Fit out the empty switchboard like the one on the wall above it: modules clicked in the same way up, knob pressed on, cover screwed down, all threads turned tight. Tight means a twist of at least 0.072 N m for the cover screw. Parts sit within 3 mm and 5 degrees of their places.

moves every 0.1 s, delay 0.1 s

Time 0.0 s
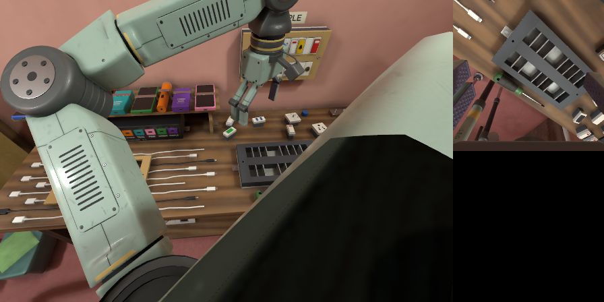C550 R518570346500600500571500570120e439535310 E455550

hold
B499499497
B496495488
B492491476
B488486463
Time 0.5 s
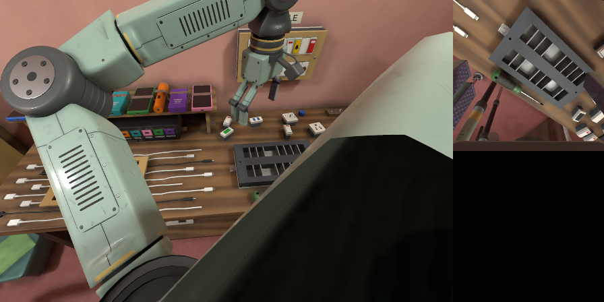C550 R518570346500600500571500570120e438535309 E455550

B485482453
B481478443
B478475435
B476472428
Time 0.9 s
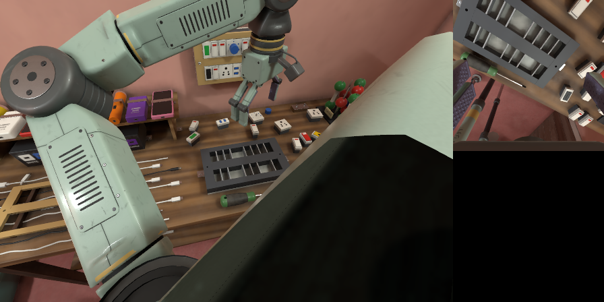C550 R518570346500600500571500570120e435535307 E455550

B475471424
B474471422
B473471420
B474471423
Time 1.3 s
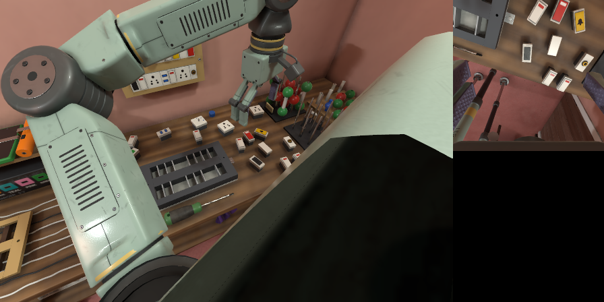C550 R518570346500600500571500570120e434535307 E455550

B475472425
B477474431
B479477438
B483480449
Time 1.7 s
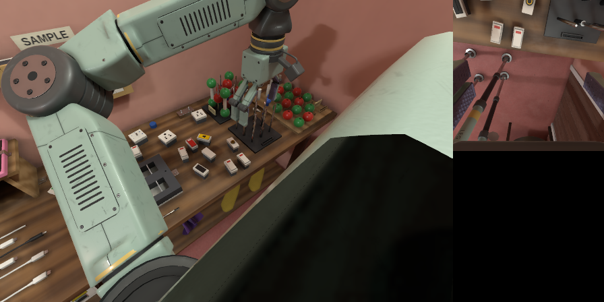C550 R518570346500600500571500570120e435535308 E455550

B486484458
B490488470
B494493481
hold
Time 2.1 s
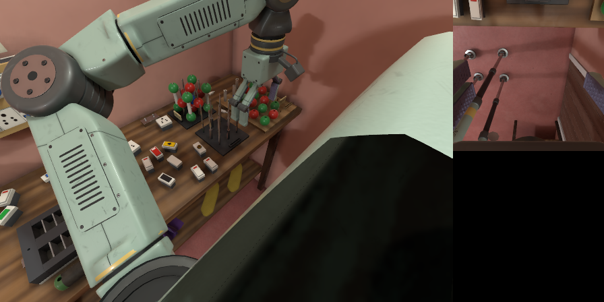C550 R518570346500600500571500570120e438535309 E455550

hold
hold
hold
hold
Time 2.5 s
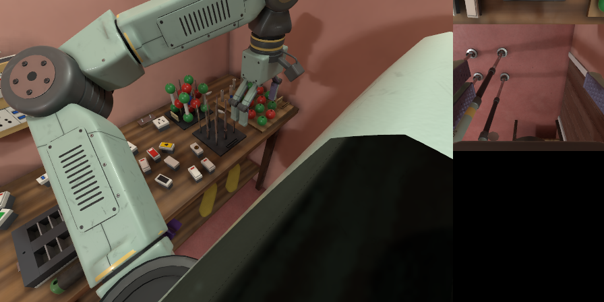C550 R518570346500600500571500570120e439535310 E455550

E504499
E521497
E551493
E587488
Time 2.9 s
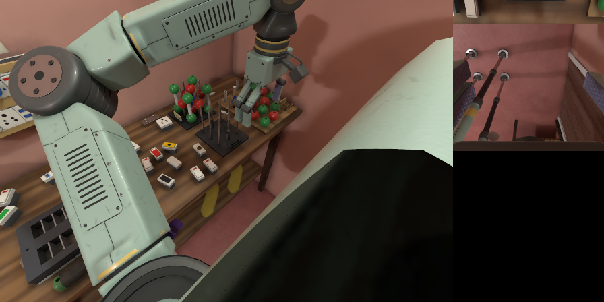C550 R522570345500600500574500568120e442535312 E457550

E618484
E637481
E643480
E633482
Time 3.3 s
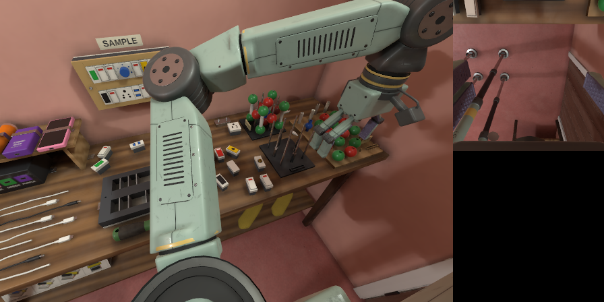C546 R572572320500600500596500526120e486536327 E484546

E609485
E574490
hold
hold
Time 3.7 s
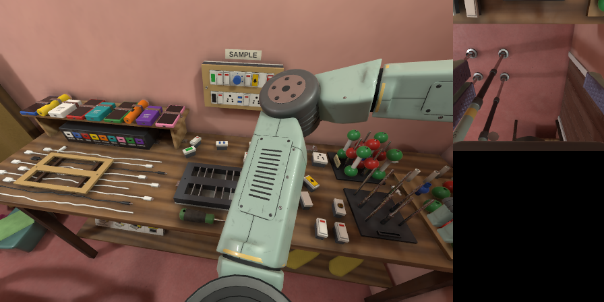C543 R604573279500600500598500482120e529538322 E510542

hold
hold
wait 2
R499500501500499500460
R492502506500493500460
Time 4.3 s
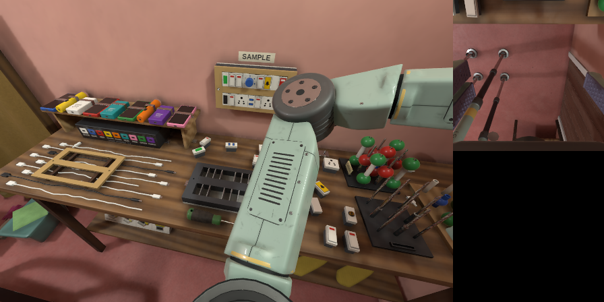C542 R606573275500600500598500479120e532538321 E512542

R483505514500485500460
R471509524500475500460
R462512531500467500460
R457513535500462500460
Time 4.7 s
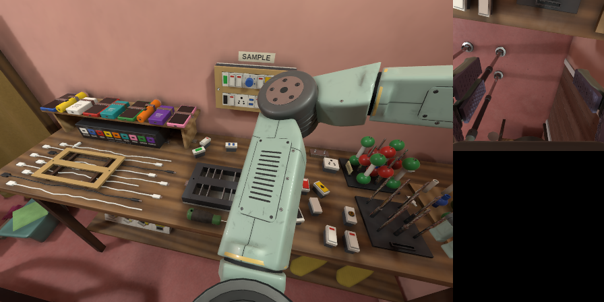C542 R599575280500600500600500499097e524538324 E512542

R456513536500461500468
R456514536500461501500
R457513535500462501500
R457513535500462501500
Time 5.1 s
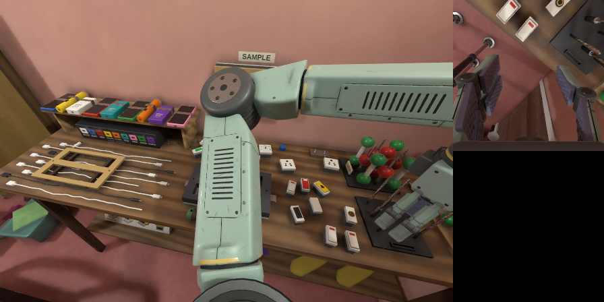C542 R581581295500600500585499552060e498537327 E512542

R457513535500462500500
R456516536500461500500
R459520534500462501500
R467532527500462501500e464519494
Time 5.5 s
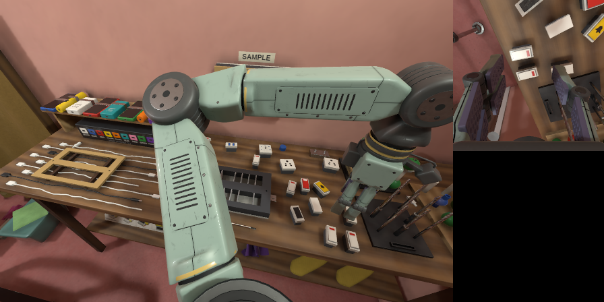C542 R563587310501600500545500589056e474538323 E512542

R477541518500465500500e475524499
R488539510500475500500e486519501
R495529504500485501500e495509501
R500515500e500502501
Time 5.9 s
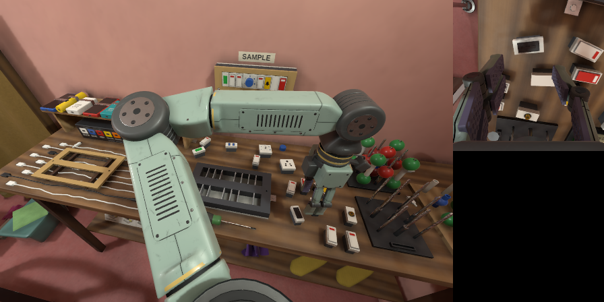C542 R553601318500600499499501600056e462546321 E512542

hold
R500500500501500500500
hold
hold
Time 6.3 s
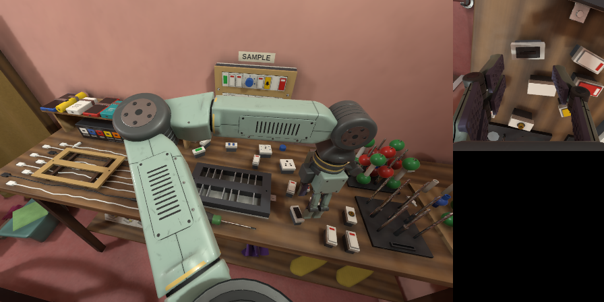C542 R552605318500600500494500600056e462546321 E512542

R500505500
R500512500500499500500
R500519499
R500523500500498499500
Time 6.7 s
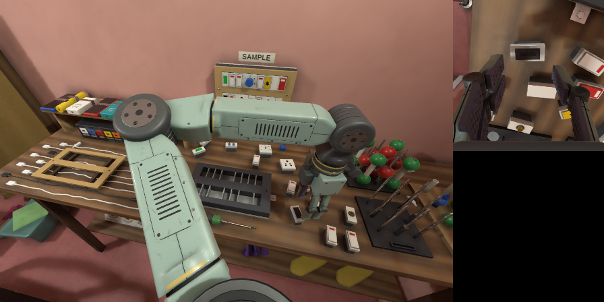C542 R552607318499600500493500600056e462547321 E512542

R500521500
R500516500
R500508499
R500503500
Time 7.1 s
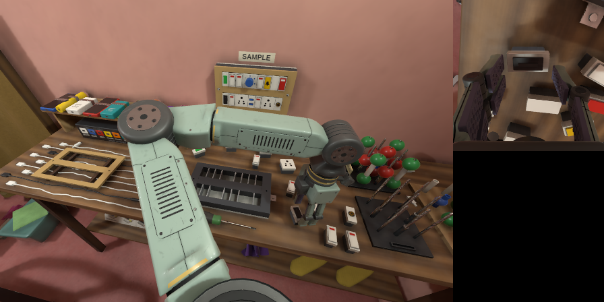C542 R552616318500600500491500600056e462550322 E512542

hold
R500500500500500500483
hold
hold
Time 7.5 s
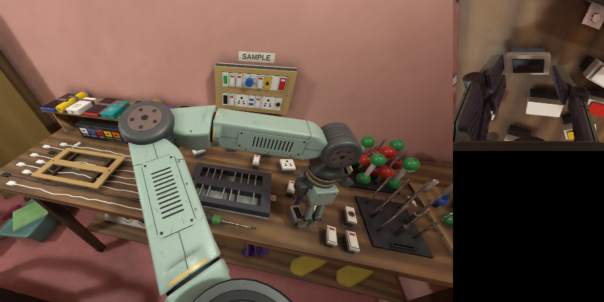C542 R552617318500600500491500600054e462551322 E512542

hold
hold
hold
hold
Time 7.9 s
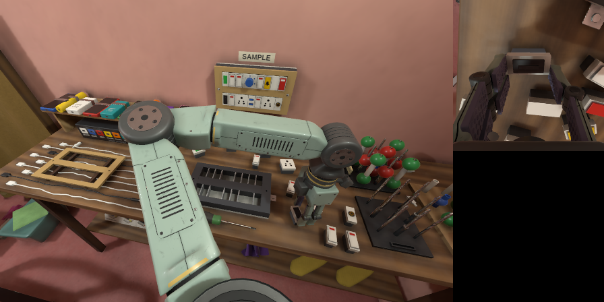C542 R552617318500600500491500600047e462551322 E512542

R500500500500500500490
hold
hold
hold
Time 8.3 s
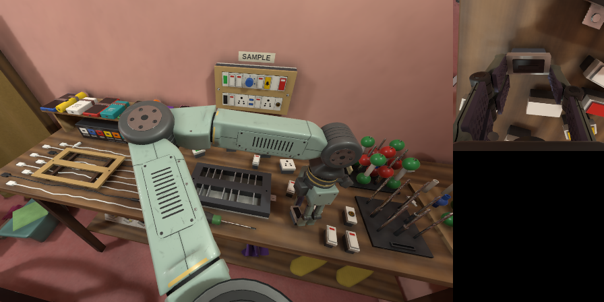C542 R552617318500600500491500600046e462551322 E512542

hold
R500490500
R500477501
R498461501500501500500
R494453502499503501500
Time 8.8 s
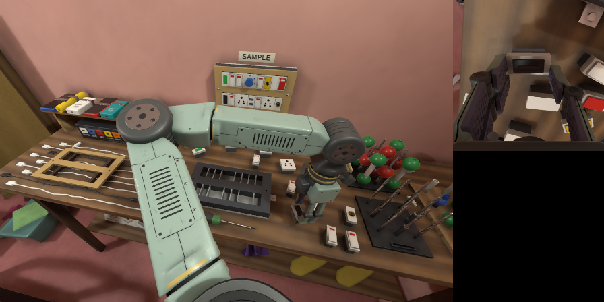C542 R552612318500600500491500600046e462549322 E512542

R481456505499504501500
R466465509500505500500
R453481513500505500500
R446493515500505501500
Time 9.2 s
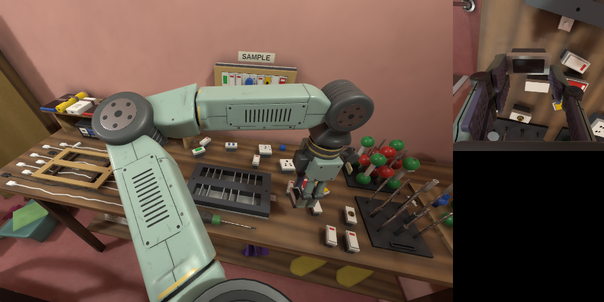C542 R545595320501600500496500600046e455544316 E512542

R444500515500505501500
R443501516500506501500e458509462
R444501515500506501500e464502459
R443500516500505501500e468495455
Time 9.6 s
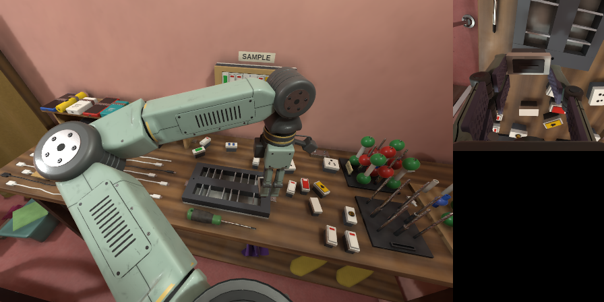C542 R523593327501600500504500600046e437550303 E512542

R444500516500505500500e473501459
R445500515500505501500e478499461
R445501515500506501500e481499462
R445502515500505501500e484504468
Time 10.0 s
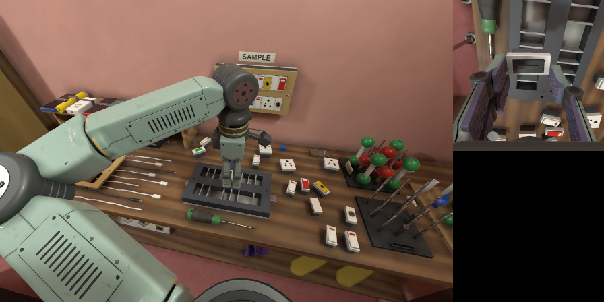C542 R500593333501600500512500599046e425551285 E512542

R454513513500505500500e486513476
R465524510500505500500e491504479
R480529506e495500485
R493524502501502501500
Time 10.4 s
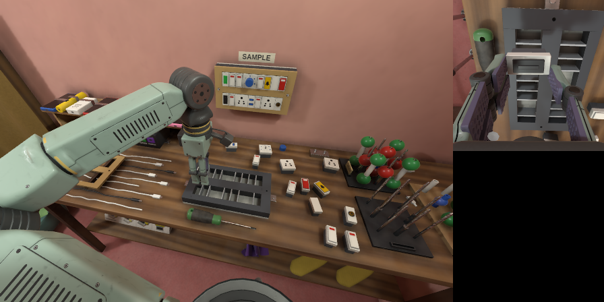C542 R480598338501600499519501598046e419553274 E512542

R500515500
hold
hold
hold
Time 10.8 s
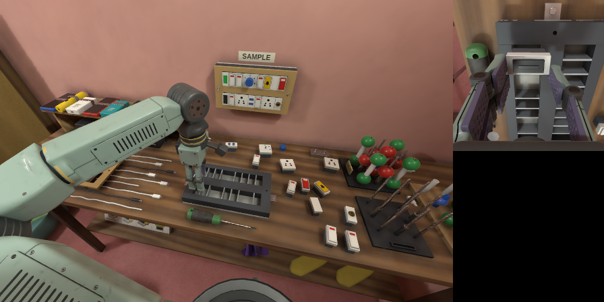C542 R478605339500600500521500598046e418554272 E512542

R500503499500499500500
R500506498
R500510498
R500514499
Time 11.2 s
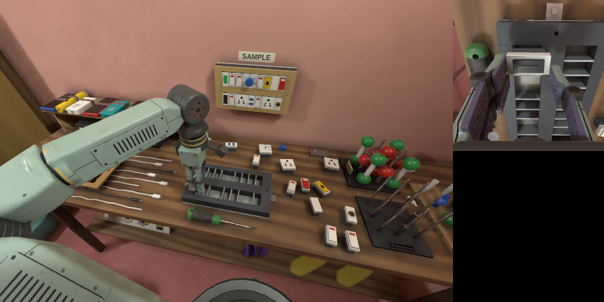C542 R478606339500600500520500598046e418554272 E512542

R500516500
R500516500
R500517500
R500520500
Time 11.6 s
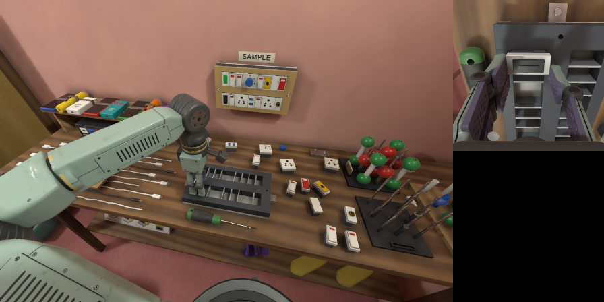C542 R478611339500600500520500598046e417557272 E512542

R500519500
R500520500
R500516500
R500514500
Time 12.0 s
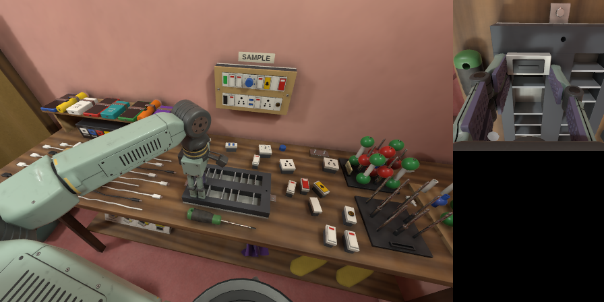C542 R478614339499600501520499598046e417558273 E512542

R500507500
R500500500
R500498500
hold
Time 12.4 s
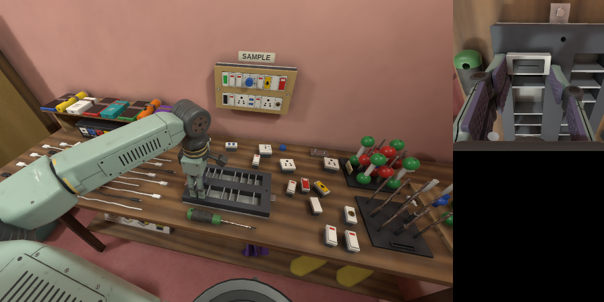C542 R478613339499600501520499598046e417558272 E512542

hold
R500498500500500500510
hold
hold
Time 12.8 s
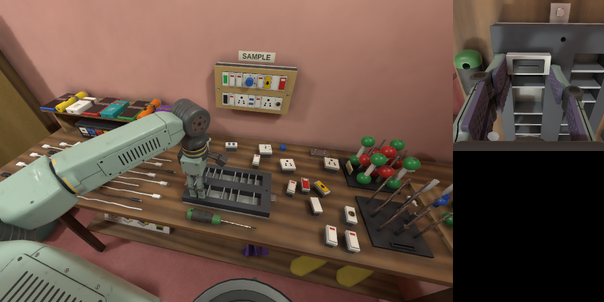C542 R478613339500600500520500598047e417558272 E512542

hold
hold
hold
R500490500
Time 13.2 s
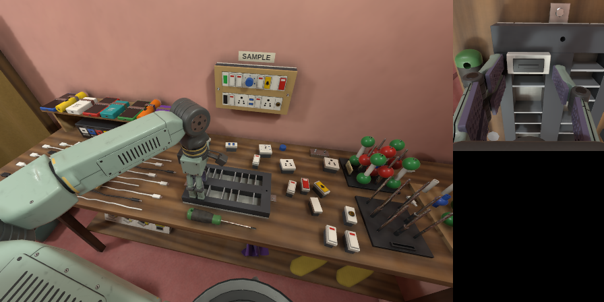C542 R478613339500600500520500598056e417558272 E512542

R502480501500501500503
R508470506500509501500
R516468513500518502500
R528477523501525503495
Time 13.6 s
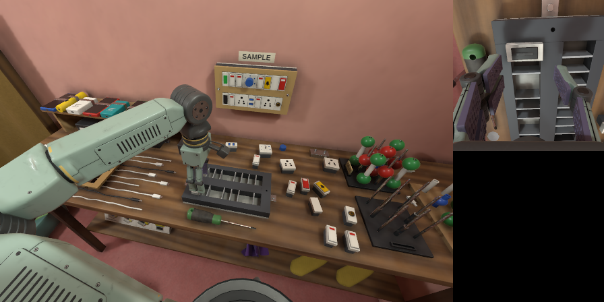C542 R480604340499600500528500596059e419554273 E512542

R538490531501528503500
R543499535501529503500
R544500536502529503500
R544500536503529502500
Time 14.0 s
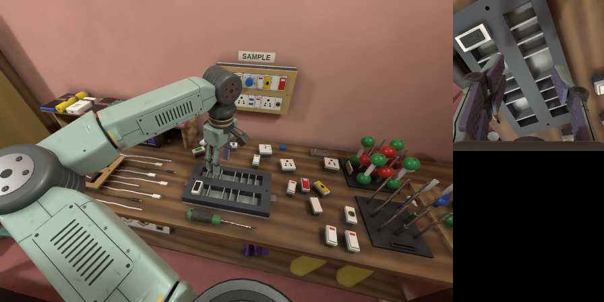C542 R495600353495600502563501577055e428551291 E512542

R545500536504529502500
R544501536504529502500
R544501536504529501500
R544501536504529501500
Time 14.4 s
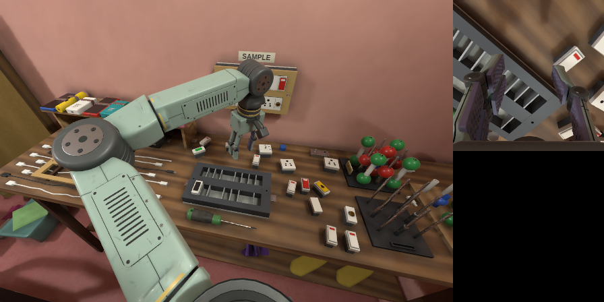C542 R514599368494599509589501545055e442552309 E512542

R543501536504529501500
R543503535505529500500
R540506533504527499500
R528512523503519499500
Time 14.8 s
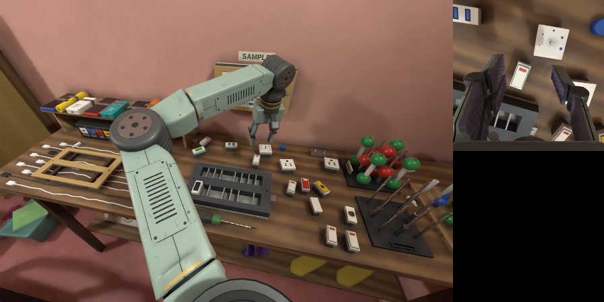C542 R532600382499599515600501505055e458554321 E512542

R515516513502510500500
R505512505
R501505502
R499500500501500499500
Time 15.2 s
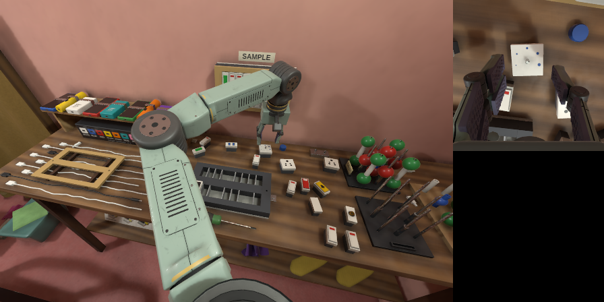C542 R538605387501599516600501492055e464557325 E512542

R499500500
R499501500
R500505501500499500500
R499511501501498500500
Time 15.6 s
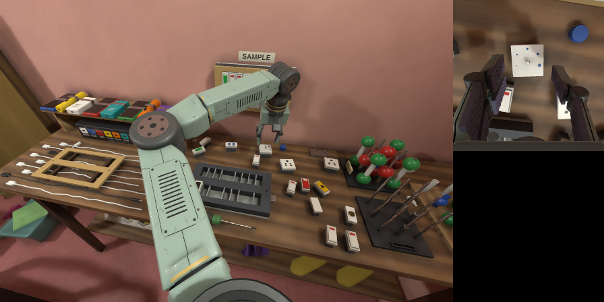C542 R538605387501599517600500492055e463557325 E512542

R499519502501498500500
R499523502501498500500
R500521503500498500500
R500515502
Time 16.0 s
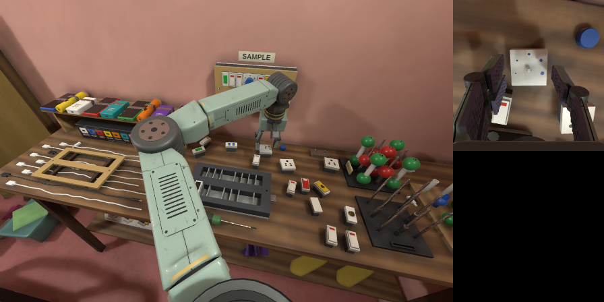C542 R537613388501598518600500495055e463560325 E512542

R500508502
R500502501
hold
R500500500500500500483
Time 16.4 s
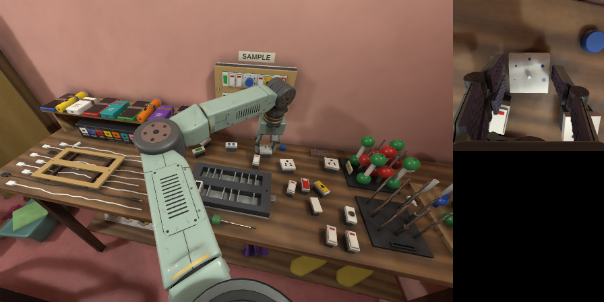C542 R537616388501598518600500495055e463562326 E512542

hold
hold
hold
hold
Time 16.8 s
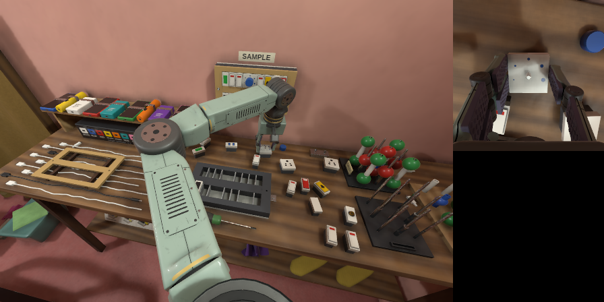C542 R537616388501598518600500495046e463562326 E512542

hold
hold
hold
hold
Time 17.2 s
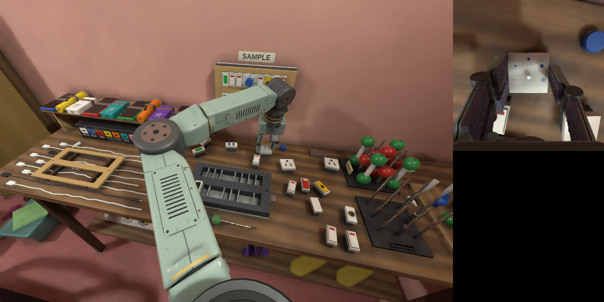C542 R537616388501598518600500495046e463562326 E512542

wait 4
R499500500
hold
hold
hold
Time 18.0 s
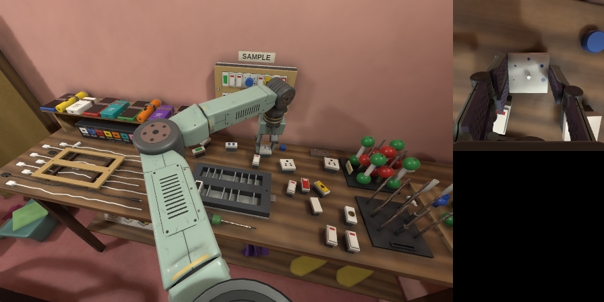C542 R537616388501598518600500495046e463562326 E512542

R500490500
R500478500
R499461499500501500500
R496452496500502500500
R486453486500503500500
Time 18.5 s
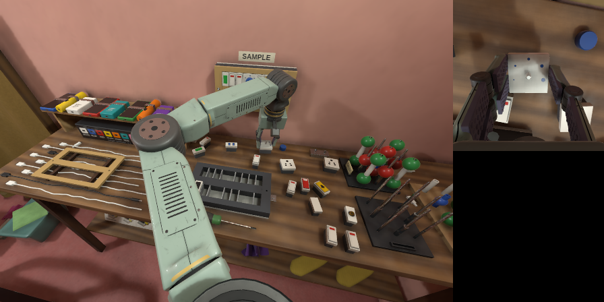C542 R537608388501598518600500495046e463558325 E512542

R475464476500504500500
R465481468500504500500
R460494463499504500500
R457500461499504500500
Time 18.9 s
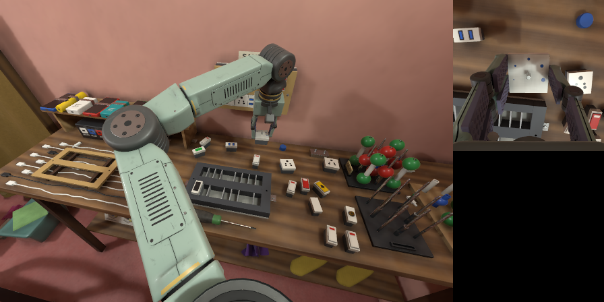C542 R528592380502598519599500490046e454551318 E512542

R456501460499504500500
R457502461499504500500
R458504461499504500500
R466514467499503500500
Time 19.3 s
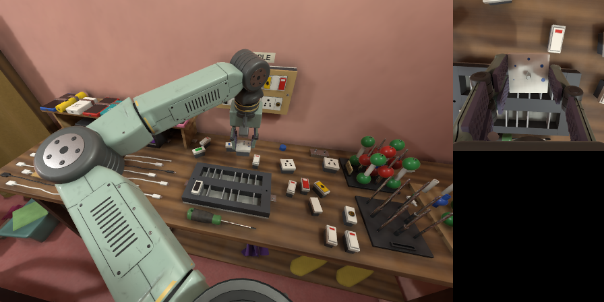C542 R510592364503598519599500484046e436553303 E512542

R472526474499503500500
R485530486
R494526495499501501500
R500515499499501501500
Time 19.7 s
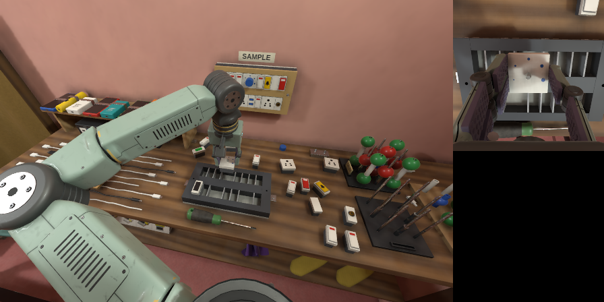C542 R499600353504598518598499480046e425561290 E512542

R500505500
hold
hold
R501502499
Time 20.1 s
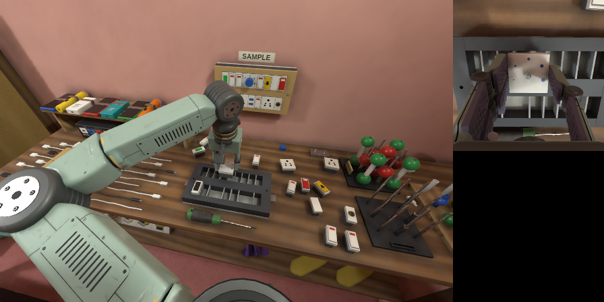C542 R499604353504598517598500479046e425562291 E512542

R502505499
R502509499
R501512500
R500515500
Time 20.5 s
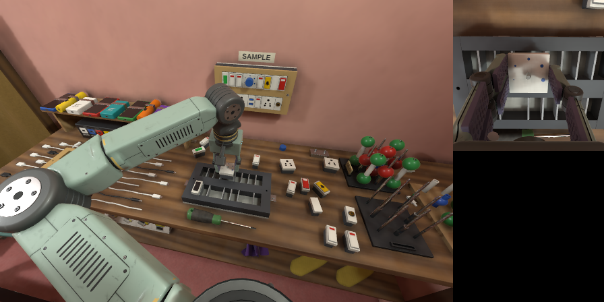C542 R499606353503598517598500479046e425563291 E512542

R500516500
R500516500e498512500
R500515501
R500513501
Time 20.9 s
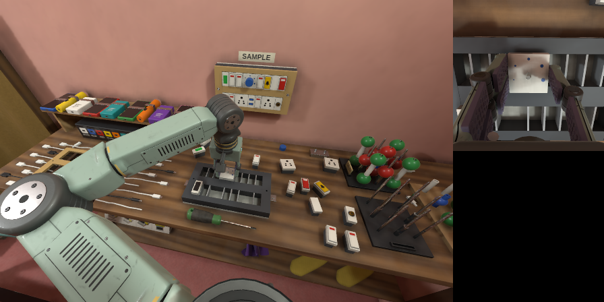C542 R499613353504598517598500479046e424567291 E512542

R500515501
hold
R500514500
R500507500
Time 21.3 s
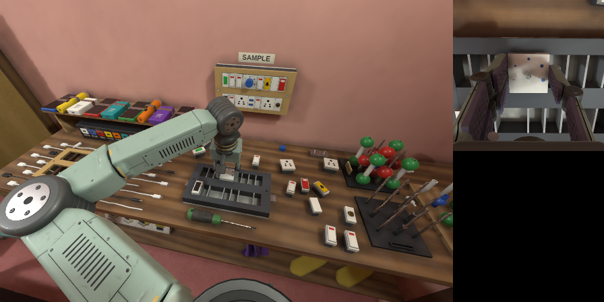C542 R499613353504598518598500479046e424568292 E512542

R500500499
R500498499
hold
hold
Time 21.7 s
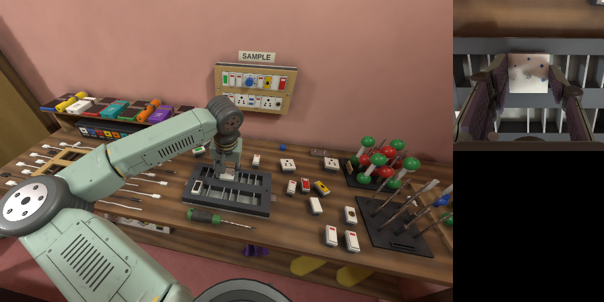C542 R499613353504598518598500479046e424567291 E512542

R500498499500500500510
R500498499500500500509
hold
hold
hold
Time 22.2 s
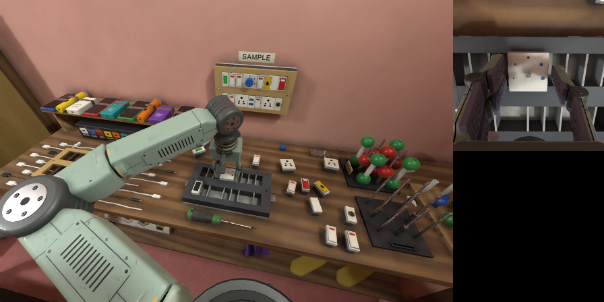C542 R499612352504598518598500479055e424567291 E512542

hold
R500489500
R502478499500498500504
R510470492499491500500
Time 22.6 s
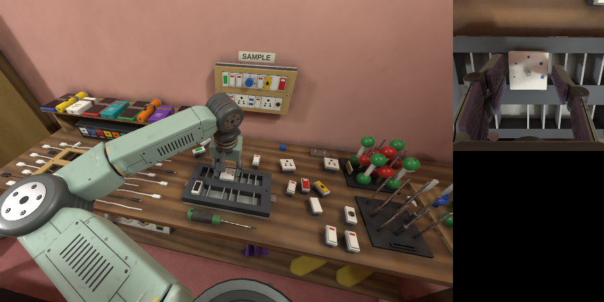C542 R499610352504598518598500480055e424567290 E512542

R521470484497482500500
R534479475496476500497
R542492469496474500500
R547500466496473500500
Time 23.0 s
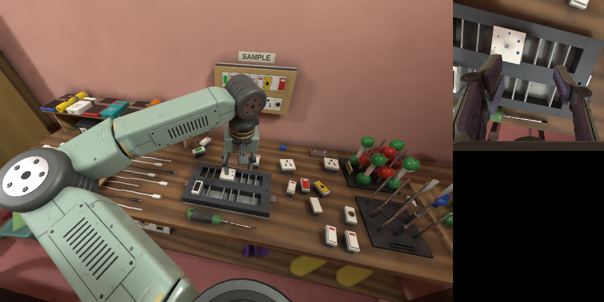C542 R509600345499599515600500506057e429556295 E512542

R548501465496472499500
R549501464496472498500
R547500465497473498500e534485526
R547500465497473497500e536493528
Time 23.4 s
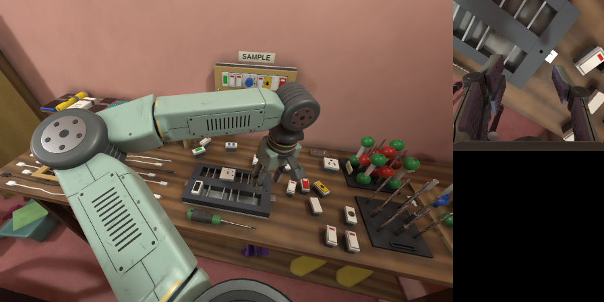C542 R529600330495600509590500544056e442545305 E512542

R548501465497473497500e540501531
R548501465497473497500e542500529
R548501465497473497500e545503528
R546502467497473496500e544503523
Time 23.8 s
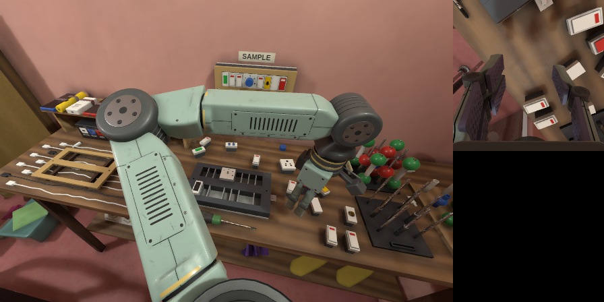C542 R549600315496600504566500575056e459543318 E512542

R544506469498474496500e543506521
R530512478498482497500e532514517
R516517489499490498500e517517512
R506513496
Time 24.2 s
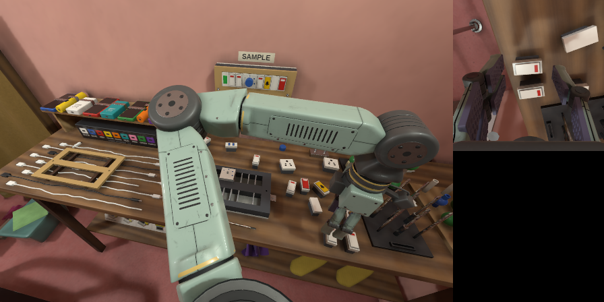C542 R564603304499600500541500591056e476545326 E512542

hold
R500500500
hold
hold
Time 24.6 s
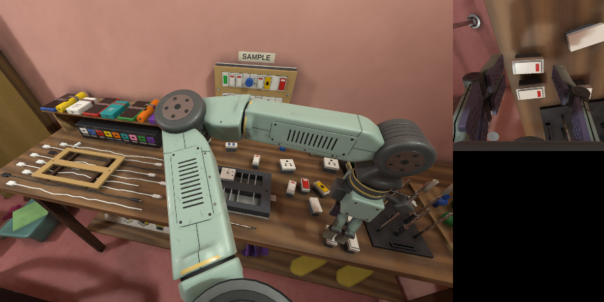C542 R565605304500600500539500592056e478548328 E512542

hold
R499505500500498500500
R499512500500497500500
R499520500499496500500
R500523500499496500500
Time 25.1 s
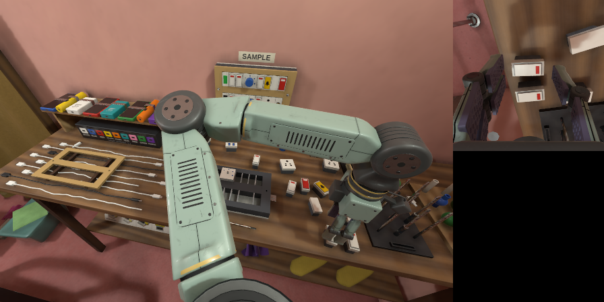C542 R565608304500600500537500593056e478548328 E512542

R500521499
R499515499
R499508500
hold
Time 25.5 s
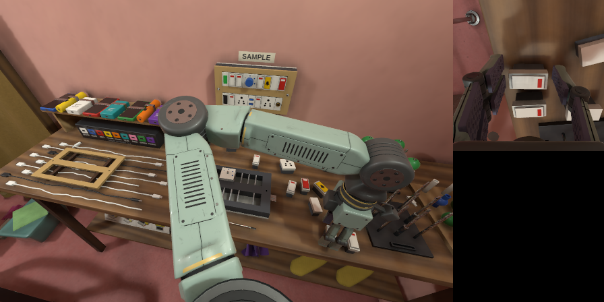C542 R565616304500600499533501594056e478552329 E512542

hold
R500500500500500500483
hold
hold
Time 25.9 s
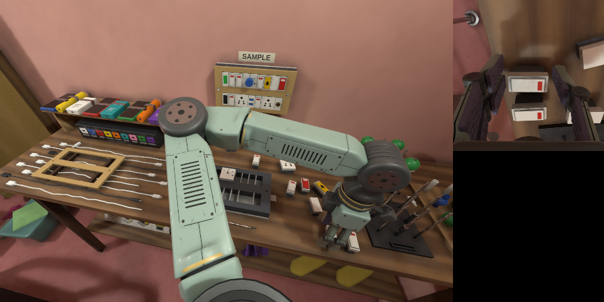C542 R564617304500600499533501594055e477552329 E512542

hold
hold
hold
hold
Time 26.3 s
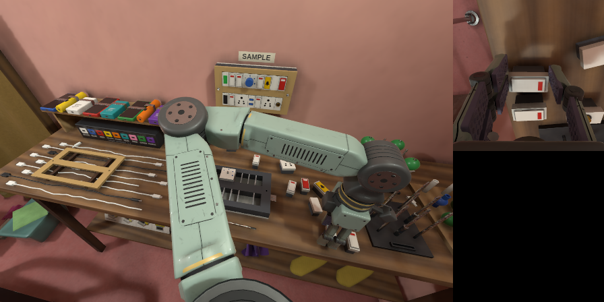C542 R564617304500600499533501594047e478552329 E512542

R500500500500500500490
hold
hold
hold
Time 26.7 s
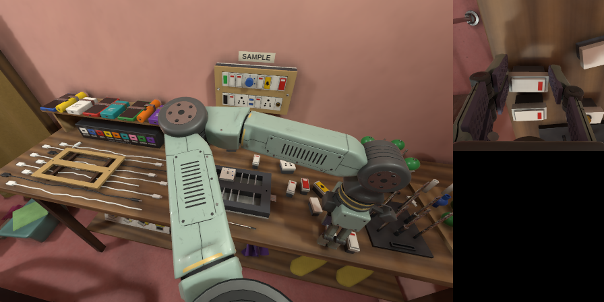C542 R564617304500600499533501594046e478552329 E512542

hold
R500491500
R500480500
R500464501500499500500
R497454502
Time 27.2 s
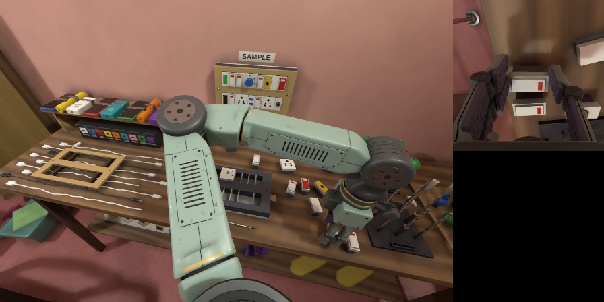C542 R564613304500600499533500594046e477550328 E512542

R487455509500499500500
R475463516500498501500
R465479524500498501500
R458491528500498501500
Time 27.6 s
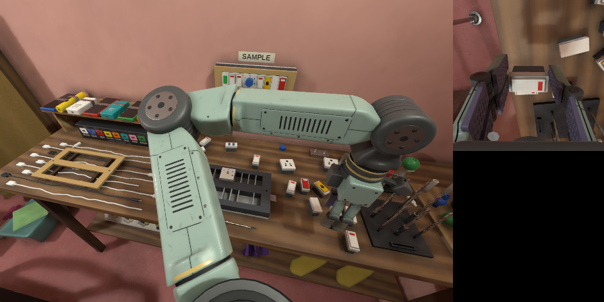C542 R559595307500600500531500595046e471544324 E512542

R455499530500498500500
R454500531500498500500
R455500530500498501500e460507475
R454500530501498501500e463498470
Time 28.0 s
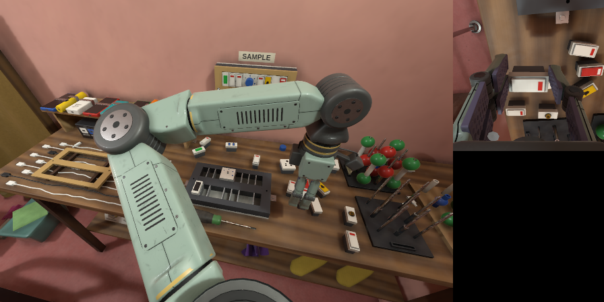C542 R542593319501600499529501596046e453550317 E512542

R455501530501498501500e467501472
R454501530e470499470
R455501530500498500500e475495470
R454499530e479498474
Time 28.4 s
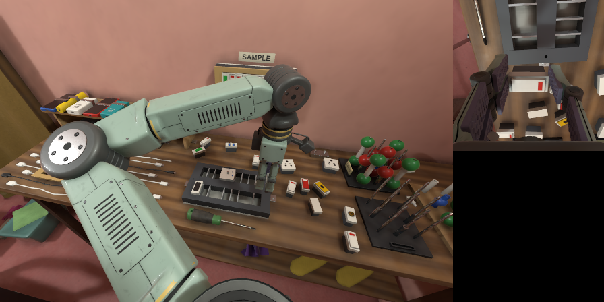C542 R523593332500600499527500596046e439551305 E512542

R455499530501498500500
R456501530500498501500e486499481
R455501531500497501500e490492481
R456502529e491496484
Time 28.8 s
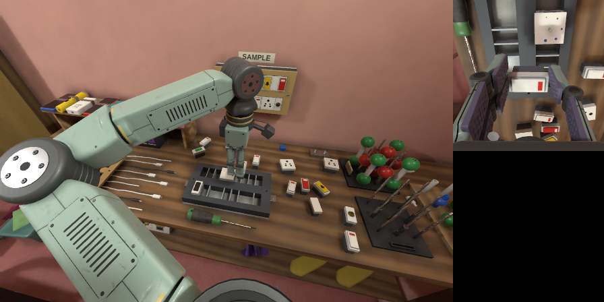C542 R504593344501600499524501597046e430551295 E512542

R464514524501498500500e491508490
R473525518
R486528510501499501500
R495523503
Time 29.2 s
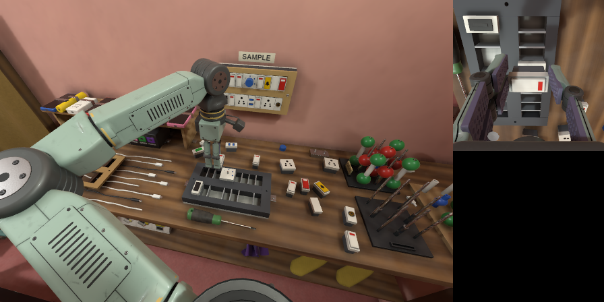C542 R488598355501600499521501598046e427553290 E512542

R500514500
hold
hold
hold
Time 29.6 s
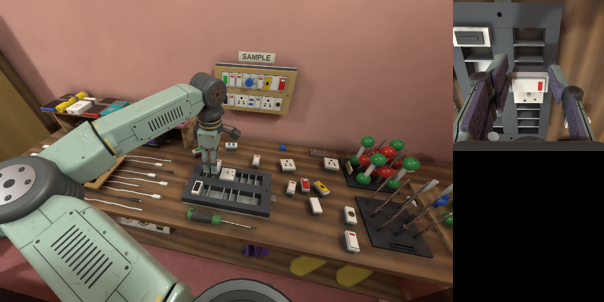C542 R487605355500600500521500598046e426556290 E512542

hold
R501503500
R501506501
R501511501
R501514500
R501516500
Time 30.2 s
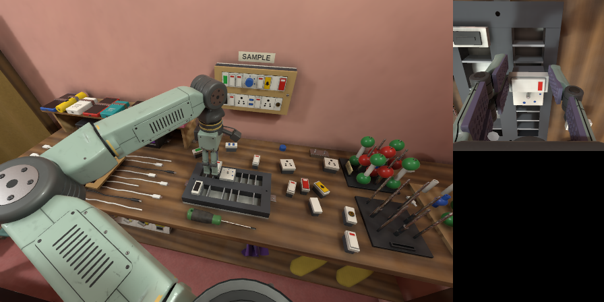C542 R487607356500600500521500598046e426557291 E512542

R500517500
R500517500
R500518500
R500519500
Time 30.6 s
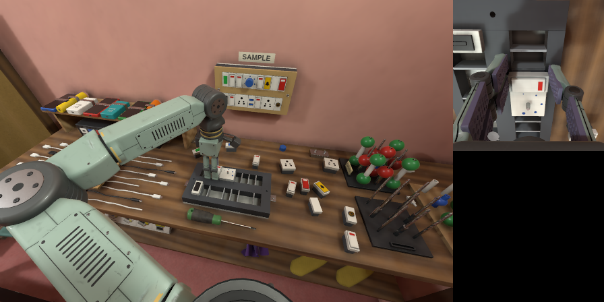C542 R487612356500600500521500598046e425560291 E512542

R500517500
R501516500
R501515500
R501507500
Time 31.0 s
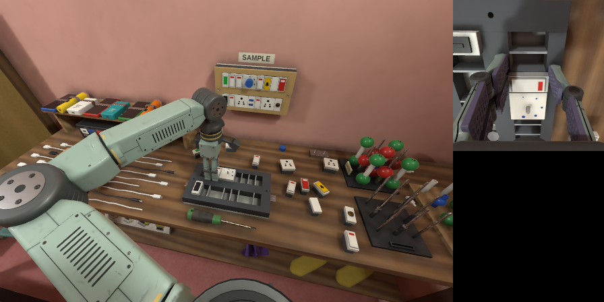C542 R487614356500600501521499598046e425561291 E512542

R501500500
R501498500
hold
hold
R501498500499500500510
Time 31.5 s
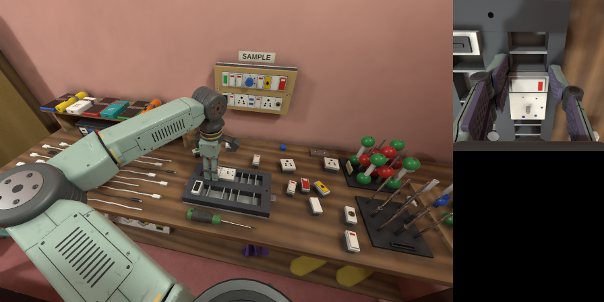C542 R487614356500600501521499598046e425560290 E512542

hold
hold
hold
hold
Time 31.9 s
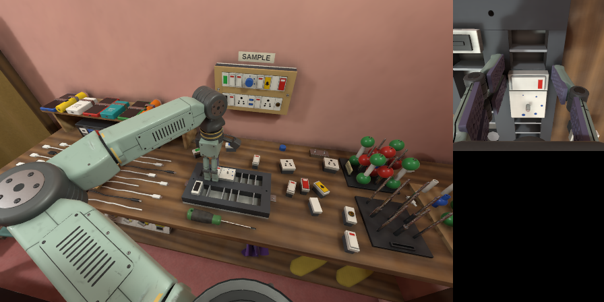C542 R488613356500600500521500598057e425560291 E512542

hold
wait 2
R500490500
R501478499500500500503
R511468498500502500500
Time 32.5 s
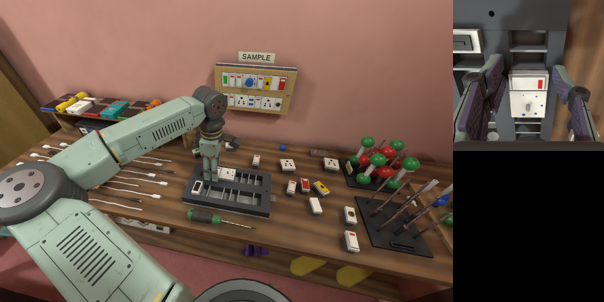C542 R488612355500600500521500598057e425559291 E512542

R524467495500503500500
R540478492500504500496
R551491488500505500500
R558499487500505500500
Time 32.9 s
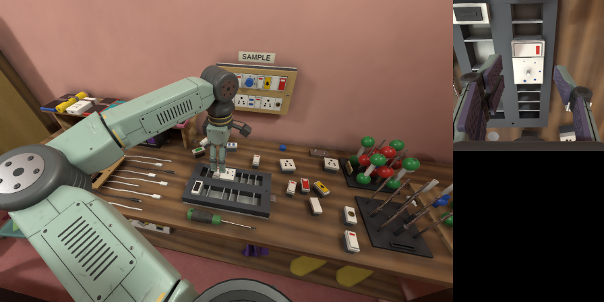C542 R496600354500600500524500597059e430553295 E512542

R558500487499505500500
R556500487499505500500
R558500487500505499500
R557501488500504499500
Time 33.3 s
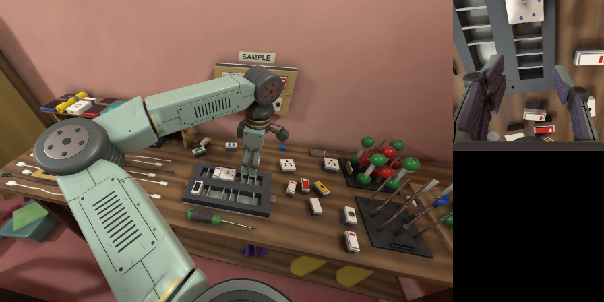C542 R520600348499600499531501595055e441549307 E512542

R557501488500504499500
R557502488500505499500
R550505489500504499500
R535512492500503500500
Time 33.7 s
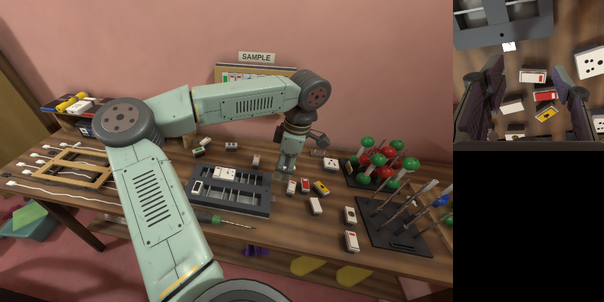C542 R544600343500600499537501593055e458546318 E512542

R520517496
R507513499500501499500
hold
hold
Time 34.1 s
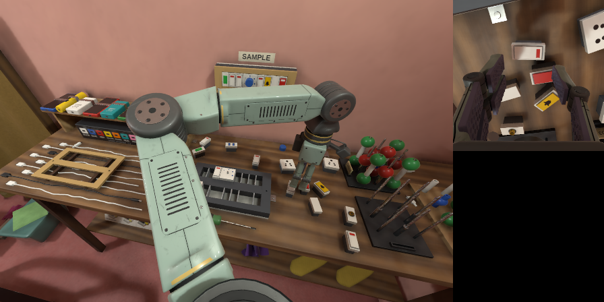C542 R554605341499600499540501592056e466548323 E512542

hold
R500505500
R500512499
R499519499501500500500
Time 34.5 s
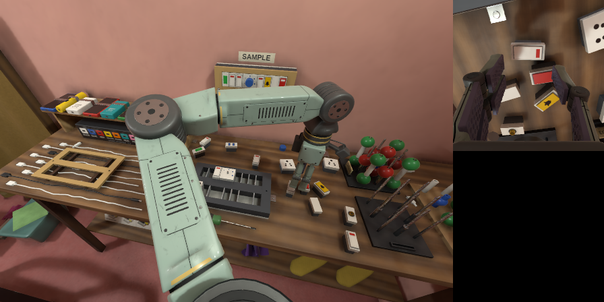C542 R554606341500600499540501592055e466548323 E512542

R499523499
R500521500
R500516500
R500508500
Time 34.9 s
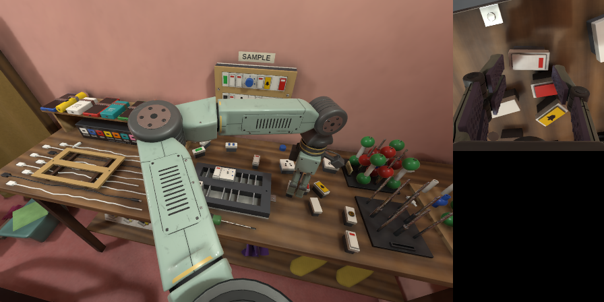C542 R554614340500600500540500592056e465552324 E512542

hold
R500500500
R500500500500500500483
hold
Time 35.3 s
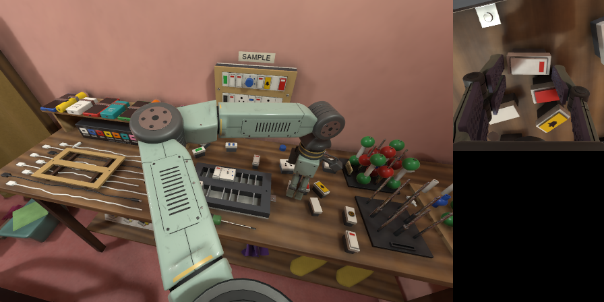C542 R554617340500600500540500592055e465553325 E512542

hold
hold
hold
hold
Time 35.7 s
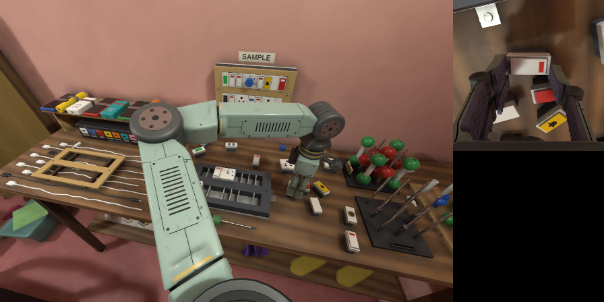C542 R554617340500600500540500592047e465553325 E512542

hold
hold
hold
hold
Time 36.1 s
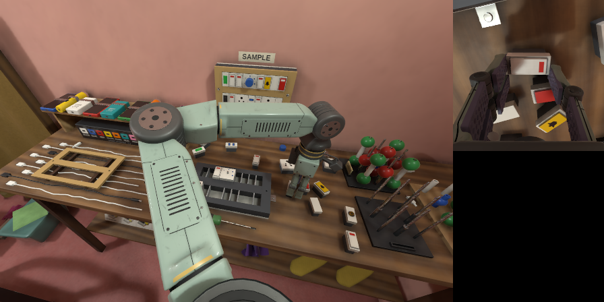C542 R554617340500600500540500592046e465553325 E512542

R500491500
R500480500
R497465501500499500500
R492458502500497500500
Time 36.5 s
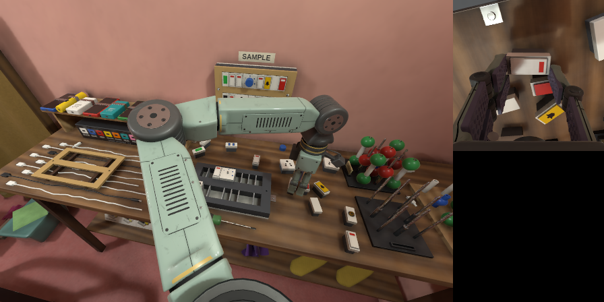C542 R554611340500600500540500592046e465551324 E512542

R478463505500495500500
R464478508500495500500
R453491511500494501500
R448497512499494501500
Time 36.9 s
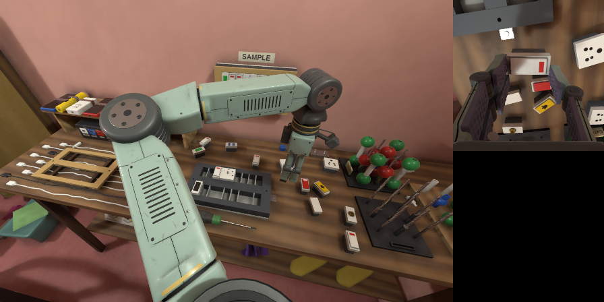C542 R543598343501600501534499594046e459545318 E512542

R446500512499494501500
R447501512500494500500
R450505512500494500500
R455509511500494501500
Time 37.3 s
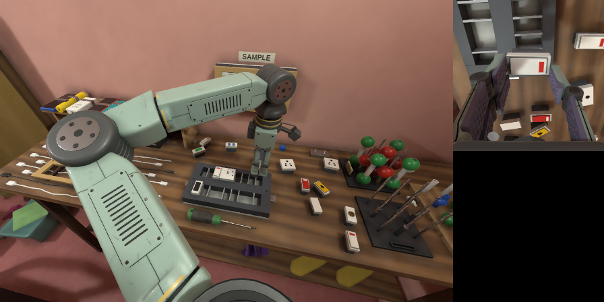C542 R521598348501600500526500597046e443548308 E512542

R471515507500496501500
R486518503
R496513501
R499505500500499500500
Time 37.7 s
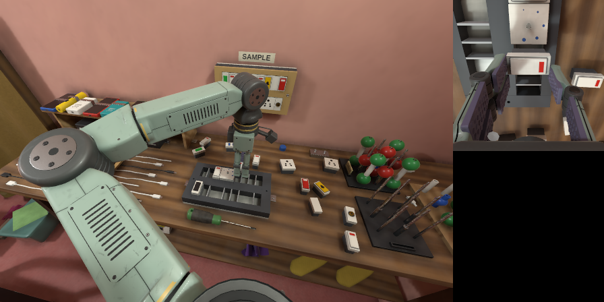C542 R511604350500600500521500598046e435552302 E512542

hold
hold
R501502500
R501506500
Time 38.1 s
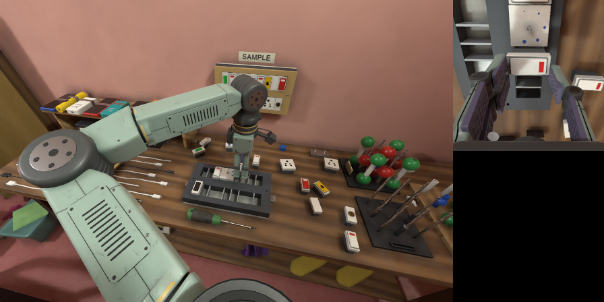C542 R511605350500600500520500598046e435552302 E512542

R501511500
R501513500
R500515500
R500516500
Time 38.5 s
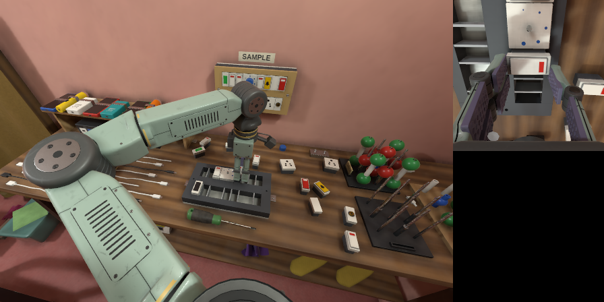C542 R511609350500600500520500598046e435554302 E512542

R500517500
R500518500
R500518500
R500517500
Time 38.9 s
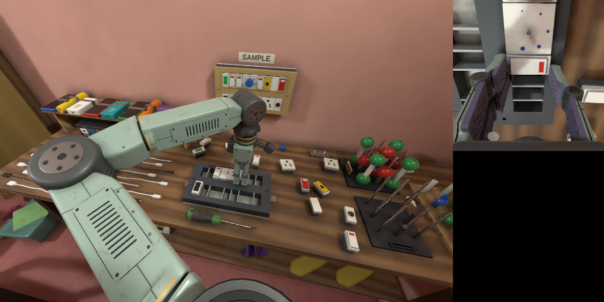C542 R511614351500600501520499598047e435556303 E512542

R500515500
R500514500
R500507500
R500499500
R500497500
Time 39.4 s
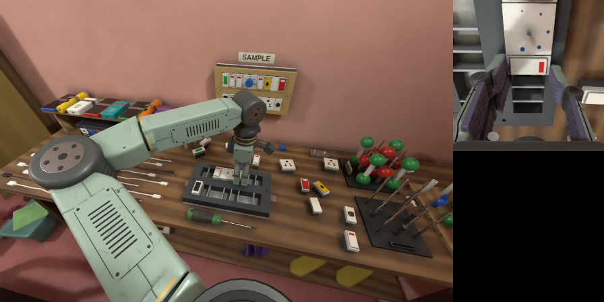C542 R511614351499600501520499598046e435556303 E512542

hold
hold
R501497500500500500510
hold
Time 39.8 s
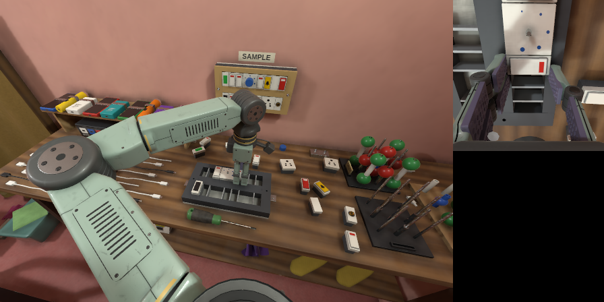C542 R511613351500600500520500598046e434556302 E512542

hold
hold
hold
hold
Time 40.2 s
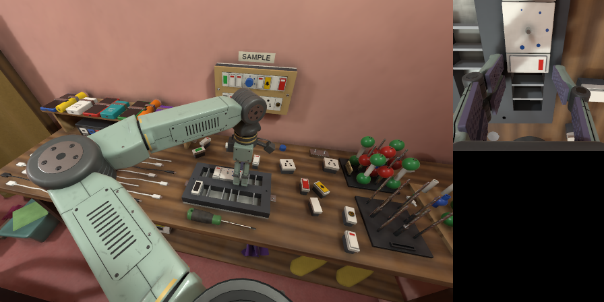C542 R511613351500600501520500598057e435556302 E512542

R499490500
R501479500500499500503
R511469498500495500500
R525467497500490500500
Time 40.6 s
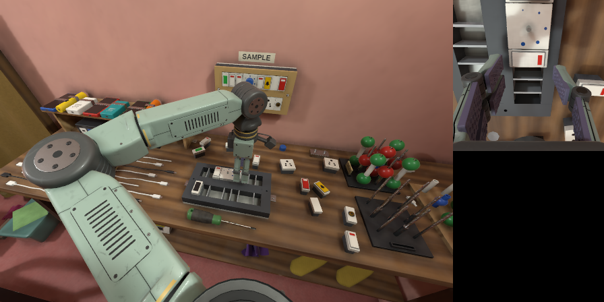C542 R512607351500600500519500598060e435554302 E512542

R541478495500487500497
R552491493500486500500
R558499492500486500500
R558500493500486500500e542498531
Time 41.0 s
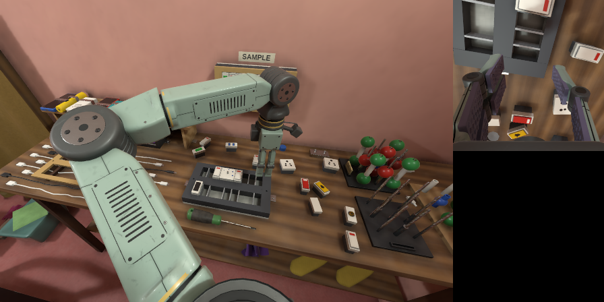C542 R529600348500600500501500600056e445546309 E512542

R558500493500486499500e543506531
R558501493500486499500e546502527
R558501493500486500500
R557501493500486500500
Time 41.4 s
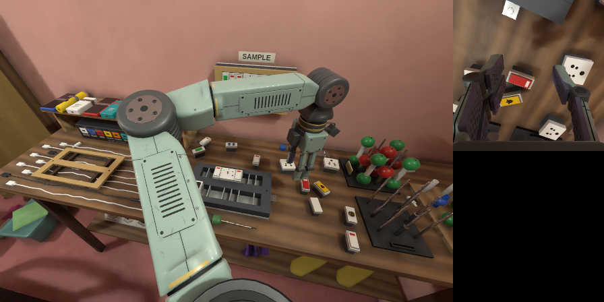C542 R553600345499600500481500598056e464545321 E512542

R557502493500486499500e550504518
R552506493501487499500e546513517
R536513495501490499500e532514512
R518517498
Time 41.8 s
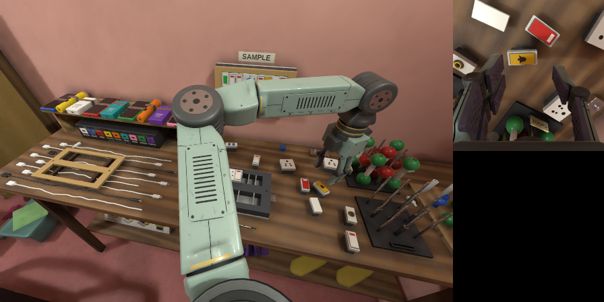C542 R576601342499600500462500593056e485546329 E512542

R506512500500498499500
hold
R500501500500500500500
R499500500
R499501500
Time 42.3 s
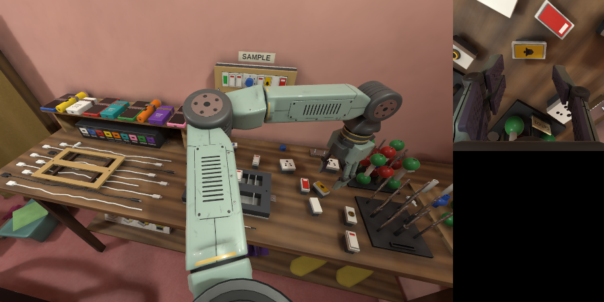C542 R579605342500600500459500591056e489548330 E512542

R499505500
R499511500
R499519500500501500500
R499523500
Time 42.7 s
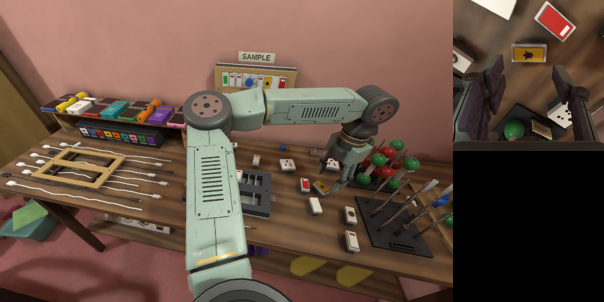C542 R578609342500600500459500591056e489549331 E512542

R500521500
R500516500
R500508500
hold
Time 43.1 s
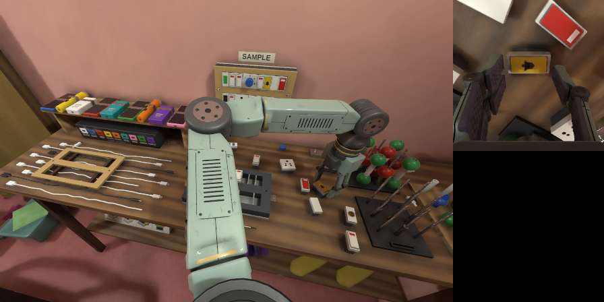C542 R578616342500600500460500592056e489553332 E512542

hold
R500500500500500500482
hold
hold
hold
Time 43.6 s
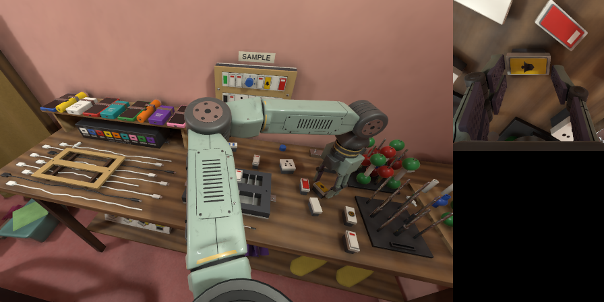C542 R578617342500600500460500592051e489554332 E512542

hold
hold
hold
hold
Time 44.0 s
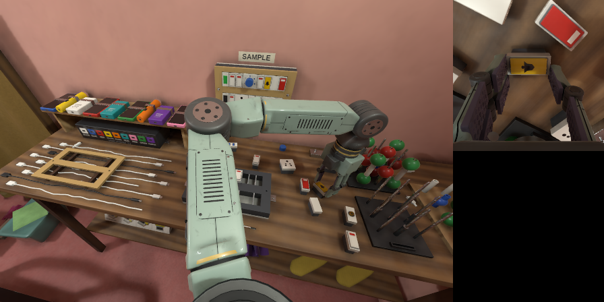C542 R578617342500600500460500592047e489554332 E512542

hold
hold
R500490500
R500478500500501500500
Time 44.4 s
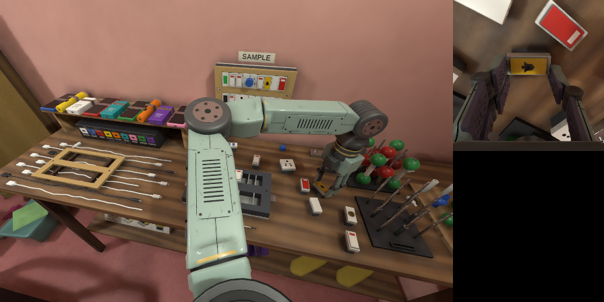C542 R578617342500600500460500592046e489553332 E512542

R499462500500503500500
R495454500500506500500
R482456502500509500500
R468464505500512500500
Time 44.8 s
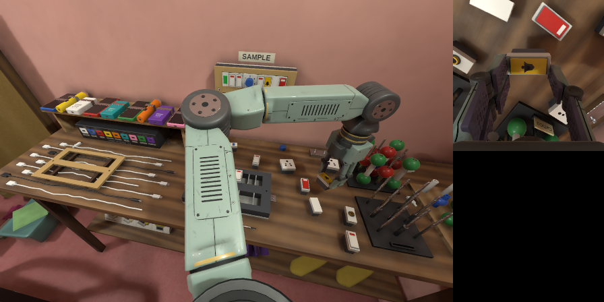C542 R577603342500600500464500593046e488547330 E512542

R455479506500513500500
R448492506499513501500
R444499507499513501500
R443501507499513501500
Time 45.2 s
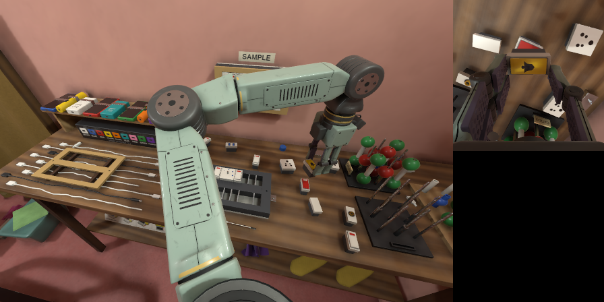C542 R561593344500600501481499598046e473545325 E512542

R443501507500513500500
R445500507500513500500
R445500507500513501500e460506475
R446503507500512501500e463500471
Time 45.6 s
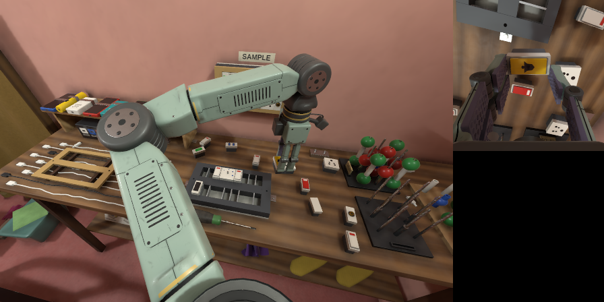C542 R537593347501600500500500600046e454550317 E512542

R455514505500512501500e469507476
R465525504499511501500e475516483
R482528503499507501500
R494524501500504500500
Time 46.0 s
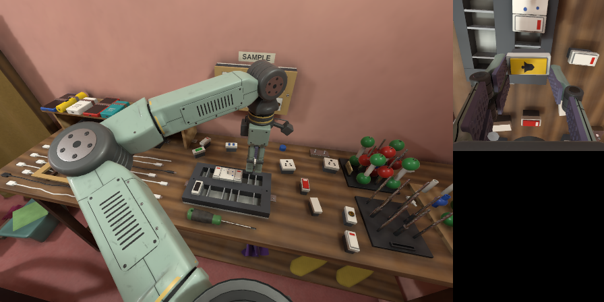C542 R518598349500600500517500598046e440554307 E512542

R499514500
hold
hold
R501500500
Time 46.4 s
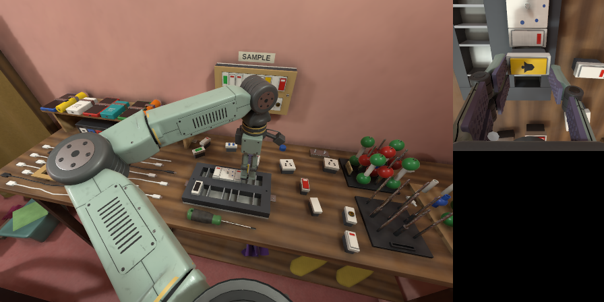C542 R516605350500600500521500598046e438558307 E512542

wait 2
R501502499
R502506499
R501511499
R500514500
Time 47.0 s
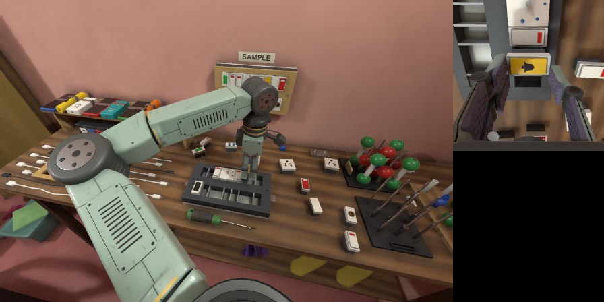C542 R517606349500600500521500598046e438558307 E512542

R500515500
R500516500
R501517500
R500518500
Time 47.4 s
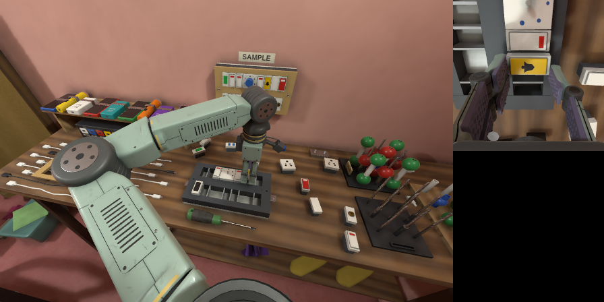C542 R517612350500600500521500598046e438561307 E512542

R500518500
R500515500
hold
R501514500
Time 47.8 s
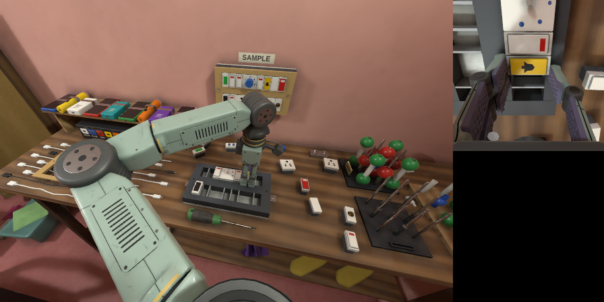C542 R517614350499600501521499598046e438562308 E512542

R501507500
R501499500
R500498500
R501497500
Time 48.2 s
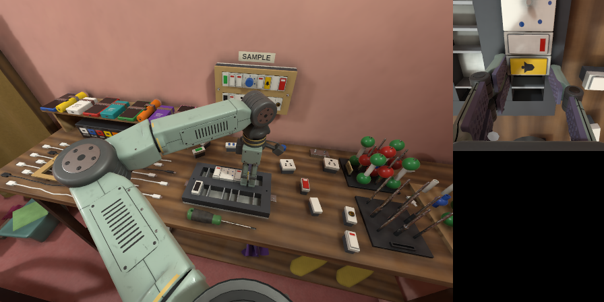C542 R517614349499600501521499598046e437561307 E512542

hold
hold
R501497500499500500510
R501497500500500500509
R500498500
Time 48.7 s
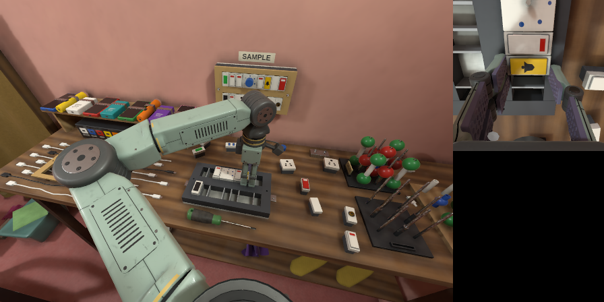C542 R517614349500600500521500598048e438561307 E512542

hold
hold
hold
R500492500
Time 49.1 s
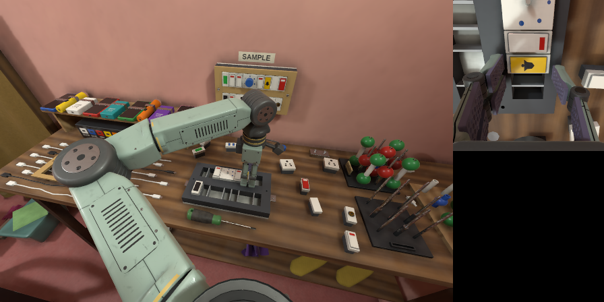C542 R517613349500600501521499598056e438561307 E512542

R501483499499500500504
R507472497500499500500
R515467493500498500500
R527474487500497500497
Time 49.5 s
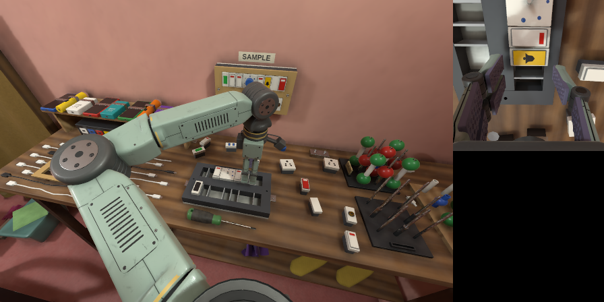C542 R518607349500600500520500598059e439558307 E512542

R538488482500497500500
R545497480500497500500
R547500478500496500500
R547501477499496500500
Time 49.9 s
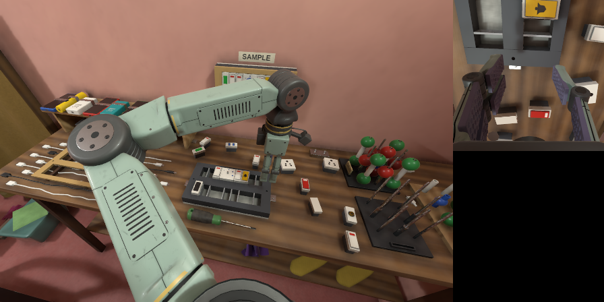C542 R532600342500600500516500599056e448551313 E512542

R547500477499496500500
R546500478500496500500
R547501478500496499500
R544504479500497499500
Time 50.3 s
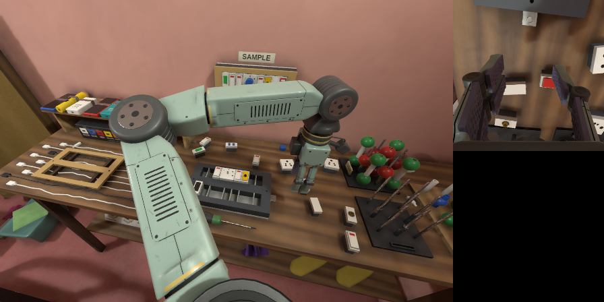C542 R552600333499600500510500600056e463546321 E512542

R539508482500497499500
R526513488
R513515494500499499500
R504511498
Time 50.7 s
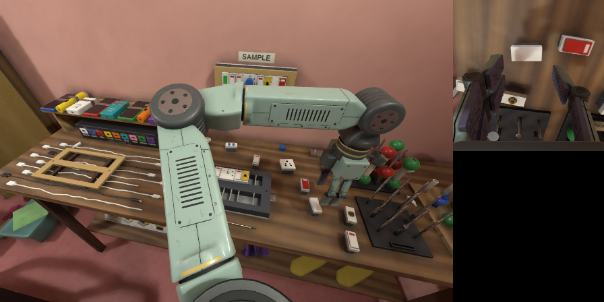C542 R567603325499600500506500600056e477544326 E512542

hold
R499500500500500500500
hold
R500501500
R500505500
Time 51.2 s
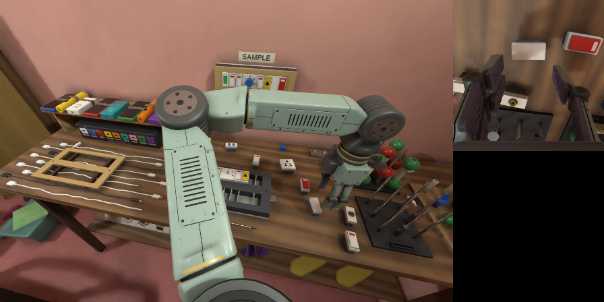C542 R568606325499600500505500600056e478545327 E512542

R500511500
R499518500
R499523500
R499521500
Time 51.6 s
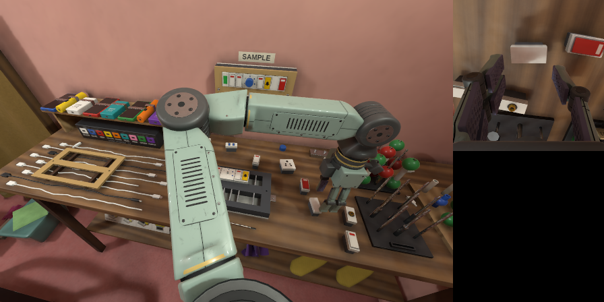C542 R568610325499600500505500600056e478547328 E512542

R500515500
R500508500
hold
hold
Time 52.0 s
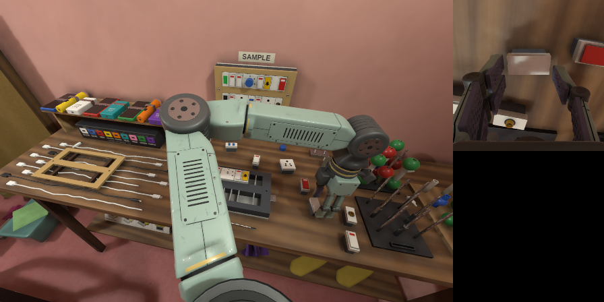C542 R568617325499600500505500600056e478550329 E512542

R500500500500500500483
hold
hold
hold
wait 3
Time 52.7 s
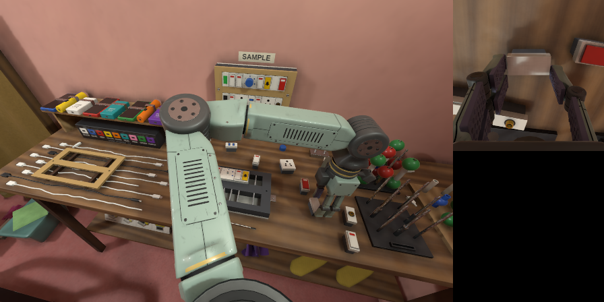C542 R568617325499600500505500600048e478550329 E512542

hold
hold
hold
R500500500500500500490
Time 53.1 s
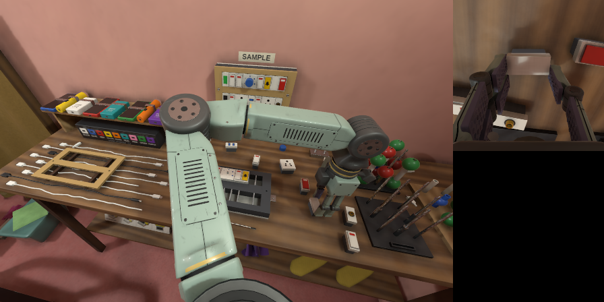C542 R568617325499600500505500600047e478550329 E512542

hold
hold
hold
R500490500
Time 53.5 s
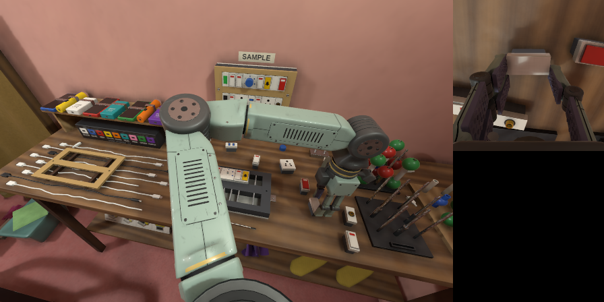C542 R568617325499600500505500600046e478550329 E512542

R500478500
R498462501500501500500
R495453503500502500500
R484455509499503500500
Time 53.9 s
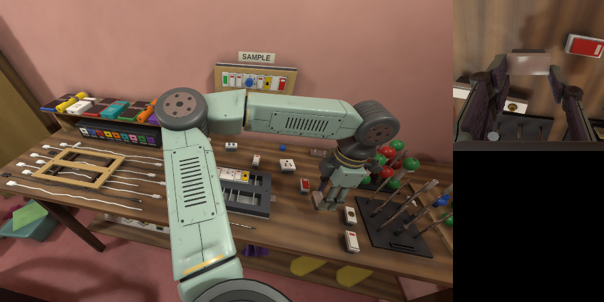C542 R568606325500600500506500600046e478546327 E512542

R471464515499503500500
R458480521500503500500
R452493524500504501500
R449499526500504501500
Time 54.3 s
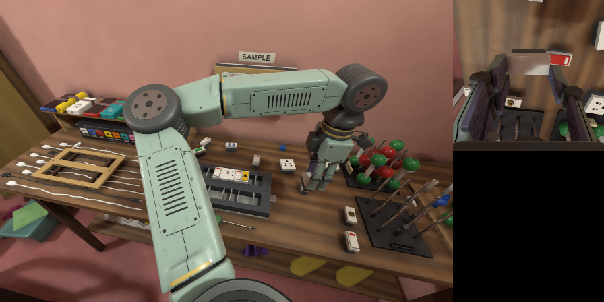C542 R554593332500600500511500599046e468543322 E512542

R450501526500504501500
R449501526500504500500
R451503524500503500500
R457513521500503501500
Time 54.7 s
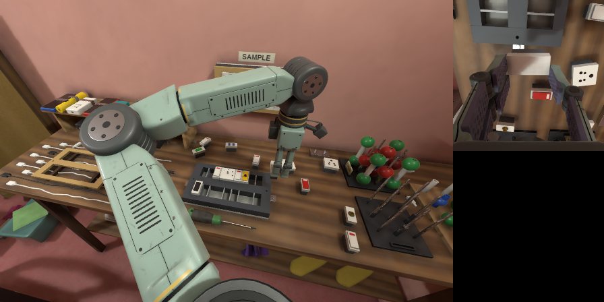C542 R534593342501600499517500599046e451548315 E512542

R468524516500503501500
R483529510
R494525504501501500500e494518500
R499514500e498510501
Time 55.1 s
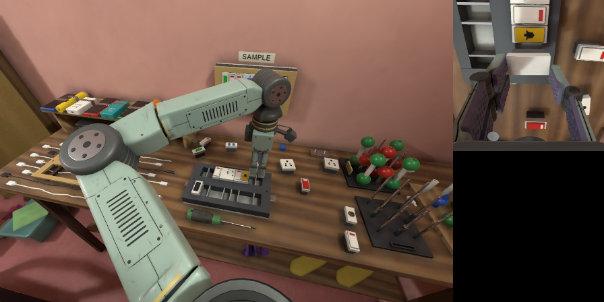C542 R522602348500600499520501598046e442555310 E512542

R500505499
hold
hold
R501503500
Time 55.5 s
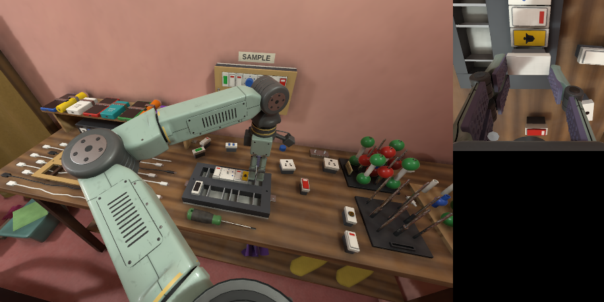C542 R522605348500600500520500598046e441558310 E512542

R502506500500501500500
R502510500
R501514500
R500516500
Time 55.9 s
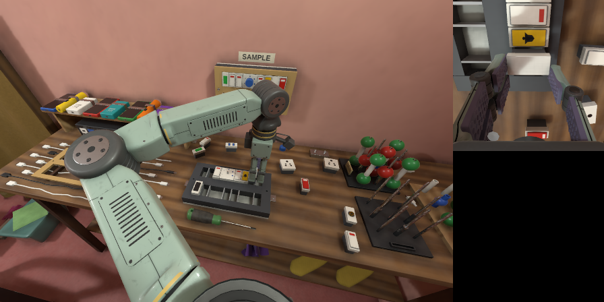C542 R523608348500600500521500598046e442559311 E512542

R499517500
R500517499
R500519500499500500500
R500519500
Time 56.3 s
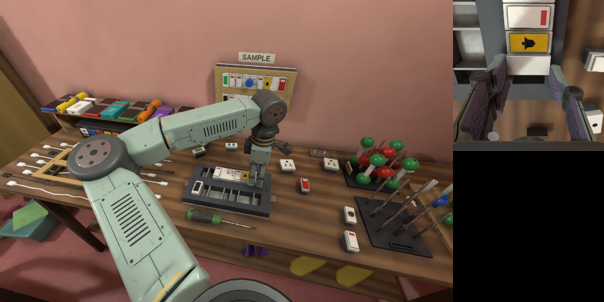C542 R523612348500600501521499598046e441562311 E512542

R500521500
hold
R500514500
R500507500
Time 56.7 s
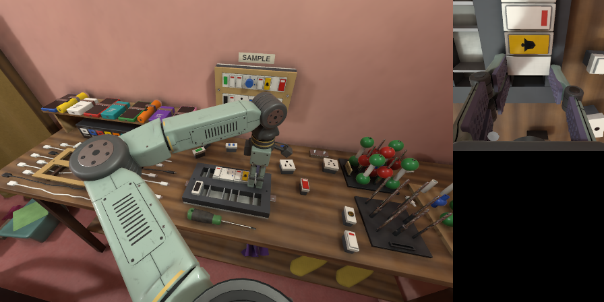C542 R523614349499600501521500598046e441562312 E512542

R500499500
R500498500
hold
hold
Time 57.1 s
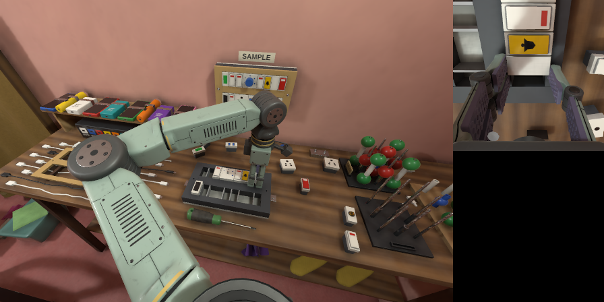C542 R523614348500600500521500598046e441562311 E512542

R500497500500500500510
hold
hold
R500501500
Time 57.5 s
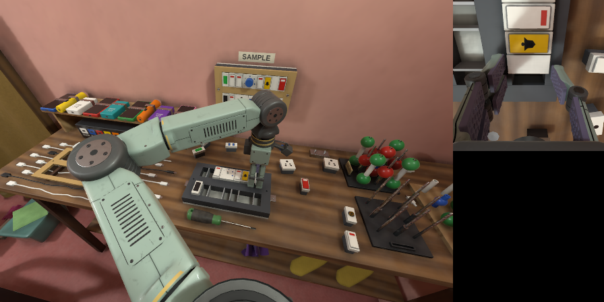C542 R523613348500600500521500598056e441562311 E512542

hold
hold
hold
R500489500
R502478500500500500503
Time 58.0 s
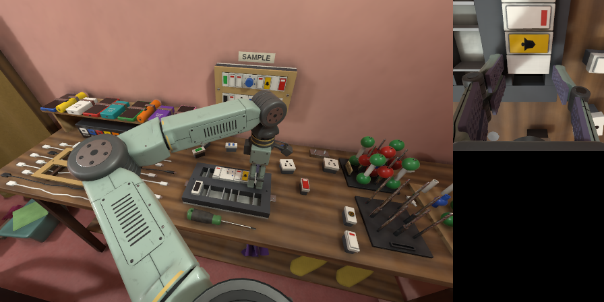C542 R523613348500600500521500598056e441562311 E512542

R512469499
R525468497
R541478496
R552491494
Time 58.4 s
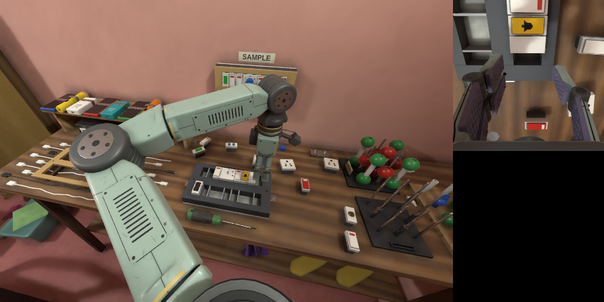C542 R527602348500600500521500598056e445556313 E512542

R558499494
R558501494500500500497
R557503494
R553506494
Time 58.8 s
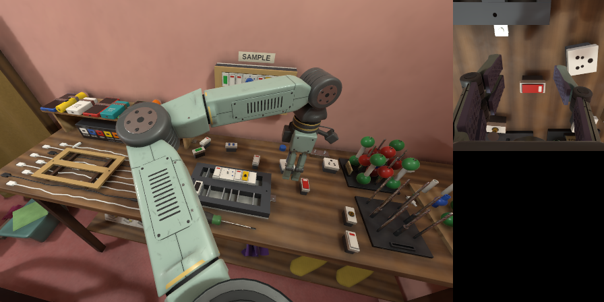C542 R550600345499600500521501598059e464551323 E512542

R537513496
R518517498
R506513500
hold
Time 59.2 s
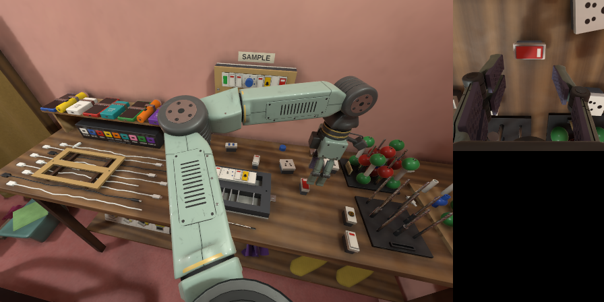C542 R566604343499600500521501598056e478551329 E512542

hold
hold
R499505500
R499512500
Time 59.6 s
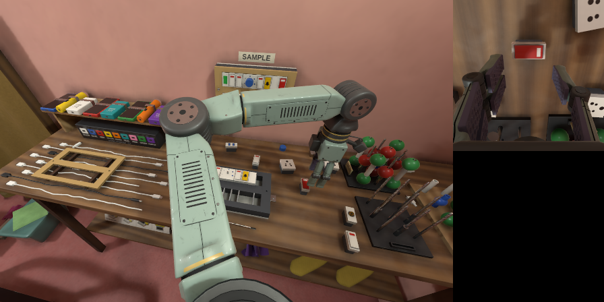C542 R567606343499600500521500598056e478552329 E512542

R499519500
R499523500500499499500
R499521500
R499516501
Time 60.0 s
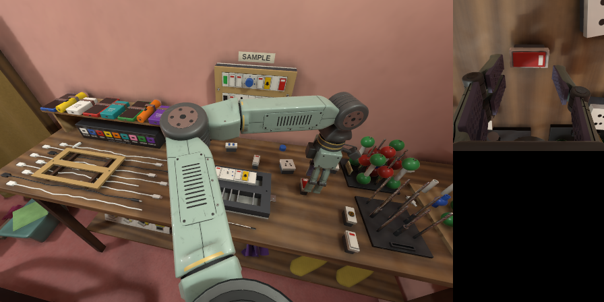C542 R566614343500600500520500598056e477555330 E512542

R500508500
hold
hold
R500500500500500500482
hold
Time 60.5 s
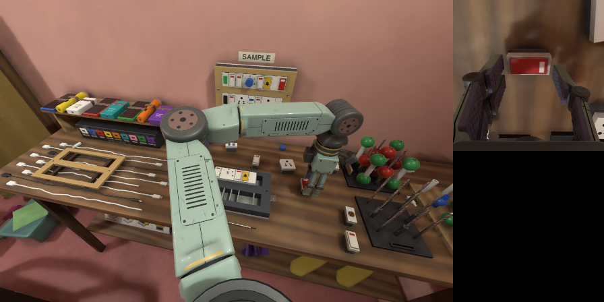C542 R566617343500600500520500598056e477558330 E512542

hold
hold
hold
hold
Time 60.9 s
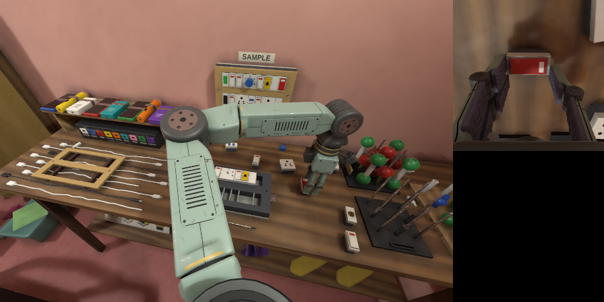C542 R566617343500600500520500598047e477558330 E512542

hold
hold
hold
hold
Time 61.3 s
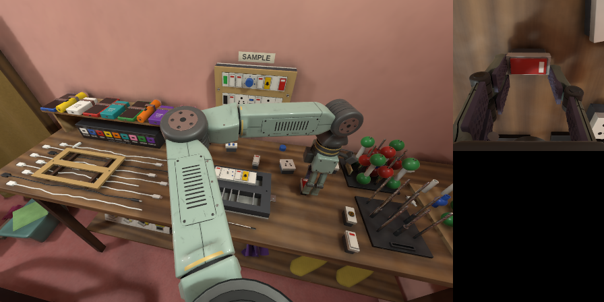C542 R566617343500600500520500598046e477558330 E512542

R500492500
R500482500
R499468501
R495460500
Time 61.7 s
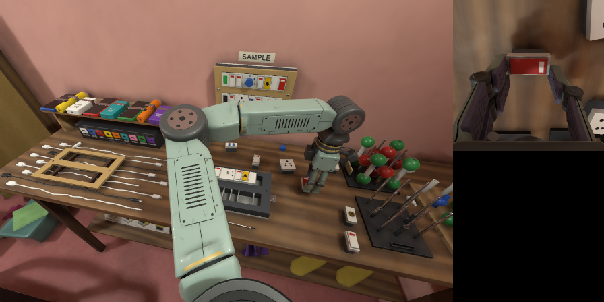C542 R566613343500600500520500598046e477556330 E512542

R483463502
R471473503
R460488504e466502487
R452496504
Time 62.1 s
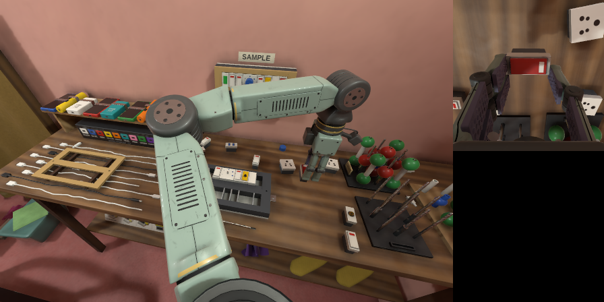C542 R560599344501600500520500598046e472550326 E512542

R450501504
R449501504
R455506504
R462511504
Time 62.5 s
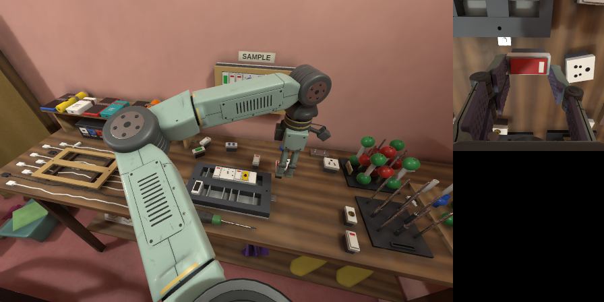C542 R539598346501600500520500598046e454552319 E512542

R476516502
R488517501
R497512500
hold
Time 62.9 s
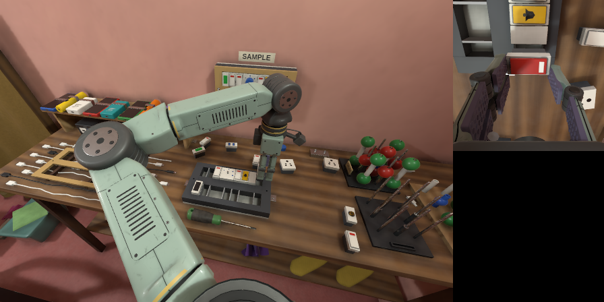C542 R528604347501600500520500598046e445557313 E512542

hold
hold
R500502500
R501506500
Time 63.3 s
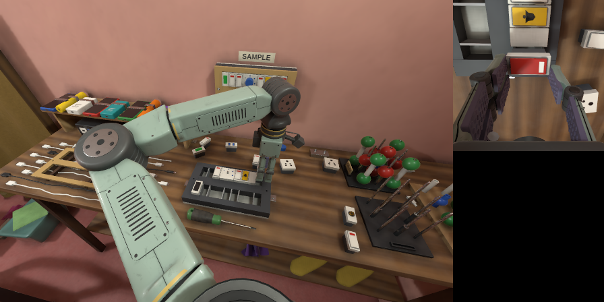C542 R528605347500600500520500598046e445557313 E512542

R501510500
R500513500
R500515500
R500517500
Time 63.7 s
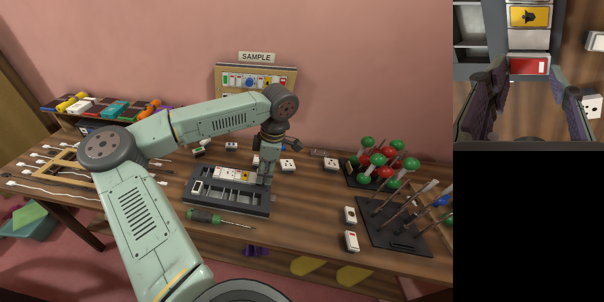C542 R528609347500600500520500598046e445559314 E512542

R500517500
R500519500
R499519500
R499519500
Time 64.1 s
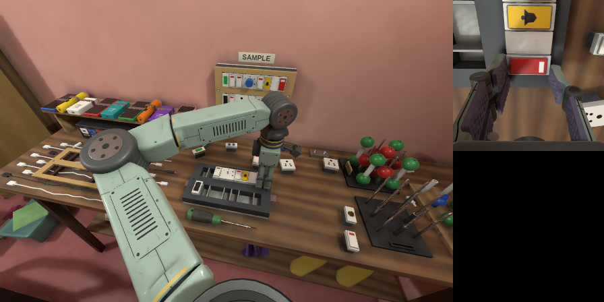C542 R529614347500600501520499598046e445561315 E512542

hold
R499514500
R499507500
R499499500
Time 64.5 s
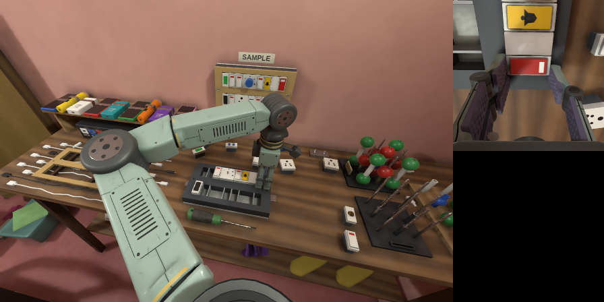C542 R529614347500600501520499598046e445561315 E512542

R499497500
hold
hold
R500497500499500500510
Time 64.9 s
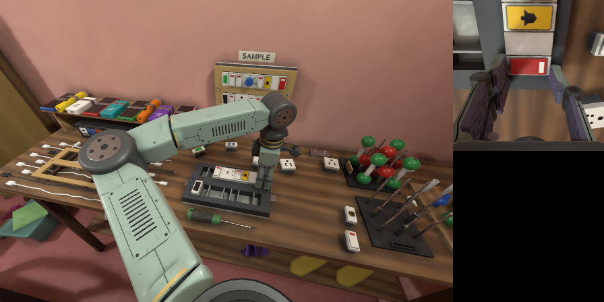C542 R528613347500600501521499598046e444561314 E512542

hold
hold
hold
hold
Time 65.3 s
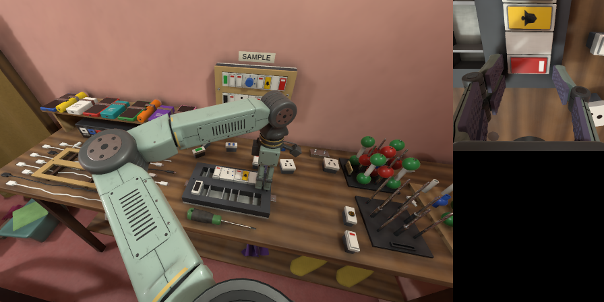C542 R528613347500600500520500598056e445561314 E512542

hold
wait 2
R500492500
R500482502500500500503
R500471507500501500500
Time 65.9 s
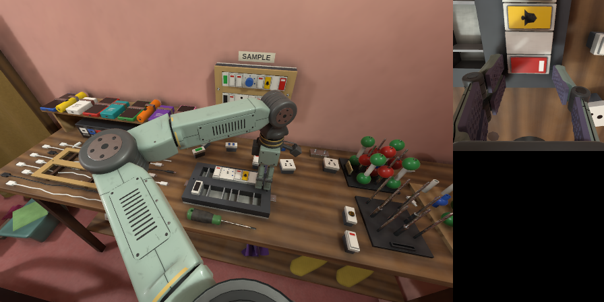C542 R528612347500600500520500598057e445560314 E512542

R501467516500503501500
R502475531500503501496
R502489543500503500500
R502501549500503500500
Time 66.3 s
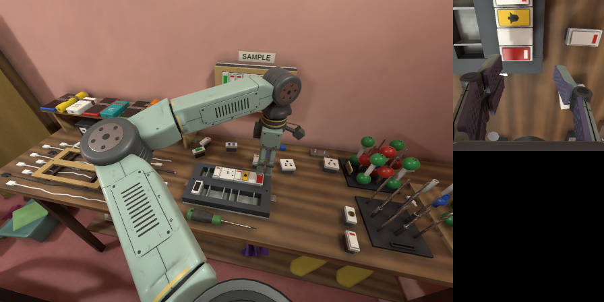C542 R529600354500600500523500597059e449555316 E512542

R502508546500503500500
R502513531501502500500
R500516515
R500512505
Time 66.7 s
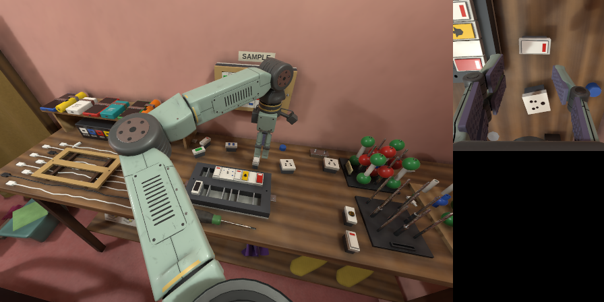C542 R530602371500600499527501596056e456557321 E512542

hold
hold
hold
R500505500
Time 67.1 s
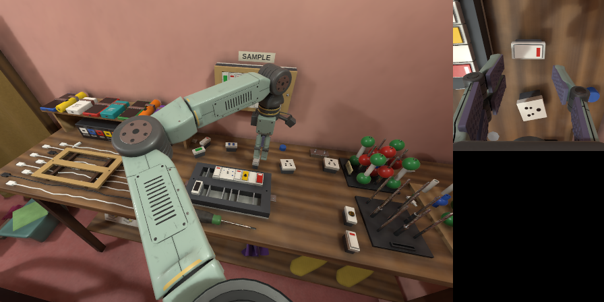C542 R530605372500600500527500596056e456558321 E512542

R500512500
R499520500
R499524500
R499522500
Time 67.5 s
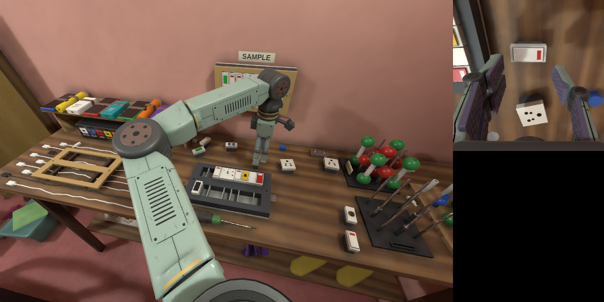C542 R530610372500600500527500596056e456560322 E512542

R500516500
R500508500
hold
hold
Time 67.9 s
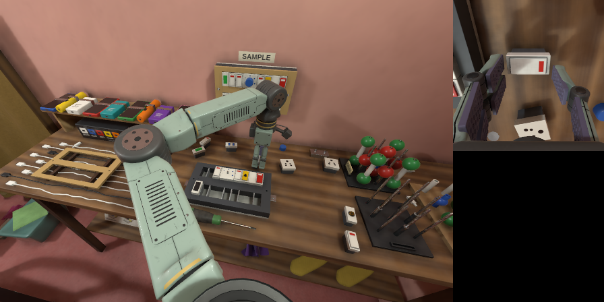C542 R529616372500600500527500596056e455564322 E512542

R500500500500500500483
hold
hold
hold
hold
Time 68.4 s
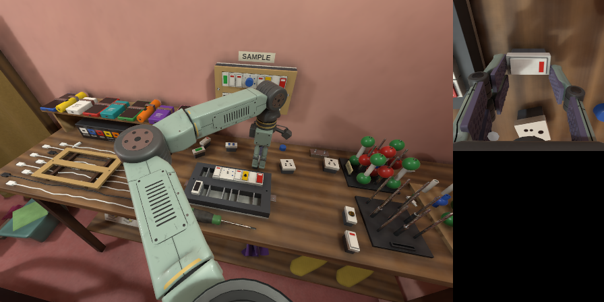C542 R529617372500600500527500596047e455564322 E512542

hold
hold
hold
hold
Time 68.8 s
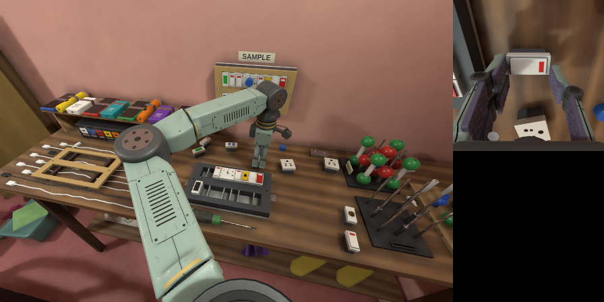C542 R529617372500600500527500596047e455564322 E512542

R500500500500500500490
hold
hold
hold
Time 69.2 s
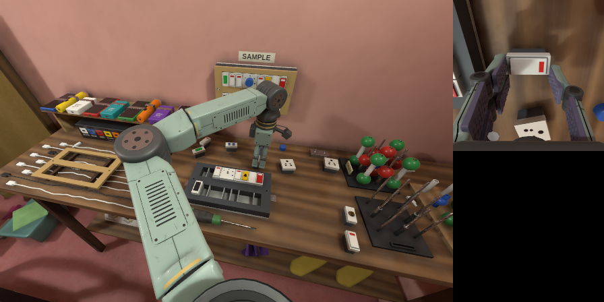C542 R529617372500600500527500596046e455564322 E512542

hold
R500491500
R500480500
R500465499
R497456498500499500500
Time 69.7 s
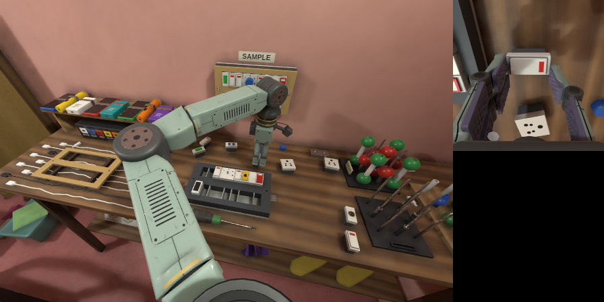C542 R529613372500600500527500596046e455562321 E512542

R488454491
R478461483500499500500e483476482
R468477475500499500500e472477472
R460490470499498501500e464486466
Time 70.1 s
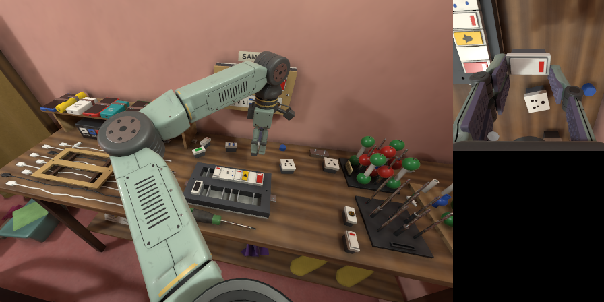C542 R525596369500600501526499597046e452553317 E512542

R457499468e462498465
R457500468499499500500
R457500467499499500500
R456501467499498500500
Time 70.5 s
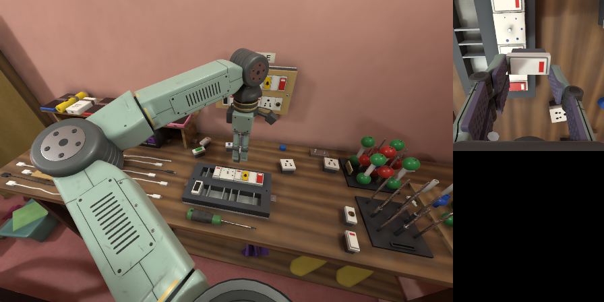C542 R508593356500600501524499597046e437549303 E512542

R457502468
R458504469499499500500e473494449
R465514474499499500500e479495454
R475524481
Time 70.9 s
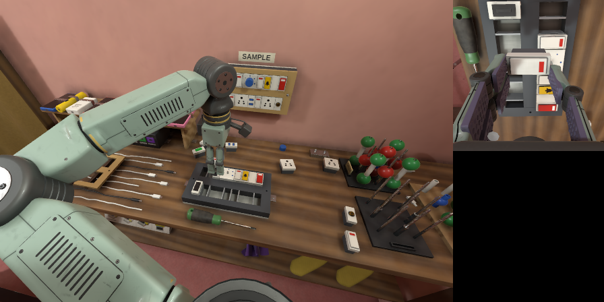C542 R490593343500600501522499597046e424551284 E512542

R487528490499499500500
R495524496
R499514499
hold
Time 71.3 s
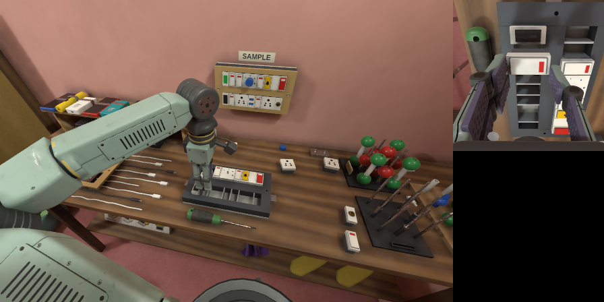C542 R483603337500600499521500598046e419554275 E512542

hold
hold
R501502500
R501506500
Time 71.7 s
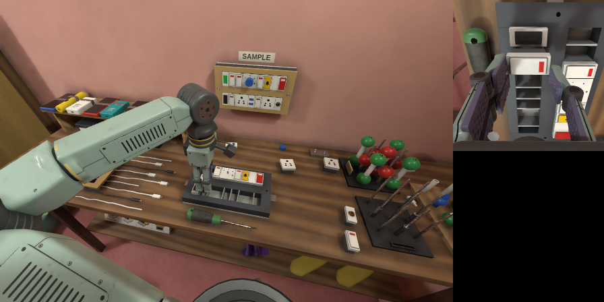C542 R483604338500600500521500598046e419555275 E512542

R501511500
R500514500
R500516500
R500517500
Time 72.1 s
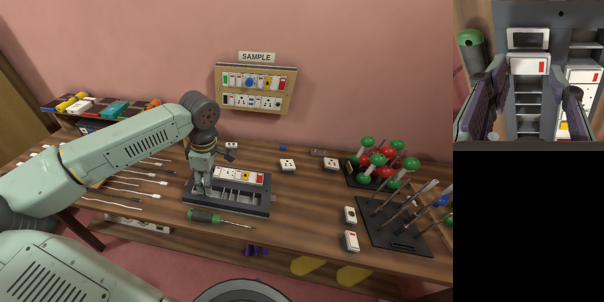C542 R484609338500600500521500598046e419557276 E512542

R500517500
R500518500
R500519500500500500500
R500518500
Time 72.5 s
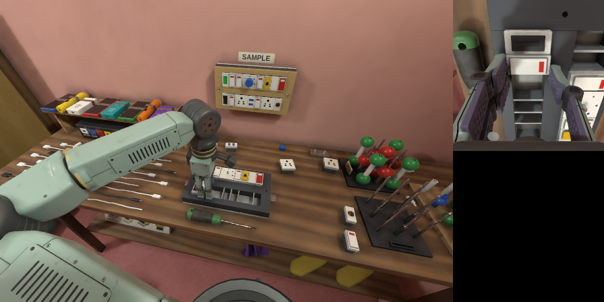C542 R484614338499600500521500598047e418559276 E512542

R500515500
R500514500
R500506500
R500499500
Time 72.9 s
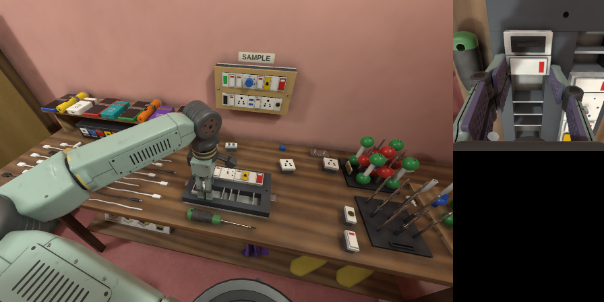C542 R484614338499600501521499598046e418559277 E512542

R500497500
hold
hold
R500497500499500500510
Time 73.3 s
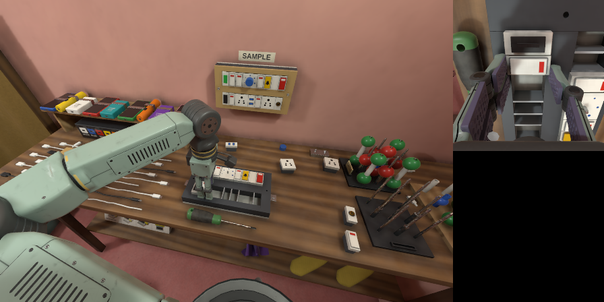C542 R484613337499600501521499598046e418559275 E512542

hold
hold
hold
hold
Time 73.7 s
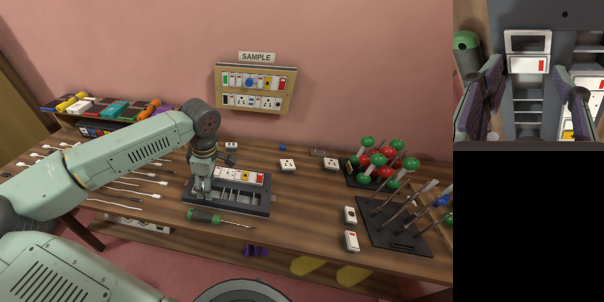C542 R484613338499600500521500598056e418558276 E512542

hold
R500492500
R500483501500501500503
R502472507501510501500
R505467515501519502500
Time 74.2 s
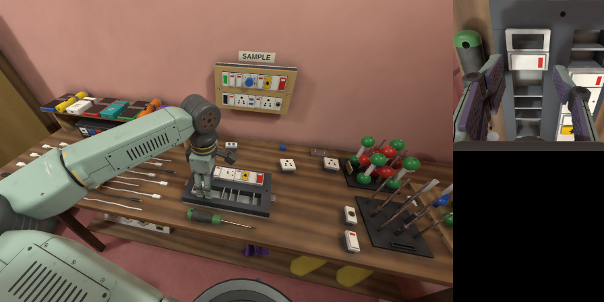C542 R484609338499600500522500598058e419557276 E512542

R510475528501527503497
R515488541501531504500
R517497549502533504500
R517499550503534504500
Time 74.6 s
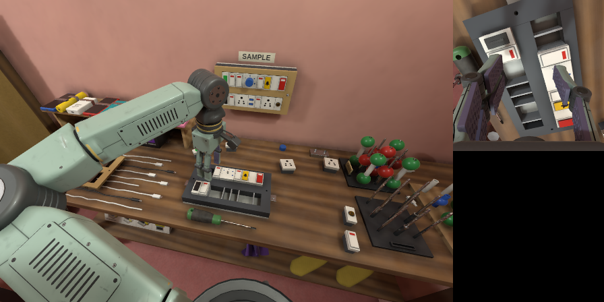C542 R487599349496600502554500584056e424554287 E512542

R517500549504534503500
R518501550504534502500
R518501550505533502500
R518501551505534502500
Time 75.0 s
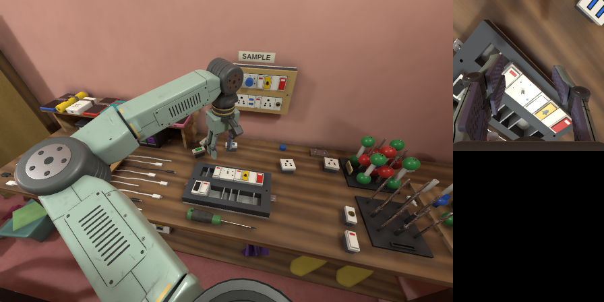C542 R495599369494600508587501550056e434555302 E512542

R517503548505533501500
R515507543505530500500
R510513530504520500500
R505516516503510500500
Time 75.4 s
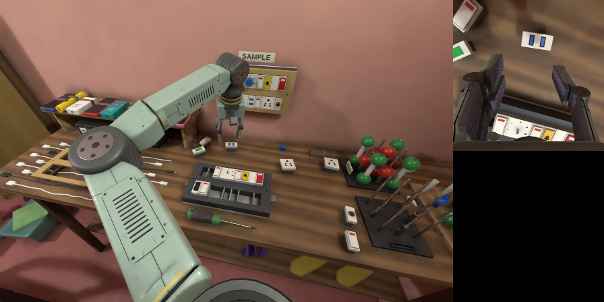C542 R502600388499599515600500505056e444558313 E512542

R501511506
R500504501501501500500
hold
hold
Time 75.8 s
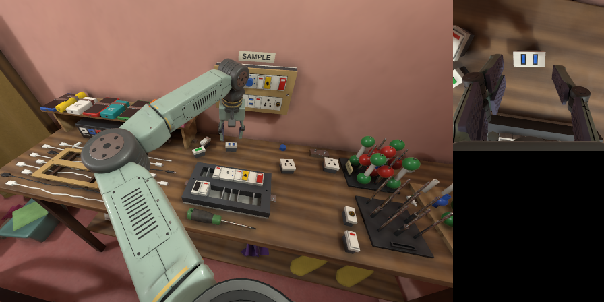C542 R503604393500598518600501496056e445561314 E512542

R500506501
R500513502
R501520504
R501523505
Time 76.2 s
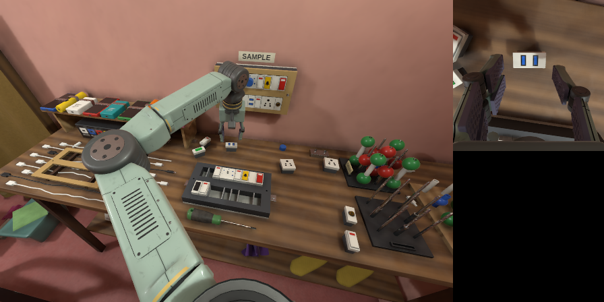C542 R503607393500598518600501496056e445562314 E512542

R501522504
R500517503
R500509501
hold
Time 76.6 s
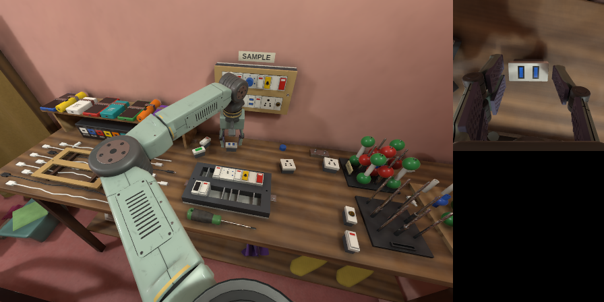C542 R504615395500598518600500496056e445566315 E512542

hold
R500499500500500500483
hold
hold
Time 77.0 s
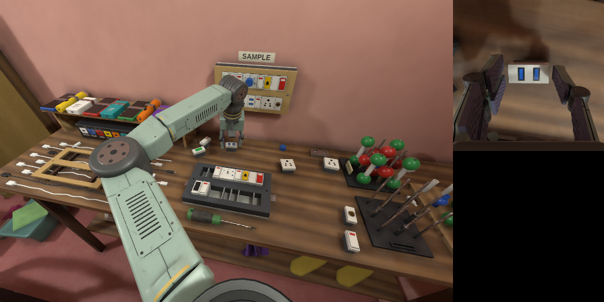C542 R503616395500598518600501496055e445567315 E512542

hold
hold
hold
hold
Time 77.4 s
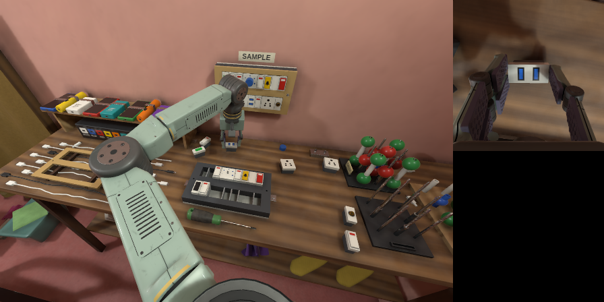C542 R503616395500598518600501496047e445566315 E512542

R500500500500500500490
hold
hold
hold
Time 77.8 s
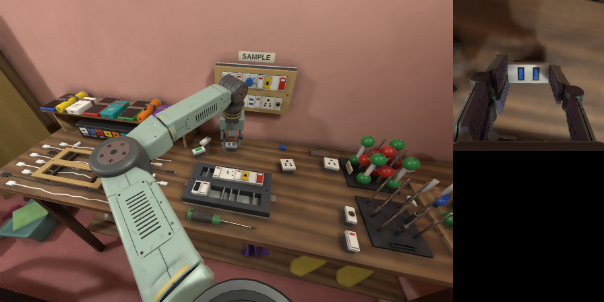C542 R503616395500598518600501496047e445566315 E512542

hold
R500491500
R500480500500499500500
R500464499500493500500
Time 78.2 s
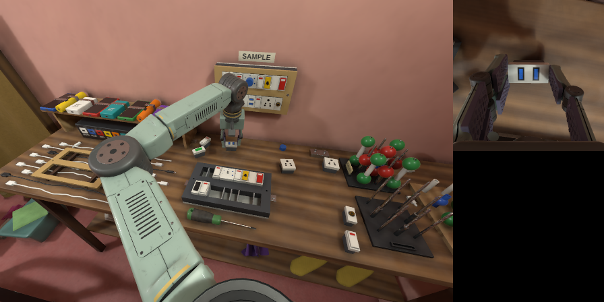C542 R503614395500598518600500496046e445566315 E512542

R500454496500486500500
R499455483499479500500
R498463470500474500500
R496478457500471500500
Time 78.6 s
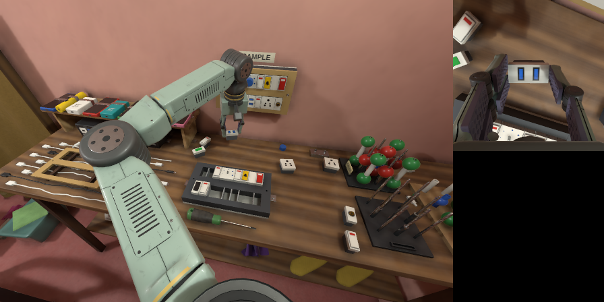C542 R503596390496598517598500519046e447556314 E512542

R496491449499471500500
R496499445499471500500
R496501443499470499500
R495501444499470499500
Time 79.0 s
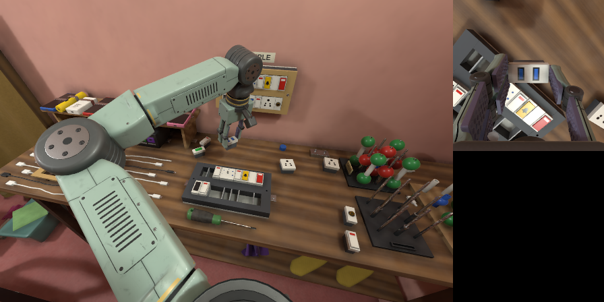C542 R502592369489598516582500557046e440549306 E512542

R495501444499469500500
R496501444499470500500
R497504445499470500500
R497515454498472499500
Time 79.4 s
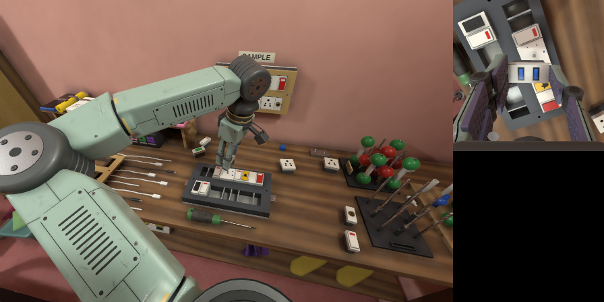C542 R500592346485598510551499586046e433544295 E512542

R497525466498475499500
R498529481499482499500
R499525493500490500500
R501515498
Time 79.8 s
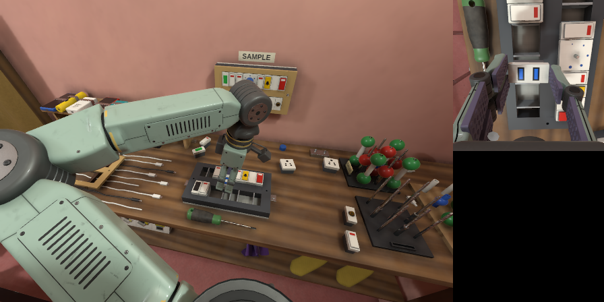C542 R499602335483598504522500598046e430543289 E512542

hold
R500500500
hold
hold
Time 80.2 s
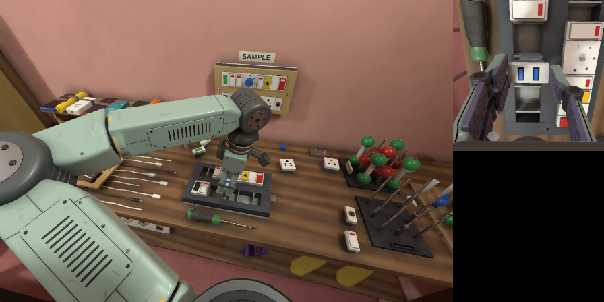C542 R499604334483598504520500598046e430544290 E512542

R500502500
R500505499
R500510499
R500513500
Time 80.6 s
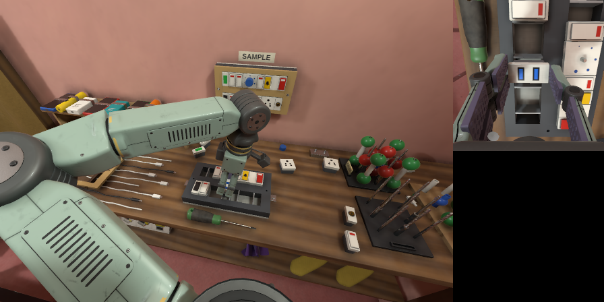C542 R499606334483598504521500598046e429545290 E512542

R500515500
R500516500
R500517500e498511504
R499518500
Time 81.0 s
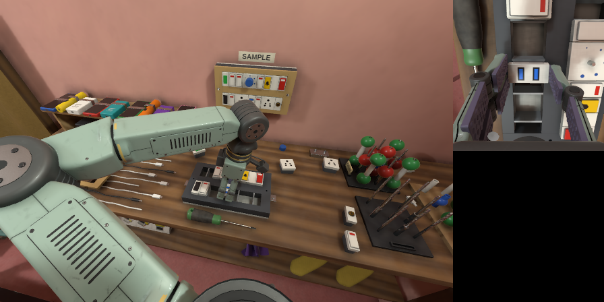C542 R499611334483598504521499598046e429547291 E512542

R499517500
R498515500
R499515500
R499513500
R499506500
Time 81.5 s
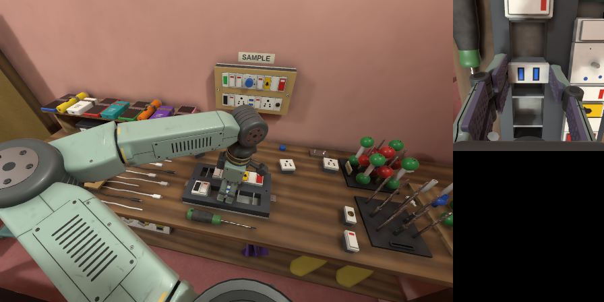C542 R499613335483598504521499598047e429549292 E512542

R500499500
R500497500
hold
hold
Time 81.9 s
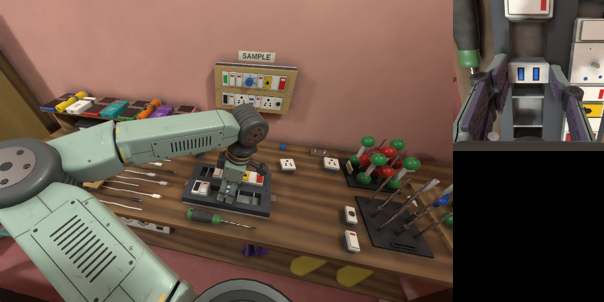C542 R499613334483598504521499598046e429549291 E512542

R500497500499500500510
R500497500499500500509
hold
hold
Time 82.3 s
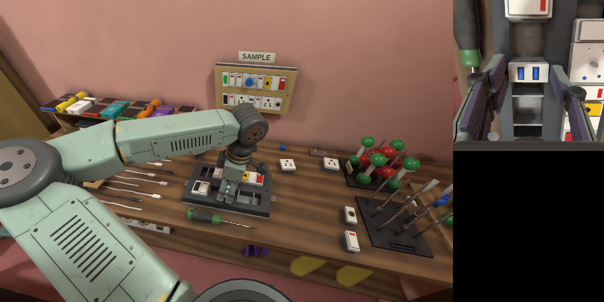C542 R499612334483598504521500598054e429549291 E512542

hold
hold
R500491500
R501480501500500500504
R509471505500499499500
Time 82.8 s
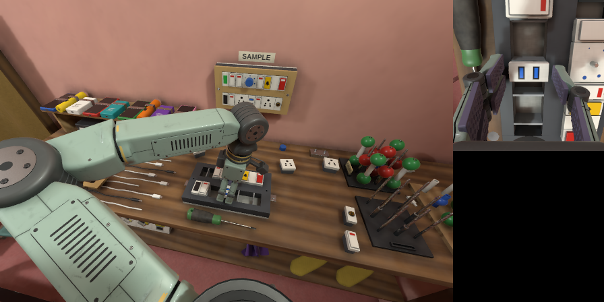C542 R499611334483598503521500598056e429548291 E512542

R520469511499497497500
R533479520499496496497
R543492526499496496500
R548499529499495496500
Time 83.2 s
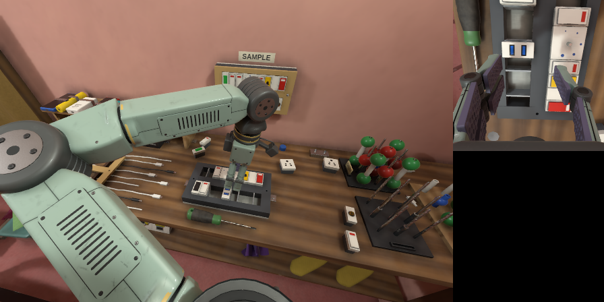C542 R506600339486599502517500598058e435543296 E512542

R548500529500495496500
R548501529500495496500
R549501529501496496500
R548501529501496496500
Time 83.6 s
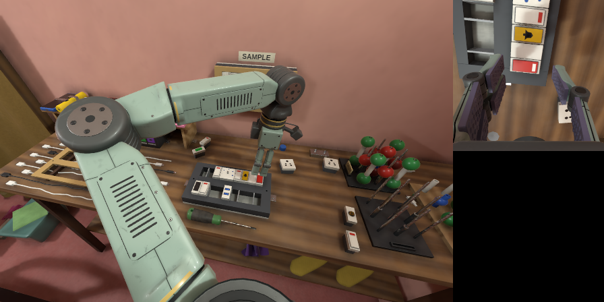C542 R526599351491600500510501599056e450543312 E512542

R548501529501496495500
R546504528500495495500
R542508526500496496500
R529514518501497497500
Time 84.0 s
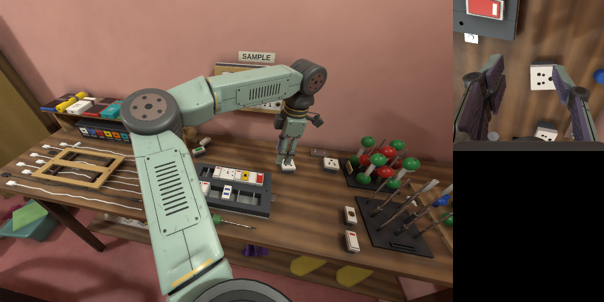C542 R546600362497600499504501600056e467545323 E512542

R516517510
R505513504
hold
hold
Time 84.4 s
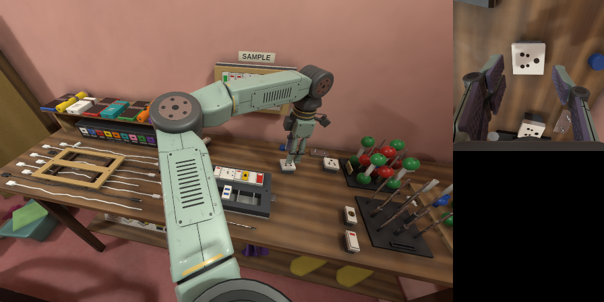C542 R555605367500600499502501600056e474548327 E512542

hold
R499505500
R500511499
R500519499
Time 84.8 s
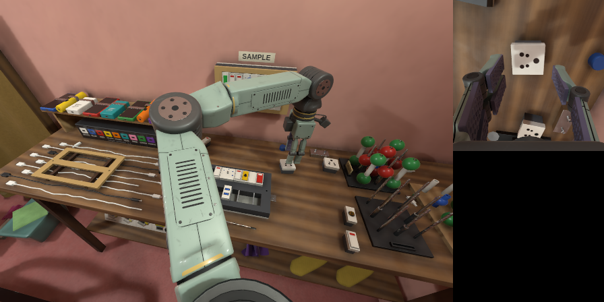C542 R555606367500600500502500600056e474549327 E512542

R500523500
R499522500
R500516500
hold
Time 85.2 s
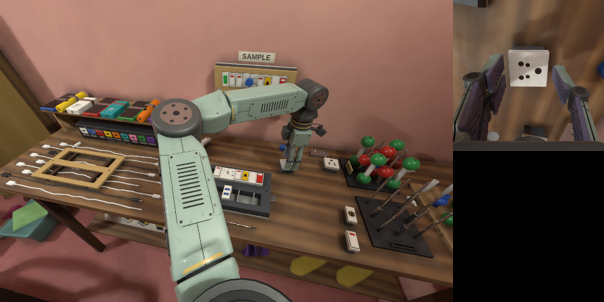C542 R554615367500600500502500600056e473553328 E512542

R500502500
hold
R500500500500500500483
hold
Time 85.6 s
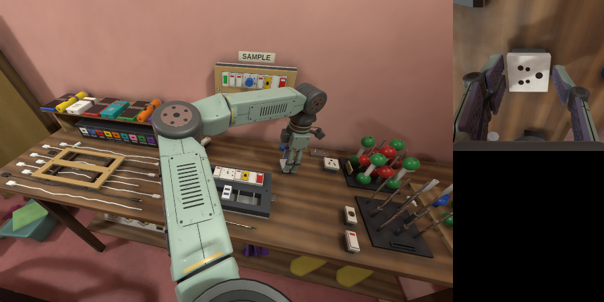C542 R554616367500600500502500600056e473554328 E512542

hold
hold
hold
hold
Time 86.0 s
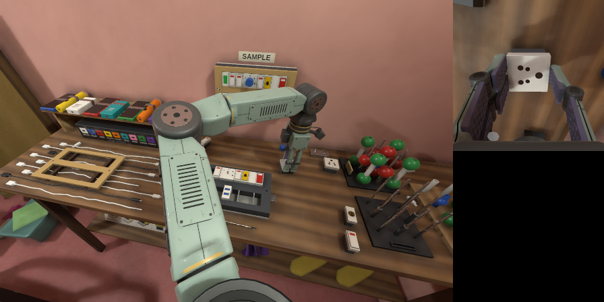C542 R555616367500600500502500600047e473554328 E512542

hold
hold
R500500500500500500490
hold
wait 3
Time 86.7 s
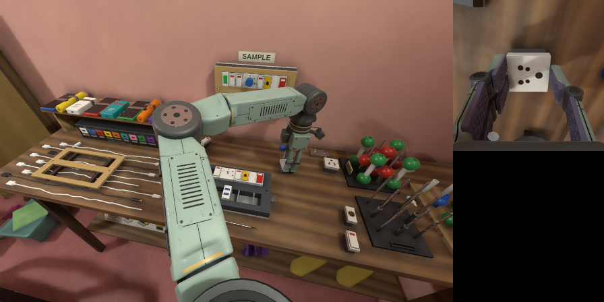C542 R555616367500600500502500600047e473554328 E512542

hold
hold
hold
R500491500
R500479500
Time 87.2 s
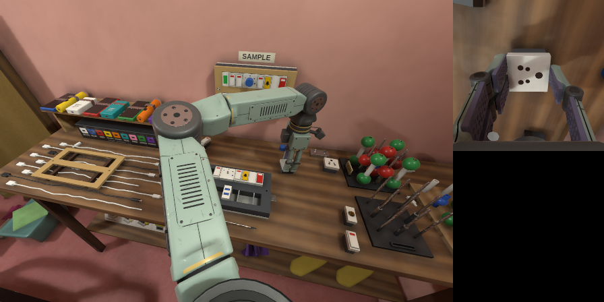C542 R555616367500600500502500600046e473554328 E512542

R499463499
R496453498500501500500
R484455493500503500500
R471463487500504500500
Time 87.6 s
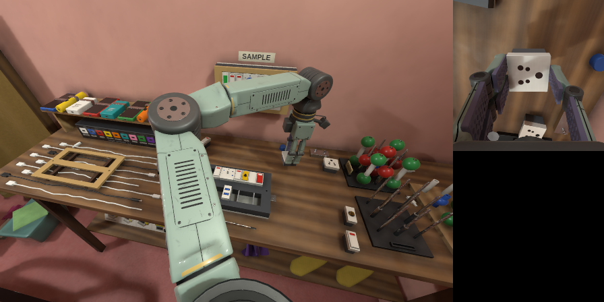C542 R554603367500600500502500600046e473547326 E512542

R460479481500503500500
R453491477499503500500
R451499476499503500500
R450501476499504500500
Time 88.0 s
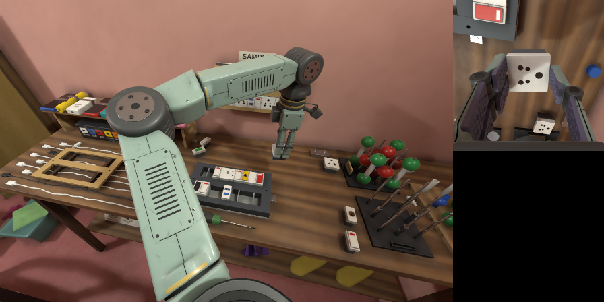C542 R539593360500600501507499600046e459543318 E512542

R449501475499504501500
R450500476499503501500
R449501476499503500500
R449501476499504500500
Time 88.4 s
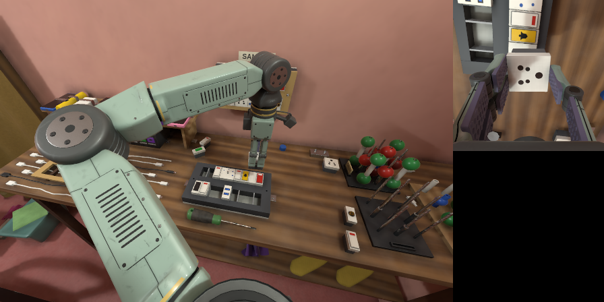C542 R518593350500600501512499599046e441544304 E512542

R450501476499504500500
R452503477499503501500
R459514480500503501500
R469525485500503500500
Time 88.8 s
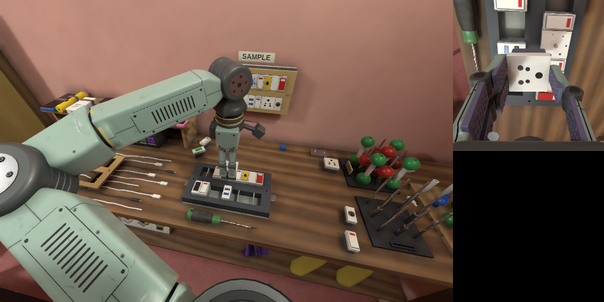C542 R498593340501600500517500599046e426549287 E512542

R482529492499502500500
R493524497
R499514499
hold
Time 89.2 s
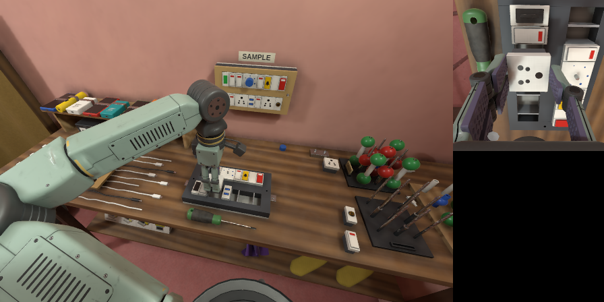C542 R489603336500600500520500598046e420557279 E512542

hold
R501500500
hold
R501503501500501500500
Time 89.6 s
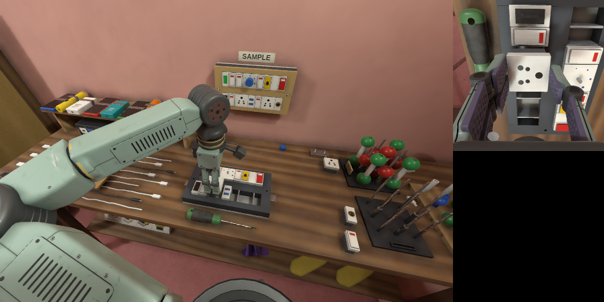C542 R489605336500600500520500598046e420557279 E512542

R501505501
R501510501500501500500
R500514500
R499516500
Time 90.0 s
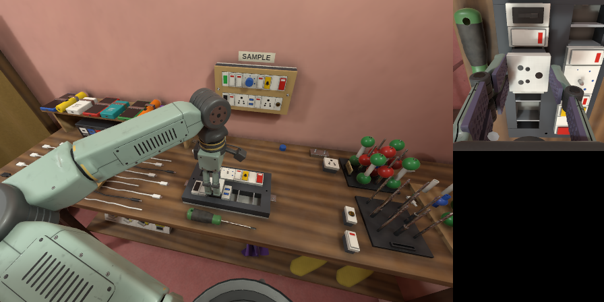C542 R490608336500600500521500598046e420558280 E512542

R500516500
R500517500
R500516500
R500513500
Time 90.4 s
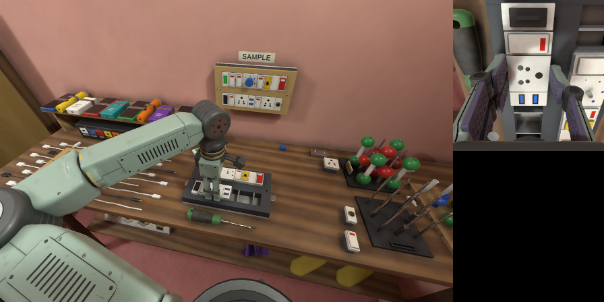C542 R489614336500600500521500598046e419562280 E512542

R500515500
R500516500
R500514500
R500507500
R500500500
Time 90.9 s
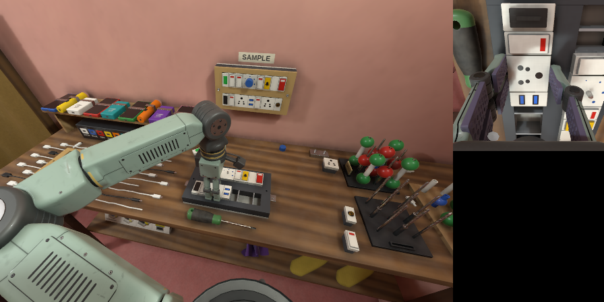C542 R489614337500600500521500598046e420562281 E512542

R500498500
hold
hold
R500498500500500500510
R500498500500500500509
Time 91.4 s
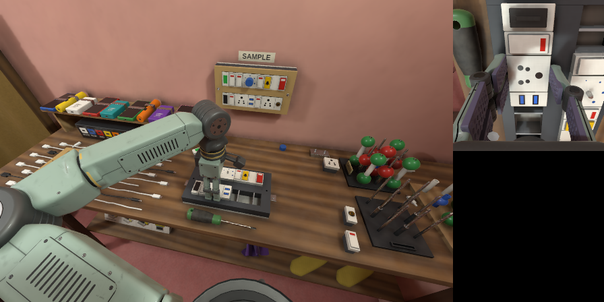C542 R489613336500600500521500598046e419561280 E512542

hold
R500499500
hold
hold
R500491500
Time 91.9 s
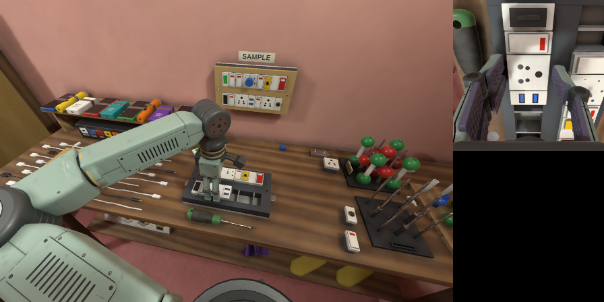C542 R490613336500600500521500598056e420561280 E512542

R502480500500501500475
R510470498500508500500
R521468496500516500500
R537477493500523500500
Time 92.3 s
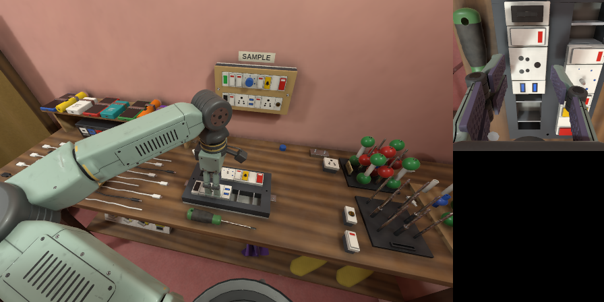C542 R491606336500600500525500597049e421558281 E512542

R549490490500525500500
R555499489500526500500
R555501489500526500500
R556501489500526499500
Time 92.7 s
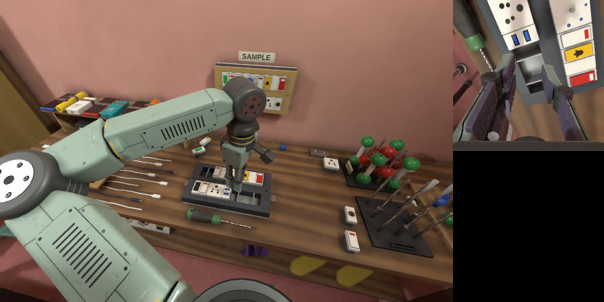C542 R509599332499600500556500583031e429554294 E512542

R557501489500526499500
R557500489500526500500
R556500489500527500500
R555500489500526499500
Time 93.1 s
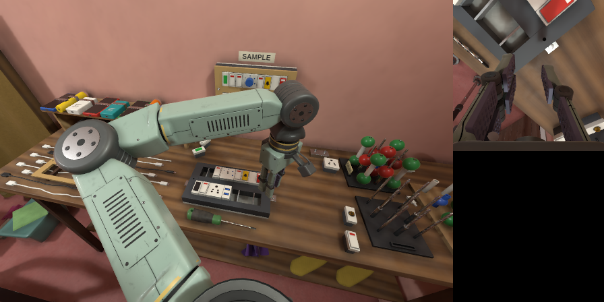C542 R532600328499600500583500556031e445552311 E512542

R554501489499525499500
R556500489500526500500
R556500489500526500500
R554500489500526499500
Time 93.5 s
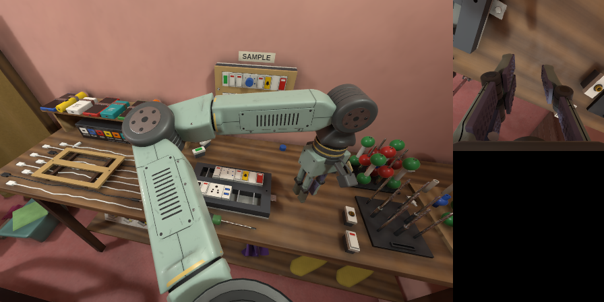C542 R555600323499600500598501522031e467551325 E512542

R555501490500526499500
R552503490500525499500
R549507490500523499500
R534513493500516499500
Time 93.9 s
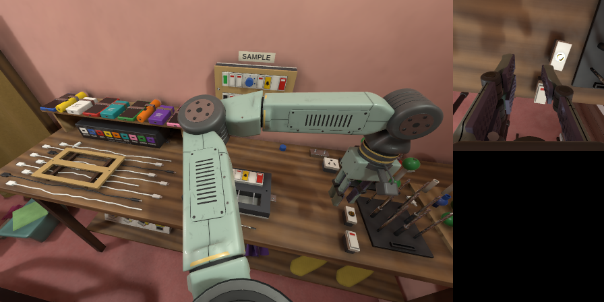C542 R578600319499600500599501485031e490552332 E512542

R517516498500508499500
R505511500500503499500
hold
hold
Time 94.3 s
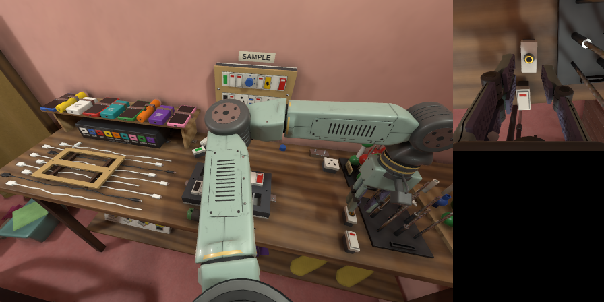C542 R588605317499600500595501469031e500555333 E512542

hold
R500505501
R501511501
R501519501
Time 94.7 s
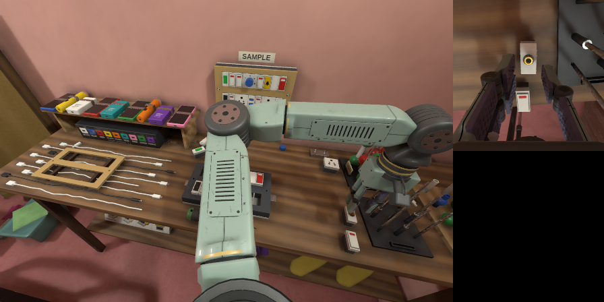C542 R588607317500600500595500469031e500556333 E512542

R500523501501499500500
R500521501
R500516501500500499500
R500508501
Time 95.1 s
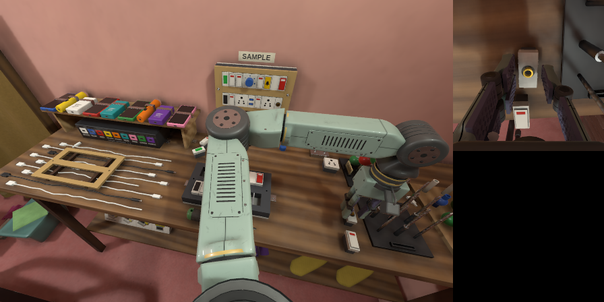C542 R588615317500600501595500470031e500559334 E512542

hold
hold
R500500500500500500483
hold
hold
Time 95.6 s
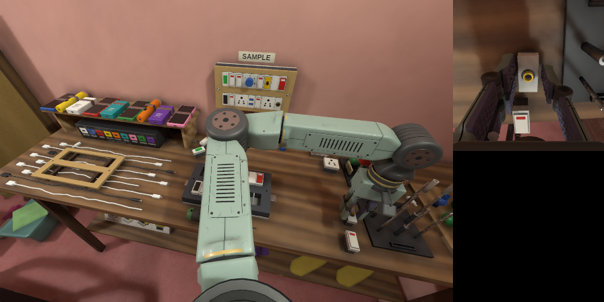C542 R588616317500600500595500470028e499561334 E512542

hold
hold
hold
hold
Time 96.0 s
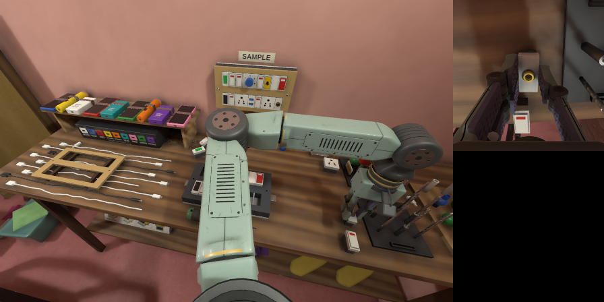C542 R588616317500600500595500470022e499561334 E512542

hold
hold
hold
R500489500
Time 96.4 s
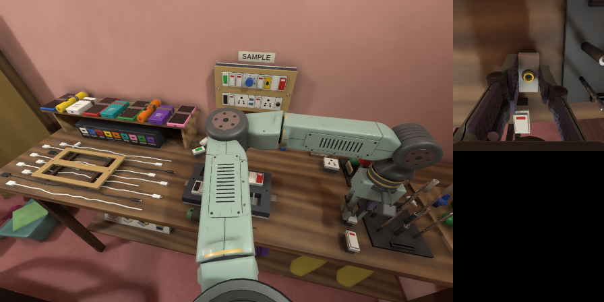C542 R588616317500600500595500470022e499561334 E512542

R500476500
R498460500
R493451501500499501500
R479454504500498500500
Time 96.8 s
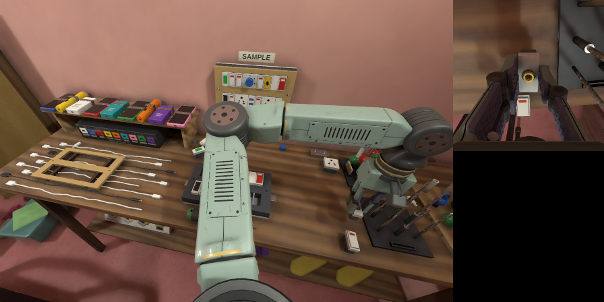C542 R587605317501600500595499470022e499557333 E512542

R463467507500498500500
R450482509500498500500
R445494510500498501500
R442500510500497501500e441498483
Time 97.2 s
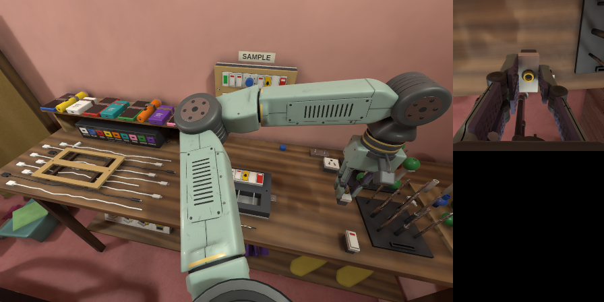C542 R571593320501600501596499473022e486551331 E512542

R441501511e440492476
R440501511499498501500e441498473
R442501511499498501500e446506473
R441501511499498501500e447499465
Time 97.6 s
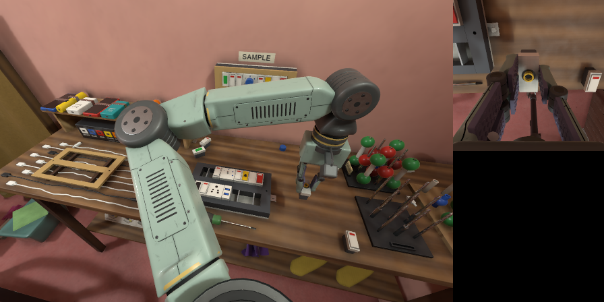C542 R547593325501600501597499476022e461550322 E512542

R443502510500498501500e450498462
R451512508500498501500e460509469
R461523508500498500500e470519477
R478528505
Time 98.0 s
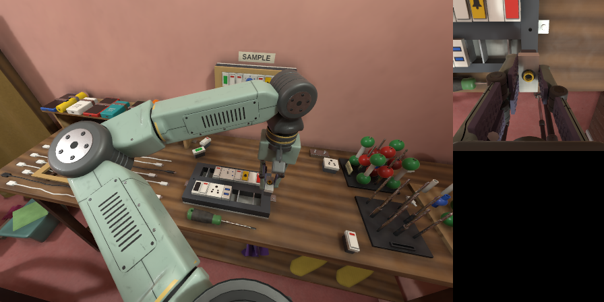C542 R526596329500600500598500479022e441552308 E512542

R492525502500499501500
R499516500
hold
hold
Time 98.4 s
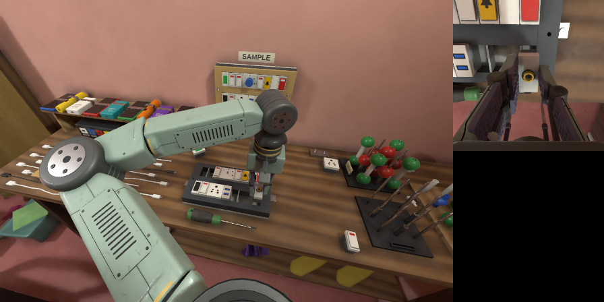C542 R522605330500600500598500480022e436558305 E512542

hold
hold
R501503500
R502506500
R502510500
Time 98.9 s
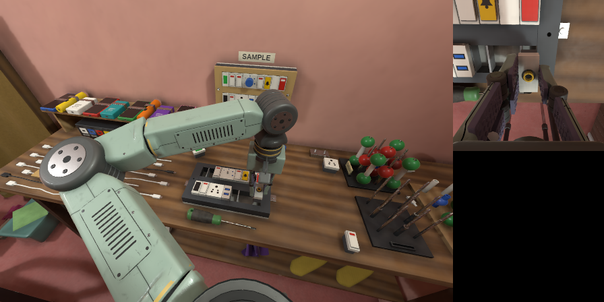C542 R522605330500600500598500480022e436558305 E512542

R501513500
R500516500
R500516500
R500517500
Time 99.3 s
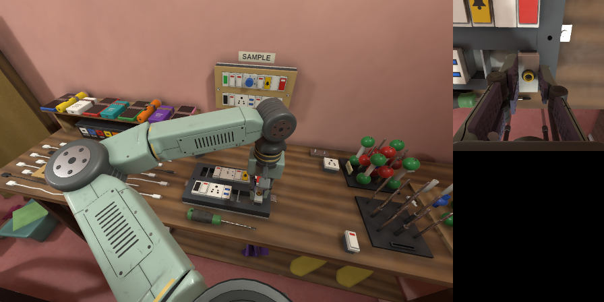C542 R522610330499600500598501480022e436561306 E512542

R500518500500500499500
R500518500
R501515500
hold
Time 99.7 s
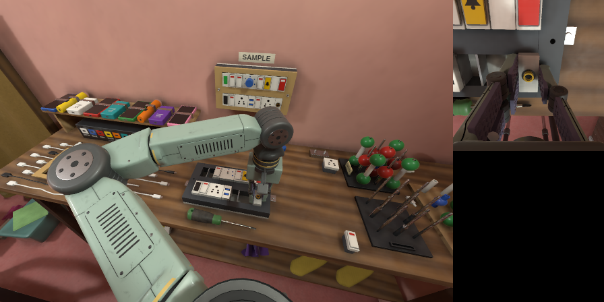C542 R522614330500600501598500480022e436563306 E512542

R501514500
R501507500
R501499500
R501497500
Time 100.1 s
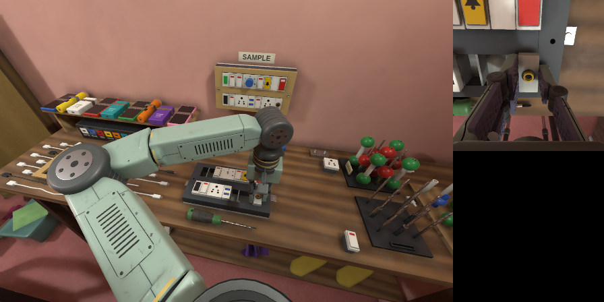C542 R522614330500600501598500480022e436563306 E512542

hold
hold
R501497500500500500510
R501497500500500500509
hold
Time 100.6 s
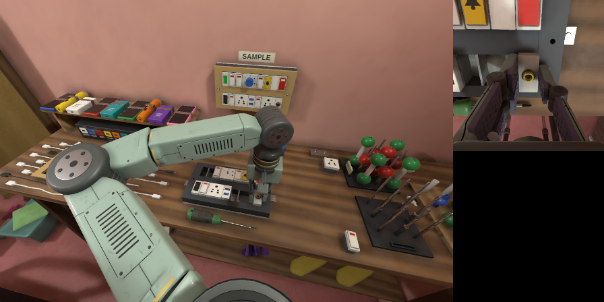C542 R522613330500600501598500480024e436562305 E512542

hold
hold
hold
R500491500
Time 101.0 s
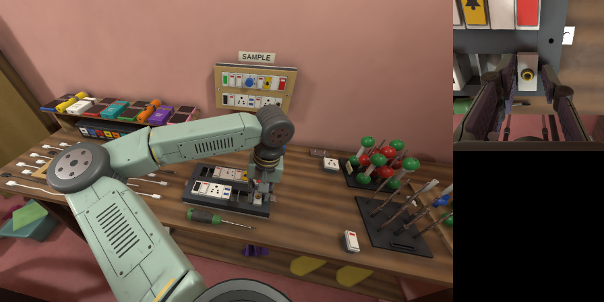C542 R522613330500600501598500480031e436562306 E512542

R499481501500499500525
R495471507501494499500
R490469516503488499500
R481476529504483500500
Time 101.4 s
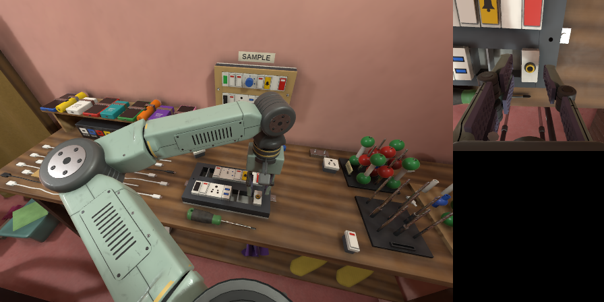C542 R521604332501600502599500485039e436559305 E512542

R475489539504480500500
R472498545505480500500
R471500547505480501500
R471500546505480501500
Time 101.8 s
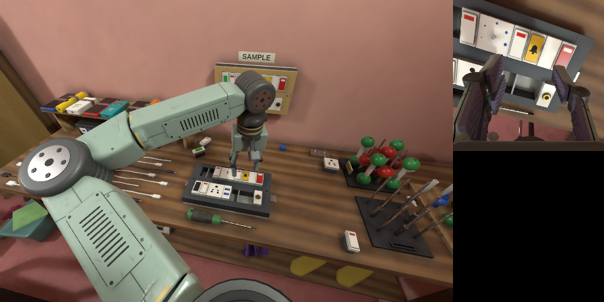C542 R511600348499600508599500512056e433556301 E512542

R470500547506479502500
R469501547506479502500
R470501547505479502500
R470501547505479503500
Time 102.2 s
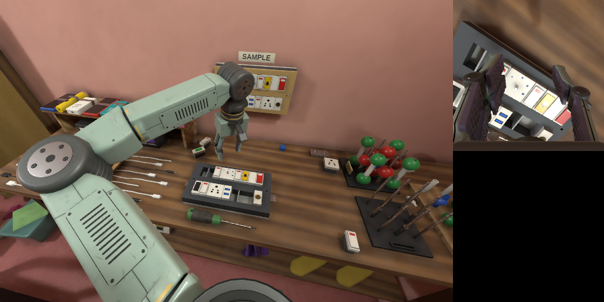C542 R499600367494599513591500541056e434554301 E512542

R471500546505479503500
R470500547505479504500
R471501546505480504500
R472503545505481504500
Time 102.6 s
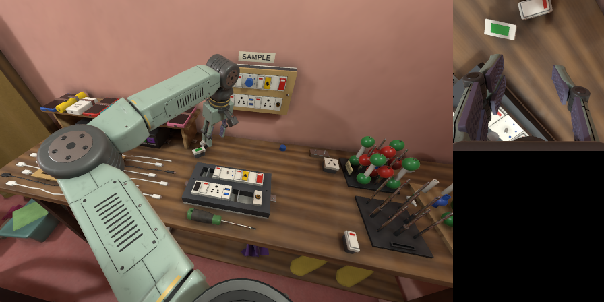C542 R486599386486598516575500566056e438553305 E512542

R474506541504482504500
R482511529503487503500
R491515516502493502500
R497511506
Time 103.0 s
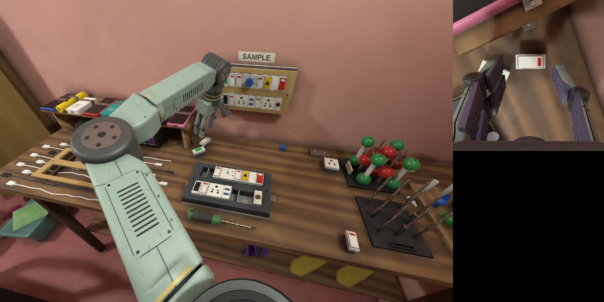C542 R477603400479596515559500581056e445553312 E512542

hold
hold
hold
R499506501
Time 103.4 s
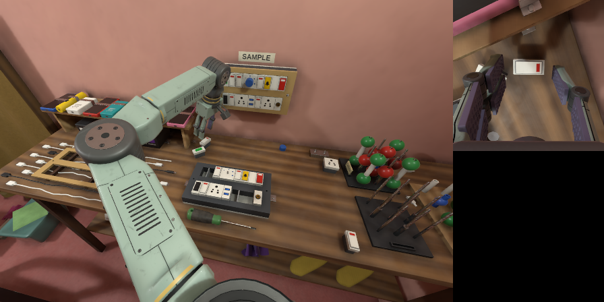C542 R477605401478596516558500582056e446555313 E512542

R498512502
R497519504500501500500
R496522504
R496521504
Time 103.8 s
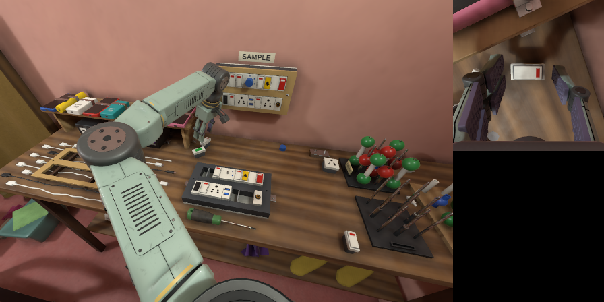C542 R476610402478596516559500581056e445557313 E512542

R496515503501500500500
R498508501
R499503500
hold
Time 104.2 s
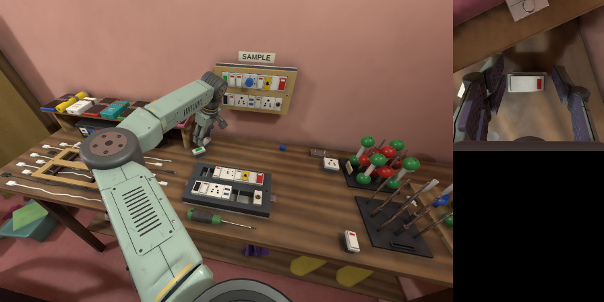C542 R475616403478596517559499581056e445560314 E512542

R500500500500500500483
hold
hold
hold
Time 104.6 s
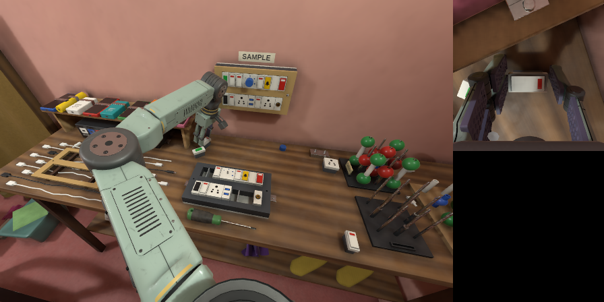C542 R475616403478596517559499581047e445560314 E512542

hold
hold
hold
R500500500500500500490
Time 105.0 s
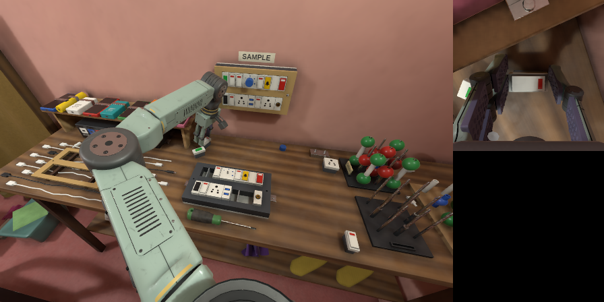C542 R475616403478596517559499581047e445560314 E512542

hold
hold
hold
hold
R502490499
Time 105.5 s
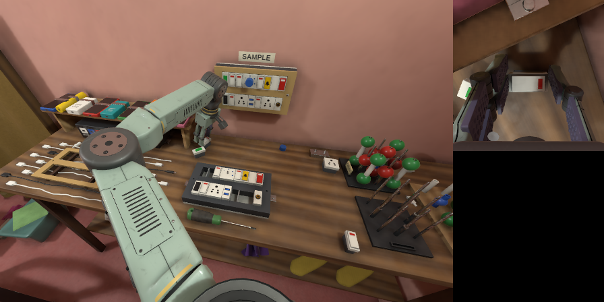C542 R475616403478596517559499581046e445560314 E512542

R504479497500499500500
R506464495500496500500
R506457492500492500500
R506463480500490500500
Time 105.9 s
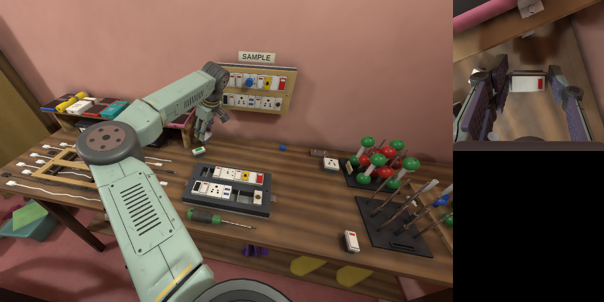C542 R476605402477596516556499583046e446556313 E512542

R506479465499490500500
R506491452499489500500
R507498445499488500500e478495476
R507501442499488500500
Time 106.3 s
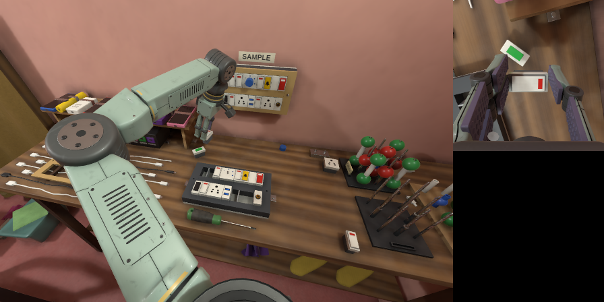C542 R479597386475596513542499591046e442549307 E512542

R507502442499488500500
R507505444499488499500
R507509451499489499500
R505516466499492499500
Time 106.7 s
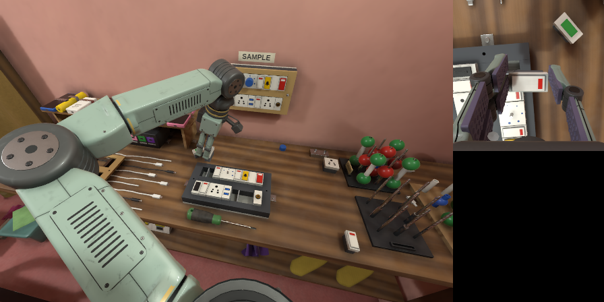C542 R482598363473596509527498596046e434546297 E512542

R503519482499495500500
R501515494
hold
hold
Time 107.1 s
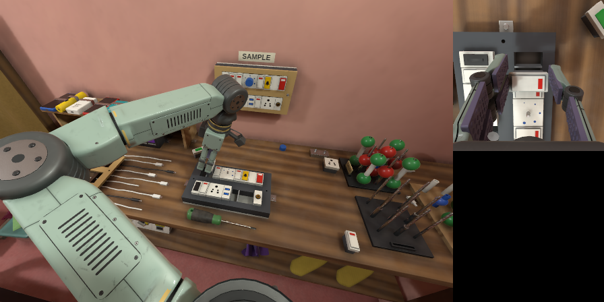C542 R483604356473596507521499598046e431548294 E512542

hold
R500503500
R499506500
R499510500
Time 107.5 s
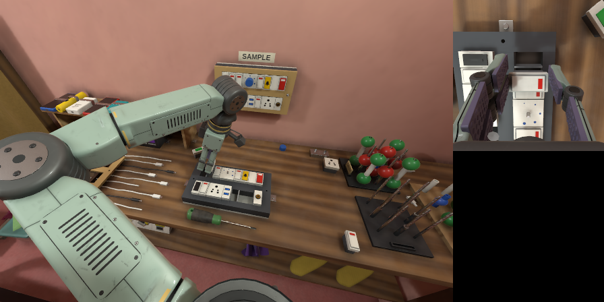C542 R483605356473596507521499598046e431548294 E512542

R500513500
R501515500
R500516500
R499517500
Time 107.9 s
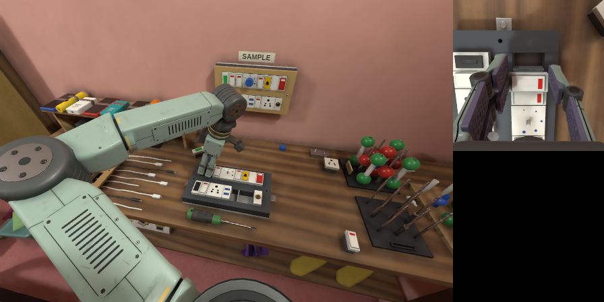C542 R483610357472596507521499598046e430550294 E512542

R499517500
R498518500
R498517500
hold
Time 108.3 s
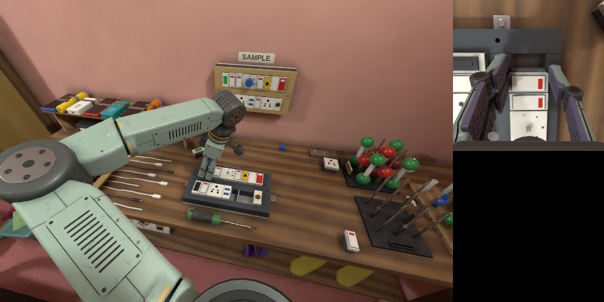C542 R483613357473596507521499598046e430552295 E512542

R499514500
R499507500
R500500500
R500498500
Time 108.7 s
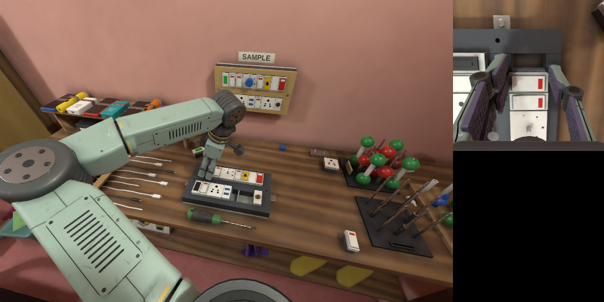C542 R483612357473596507521499598046e430552295 E512542

hold
hold
R500498500499500500510
hold
hold
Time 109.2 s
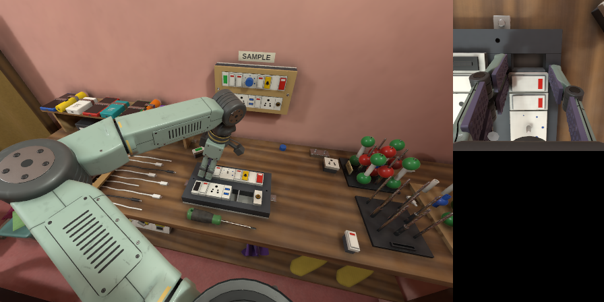C542 R483612356473596507521499598049e430552294 E512542

hold
hold
hold
R500493500
R500484501500501499503
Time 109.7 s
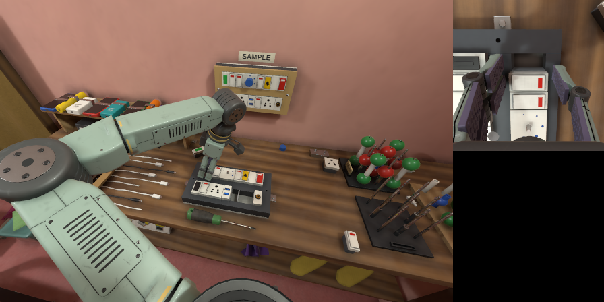C542 R483612356473596506521500598056e430551295 E512542

R498474506500509499500
R494469514499518498500
R489476527498526497496
R485488537498530496500
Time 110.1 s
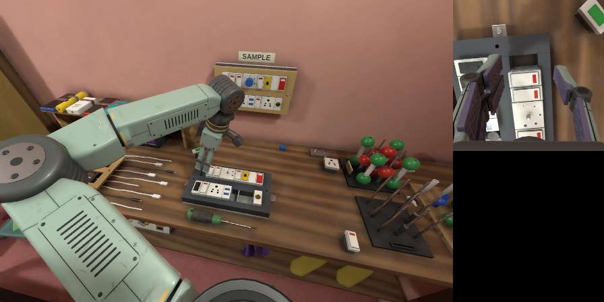C542 R482602359475596509533500594059e430548293 E512542

R483498544498532497500
R482501546498533497500
R483505543497531498500
R484509538498529498500
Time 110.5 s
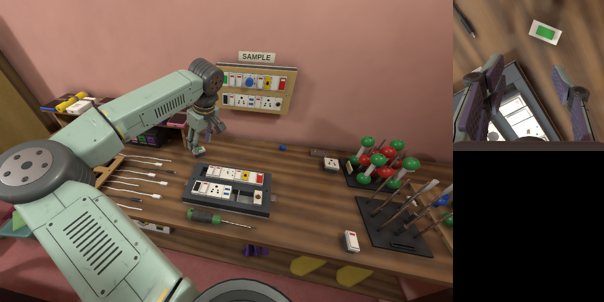C542 R475599376486598514570500571056e430553296 E512542

R490513525499519499500
R495515513500510500500
R498510504
hold
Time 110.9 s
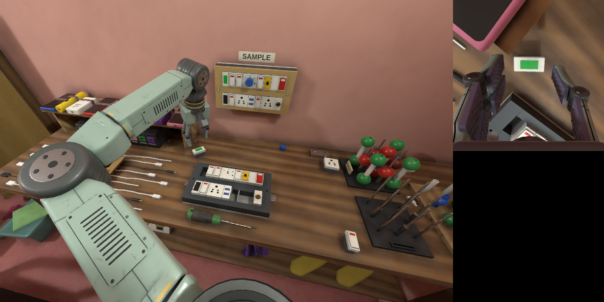C542 R470604387492599514588500548056e432558300 E512542

R500501500
hold
hold
hold
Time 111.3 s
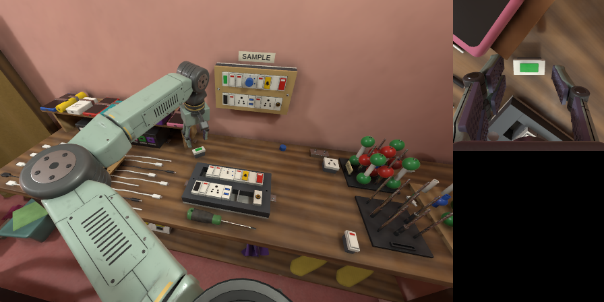C542 R470605387492599515588500547056e432559300 E512542

R500505501
R500511502
R499519503
R499522503
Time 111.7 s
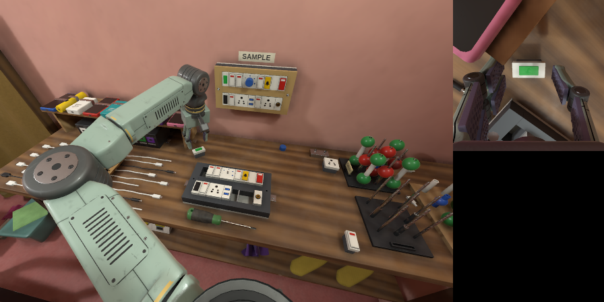C542 R470608388492599515588500547056e432560300 E512542

R499521503
R499515503
R500508502
hold
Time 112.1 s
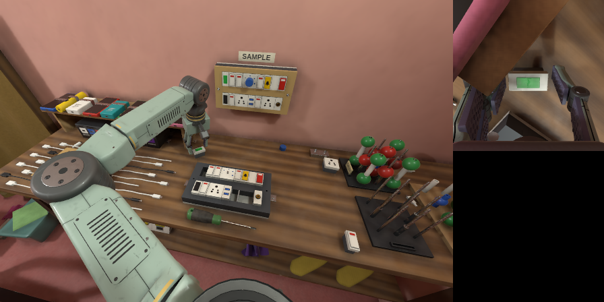C542 R470616389492599515588500547056e432564301 E512542

hold
R500500500500500500483
hold
hold
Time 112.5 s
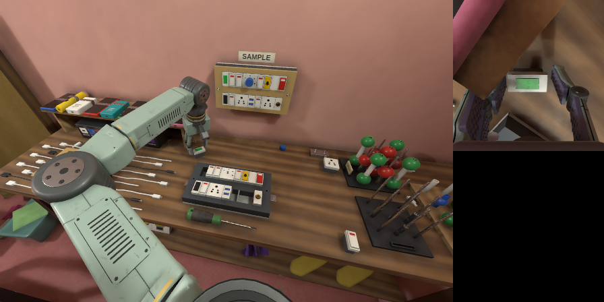C542 R470616389492599515588500547052e432564301 E512542

hold
hold
hold
hold
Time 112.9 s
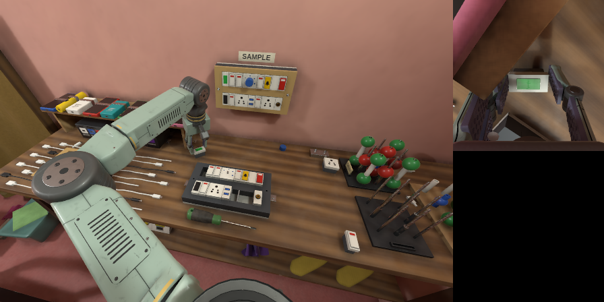C542 R470616389492599515588500547047e432564301 E512542

hold
hold
hold
R498494494
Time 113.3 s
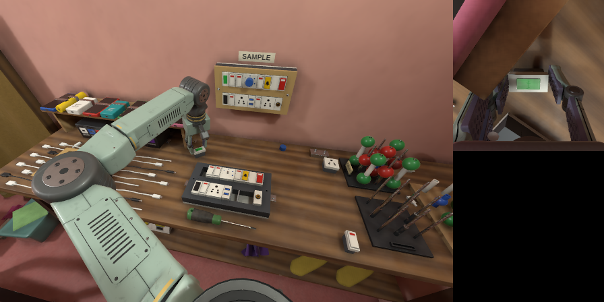C542 R470616389492599515588500547046e432564301 E512542

R497486488500498500500
R496472484500489500500e496488492
R498463484500479500500
R501463482500474500500
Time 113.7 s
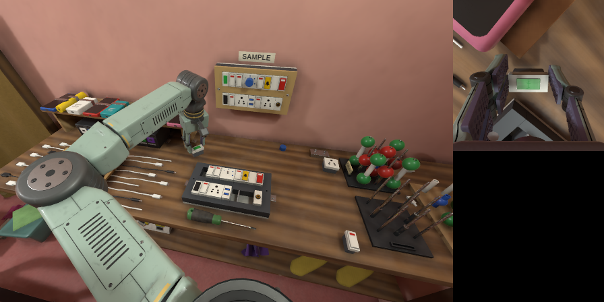C542 R469608384490598514583500556046e430562298 E512542

R506470477500473500500
R511481466500471500500
R514493456499469500500
R515503454499469500500
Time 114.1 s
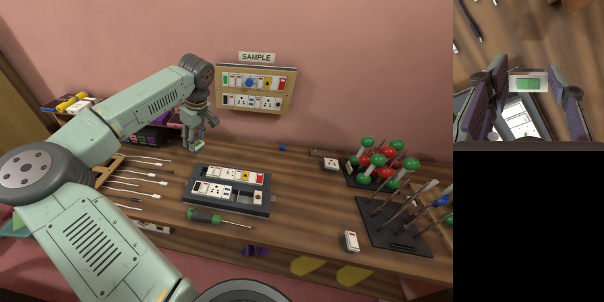C542 R472597373485598510554500584046e430553295 E512542

R513510459499471499500
R509516472499479499500
R504518487499489499500
R502513496
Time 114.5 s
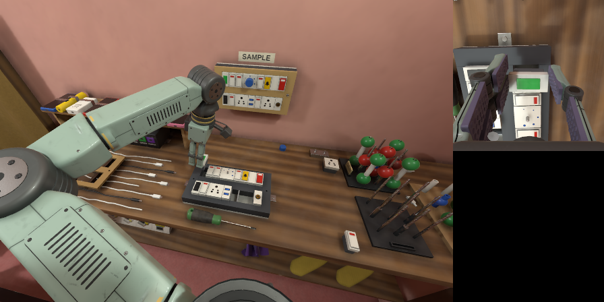C542 R476602358483598504522500598046e427551289 E512542

hold
hold
hold
R500503500
R500506500500501500500
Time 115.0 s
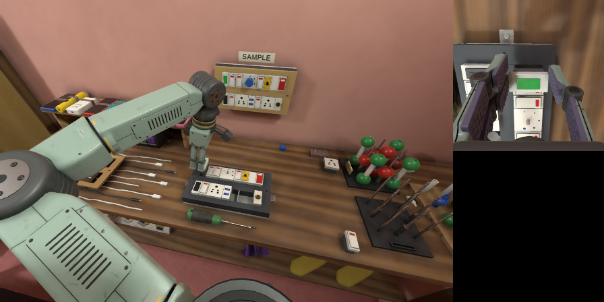C542 R476604358483599503520500598046e426552289 E512542

R499511501
R500514501
R500516500
R500516499
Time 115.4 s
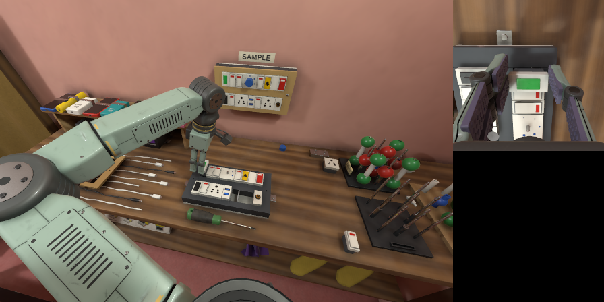C542 R476608358483599503521500598046e426554289 E512542

R500517500
R499518500
R499518500
R499515500
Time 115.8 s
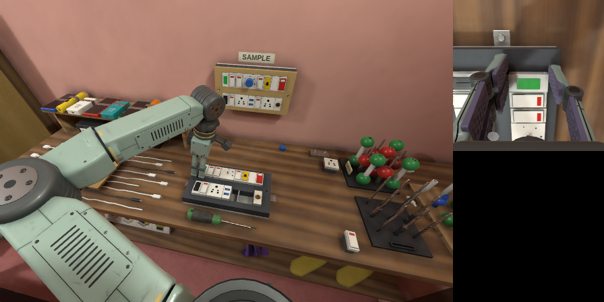C542 R476613358484599504521500598047e425557290 E512542

R499516500
R499514500
R500507500
R500500500
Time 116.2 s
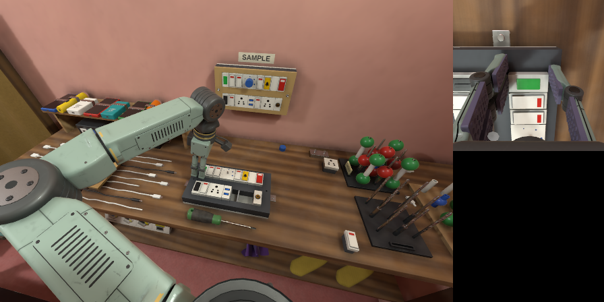C542 R476613359484599504521499598046e425557290 E512542

R500498500
hold
hold
R500498500499500501510
R500498500499500501509
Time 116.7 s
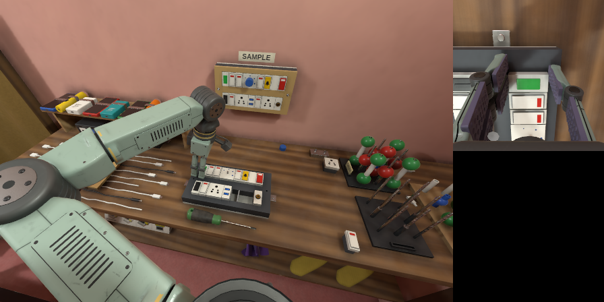C542 R476613358483599504521500598046e425556289 E512542

hold
hold
hold
hold
R500491500
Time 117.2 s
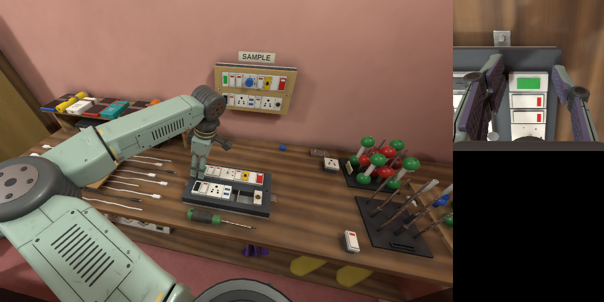C542 R476612358483598503521500598056e426556290 E512542

R502480499500500499504
R510470495
R519468489500500499500
R532479482500501499496
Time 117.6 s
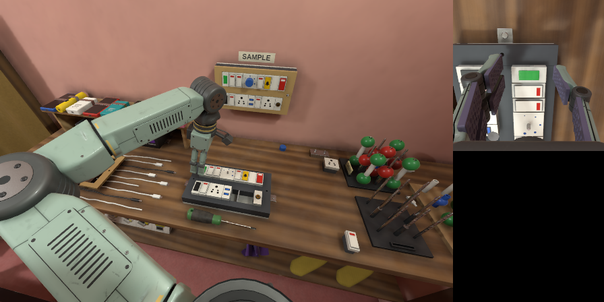C542 R478605357484599503521500598060e426553289 E512542

R542492477500501498500
R548499473499501498500
R548500473499501497500
R549500472
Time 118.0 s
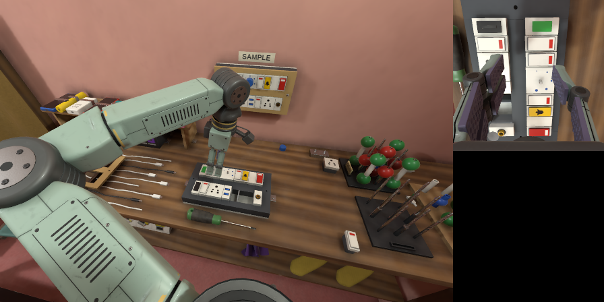C542 R493600348486599504522500597056e430548293 E512542

R549500473499500497500
R548501473
R549501472499501497500
R549501472499501497500
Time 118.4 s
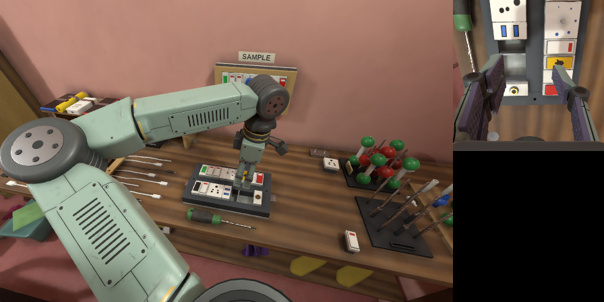C542 R514600337489599503523500597056e437545301 E512542

R549500473499501497500
R549500473499501497500
R549500473499501497500e536502529
R549501473e539511533
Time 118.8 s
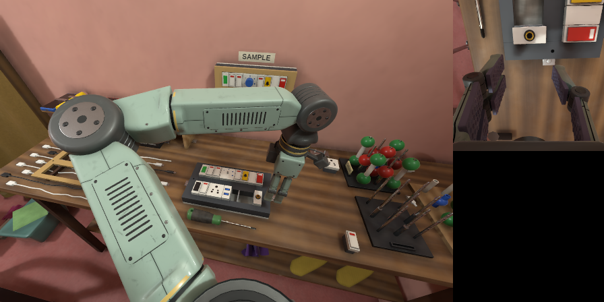C542 R534600325492600502524500597056e450541310 E512542

R548501474499500497500
R548500473499501497500
R548500472499501497500e548507523
R548500473499501497500e550510522
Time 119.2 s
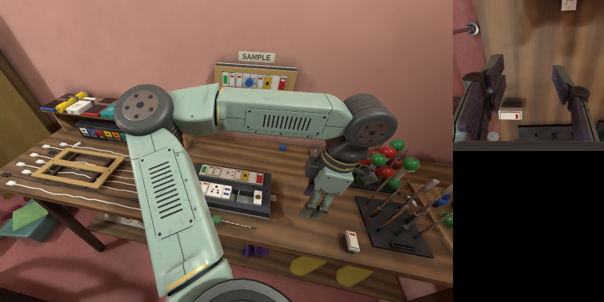C542 R554600314495600501525500597056e467542321 E512542

R549501473e552504517
R546503474499500498500e549495509
R543507476499501497500e545496505
R530513484e530502504
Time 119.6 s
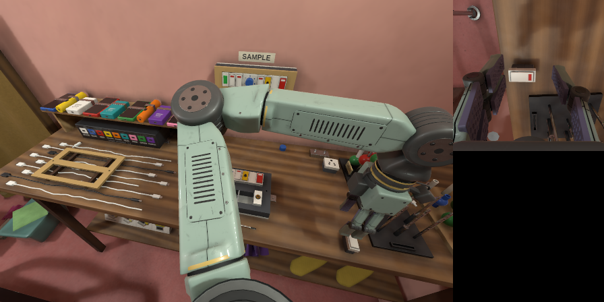C542 R574600303497600500526501597056e489543328 E512542

R516516492
R505512498
hold
hold
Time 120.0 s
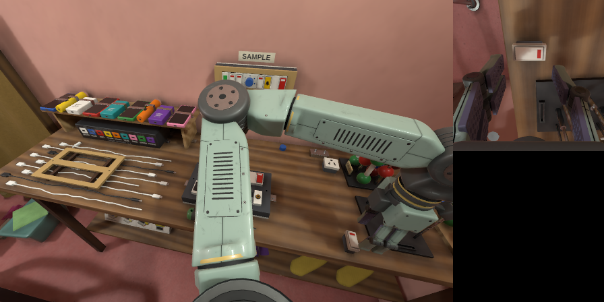C542 R582605298499600500527501596056e498544330 E512542

hold
R500505500
R500511500
R500519500
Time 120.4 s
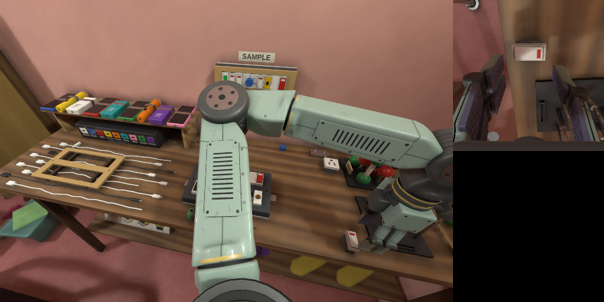C542 R582606298499600500527500596056e498544330 E512542

R500523500501500499500
R500520500
R500514500
R500507500
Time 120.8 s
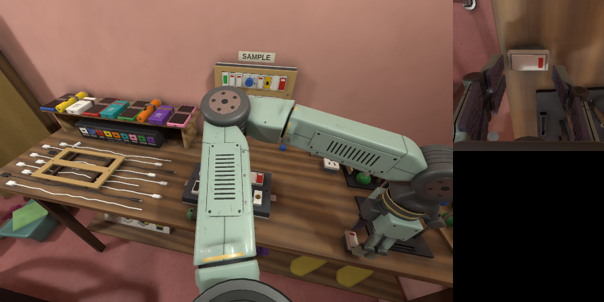C542 R582614298500600500527500596056e498547331 E512542

R500503500
hold
R500500500500500500483
hold
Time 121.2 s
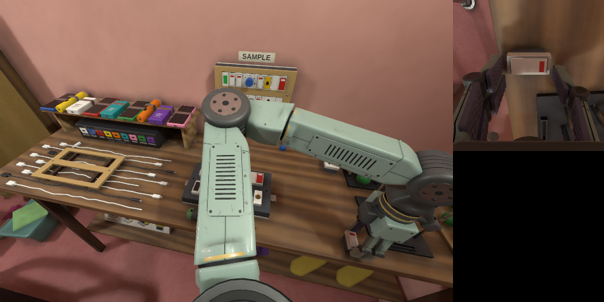C542 R582616298500600501527499596056e498548331 E512542

hold
hold
hold
hold
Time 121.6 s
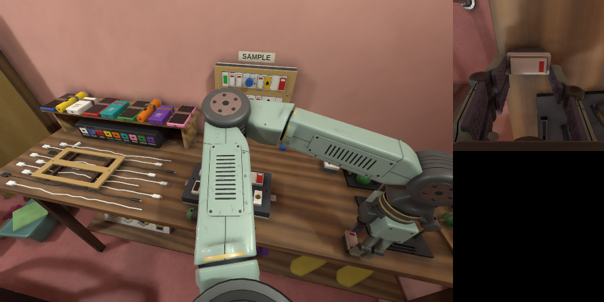C542 R582616298500600500527499596047e498548331 E512542

hold
hold
R500500500500500500490
hold
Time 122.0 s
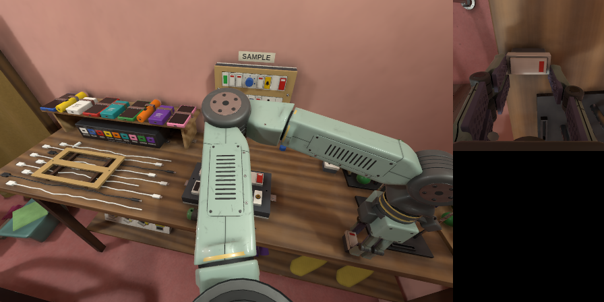C542 R582616298500600500527499596046e498548331 E512542

hold
hold
hold
R500491500
R500479500
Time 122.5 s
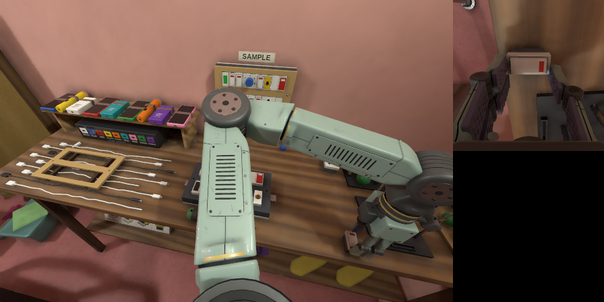C542 R582616298500600500527500596046e498548331 E512542

R499464501500499500500e496489496
R496455502e496500500
R485455507e485502500
R472463513
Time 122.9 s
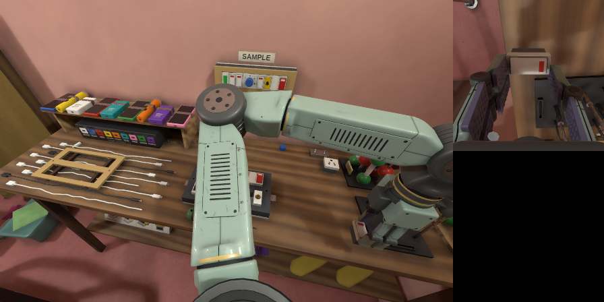C542 R581601299501600500526499597046e497546330 E512542

R460479518500499501500
R453491521e447500489
R450499523499498500500e442504485
R450500522e445511484
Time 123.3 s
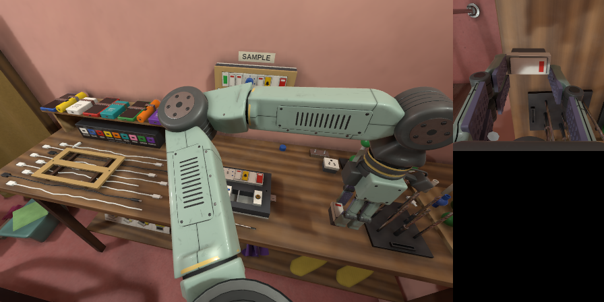C542 R564593306501600500525499597046e480546328 E512542

R449500523500499501500
R449500523e449510477
R449501523500499501500e450505471
R450500522e452497464
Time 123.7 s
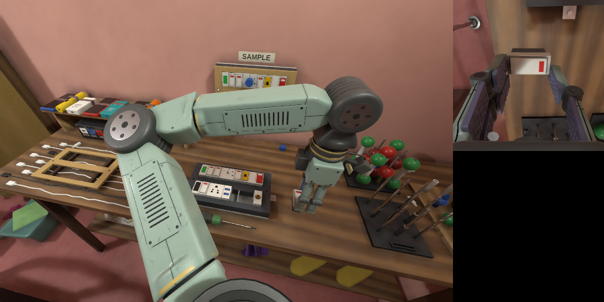C542 R543593316501600500524500597046e457551320 E512542

R450500523500499501500e457499464
R450500523501499501500e461497462
R450501523e465498461
R452503522500499501500e471501465
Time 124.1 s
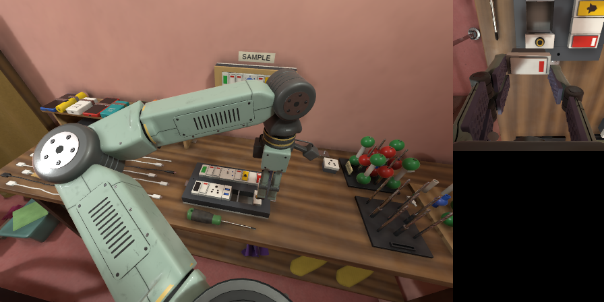C542 R523593325501600500522500598046e438551305 E512542

R460514518500498501500e477500469
R469525514e482503476
R483528507e490505487
R495523503500500500500
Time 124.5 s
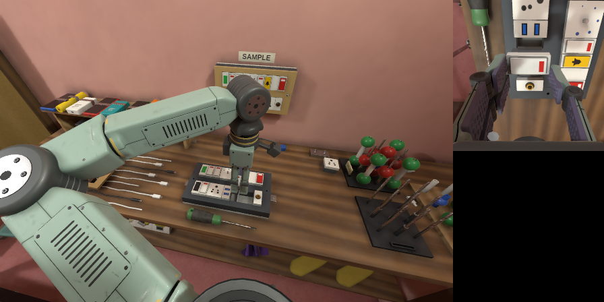C542 R507600332500600500520500598046e428552292 E512542

R500513500
hold
hold
R501500500
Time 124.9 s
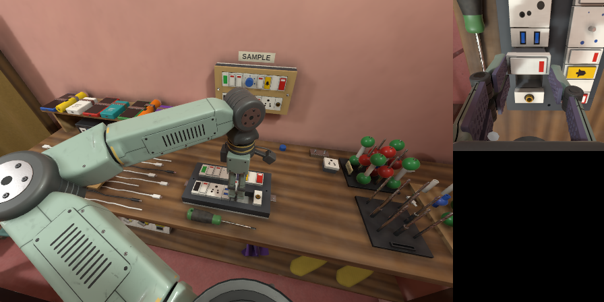C542 R507605332500600500521500598046e427554291 E512542

hold
R501503501
R502506501
R502511501
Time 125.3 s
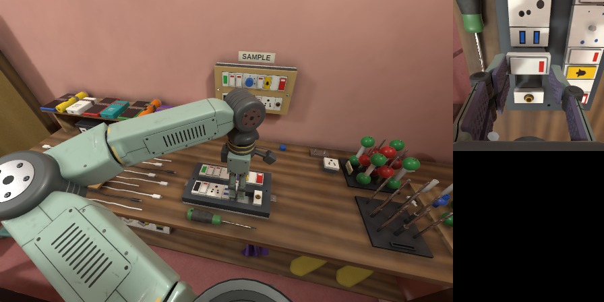C542 R507605332500600500520500598046e427554291 E512542

R501514500
R500515500
R500516500
R500518500
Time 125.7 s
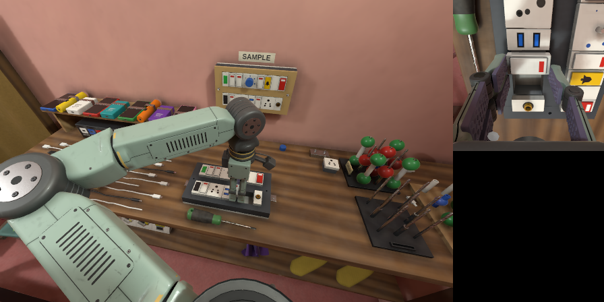C542 R507611333500600500521500598046e427556292 E512542

R500519500
R500519500
R500517500
hold
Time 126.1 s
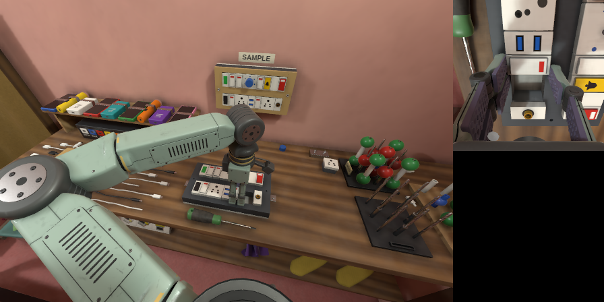C542 R507614333499600501521499598046e427558293 E512542

R500515500
R500507500
R500500500
R500498500
hold
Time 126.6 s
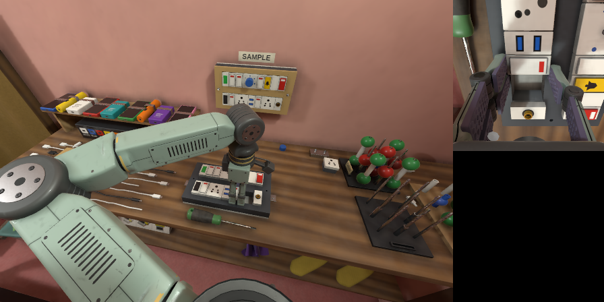C542 R507613333499600501520499598046e427558292 E512542

hold
R501498500499500499510
hold
hold
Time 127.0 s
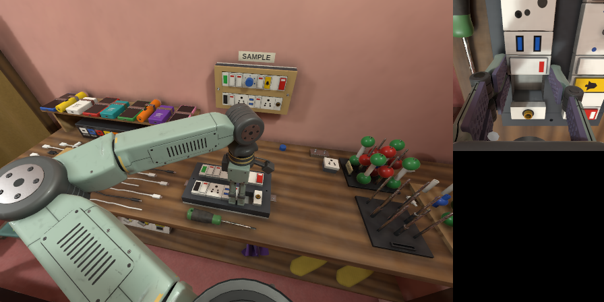C542 R507613332500600500521499598048e426558292 E512542

hold
hold
hold
R500491500
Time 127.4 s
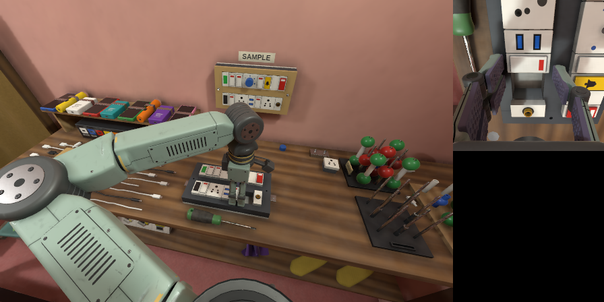C542 R507613333501600500521500598056e426558292 E512542

R501481500500500500503
R508471503
R517467507500501501500
R531476513500501501497
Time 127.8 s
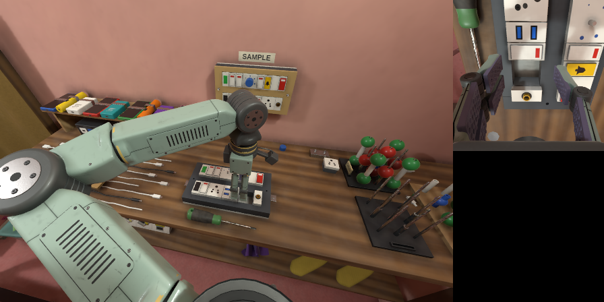C542 R510604333501600500521500598059e428555293 E512542

R543489518500501500500
R550498521500501500500
R551500521500501500500
R550501520501502500500
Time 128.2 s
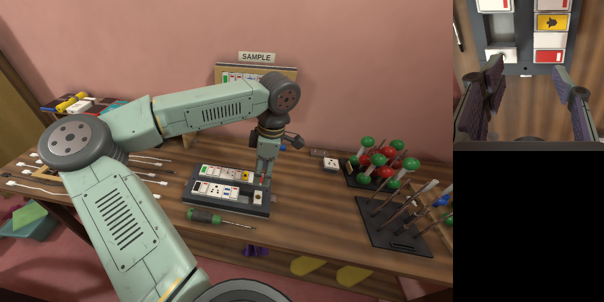C542 R527599341500600499522501597056e441548306 E512542

R550501521
R551501522501501499500
R551501521500501499500
R550500520500502500500
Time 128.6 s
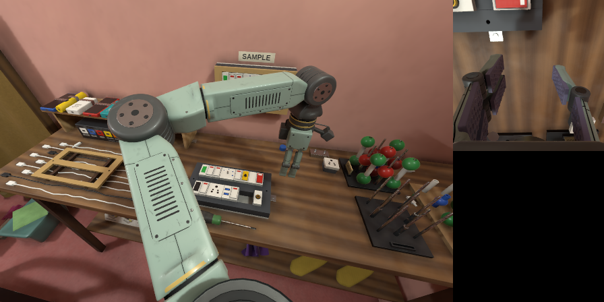C542 R548600349500600500524501597056e460546320 E512542

R551500521501502500500
R550501522
R550501521501501499500
R551501521501502499500
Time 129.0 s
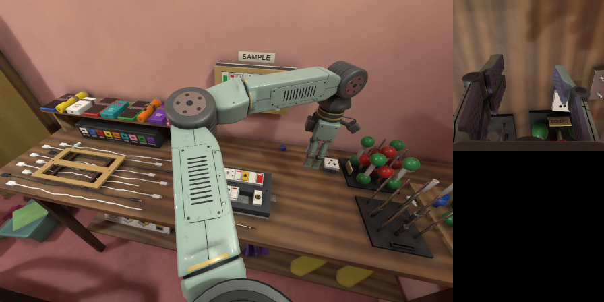C542 R569599358499600499526501597056e482547328 E512542

R550501521
R549504521
R543508519501501500500
R529513513
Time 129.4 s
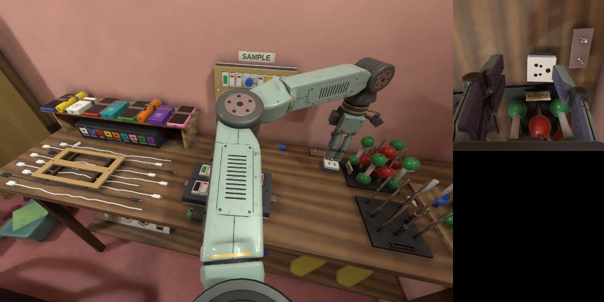C542 R590600366499600499528501596056e504549331 E512542

R515516507501501499500
R504513504
hold
hold
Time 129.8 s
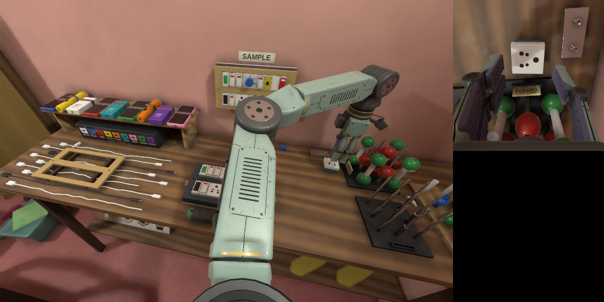C542 R596605369500600499529501596056e514553332 E512542

hold
R500505500
R500512500
R499520500
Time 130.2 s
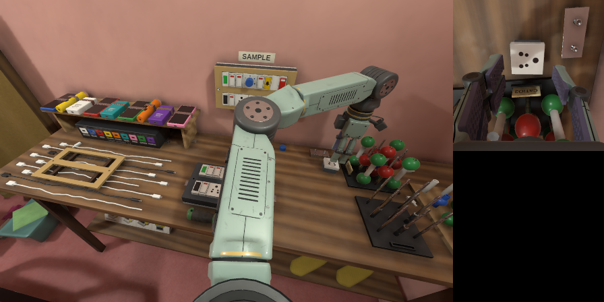C542 R596607369500600500529500596056e513553332 E512542

R499523500
R499522500500501500500
R500516500
R500508500
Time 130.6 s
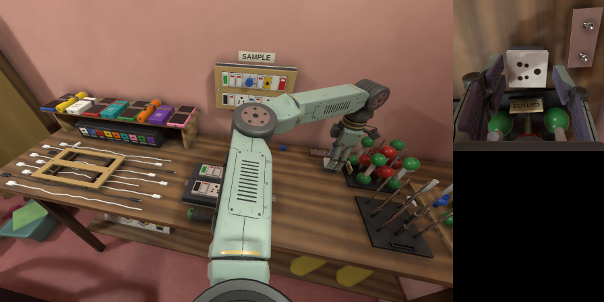C542 R595615369500600500530500595056e512557333 E512542

hold
R500500500
R500500500500500500483
hold
hold
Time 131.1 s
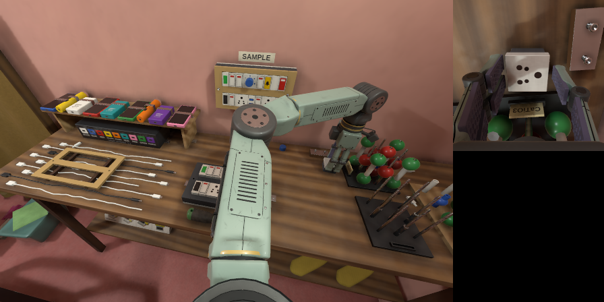C542 R595617369500600500530500595055e512558333 E512542

hold
hold
hold
hold
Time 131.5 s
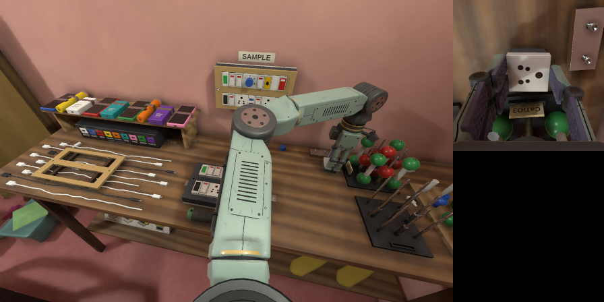C542 R595617369500600500530500595047e512558333 E512542

R500500500500500500490
hold
hold
hold
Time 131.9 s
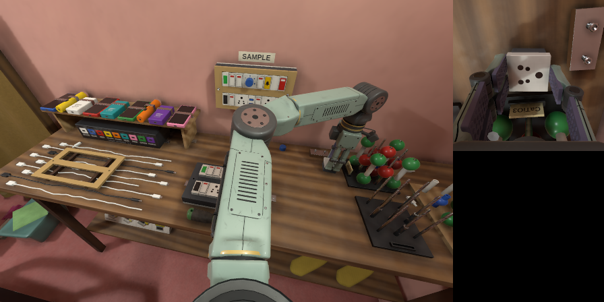C542 R595617369500600500530500595046e512558333 E512542

hold
R500490500
R500477500
R498460499501499500500
R494452497
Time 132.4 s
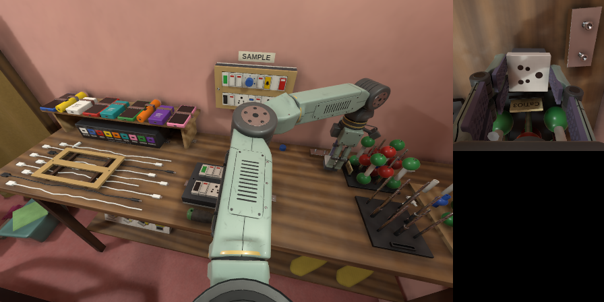C542 R595612369500600500530500595046e512556333 E512542

R481454491500499500500
R467465484499499500500
R454481479499498500500
R449494477
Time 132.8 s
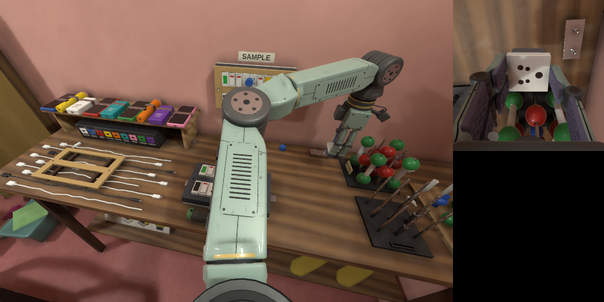C542 R588595365500600501528499596046e505547331 E512542

R446500476499498501500
R446501476
R446501475
R447501475499499500500
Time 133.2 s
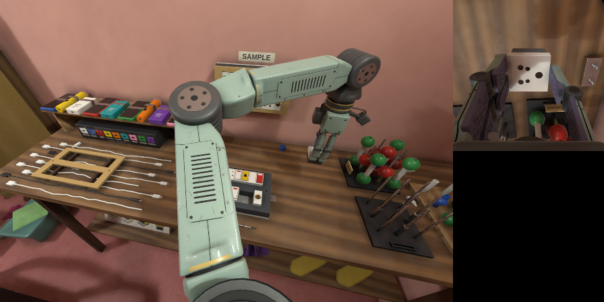C542 R567593356500600501526499597046e481543327 E512542

R446501475499498501500
R445501475499498501500
R447501476
R447500476499498500500
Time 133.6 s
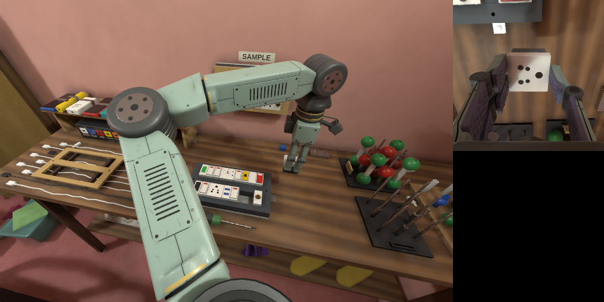C542 R545593346500600501524499597046e459543318 E512542

R446500475
R448503476
R453513479499499501500
R465523484499498501500
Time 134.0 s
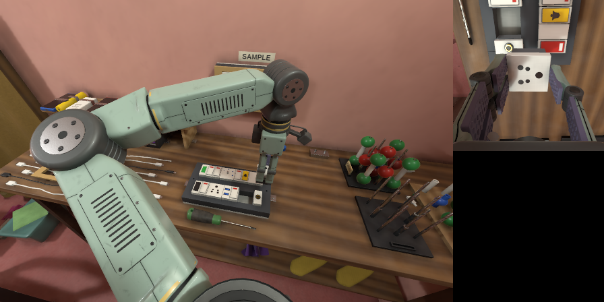C542 R523593336500600501522499597046e439546303 E512542

R480528491
R492526496
R498516499
R500505500
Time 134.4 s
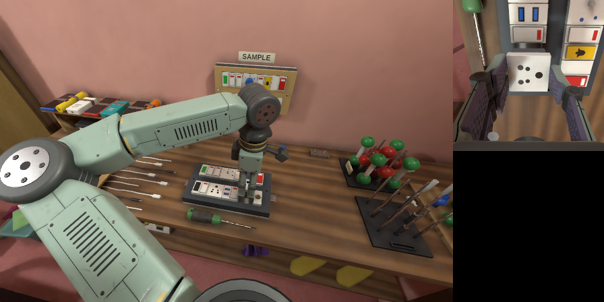C542 R513603331500600500521500598046e431552296 E512542

hold
hold
R501503500
R501506500
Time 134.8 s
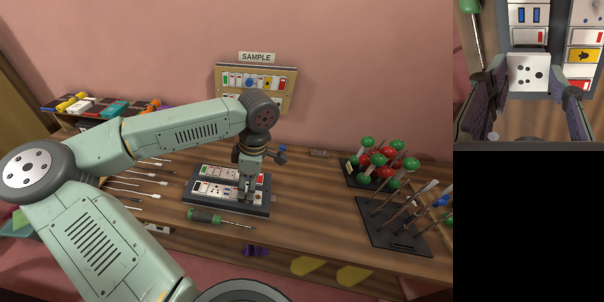C542 R513605331500600500521500598046e431553296 E512542

R500510500
R500513500
R500516500
R500517500
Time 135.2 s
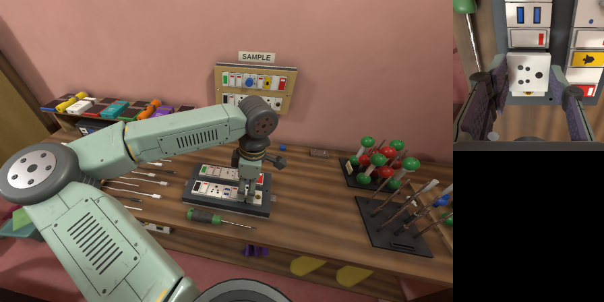C542 R513609331499600500521500598046e430555297 E512542

R500517500500500499500
R500515500
R500513500
R501515500
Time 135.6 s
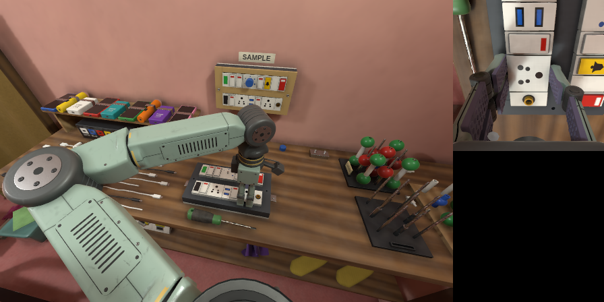C542 R513614332500600500521500598046e430558297 E512542

R501516500
R501514500
R501507500
R501500500
R501498500
hold
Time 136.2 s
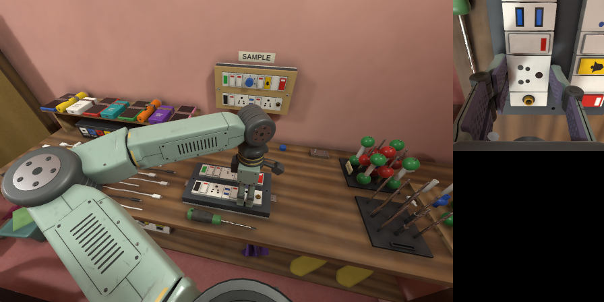C542 R513613331500600500521500598046e430557297 E512542

hold
R501498500500500500510
R501498500500500500509
hold
R500499500
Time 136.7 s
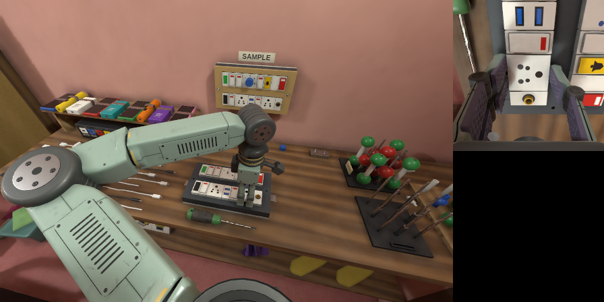C542 R513613331500600500521500598051e430557297 E512542

hold
hold
hold
R500490500
R500478501500501500485
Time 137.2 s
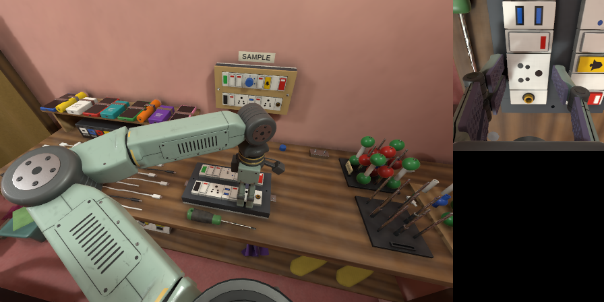C542 R513613331500600500521500598056e430557297 E512542

R502464503501504502500
R506457508501507505500
R516466521502509506500
R526480534502510506500
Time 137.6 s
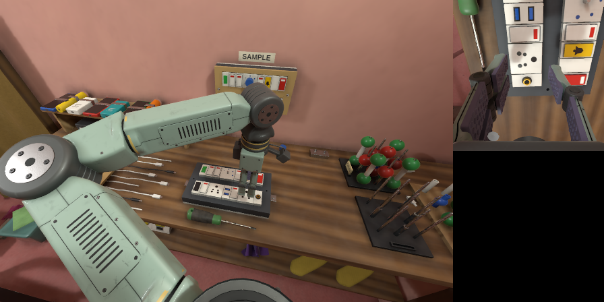C542 R514600333497600501525500597043e433550298 E512542

R533492544502510507500
R535498546502511507500
R535500546503511506500
R535501547504511506500
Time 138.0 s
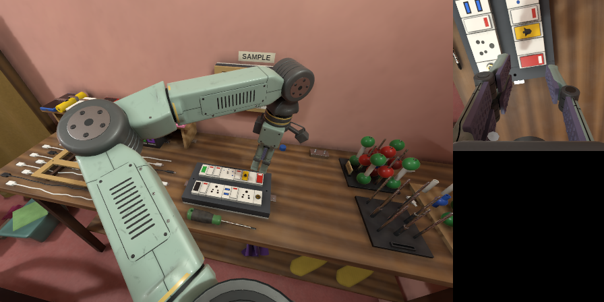C542 R526594349488599504539501592041e450544312 E512542

R536501548505511506500
R536501547505511506500
R535500546505510506500
R535501548505511505500
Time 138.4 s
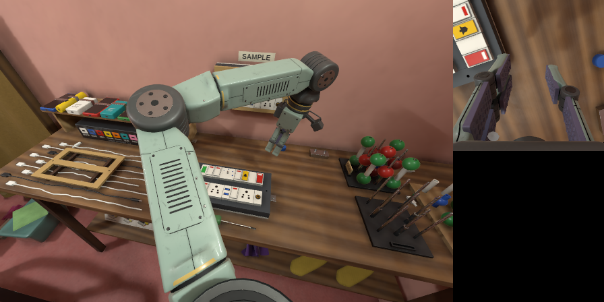C542 R541594368481598511553501585041e471543323 E512542

R535504547505511505500
R533509545506511505500
R528523537506511505500
R521537528506510505500
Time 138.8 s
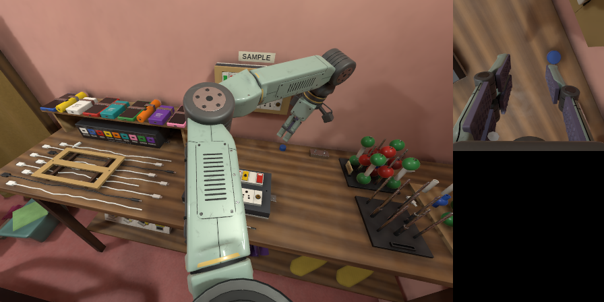C542 R555596387476595520565501576041e492545330 E512542

R511540516505508503500
R504531506
R499517501502502500500
hold
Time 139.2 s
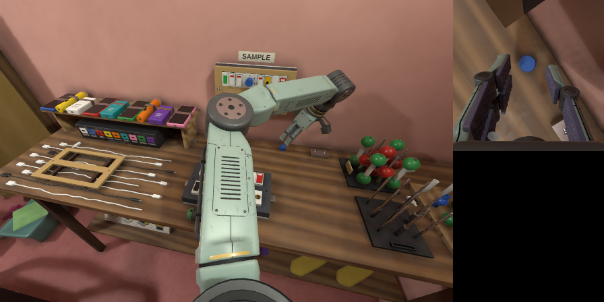C542 R561609394474592527572500569041e498552332 E512542

hold
R500500500500500500500
R500501500
R499505501500498500500
R497510503500496501500
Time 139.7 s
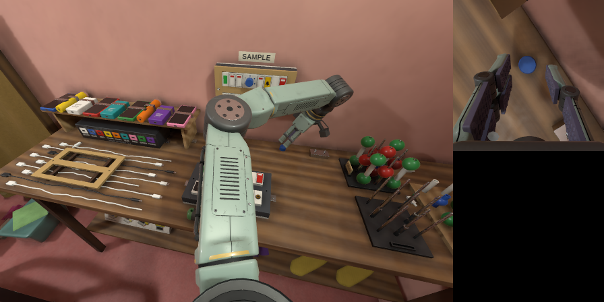C542 R561611394474592528573500568041e498552332 E512542

R495516505500494501500
R494520506500494501500
R494518505500496500500
R495514504
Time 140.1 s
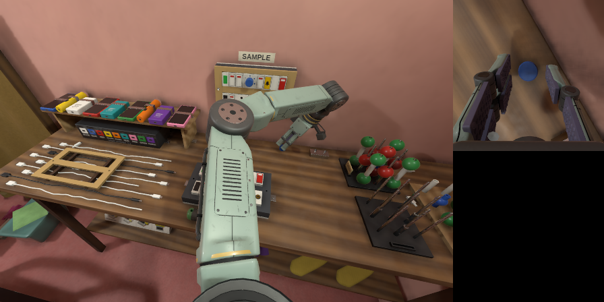C542 R559617396471592526568501573041e499556333 E512542

hold
R499502501
hold
R500500500500500500476
hold
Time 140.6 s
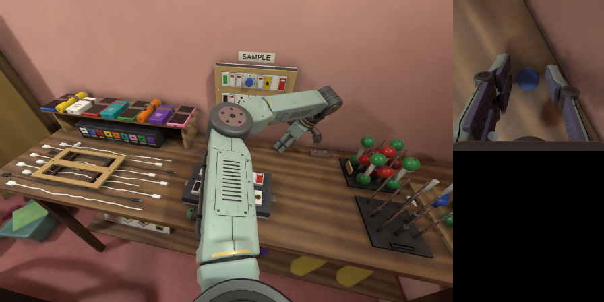C542 R558620397471592526567500574041e499557334 E512542

hold
hold
hold
hold
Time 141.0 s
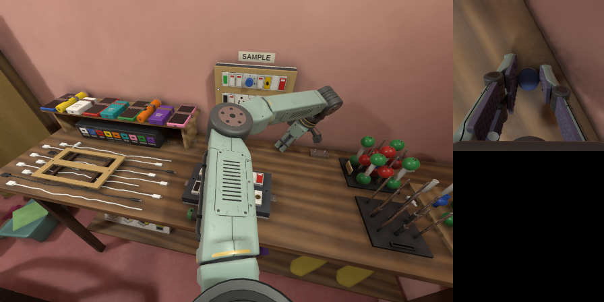C542 R558620397471592526567500574026e499557334 E512542

hold
hold
hold
hold
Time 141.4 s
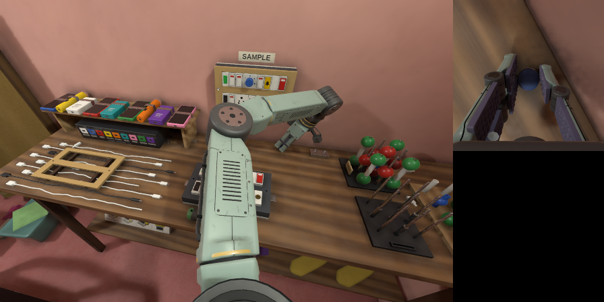C542 R558620397471592526567500574025e499557334 E512542

hold
hold
R503492498
R505481495500499500500
R507466493500497500500
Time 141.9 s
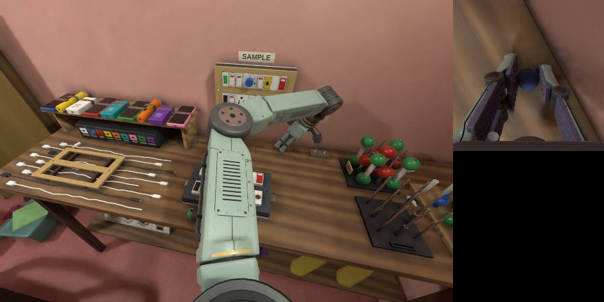C542 R558620397471592526567500574025e499557334 E512542

R506456493500494500500
R501454491500493500500
R492459487500493500500
R479470477500492500500
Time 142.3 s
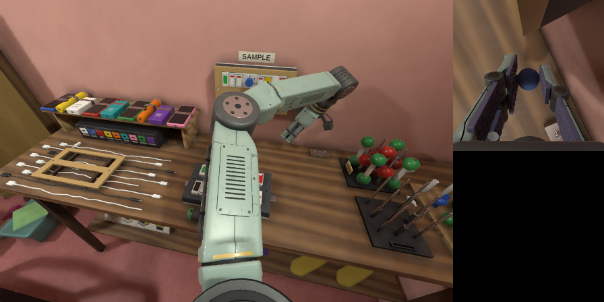C542 R560603394469592524562500579025e502549332 E512542

R469483467499491500500
R463493461499491501500
R463499460499492501500e457493490
R463501461499492500500
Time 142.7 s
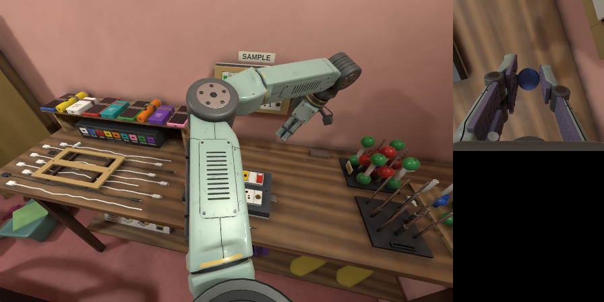C542 R549594382467592521552500585025e489542328 E512542

R461501461499491500500
R458500463499491500500
R458501466499491500500
R455501470499491500500
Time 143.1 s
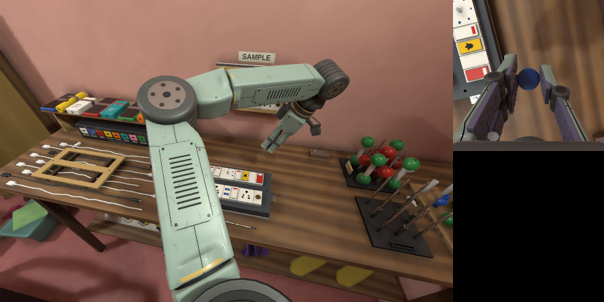C542 R533594366464592517542499591025e471539322 E512542

R453500475499491500500
R449500482499491500500
R449503489499491501500
R456513493499492501500
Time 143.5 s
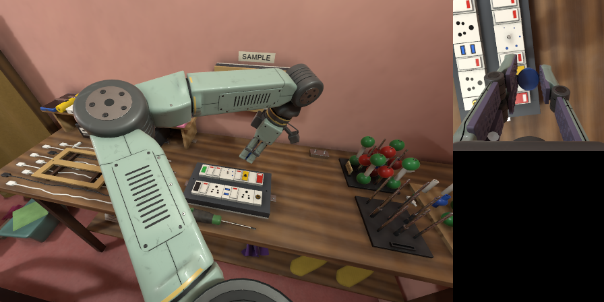C542 R514594355463592513531499595025e454537311 E512542

R466522495499493500500
R482525498500495500500
R493522499
R499514500
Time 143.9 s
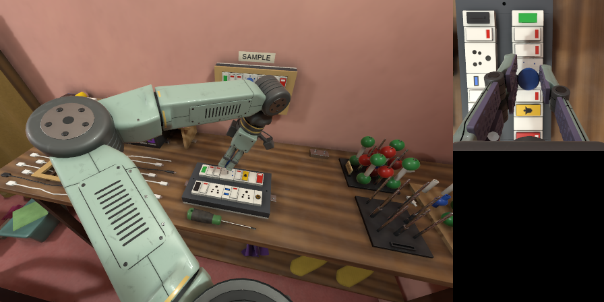C542 R499601353462592508521500598025e444541305 E512542

hold
hold
hold
R500507500
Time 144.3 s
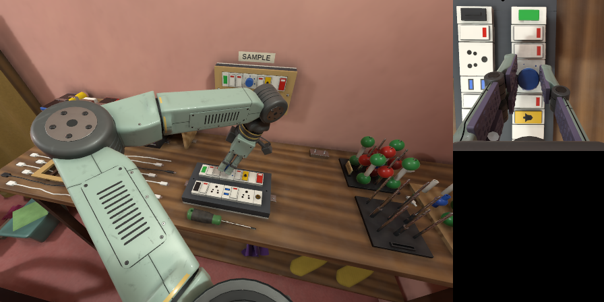C542 R499605353461592508521500598025e443542305 E512542

R500514500
R499517500
R498515500
R498513500
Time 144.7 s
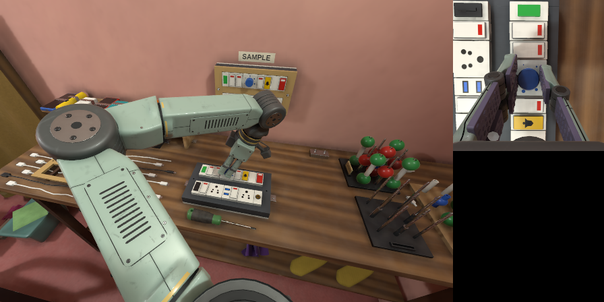C542 R499609353461592508521500598025e443544306 E512542

R498516501
hold
R498514501
R499506500
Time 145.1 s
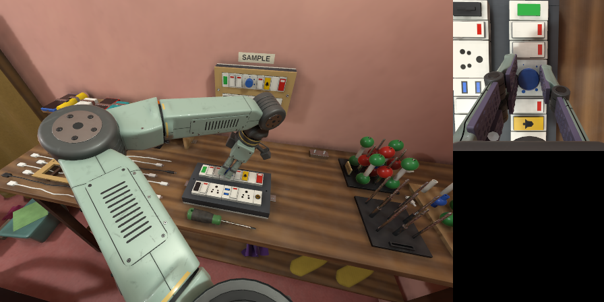C542 R499610354461592509521499598025e443544307 E512542

R500499500
R500497500
hold
hold
R500497500499500500510
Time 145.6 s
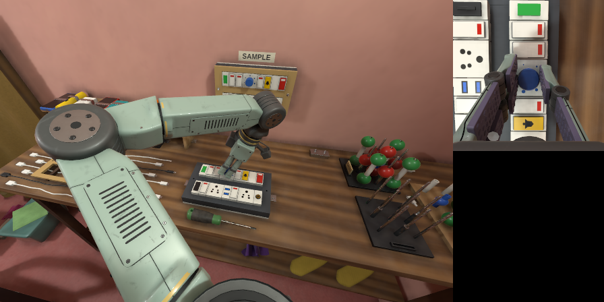C542 R499609353461592508521500598025e443544306 E512542

R500497500499500500508
hold
hold
hold
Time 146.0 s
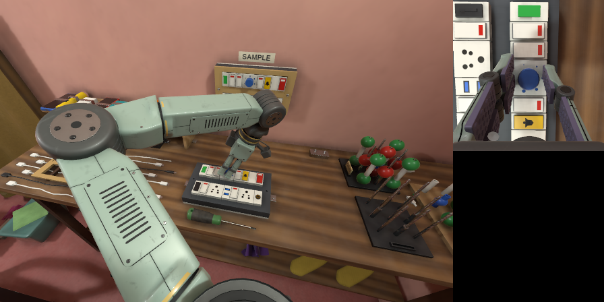C542 R499609353461592508521500598033e443543306 E512542

hold
R499491500
R495481500500500500494
R480477499500499498500
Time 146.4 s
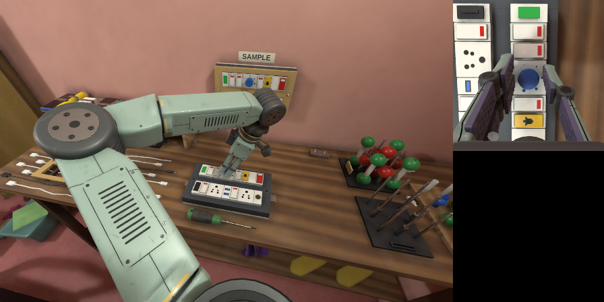C542 R499606353461592508521501598033e443543306 E512542

R464479498500499496500
R452488498499500495500e467507464
R446496498499500496500e467513462
R444501498499500496500
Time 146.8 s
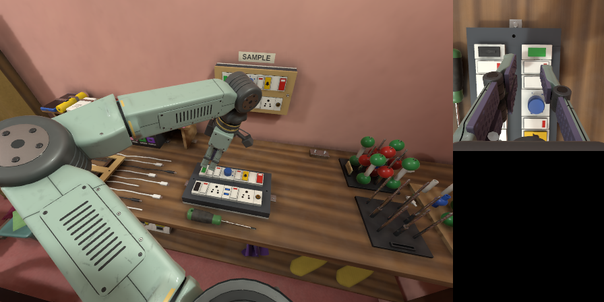C542 R483599353467594507520500598027e434542295 E512542

R443500498499500496500
R442500497499500495500
R443500498499500495500
R444501498499500495500
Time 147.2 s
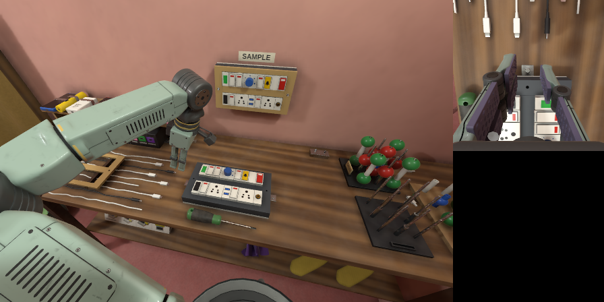C542 R459599352473596506520500598027e422547278 E512542

R443500498499500496500
R443500497499500496500
R443500498499500496500
R443501498499500496500
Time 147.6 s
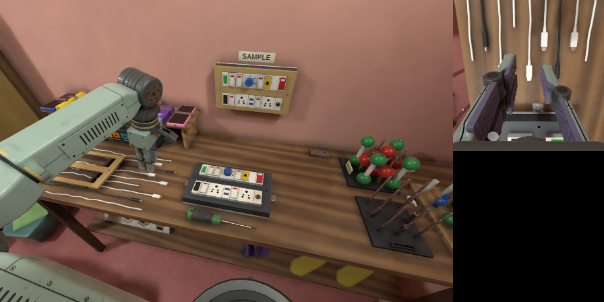C542 R436599351480598504521500598027e417552266 E512542

R443500498499500496500
R443500498499500495500
R444500498499500495500
R443500498499500496500
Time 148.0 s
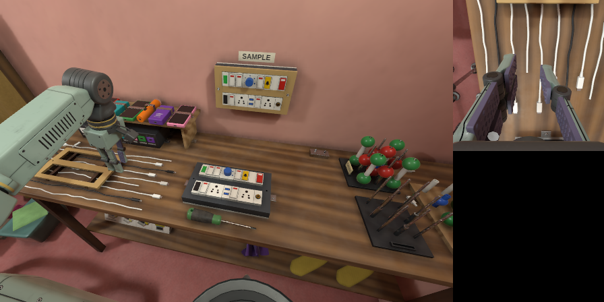C542 R412599350488599502521500598027e415556260 E512542

R443500498499500496500
R445500498499500496500
R445501498499499496500
R446504498499499496500
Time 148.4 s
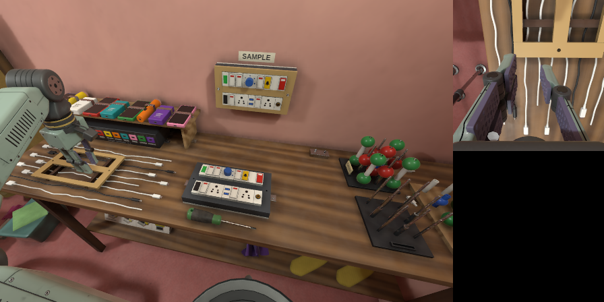C542 R388599349495600500521501598027e415558263 E512542

R452509499500500497500
R469516500500501499500
R485519501500500500500
R496513502
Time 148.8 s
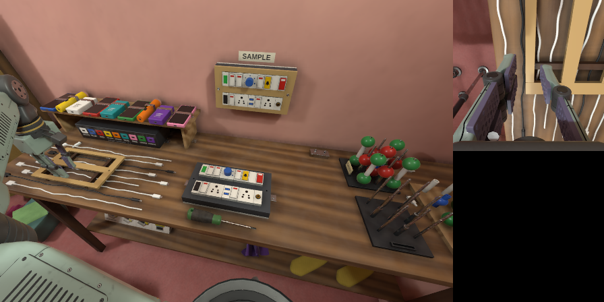C542 R371604348500600500521500598027e417560272 E512542

hold
hold
hold
R500506501
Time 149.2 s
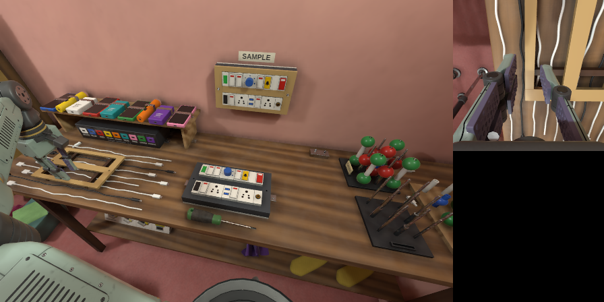C542 R371606348500600500520500598027e417562272 E512542

R499513501
R498522502500501500500
R498525502
R499523501
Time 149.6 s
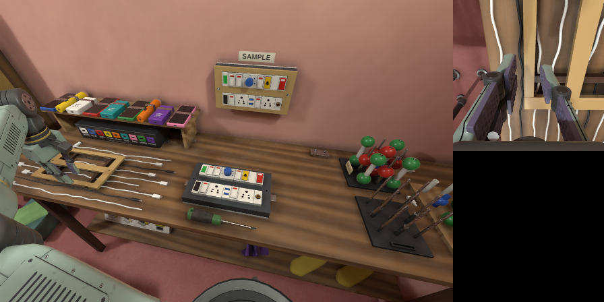C542 R370612349500600500521500598027e416564272 E512542

R499518500
R499509500
hold
hold
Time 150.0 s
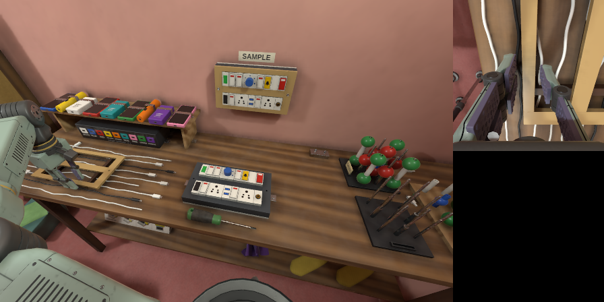C542 R370619349500600500521500598027e416568271 E512542

R501500500500500500480
hold
hold
hold
hold
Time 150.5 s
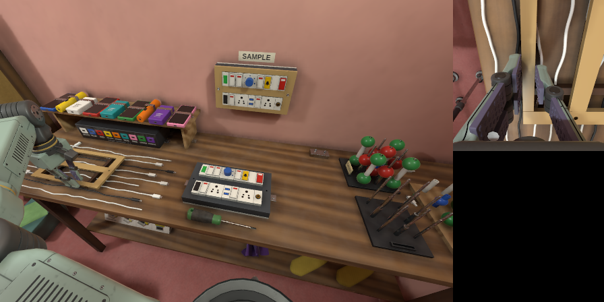C542 R370619349500600500521500598015e415568271 E512542

hold
hold
hold
hold
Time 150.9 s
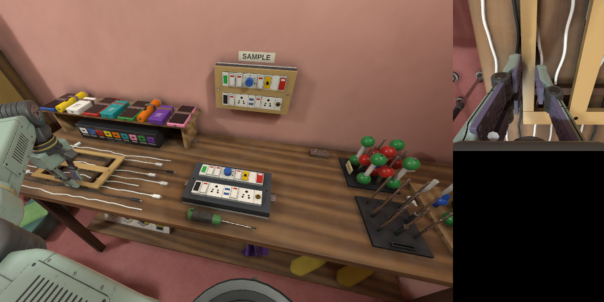C542 R370619349500600500521500598015e415568271 E512542

hold
hold
hold
R500490500
R500478500
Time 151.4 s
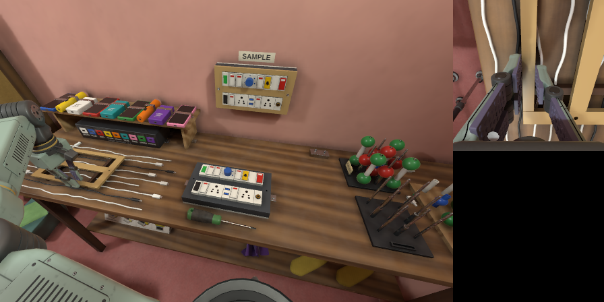C542 R370619349500600500521500598015e415568271 E512542

R503464500
R509458499
R525468496
R541483493
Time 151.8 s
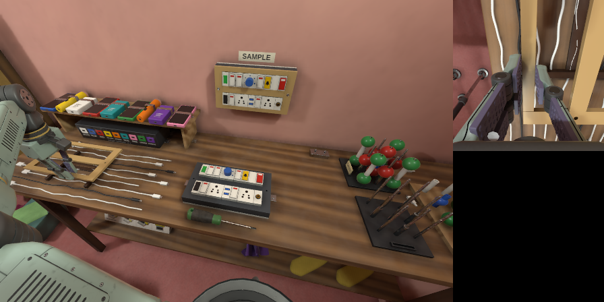C542 R372606349500600500521500598015e417561272 E512542

R551495490
R555498490e495494470
R557500489e497491474
R557500489e499491477
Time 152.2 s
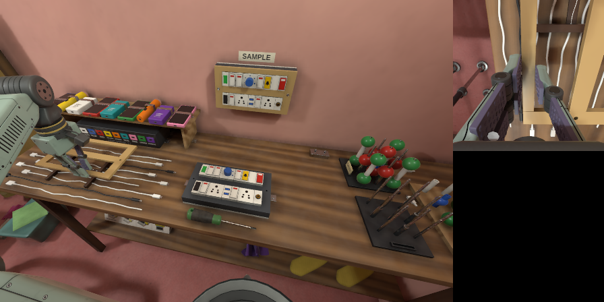C542 R391602345499600500521500598015e414559260 E512542

R557501490e499496483
R558501490
R556500490
R557500490
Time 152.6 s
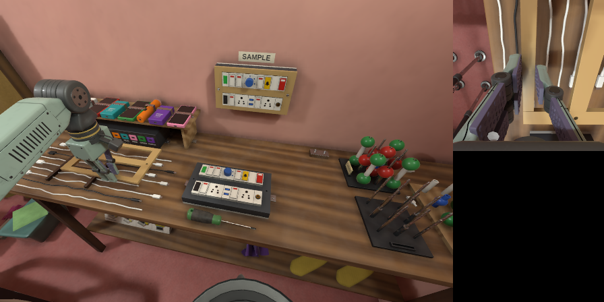C542 R414602341499600500521501598015e414556252 E512542

R557500490
R557500490
R556500490
R557500490
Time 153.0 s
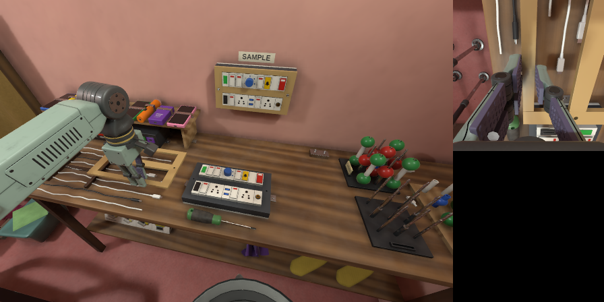C542 R437602337499600500521501598015e414554251 E512542

R557500490
R556500491
R557500491
R558499490e506494526
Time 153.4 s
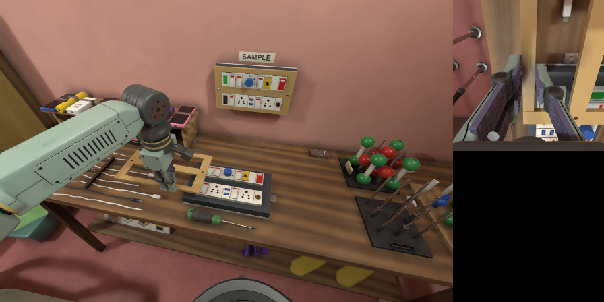C542 R461603332499600500521501598015e415551255 E512542

R556499490e507495528
R556500490
R556500490
R555500491
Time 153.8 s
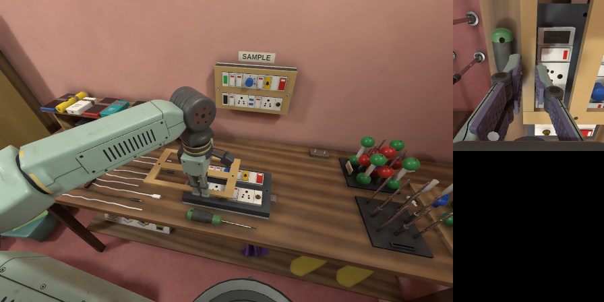C542 R484602328499600500521501598015e419547267 E512542

R552502491e519493540
R545506493e518499538
R529513495
R513517498
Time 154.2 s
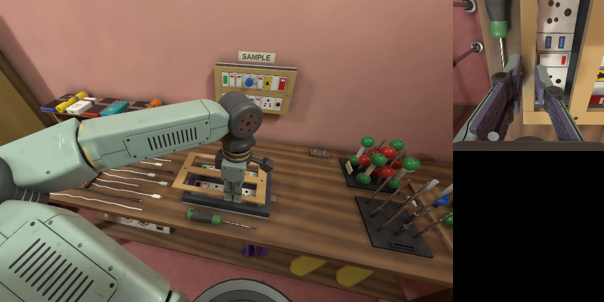C542 R505604324499600499521501598015e426544283 E512542

R503512500
hold
hold
hold
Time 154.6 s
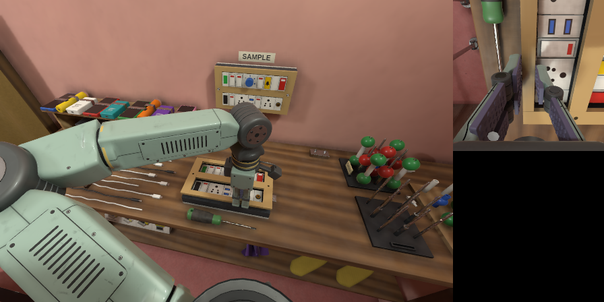C542 R509609324500600499521501598015e427545286 E512542

R499502501
R499504502
R500504502
R500504501501500501500
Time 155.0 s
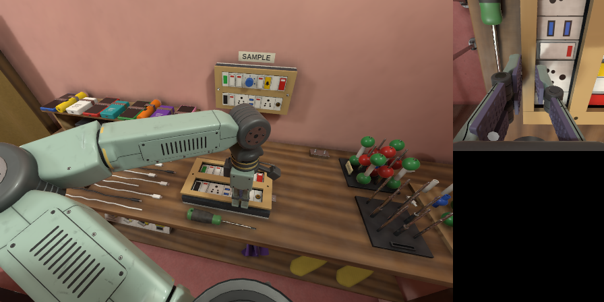C542 R508610324500600500521501598015e427546286 E512542

R500503500
R500502500
R500502500
R500502499
hold
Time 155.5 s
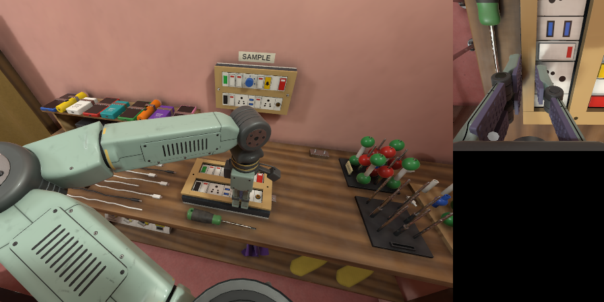C542 R509611324499600500521500598015e427546286 E512542

R499502498
hold
R499502498
R500500499
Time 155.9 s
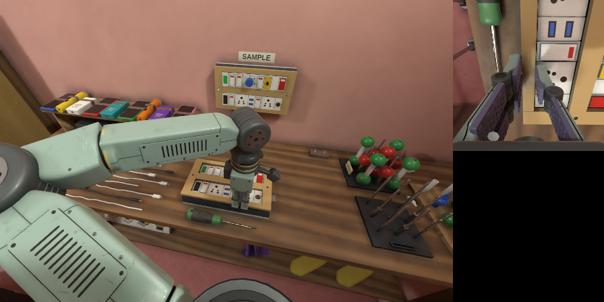C542 R508611324499600500521500598015e427546286 E512542

R500499498
R500499499
R500499500
R500499501
R500500501500500500500
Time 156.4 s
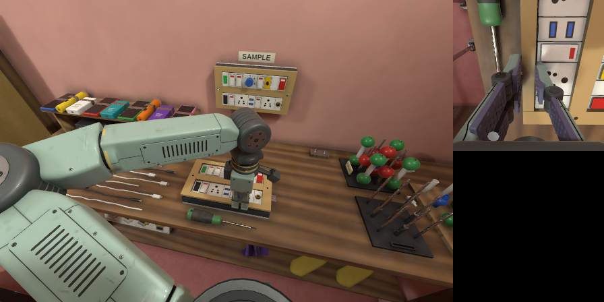C542 R508611324499600500521500598015e427546286 E512542

hold
hold
hold
R500499501499500500500
R500499501498500501500
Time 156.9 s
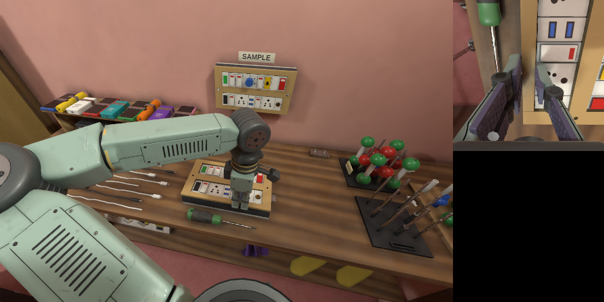C542 R508611324499600500521501598015e427546286 E512542

R500499501497500501500
R501500500497500501500
hold
hold
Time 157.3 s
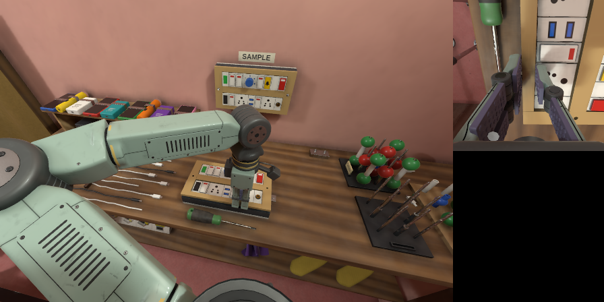C542 R509611324498600495521505598015e428546288 E512542

hold
R500500500500500500510
R500500500500500500505
hold
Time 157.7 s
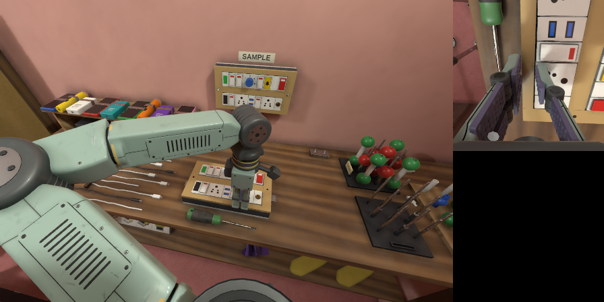C542 R509611324498600495521506598019e428546289 E512542

hold
hold
hold
R500490500
R500479501500501500504
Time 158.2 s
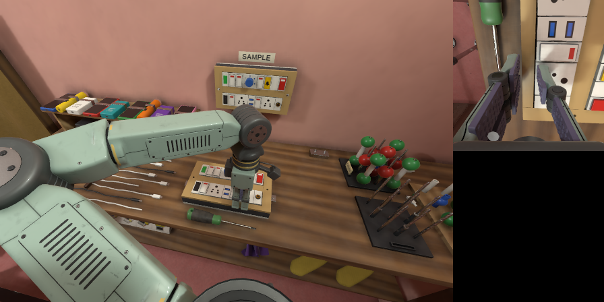C542 R509611324498600495521505598020e428546288 E512542

R504466503500504501500
R510460508500507501500
R523469517501510501497e521500531
R535483526501511501500e531506546
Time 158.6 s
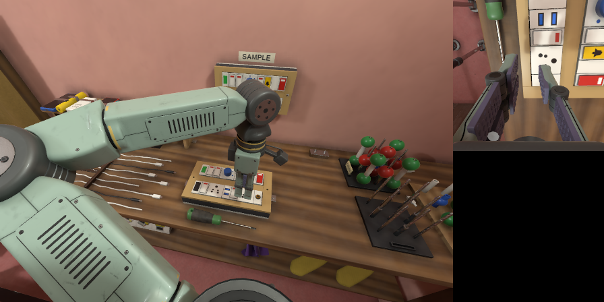C542 R511597327497600496527505596024e431541289 E512542

R543496532501511502500
R545500534501511502500
R546500534502511501500
R546500535502511501500
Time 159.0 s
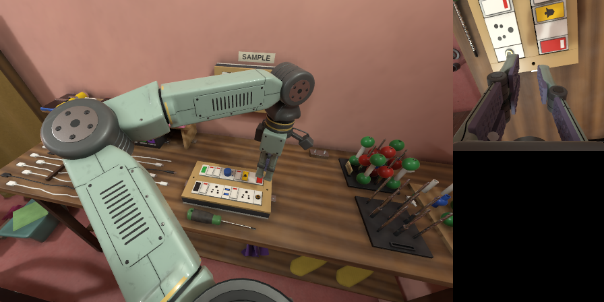C542 R529595339494600497542505591021e445542308 E512542

R546501535502511501500
R545501534502511500500
R546501535503511500500
R546501535503512500500
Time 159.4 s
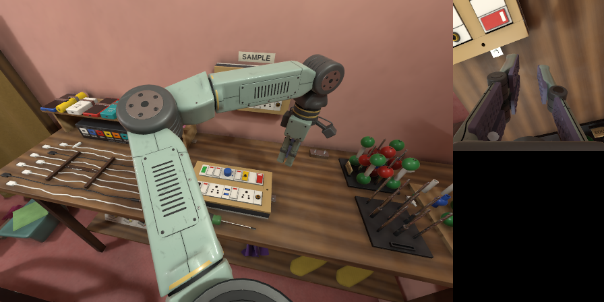C542 R547595353493600500555504583021e465543321 E512542

R546501535503512501500
R546501535503512500500
R545501535503511500500
R545502535503511500500
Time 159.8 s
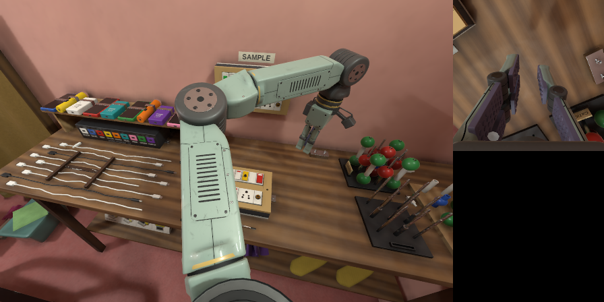C542 R566595367492600504568503573021e486545329 E512542

R546504535503511500500
R544508533503511500500e557507501
R537520528503511500500e545511499
R527533521503511500500
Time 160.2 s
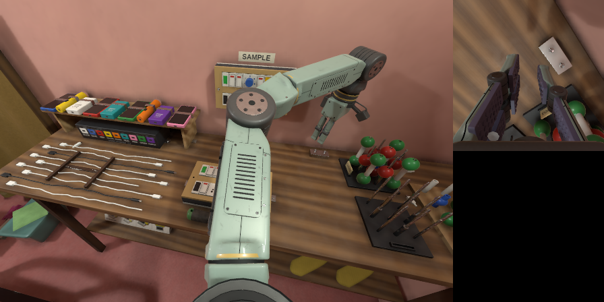C542 R584597381492599507579502562021e510548331 E512542

R514536512503508500500
R505528506502504500500
R500515502
R499506501
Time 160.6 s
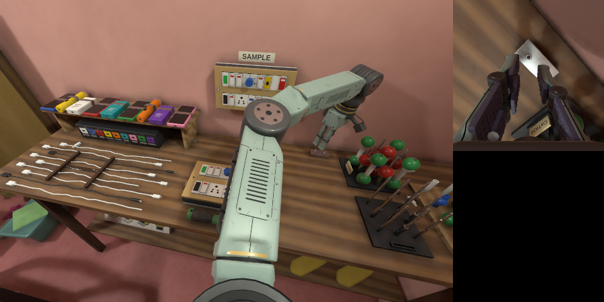C542 R590609385492599510584501554021e518554331 E512542

hold
hold
R500508500500501500500
R499515501500501499500
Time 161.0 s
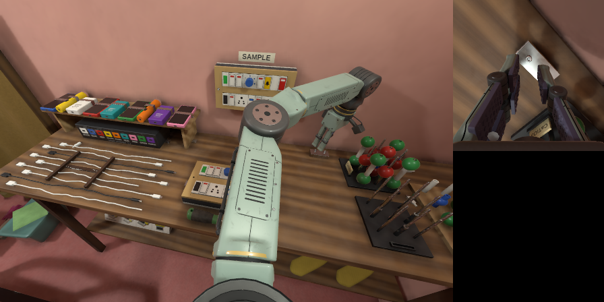C542 R590610385493599510584500554021e517555332 E512542

R498520502500501499500
R499517502
R499511501
hold
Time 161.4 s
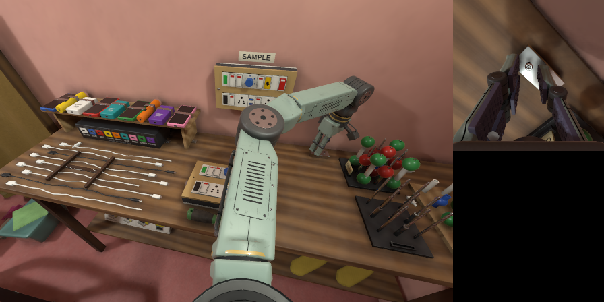C542 R589617386494599510585500553021e516558333 E512542

hold
R500500500500500500479
hold
hold
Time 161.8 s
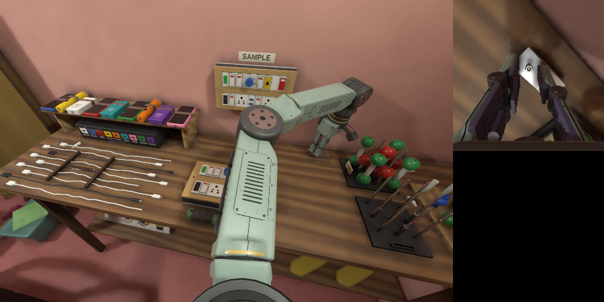C542 R589617386494599511585500553019e516558333 E512542

hold
hold
hold
hold
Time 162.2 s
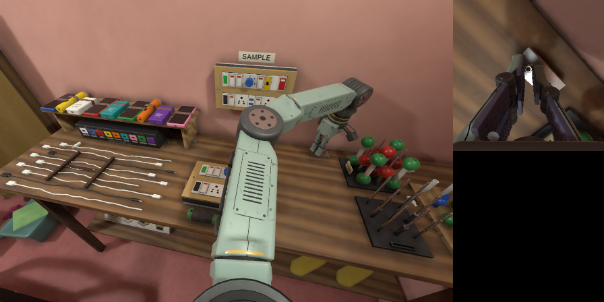C542 R589617386494599511585500553008e516558333 E512542

hold
hold
hold
R500489500
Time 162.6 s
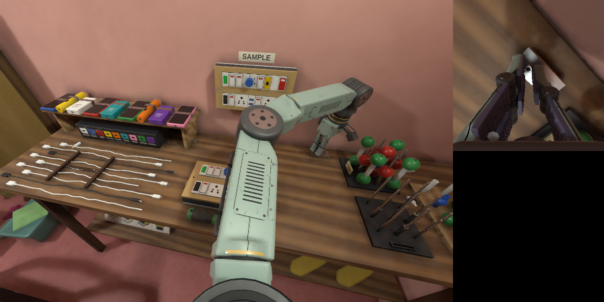C542 R589617386494599511585500553007e516558333 E512542

R500477499
R495464496500496500500
R487461490500492500500
R475470479500488500500
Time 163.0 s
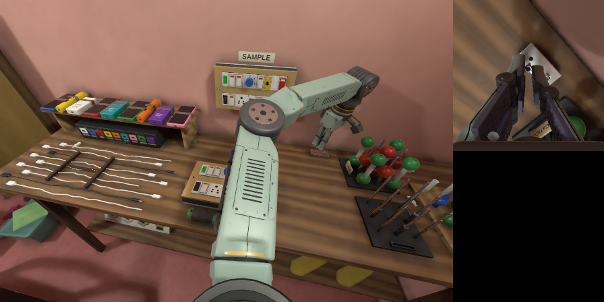C542 R588607385493599511583500556007e515555332 E512542

R464485468499485500500
R457496463499484500500
R455500462499483501500
R454501461499483501500
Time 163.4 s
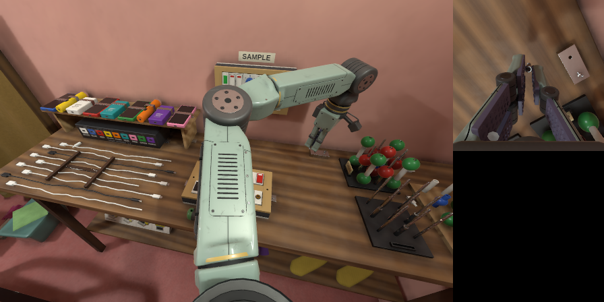C542 R573601372492599510570499572007e498547331 E512542

R454501460498482500500
R455500461498482500500
R456501461498483500500e454503486
R455501461499483501500e453508485
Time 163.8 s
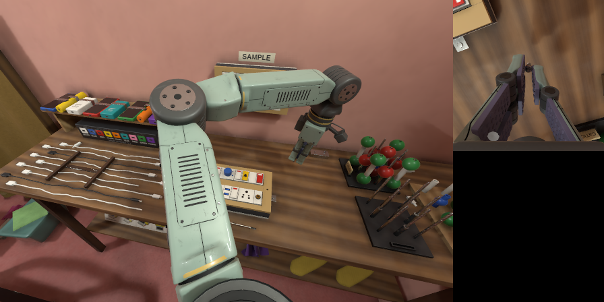C542 R554601356490599507550499587007e477542325 E512542

R455501462499483500500e455503480
R458503464499484500500
R463507468499485501500
R476514479498489501500
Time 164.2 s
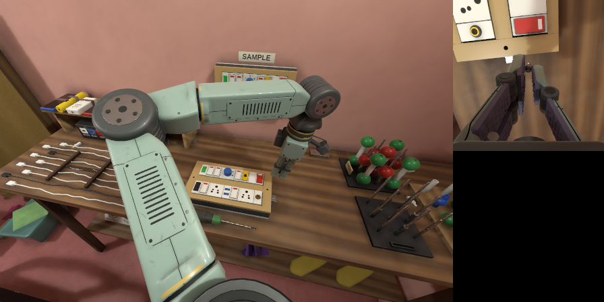C542 R536602341489599505529498596007e458542317 E512542

R489519490498494500500
R497515497499498500500
hold
hold
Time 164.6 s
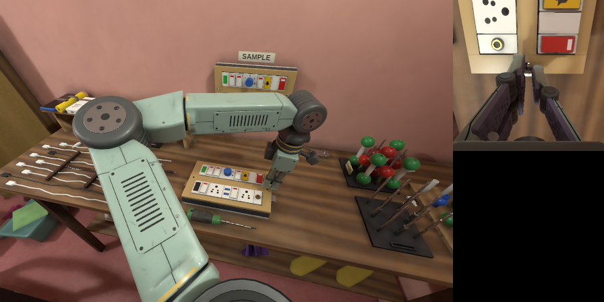C542 R532608337488599502521500598007e451544313 E512542

hold
R502502499
R502503498
R502504498
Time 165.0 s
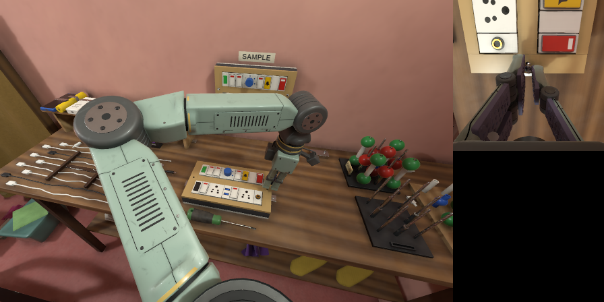C542 R532608337488599503521500598007e452544313 E512542

R501504499
R500504500
R500504500
hold
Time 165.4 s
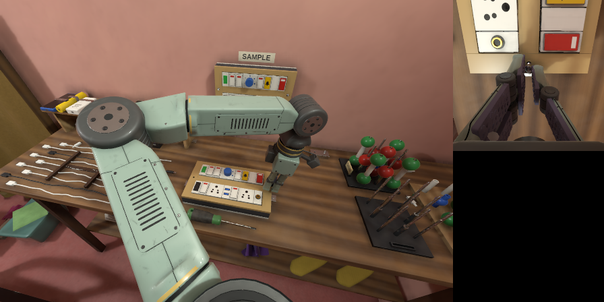C542 R532610336488599502521500598007e452545314 E512542

hold
hold
R500502501
R500504501
R500505500
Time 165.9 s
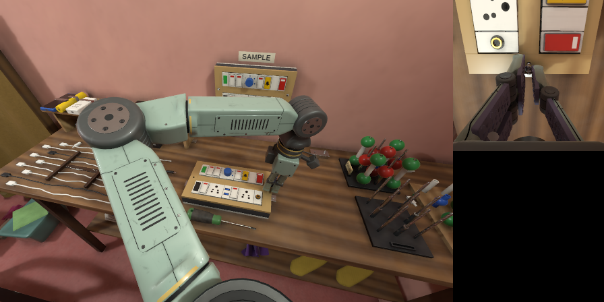C542 R533610336488599503521500598007e452545314 E512542

R500504500
hold
hold
R499501500
R499499500
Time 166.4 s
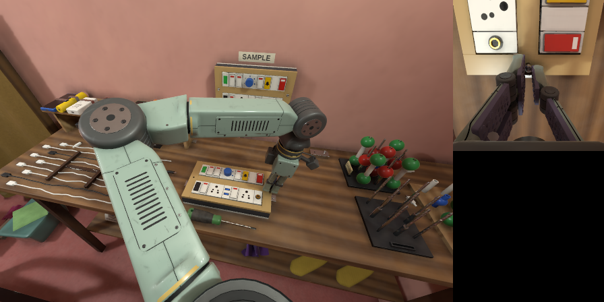C542 R533611337488599503521500598007e452545314 E512542

hold
R499499500
R499501500
R500503500
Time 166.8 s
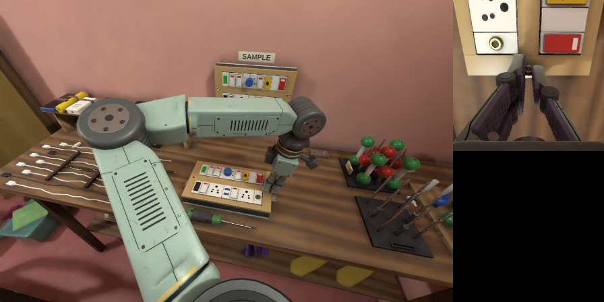C542 R532611337488599502521500598007e452545314 E512542

R500503500
R500502500
hold
hold
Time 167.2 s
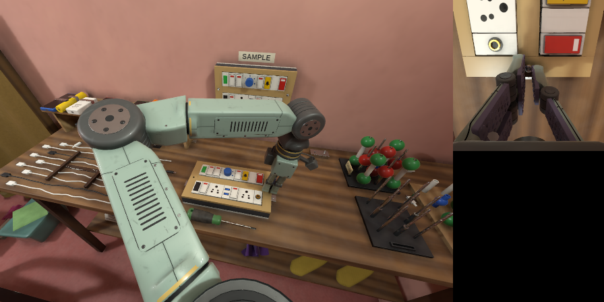C542 R532612337488599503521500598007e452546314 E512542

hold
R500500500500500500510
R500500500500500500508
hold
hold
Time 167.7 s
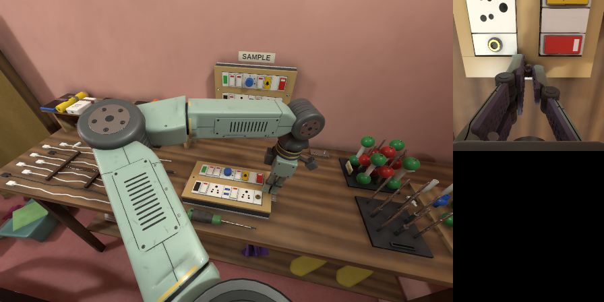C542 R532612337488599503521500598011e452546314 E512542

hold
hold
R500490500
R501478500500501500505
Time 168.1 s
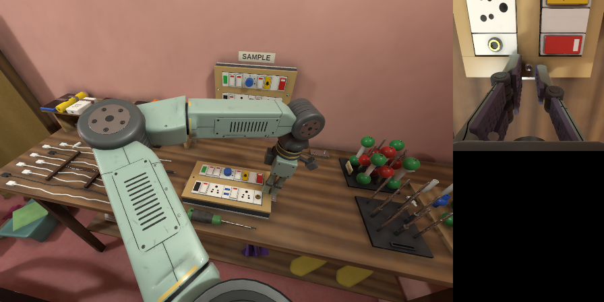C542 R532612337488599502521500598015e452546314 E512542

R504464503500509500500
R511458508500519500500
R524468519500525500500
R536484528500526500500
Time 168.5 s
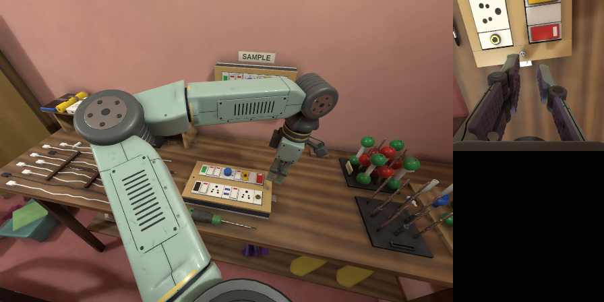C542 R535597339489599505538500593021e453541313 E512542

R544496534500527500500
R547499536500528500500
R547501536501528500500
R548500537501528500500
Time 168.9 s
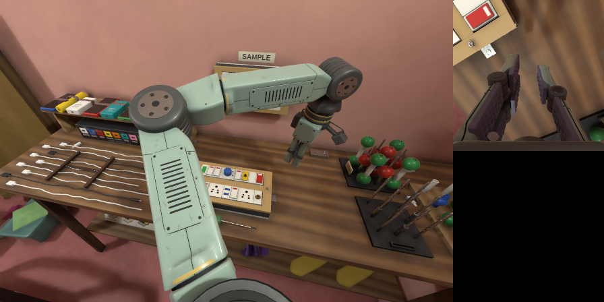C542 R553594353491599508570501572021e469544323 E512542

R547501536501528500500
R546501536501527500500
R547501536501528499500
R548501536501528499500
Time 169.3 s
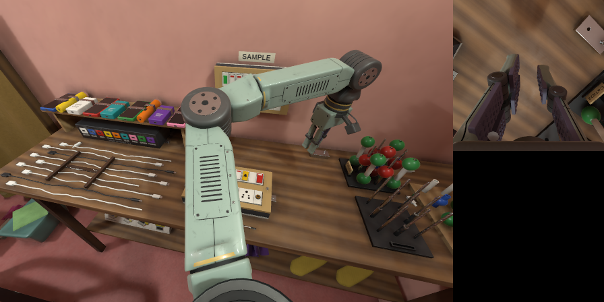C542 R572594367494599510592501539021e489547330 E512542

R547502536501528499500
R545505535502528499500
R538519529502527499500
R529532522502525500500
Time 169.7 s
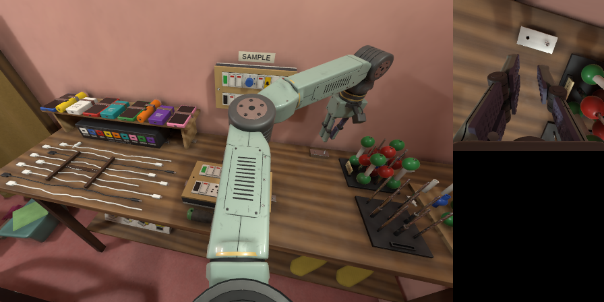C542 R591596381500599511600500501021e511552332 E512542

R517536514501518500500
R507530506501510499500
R501516501501504499500
hold
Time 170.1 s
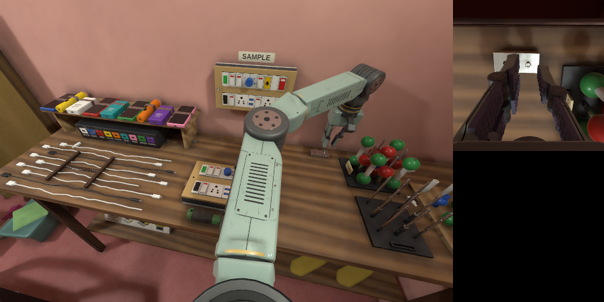C542 R597608386503599511598500479021e519559332 E512542

R500501500
hold
hold
hold
R500508502500501500500
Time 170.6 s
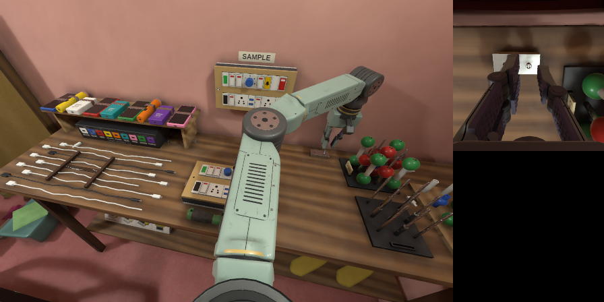C542 R597609386503599512598500478020e518560333 E512542

R500515503
R500520503
R501518502
R501511502
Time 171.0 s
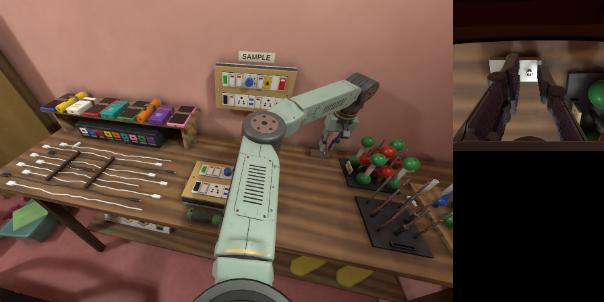C542 R597615387503599512597500477021e518562333 E512542

R500504501
hold
R500500500500500500479
hold
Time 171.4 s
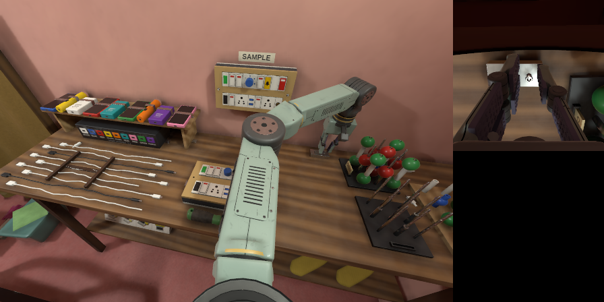C542 R597617387503599512597500477021e518564333 E512542

hold
hold
hold
hold
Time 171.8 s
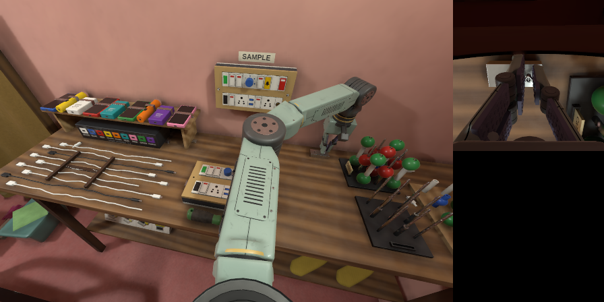C542 R597617387503599512597500477008e519564333 E512542

hold
hold
hold
hold
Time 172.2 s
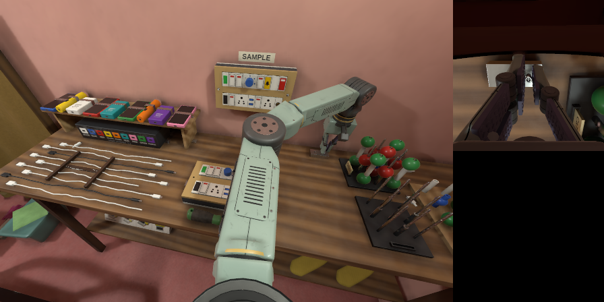C542 R597617387503599512597500477008e519564333 E512542

R500489500
R499478499
R494465498501497500500
R486461496500493500500
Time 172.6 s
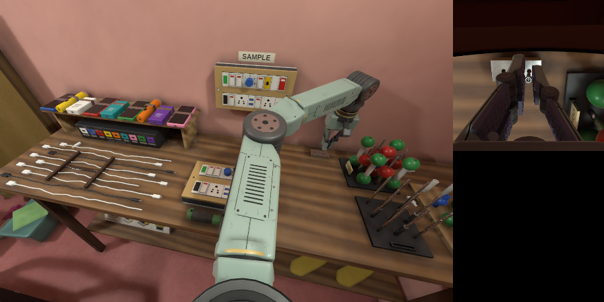C542 R597611387503599512597500477007e519562333 E512542

R470470491500489500500
R455484487500486501500
R447496485499484500500
R444499484499484500500
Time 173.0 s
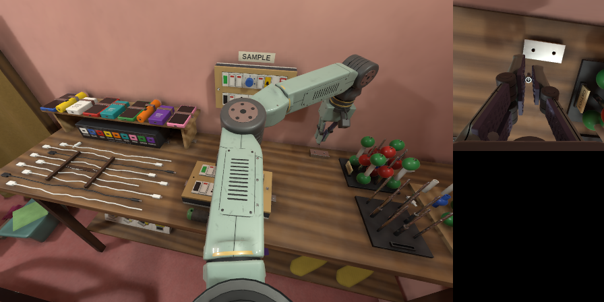C542 R583600383500599514600500494007e507554333 E512542

R444501484499484500500
R445500484499484501500
R445501484498484500500
R444500484499484500500
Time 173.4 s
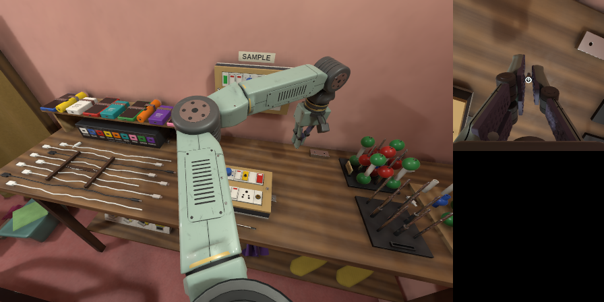C542 R560600377498599513599500517007e483552330 E512542

R444500484499484500500
R444500484499483501500
R444501484499483501500
R444501484499484500500
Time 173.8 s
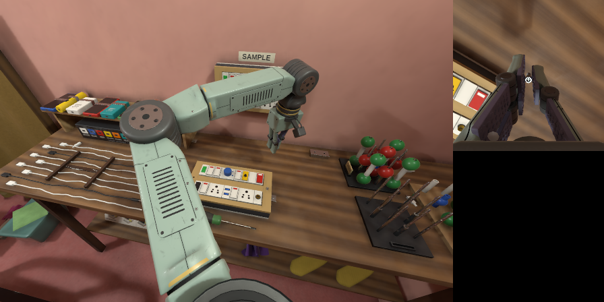C542 R537600370495599512592500539007e463550323 E512542

R443501484499484500500e456503471
R444500484499484500500
R445500484499484500500
R445500484500484500500
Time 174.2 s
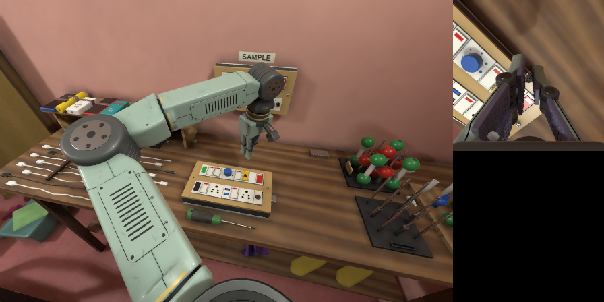C542 R514600364493599510581500559007e445551311 E512542

R445500484500484501500
R446500485499484501500
R446500485499484500500
R446501485499484500500
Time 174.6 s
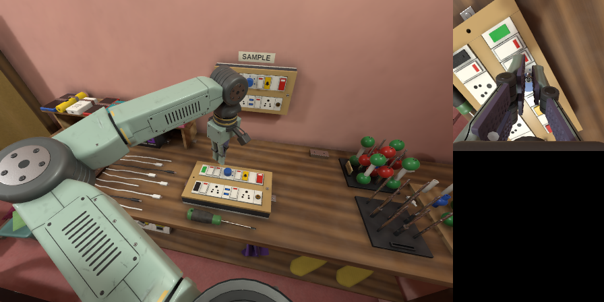C542 R491600357491599508565500576007e430551295 E512542

R448503485500485500500
R454507487500487501500
R471514491500491501500
R486519496499495501500
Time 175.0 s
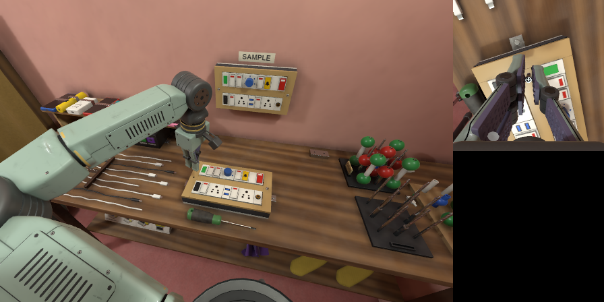C542 R471602351489599506548500588007e421553279 E512542

R497513500500498500500
R500506500500499500500
hold
hold
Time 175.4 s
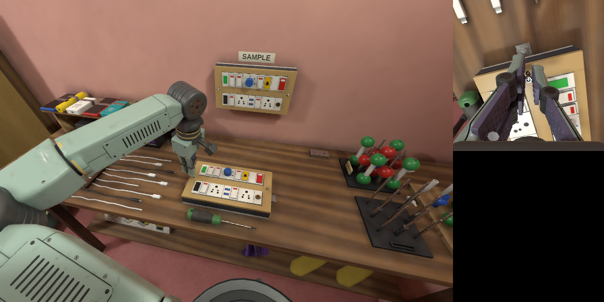C542 R469607351489599506545500589007e420555277 E512542

R500501500
R501503499
R501504498
R500505499
R500504500
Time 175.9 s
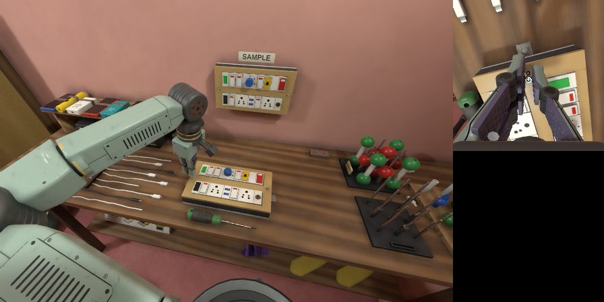C542 R469608350489599506545500589007e419556277 E512542

R500504500
hold
hold
hold
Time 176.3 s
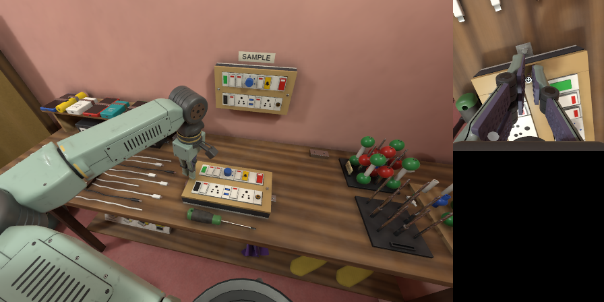C542 R469609350489599506545500589007e419556277 E512542

R500502500
R500504500
R500505500
R500504500
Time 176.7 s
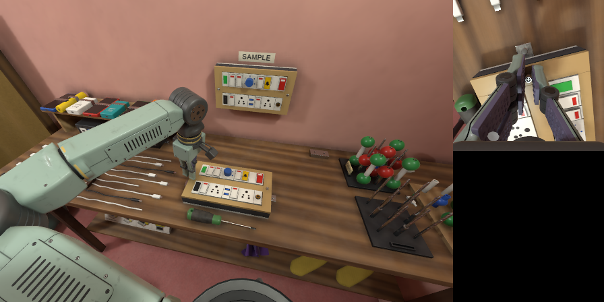C542 R469611350489599506545500589007e419557277 E512542

hold
hold
hold
R500500500500500500510
R500500500500500500508
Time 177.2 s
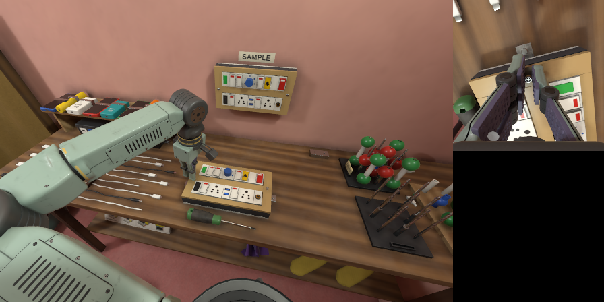C542 R469611350489599506545500589007e419557277 E512542

hold
hold
hold
hold
R500492500
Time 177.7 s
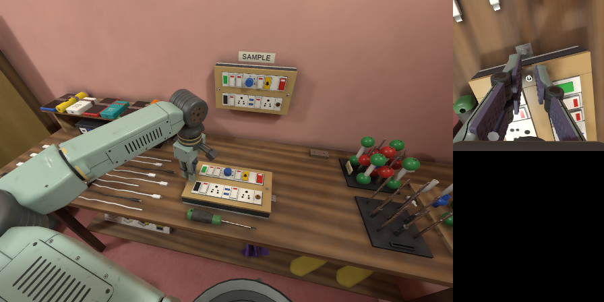C542 R469611350489599506545500589016e419557277 E512542

R501483499500500500526
R503474492499497499500
R506472482499495497500
R511479468498492496500
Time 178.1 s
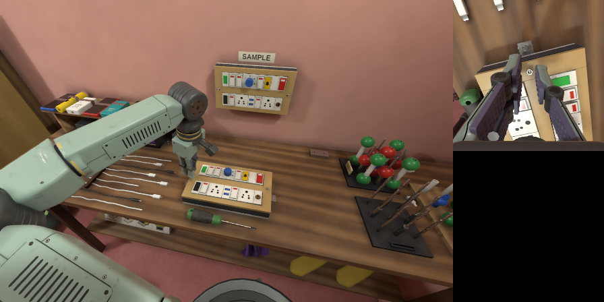C542 R470605349489599505544500590016e419554276 E512542

R515491459498491496500
R518498453498490496500
R517501453498491496500
R516506456498491495500
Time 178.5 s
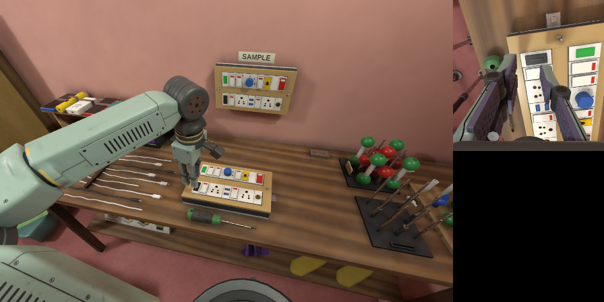C542 R475600334494600503533500594031e417552267 E512542

R513513464498492495500
R509518476498494497500
R505518489
R501511497499499499500
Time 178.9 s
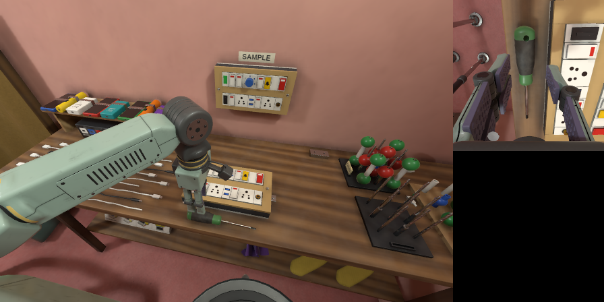C542 R481604319499600501522500597042e415554258 E512542

R500505499
hold
hold
R500508501
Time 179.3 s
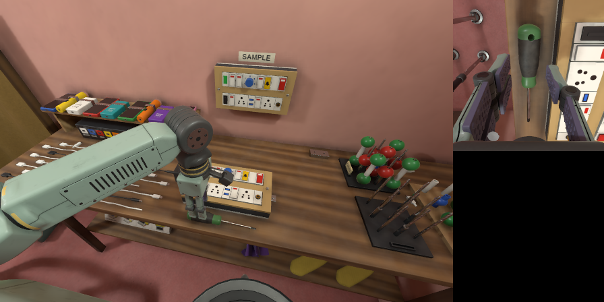C542 R481607318500600500521500598042e414556258 E512542

R499517501
R499526500
R499529500
R500527500
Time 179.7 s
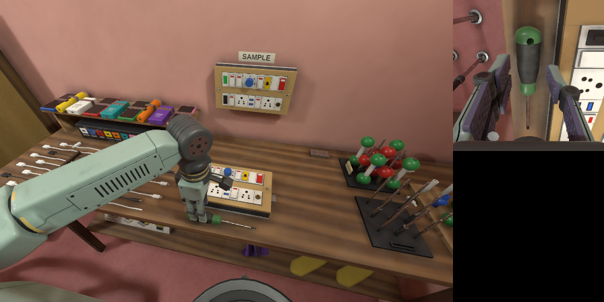C542 R481613318500600500521500598042e414559258 E512542

R500521500
R500511500
R500504500
R500500500
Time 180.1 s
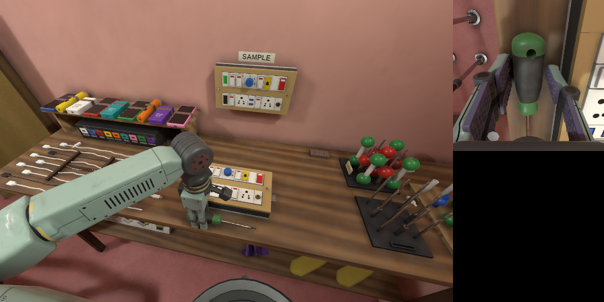C542 R481622318500600499521501598042e413563258 E512542

R500500500501500500482
hold
hold
hold
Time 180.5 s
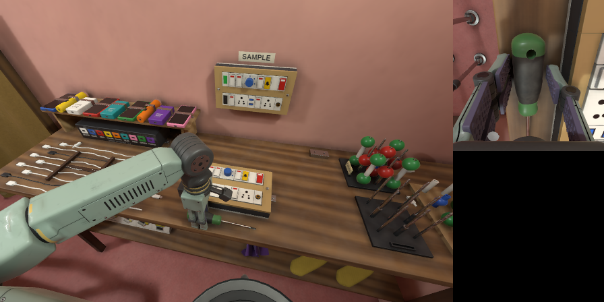C542 R481622318500600500521500598042e413563258 E512542

hold
hold
hold
hold
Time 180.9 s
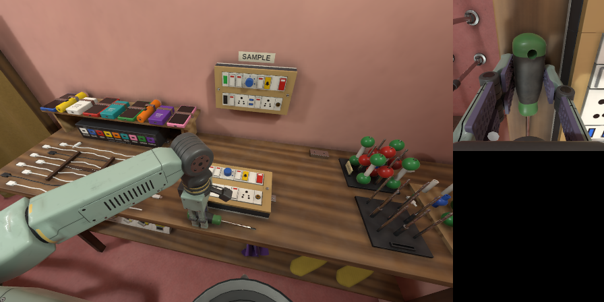C542 R481622318500600500521500598033e413563258 E512542

hold
hold
hold
hold
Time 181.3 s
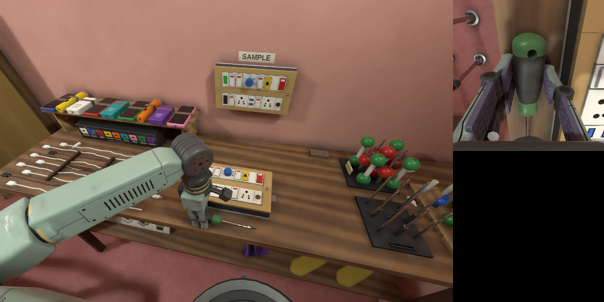C542 R481622318500600500521500598032e413563258 E512542

hold
hold
R500491500
R500479500
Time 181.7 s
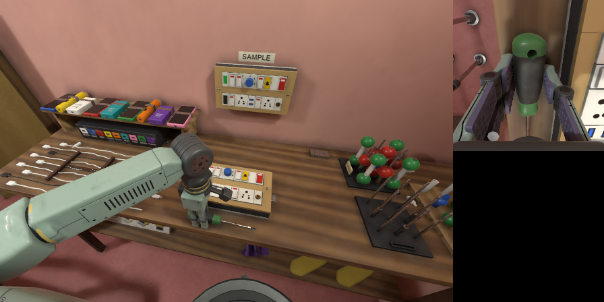C542 R481622318500600500521500598032e413563258 E512542

R499465502
R499455509500502501505
R502455533501512506500
R505460559503523512500
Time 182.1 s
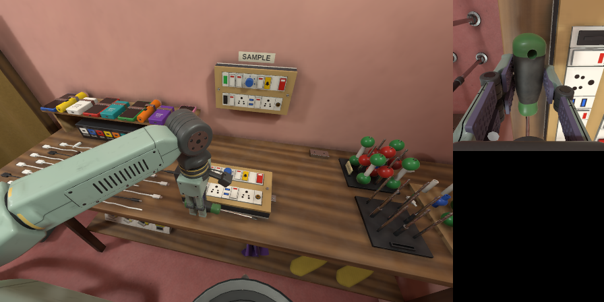C542 R480607321499600501524499597032e414557258 E512542

R510469574506529514500
R514476575508530514500
R517479572510531514500
R520480569512531513500
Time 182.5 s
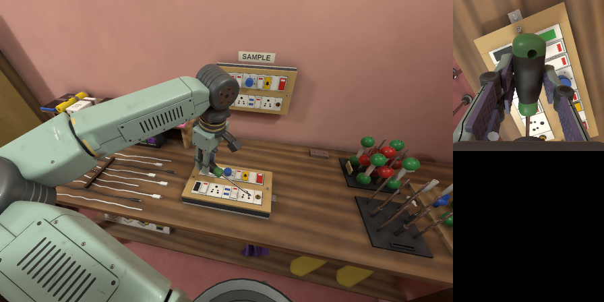C542 R485594350482598512560501580032e425547282 E512542

R522481562514530510500
R524481558514531509500
R524482552515531508500
R525484548516531507500
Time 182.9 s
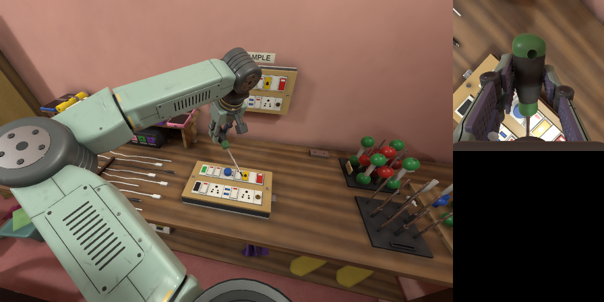C542 R494586375479590538588501547032e435543296 E512542

R524492539516530504500
R524501532516531503500
R522514517517530501500
R521522505516530500500
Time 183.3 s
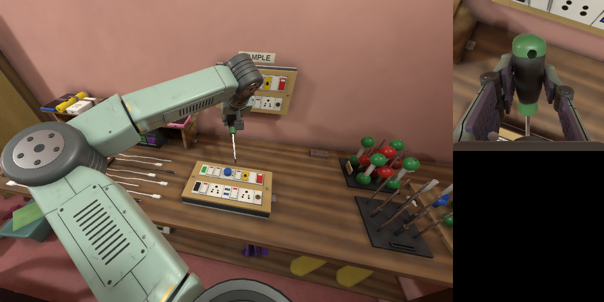C542 R504584390496578562600500506032e435547299 E512542

R516524496512522499500
R509521495507512499500
R504518493503505499500
R500514492
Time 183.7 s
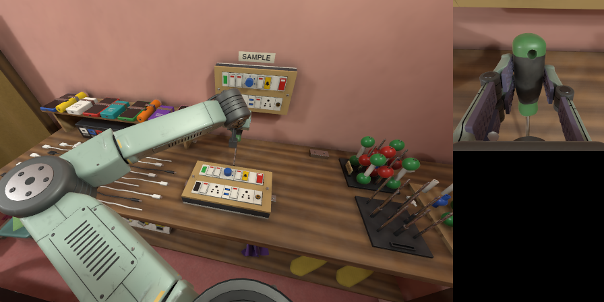C542 R510593389514568572598501480032e427560294 E512542

R499509492
R498506495
R499505497
hold
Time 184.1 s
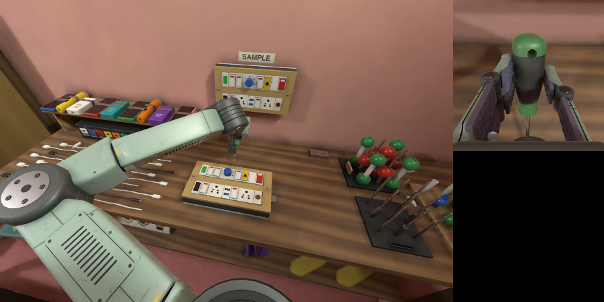C542 R509596386515568572598500480032e426562292 E512542

hold
R498503496495501501500
R498501493492501502500
R498498490489500503500
R498497488487500503500
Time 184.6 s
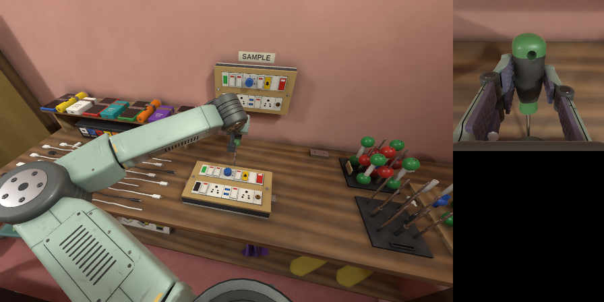C542 R509595385515571569598500479032e426561292 E512542

R497496486485500503500
R497496485484500503500
R498496484483500504500
R497497484482500504500
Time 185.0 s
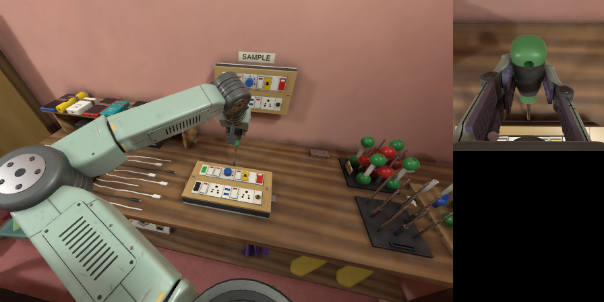C542 R508591381512583555598500479031e429554294 E512542

R496498483481500504500
R496499482481500505500
R496500482481500505500
R496502483482500505500
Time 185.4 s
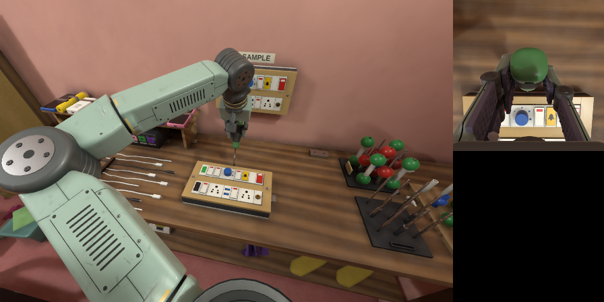C542 R507588375507594534598500479031e433548297 E512542

R496502483482500504500
R497503484483500504500
R497504485484500503500
R498505487485500503500
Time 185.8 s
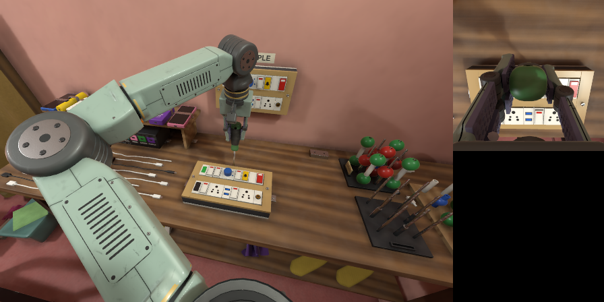C542 R506586369502599513598501479031e438544301 E512542

R498506488487500502500
R499506490489500502490
R499506494493500501500
hold
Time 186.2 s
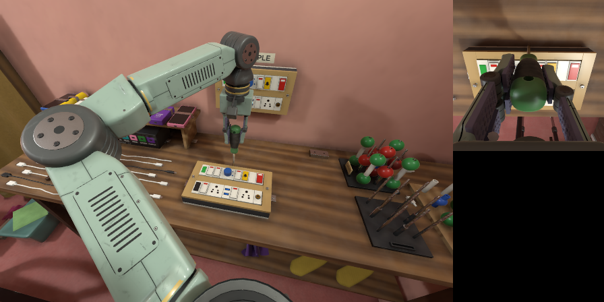C542 R505586365499600499598501479031e441543304 E512542

hold
hold
hold
R499500501498491500500
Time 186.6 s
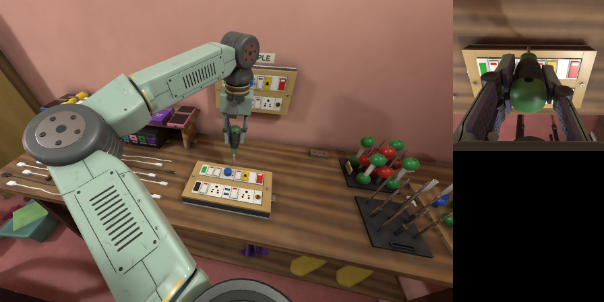C542 R505586365499600499598501479030e442543304 E512542

R498494503498479500500
R497486503498463500500
R497480501500450500500
R496480499501444500500e500488492
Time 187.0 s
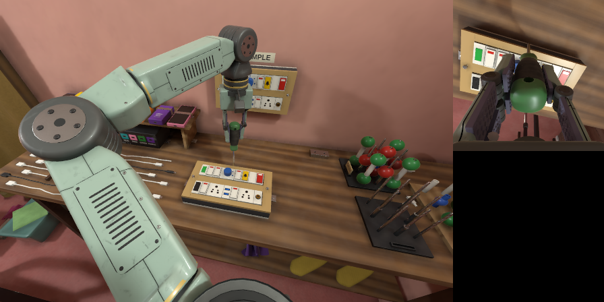C542 R504582366500600496599501517030e443540304 E512542

R496480498501441500500e499491492
R497481497500442500500e499494494
R497481496500443501500e499495495
R498481495500442501500e499493494
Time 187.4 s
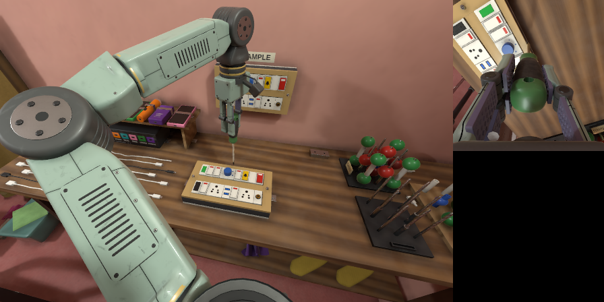C542 R503574365502600498554500584030e443535300 E512542

R497482495501443500500e499495495
R494486492500441500500e496495491
R489491489500442500500e492498489
R486495488500441501500e490499488
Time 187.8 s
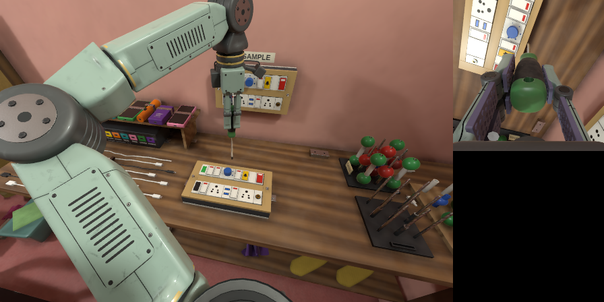C542 R501567362502600501475500597030e442532298 E512542

R486498488500442501500e490499487
R487501489499442500500e490502489
R487500490499442500500e491500488
R486500491499442500500e491502489
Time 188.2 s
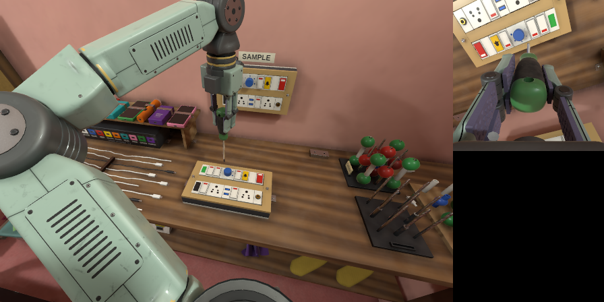C542 R495567357501600502412500547030e438532292 E512542

R486500491500441500500e491505491
R486500492500441500500e490509493
R486500493499442500500e492506493
R486500493499443500500e493504492
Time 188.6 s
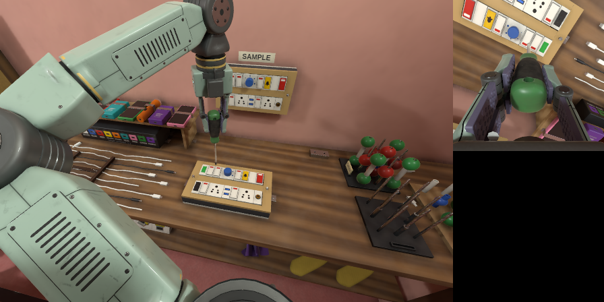C542 R489567354500600501406500466030e434534288 E512542

R485500493500442500500e493503491
R485499494500443500500e493502490
R484499494500442500500e493503490
R484501494500443500500e492506491
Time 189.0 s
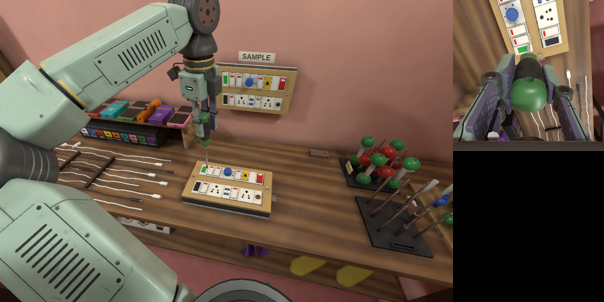C542 R483567351499600500461500408030e431536284 E512542

R484504494500444500500e491507490
R488509496500459500500e492506492
R493513498500476500500
R497510499500490500500
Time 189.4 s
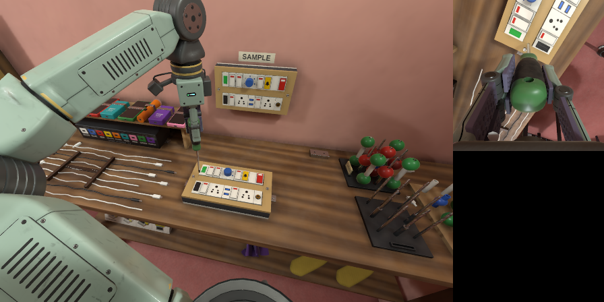C542 R477569349499600500527500404030e428538281 E512542

hold
hold
hold
R495500502
R489502503
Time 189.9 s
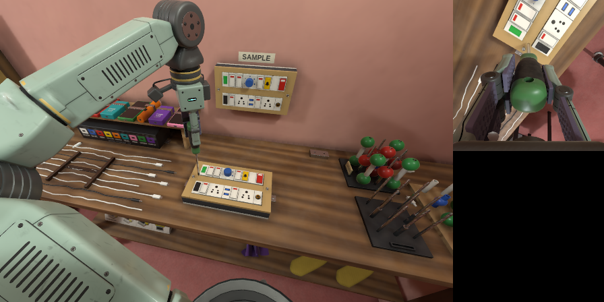C542 R477571349499600500533500405030e427539279 E512542

R486504504
R488504503
R493504502500499500500
R497504501
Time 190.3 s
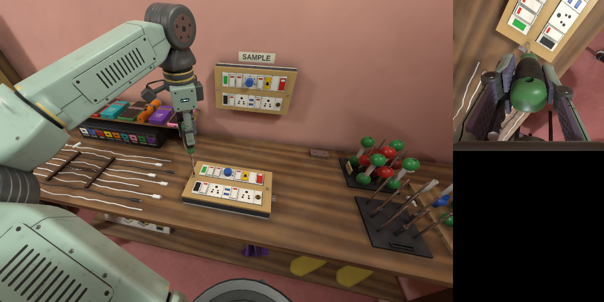C542 R472573350500600500532500405030e425540278 E512542

R500505500
R500506500500504500500
R500504499500525500500e498507501
R500504499500548500500e498507501
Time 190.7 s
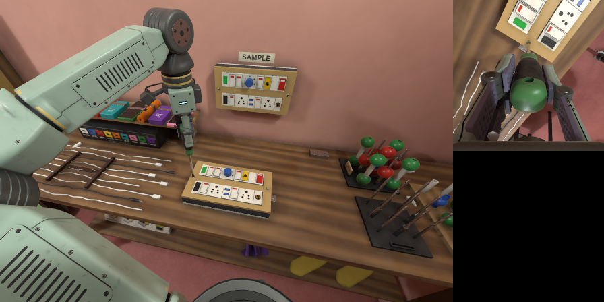C542 R471574350500600500532500405030e425541278 E512542

R500504499500560500500e498506501
R499504499500563500500e498505500
R499504500500563500500e499500497
R499504500500563500500e499501498
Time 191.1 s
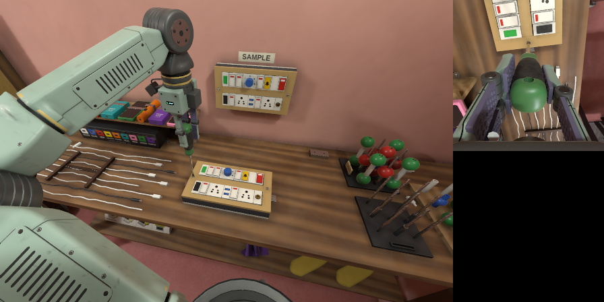C542 R471574350500600500457500410030e424543279 E512542

R499504500501563500500e498502498
R499504500501563500500e498501497
R499504501501564499500e498504499
R499504501501563499500e498502498
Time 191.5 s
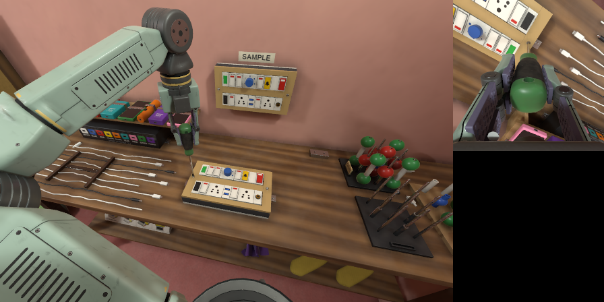C542 R471574349500600499403500478030e424543278 E512542

R499504501501563499500e498505500
R499504501501563499500e498503498
R499503502500563499500e499503500
R500503502500565499500e499502500
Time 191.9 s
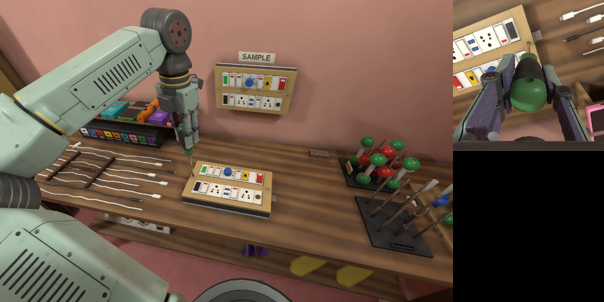C542 R470574349499600500421500561030e424543278 E512542

R500503502500564499500e499499497
R500503502500563499500e499501499
R500503502500563499500e499503500
R501503502500564499500e500502501
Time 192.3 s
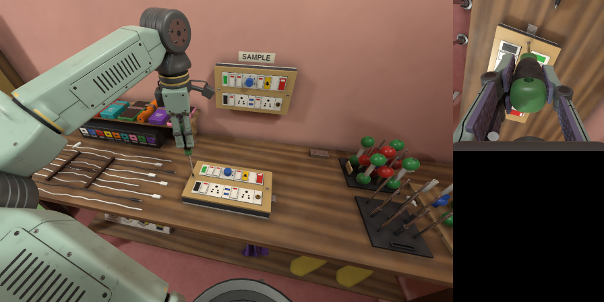C542 R470574350499600500499500600030e424542278 E512542

R502503502500564499500e499504502
R502502501500563499500e500499500
R502502501500564499500e500501502
R501502501500559499500e500500500
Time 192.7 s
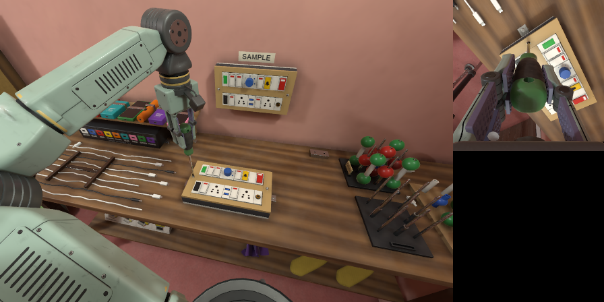C542 R470574350499600500578500562030e425543278 E512542

R501502501500540500500
R501502500500516500500
hold
hold
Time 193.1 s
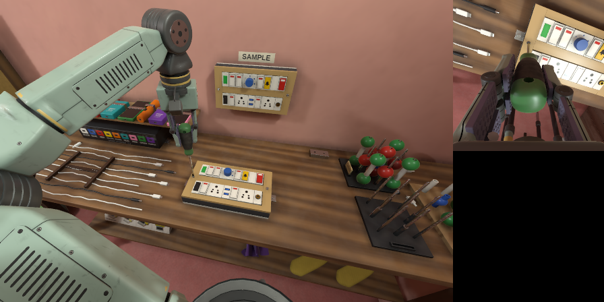C542 R471574351500600500599500511030e425543279 E512542

R500499501
R500496501500496499500
R500495500500475499500e504485493
R499497499500452500500e503487493
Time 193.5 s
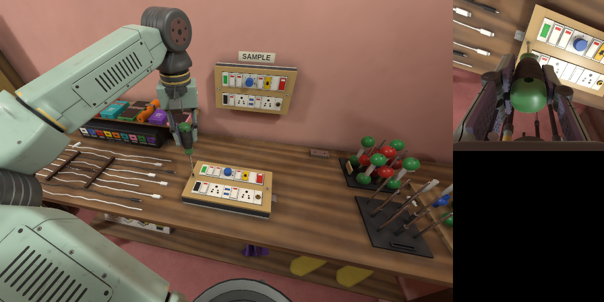C542 R471573351500600500599500516030e425542279 E512542

R498499498500441500500e501495496
R499500499500438500500e499501499
R499500499500437500500e500499499
R500499499500437500500e500498498
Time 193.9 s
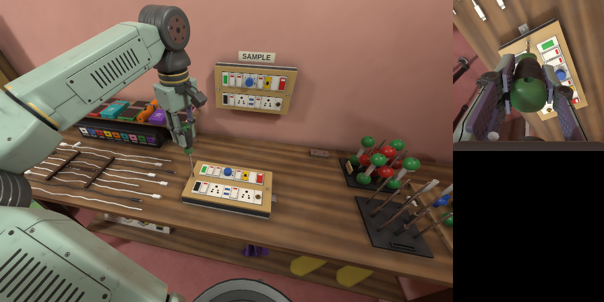C542 R470573350500600500553500585030e425539276 E512542

R500500499500438500500e499501499
R500500498500437500500e499501500
R501500498500438500500e500500499
R501499499500438500500e500501500
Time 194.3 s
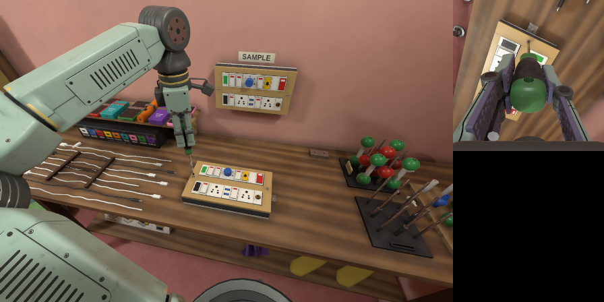C542 R470573349500600500468500595030e425539276 E512542

R501499499500437500500e500502501
R501500499500438500500e500500500
R501500499500437500500e500498499
R502500500500436500500e500500501
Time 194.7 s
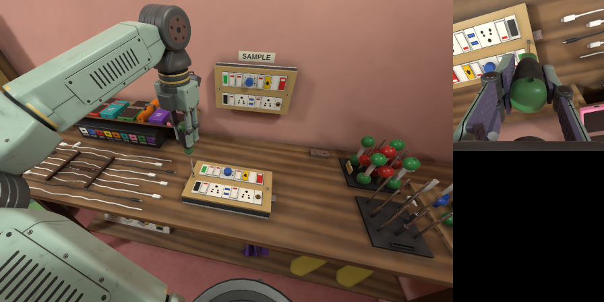C542 R471573349500600500406500534030e425539276 E512542

R502500500500438500500e500501502
R501500501500438500500e501500501
R501500501500437500500e501498500
R501500501500437500500e501500502
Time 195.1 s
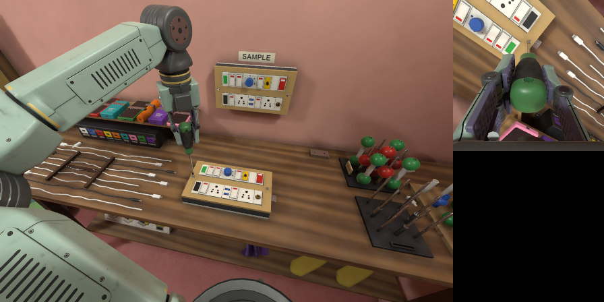C542 R471573349500600500415500447030e425539276 E512542

R501500501500437500500e500501502
R501500501500438500500e501499501
R500499502500438500500e501498501
R500500502500441500500e501499501
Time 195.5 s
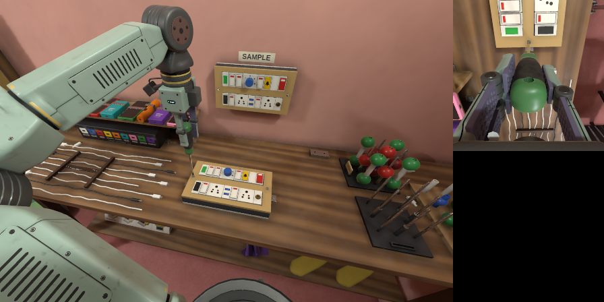C542 R471573350500600500488500401030e426539277 E512542

R500504501500462500500
R500507500500488500500
R500505499500522500500e497506501
R500504499500548500500
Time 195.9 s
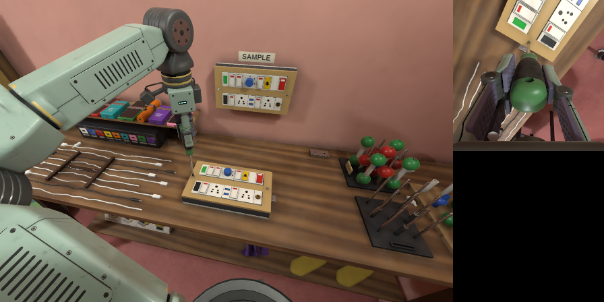C542 R471574350500600500528500404030e426539277 E512542

R500504499500561500500e495516506
R500503499500565499500e496513503
R499503499500563499500e498503498
R499503499500564499500e498504499
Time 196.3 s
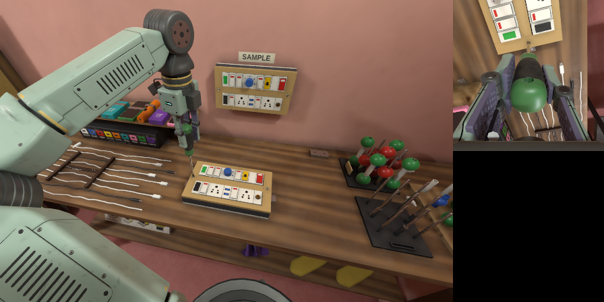C542 R471574350500600500447500415030e424543279 E512542

R499503499500564499500e498502497
R499503500500565499500e499499496
R499503500500563499500e498502498
R499503500500564499500e499501499
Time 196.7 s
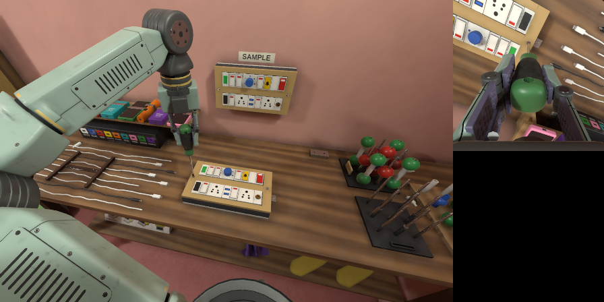C542 R471574349500600499401499488030e424542278 E512542

R499502501500564499500e498505500
R498502501500564499500e498503498
R499502501500563499500e499502499
R499502501500564499500e498503499
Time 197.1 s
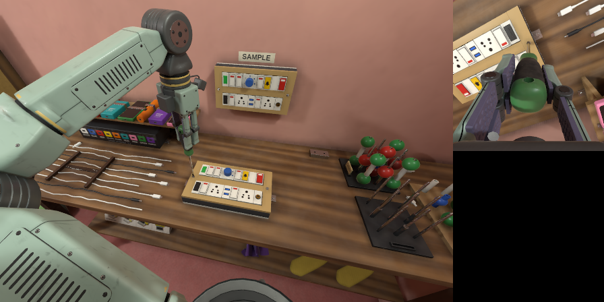C542 R470574349499600499428500570030e424543278 E512542

R500502502500565499500e499501499
R500502502500565499500e499504501
R500502502500565499500e499501499
R501502502500563499500e499503501
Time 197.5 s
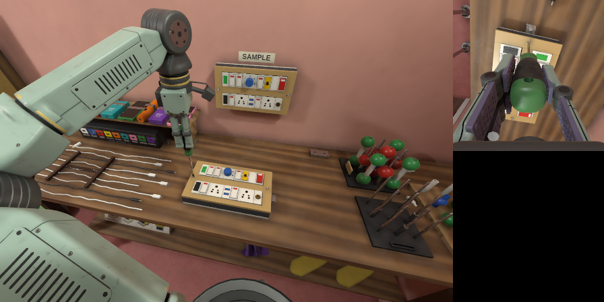C542 R470574350499600500510500599030e424543278 E512542

R501502502500565499500e499502500
R501502501500564499500e500501500
R501502501500563499500e499503501
R501502501500559499500e500499499
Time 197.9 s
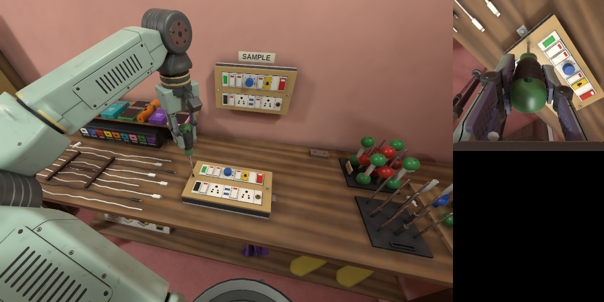C542 R470574350499600500585501553030e424543279 E512542

R501502501500538499500e501495497
R501502500500515499500
hold
hold
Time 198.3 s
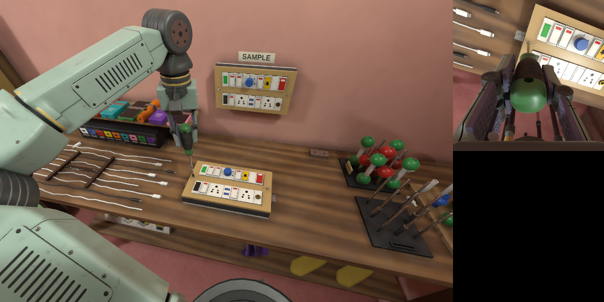C542 R471574351500600500599500511030e425542278 E512542

R500499500
R500496500500496499500
R500495500500475499500
R499497499500453500500e502491495
R498499499500440500500e501495496
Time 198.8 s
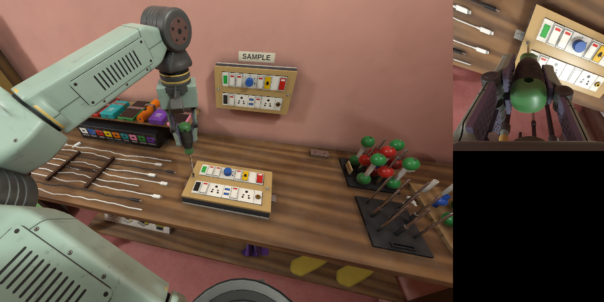C542 R471573350500600500597500524030e425540277 E512542

R499500499500438500500e499500498
R499500499500436500500e499501500
R500499498500436500500e499501500
R500500499500437500500e500500499
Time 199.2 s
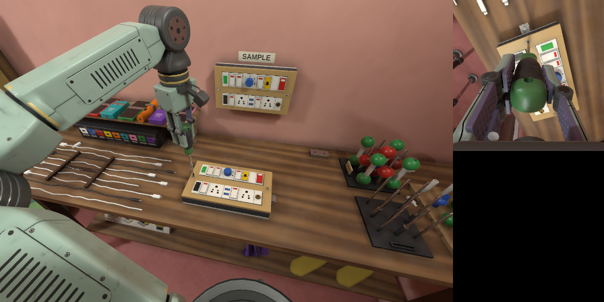C542 R470573350500600500544500590030e425539276 E512542

R500500499500437500500e500500499
R500500499500438500500e500501500
R501499498500438500500e499501500
R501500498500437500500e500500500
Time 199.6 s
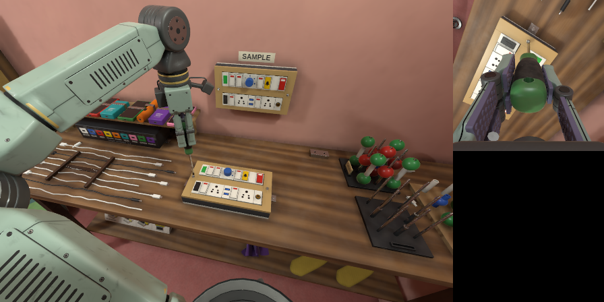C542 R470573350500600500458500591030e425539276 E512542

R501500499500437500500e500499500
R501500500500437500500e500501501
R502499500500437500500e501499501
R502500500500437500500e501499501
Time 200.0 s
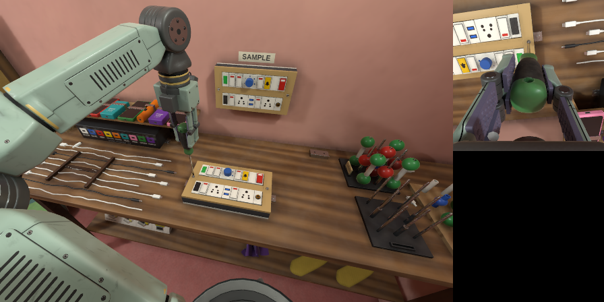C542 R471573349500600500403500523030e425539276 E512542

R502500500500437500500e501499501
R501500501500438500500e500501502
R501500501500438500500e501500502
R501500501500437500500e501499501
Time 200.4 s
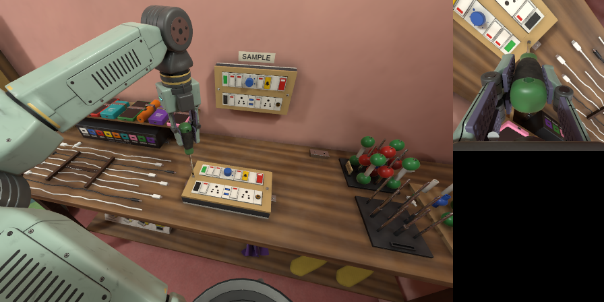C542 R471573349500600500421500438030e425539276 E512542

R501500501500438500500e501500501
R500499502500437500500e500501502
R500500502500442500500e501498500
R500503501500462500500
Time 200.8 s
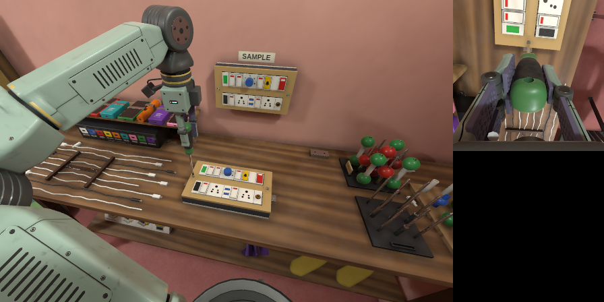C542 R471573350500600500499500400030e426539277 E512542

R500506500500489500500
R500505499500522500500e497506501
R500504499500548500500
R500503499500561500500e495515505
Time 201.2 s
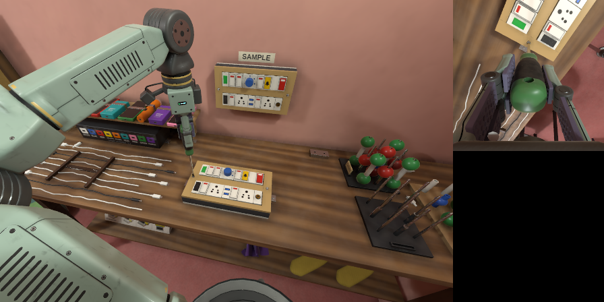C542 R472575350500600500520500402030e425539277 E512542

R499503499500563499500e497511503
R499503499500563499500e498503498
R499503499500564499500e498505500
R499503500500564500500e499501498
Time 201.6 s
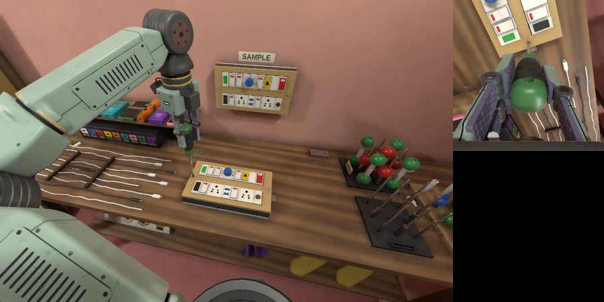C542 R471574349500600500438500421030e424543278 E512542

R499503500500565500500e498503499
R498503500500565499500e498503498
R499502500500563499500e498502498
R499502501500563499500e498504499
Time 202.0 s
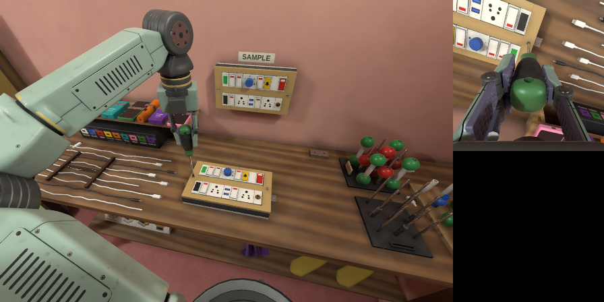C542 R471575349499600500400499500030e424543278 E512542

R499502501500564499500e499501499
R499502502500565499500e499500498
R499502502500563499500e499501499
R500502502500562499500e500500500
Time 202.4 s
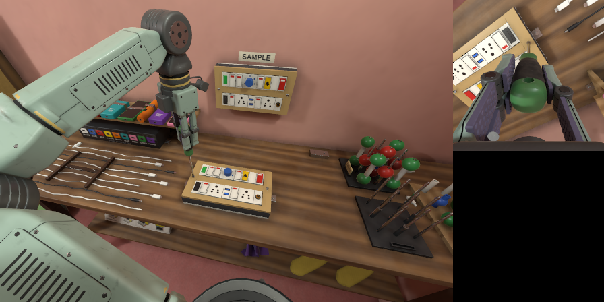C542 R470575349499600500438500579030e424543278 E512542

R500502502500564499500e499504501
R500502501500564499500e499501499
R501502502500563499500e499503500
R501502501500564499500e499502500
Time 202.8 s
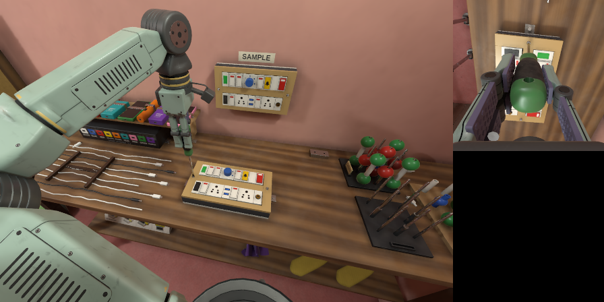C542 R470575350499600500522500598030e424543278 E512542

R501502502500563499500e500501501
R501502501500564499500e499503501
R502502501500558499500e501499501
R501502501500539499500e501496498
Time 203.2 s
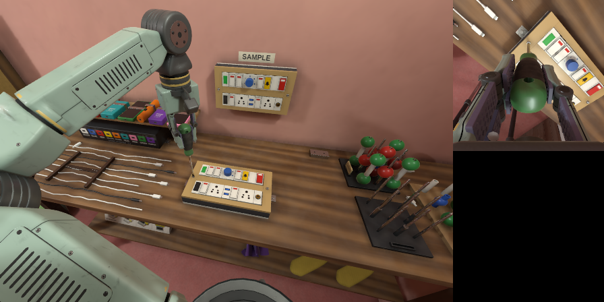C542 R470575350499600500590500544030e424543279 E512542

R501502500500516499500
hold
hold
R500499500
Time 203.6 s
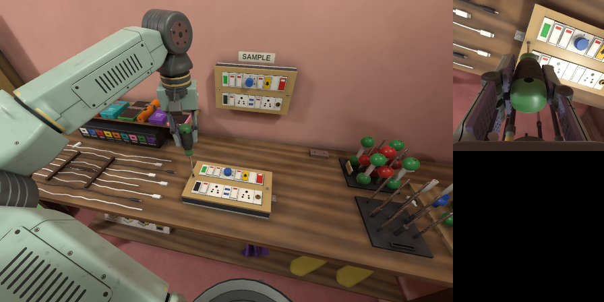C542 R471575350500600500599500510030e425542278 E512542

R500496500499496499500
R500495500500475499500
R499497499500452500500e502491495
R498499499500440500500e500497497
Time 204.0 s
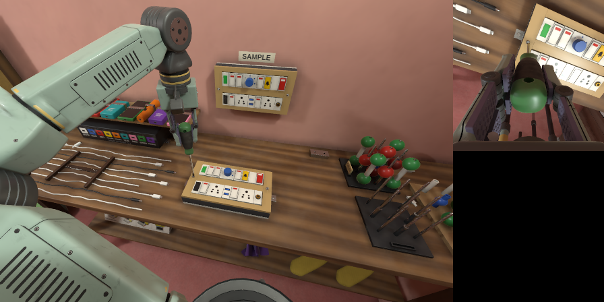C542 R471574350500600500597500524030e425540277 E512542

R499500499500438500500e500500499
R499500499500438500500e500500499
R500499499500438500500e500499499
R500499499500438500500e500499499
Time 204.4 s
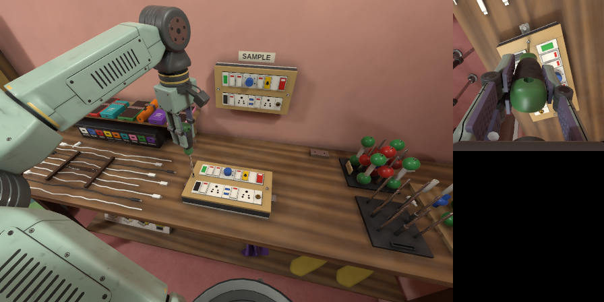C542 R470573350500600500544500590030e425539276 E512542

R500500498500437500500e499501499
R500500498500436500500e499501500
R501500499500437500500e500500500
R501500499500437500500e500500500
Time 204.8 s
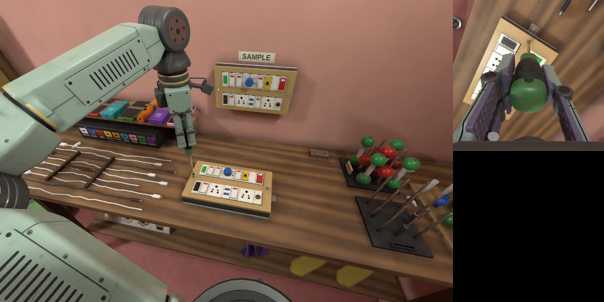C542 R470573349500600500457500590030e425539276 E512542

R501500499500437500500e500501500
R501499499500438500500e500500500
R502500500500437500500e501499501
R502500500500437500500e501499502
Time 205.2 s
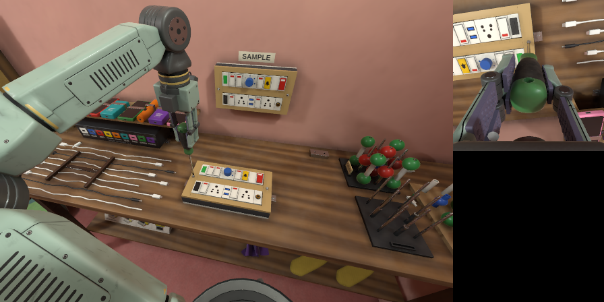C542 R471573349500600500403500523030e425539276 E512542

R502500501500438500500e500500501
R501500501500437500500e501499501
R501500501500438500500e501499501
R501500501500437500500e500501502
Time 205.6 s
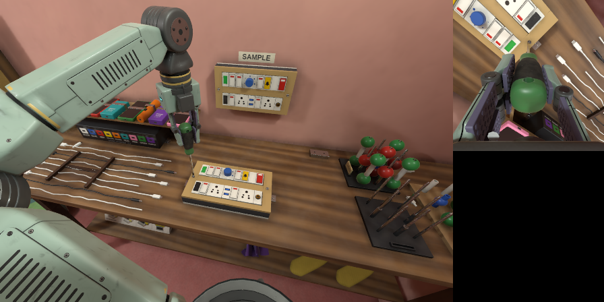C542 R471574349500600500421500438030e425539276 E512542

R501499501500438500500e500501502
R500500501500437500500e501500501
R500500502500442500500e501497499
R500503501500461500500
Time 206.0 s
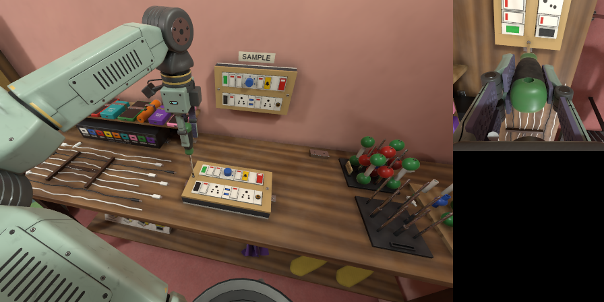C542 R472573350500600500499500400030e425539277 E512542

R500506500500489500500
R500506499500522500500e498506501
R500504499500548499500
R500503499500560500500
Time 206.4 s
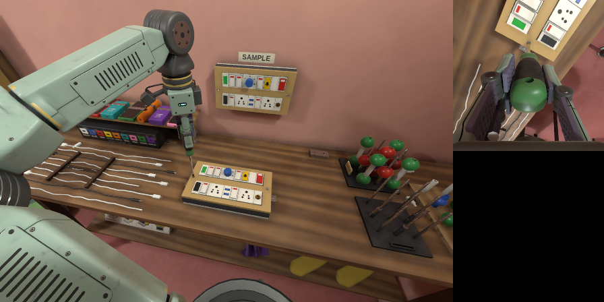C542 R472575350500600500520500402030e425539277 E512542

R500503499500564500500e496513504
R499503499500564499500e498504500
R498503500500564499500e498503498
R499502500500564499500e499501498
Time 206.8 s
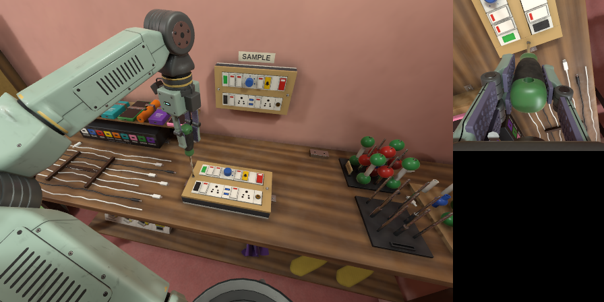C542 R471575349500600500438500421030e424543278 E512542

R499502500500563500500e499500498
R499502500500564499500e499500498
R498502500500565499500e498501496
R499502501500564499500e498504499
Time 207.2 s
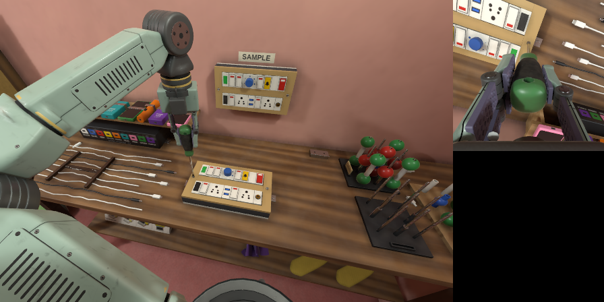C542 R471575349499600500400499499030e424543278 E512542

R499502501500563499500e499501499
R500502502500563499500e499504501
R499502502500563499500e499502500
R500502502500564499500e499502500
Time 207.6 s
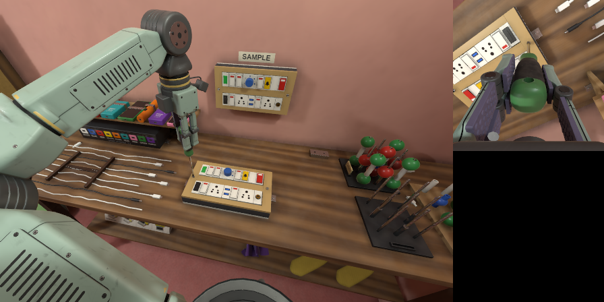C542 R470575349499600500437500577030e424543278 E512542

R500502502500565499500e499503501
R501502502500565499500e499503500
R501502502500564499500e499504502
R501502501500563499500e500500500
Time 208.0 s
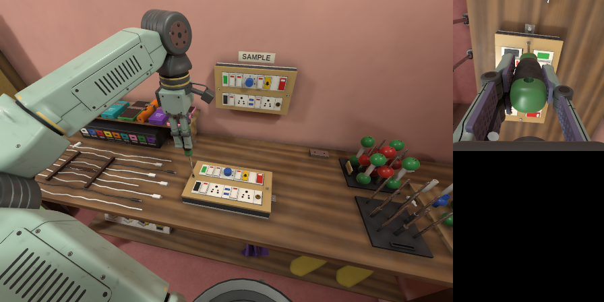C542 R470575350499600500522500597030e424543278 E512542

R501502501500564499500e499502500
R501502501500563499500e500501501
R502502501499559499500e500502502
R501502501499540499500
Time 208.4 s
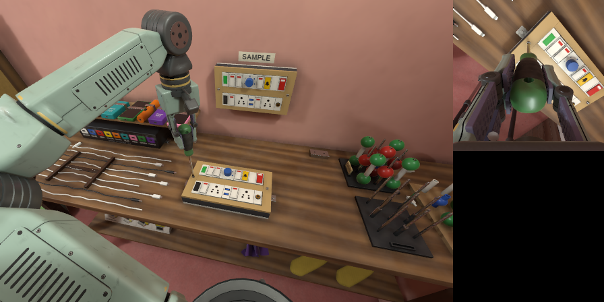C542 R470575350499600500590500544030e424543279 E512542

R501502500
R500502500500504499500
hold
hold
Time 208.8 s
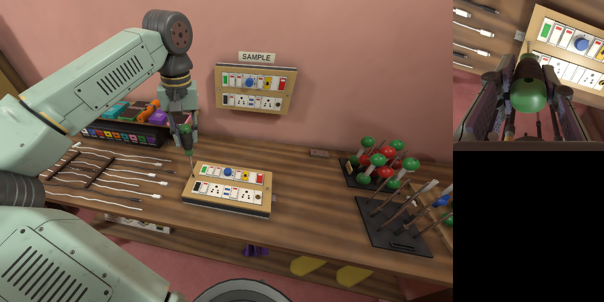C542 R471575351499600500599501511030e424544279 E512542

R501499500
R501496500500496499500e502493498
R500495499500475499500
R499496499500452499500e503485491
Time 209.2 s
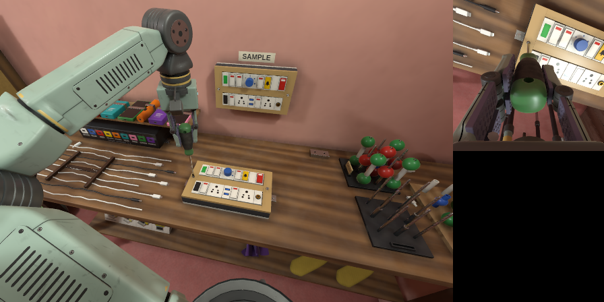C542 R471574350500600500599500516030e425543279 E512542

R498499499500440500500e502491494
R499500500500437500500e501496497
R499500499500438500500e499502500
R499500498500438500500e499502500
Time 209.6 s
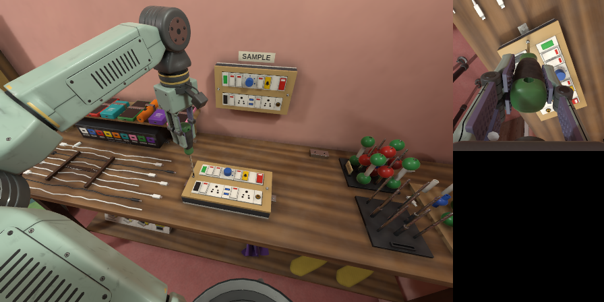C542 R470573350500600500554500584030e425539276 E512542

R500500498500437500500e500500499
R500500499500438500500e501498499
R501499499500437500500e499501500
R501499499500438500500e499501500
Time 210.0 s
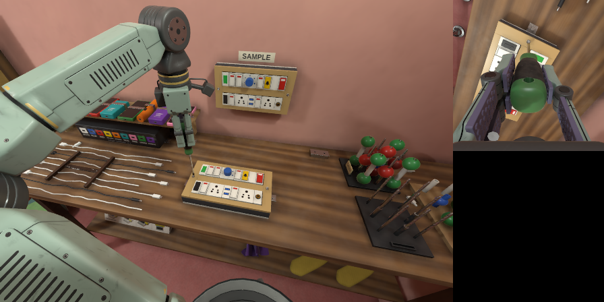C542 R470573350500600500467500594030e425539276 E512542

R501500499500438500500e500499500
R501500499500438500500e501498499
R501500499500437500500e500501501
R502500499500437500500e500501501
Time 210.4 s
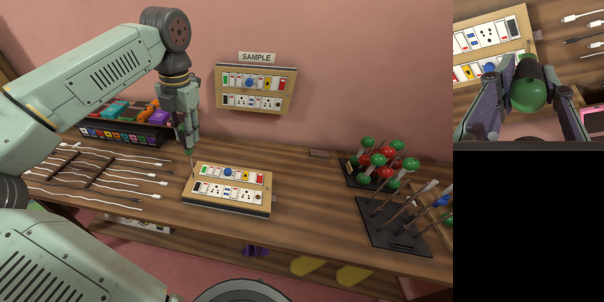C542 R471573349500600500406500534030e425539276 E512542

R502500500500437500500e501499501
R501500501500437500500e501500502
R501499501500437500500e500501502
R501499501500436500500e500500501
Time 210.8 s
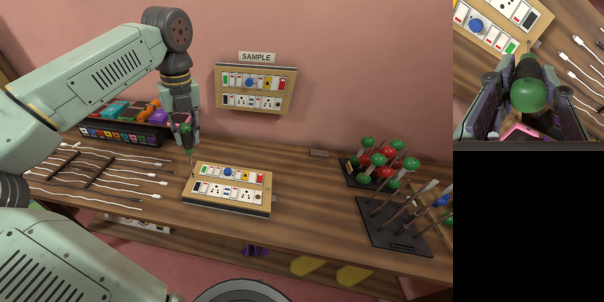C542 R471574349500600500415500447030e425539276 E512542

R501500501500438500500e501498500
R501500502500437500500e500501501
R500500502500436500500e500502502
R500500501500442500500e500502502
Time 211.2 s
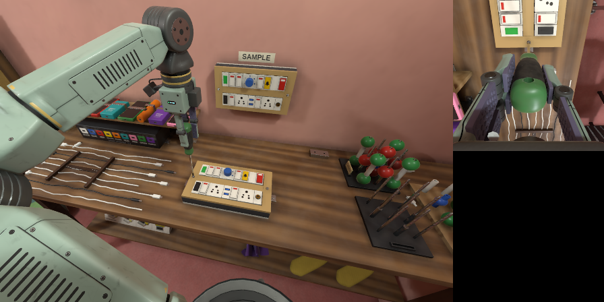C542 R472574350500600500488500401030e425539277 E512542

R500504501500461500500
R500506500500490500500e500499498
R500505499500522500500
R500503499500548500500
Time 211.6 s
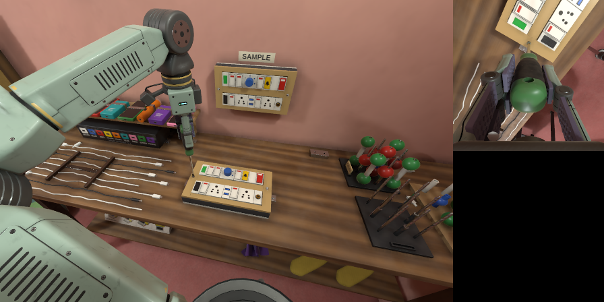C542 R472574350500600500528500404030e425539277 E512542

R500503499499561500500e496513506
R500503499500563500500e497509503
R499502498500563499500e498502498
R499502499500564499500e499498495
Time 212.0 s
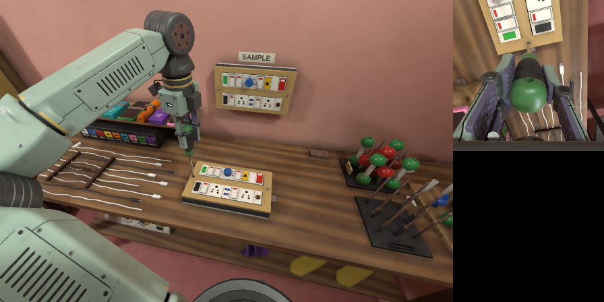C542 R472575349499600500448500415030e424543279 E512542

R498502500500565499500e499501498
R499502500500564500500e499501498
R499502500500565499500e498504500
R499502500500564499500e499500498
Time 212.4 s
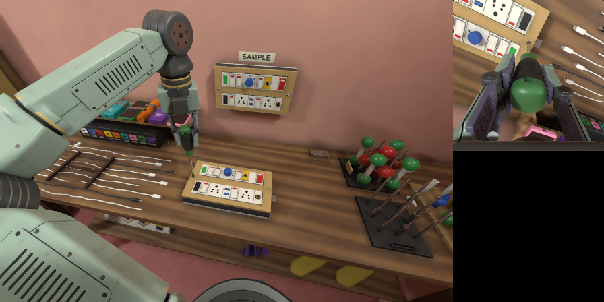C542 R471575349499600499401499488030e424543278 E512542

R499502501500564499500e498503498
R499502501500564499500e499504501
R499502502500564499500e499502499
R499502502500564499500e498504500
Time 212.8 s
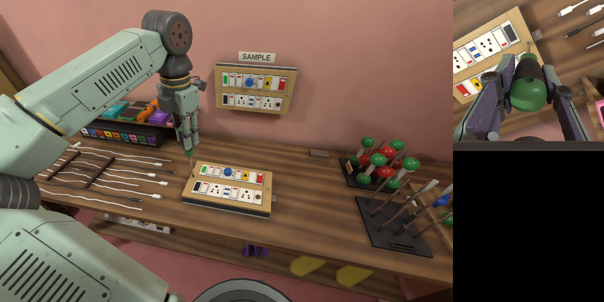C542 R470575349499600500429500571030e424543278 E512542

R500502502500563499500e499501499
R500502502500564499500e499502500
R501502501500564499500e499502500
R501502501500564498500e499502500
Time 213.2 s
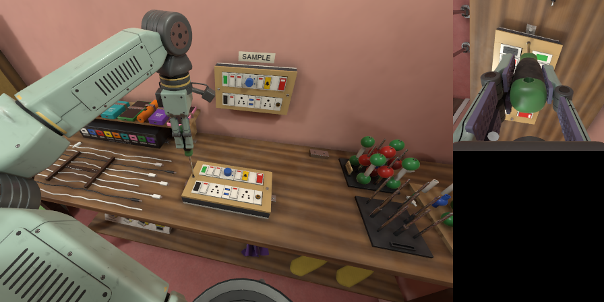C542 R470575350499600500511500599030e424543278 E512542

R501502501500563499500e499503501
R501502501499564499500e500501500
R502502501499564499500e500503502
R502502501499560499500e501499500
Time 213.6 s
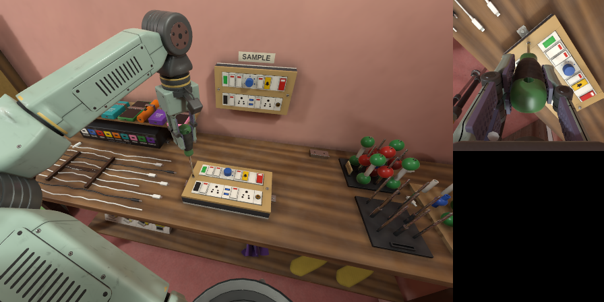C542 R470575350499600500585501553030e424543278 E512542

R501502500499539499500
hold
hold
R501502500499501499500
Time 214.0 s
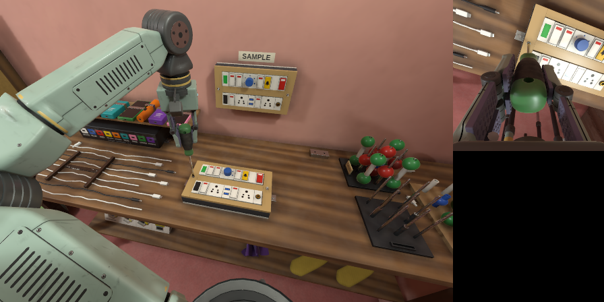C542 R471575350499600500599501511030e424543279 E512542

hold
hold
R500499500
R500496500500496499500
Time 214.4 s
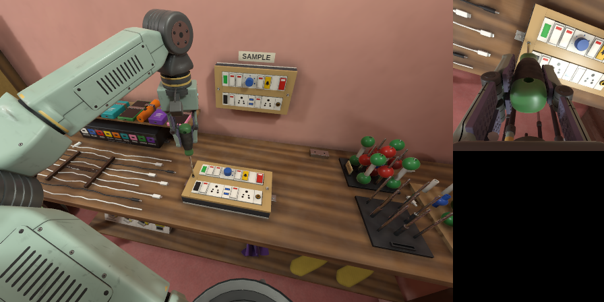C542 R471575351499600500599501511030e425543279 E512542

R500495499500475499500e503486493
R499496499500452499500e503485491
R498499499500440500500e501491494
R499500499500438500500e500499498
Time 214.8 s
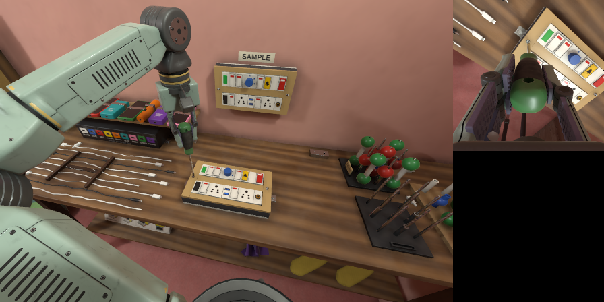C542 R470573350500600500585500553030e425539277 E512542

R499500499500437500500e500499499
R499500498500438500500e499501499
R500499498500437500500e499501500
R500500498500437500500e500501500
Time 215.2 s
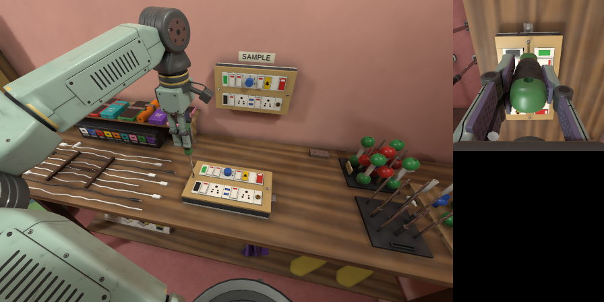C542 R470574350500600500512500599030e425539276 E512542

R501500499500437500500e500499499
R501500499500438500500e500500500
R501499499500437500500e500500500
R501500499500437500500e500500500
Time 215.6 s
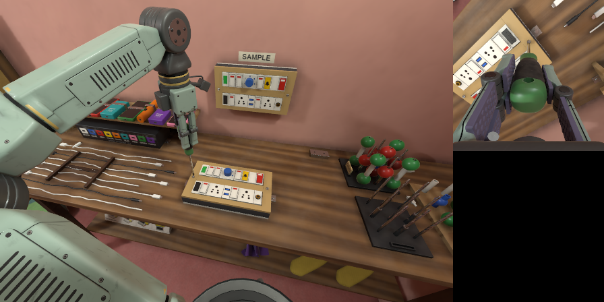C542 R470574349500600500430500571030e425539276 E512542

R502500500500437500500e500499500
R502500500500438500500e500500501
R501500500500437500500e500501501
R501500500500437500500e501500501
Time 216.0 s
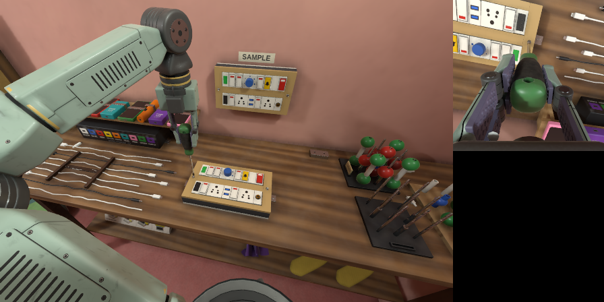C542 R471574349500600500401500490030e425539276 E512542

R501500501500437500500e501500501
R501499501500438500500e501500502
R501499501500437500500e501500502
R501500501500436500500e501499501
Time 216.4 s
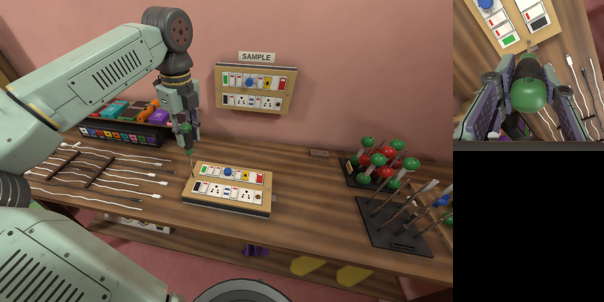C542 R471574349500600500447500415030e425539276 E512542

R500500502500438500500e501499501
R500500502500442500500e500501502
R500503501500462500500
R500507500500490500500
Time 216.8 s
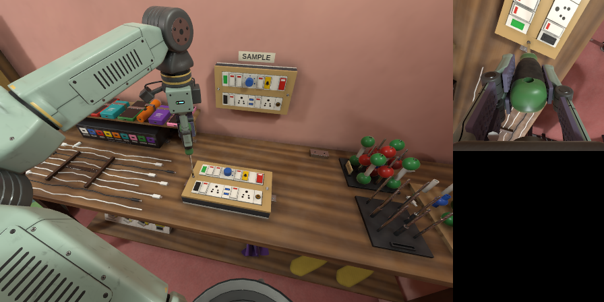C542 R471574350500600500527500404030e426539277 E512542

R500506499500521500500e497506501
R500503499500545500500
R500502499499557500500e496514506
R500502499500561500500e498509503
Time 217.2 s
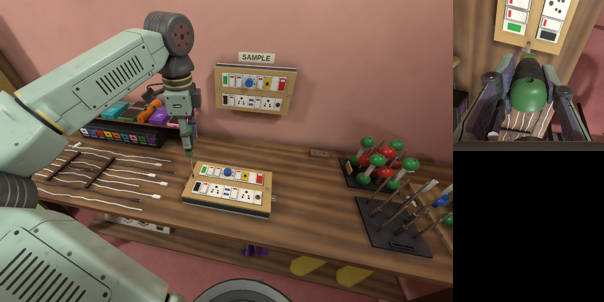C542 R472575350500600500491500400030e425542278 E512542

R499502498500561499500e498503497
R499502499500562499500e498503498
R499502500500562499500e499500498
R499502500500561500500e499501499
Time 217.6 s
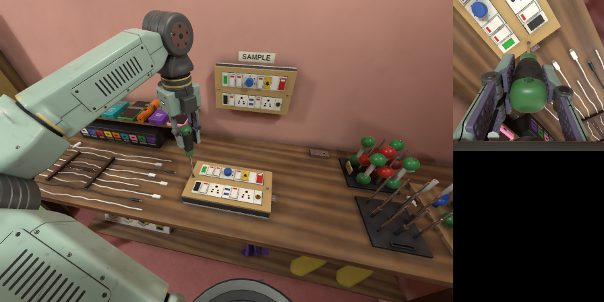C542 R471575349500600500418500442030e424543278 E512542

R499502500500561499500e499501498
R499502500500561499500e499500498
R499502501500561499500e498503499
R499502501500562499500e499501498
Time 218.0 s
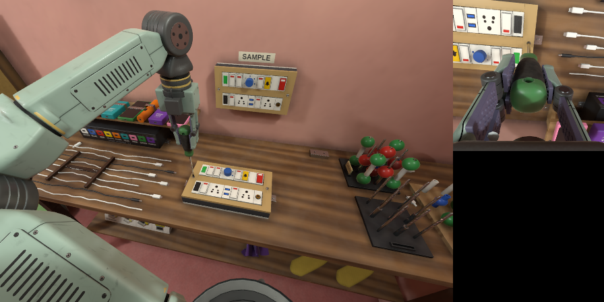C542 R471575349499600500403499524030e424543278 E512542

R499502501500562499500e499504500
R499502501500558499500e499500498
R500502501500538499500
hold
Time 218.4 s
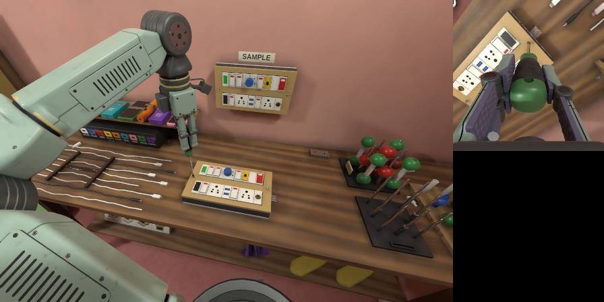C542 R470575349499600500450500587030e424543277 E512542

hold
hold
R501492500500496499500
R501480500500488499500
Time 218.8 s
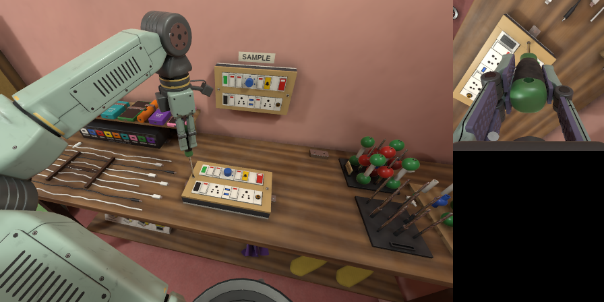C542 R470575349499600500454500589030e424543277 E512542

R503463499500472499500e509485505
R509455498500459500500e512488513
R524464495500454500500e513491517
R539479492500453500500e514490517
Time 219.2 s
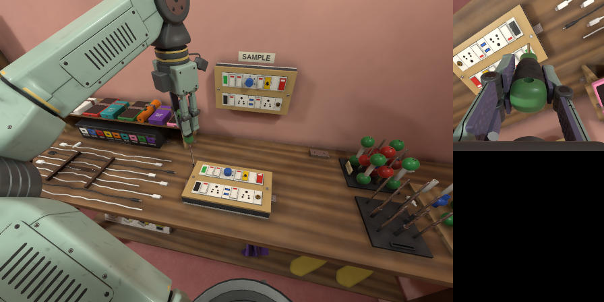C542 R473560349501600500421500561030e427538279 E512542

R550491490499453501500e515490518
R552498490499453500500e516490518
R554500490500451500500e518488517
R555500489500450500500e520486516
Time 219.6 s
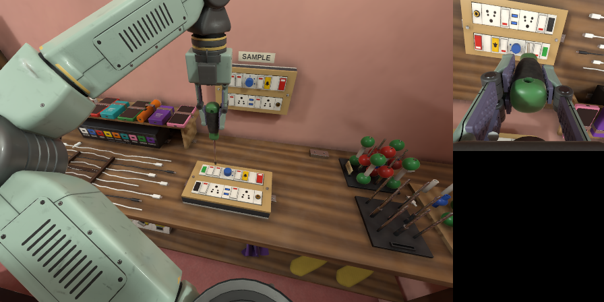C542 R493557345500600500400500499030e433534286 E512542

R556500489500450499500e522488520
R555502490500450499500e525482514
R548513492500450499500e521490515
R539527493500450500500e513512525
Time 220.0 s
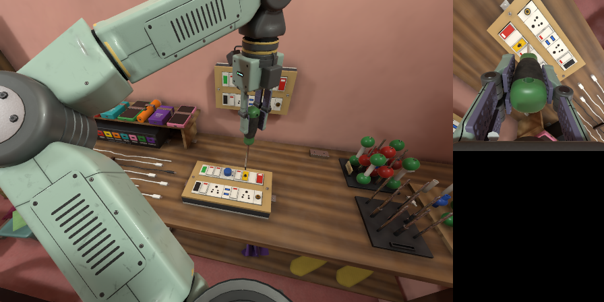C542 R516557340500600500425499434030e443527293 E512542

R525533496500460499500e504524526
R511531499500474499500e498518514
R502520499500487500500
R500509499
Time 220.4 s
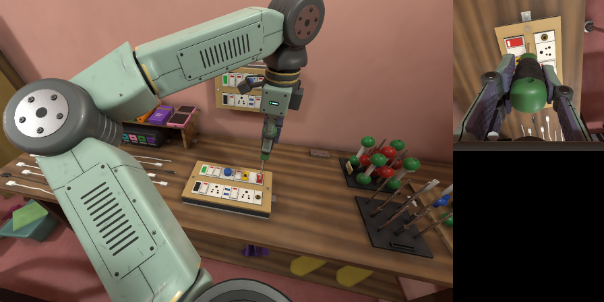C542 R525570339500600500465500406030e446532301 E512542

hold
hold
R501500500
R506501499
R513502497
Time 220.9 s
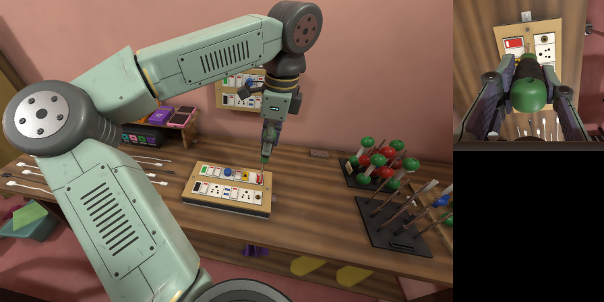C542 R525571339500600500467500406030e446533302 E512542

R516503496
R515504496
R509504498
R503504499500500499500
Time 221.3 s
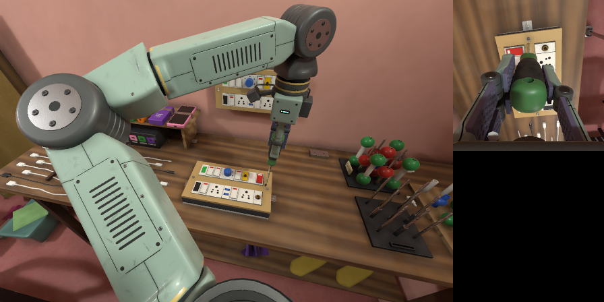C542 R530573337499600500467500406030e449531304 E512542

R500505500
R500506500500504499500
R500504500500525500500
R500503500501548500500e499527517
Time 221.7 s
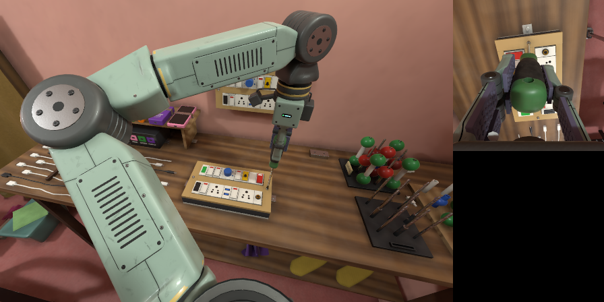C542 R531574337500600500465500406030e449532304 E512542

R499503500501560500500
R499504500501562499500e500525513
R499504500501563499500e499516507
R499502500501563499500e498507502
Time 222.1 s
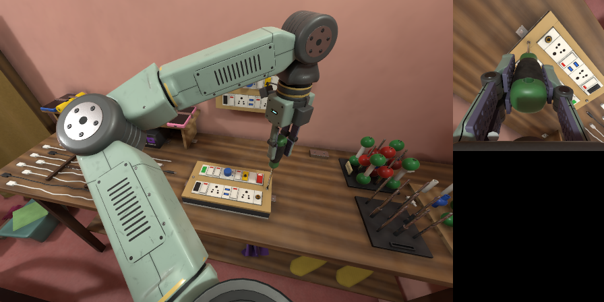C542 R531574337500600500410500456030e449542311 E512542

R499502501500564499500e498501499
R499502501500564499500e498502499
R499502501501564499500e498504500
R500502501501563499500e498502499
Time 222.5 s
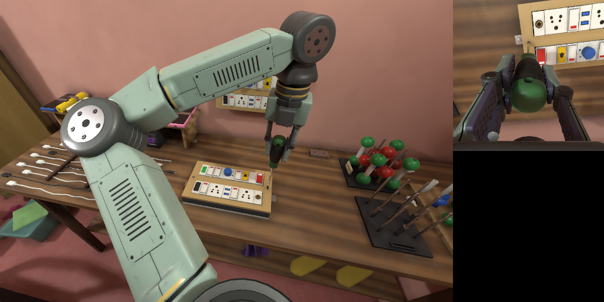C542 R530574337500600499410500543030e449543311 E512542

R500502502501564499500e498501499
R500502502500563499500e498501499
R500502502500563499500e498501499
R501502502501563499500e498499498
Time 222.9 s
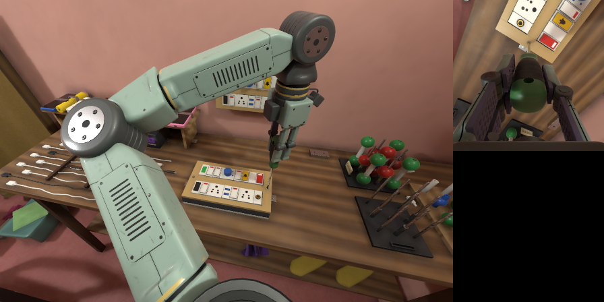C542 R530574337499600500478500597030e449543311 E512542

R501502502501564499500e498501499
R501502502500564499500e499504501
R501502501500564499500e499502500
R502502501500563499500e499500499
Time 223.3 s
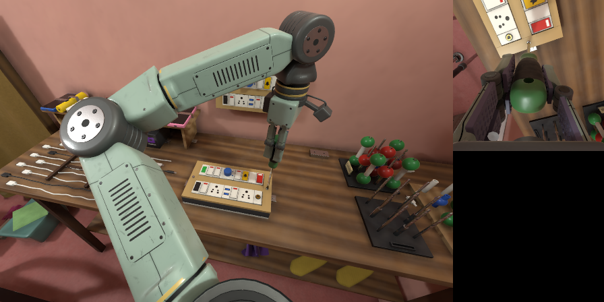C542 R530574338499600500562501579030e449543311 E512542

R502502501500564499500e499502501
R502502501500563499500e499503501
R502502500500564499500e499501500
R502502500500559499500e499505502
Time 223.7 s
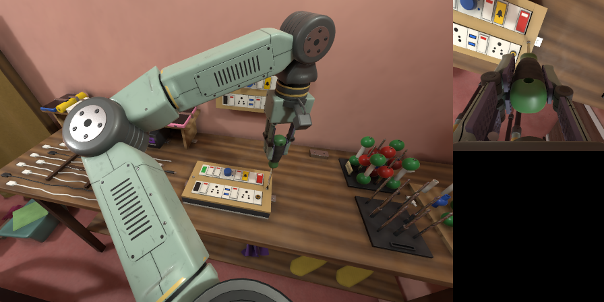C542 R530575338499600500600501500030e450543312 E512542

R501502500500538499500
R501502500500515499500
R500502500
hold
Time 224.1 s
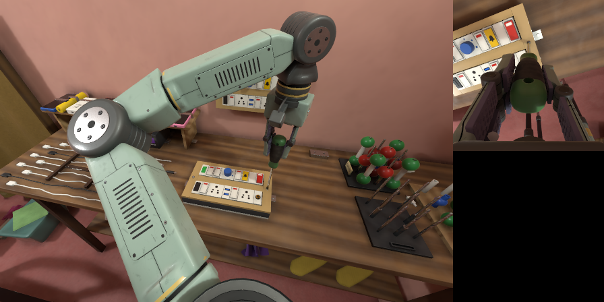C542 R531575338500600500585500447030e450545313 E512542

hold
R501499500
R501496500500496499500
R500495500500475499500
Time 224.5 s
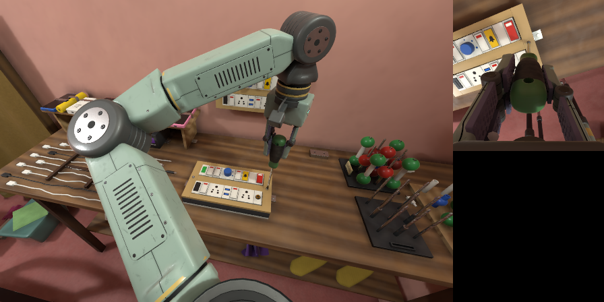C542 R531574338500600500585500447030e450545312 E512542

R499496500500452499500e496475483
R498499500500441500500e496469478
R498499500500437500500e498477483
R499500500500438500500e499487490
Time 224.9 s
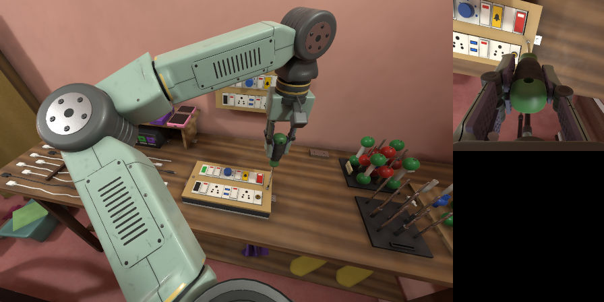C542 R530573338500600500599500510030e449536307 E512542

R499500500500436499500e500495496
R499500499500437500500e499501500
R499499499500437500500e499502501
R500500499500438500500e500501501
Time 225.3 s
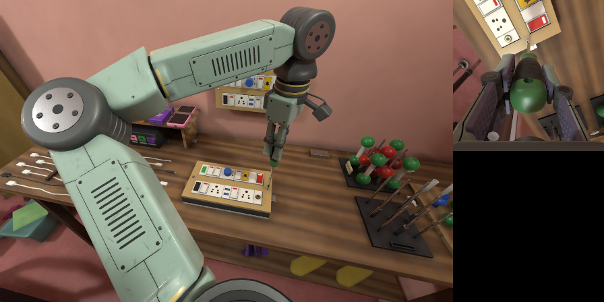C542 R530573337500600500554500584030e448533304 E512542

R500500498500437500500e500498498
R500500498500437500500e500499499
R500500499500438500500e500502501
R501500499500436499500e500501501
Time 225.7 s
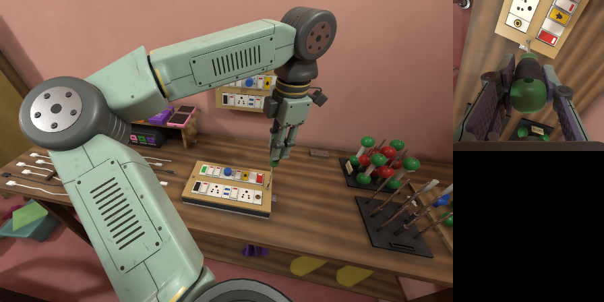C542 R530573337500600500468500595030e448533304 E512542

R501500499500437499500e500499499
R501499499500437500500e501497499
R501500500499437500500e502499501
R502500500499437500500e502502503
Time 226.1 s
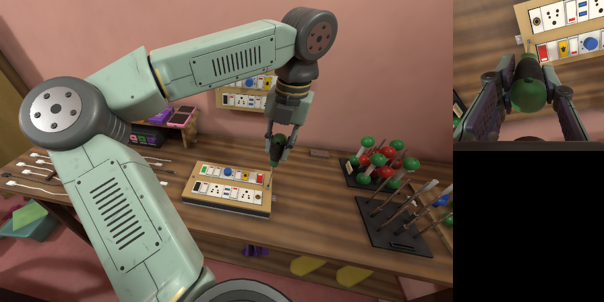C542 R530573337500600500406500534030e448533304 E512542

R501500500500437500500e501504504
R501499501500437500500e501499500
R501499501500437500500e501497499
R501500501500437500500e501500501
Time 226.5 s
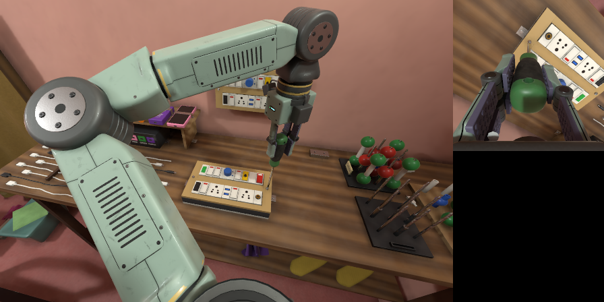C542 R531573337500600500415500447030e449533305 E512542

R501501501500441500500e501495497
R500504501500463500500e500497497
R500506500500488500500e498506503
R500505499500522500500e498519512
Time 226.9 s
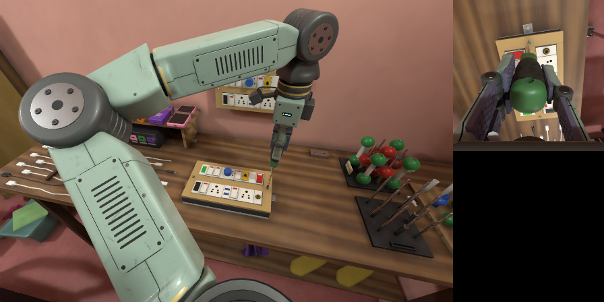C542 R531574337500600500466500406030e449532304 E512542

R500503500500548499500e499528517
R499503500500562499500
R499502500500563499500e499521511
R499502499500564499500e498510504
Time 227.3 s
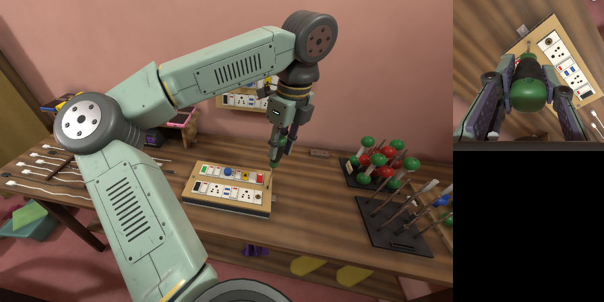C542 R531574337500600500416500446030e449541310 E512542

R499502500501565499500e498506502
R500502500501565500500e498503500
R500502501500564500500e499500499
R500502501500564499500e498503500
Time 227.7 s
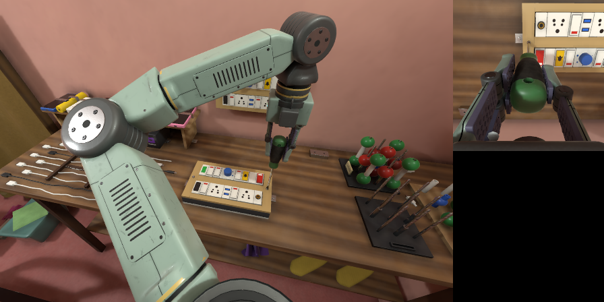C542 R531574337500600500405500532030e449543311 E512542

R499502501500563499500e497503500
R500502501501563499500e498501499
R500502502500564499500e497503499
R500502502500565499500e499504501
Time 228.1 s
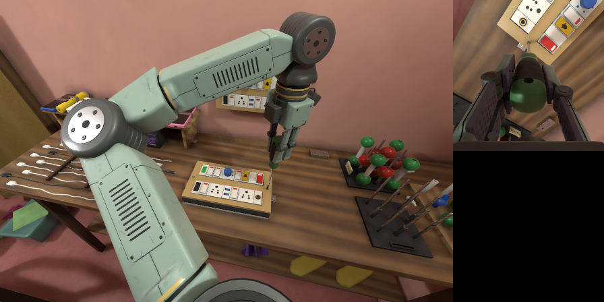C542 R530575337499600500465500594030e449544311 E512542

R500502502500565499500e498502499
R501502501501564499500e498497497
R501502502500564499500e498499498
R502502502500564499500e500502501
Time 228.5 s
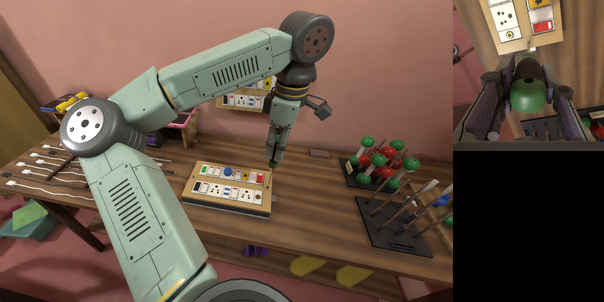C542 R530575337499600500553500585030e449543311 E512542

R502502501500564499500e500501500
R502502501501564499500e499500499
R502502501500563499500e499503501
R502502501500564499500e499502501
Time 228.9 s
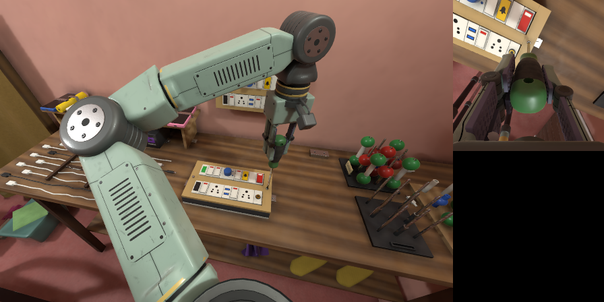C542 R530574338499600500599501513030e449543311 E512542

R502502500500561499500e500502501
R501502500500540499500
R501502500e499502500
R501502500500503499500
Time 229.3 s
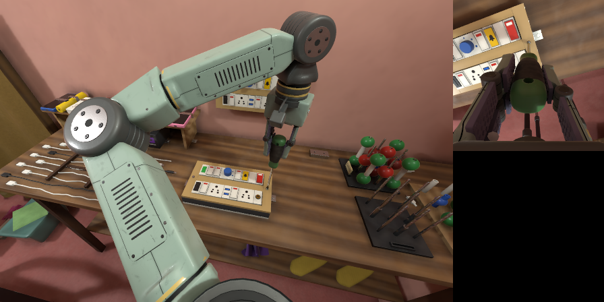C542 R531575338500600500585500447030e450544312 E512542

hold
R501501500
R501499500
R500496500500497499500
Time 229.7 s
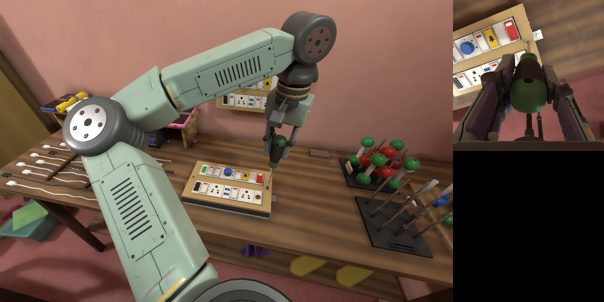C542 R531575338499600500585501447030e450543312 E512542

R500495500500476499500
R499497500500453499500
R499499500500440500500
R499499500500437500500e498480485
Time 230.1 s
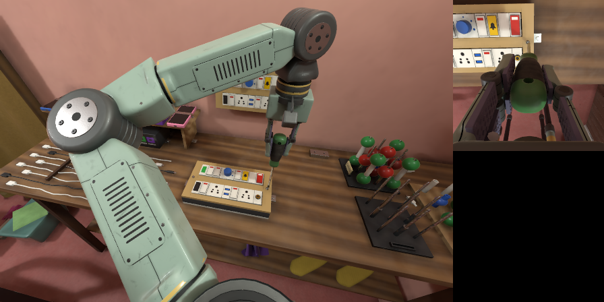C542 R531573338500600500599500487030e449539309 E512542

R499499500500436500500e499492493
R498500499500437499500e498502499
R499500499500437500500e498499498
R499500499500438500500e499497498
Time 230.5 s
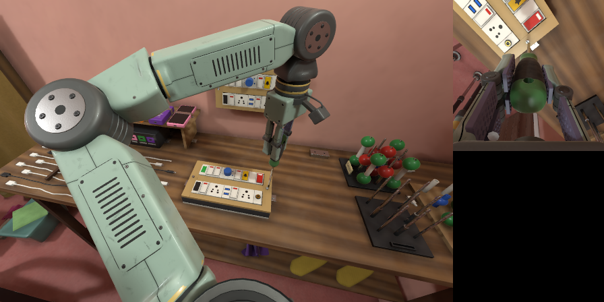C542 R530573337501600500571499570030e449534305 E512542

R500500499500437500500e500498499
R500500499500437500500e499502501
R500500498500437500500e500499499
R501500498500436500500e500498498
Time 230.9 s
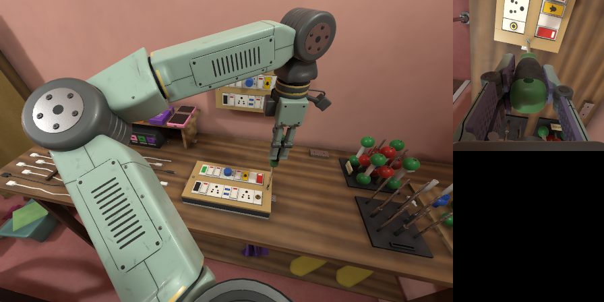C542 R530573337500600500489500599030e448533304 E512542

R501500499500438500500e500500500
R501500500500437499500e500501501
R501499500500437499500e500501501
R501499499500437500500e501501501
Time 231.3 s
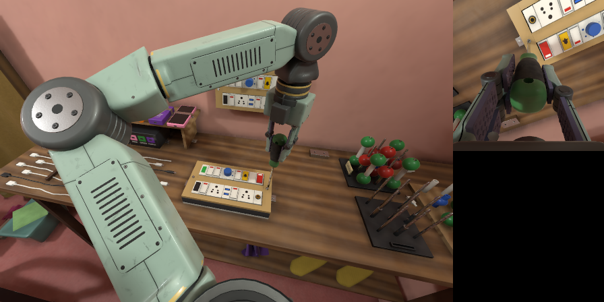C542 R530573337500600500416500554030e448533304 E512542

R501500500499437500500e502500501
R501500500499436500500e501500501
R501500501500436500500e501502503
R501500501500437500500e501504504
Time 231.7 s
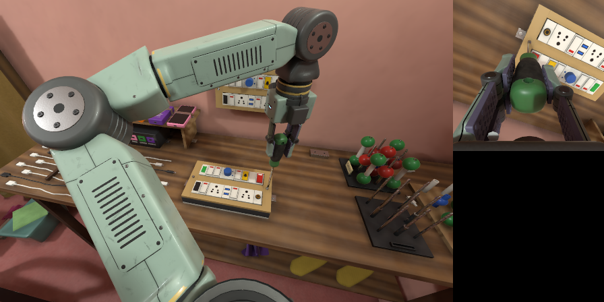C542 R531573337500600500406500467030e449533304 E512542

R501500501500438500500e501499500
R501500501500442500500e501499500
R500503500500462500500
R500506500500488500500e498506503
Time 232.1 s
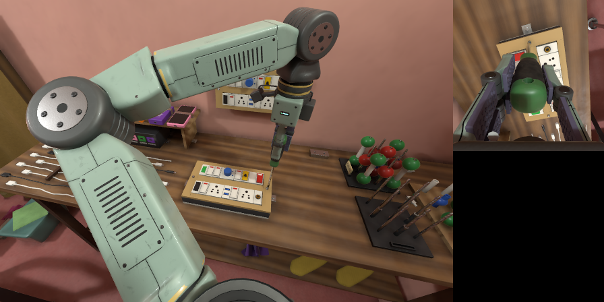C542 R531573337500600500461500408030e449533305 E512542

R499505500500522500500
R500505500500548500500e500522514
R500505500500561500500e500524514
R500502499500564500500e500523513
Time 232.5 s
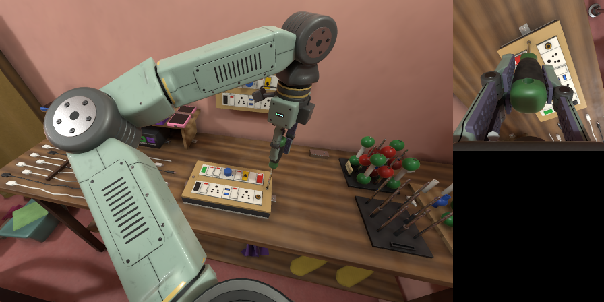C542 R531575337500600500430500428030e449538308 E512542

R499502499500564499500e499516508
R499502500500565499500e498506501
R499502500500564499500e497503499
R499502501500563499500e498504500
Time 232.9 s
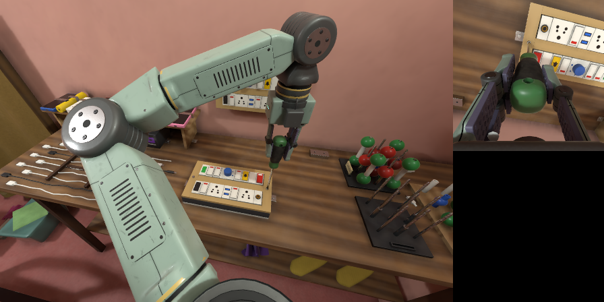C542 R531575337500600500401500511030e449543311 E512542

R499502501500564500500e498502500
R500502501500564500500e498500499
R500502501501563499500e498498497
R500502502500565499500e498501499
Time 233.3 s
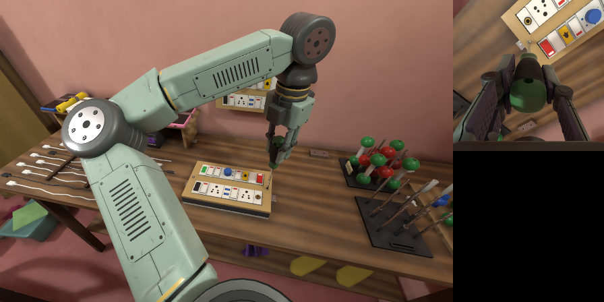C542 R530575337499600500446500584030e449544311 E512542

R500502502500564499500e499500499
R501502502500563499500e499500499
R501502502501564499500e500503501
R502502502501564499500e500503501
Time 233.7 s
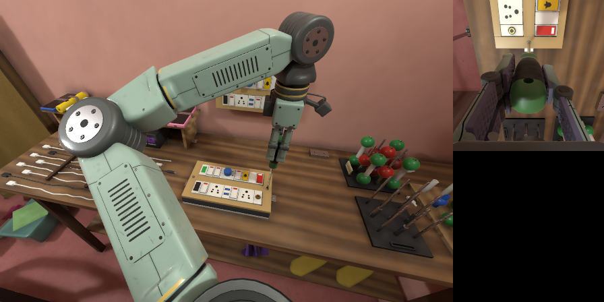C542 R530575337500600500532501595030e449543311 E512542

R502502501500564499500e499501500
R502502501500563499500e498502500
R502502501500564499500e499503501
R502502501500564499500e499501500
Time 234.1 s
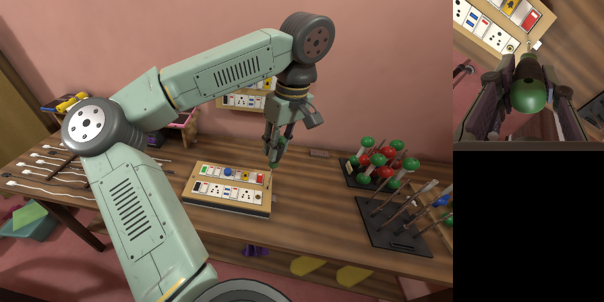C542 R530575338499600500594501534030e449543311 E512542

R502502500500564499500e499501500
R502502500500559499500e499503501
R502502500500540499500
hold
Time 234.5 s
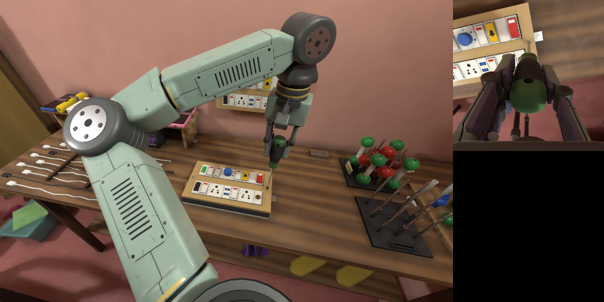C542 R531575338499600500588501452030e450543312 E512542

hold
R501502500500501499500
hold
R501501500
R500498500
R500496500500496499500
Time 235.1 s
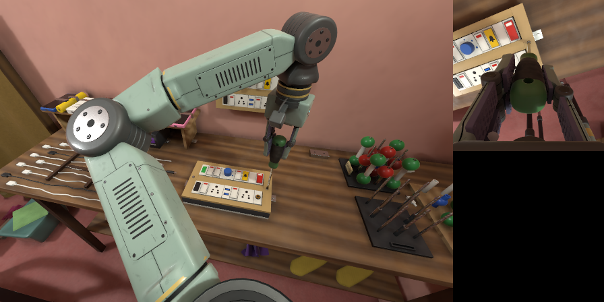C542 R531575338499600500585501447030e450544312 E512542

R500495500500475499500e497486490
R499497500500452499500e496474482
R499499500500440499500
R499500500500438500500e498481486
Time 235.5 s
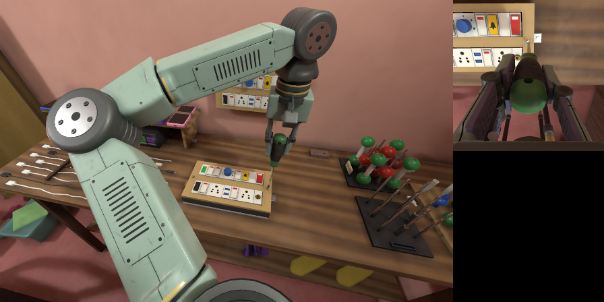C542 R531573338500600500599500489030e449538308 E512542

R499500500500439500500e499492494
R499500500500437500500e499499498
R499499499500438500500e499499498
R499499498500437500500e499500499
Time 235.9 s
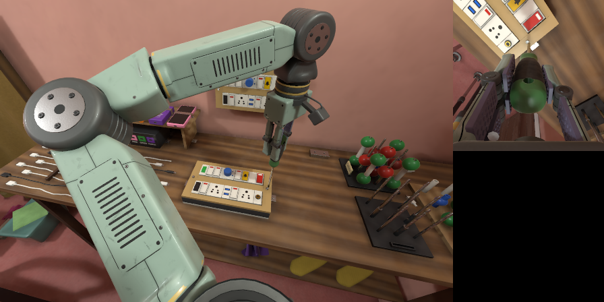C542 R530573338500600500571500570030e449533305 E512542

R500499499500437500500e499502501
R500500499500437500500e499500500
R500501499500437500500e500497498
R500500498500437500500e499498498
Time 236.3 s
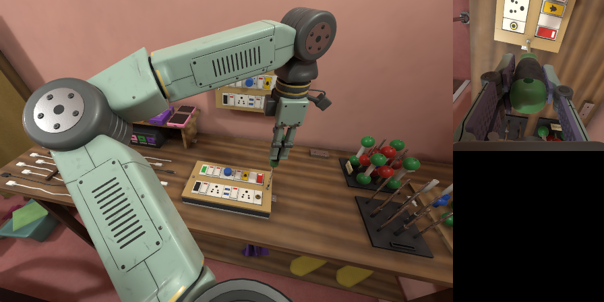C542 R530573337500600500489500599030e448533304 E512542

R501500499500438499500e500502501
R501500499500438499500e500503502
R501500500499437500500e501499500
R501499500499437500500e502498500
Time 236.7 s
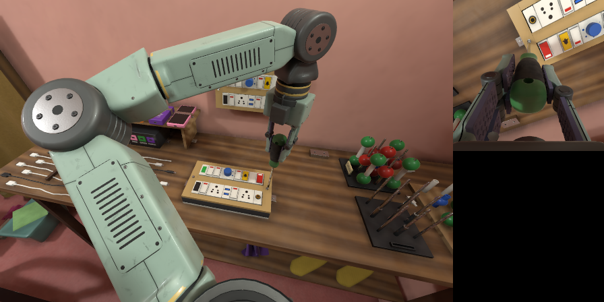C542 R530574336500600500416500554030e448533304 E512542

R502499500500436500500e501501502
R502500500500437500500e501504504
R501500500500438500500e501501501
R500500501500437500500e501499500
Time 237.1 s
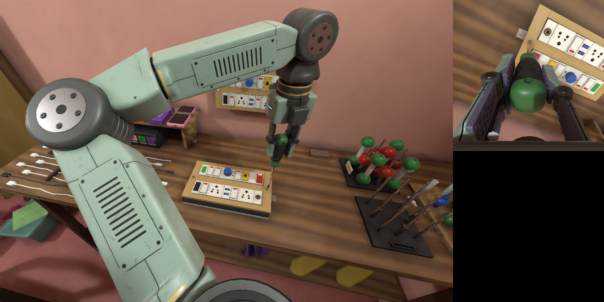C542 R531573337500600500405500468030e449534305 E512542

R500500501500436500500e501498499
R501501501500442500500e501502503
R501504501500463500500e500506504
R500506500500488500500e499508505
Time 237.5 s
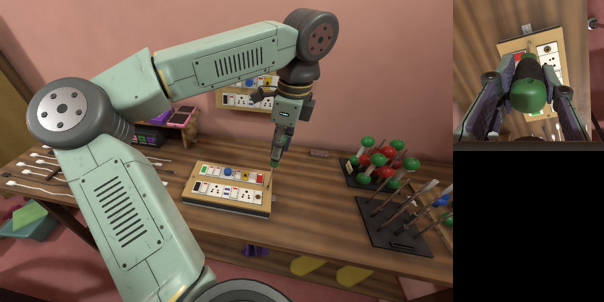C542 R531574337500600500461501408030e449534305 E512542

R499505499500522500500
R499505499499548500500e500519512
R499505500499561501500
R499505499499563501500e501519511
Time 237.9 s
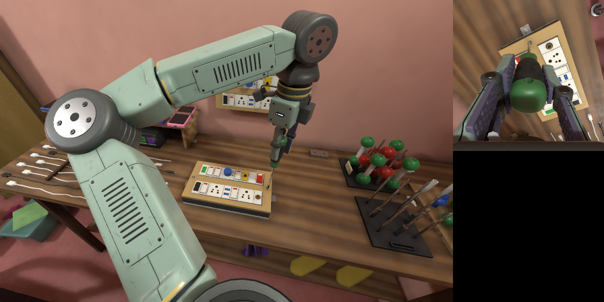C542 R531574337501600501430501429030e449539308 E512542

R499505499500564501500e500514507
R498505500500565501500e499506502
R498505501499563501500e498501499
R498505501499565501500e498502500
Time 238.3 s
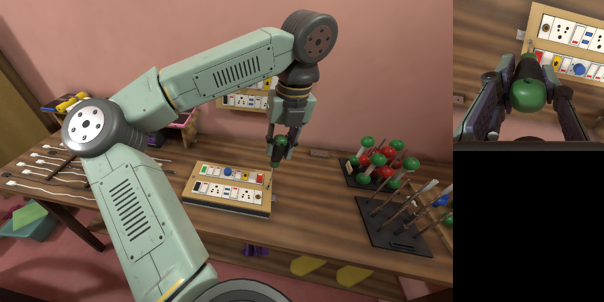C542 R531574337501600501400501510030e449544311 E512542

R499505501500565501500e499503501
R499505501500565501500e499501500
R499505501500565501500e499501500
R499505501500564501500e499504501
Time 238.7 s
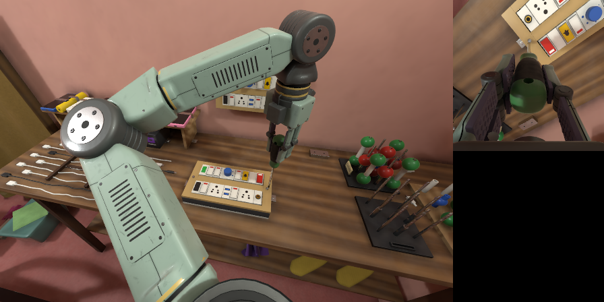C542 R530574337501600500446500584030e449544311 E512542

R499505502500564501500e499502500
R499505502500564501500e499497498
R500505502500563501500e499497498
R500505502500565501500e501501501
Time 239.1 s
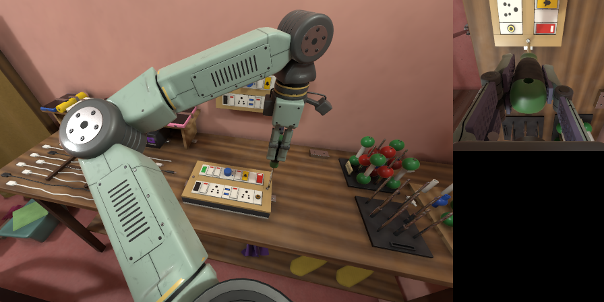C542 R530574337501600500532499595030e449544311 E512542

R501505502500565501500e501501501
R501505501501564501500e500500500
R501505501501563501500e500502502
R501505501501564501500e500502501
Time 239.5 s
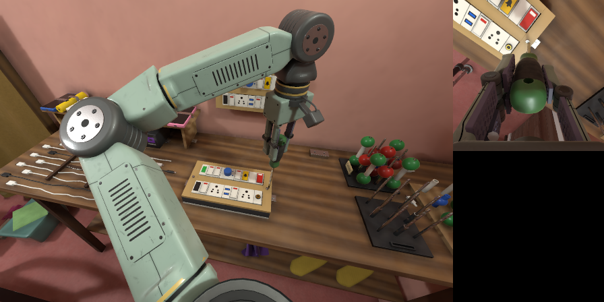C542 R531574338501600500594499534030e449543311 E512542

R501505501500565500500e500498499
R501505501500560500500e500504502
R501505501500539500500e500507504
Re500506503
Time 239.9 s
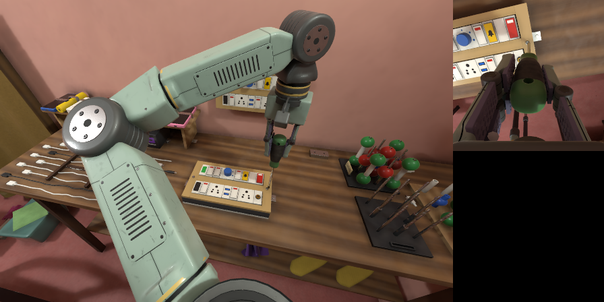C542 R531574338500600500588500452030e450543312 E512542

R500505500500504500500
hold
hold
R498499501
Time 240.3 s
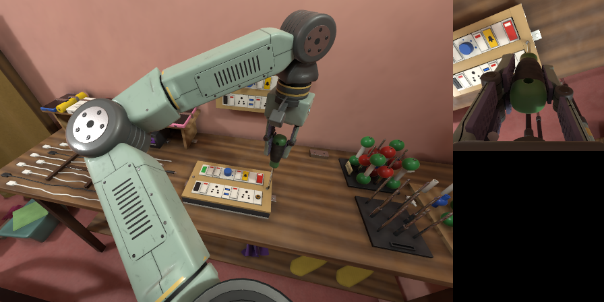C542 R531574338500600500585500447030e450544312 E512542

R497493501500497500500
R496491501500479500500
R496493501500459500500
R497497501500446500500e496472480
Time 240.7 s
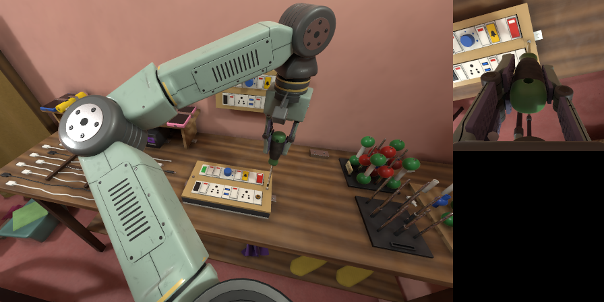C542 R530572338500600500593500464030e449542311 E512542

R497499501500442500500
R497499500500442500500e497485487
R496499499500443500500e497500497
R497500500500442500500e497505501
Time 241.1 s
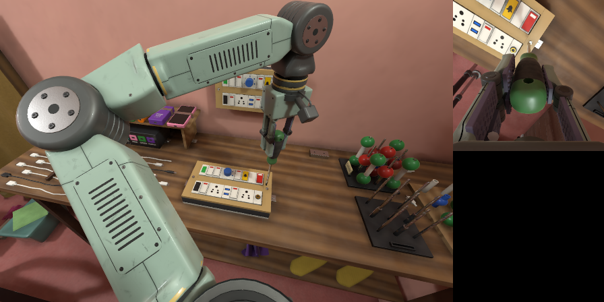C542 R528571338500600500590500544030e448532304 E512542

R497499500500442500500e498501499
R497499500500441500500e498499498
R497499499500441500500e498499497
R498500499500441500500e498498497
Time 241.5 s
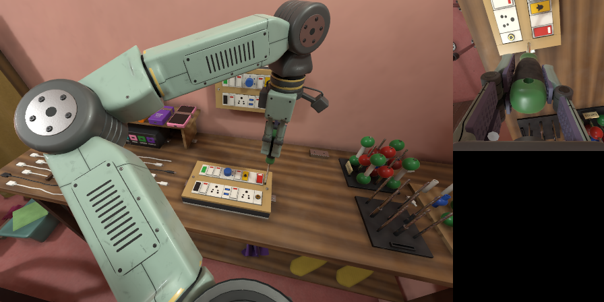C542 R527571338500600500528500596030e447533303 E512542

R498500499500442500500e498499497
R498500500500441500500e498501499
R498500500500441500500e498504501
R499499500500443500500e499501500
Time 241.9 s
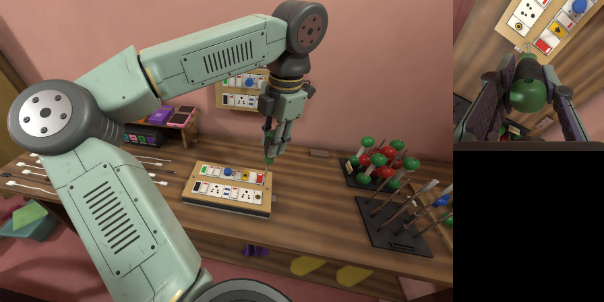C542 R526571338500600500448500585030e446533302 E512542

R499500500500442500500e499499498
R499500500500442500500e499501500
R498500500500442500500e498498497
R499500501500442500500e499496496
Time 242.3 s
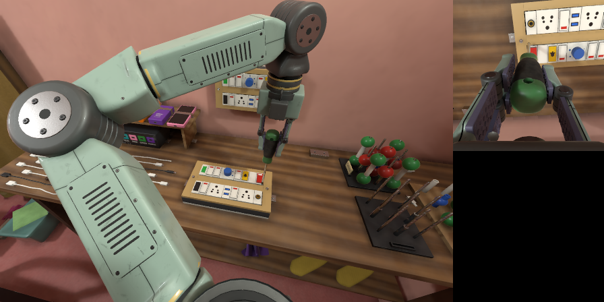C542 R526571338500600500402500519030e446533302 E512542

R499500501500441500500e499499499
R499499501500441500500e499503501
R498500501500442500500e499501500
R498500502500445500500e498501499
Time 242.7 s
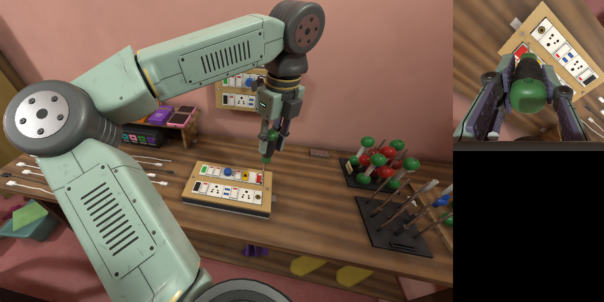C542 R525571338500600500420500440030e446533302 E512542

R498500502500450500500
R499500501500468500500
R499499500500487500500
hold
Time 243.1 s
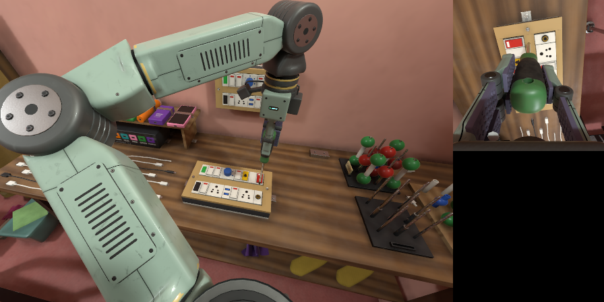C542 R525571339500600500466500406030e446530299 E512542

R500500500
R502500500e500505504
R507502498e502510511
R512504497e506514517
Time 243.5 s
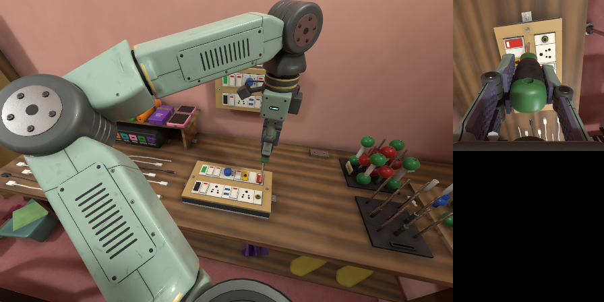C542 R525571339500600500466500406030e446530300 E512542

R515505496500500500500e508509514
R514505497e508503509
R509504498
R504504499
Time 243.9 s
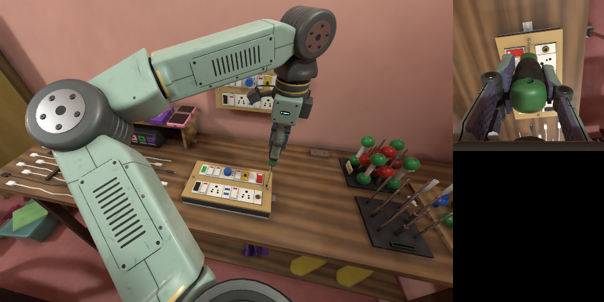C542 R530573337500600500466500406030e448534305 E512542

R500506500
R499506500500504500500
R500504500500525500500
R500504500500548500500e499520512
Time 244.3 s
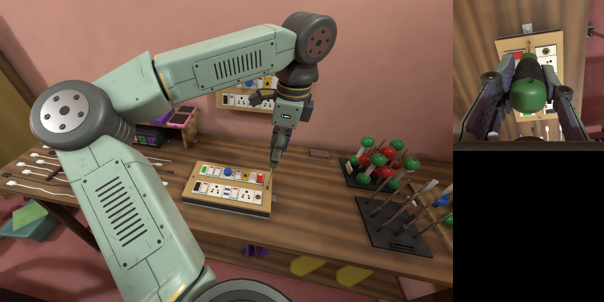C542 R531575337500600500462500408030e449535306 E512542

R500504500500561500500
R499503500500563499500e500524513
R499503500500562499500e500512506
R500503500500563499500e498501499
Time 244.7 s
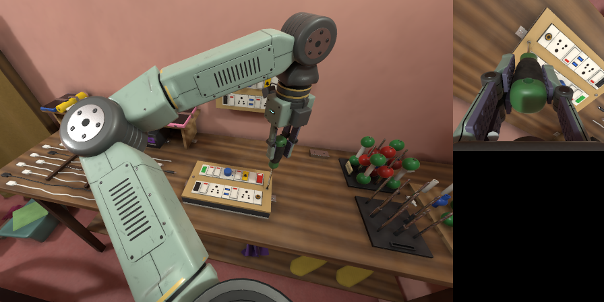C542 R531575337500600500406500466030e449543311 E512542

R500503500500564499500e498500498
R500503500500564499500e498502499
R500503501500564499500e498502499
R500503501500563499500e498503500
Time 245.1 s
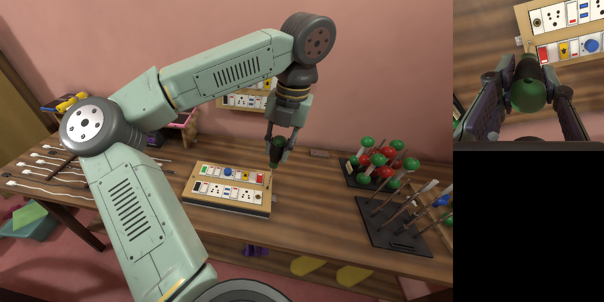C542 R530575337500600500415500553030e449543311 E512542

R500503501500564499500e498505501
R501503501500564499500e498502500
R501503501500563499500e497502499
R501503501500563499500e498505501
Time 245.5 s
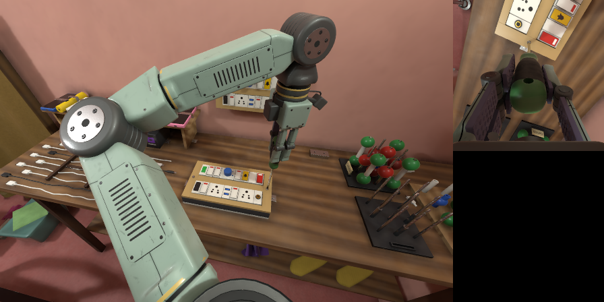C542 R530575337499600500489500599030e449543311 E512542

R501503501500563498500e498504500
R501503501500564498500e498502499
R501503501500563499500e498504501
R501503501500563499500e499504501
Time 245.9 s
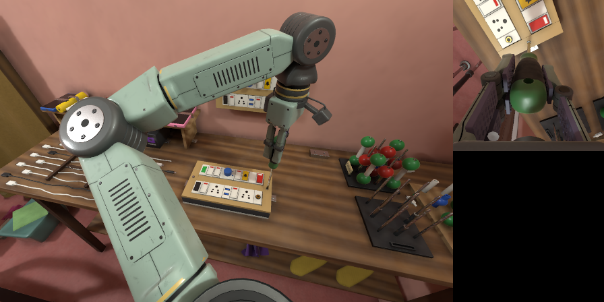C542 R530575337499600500570500571030e449543311 E512542

R501503501499564499500e499501500
R501503500499564499500e499503500
R501503500499563499500e499504501
R501503500499559499500e499500499
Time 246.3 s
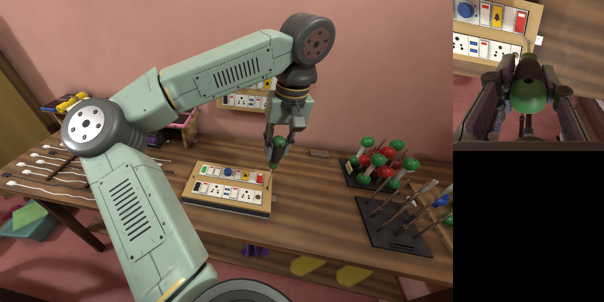C542 R530575337499600501599501488030e449543311 E512542

R501503500499538499500e498497497
hold
hold
R501503500499501499500
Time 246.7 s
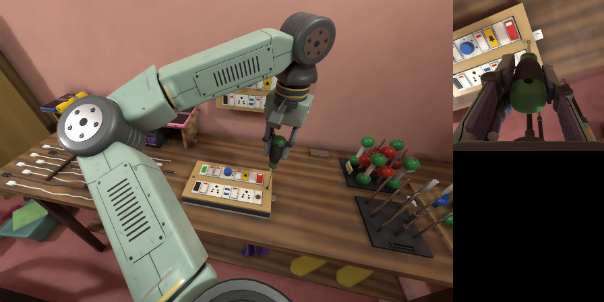C542 R530575337500600501585501447030e449542311 E512542

hold
hold
R501499500
R501496500499496499500
R500496499500475499500
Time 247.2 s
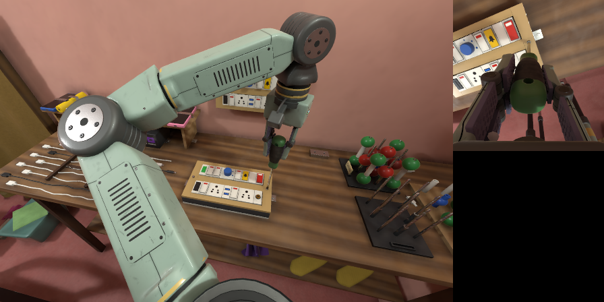C542 R530575337500600500584500446030e449542311 E512542

R500497499500452499500e497475483
R499499500500440500500e498475483
R499499500500437500500e499483488
R499500500500437500500e499495496
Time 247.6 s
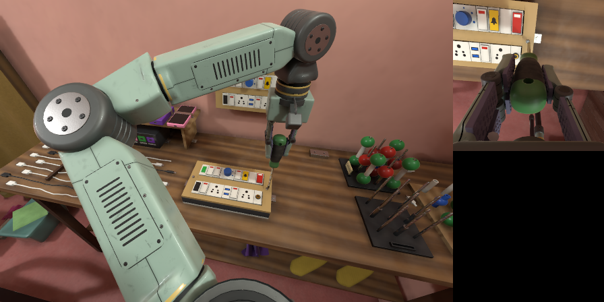C542 R530574337500600500600500499030e449535306 E512542

R499500499500437500500e499502501
R500500499500438500500e500502501
R500500499500438500500e500500500
R500500499499436500500e500498498
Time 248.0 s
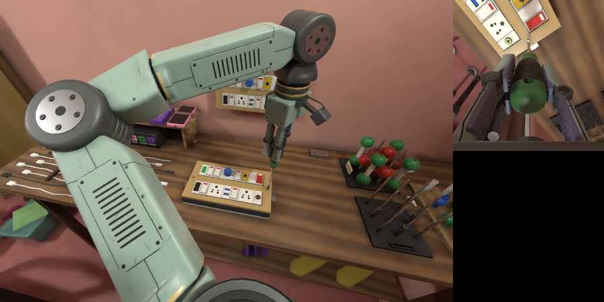C542 R530574337500600500564500577030e448534305 E512542

R500500499500437500500e500500500
R500500500500438500500e500503502
R501499500500437500500e500499500
R501500500500437500500e501498499
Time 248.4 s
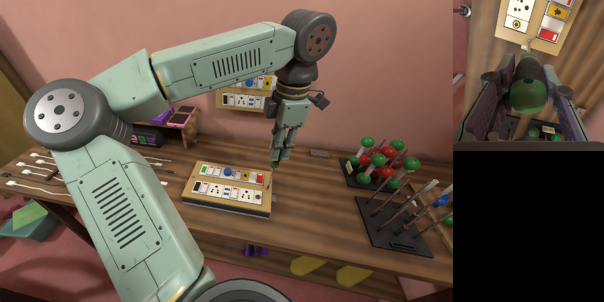C542 R530574337500600500479500598030e448534305 E512542

R501500500500437500500e500500500
R501500500500437500500e500501501
R500499500500437500500e500502502
R500500500500436500500e500498499
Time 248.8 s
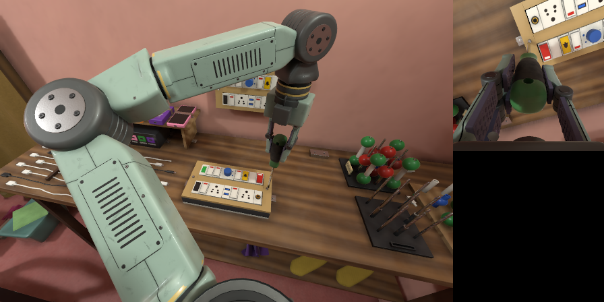C542 R531574337500600500411500545030e449534305 E512542

R501500500500437500500e500498499
R501500500500436500500e501500501
R501500501500438500500e501501501
R500500501500437500500e500501501
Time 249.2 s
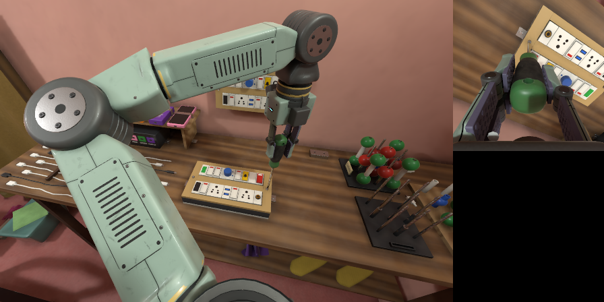C542 R531574337500600500409500458030e449533305 E512542

R499500500500440500500e500500499
R500503500500462500500
R500506500499490500500
R500505500500522500500
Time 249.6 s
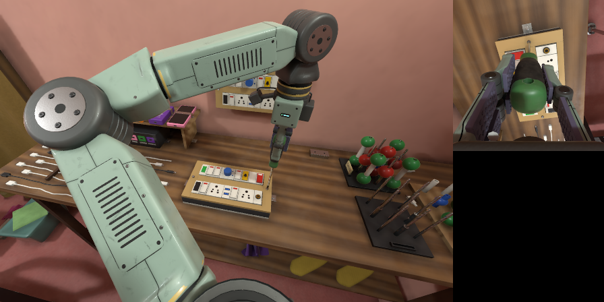C542 R531574337500600500464500407030e449533305 E512542

R500504499500547499500
R500503500499561500500e499526516
R500503500499563500500e501522514
R500503500500564500500e499515508
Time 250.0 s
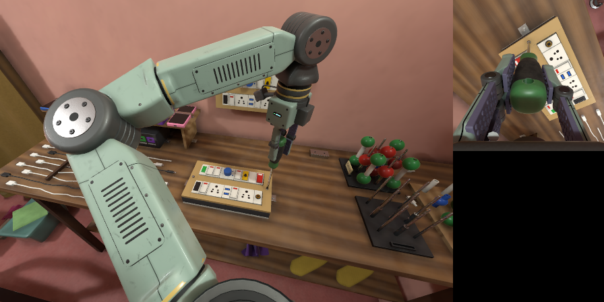C542 R531575337500600500423500436030e449539309 E512542

R500503500500563499500e498505501
R500503500500562499500e498502499
R500503500500562499500e498505501
R500503500500563499500e498503500
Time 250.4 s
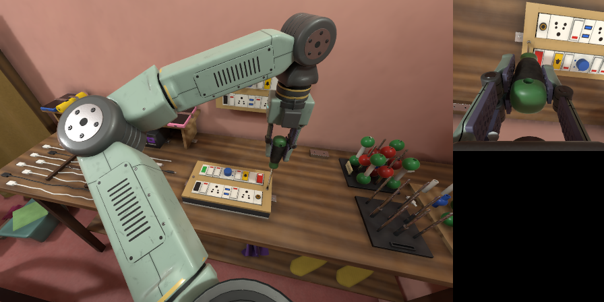C542 R531575337500600500402500521030e449542311 E512542

R500503501500564499500e498501499
R500503501500562499500e499504501
R500503501500563499500e499504501
R501503501500565499500e499502500
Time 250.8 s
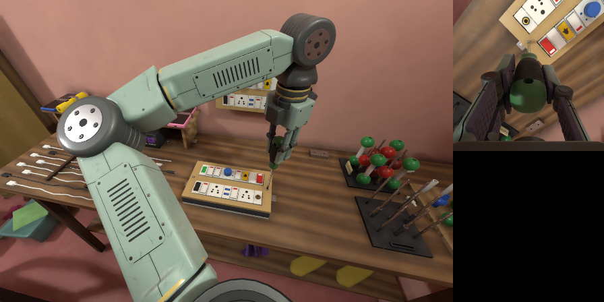C542 R530575337499600500453500588030e449543311 E512542

R501503501500560499500e499506502
R501503501500539499500
R501503501499516499500
hold
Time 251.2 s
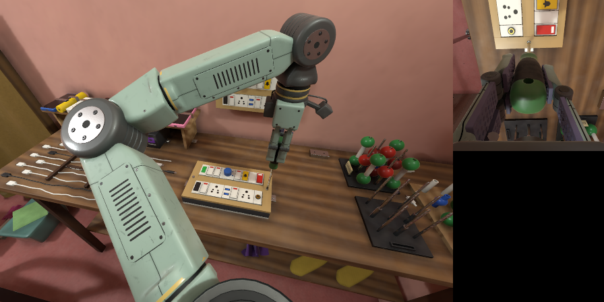C542 R530575337499600500527500596030e449544312 E512542

hold
R500503500500525499500e497499497
R500503500500545499500e496494494
R501503500500537499500e497494494
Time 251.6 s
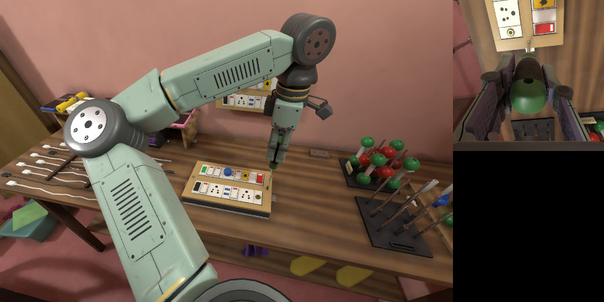C542 R530575337499600500540500591030e449544312 E512542

R501503501499516499500
R501503501499504499500
hold
R501503499500505499500
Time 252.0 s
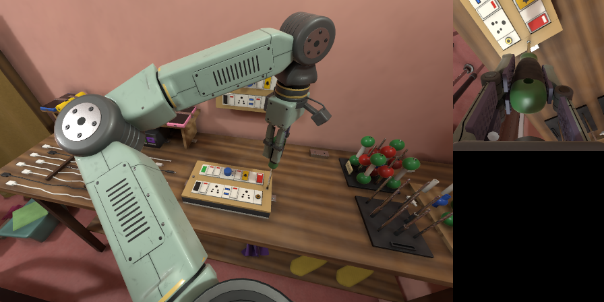C542 R530575337499600500567500574030e449541310 E512542

R501503500500525499500e498506502
R501503500499543499500e499506503
R501503501499535499500
hold
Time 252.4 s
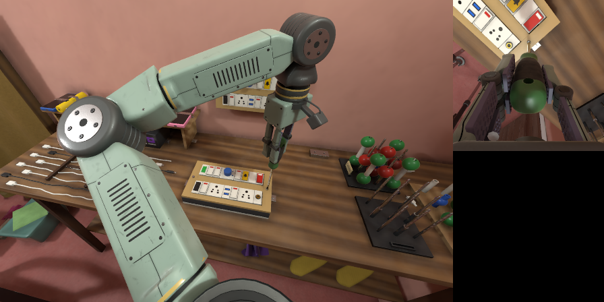C542 R530575337499600500587500550030e449543311 E512542

hold
hold
R501503500499526499500e498500498
R501503500499550499500e498499498
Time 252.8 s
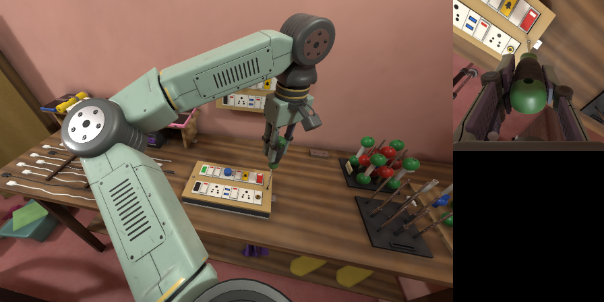C542 R530575337499600500592500539030e449544311 E512542

R501503500499563499500e498503500
R501503500499558499500e499502500
R501503500499539499500
hold
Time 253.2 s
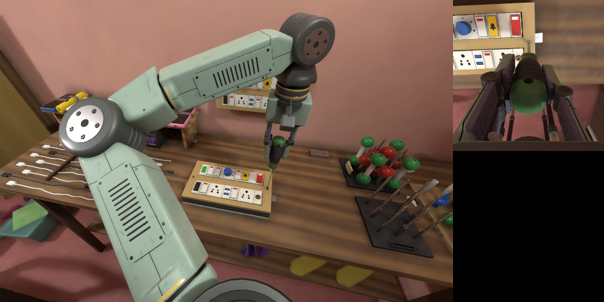C542 R530575337500600500594500465030e449543311 E512542

hold
hold
R501503500499525499500e500508504
R501503500499546500500e500505503
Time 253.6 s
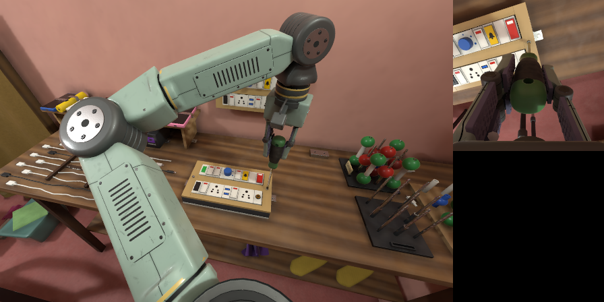C542 R530575337500600500588500453030e449543311 E512542

R501503500499538500500
R501503499500515499500
hold
hold
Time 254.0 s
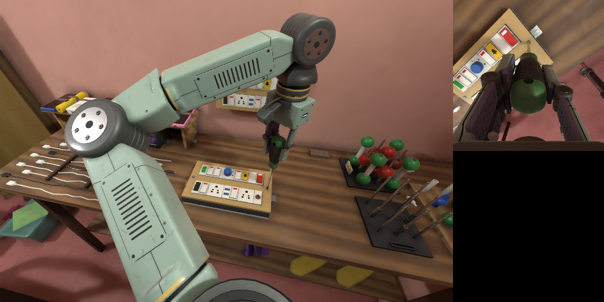C542 R531575337500600501560501420030e450544312 E512542

R500500501
R500497501499496499500
R500496500499475499500e498484490
R500497499500453500500e497473483
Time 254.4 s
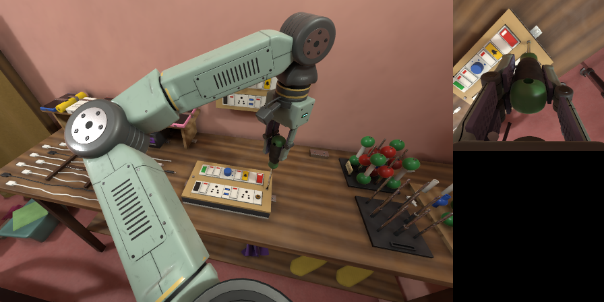C542 R531575337500600500561500421030e449544312 E512542

R499498499500441500500
R499500500500438500500e498482487
R499500500500436500500e499491493
R500500500500437500500e500498498
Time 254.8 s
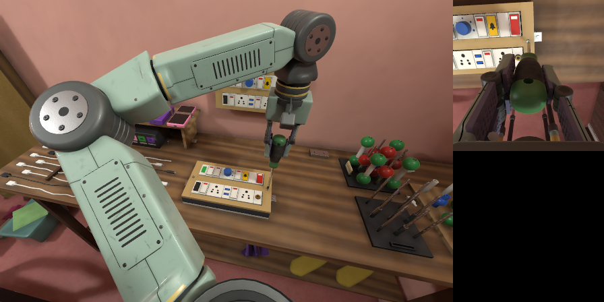C542 R530574337500600500599500485030e448534305 E512542

R500499500500437500500e500498498
R500499499500438500500e500500500
R500500499500438500500e499503502
R500500499500438500500e499500500
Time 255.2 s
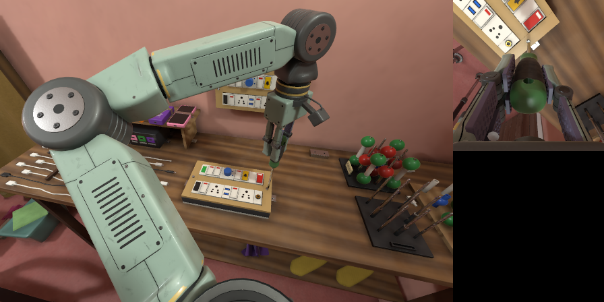C542 R530574337500600500573500568030e448533304 E512542

R500500500500438500500e500499499
R500500499500438500500e500499499
R500500500500436500500e500501501
R501500500500436500500e500502502
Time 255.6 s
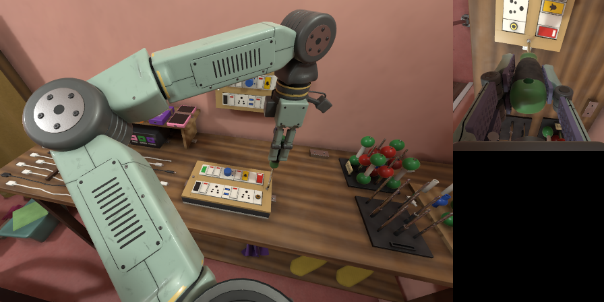C542 R530574337500600500494500600030e448533305 E512542

R501500500500437500500e500499499
R501500499500438500500e500498498
R500499500500437500500e500501501
R501499500500437500500e500501501
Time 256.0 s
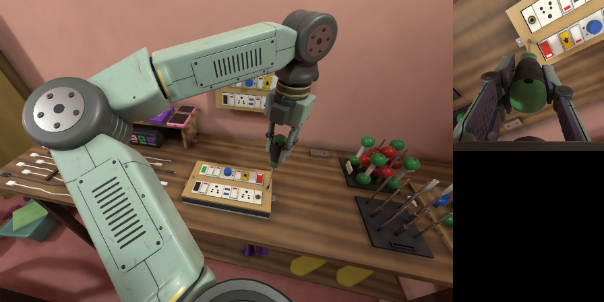C542 R531574337500600500418500557030e449533304 E512542

R501500501500436500500e500501501
R500500500500437500500e500502501
R500500500500438500500e500501501
R500501500500441500500e500503502
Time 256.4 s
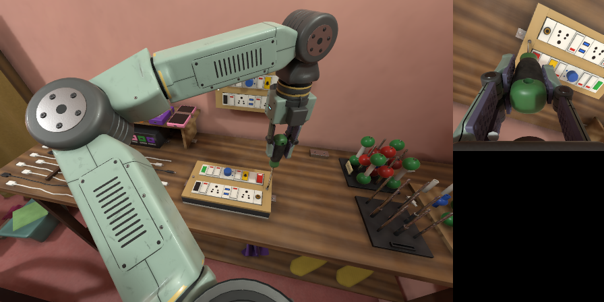C542 R531574337500600500404500471030e449534305 E512542

R500504500500461500500e499505503
R500506500500487500500e499507504
R500505500500519500500
R500504500499541500500e500516510
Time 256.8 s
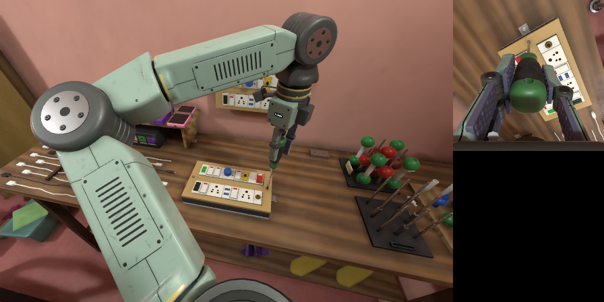C542 R531575337500600500434500425030e449535306 E512542

R500503500499552500500e500520512
R500503500499554499500e500520511
R500503500500554499500e499513506
R500503500500551499500e499506502
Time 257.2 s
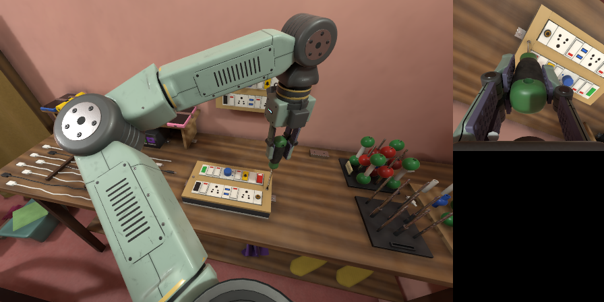C542 R531575337500600500402500481030e449542310 E512542

R500503500500533499500
R500503500500513499500
hold
hold
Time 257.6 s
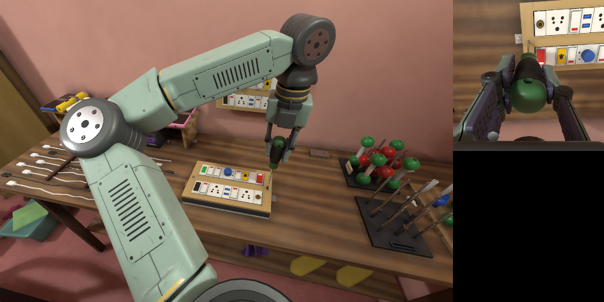C542 R530575337500600500404500528030e449543311 E512542

R501503501499525500500e499499499
R501503501499546500500e499505502
R500503500500537499500
R500503500500516499500
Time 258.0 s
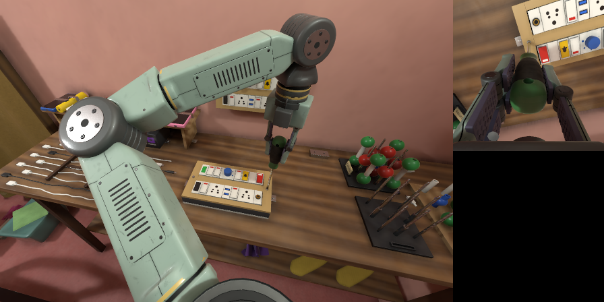C542 R530575337499600500417500556030e449543311 E512542

hold
hold
R501503501499525499500e498498498
R500503501499550499500e498495496
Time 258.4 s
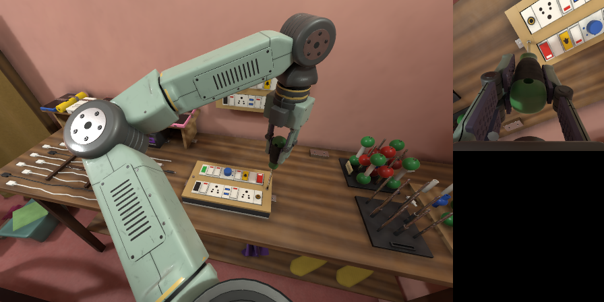C542 R530575337500600500425499566030e449545312 E512542

R500503500500562499500e497499497
R500503500500560499500e498504500
R501503501500540499500
R501503501499518499500
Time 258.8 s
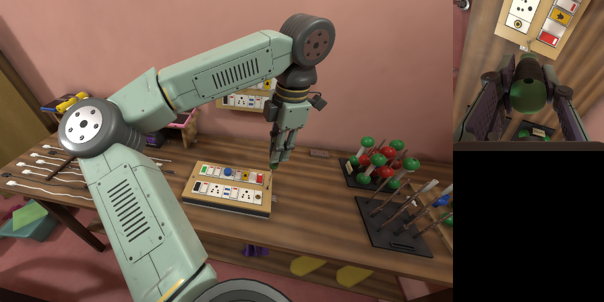C542 R530575337500600501489499599030e449543311 E512542

hold
hold
R501503500500525499500e498499498
R501503500500546499500e499500499
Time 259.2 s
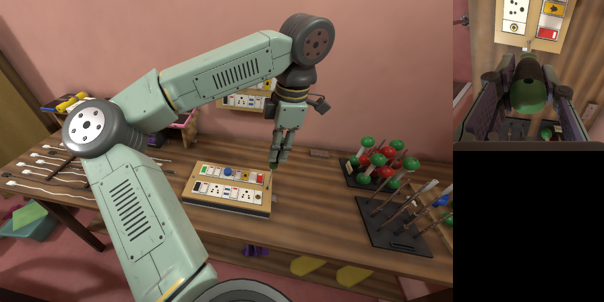C542 R530575337500600500504500600030e449544311 E512542

R501503500500538499500
Re499502500
R501503500499505499500
hold
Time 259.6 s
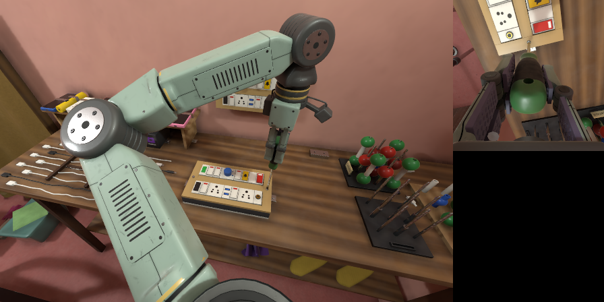C542 R530575337500600501545500590030e449544311 E512542

hold
R501495500499502499500
R500487500499501498500
R496477494499499497500
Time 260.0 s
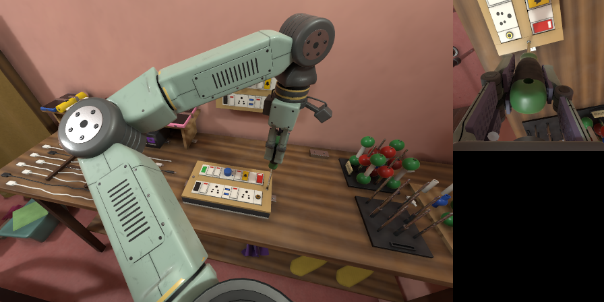C542 R530575337500600500545500589030e449543311 E512542

R491468486499497496500
R484482474498494497500
R479495464497493496500
R475500455498492495500
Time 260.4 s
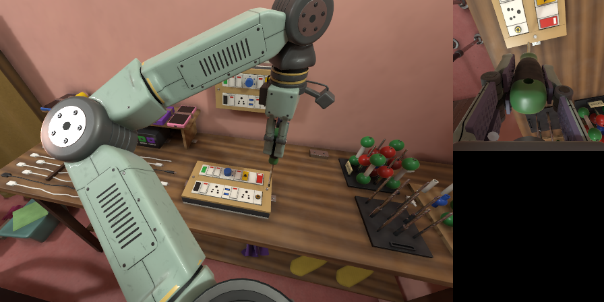C542 R527566332504600499541500591030e445541306 E512542

R475502454498492496500e466509465
R478509459497493496500e468502457
R482518467497494496500e471505458
R486531479497493496500
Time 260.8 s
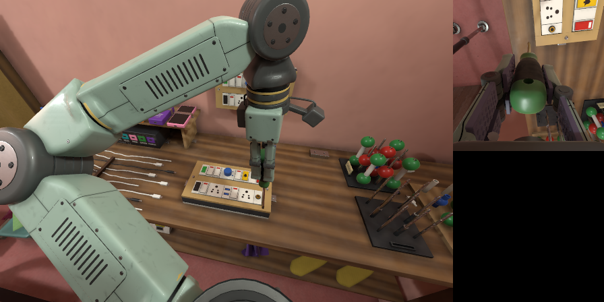C542 R517568314511599498531499595030e431544292 E512542

R490541491498493496500
R494538498498495497500
R497527499500498498505
R500516499
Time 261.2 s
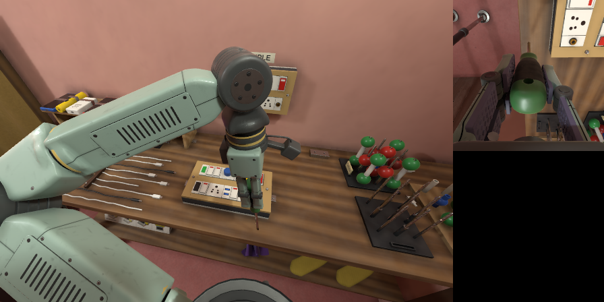C542 R512582308517598496522500597030e422553282 E512542

R500512500500500500500
R495507502500500501500
R489505503500500502500
R483507504501500503500
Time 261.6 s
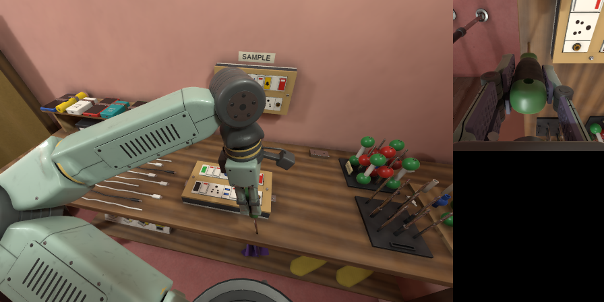C542 R512587308518598496522500598031e421557281 E512542

R481508504501500504500e494502486
R479510505501500504500e493496479
R477512505501500504500e494492475
R476515505501500505500e494495477
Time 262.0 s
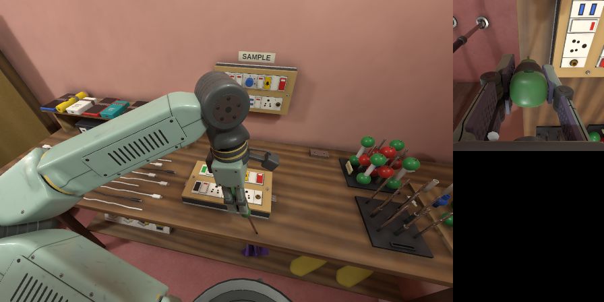C542 R504589310515599497522500598031e418559275 E512542

R476517505501500505500e495494477
R476520505501500505500e496493476
R476522505501500505500e496498479
R478523505501500505500
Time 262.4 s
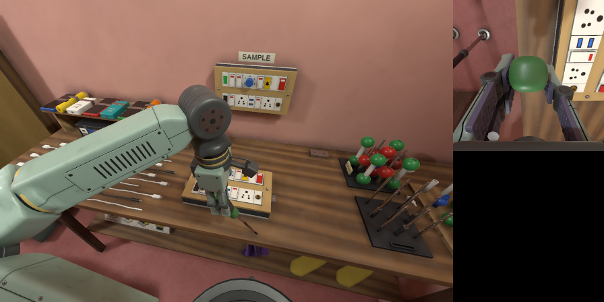C542 R495596312510599498522500598031e415557265 E512542

R481523504501500505500
R483525503501500505500
R485526503501500505500
R488525503501500504500
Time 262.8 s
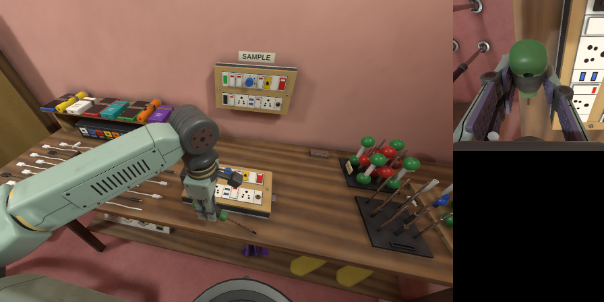C542 R486606314504600499522500598031e414561260 E512542

R490525502501500503500
R492523501
R494520501
R496518501
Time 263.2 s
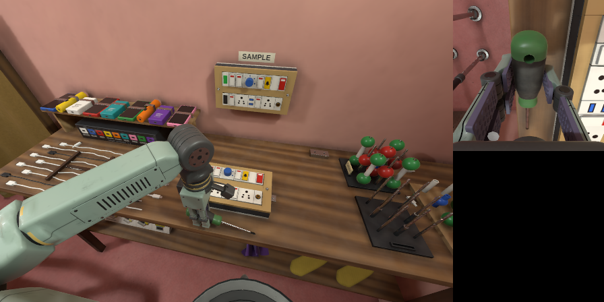C542 R482616315502600500522500598031e413566257 E512542

R497516501
R498509500
R499503500
hold
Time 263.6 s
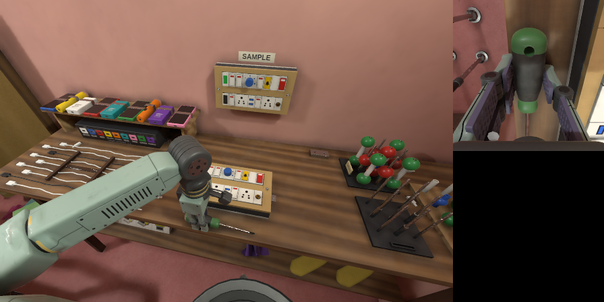C542 R481622315502600500522500598030e412569256 E512542

hold
R500501500500500501512
hold
hold
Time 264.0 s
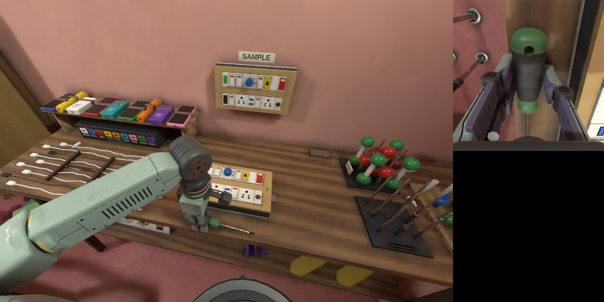C542 R481622315501600500522500598032e412569256 E512542

hold
hold
hold
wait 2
R500492500
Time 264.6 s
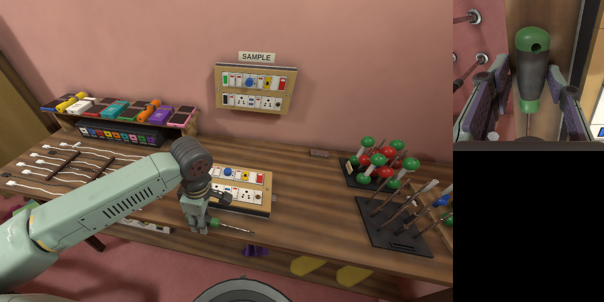C542 R481622315500600500522500598042e412569256 E512542

R500482500
R500468500
R500457499500500500527
R501451496e505471498
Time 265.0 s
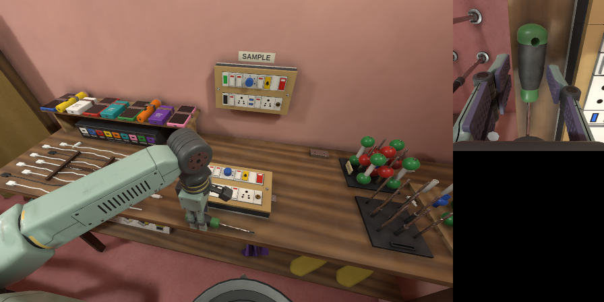C542 R481615315500600500522500598042e413565256 E512542

R502451492e508458489
R504452485e509459483
R507455479e507470483
R509459473
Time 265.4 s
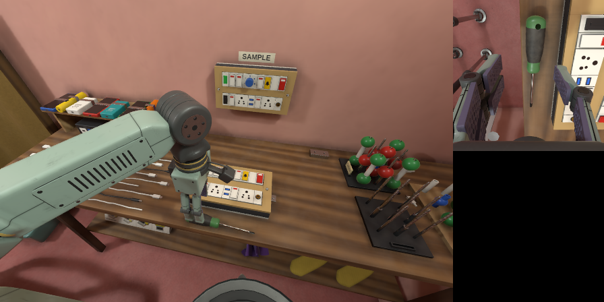C542 R482595312500600500522500598064e415551252 E512542

R509464470
R507474474
R505483483
R503492491
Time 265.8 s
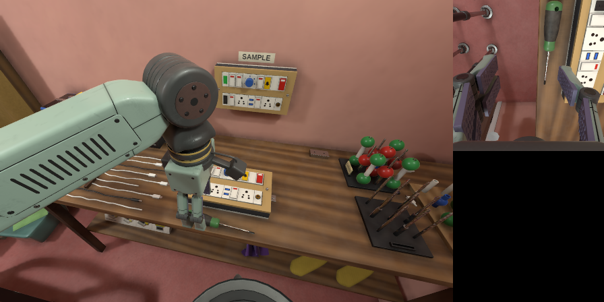C542 R485580301500600501522499598069e417544246 E512542

R501497497
hold
hold
hold
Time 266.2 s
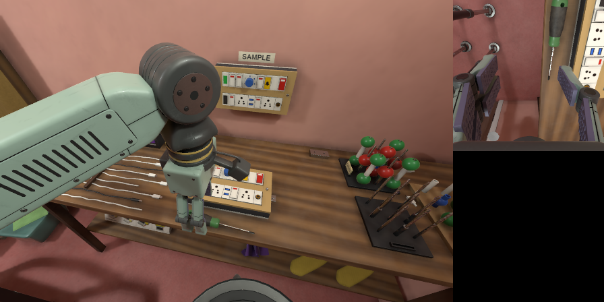C542 R486578298500600500522500598069e417543245 E512542

hold
hold
hold
hold
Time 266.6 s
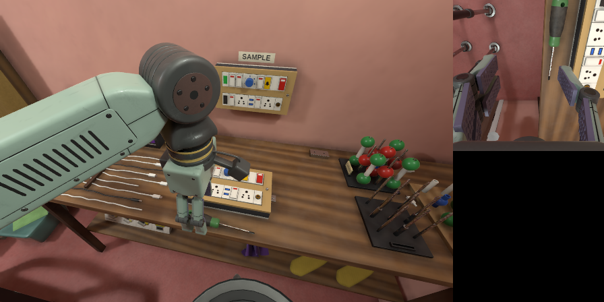C542 R486578298500600500522500598069e417543245 E512542

hold
hold
hold
hold
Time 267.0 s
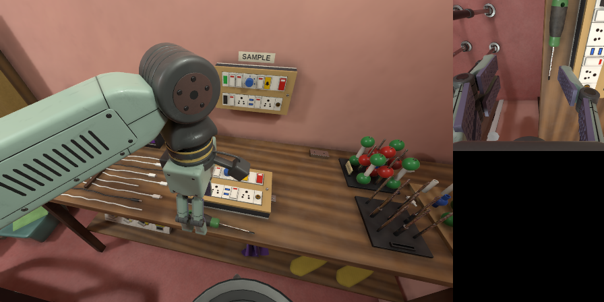C542 R486578298500600500522500598069e417543245 E512542

done
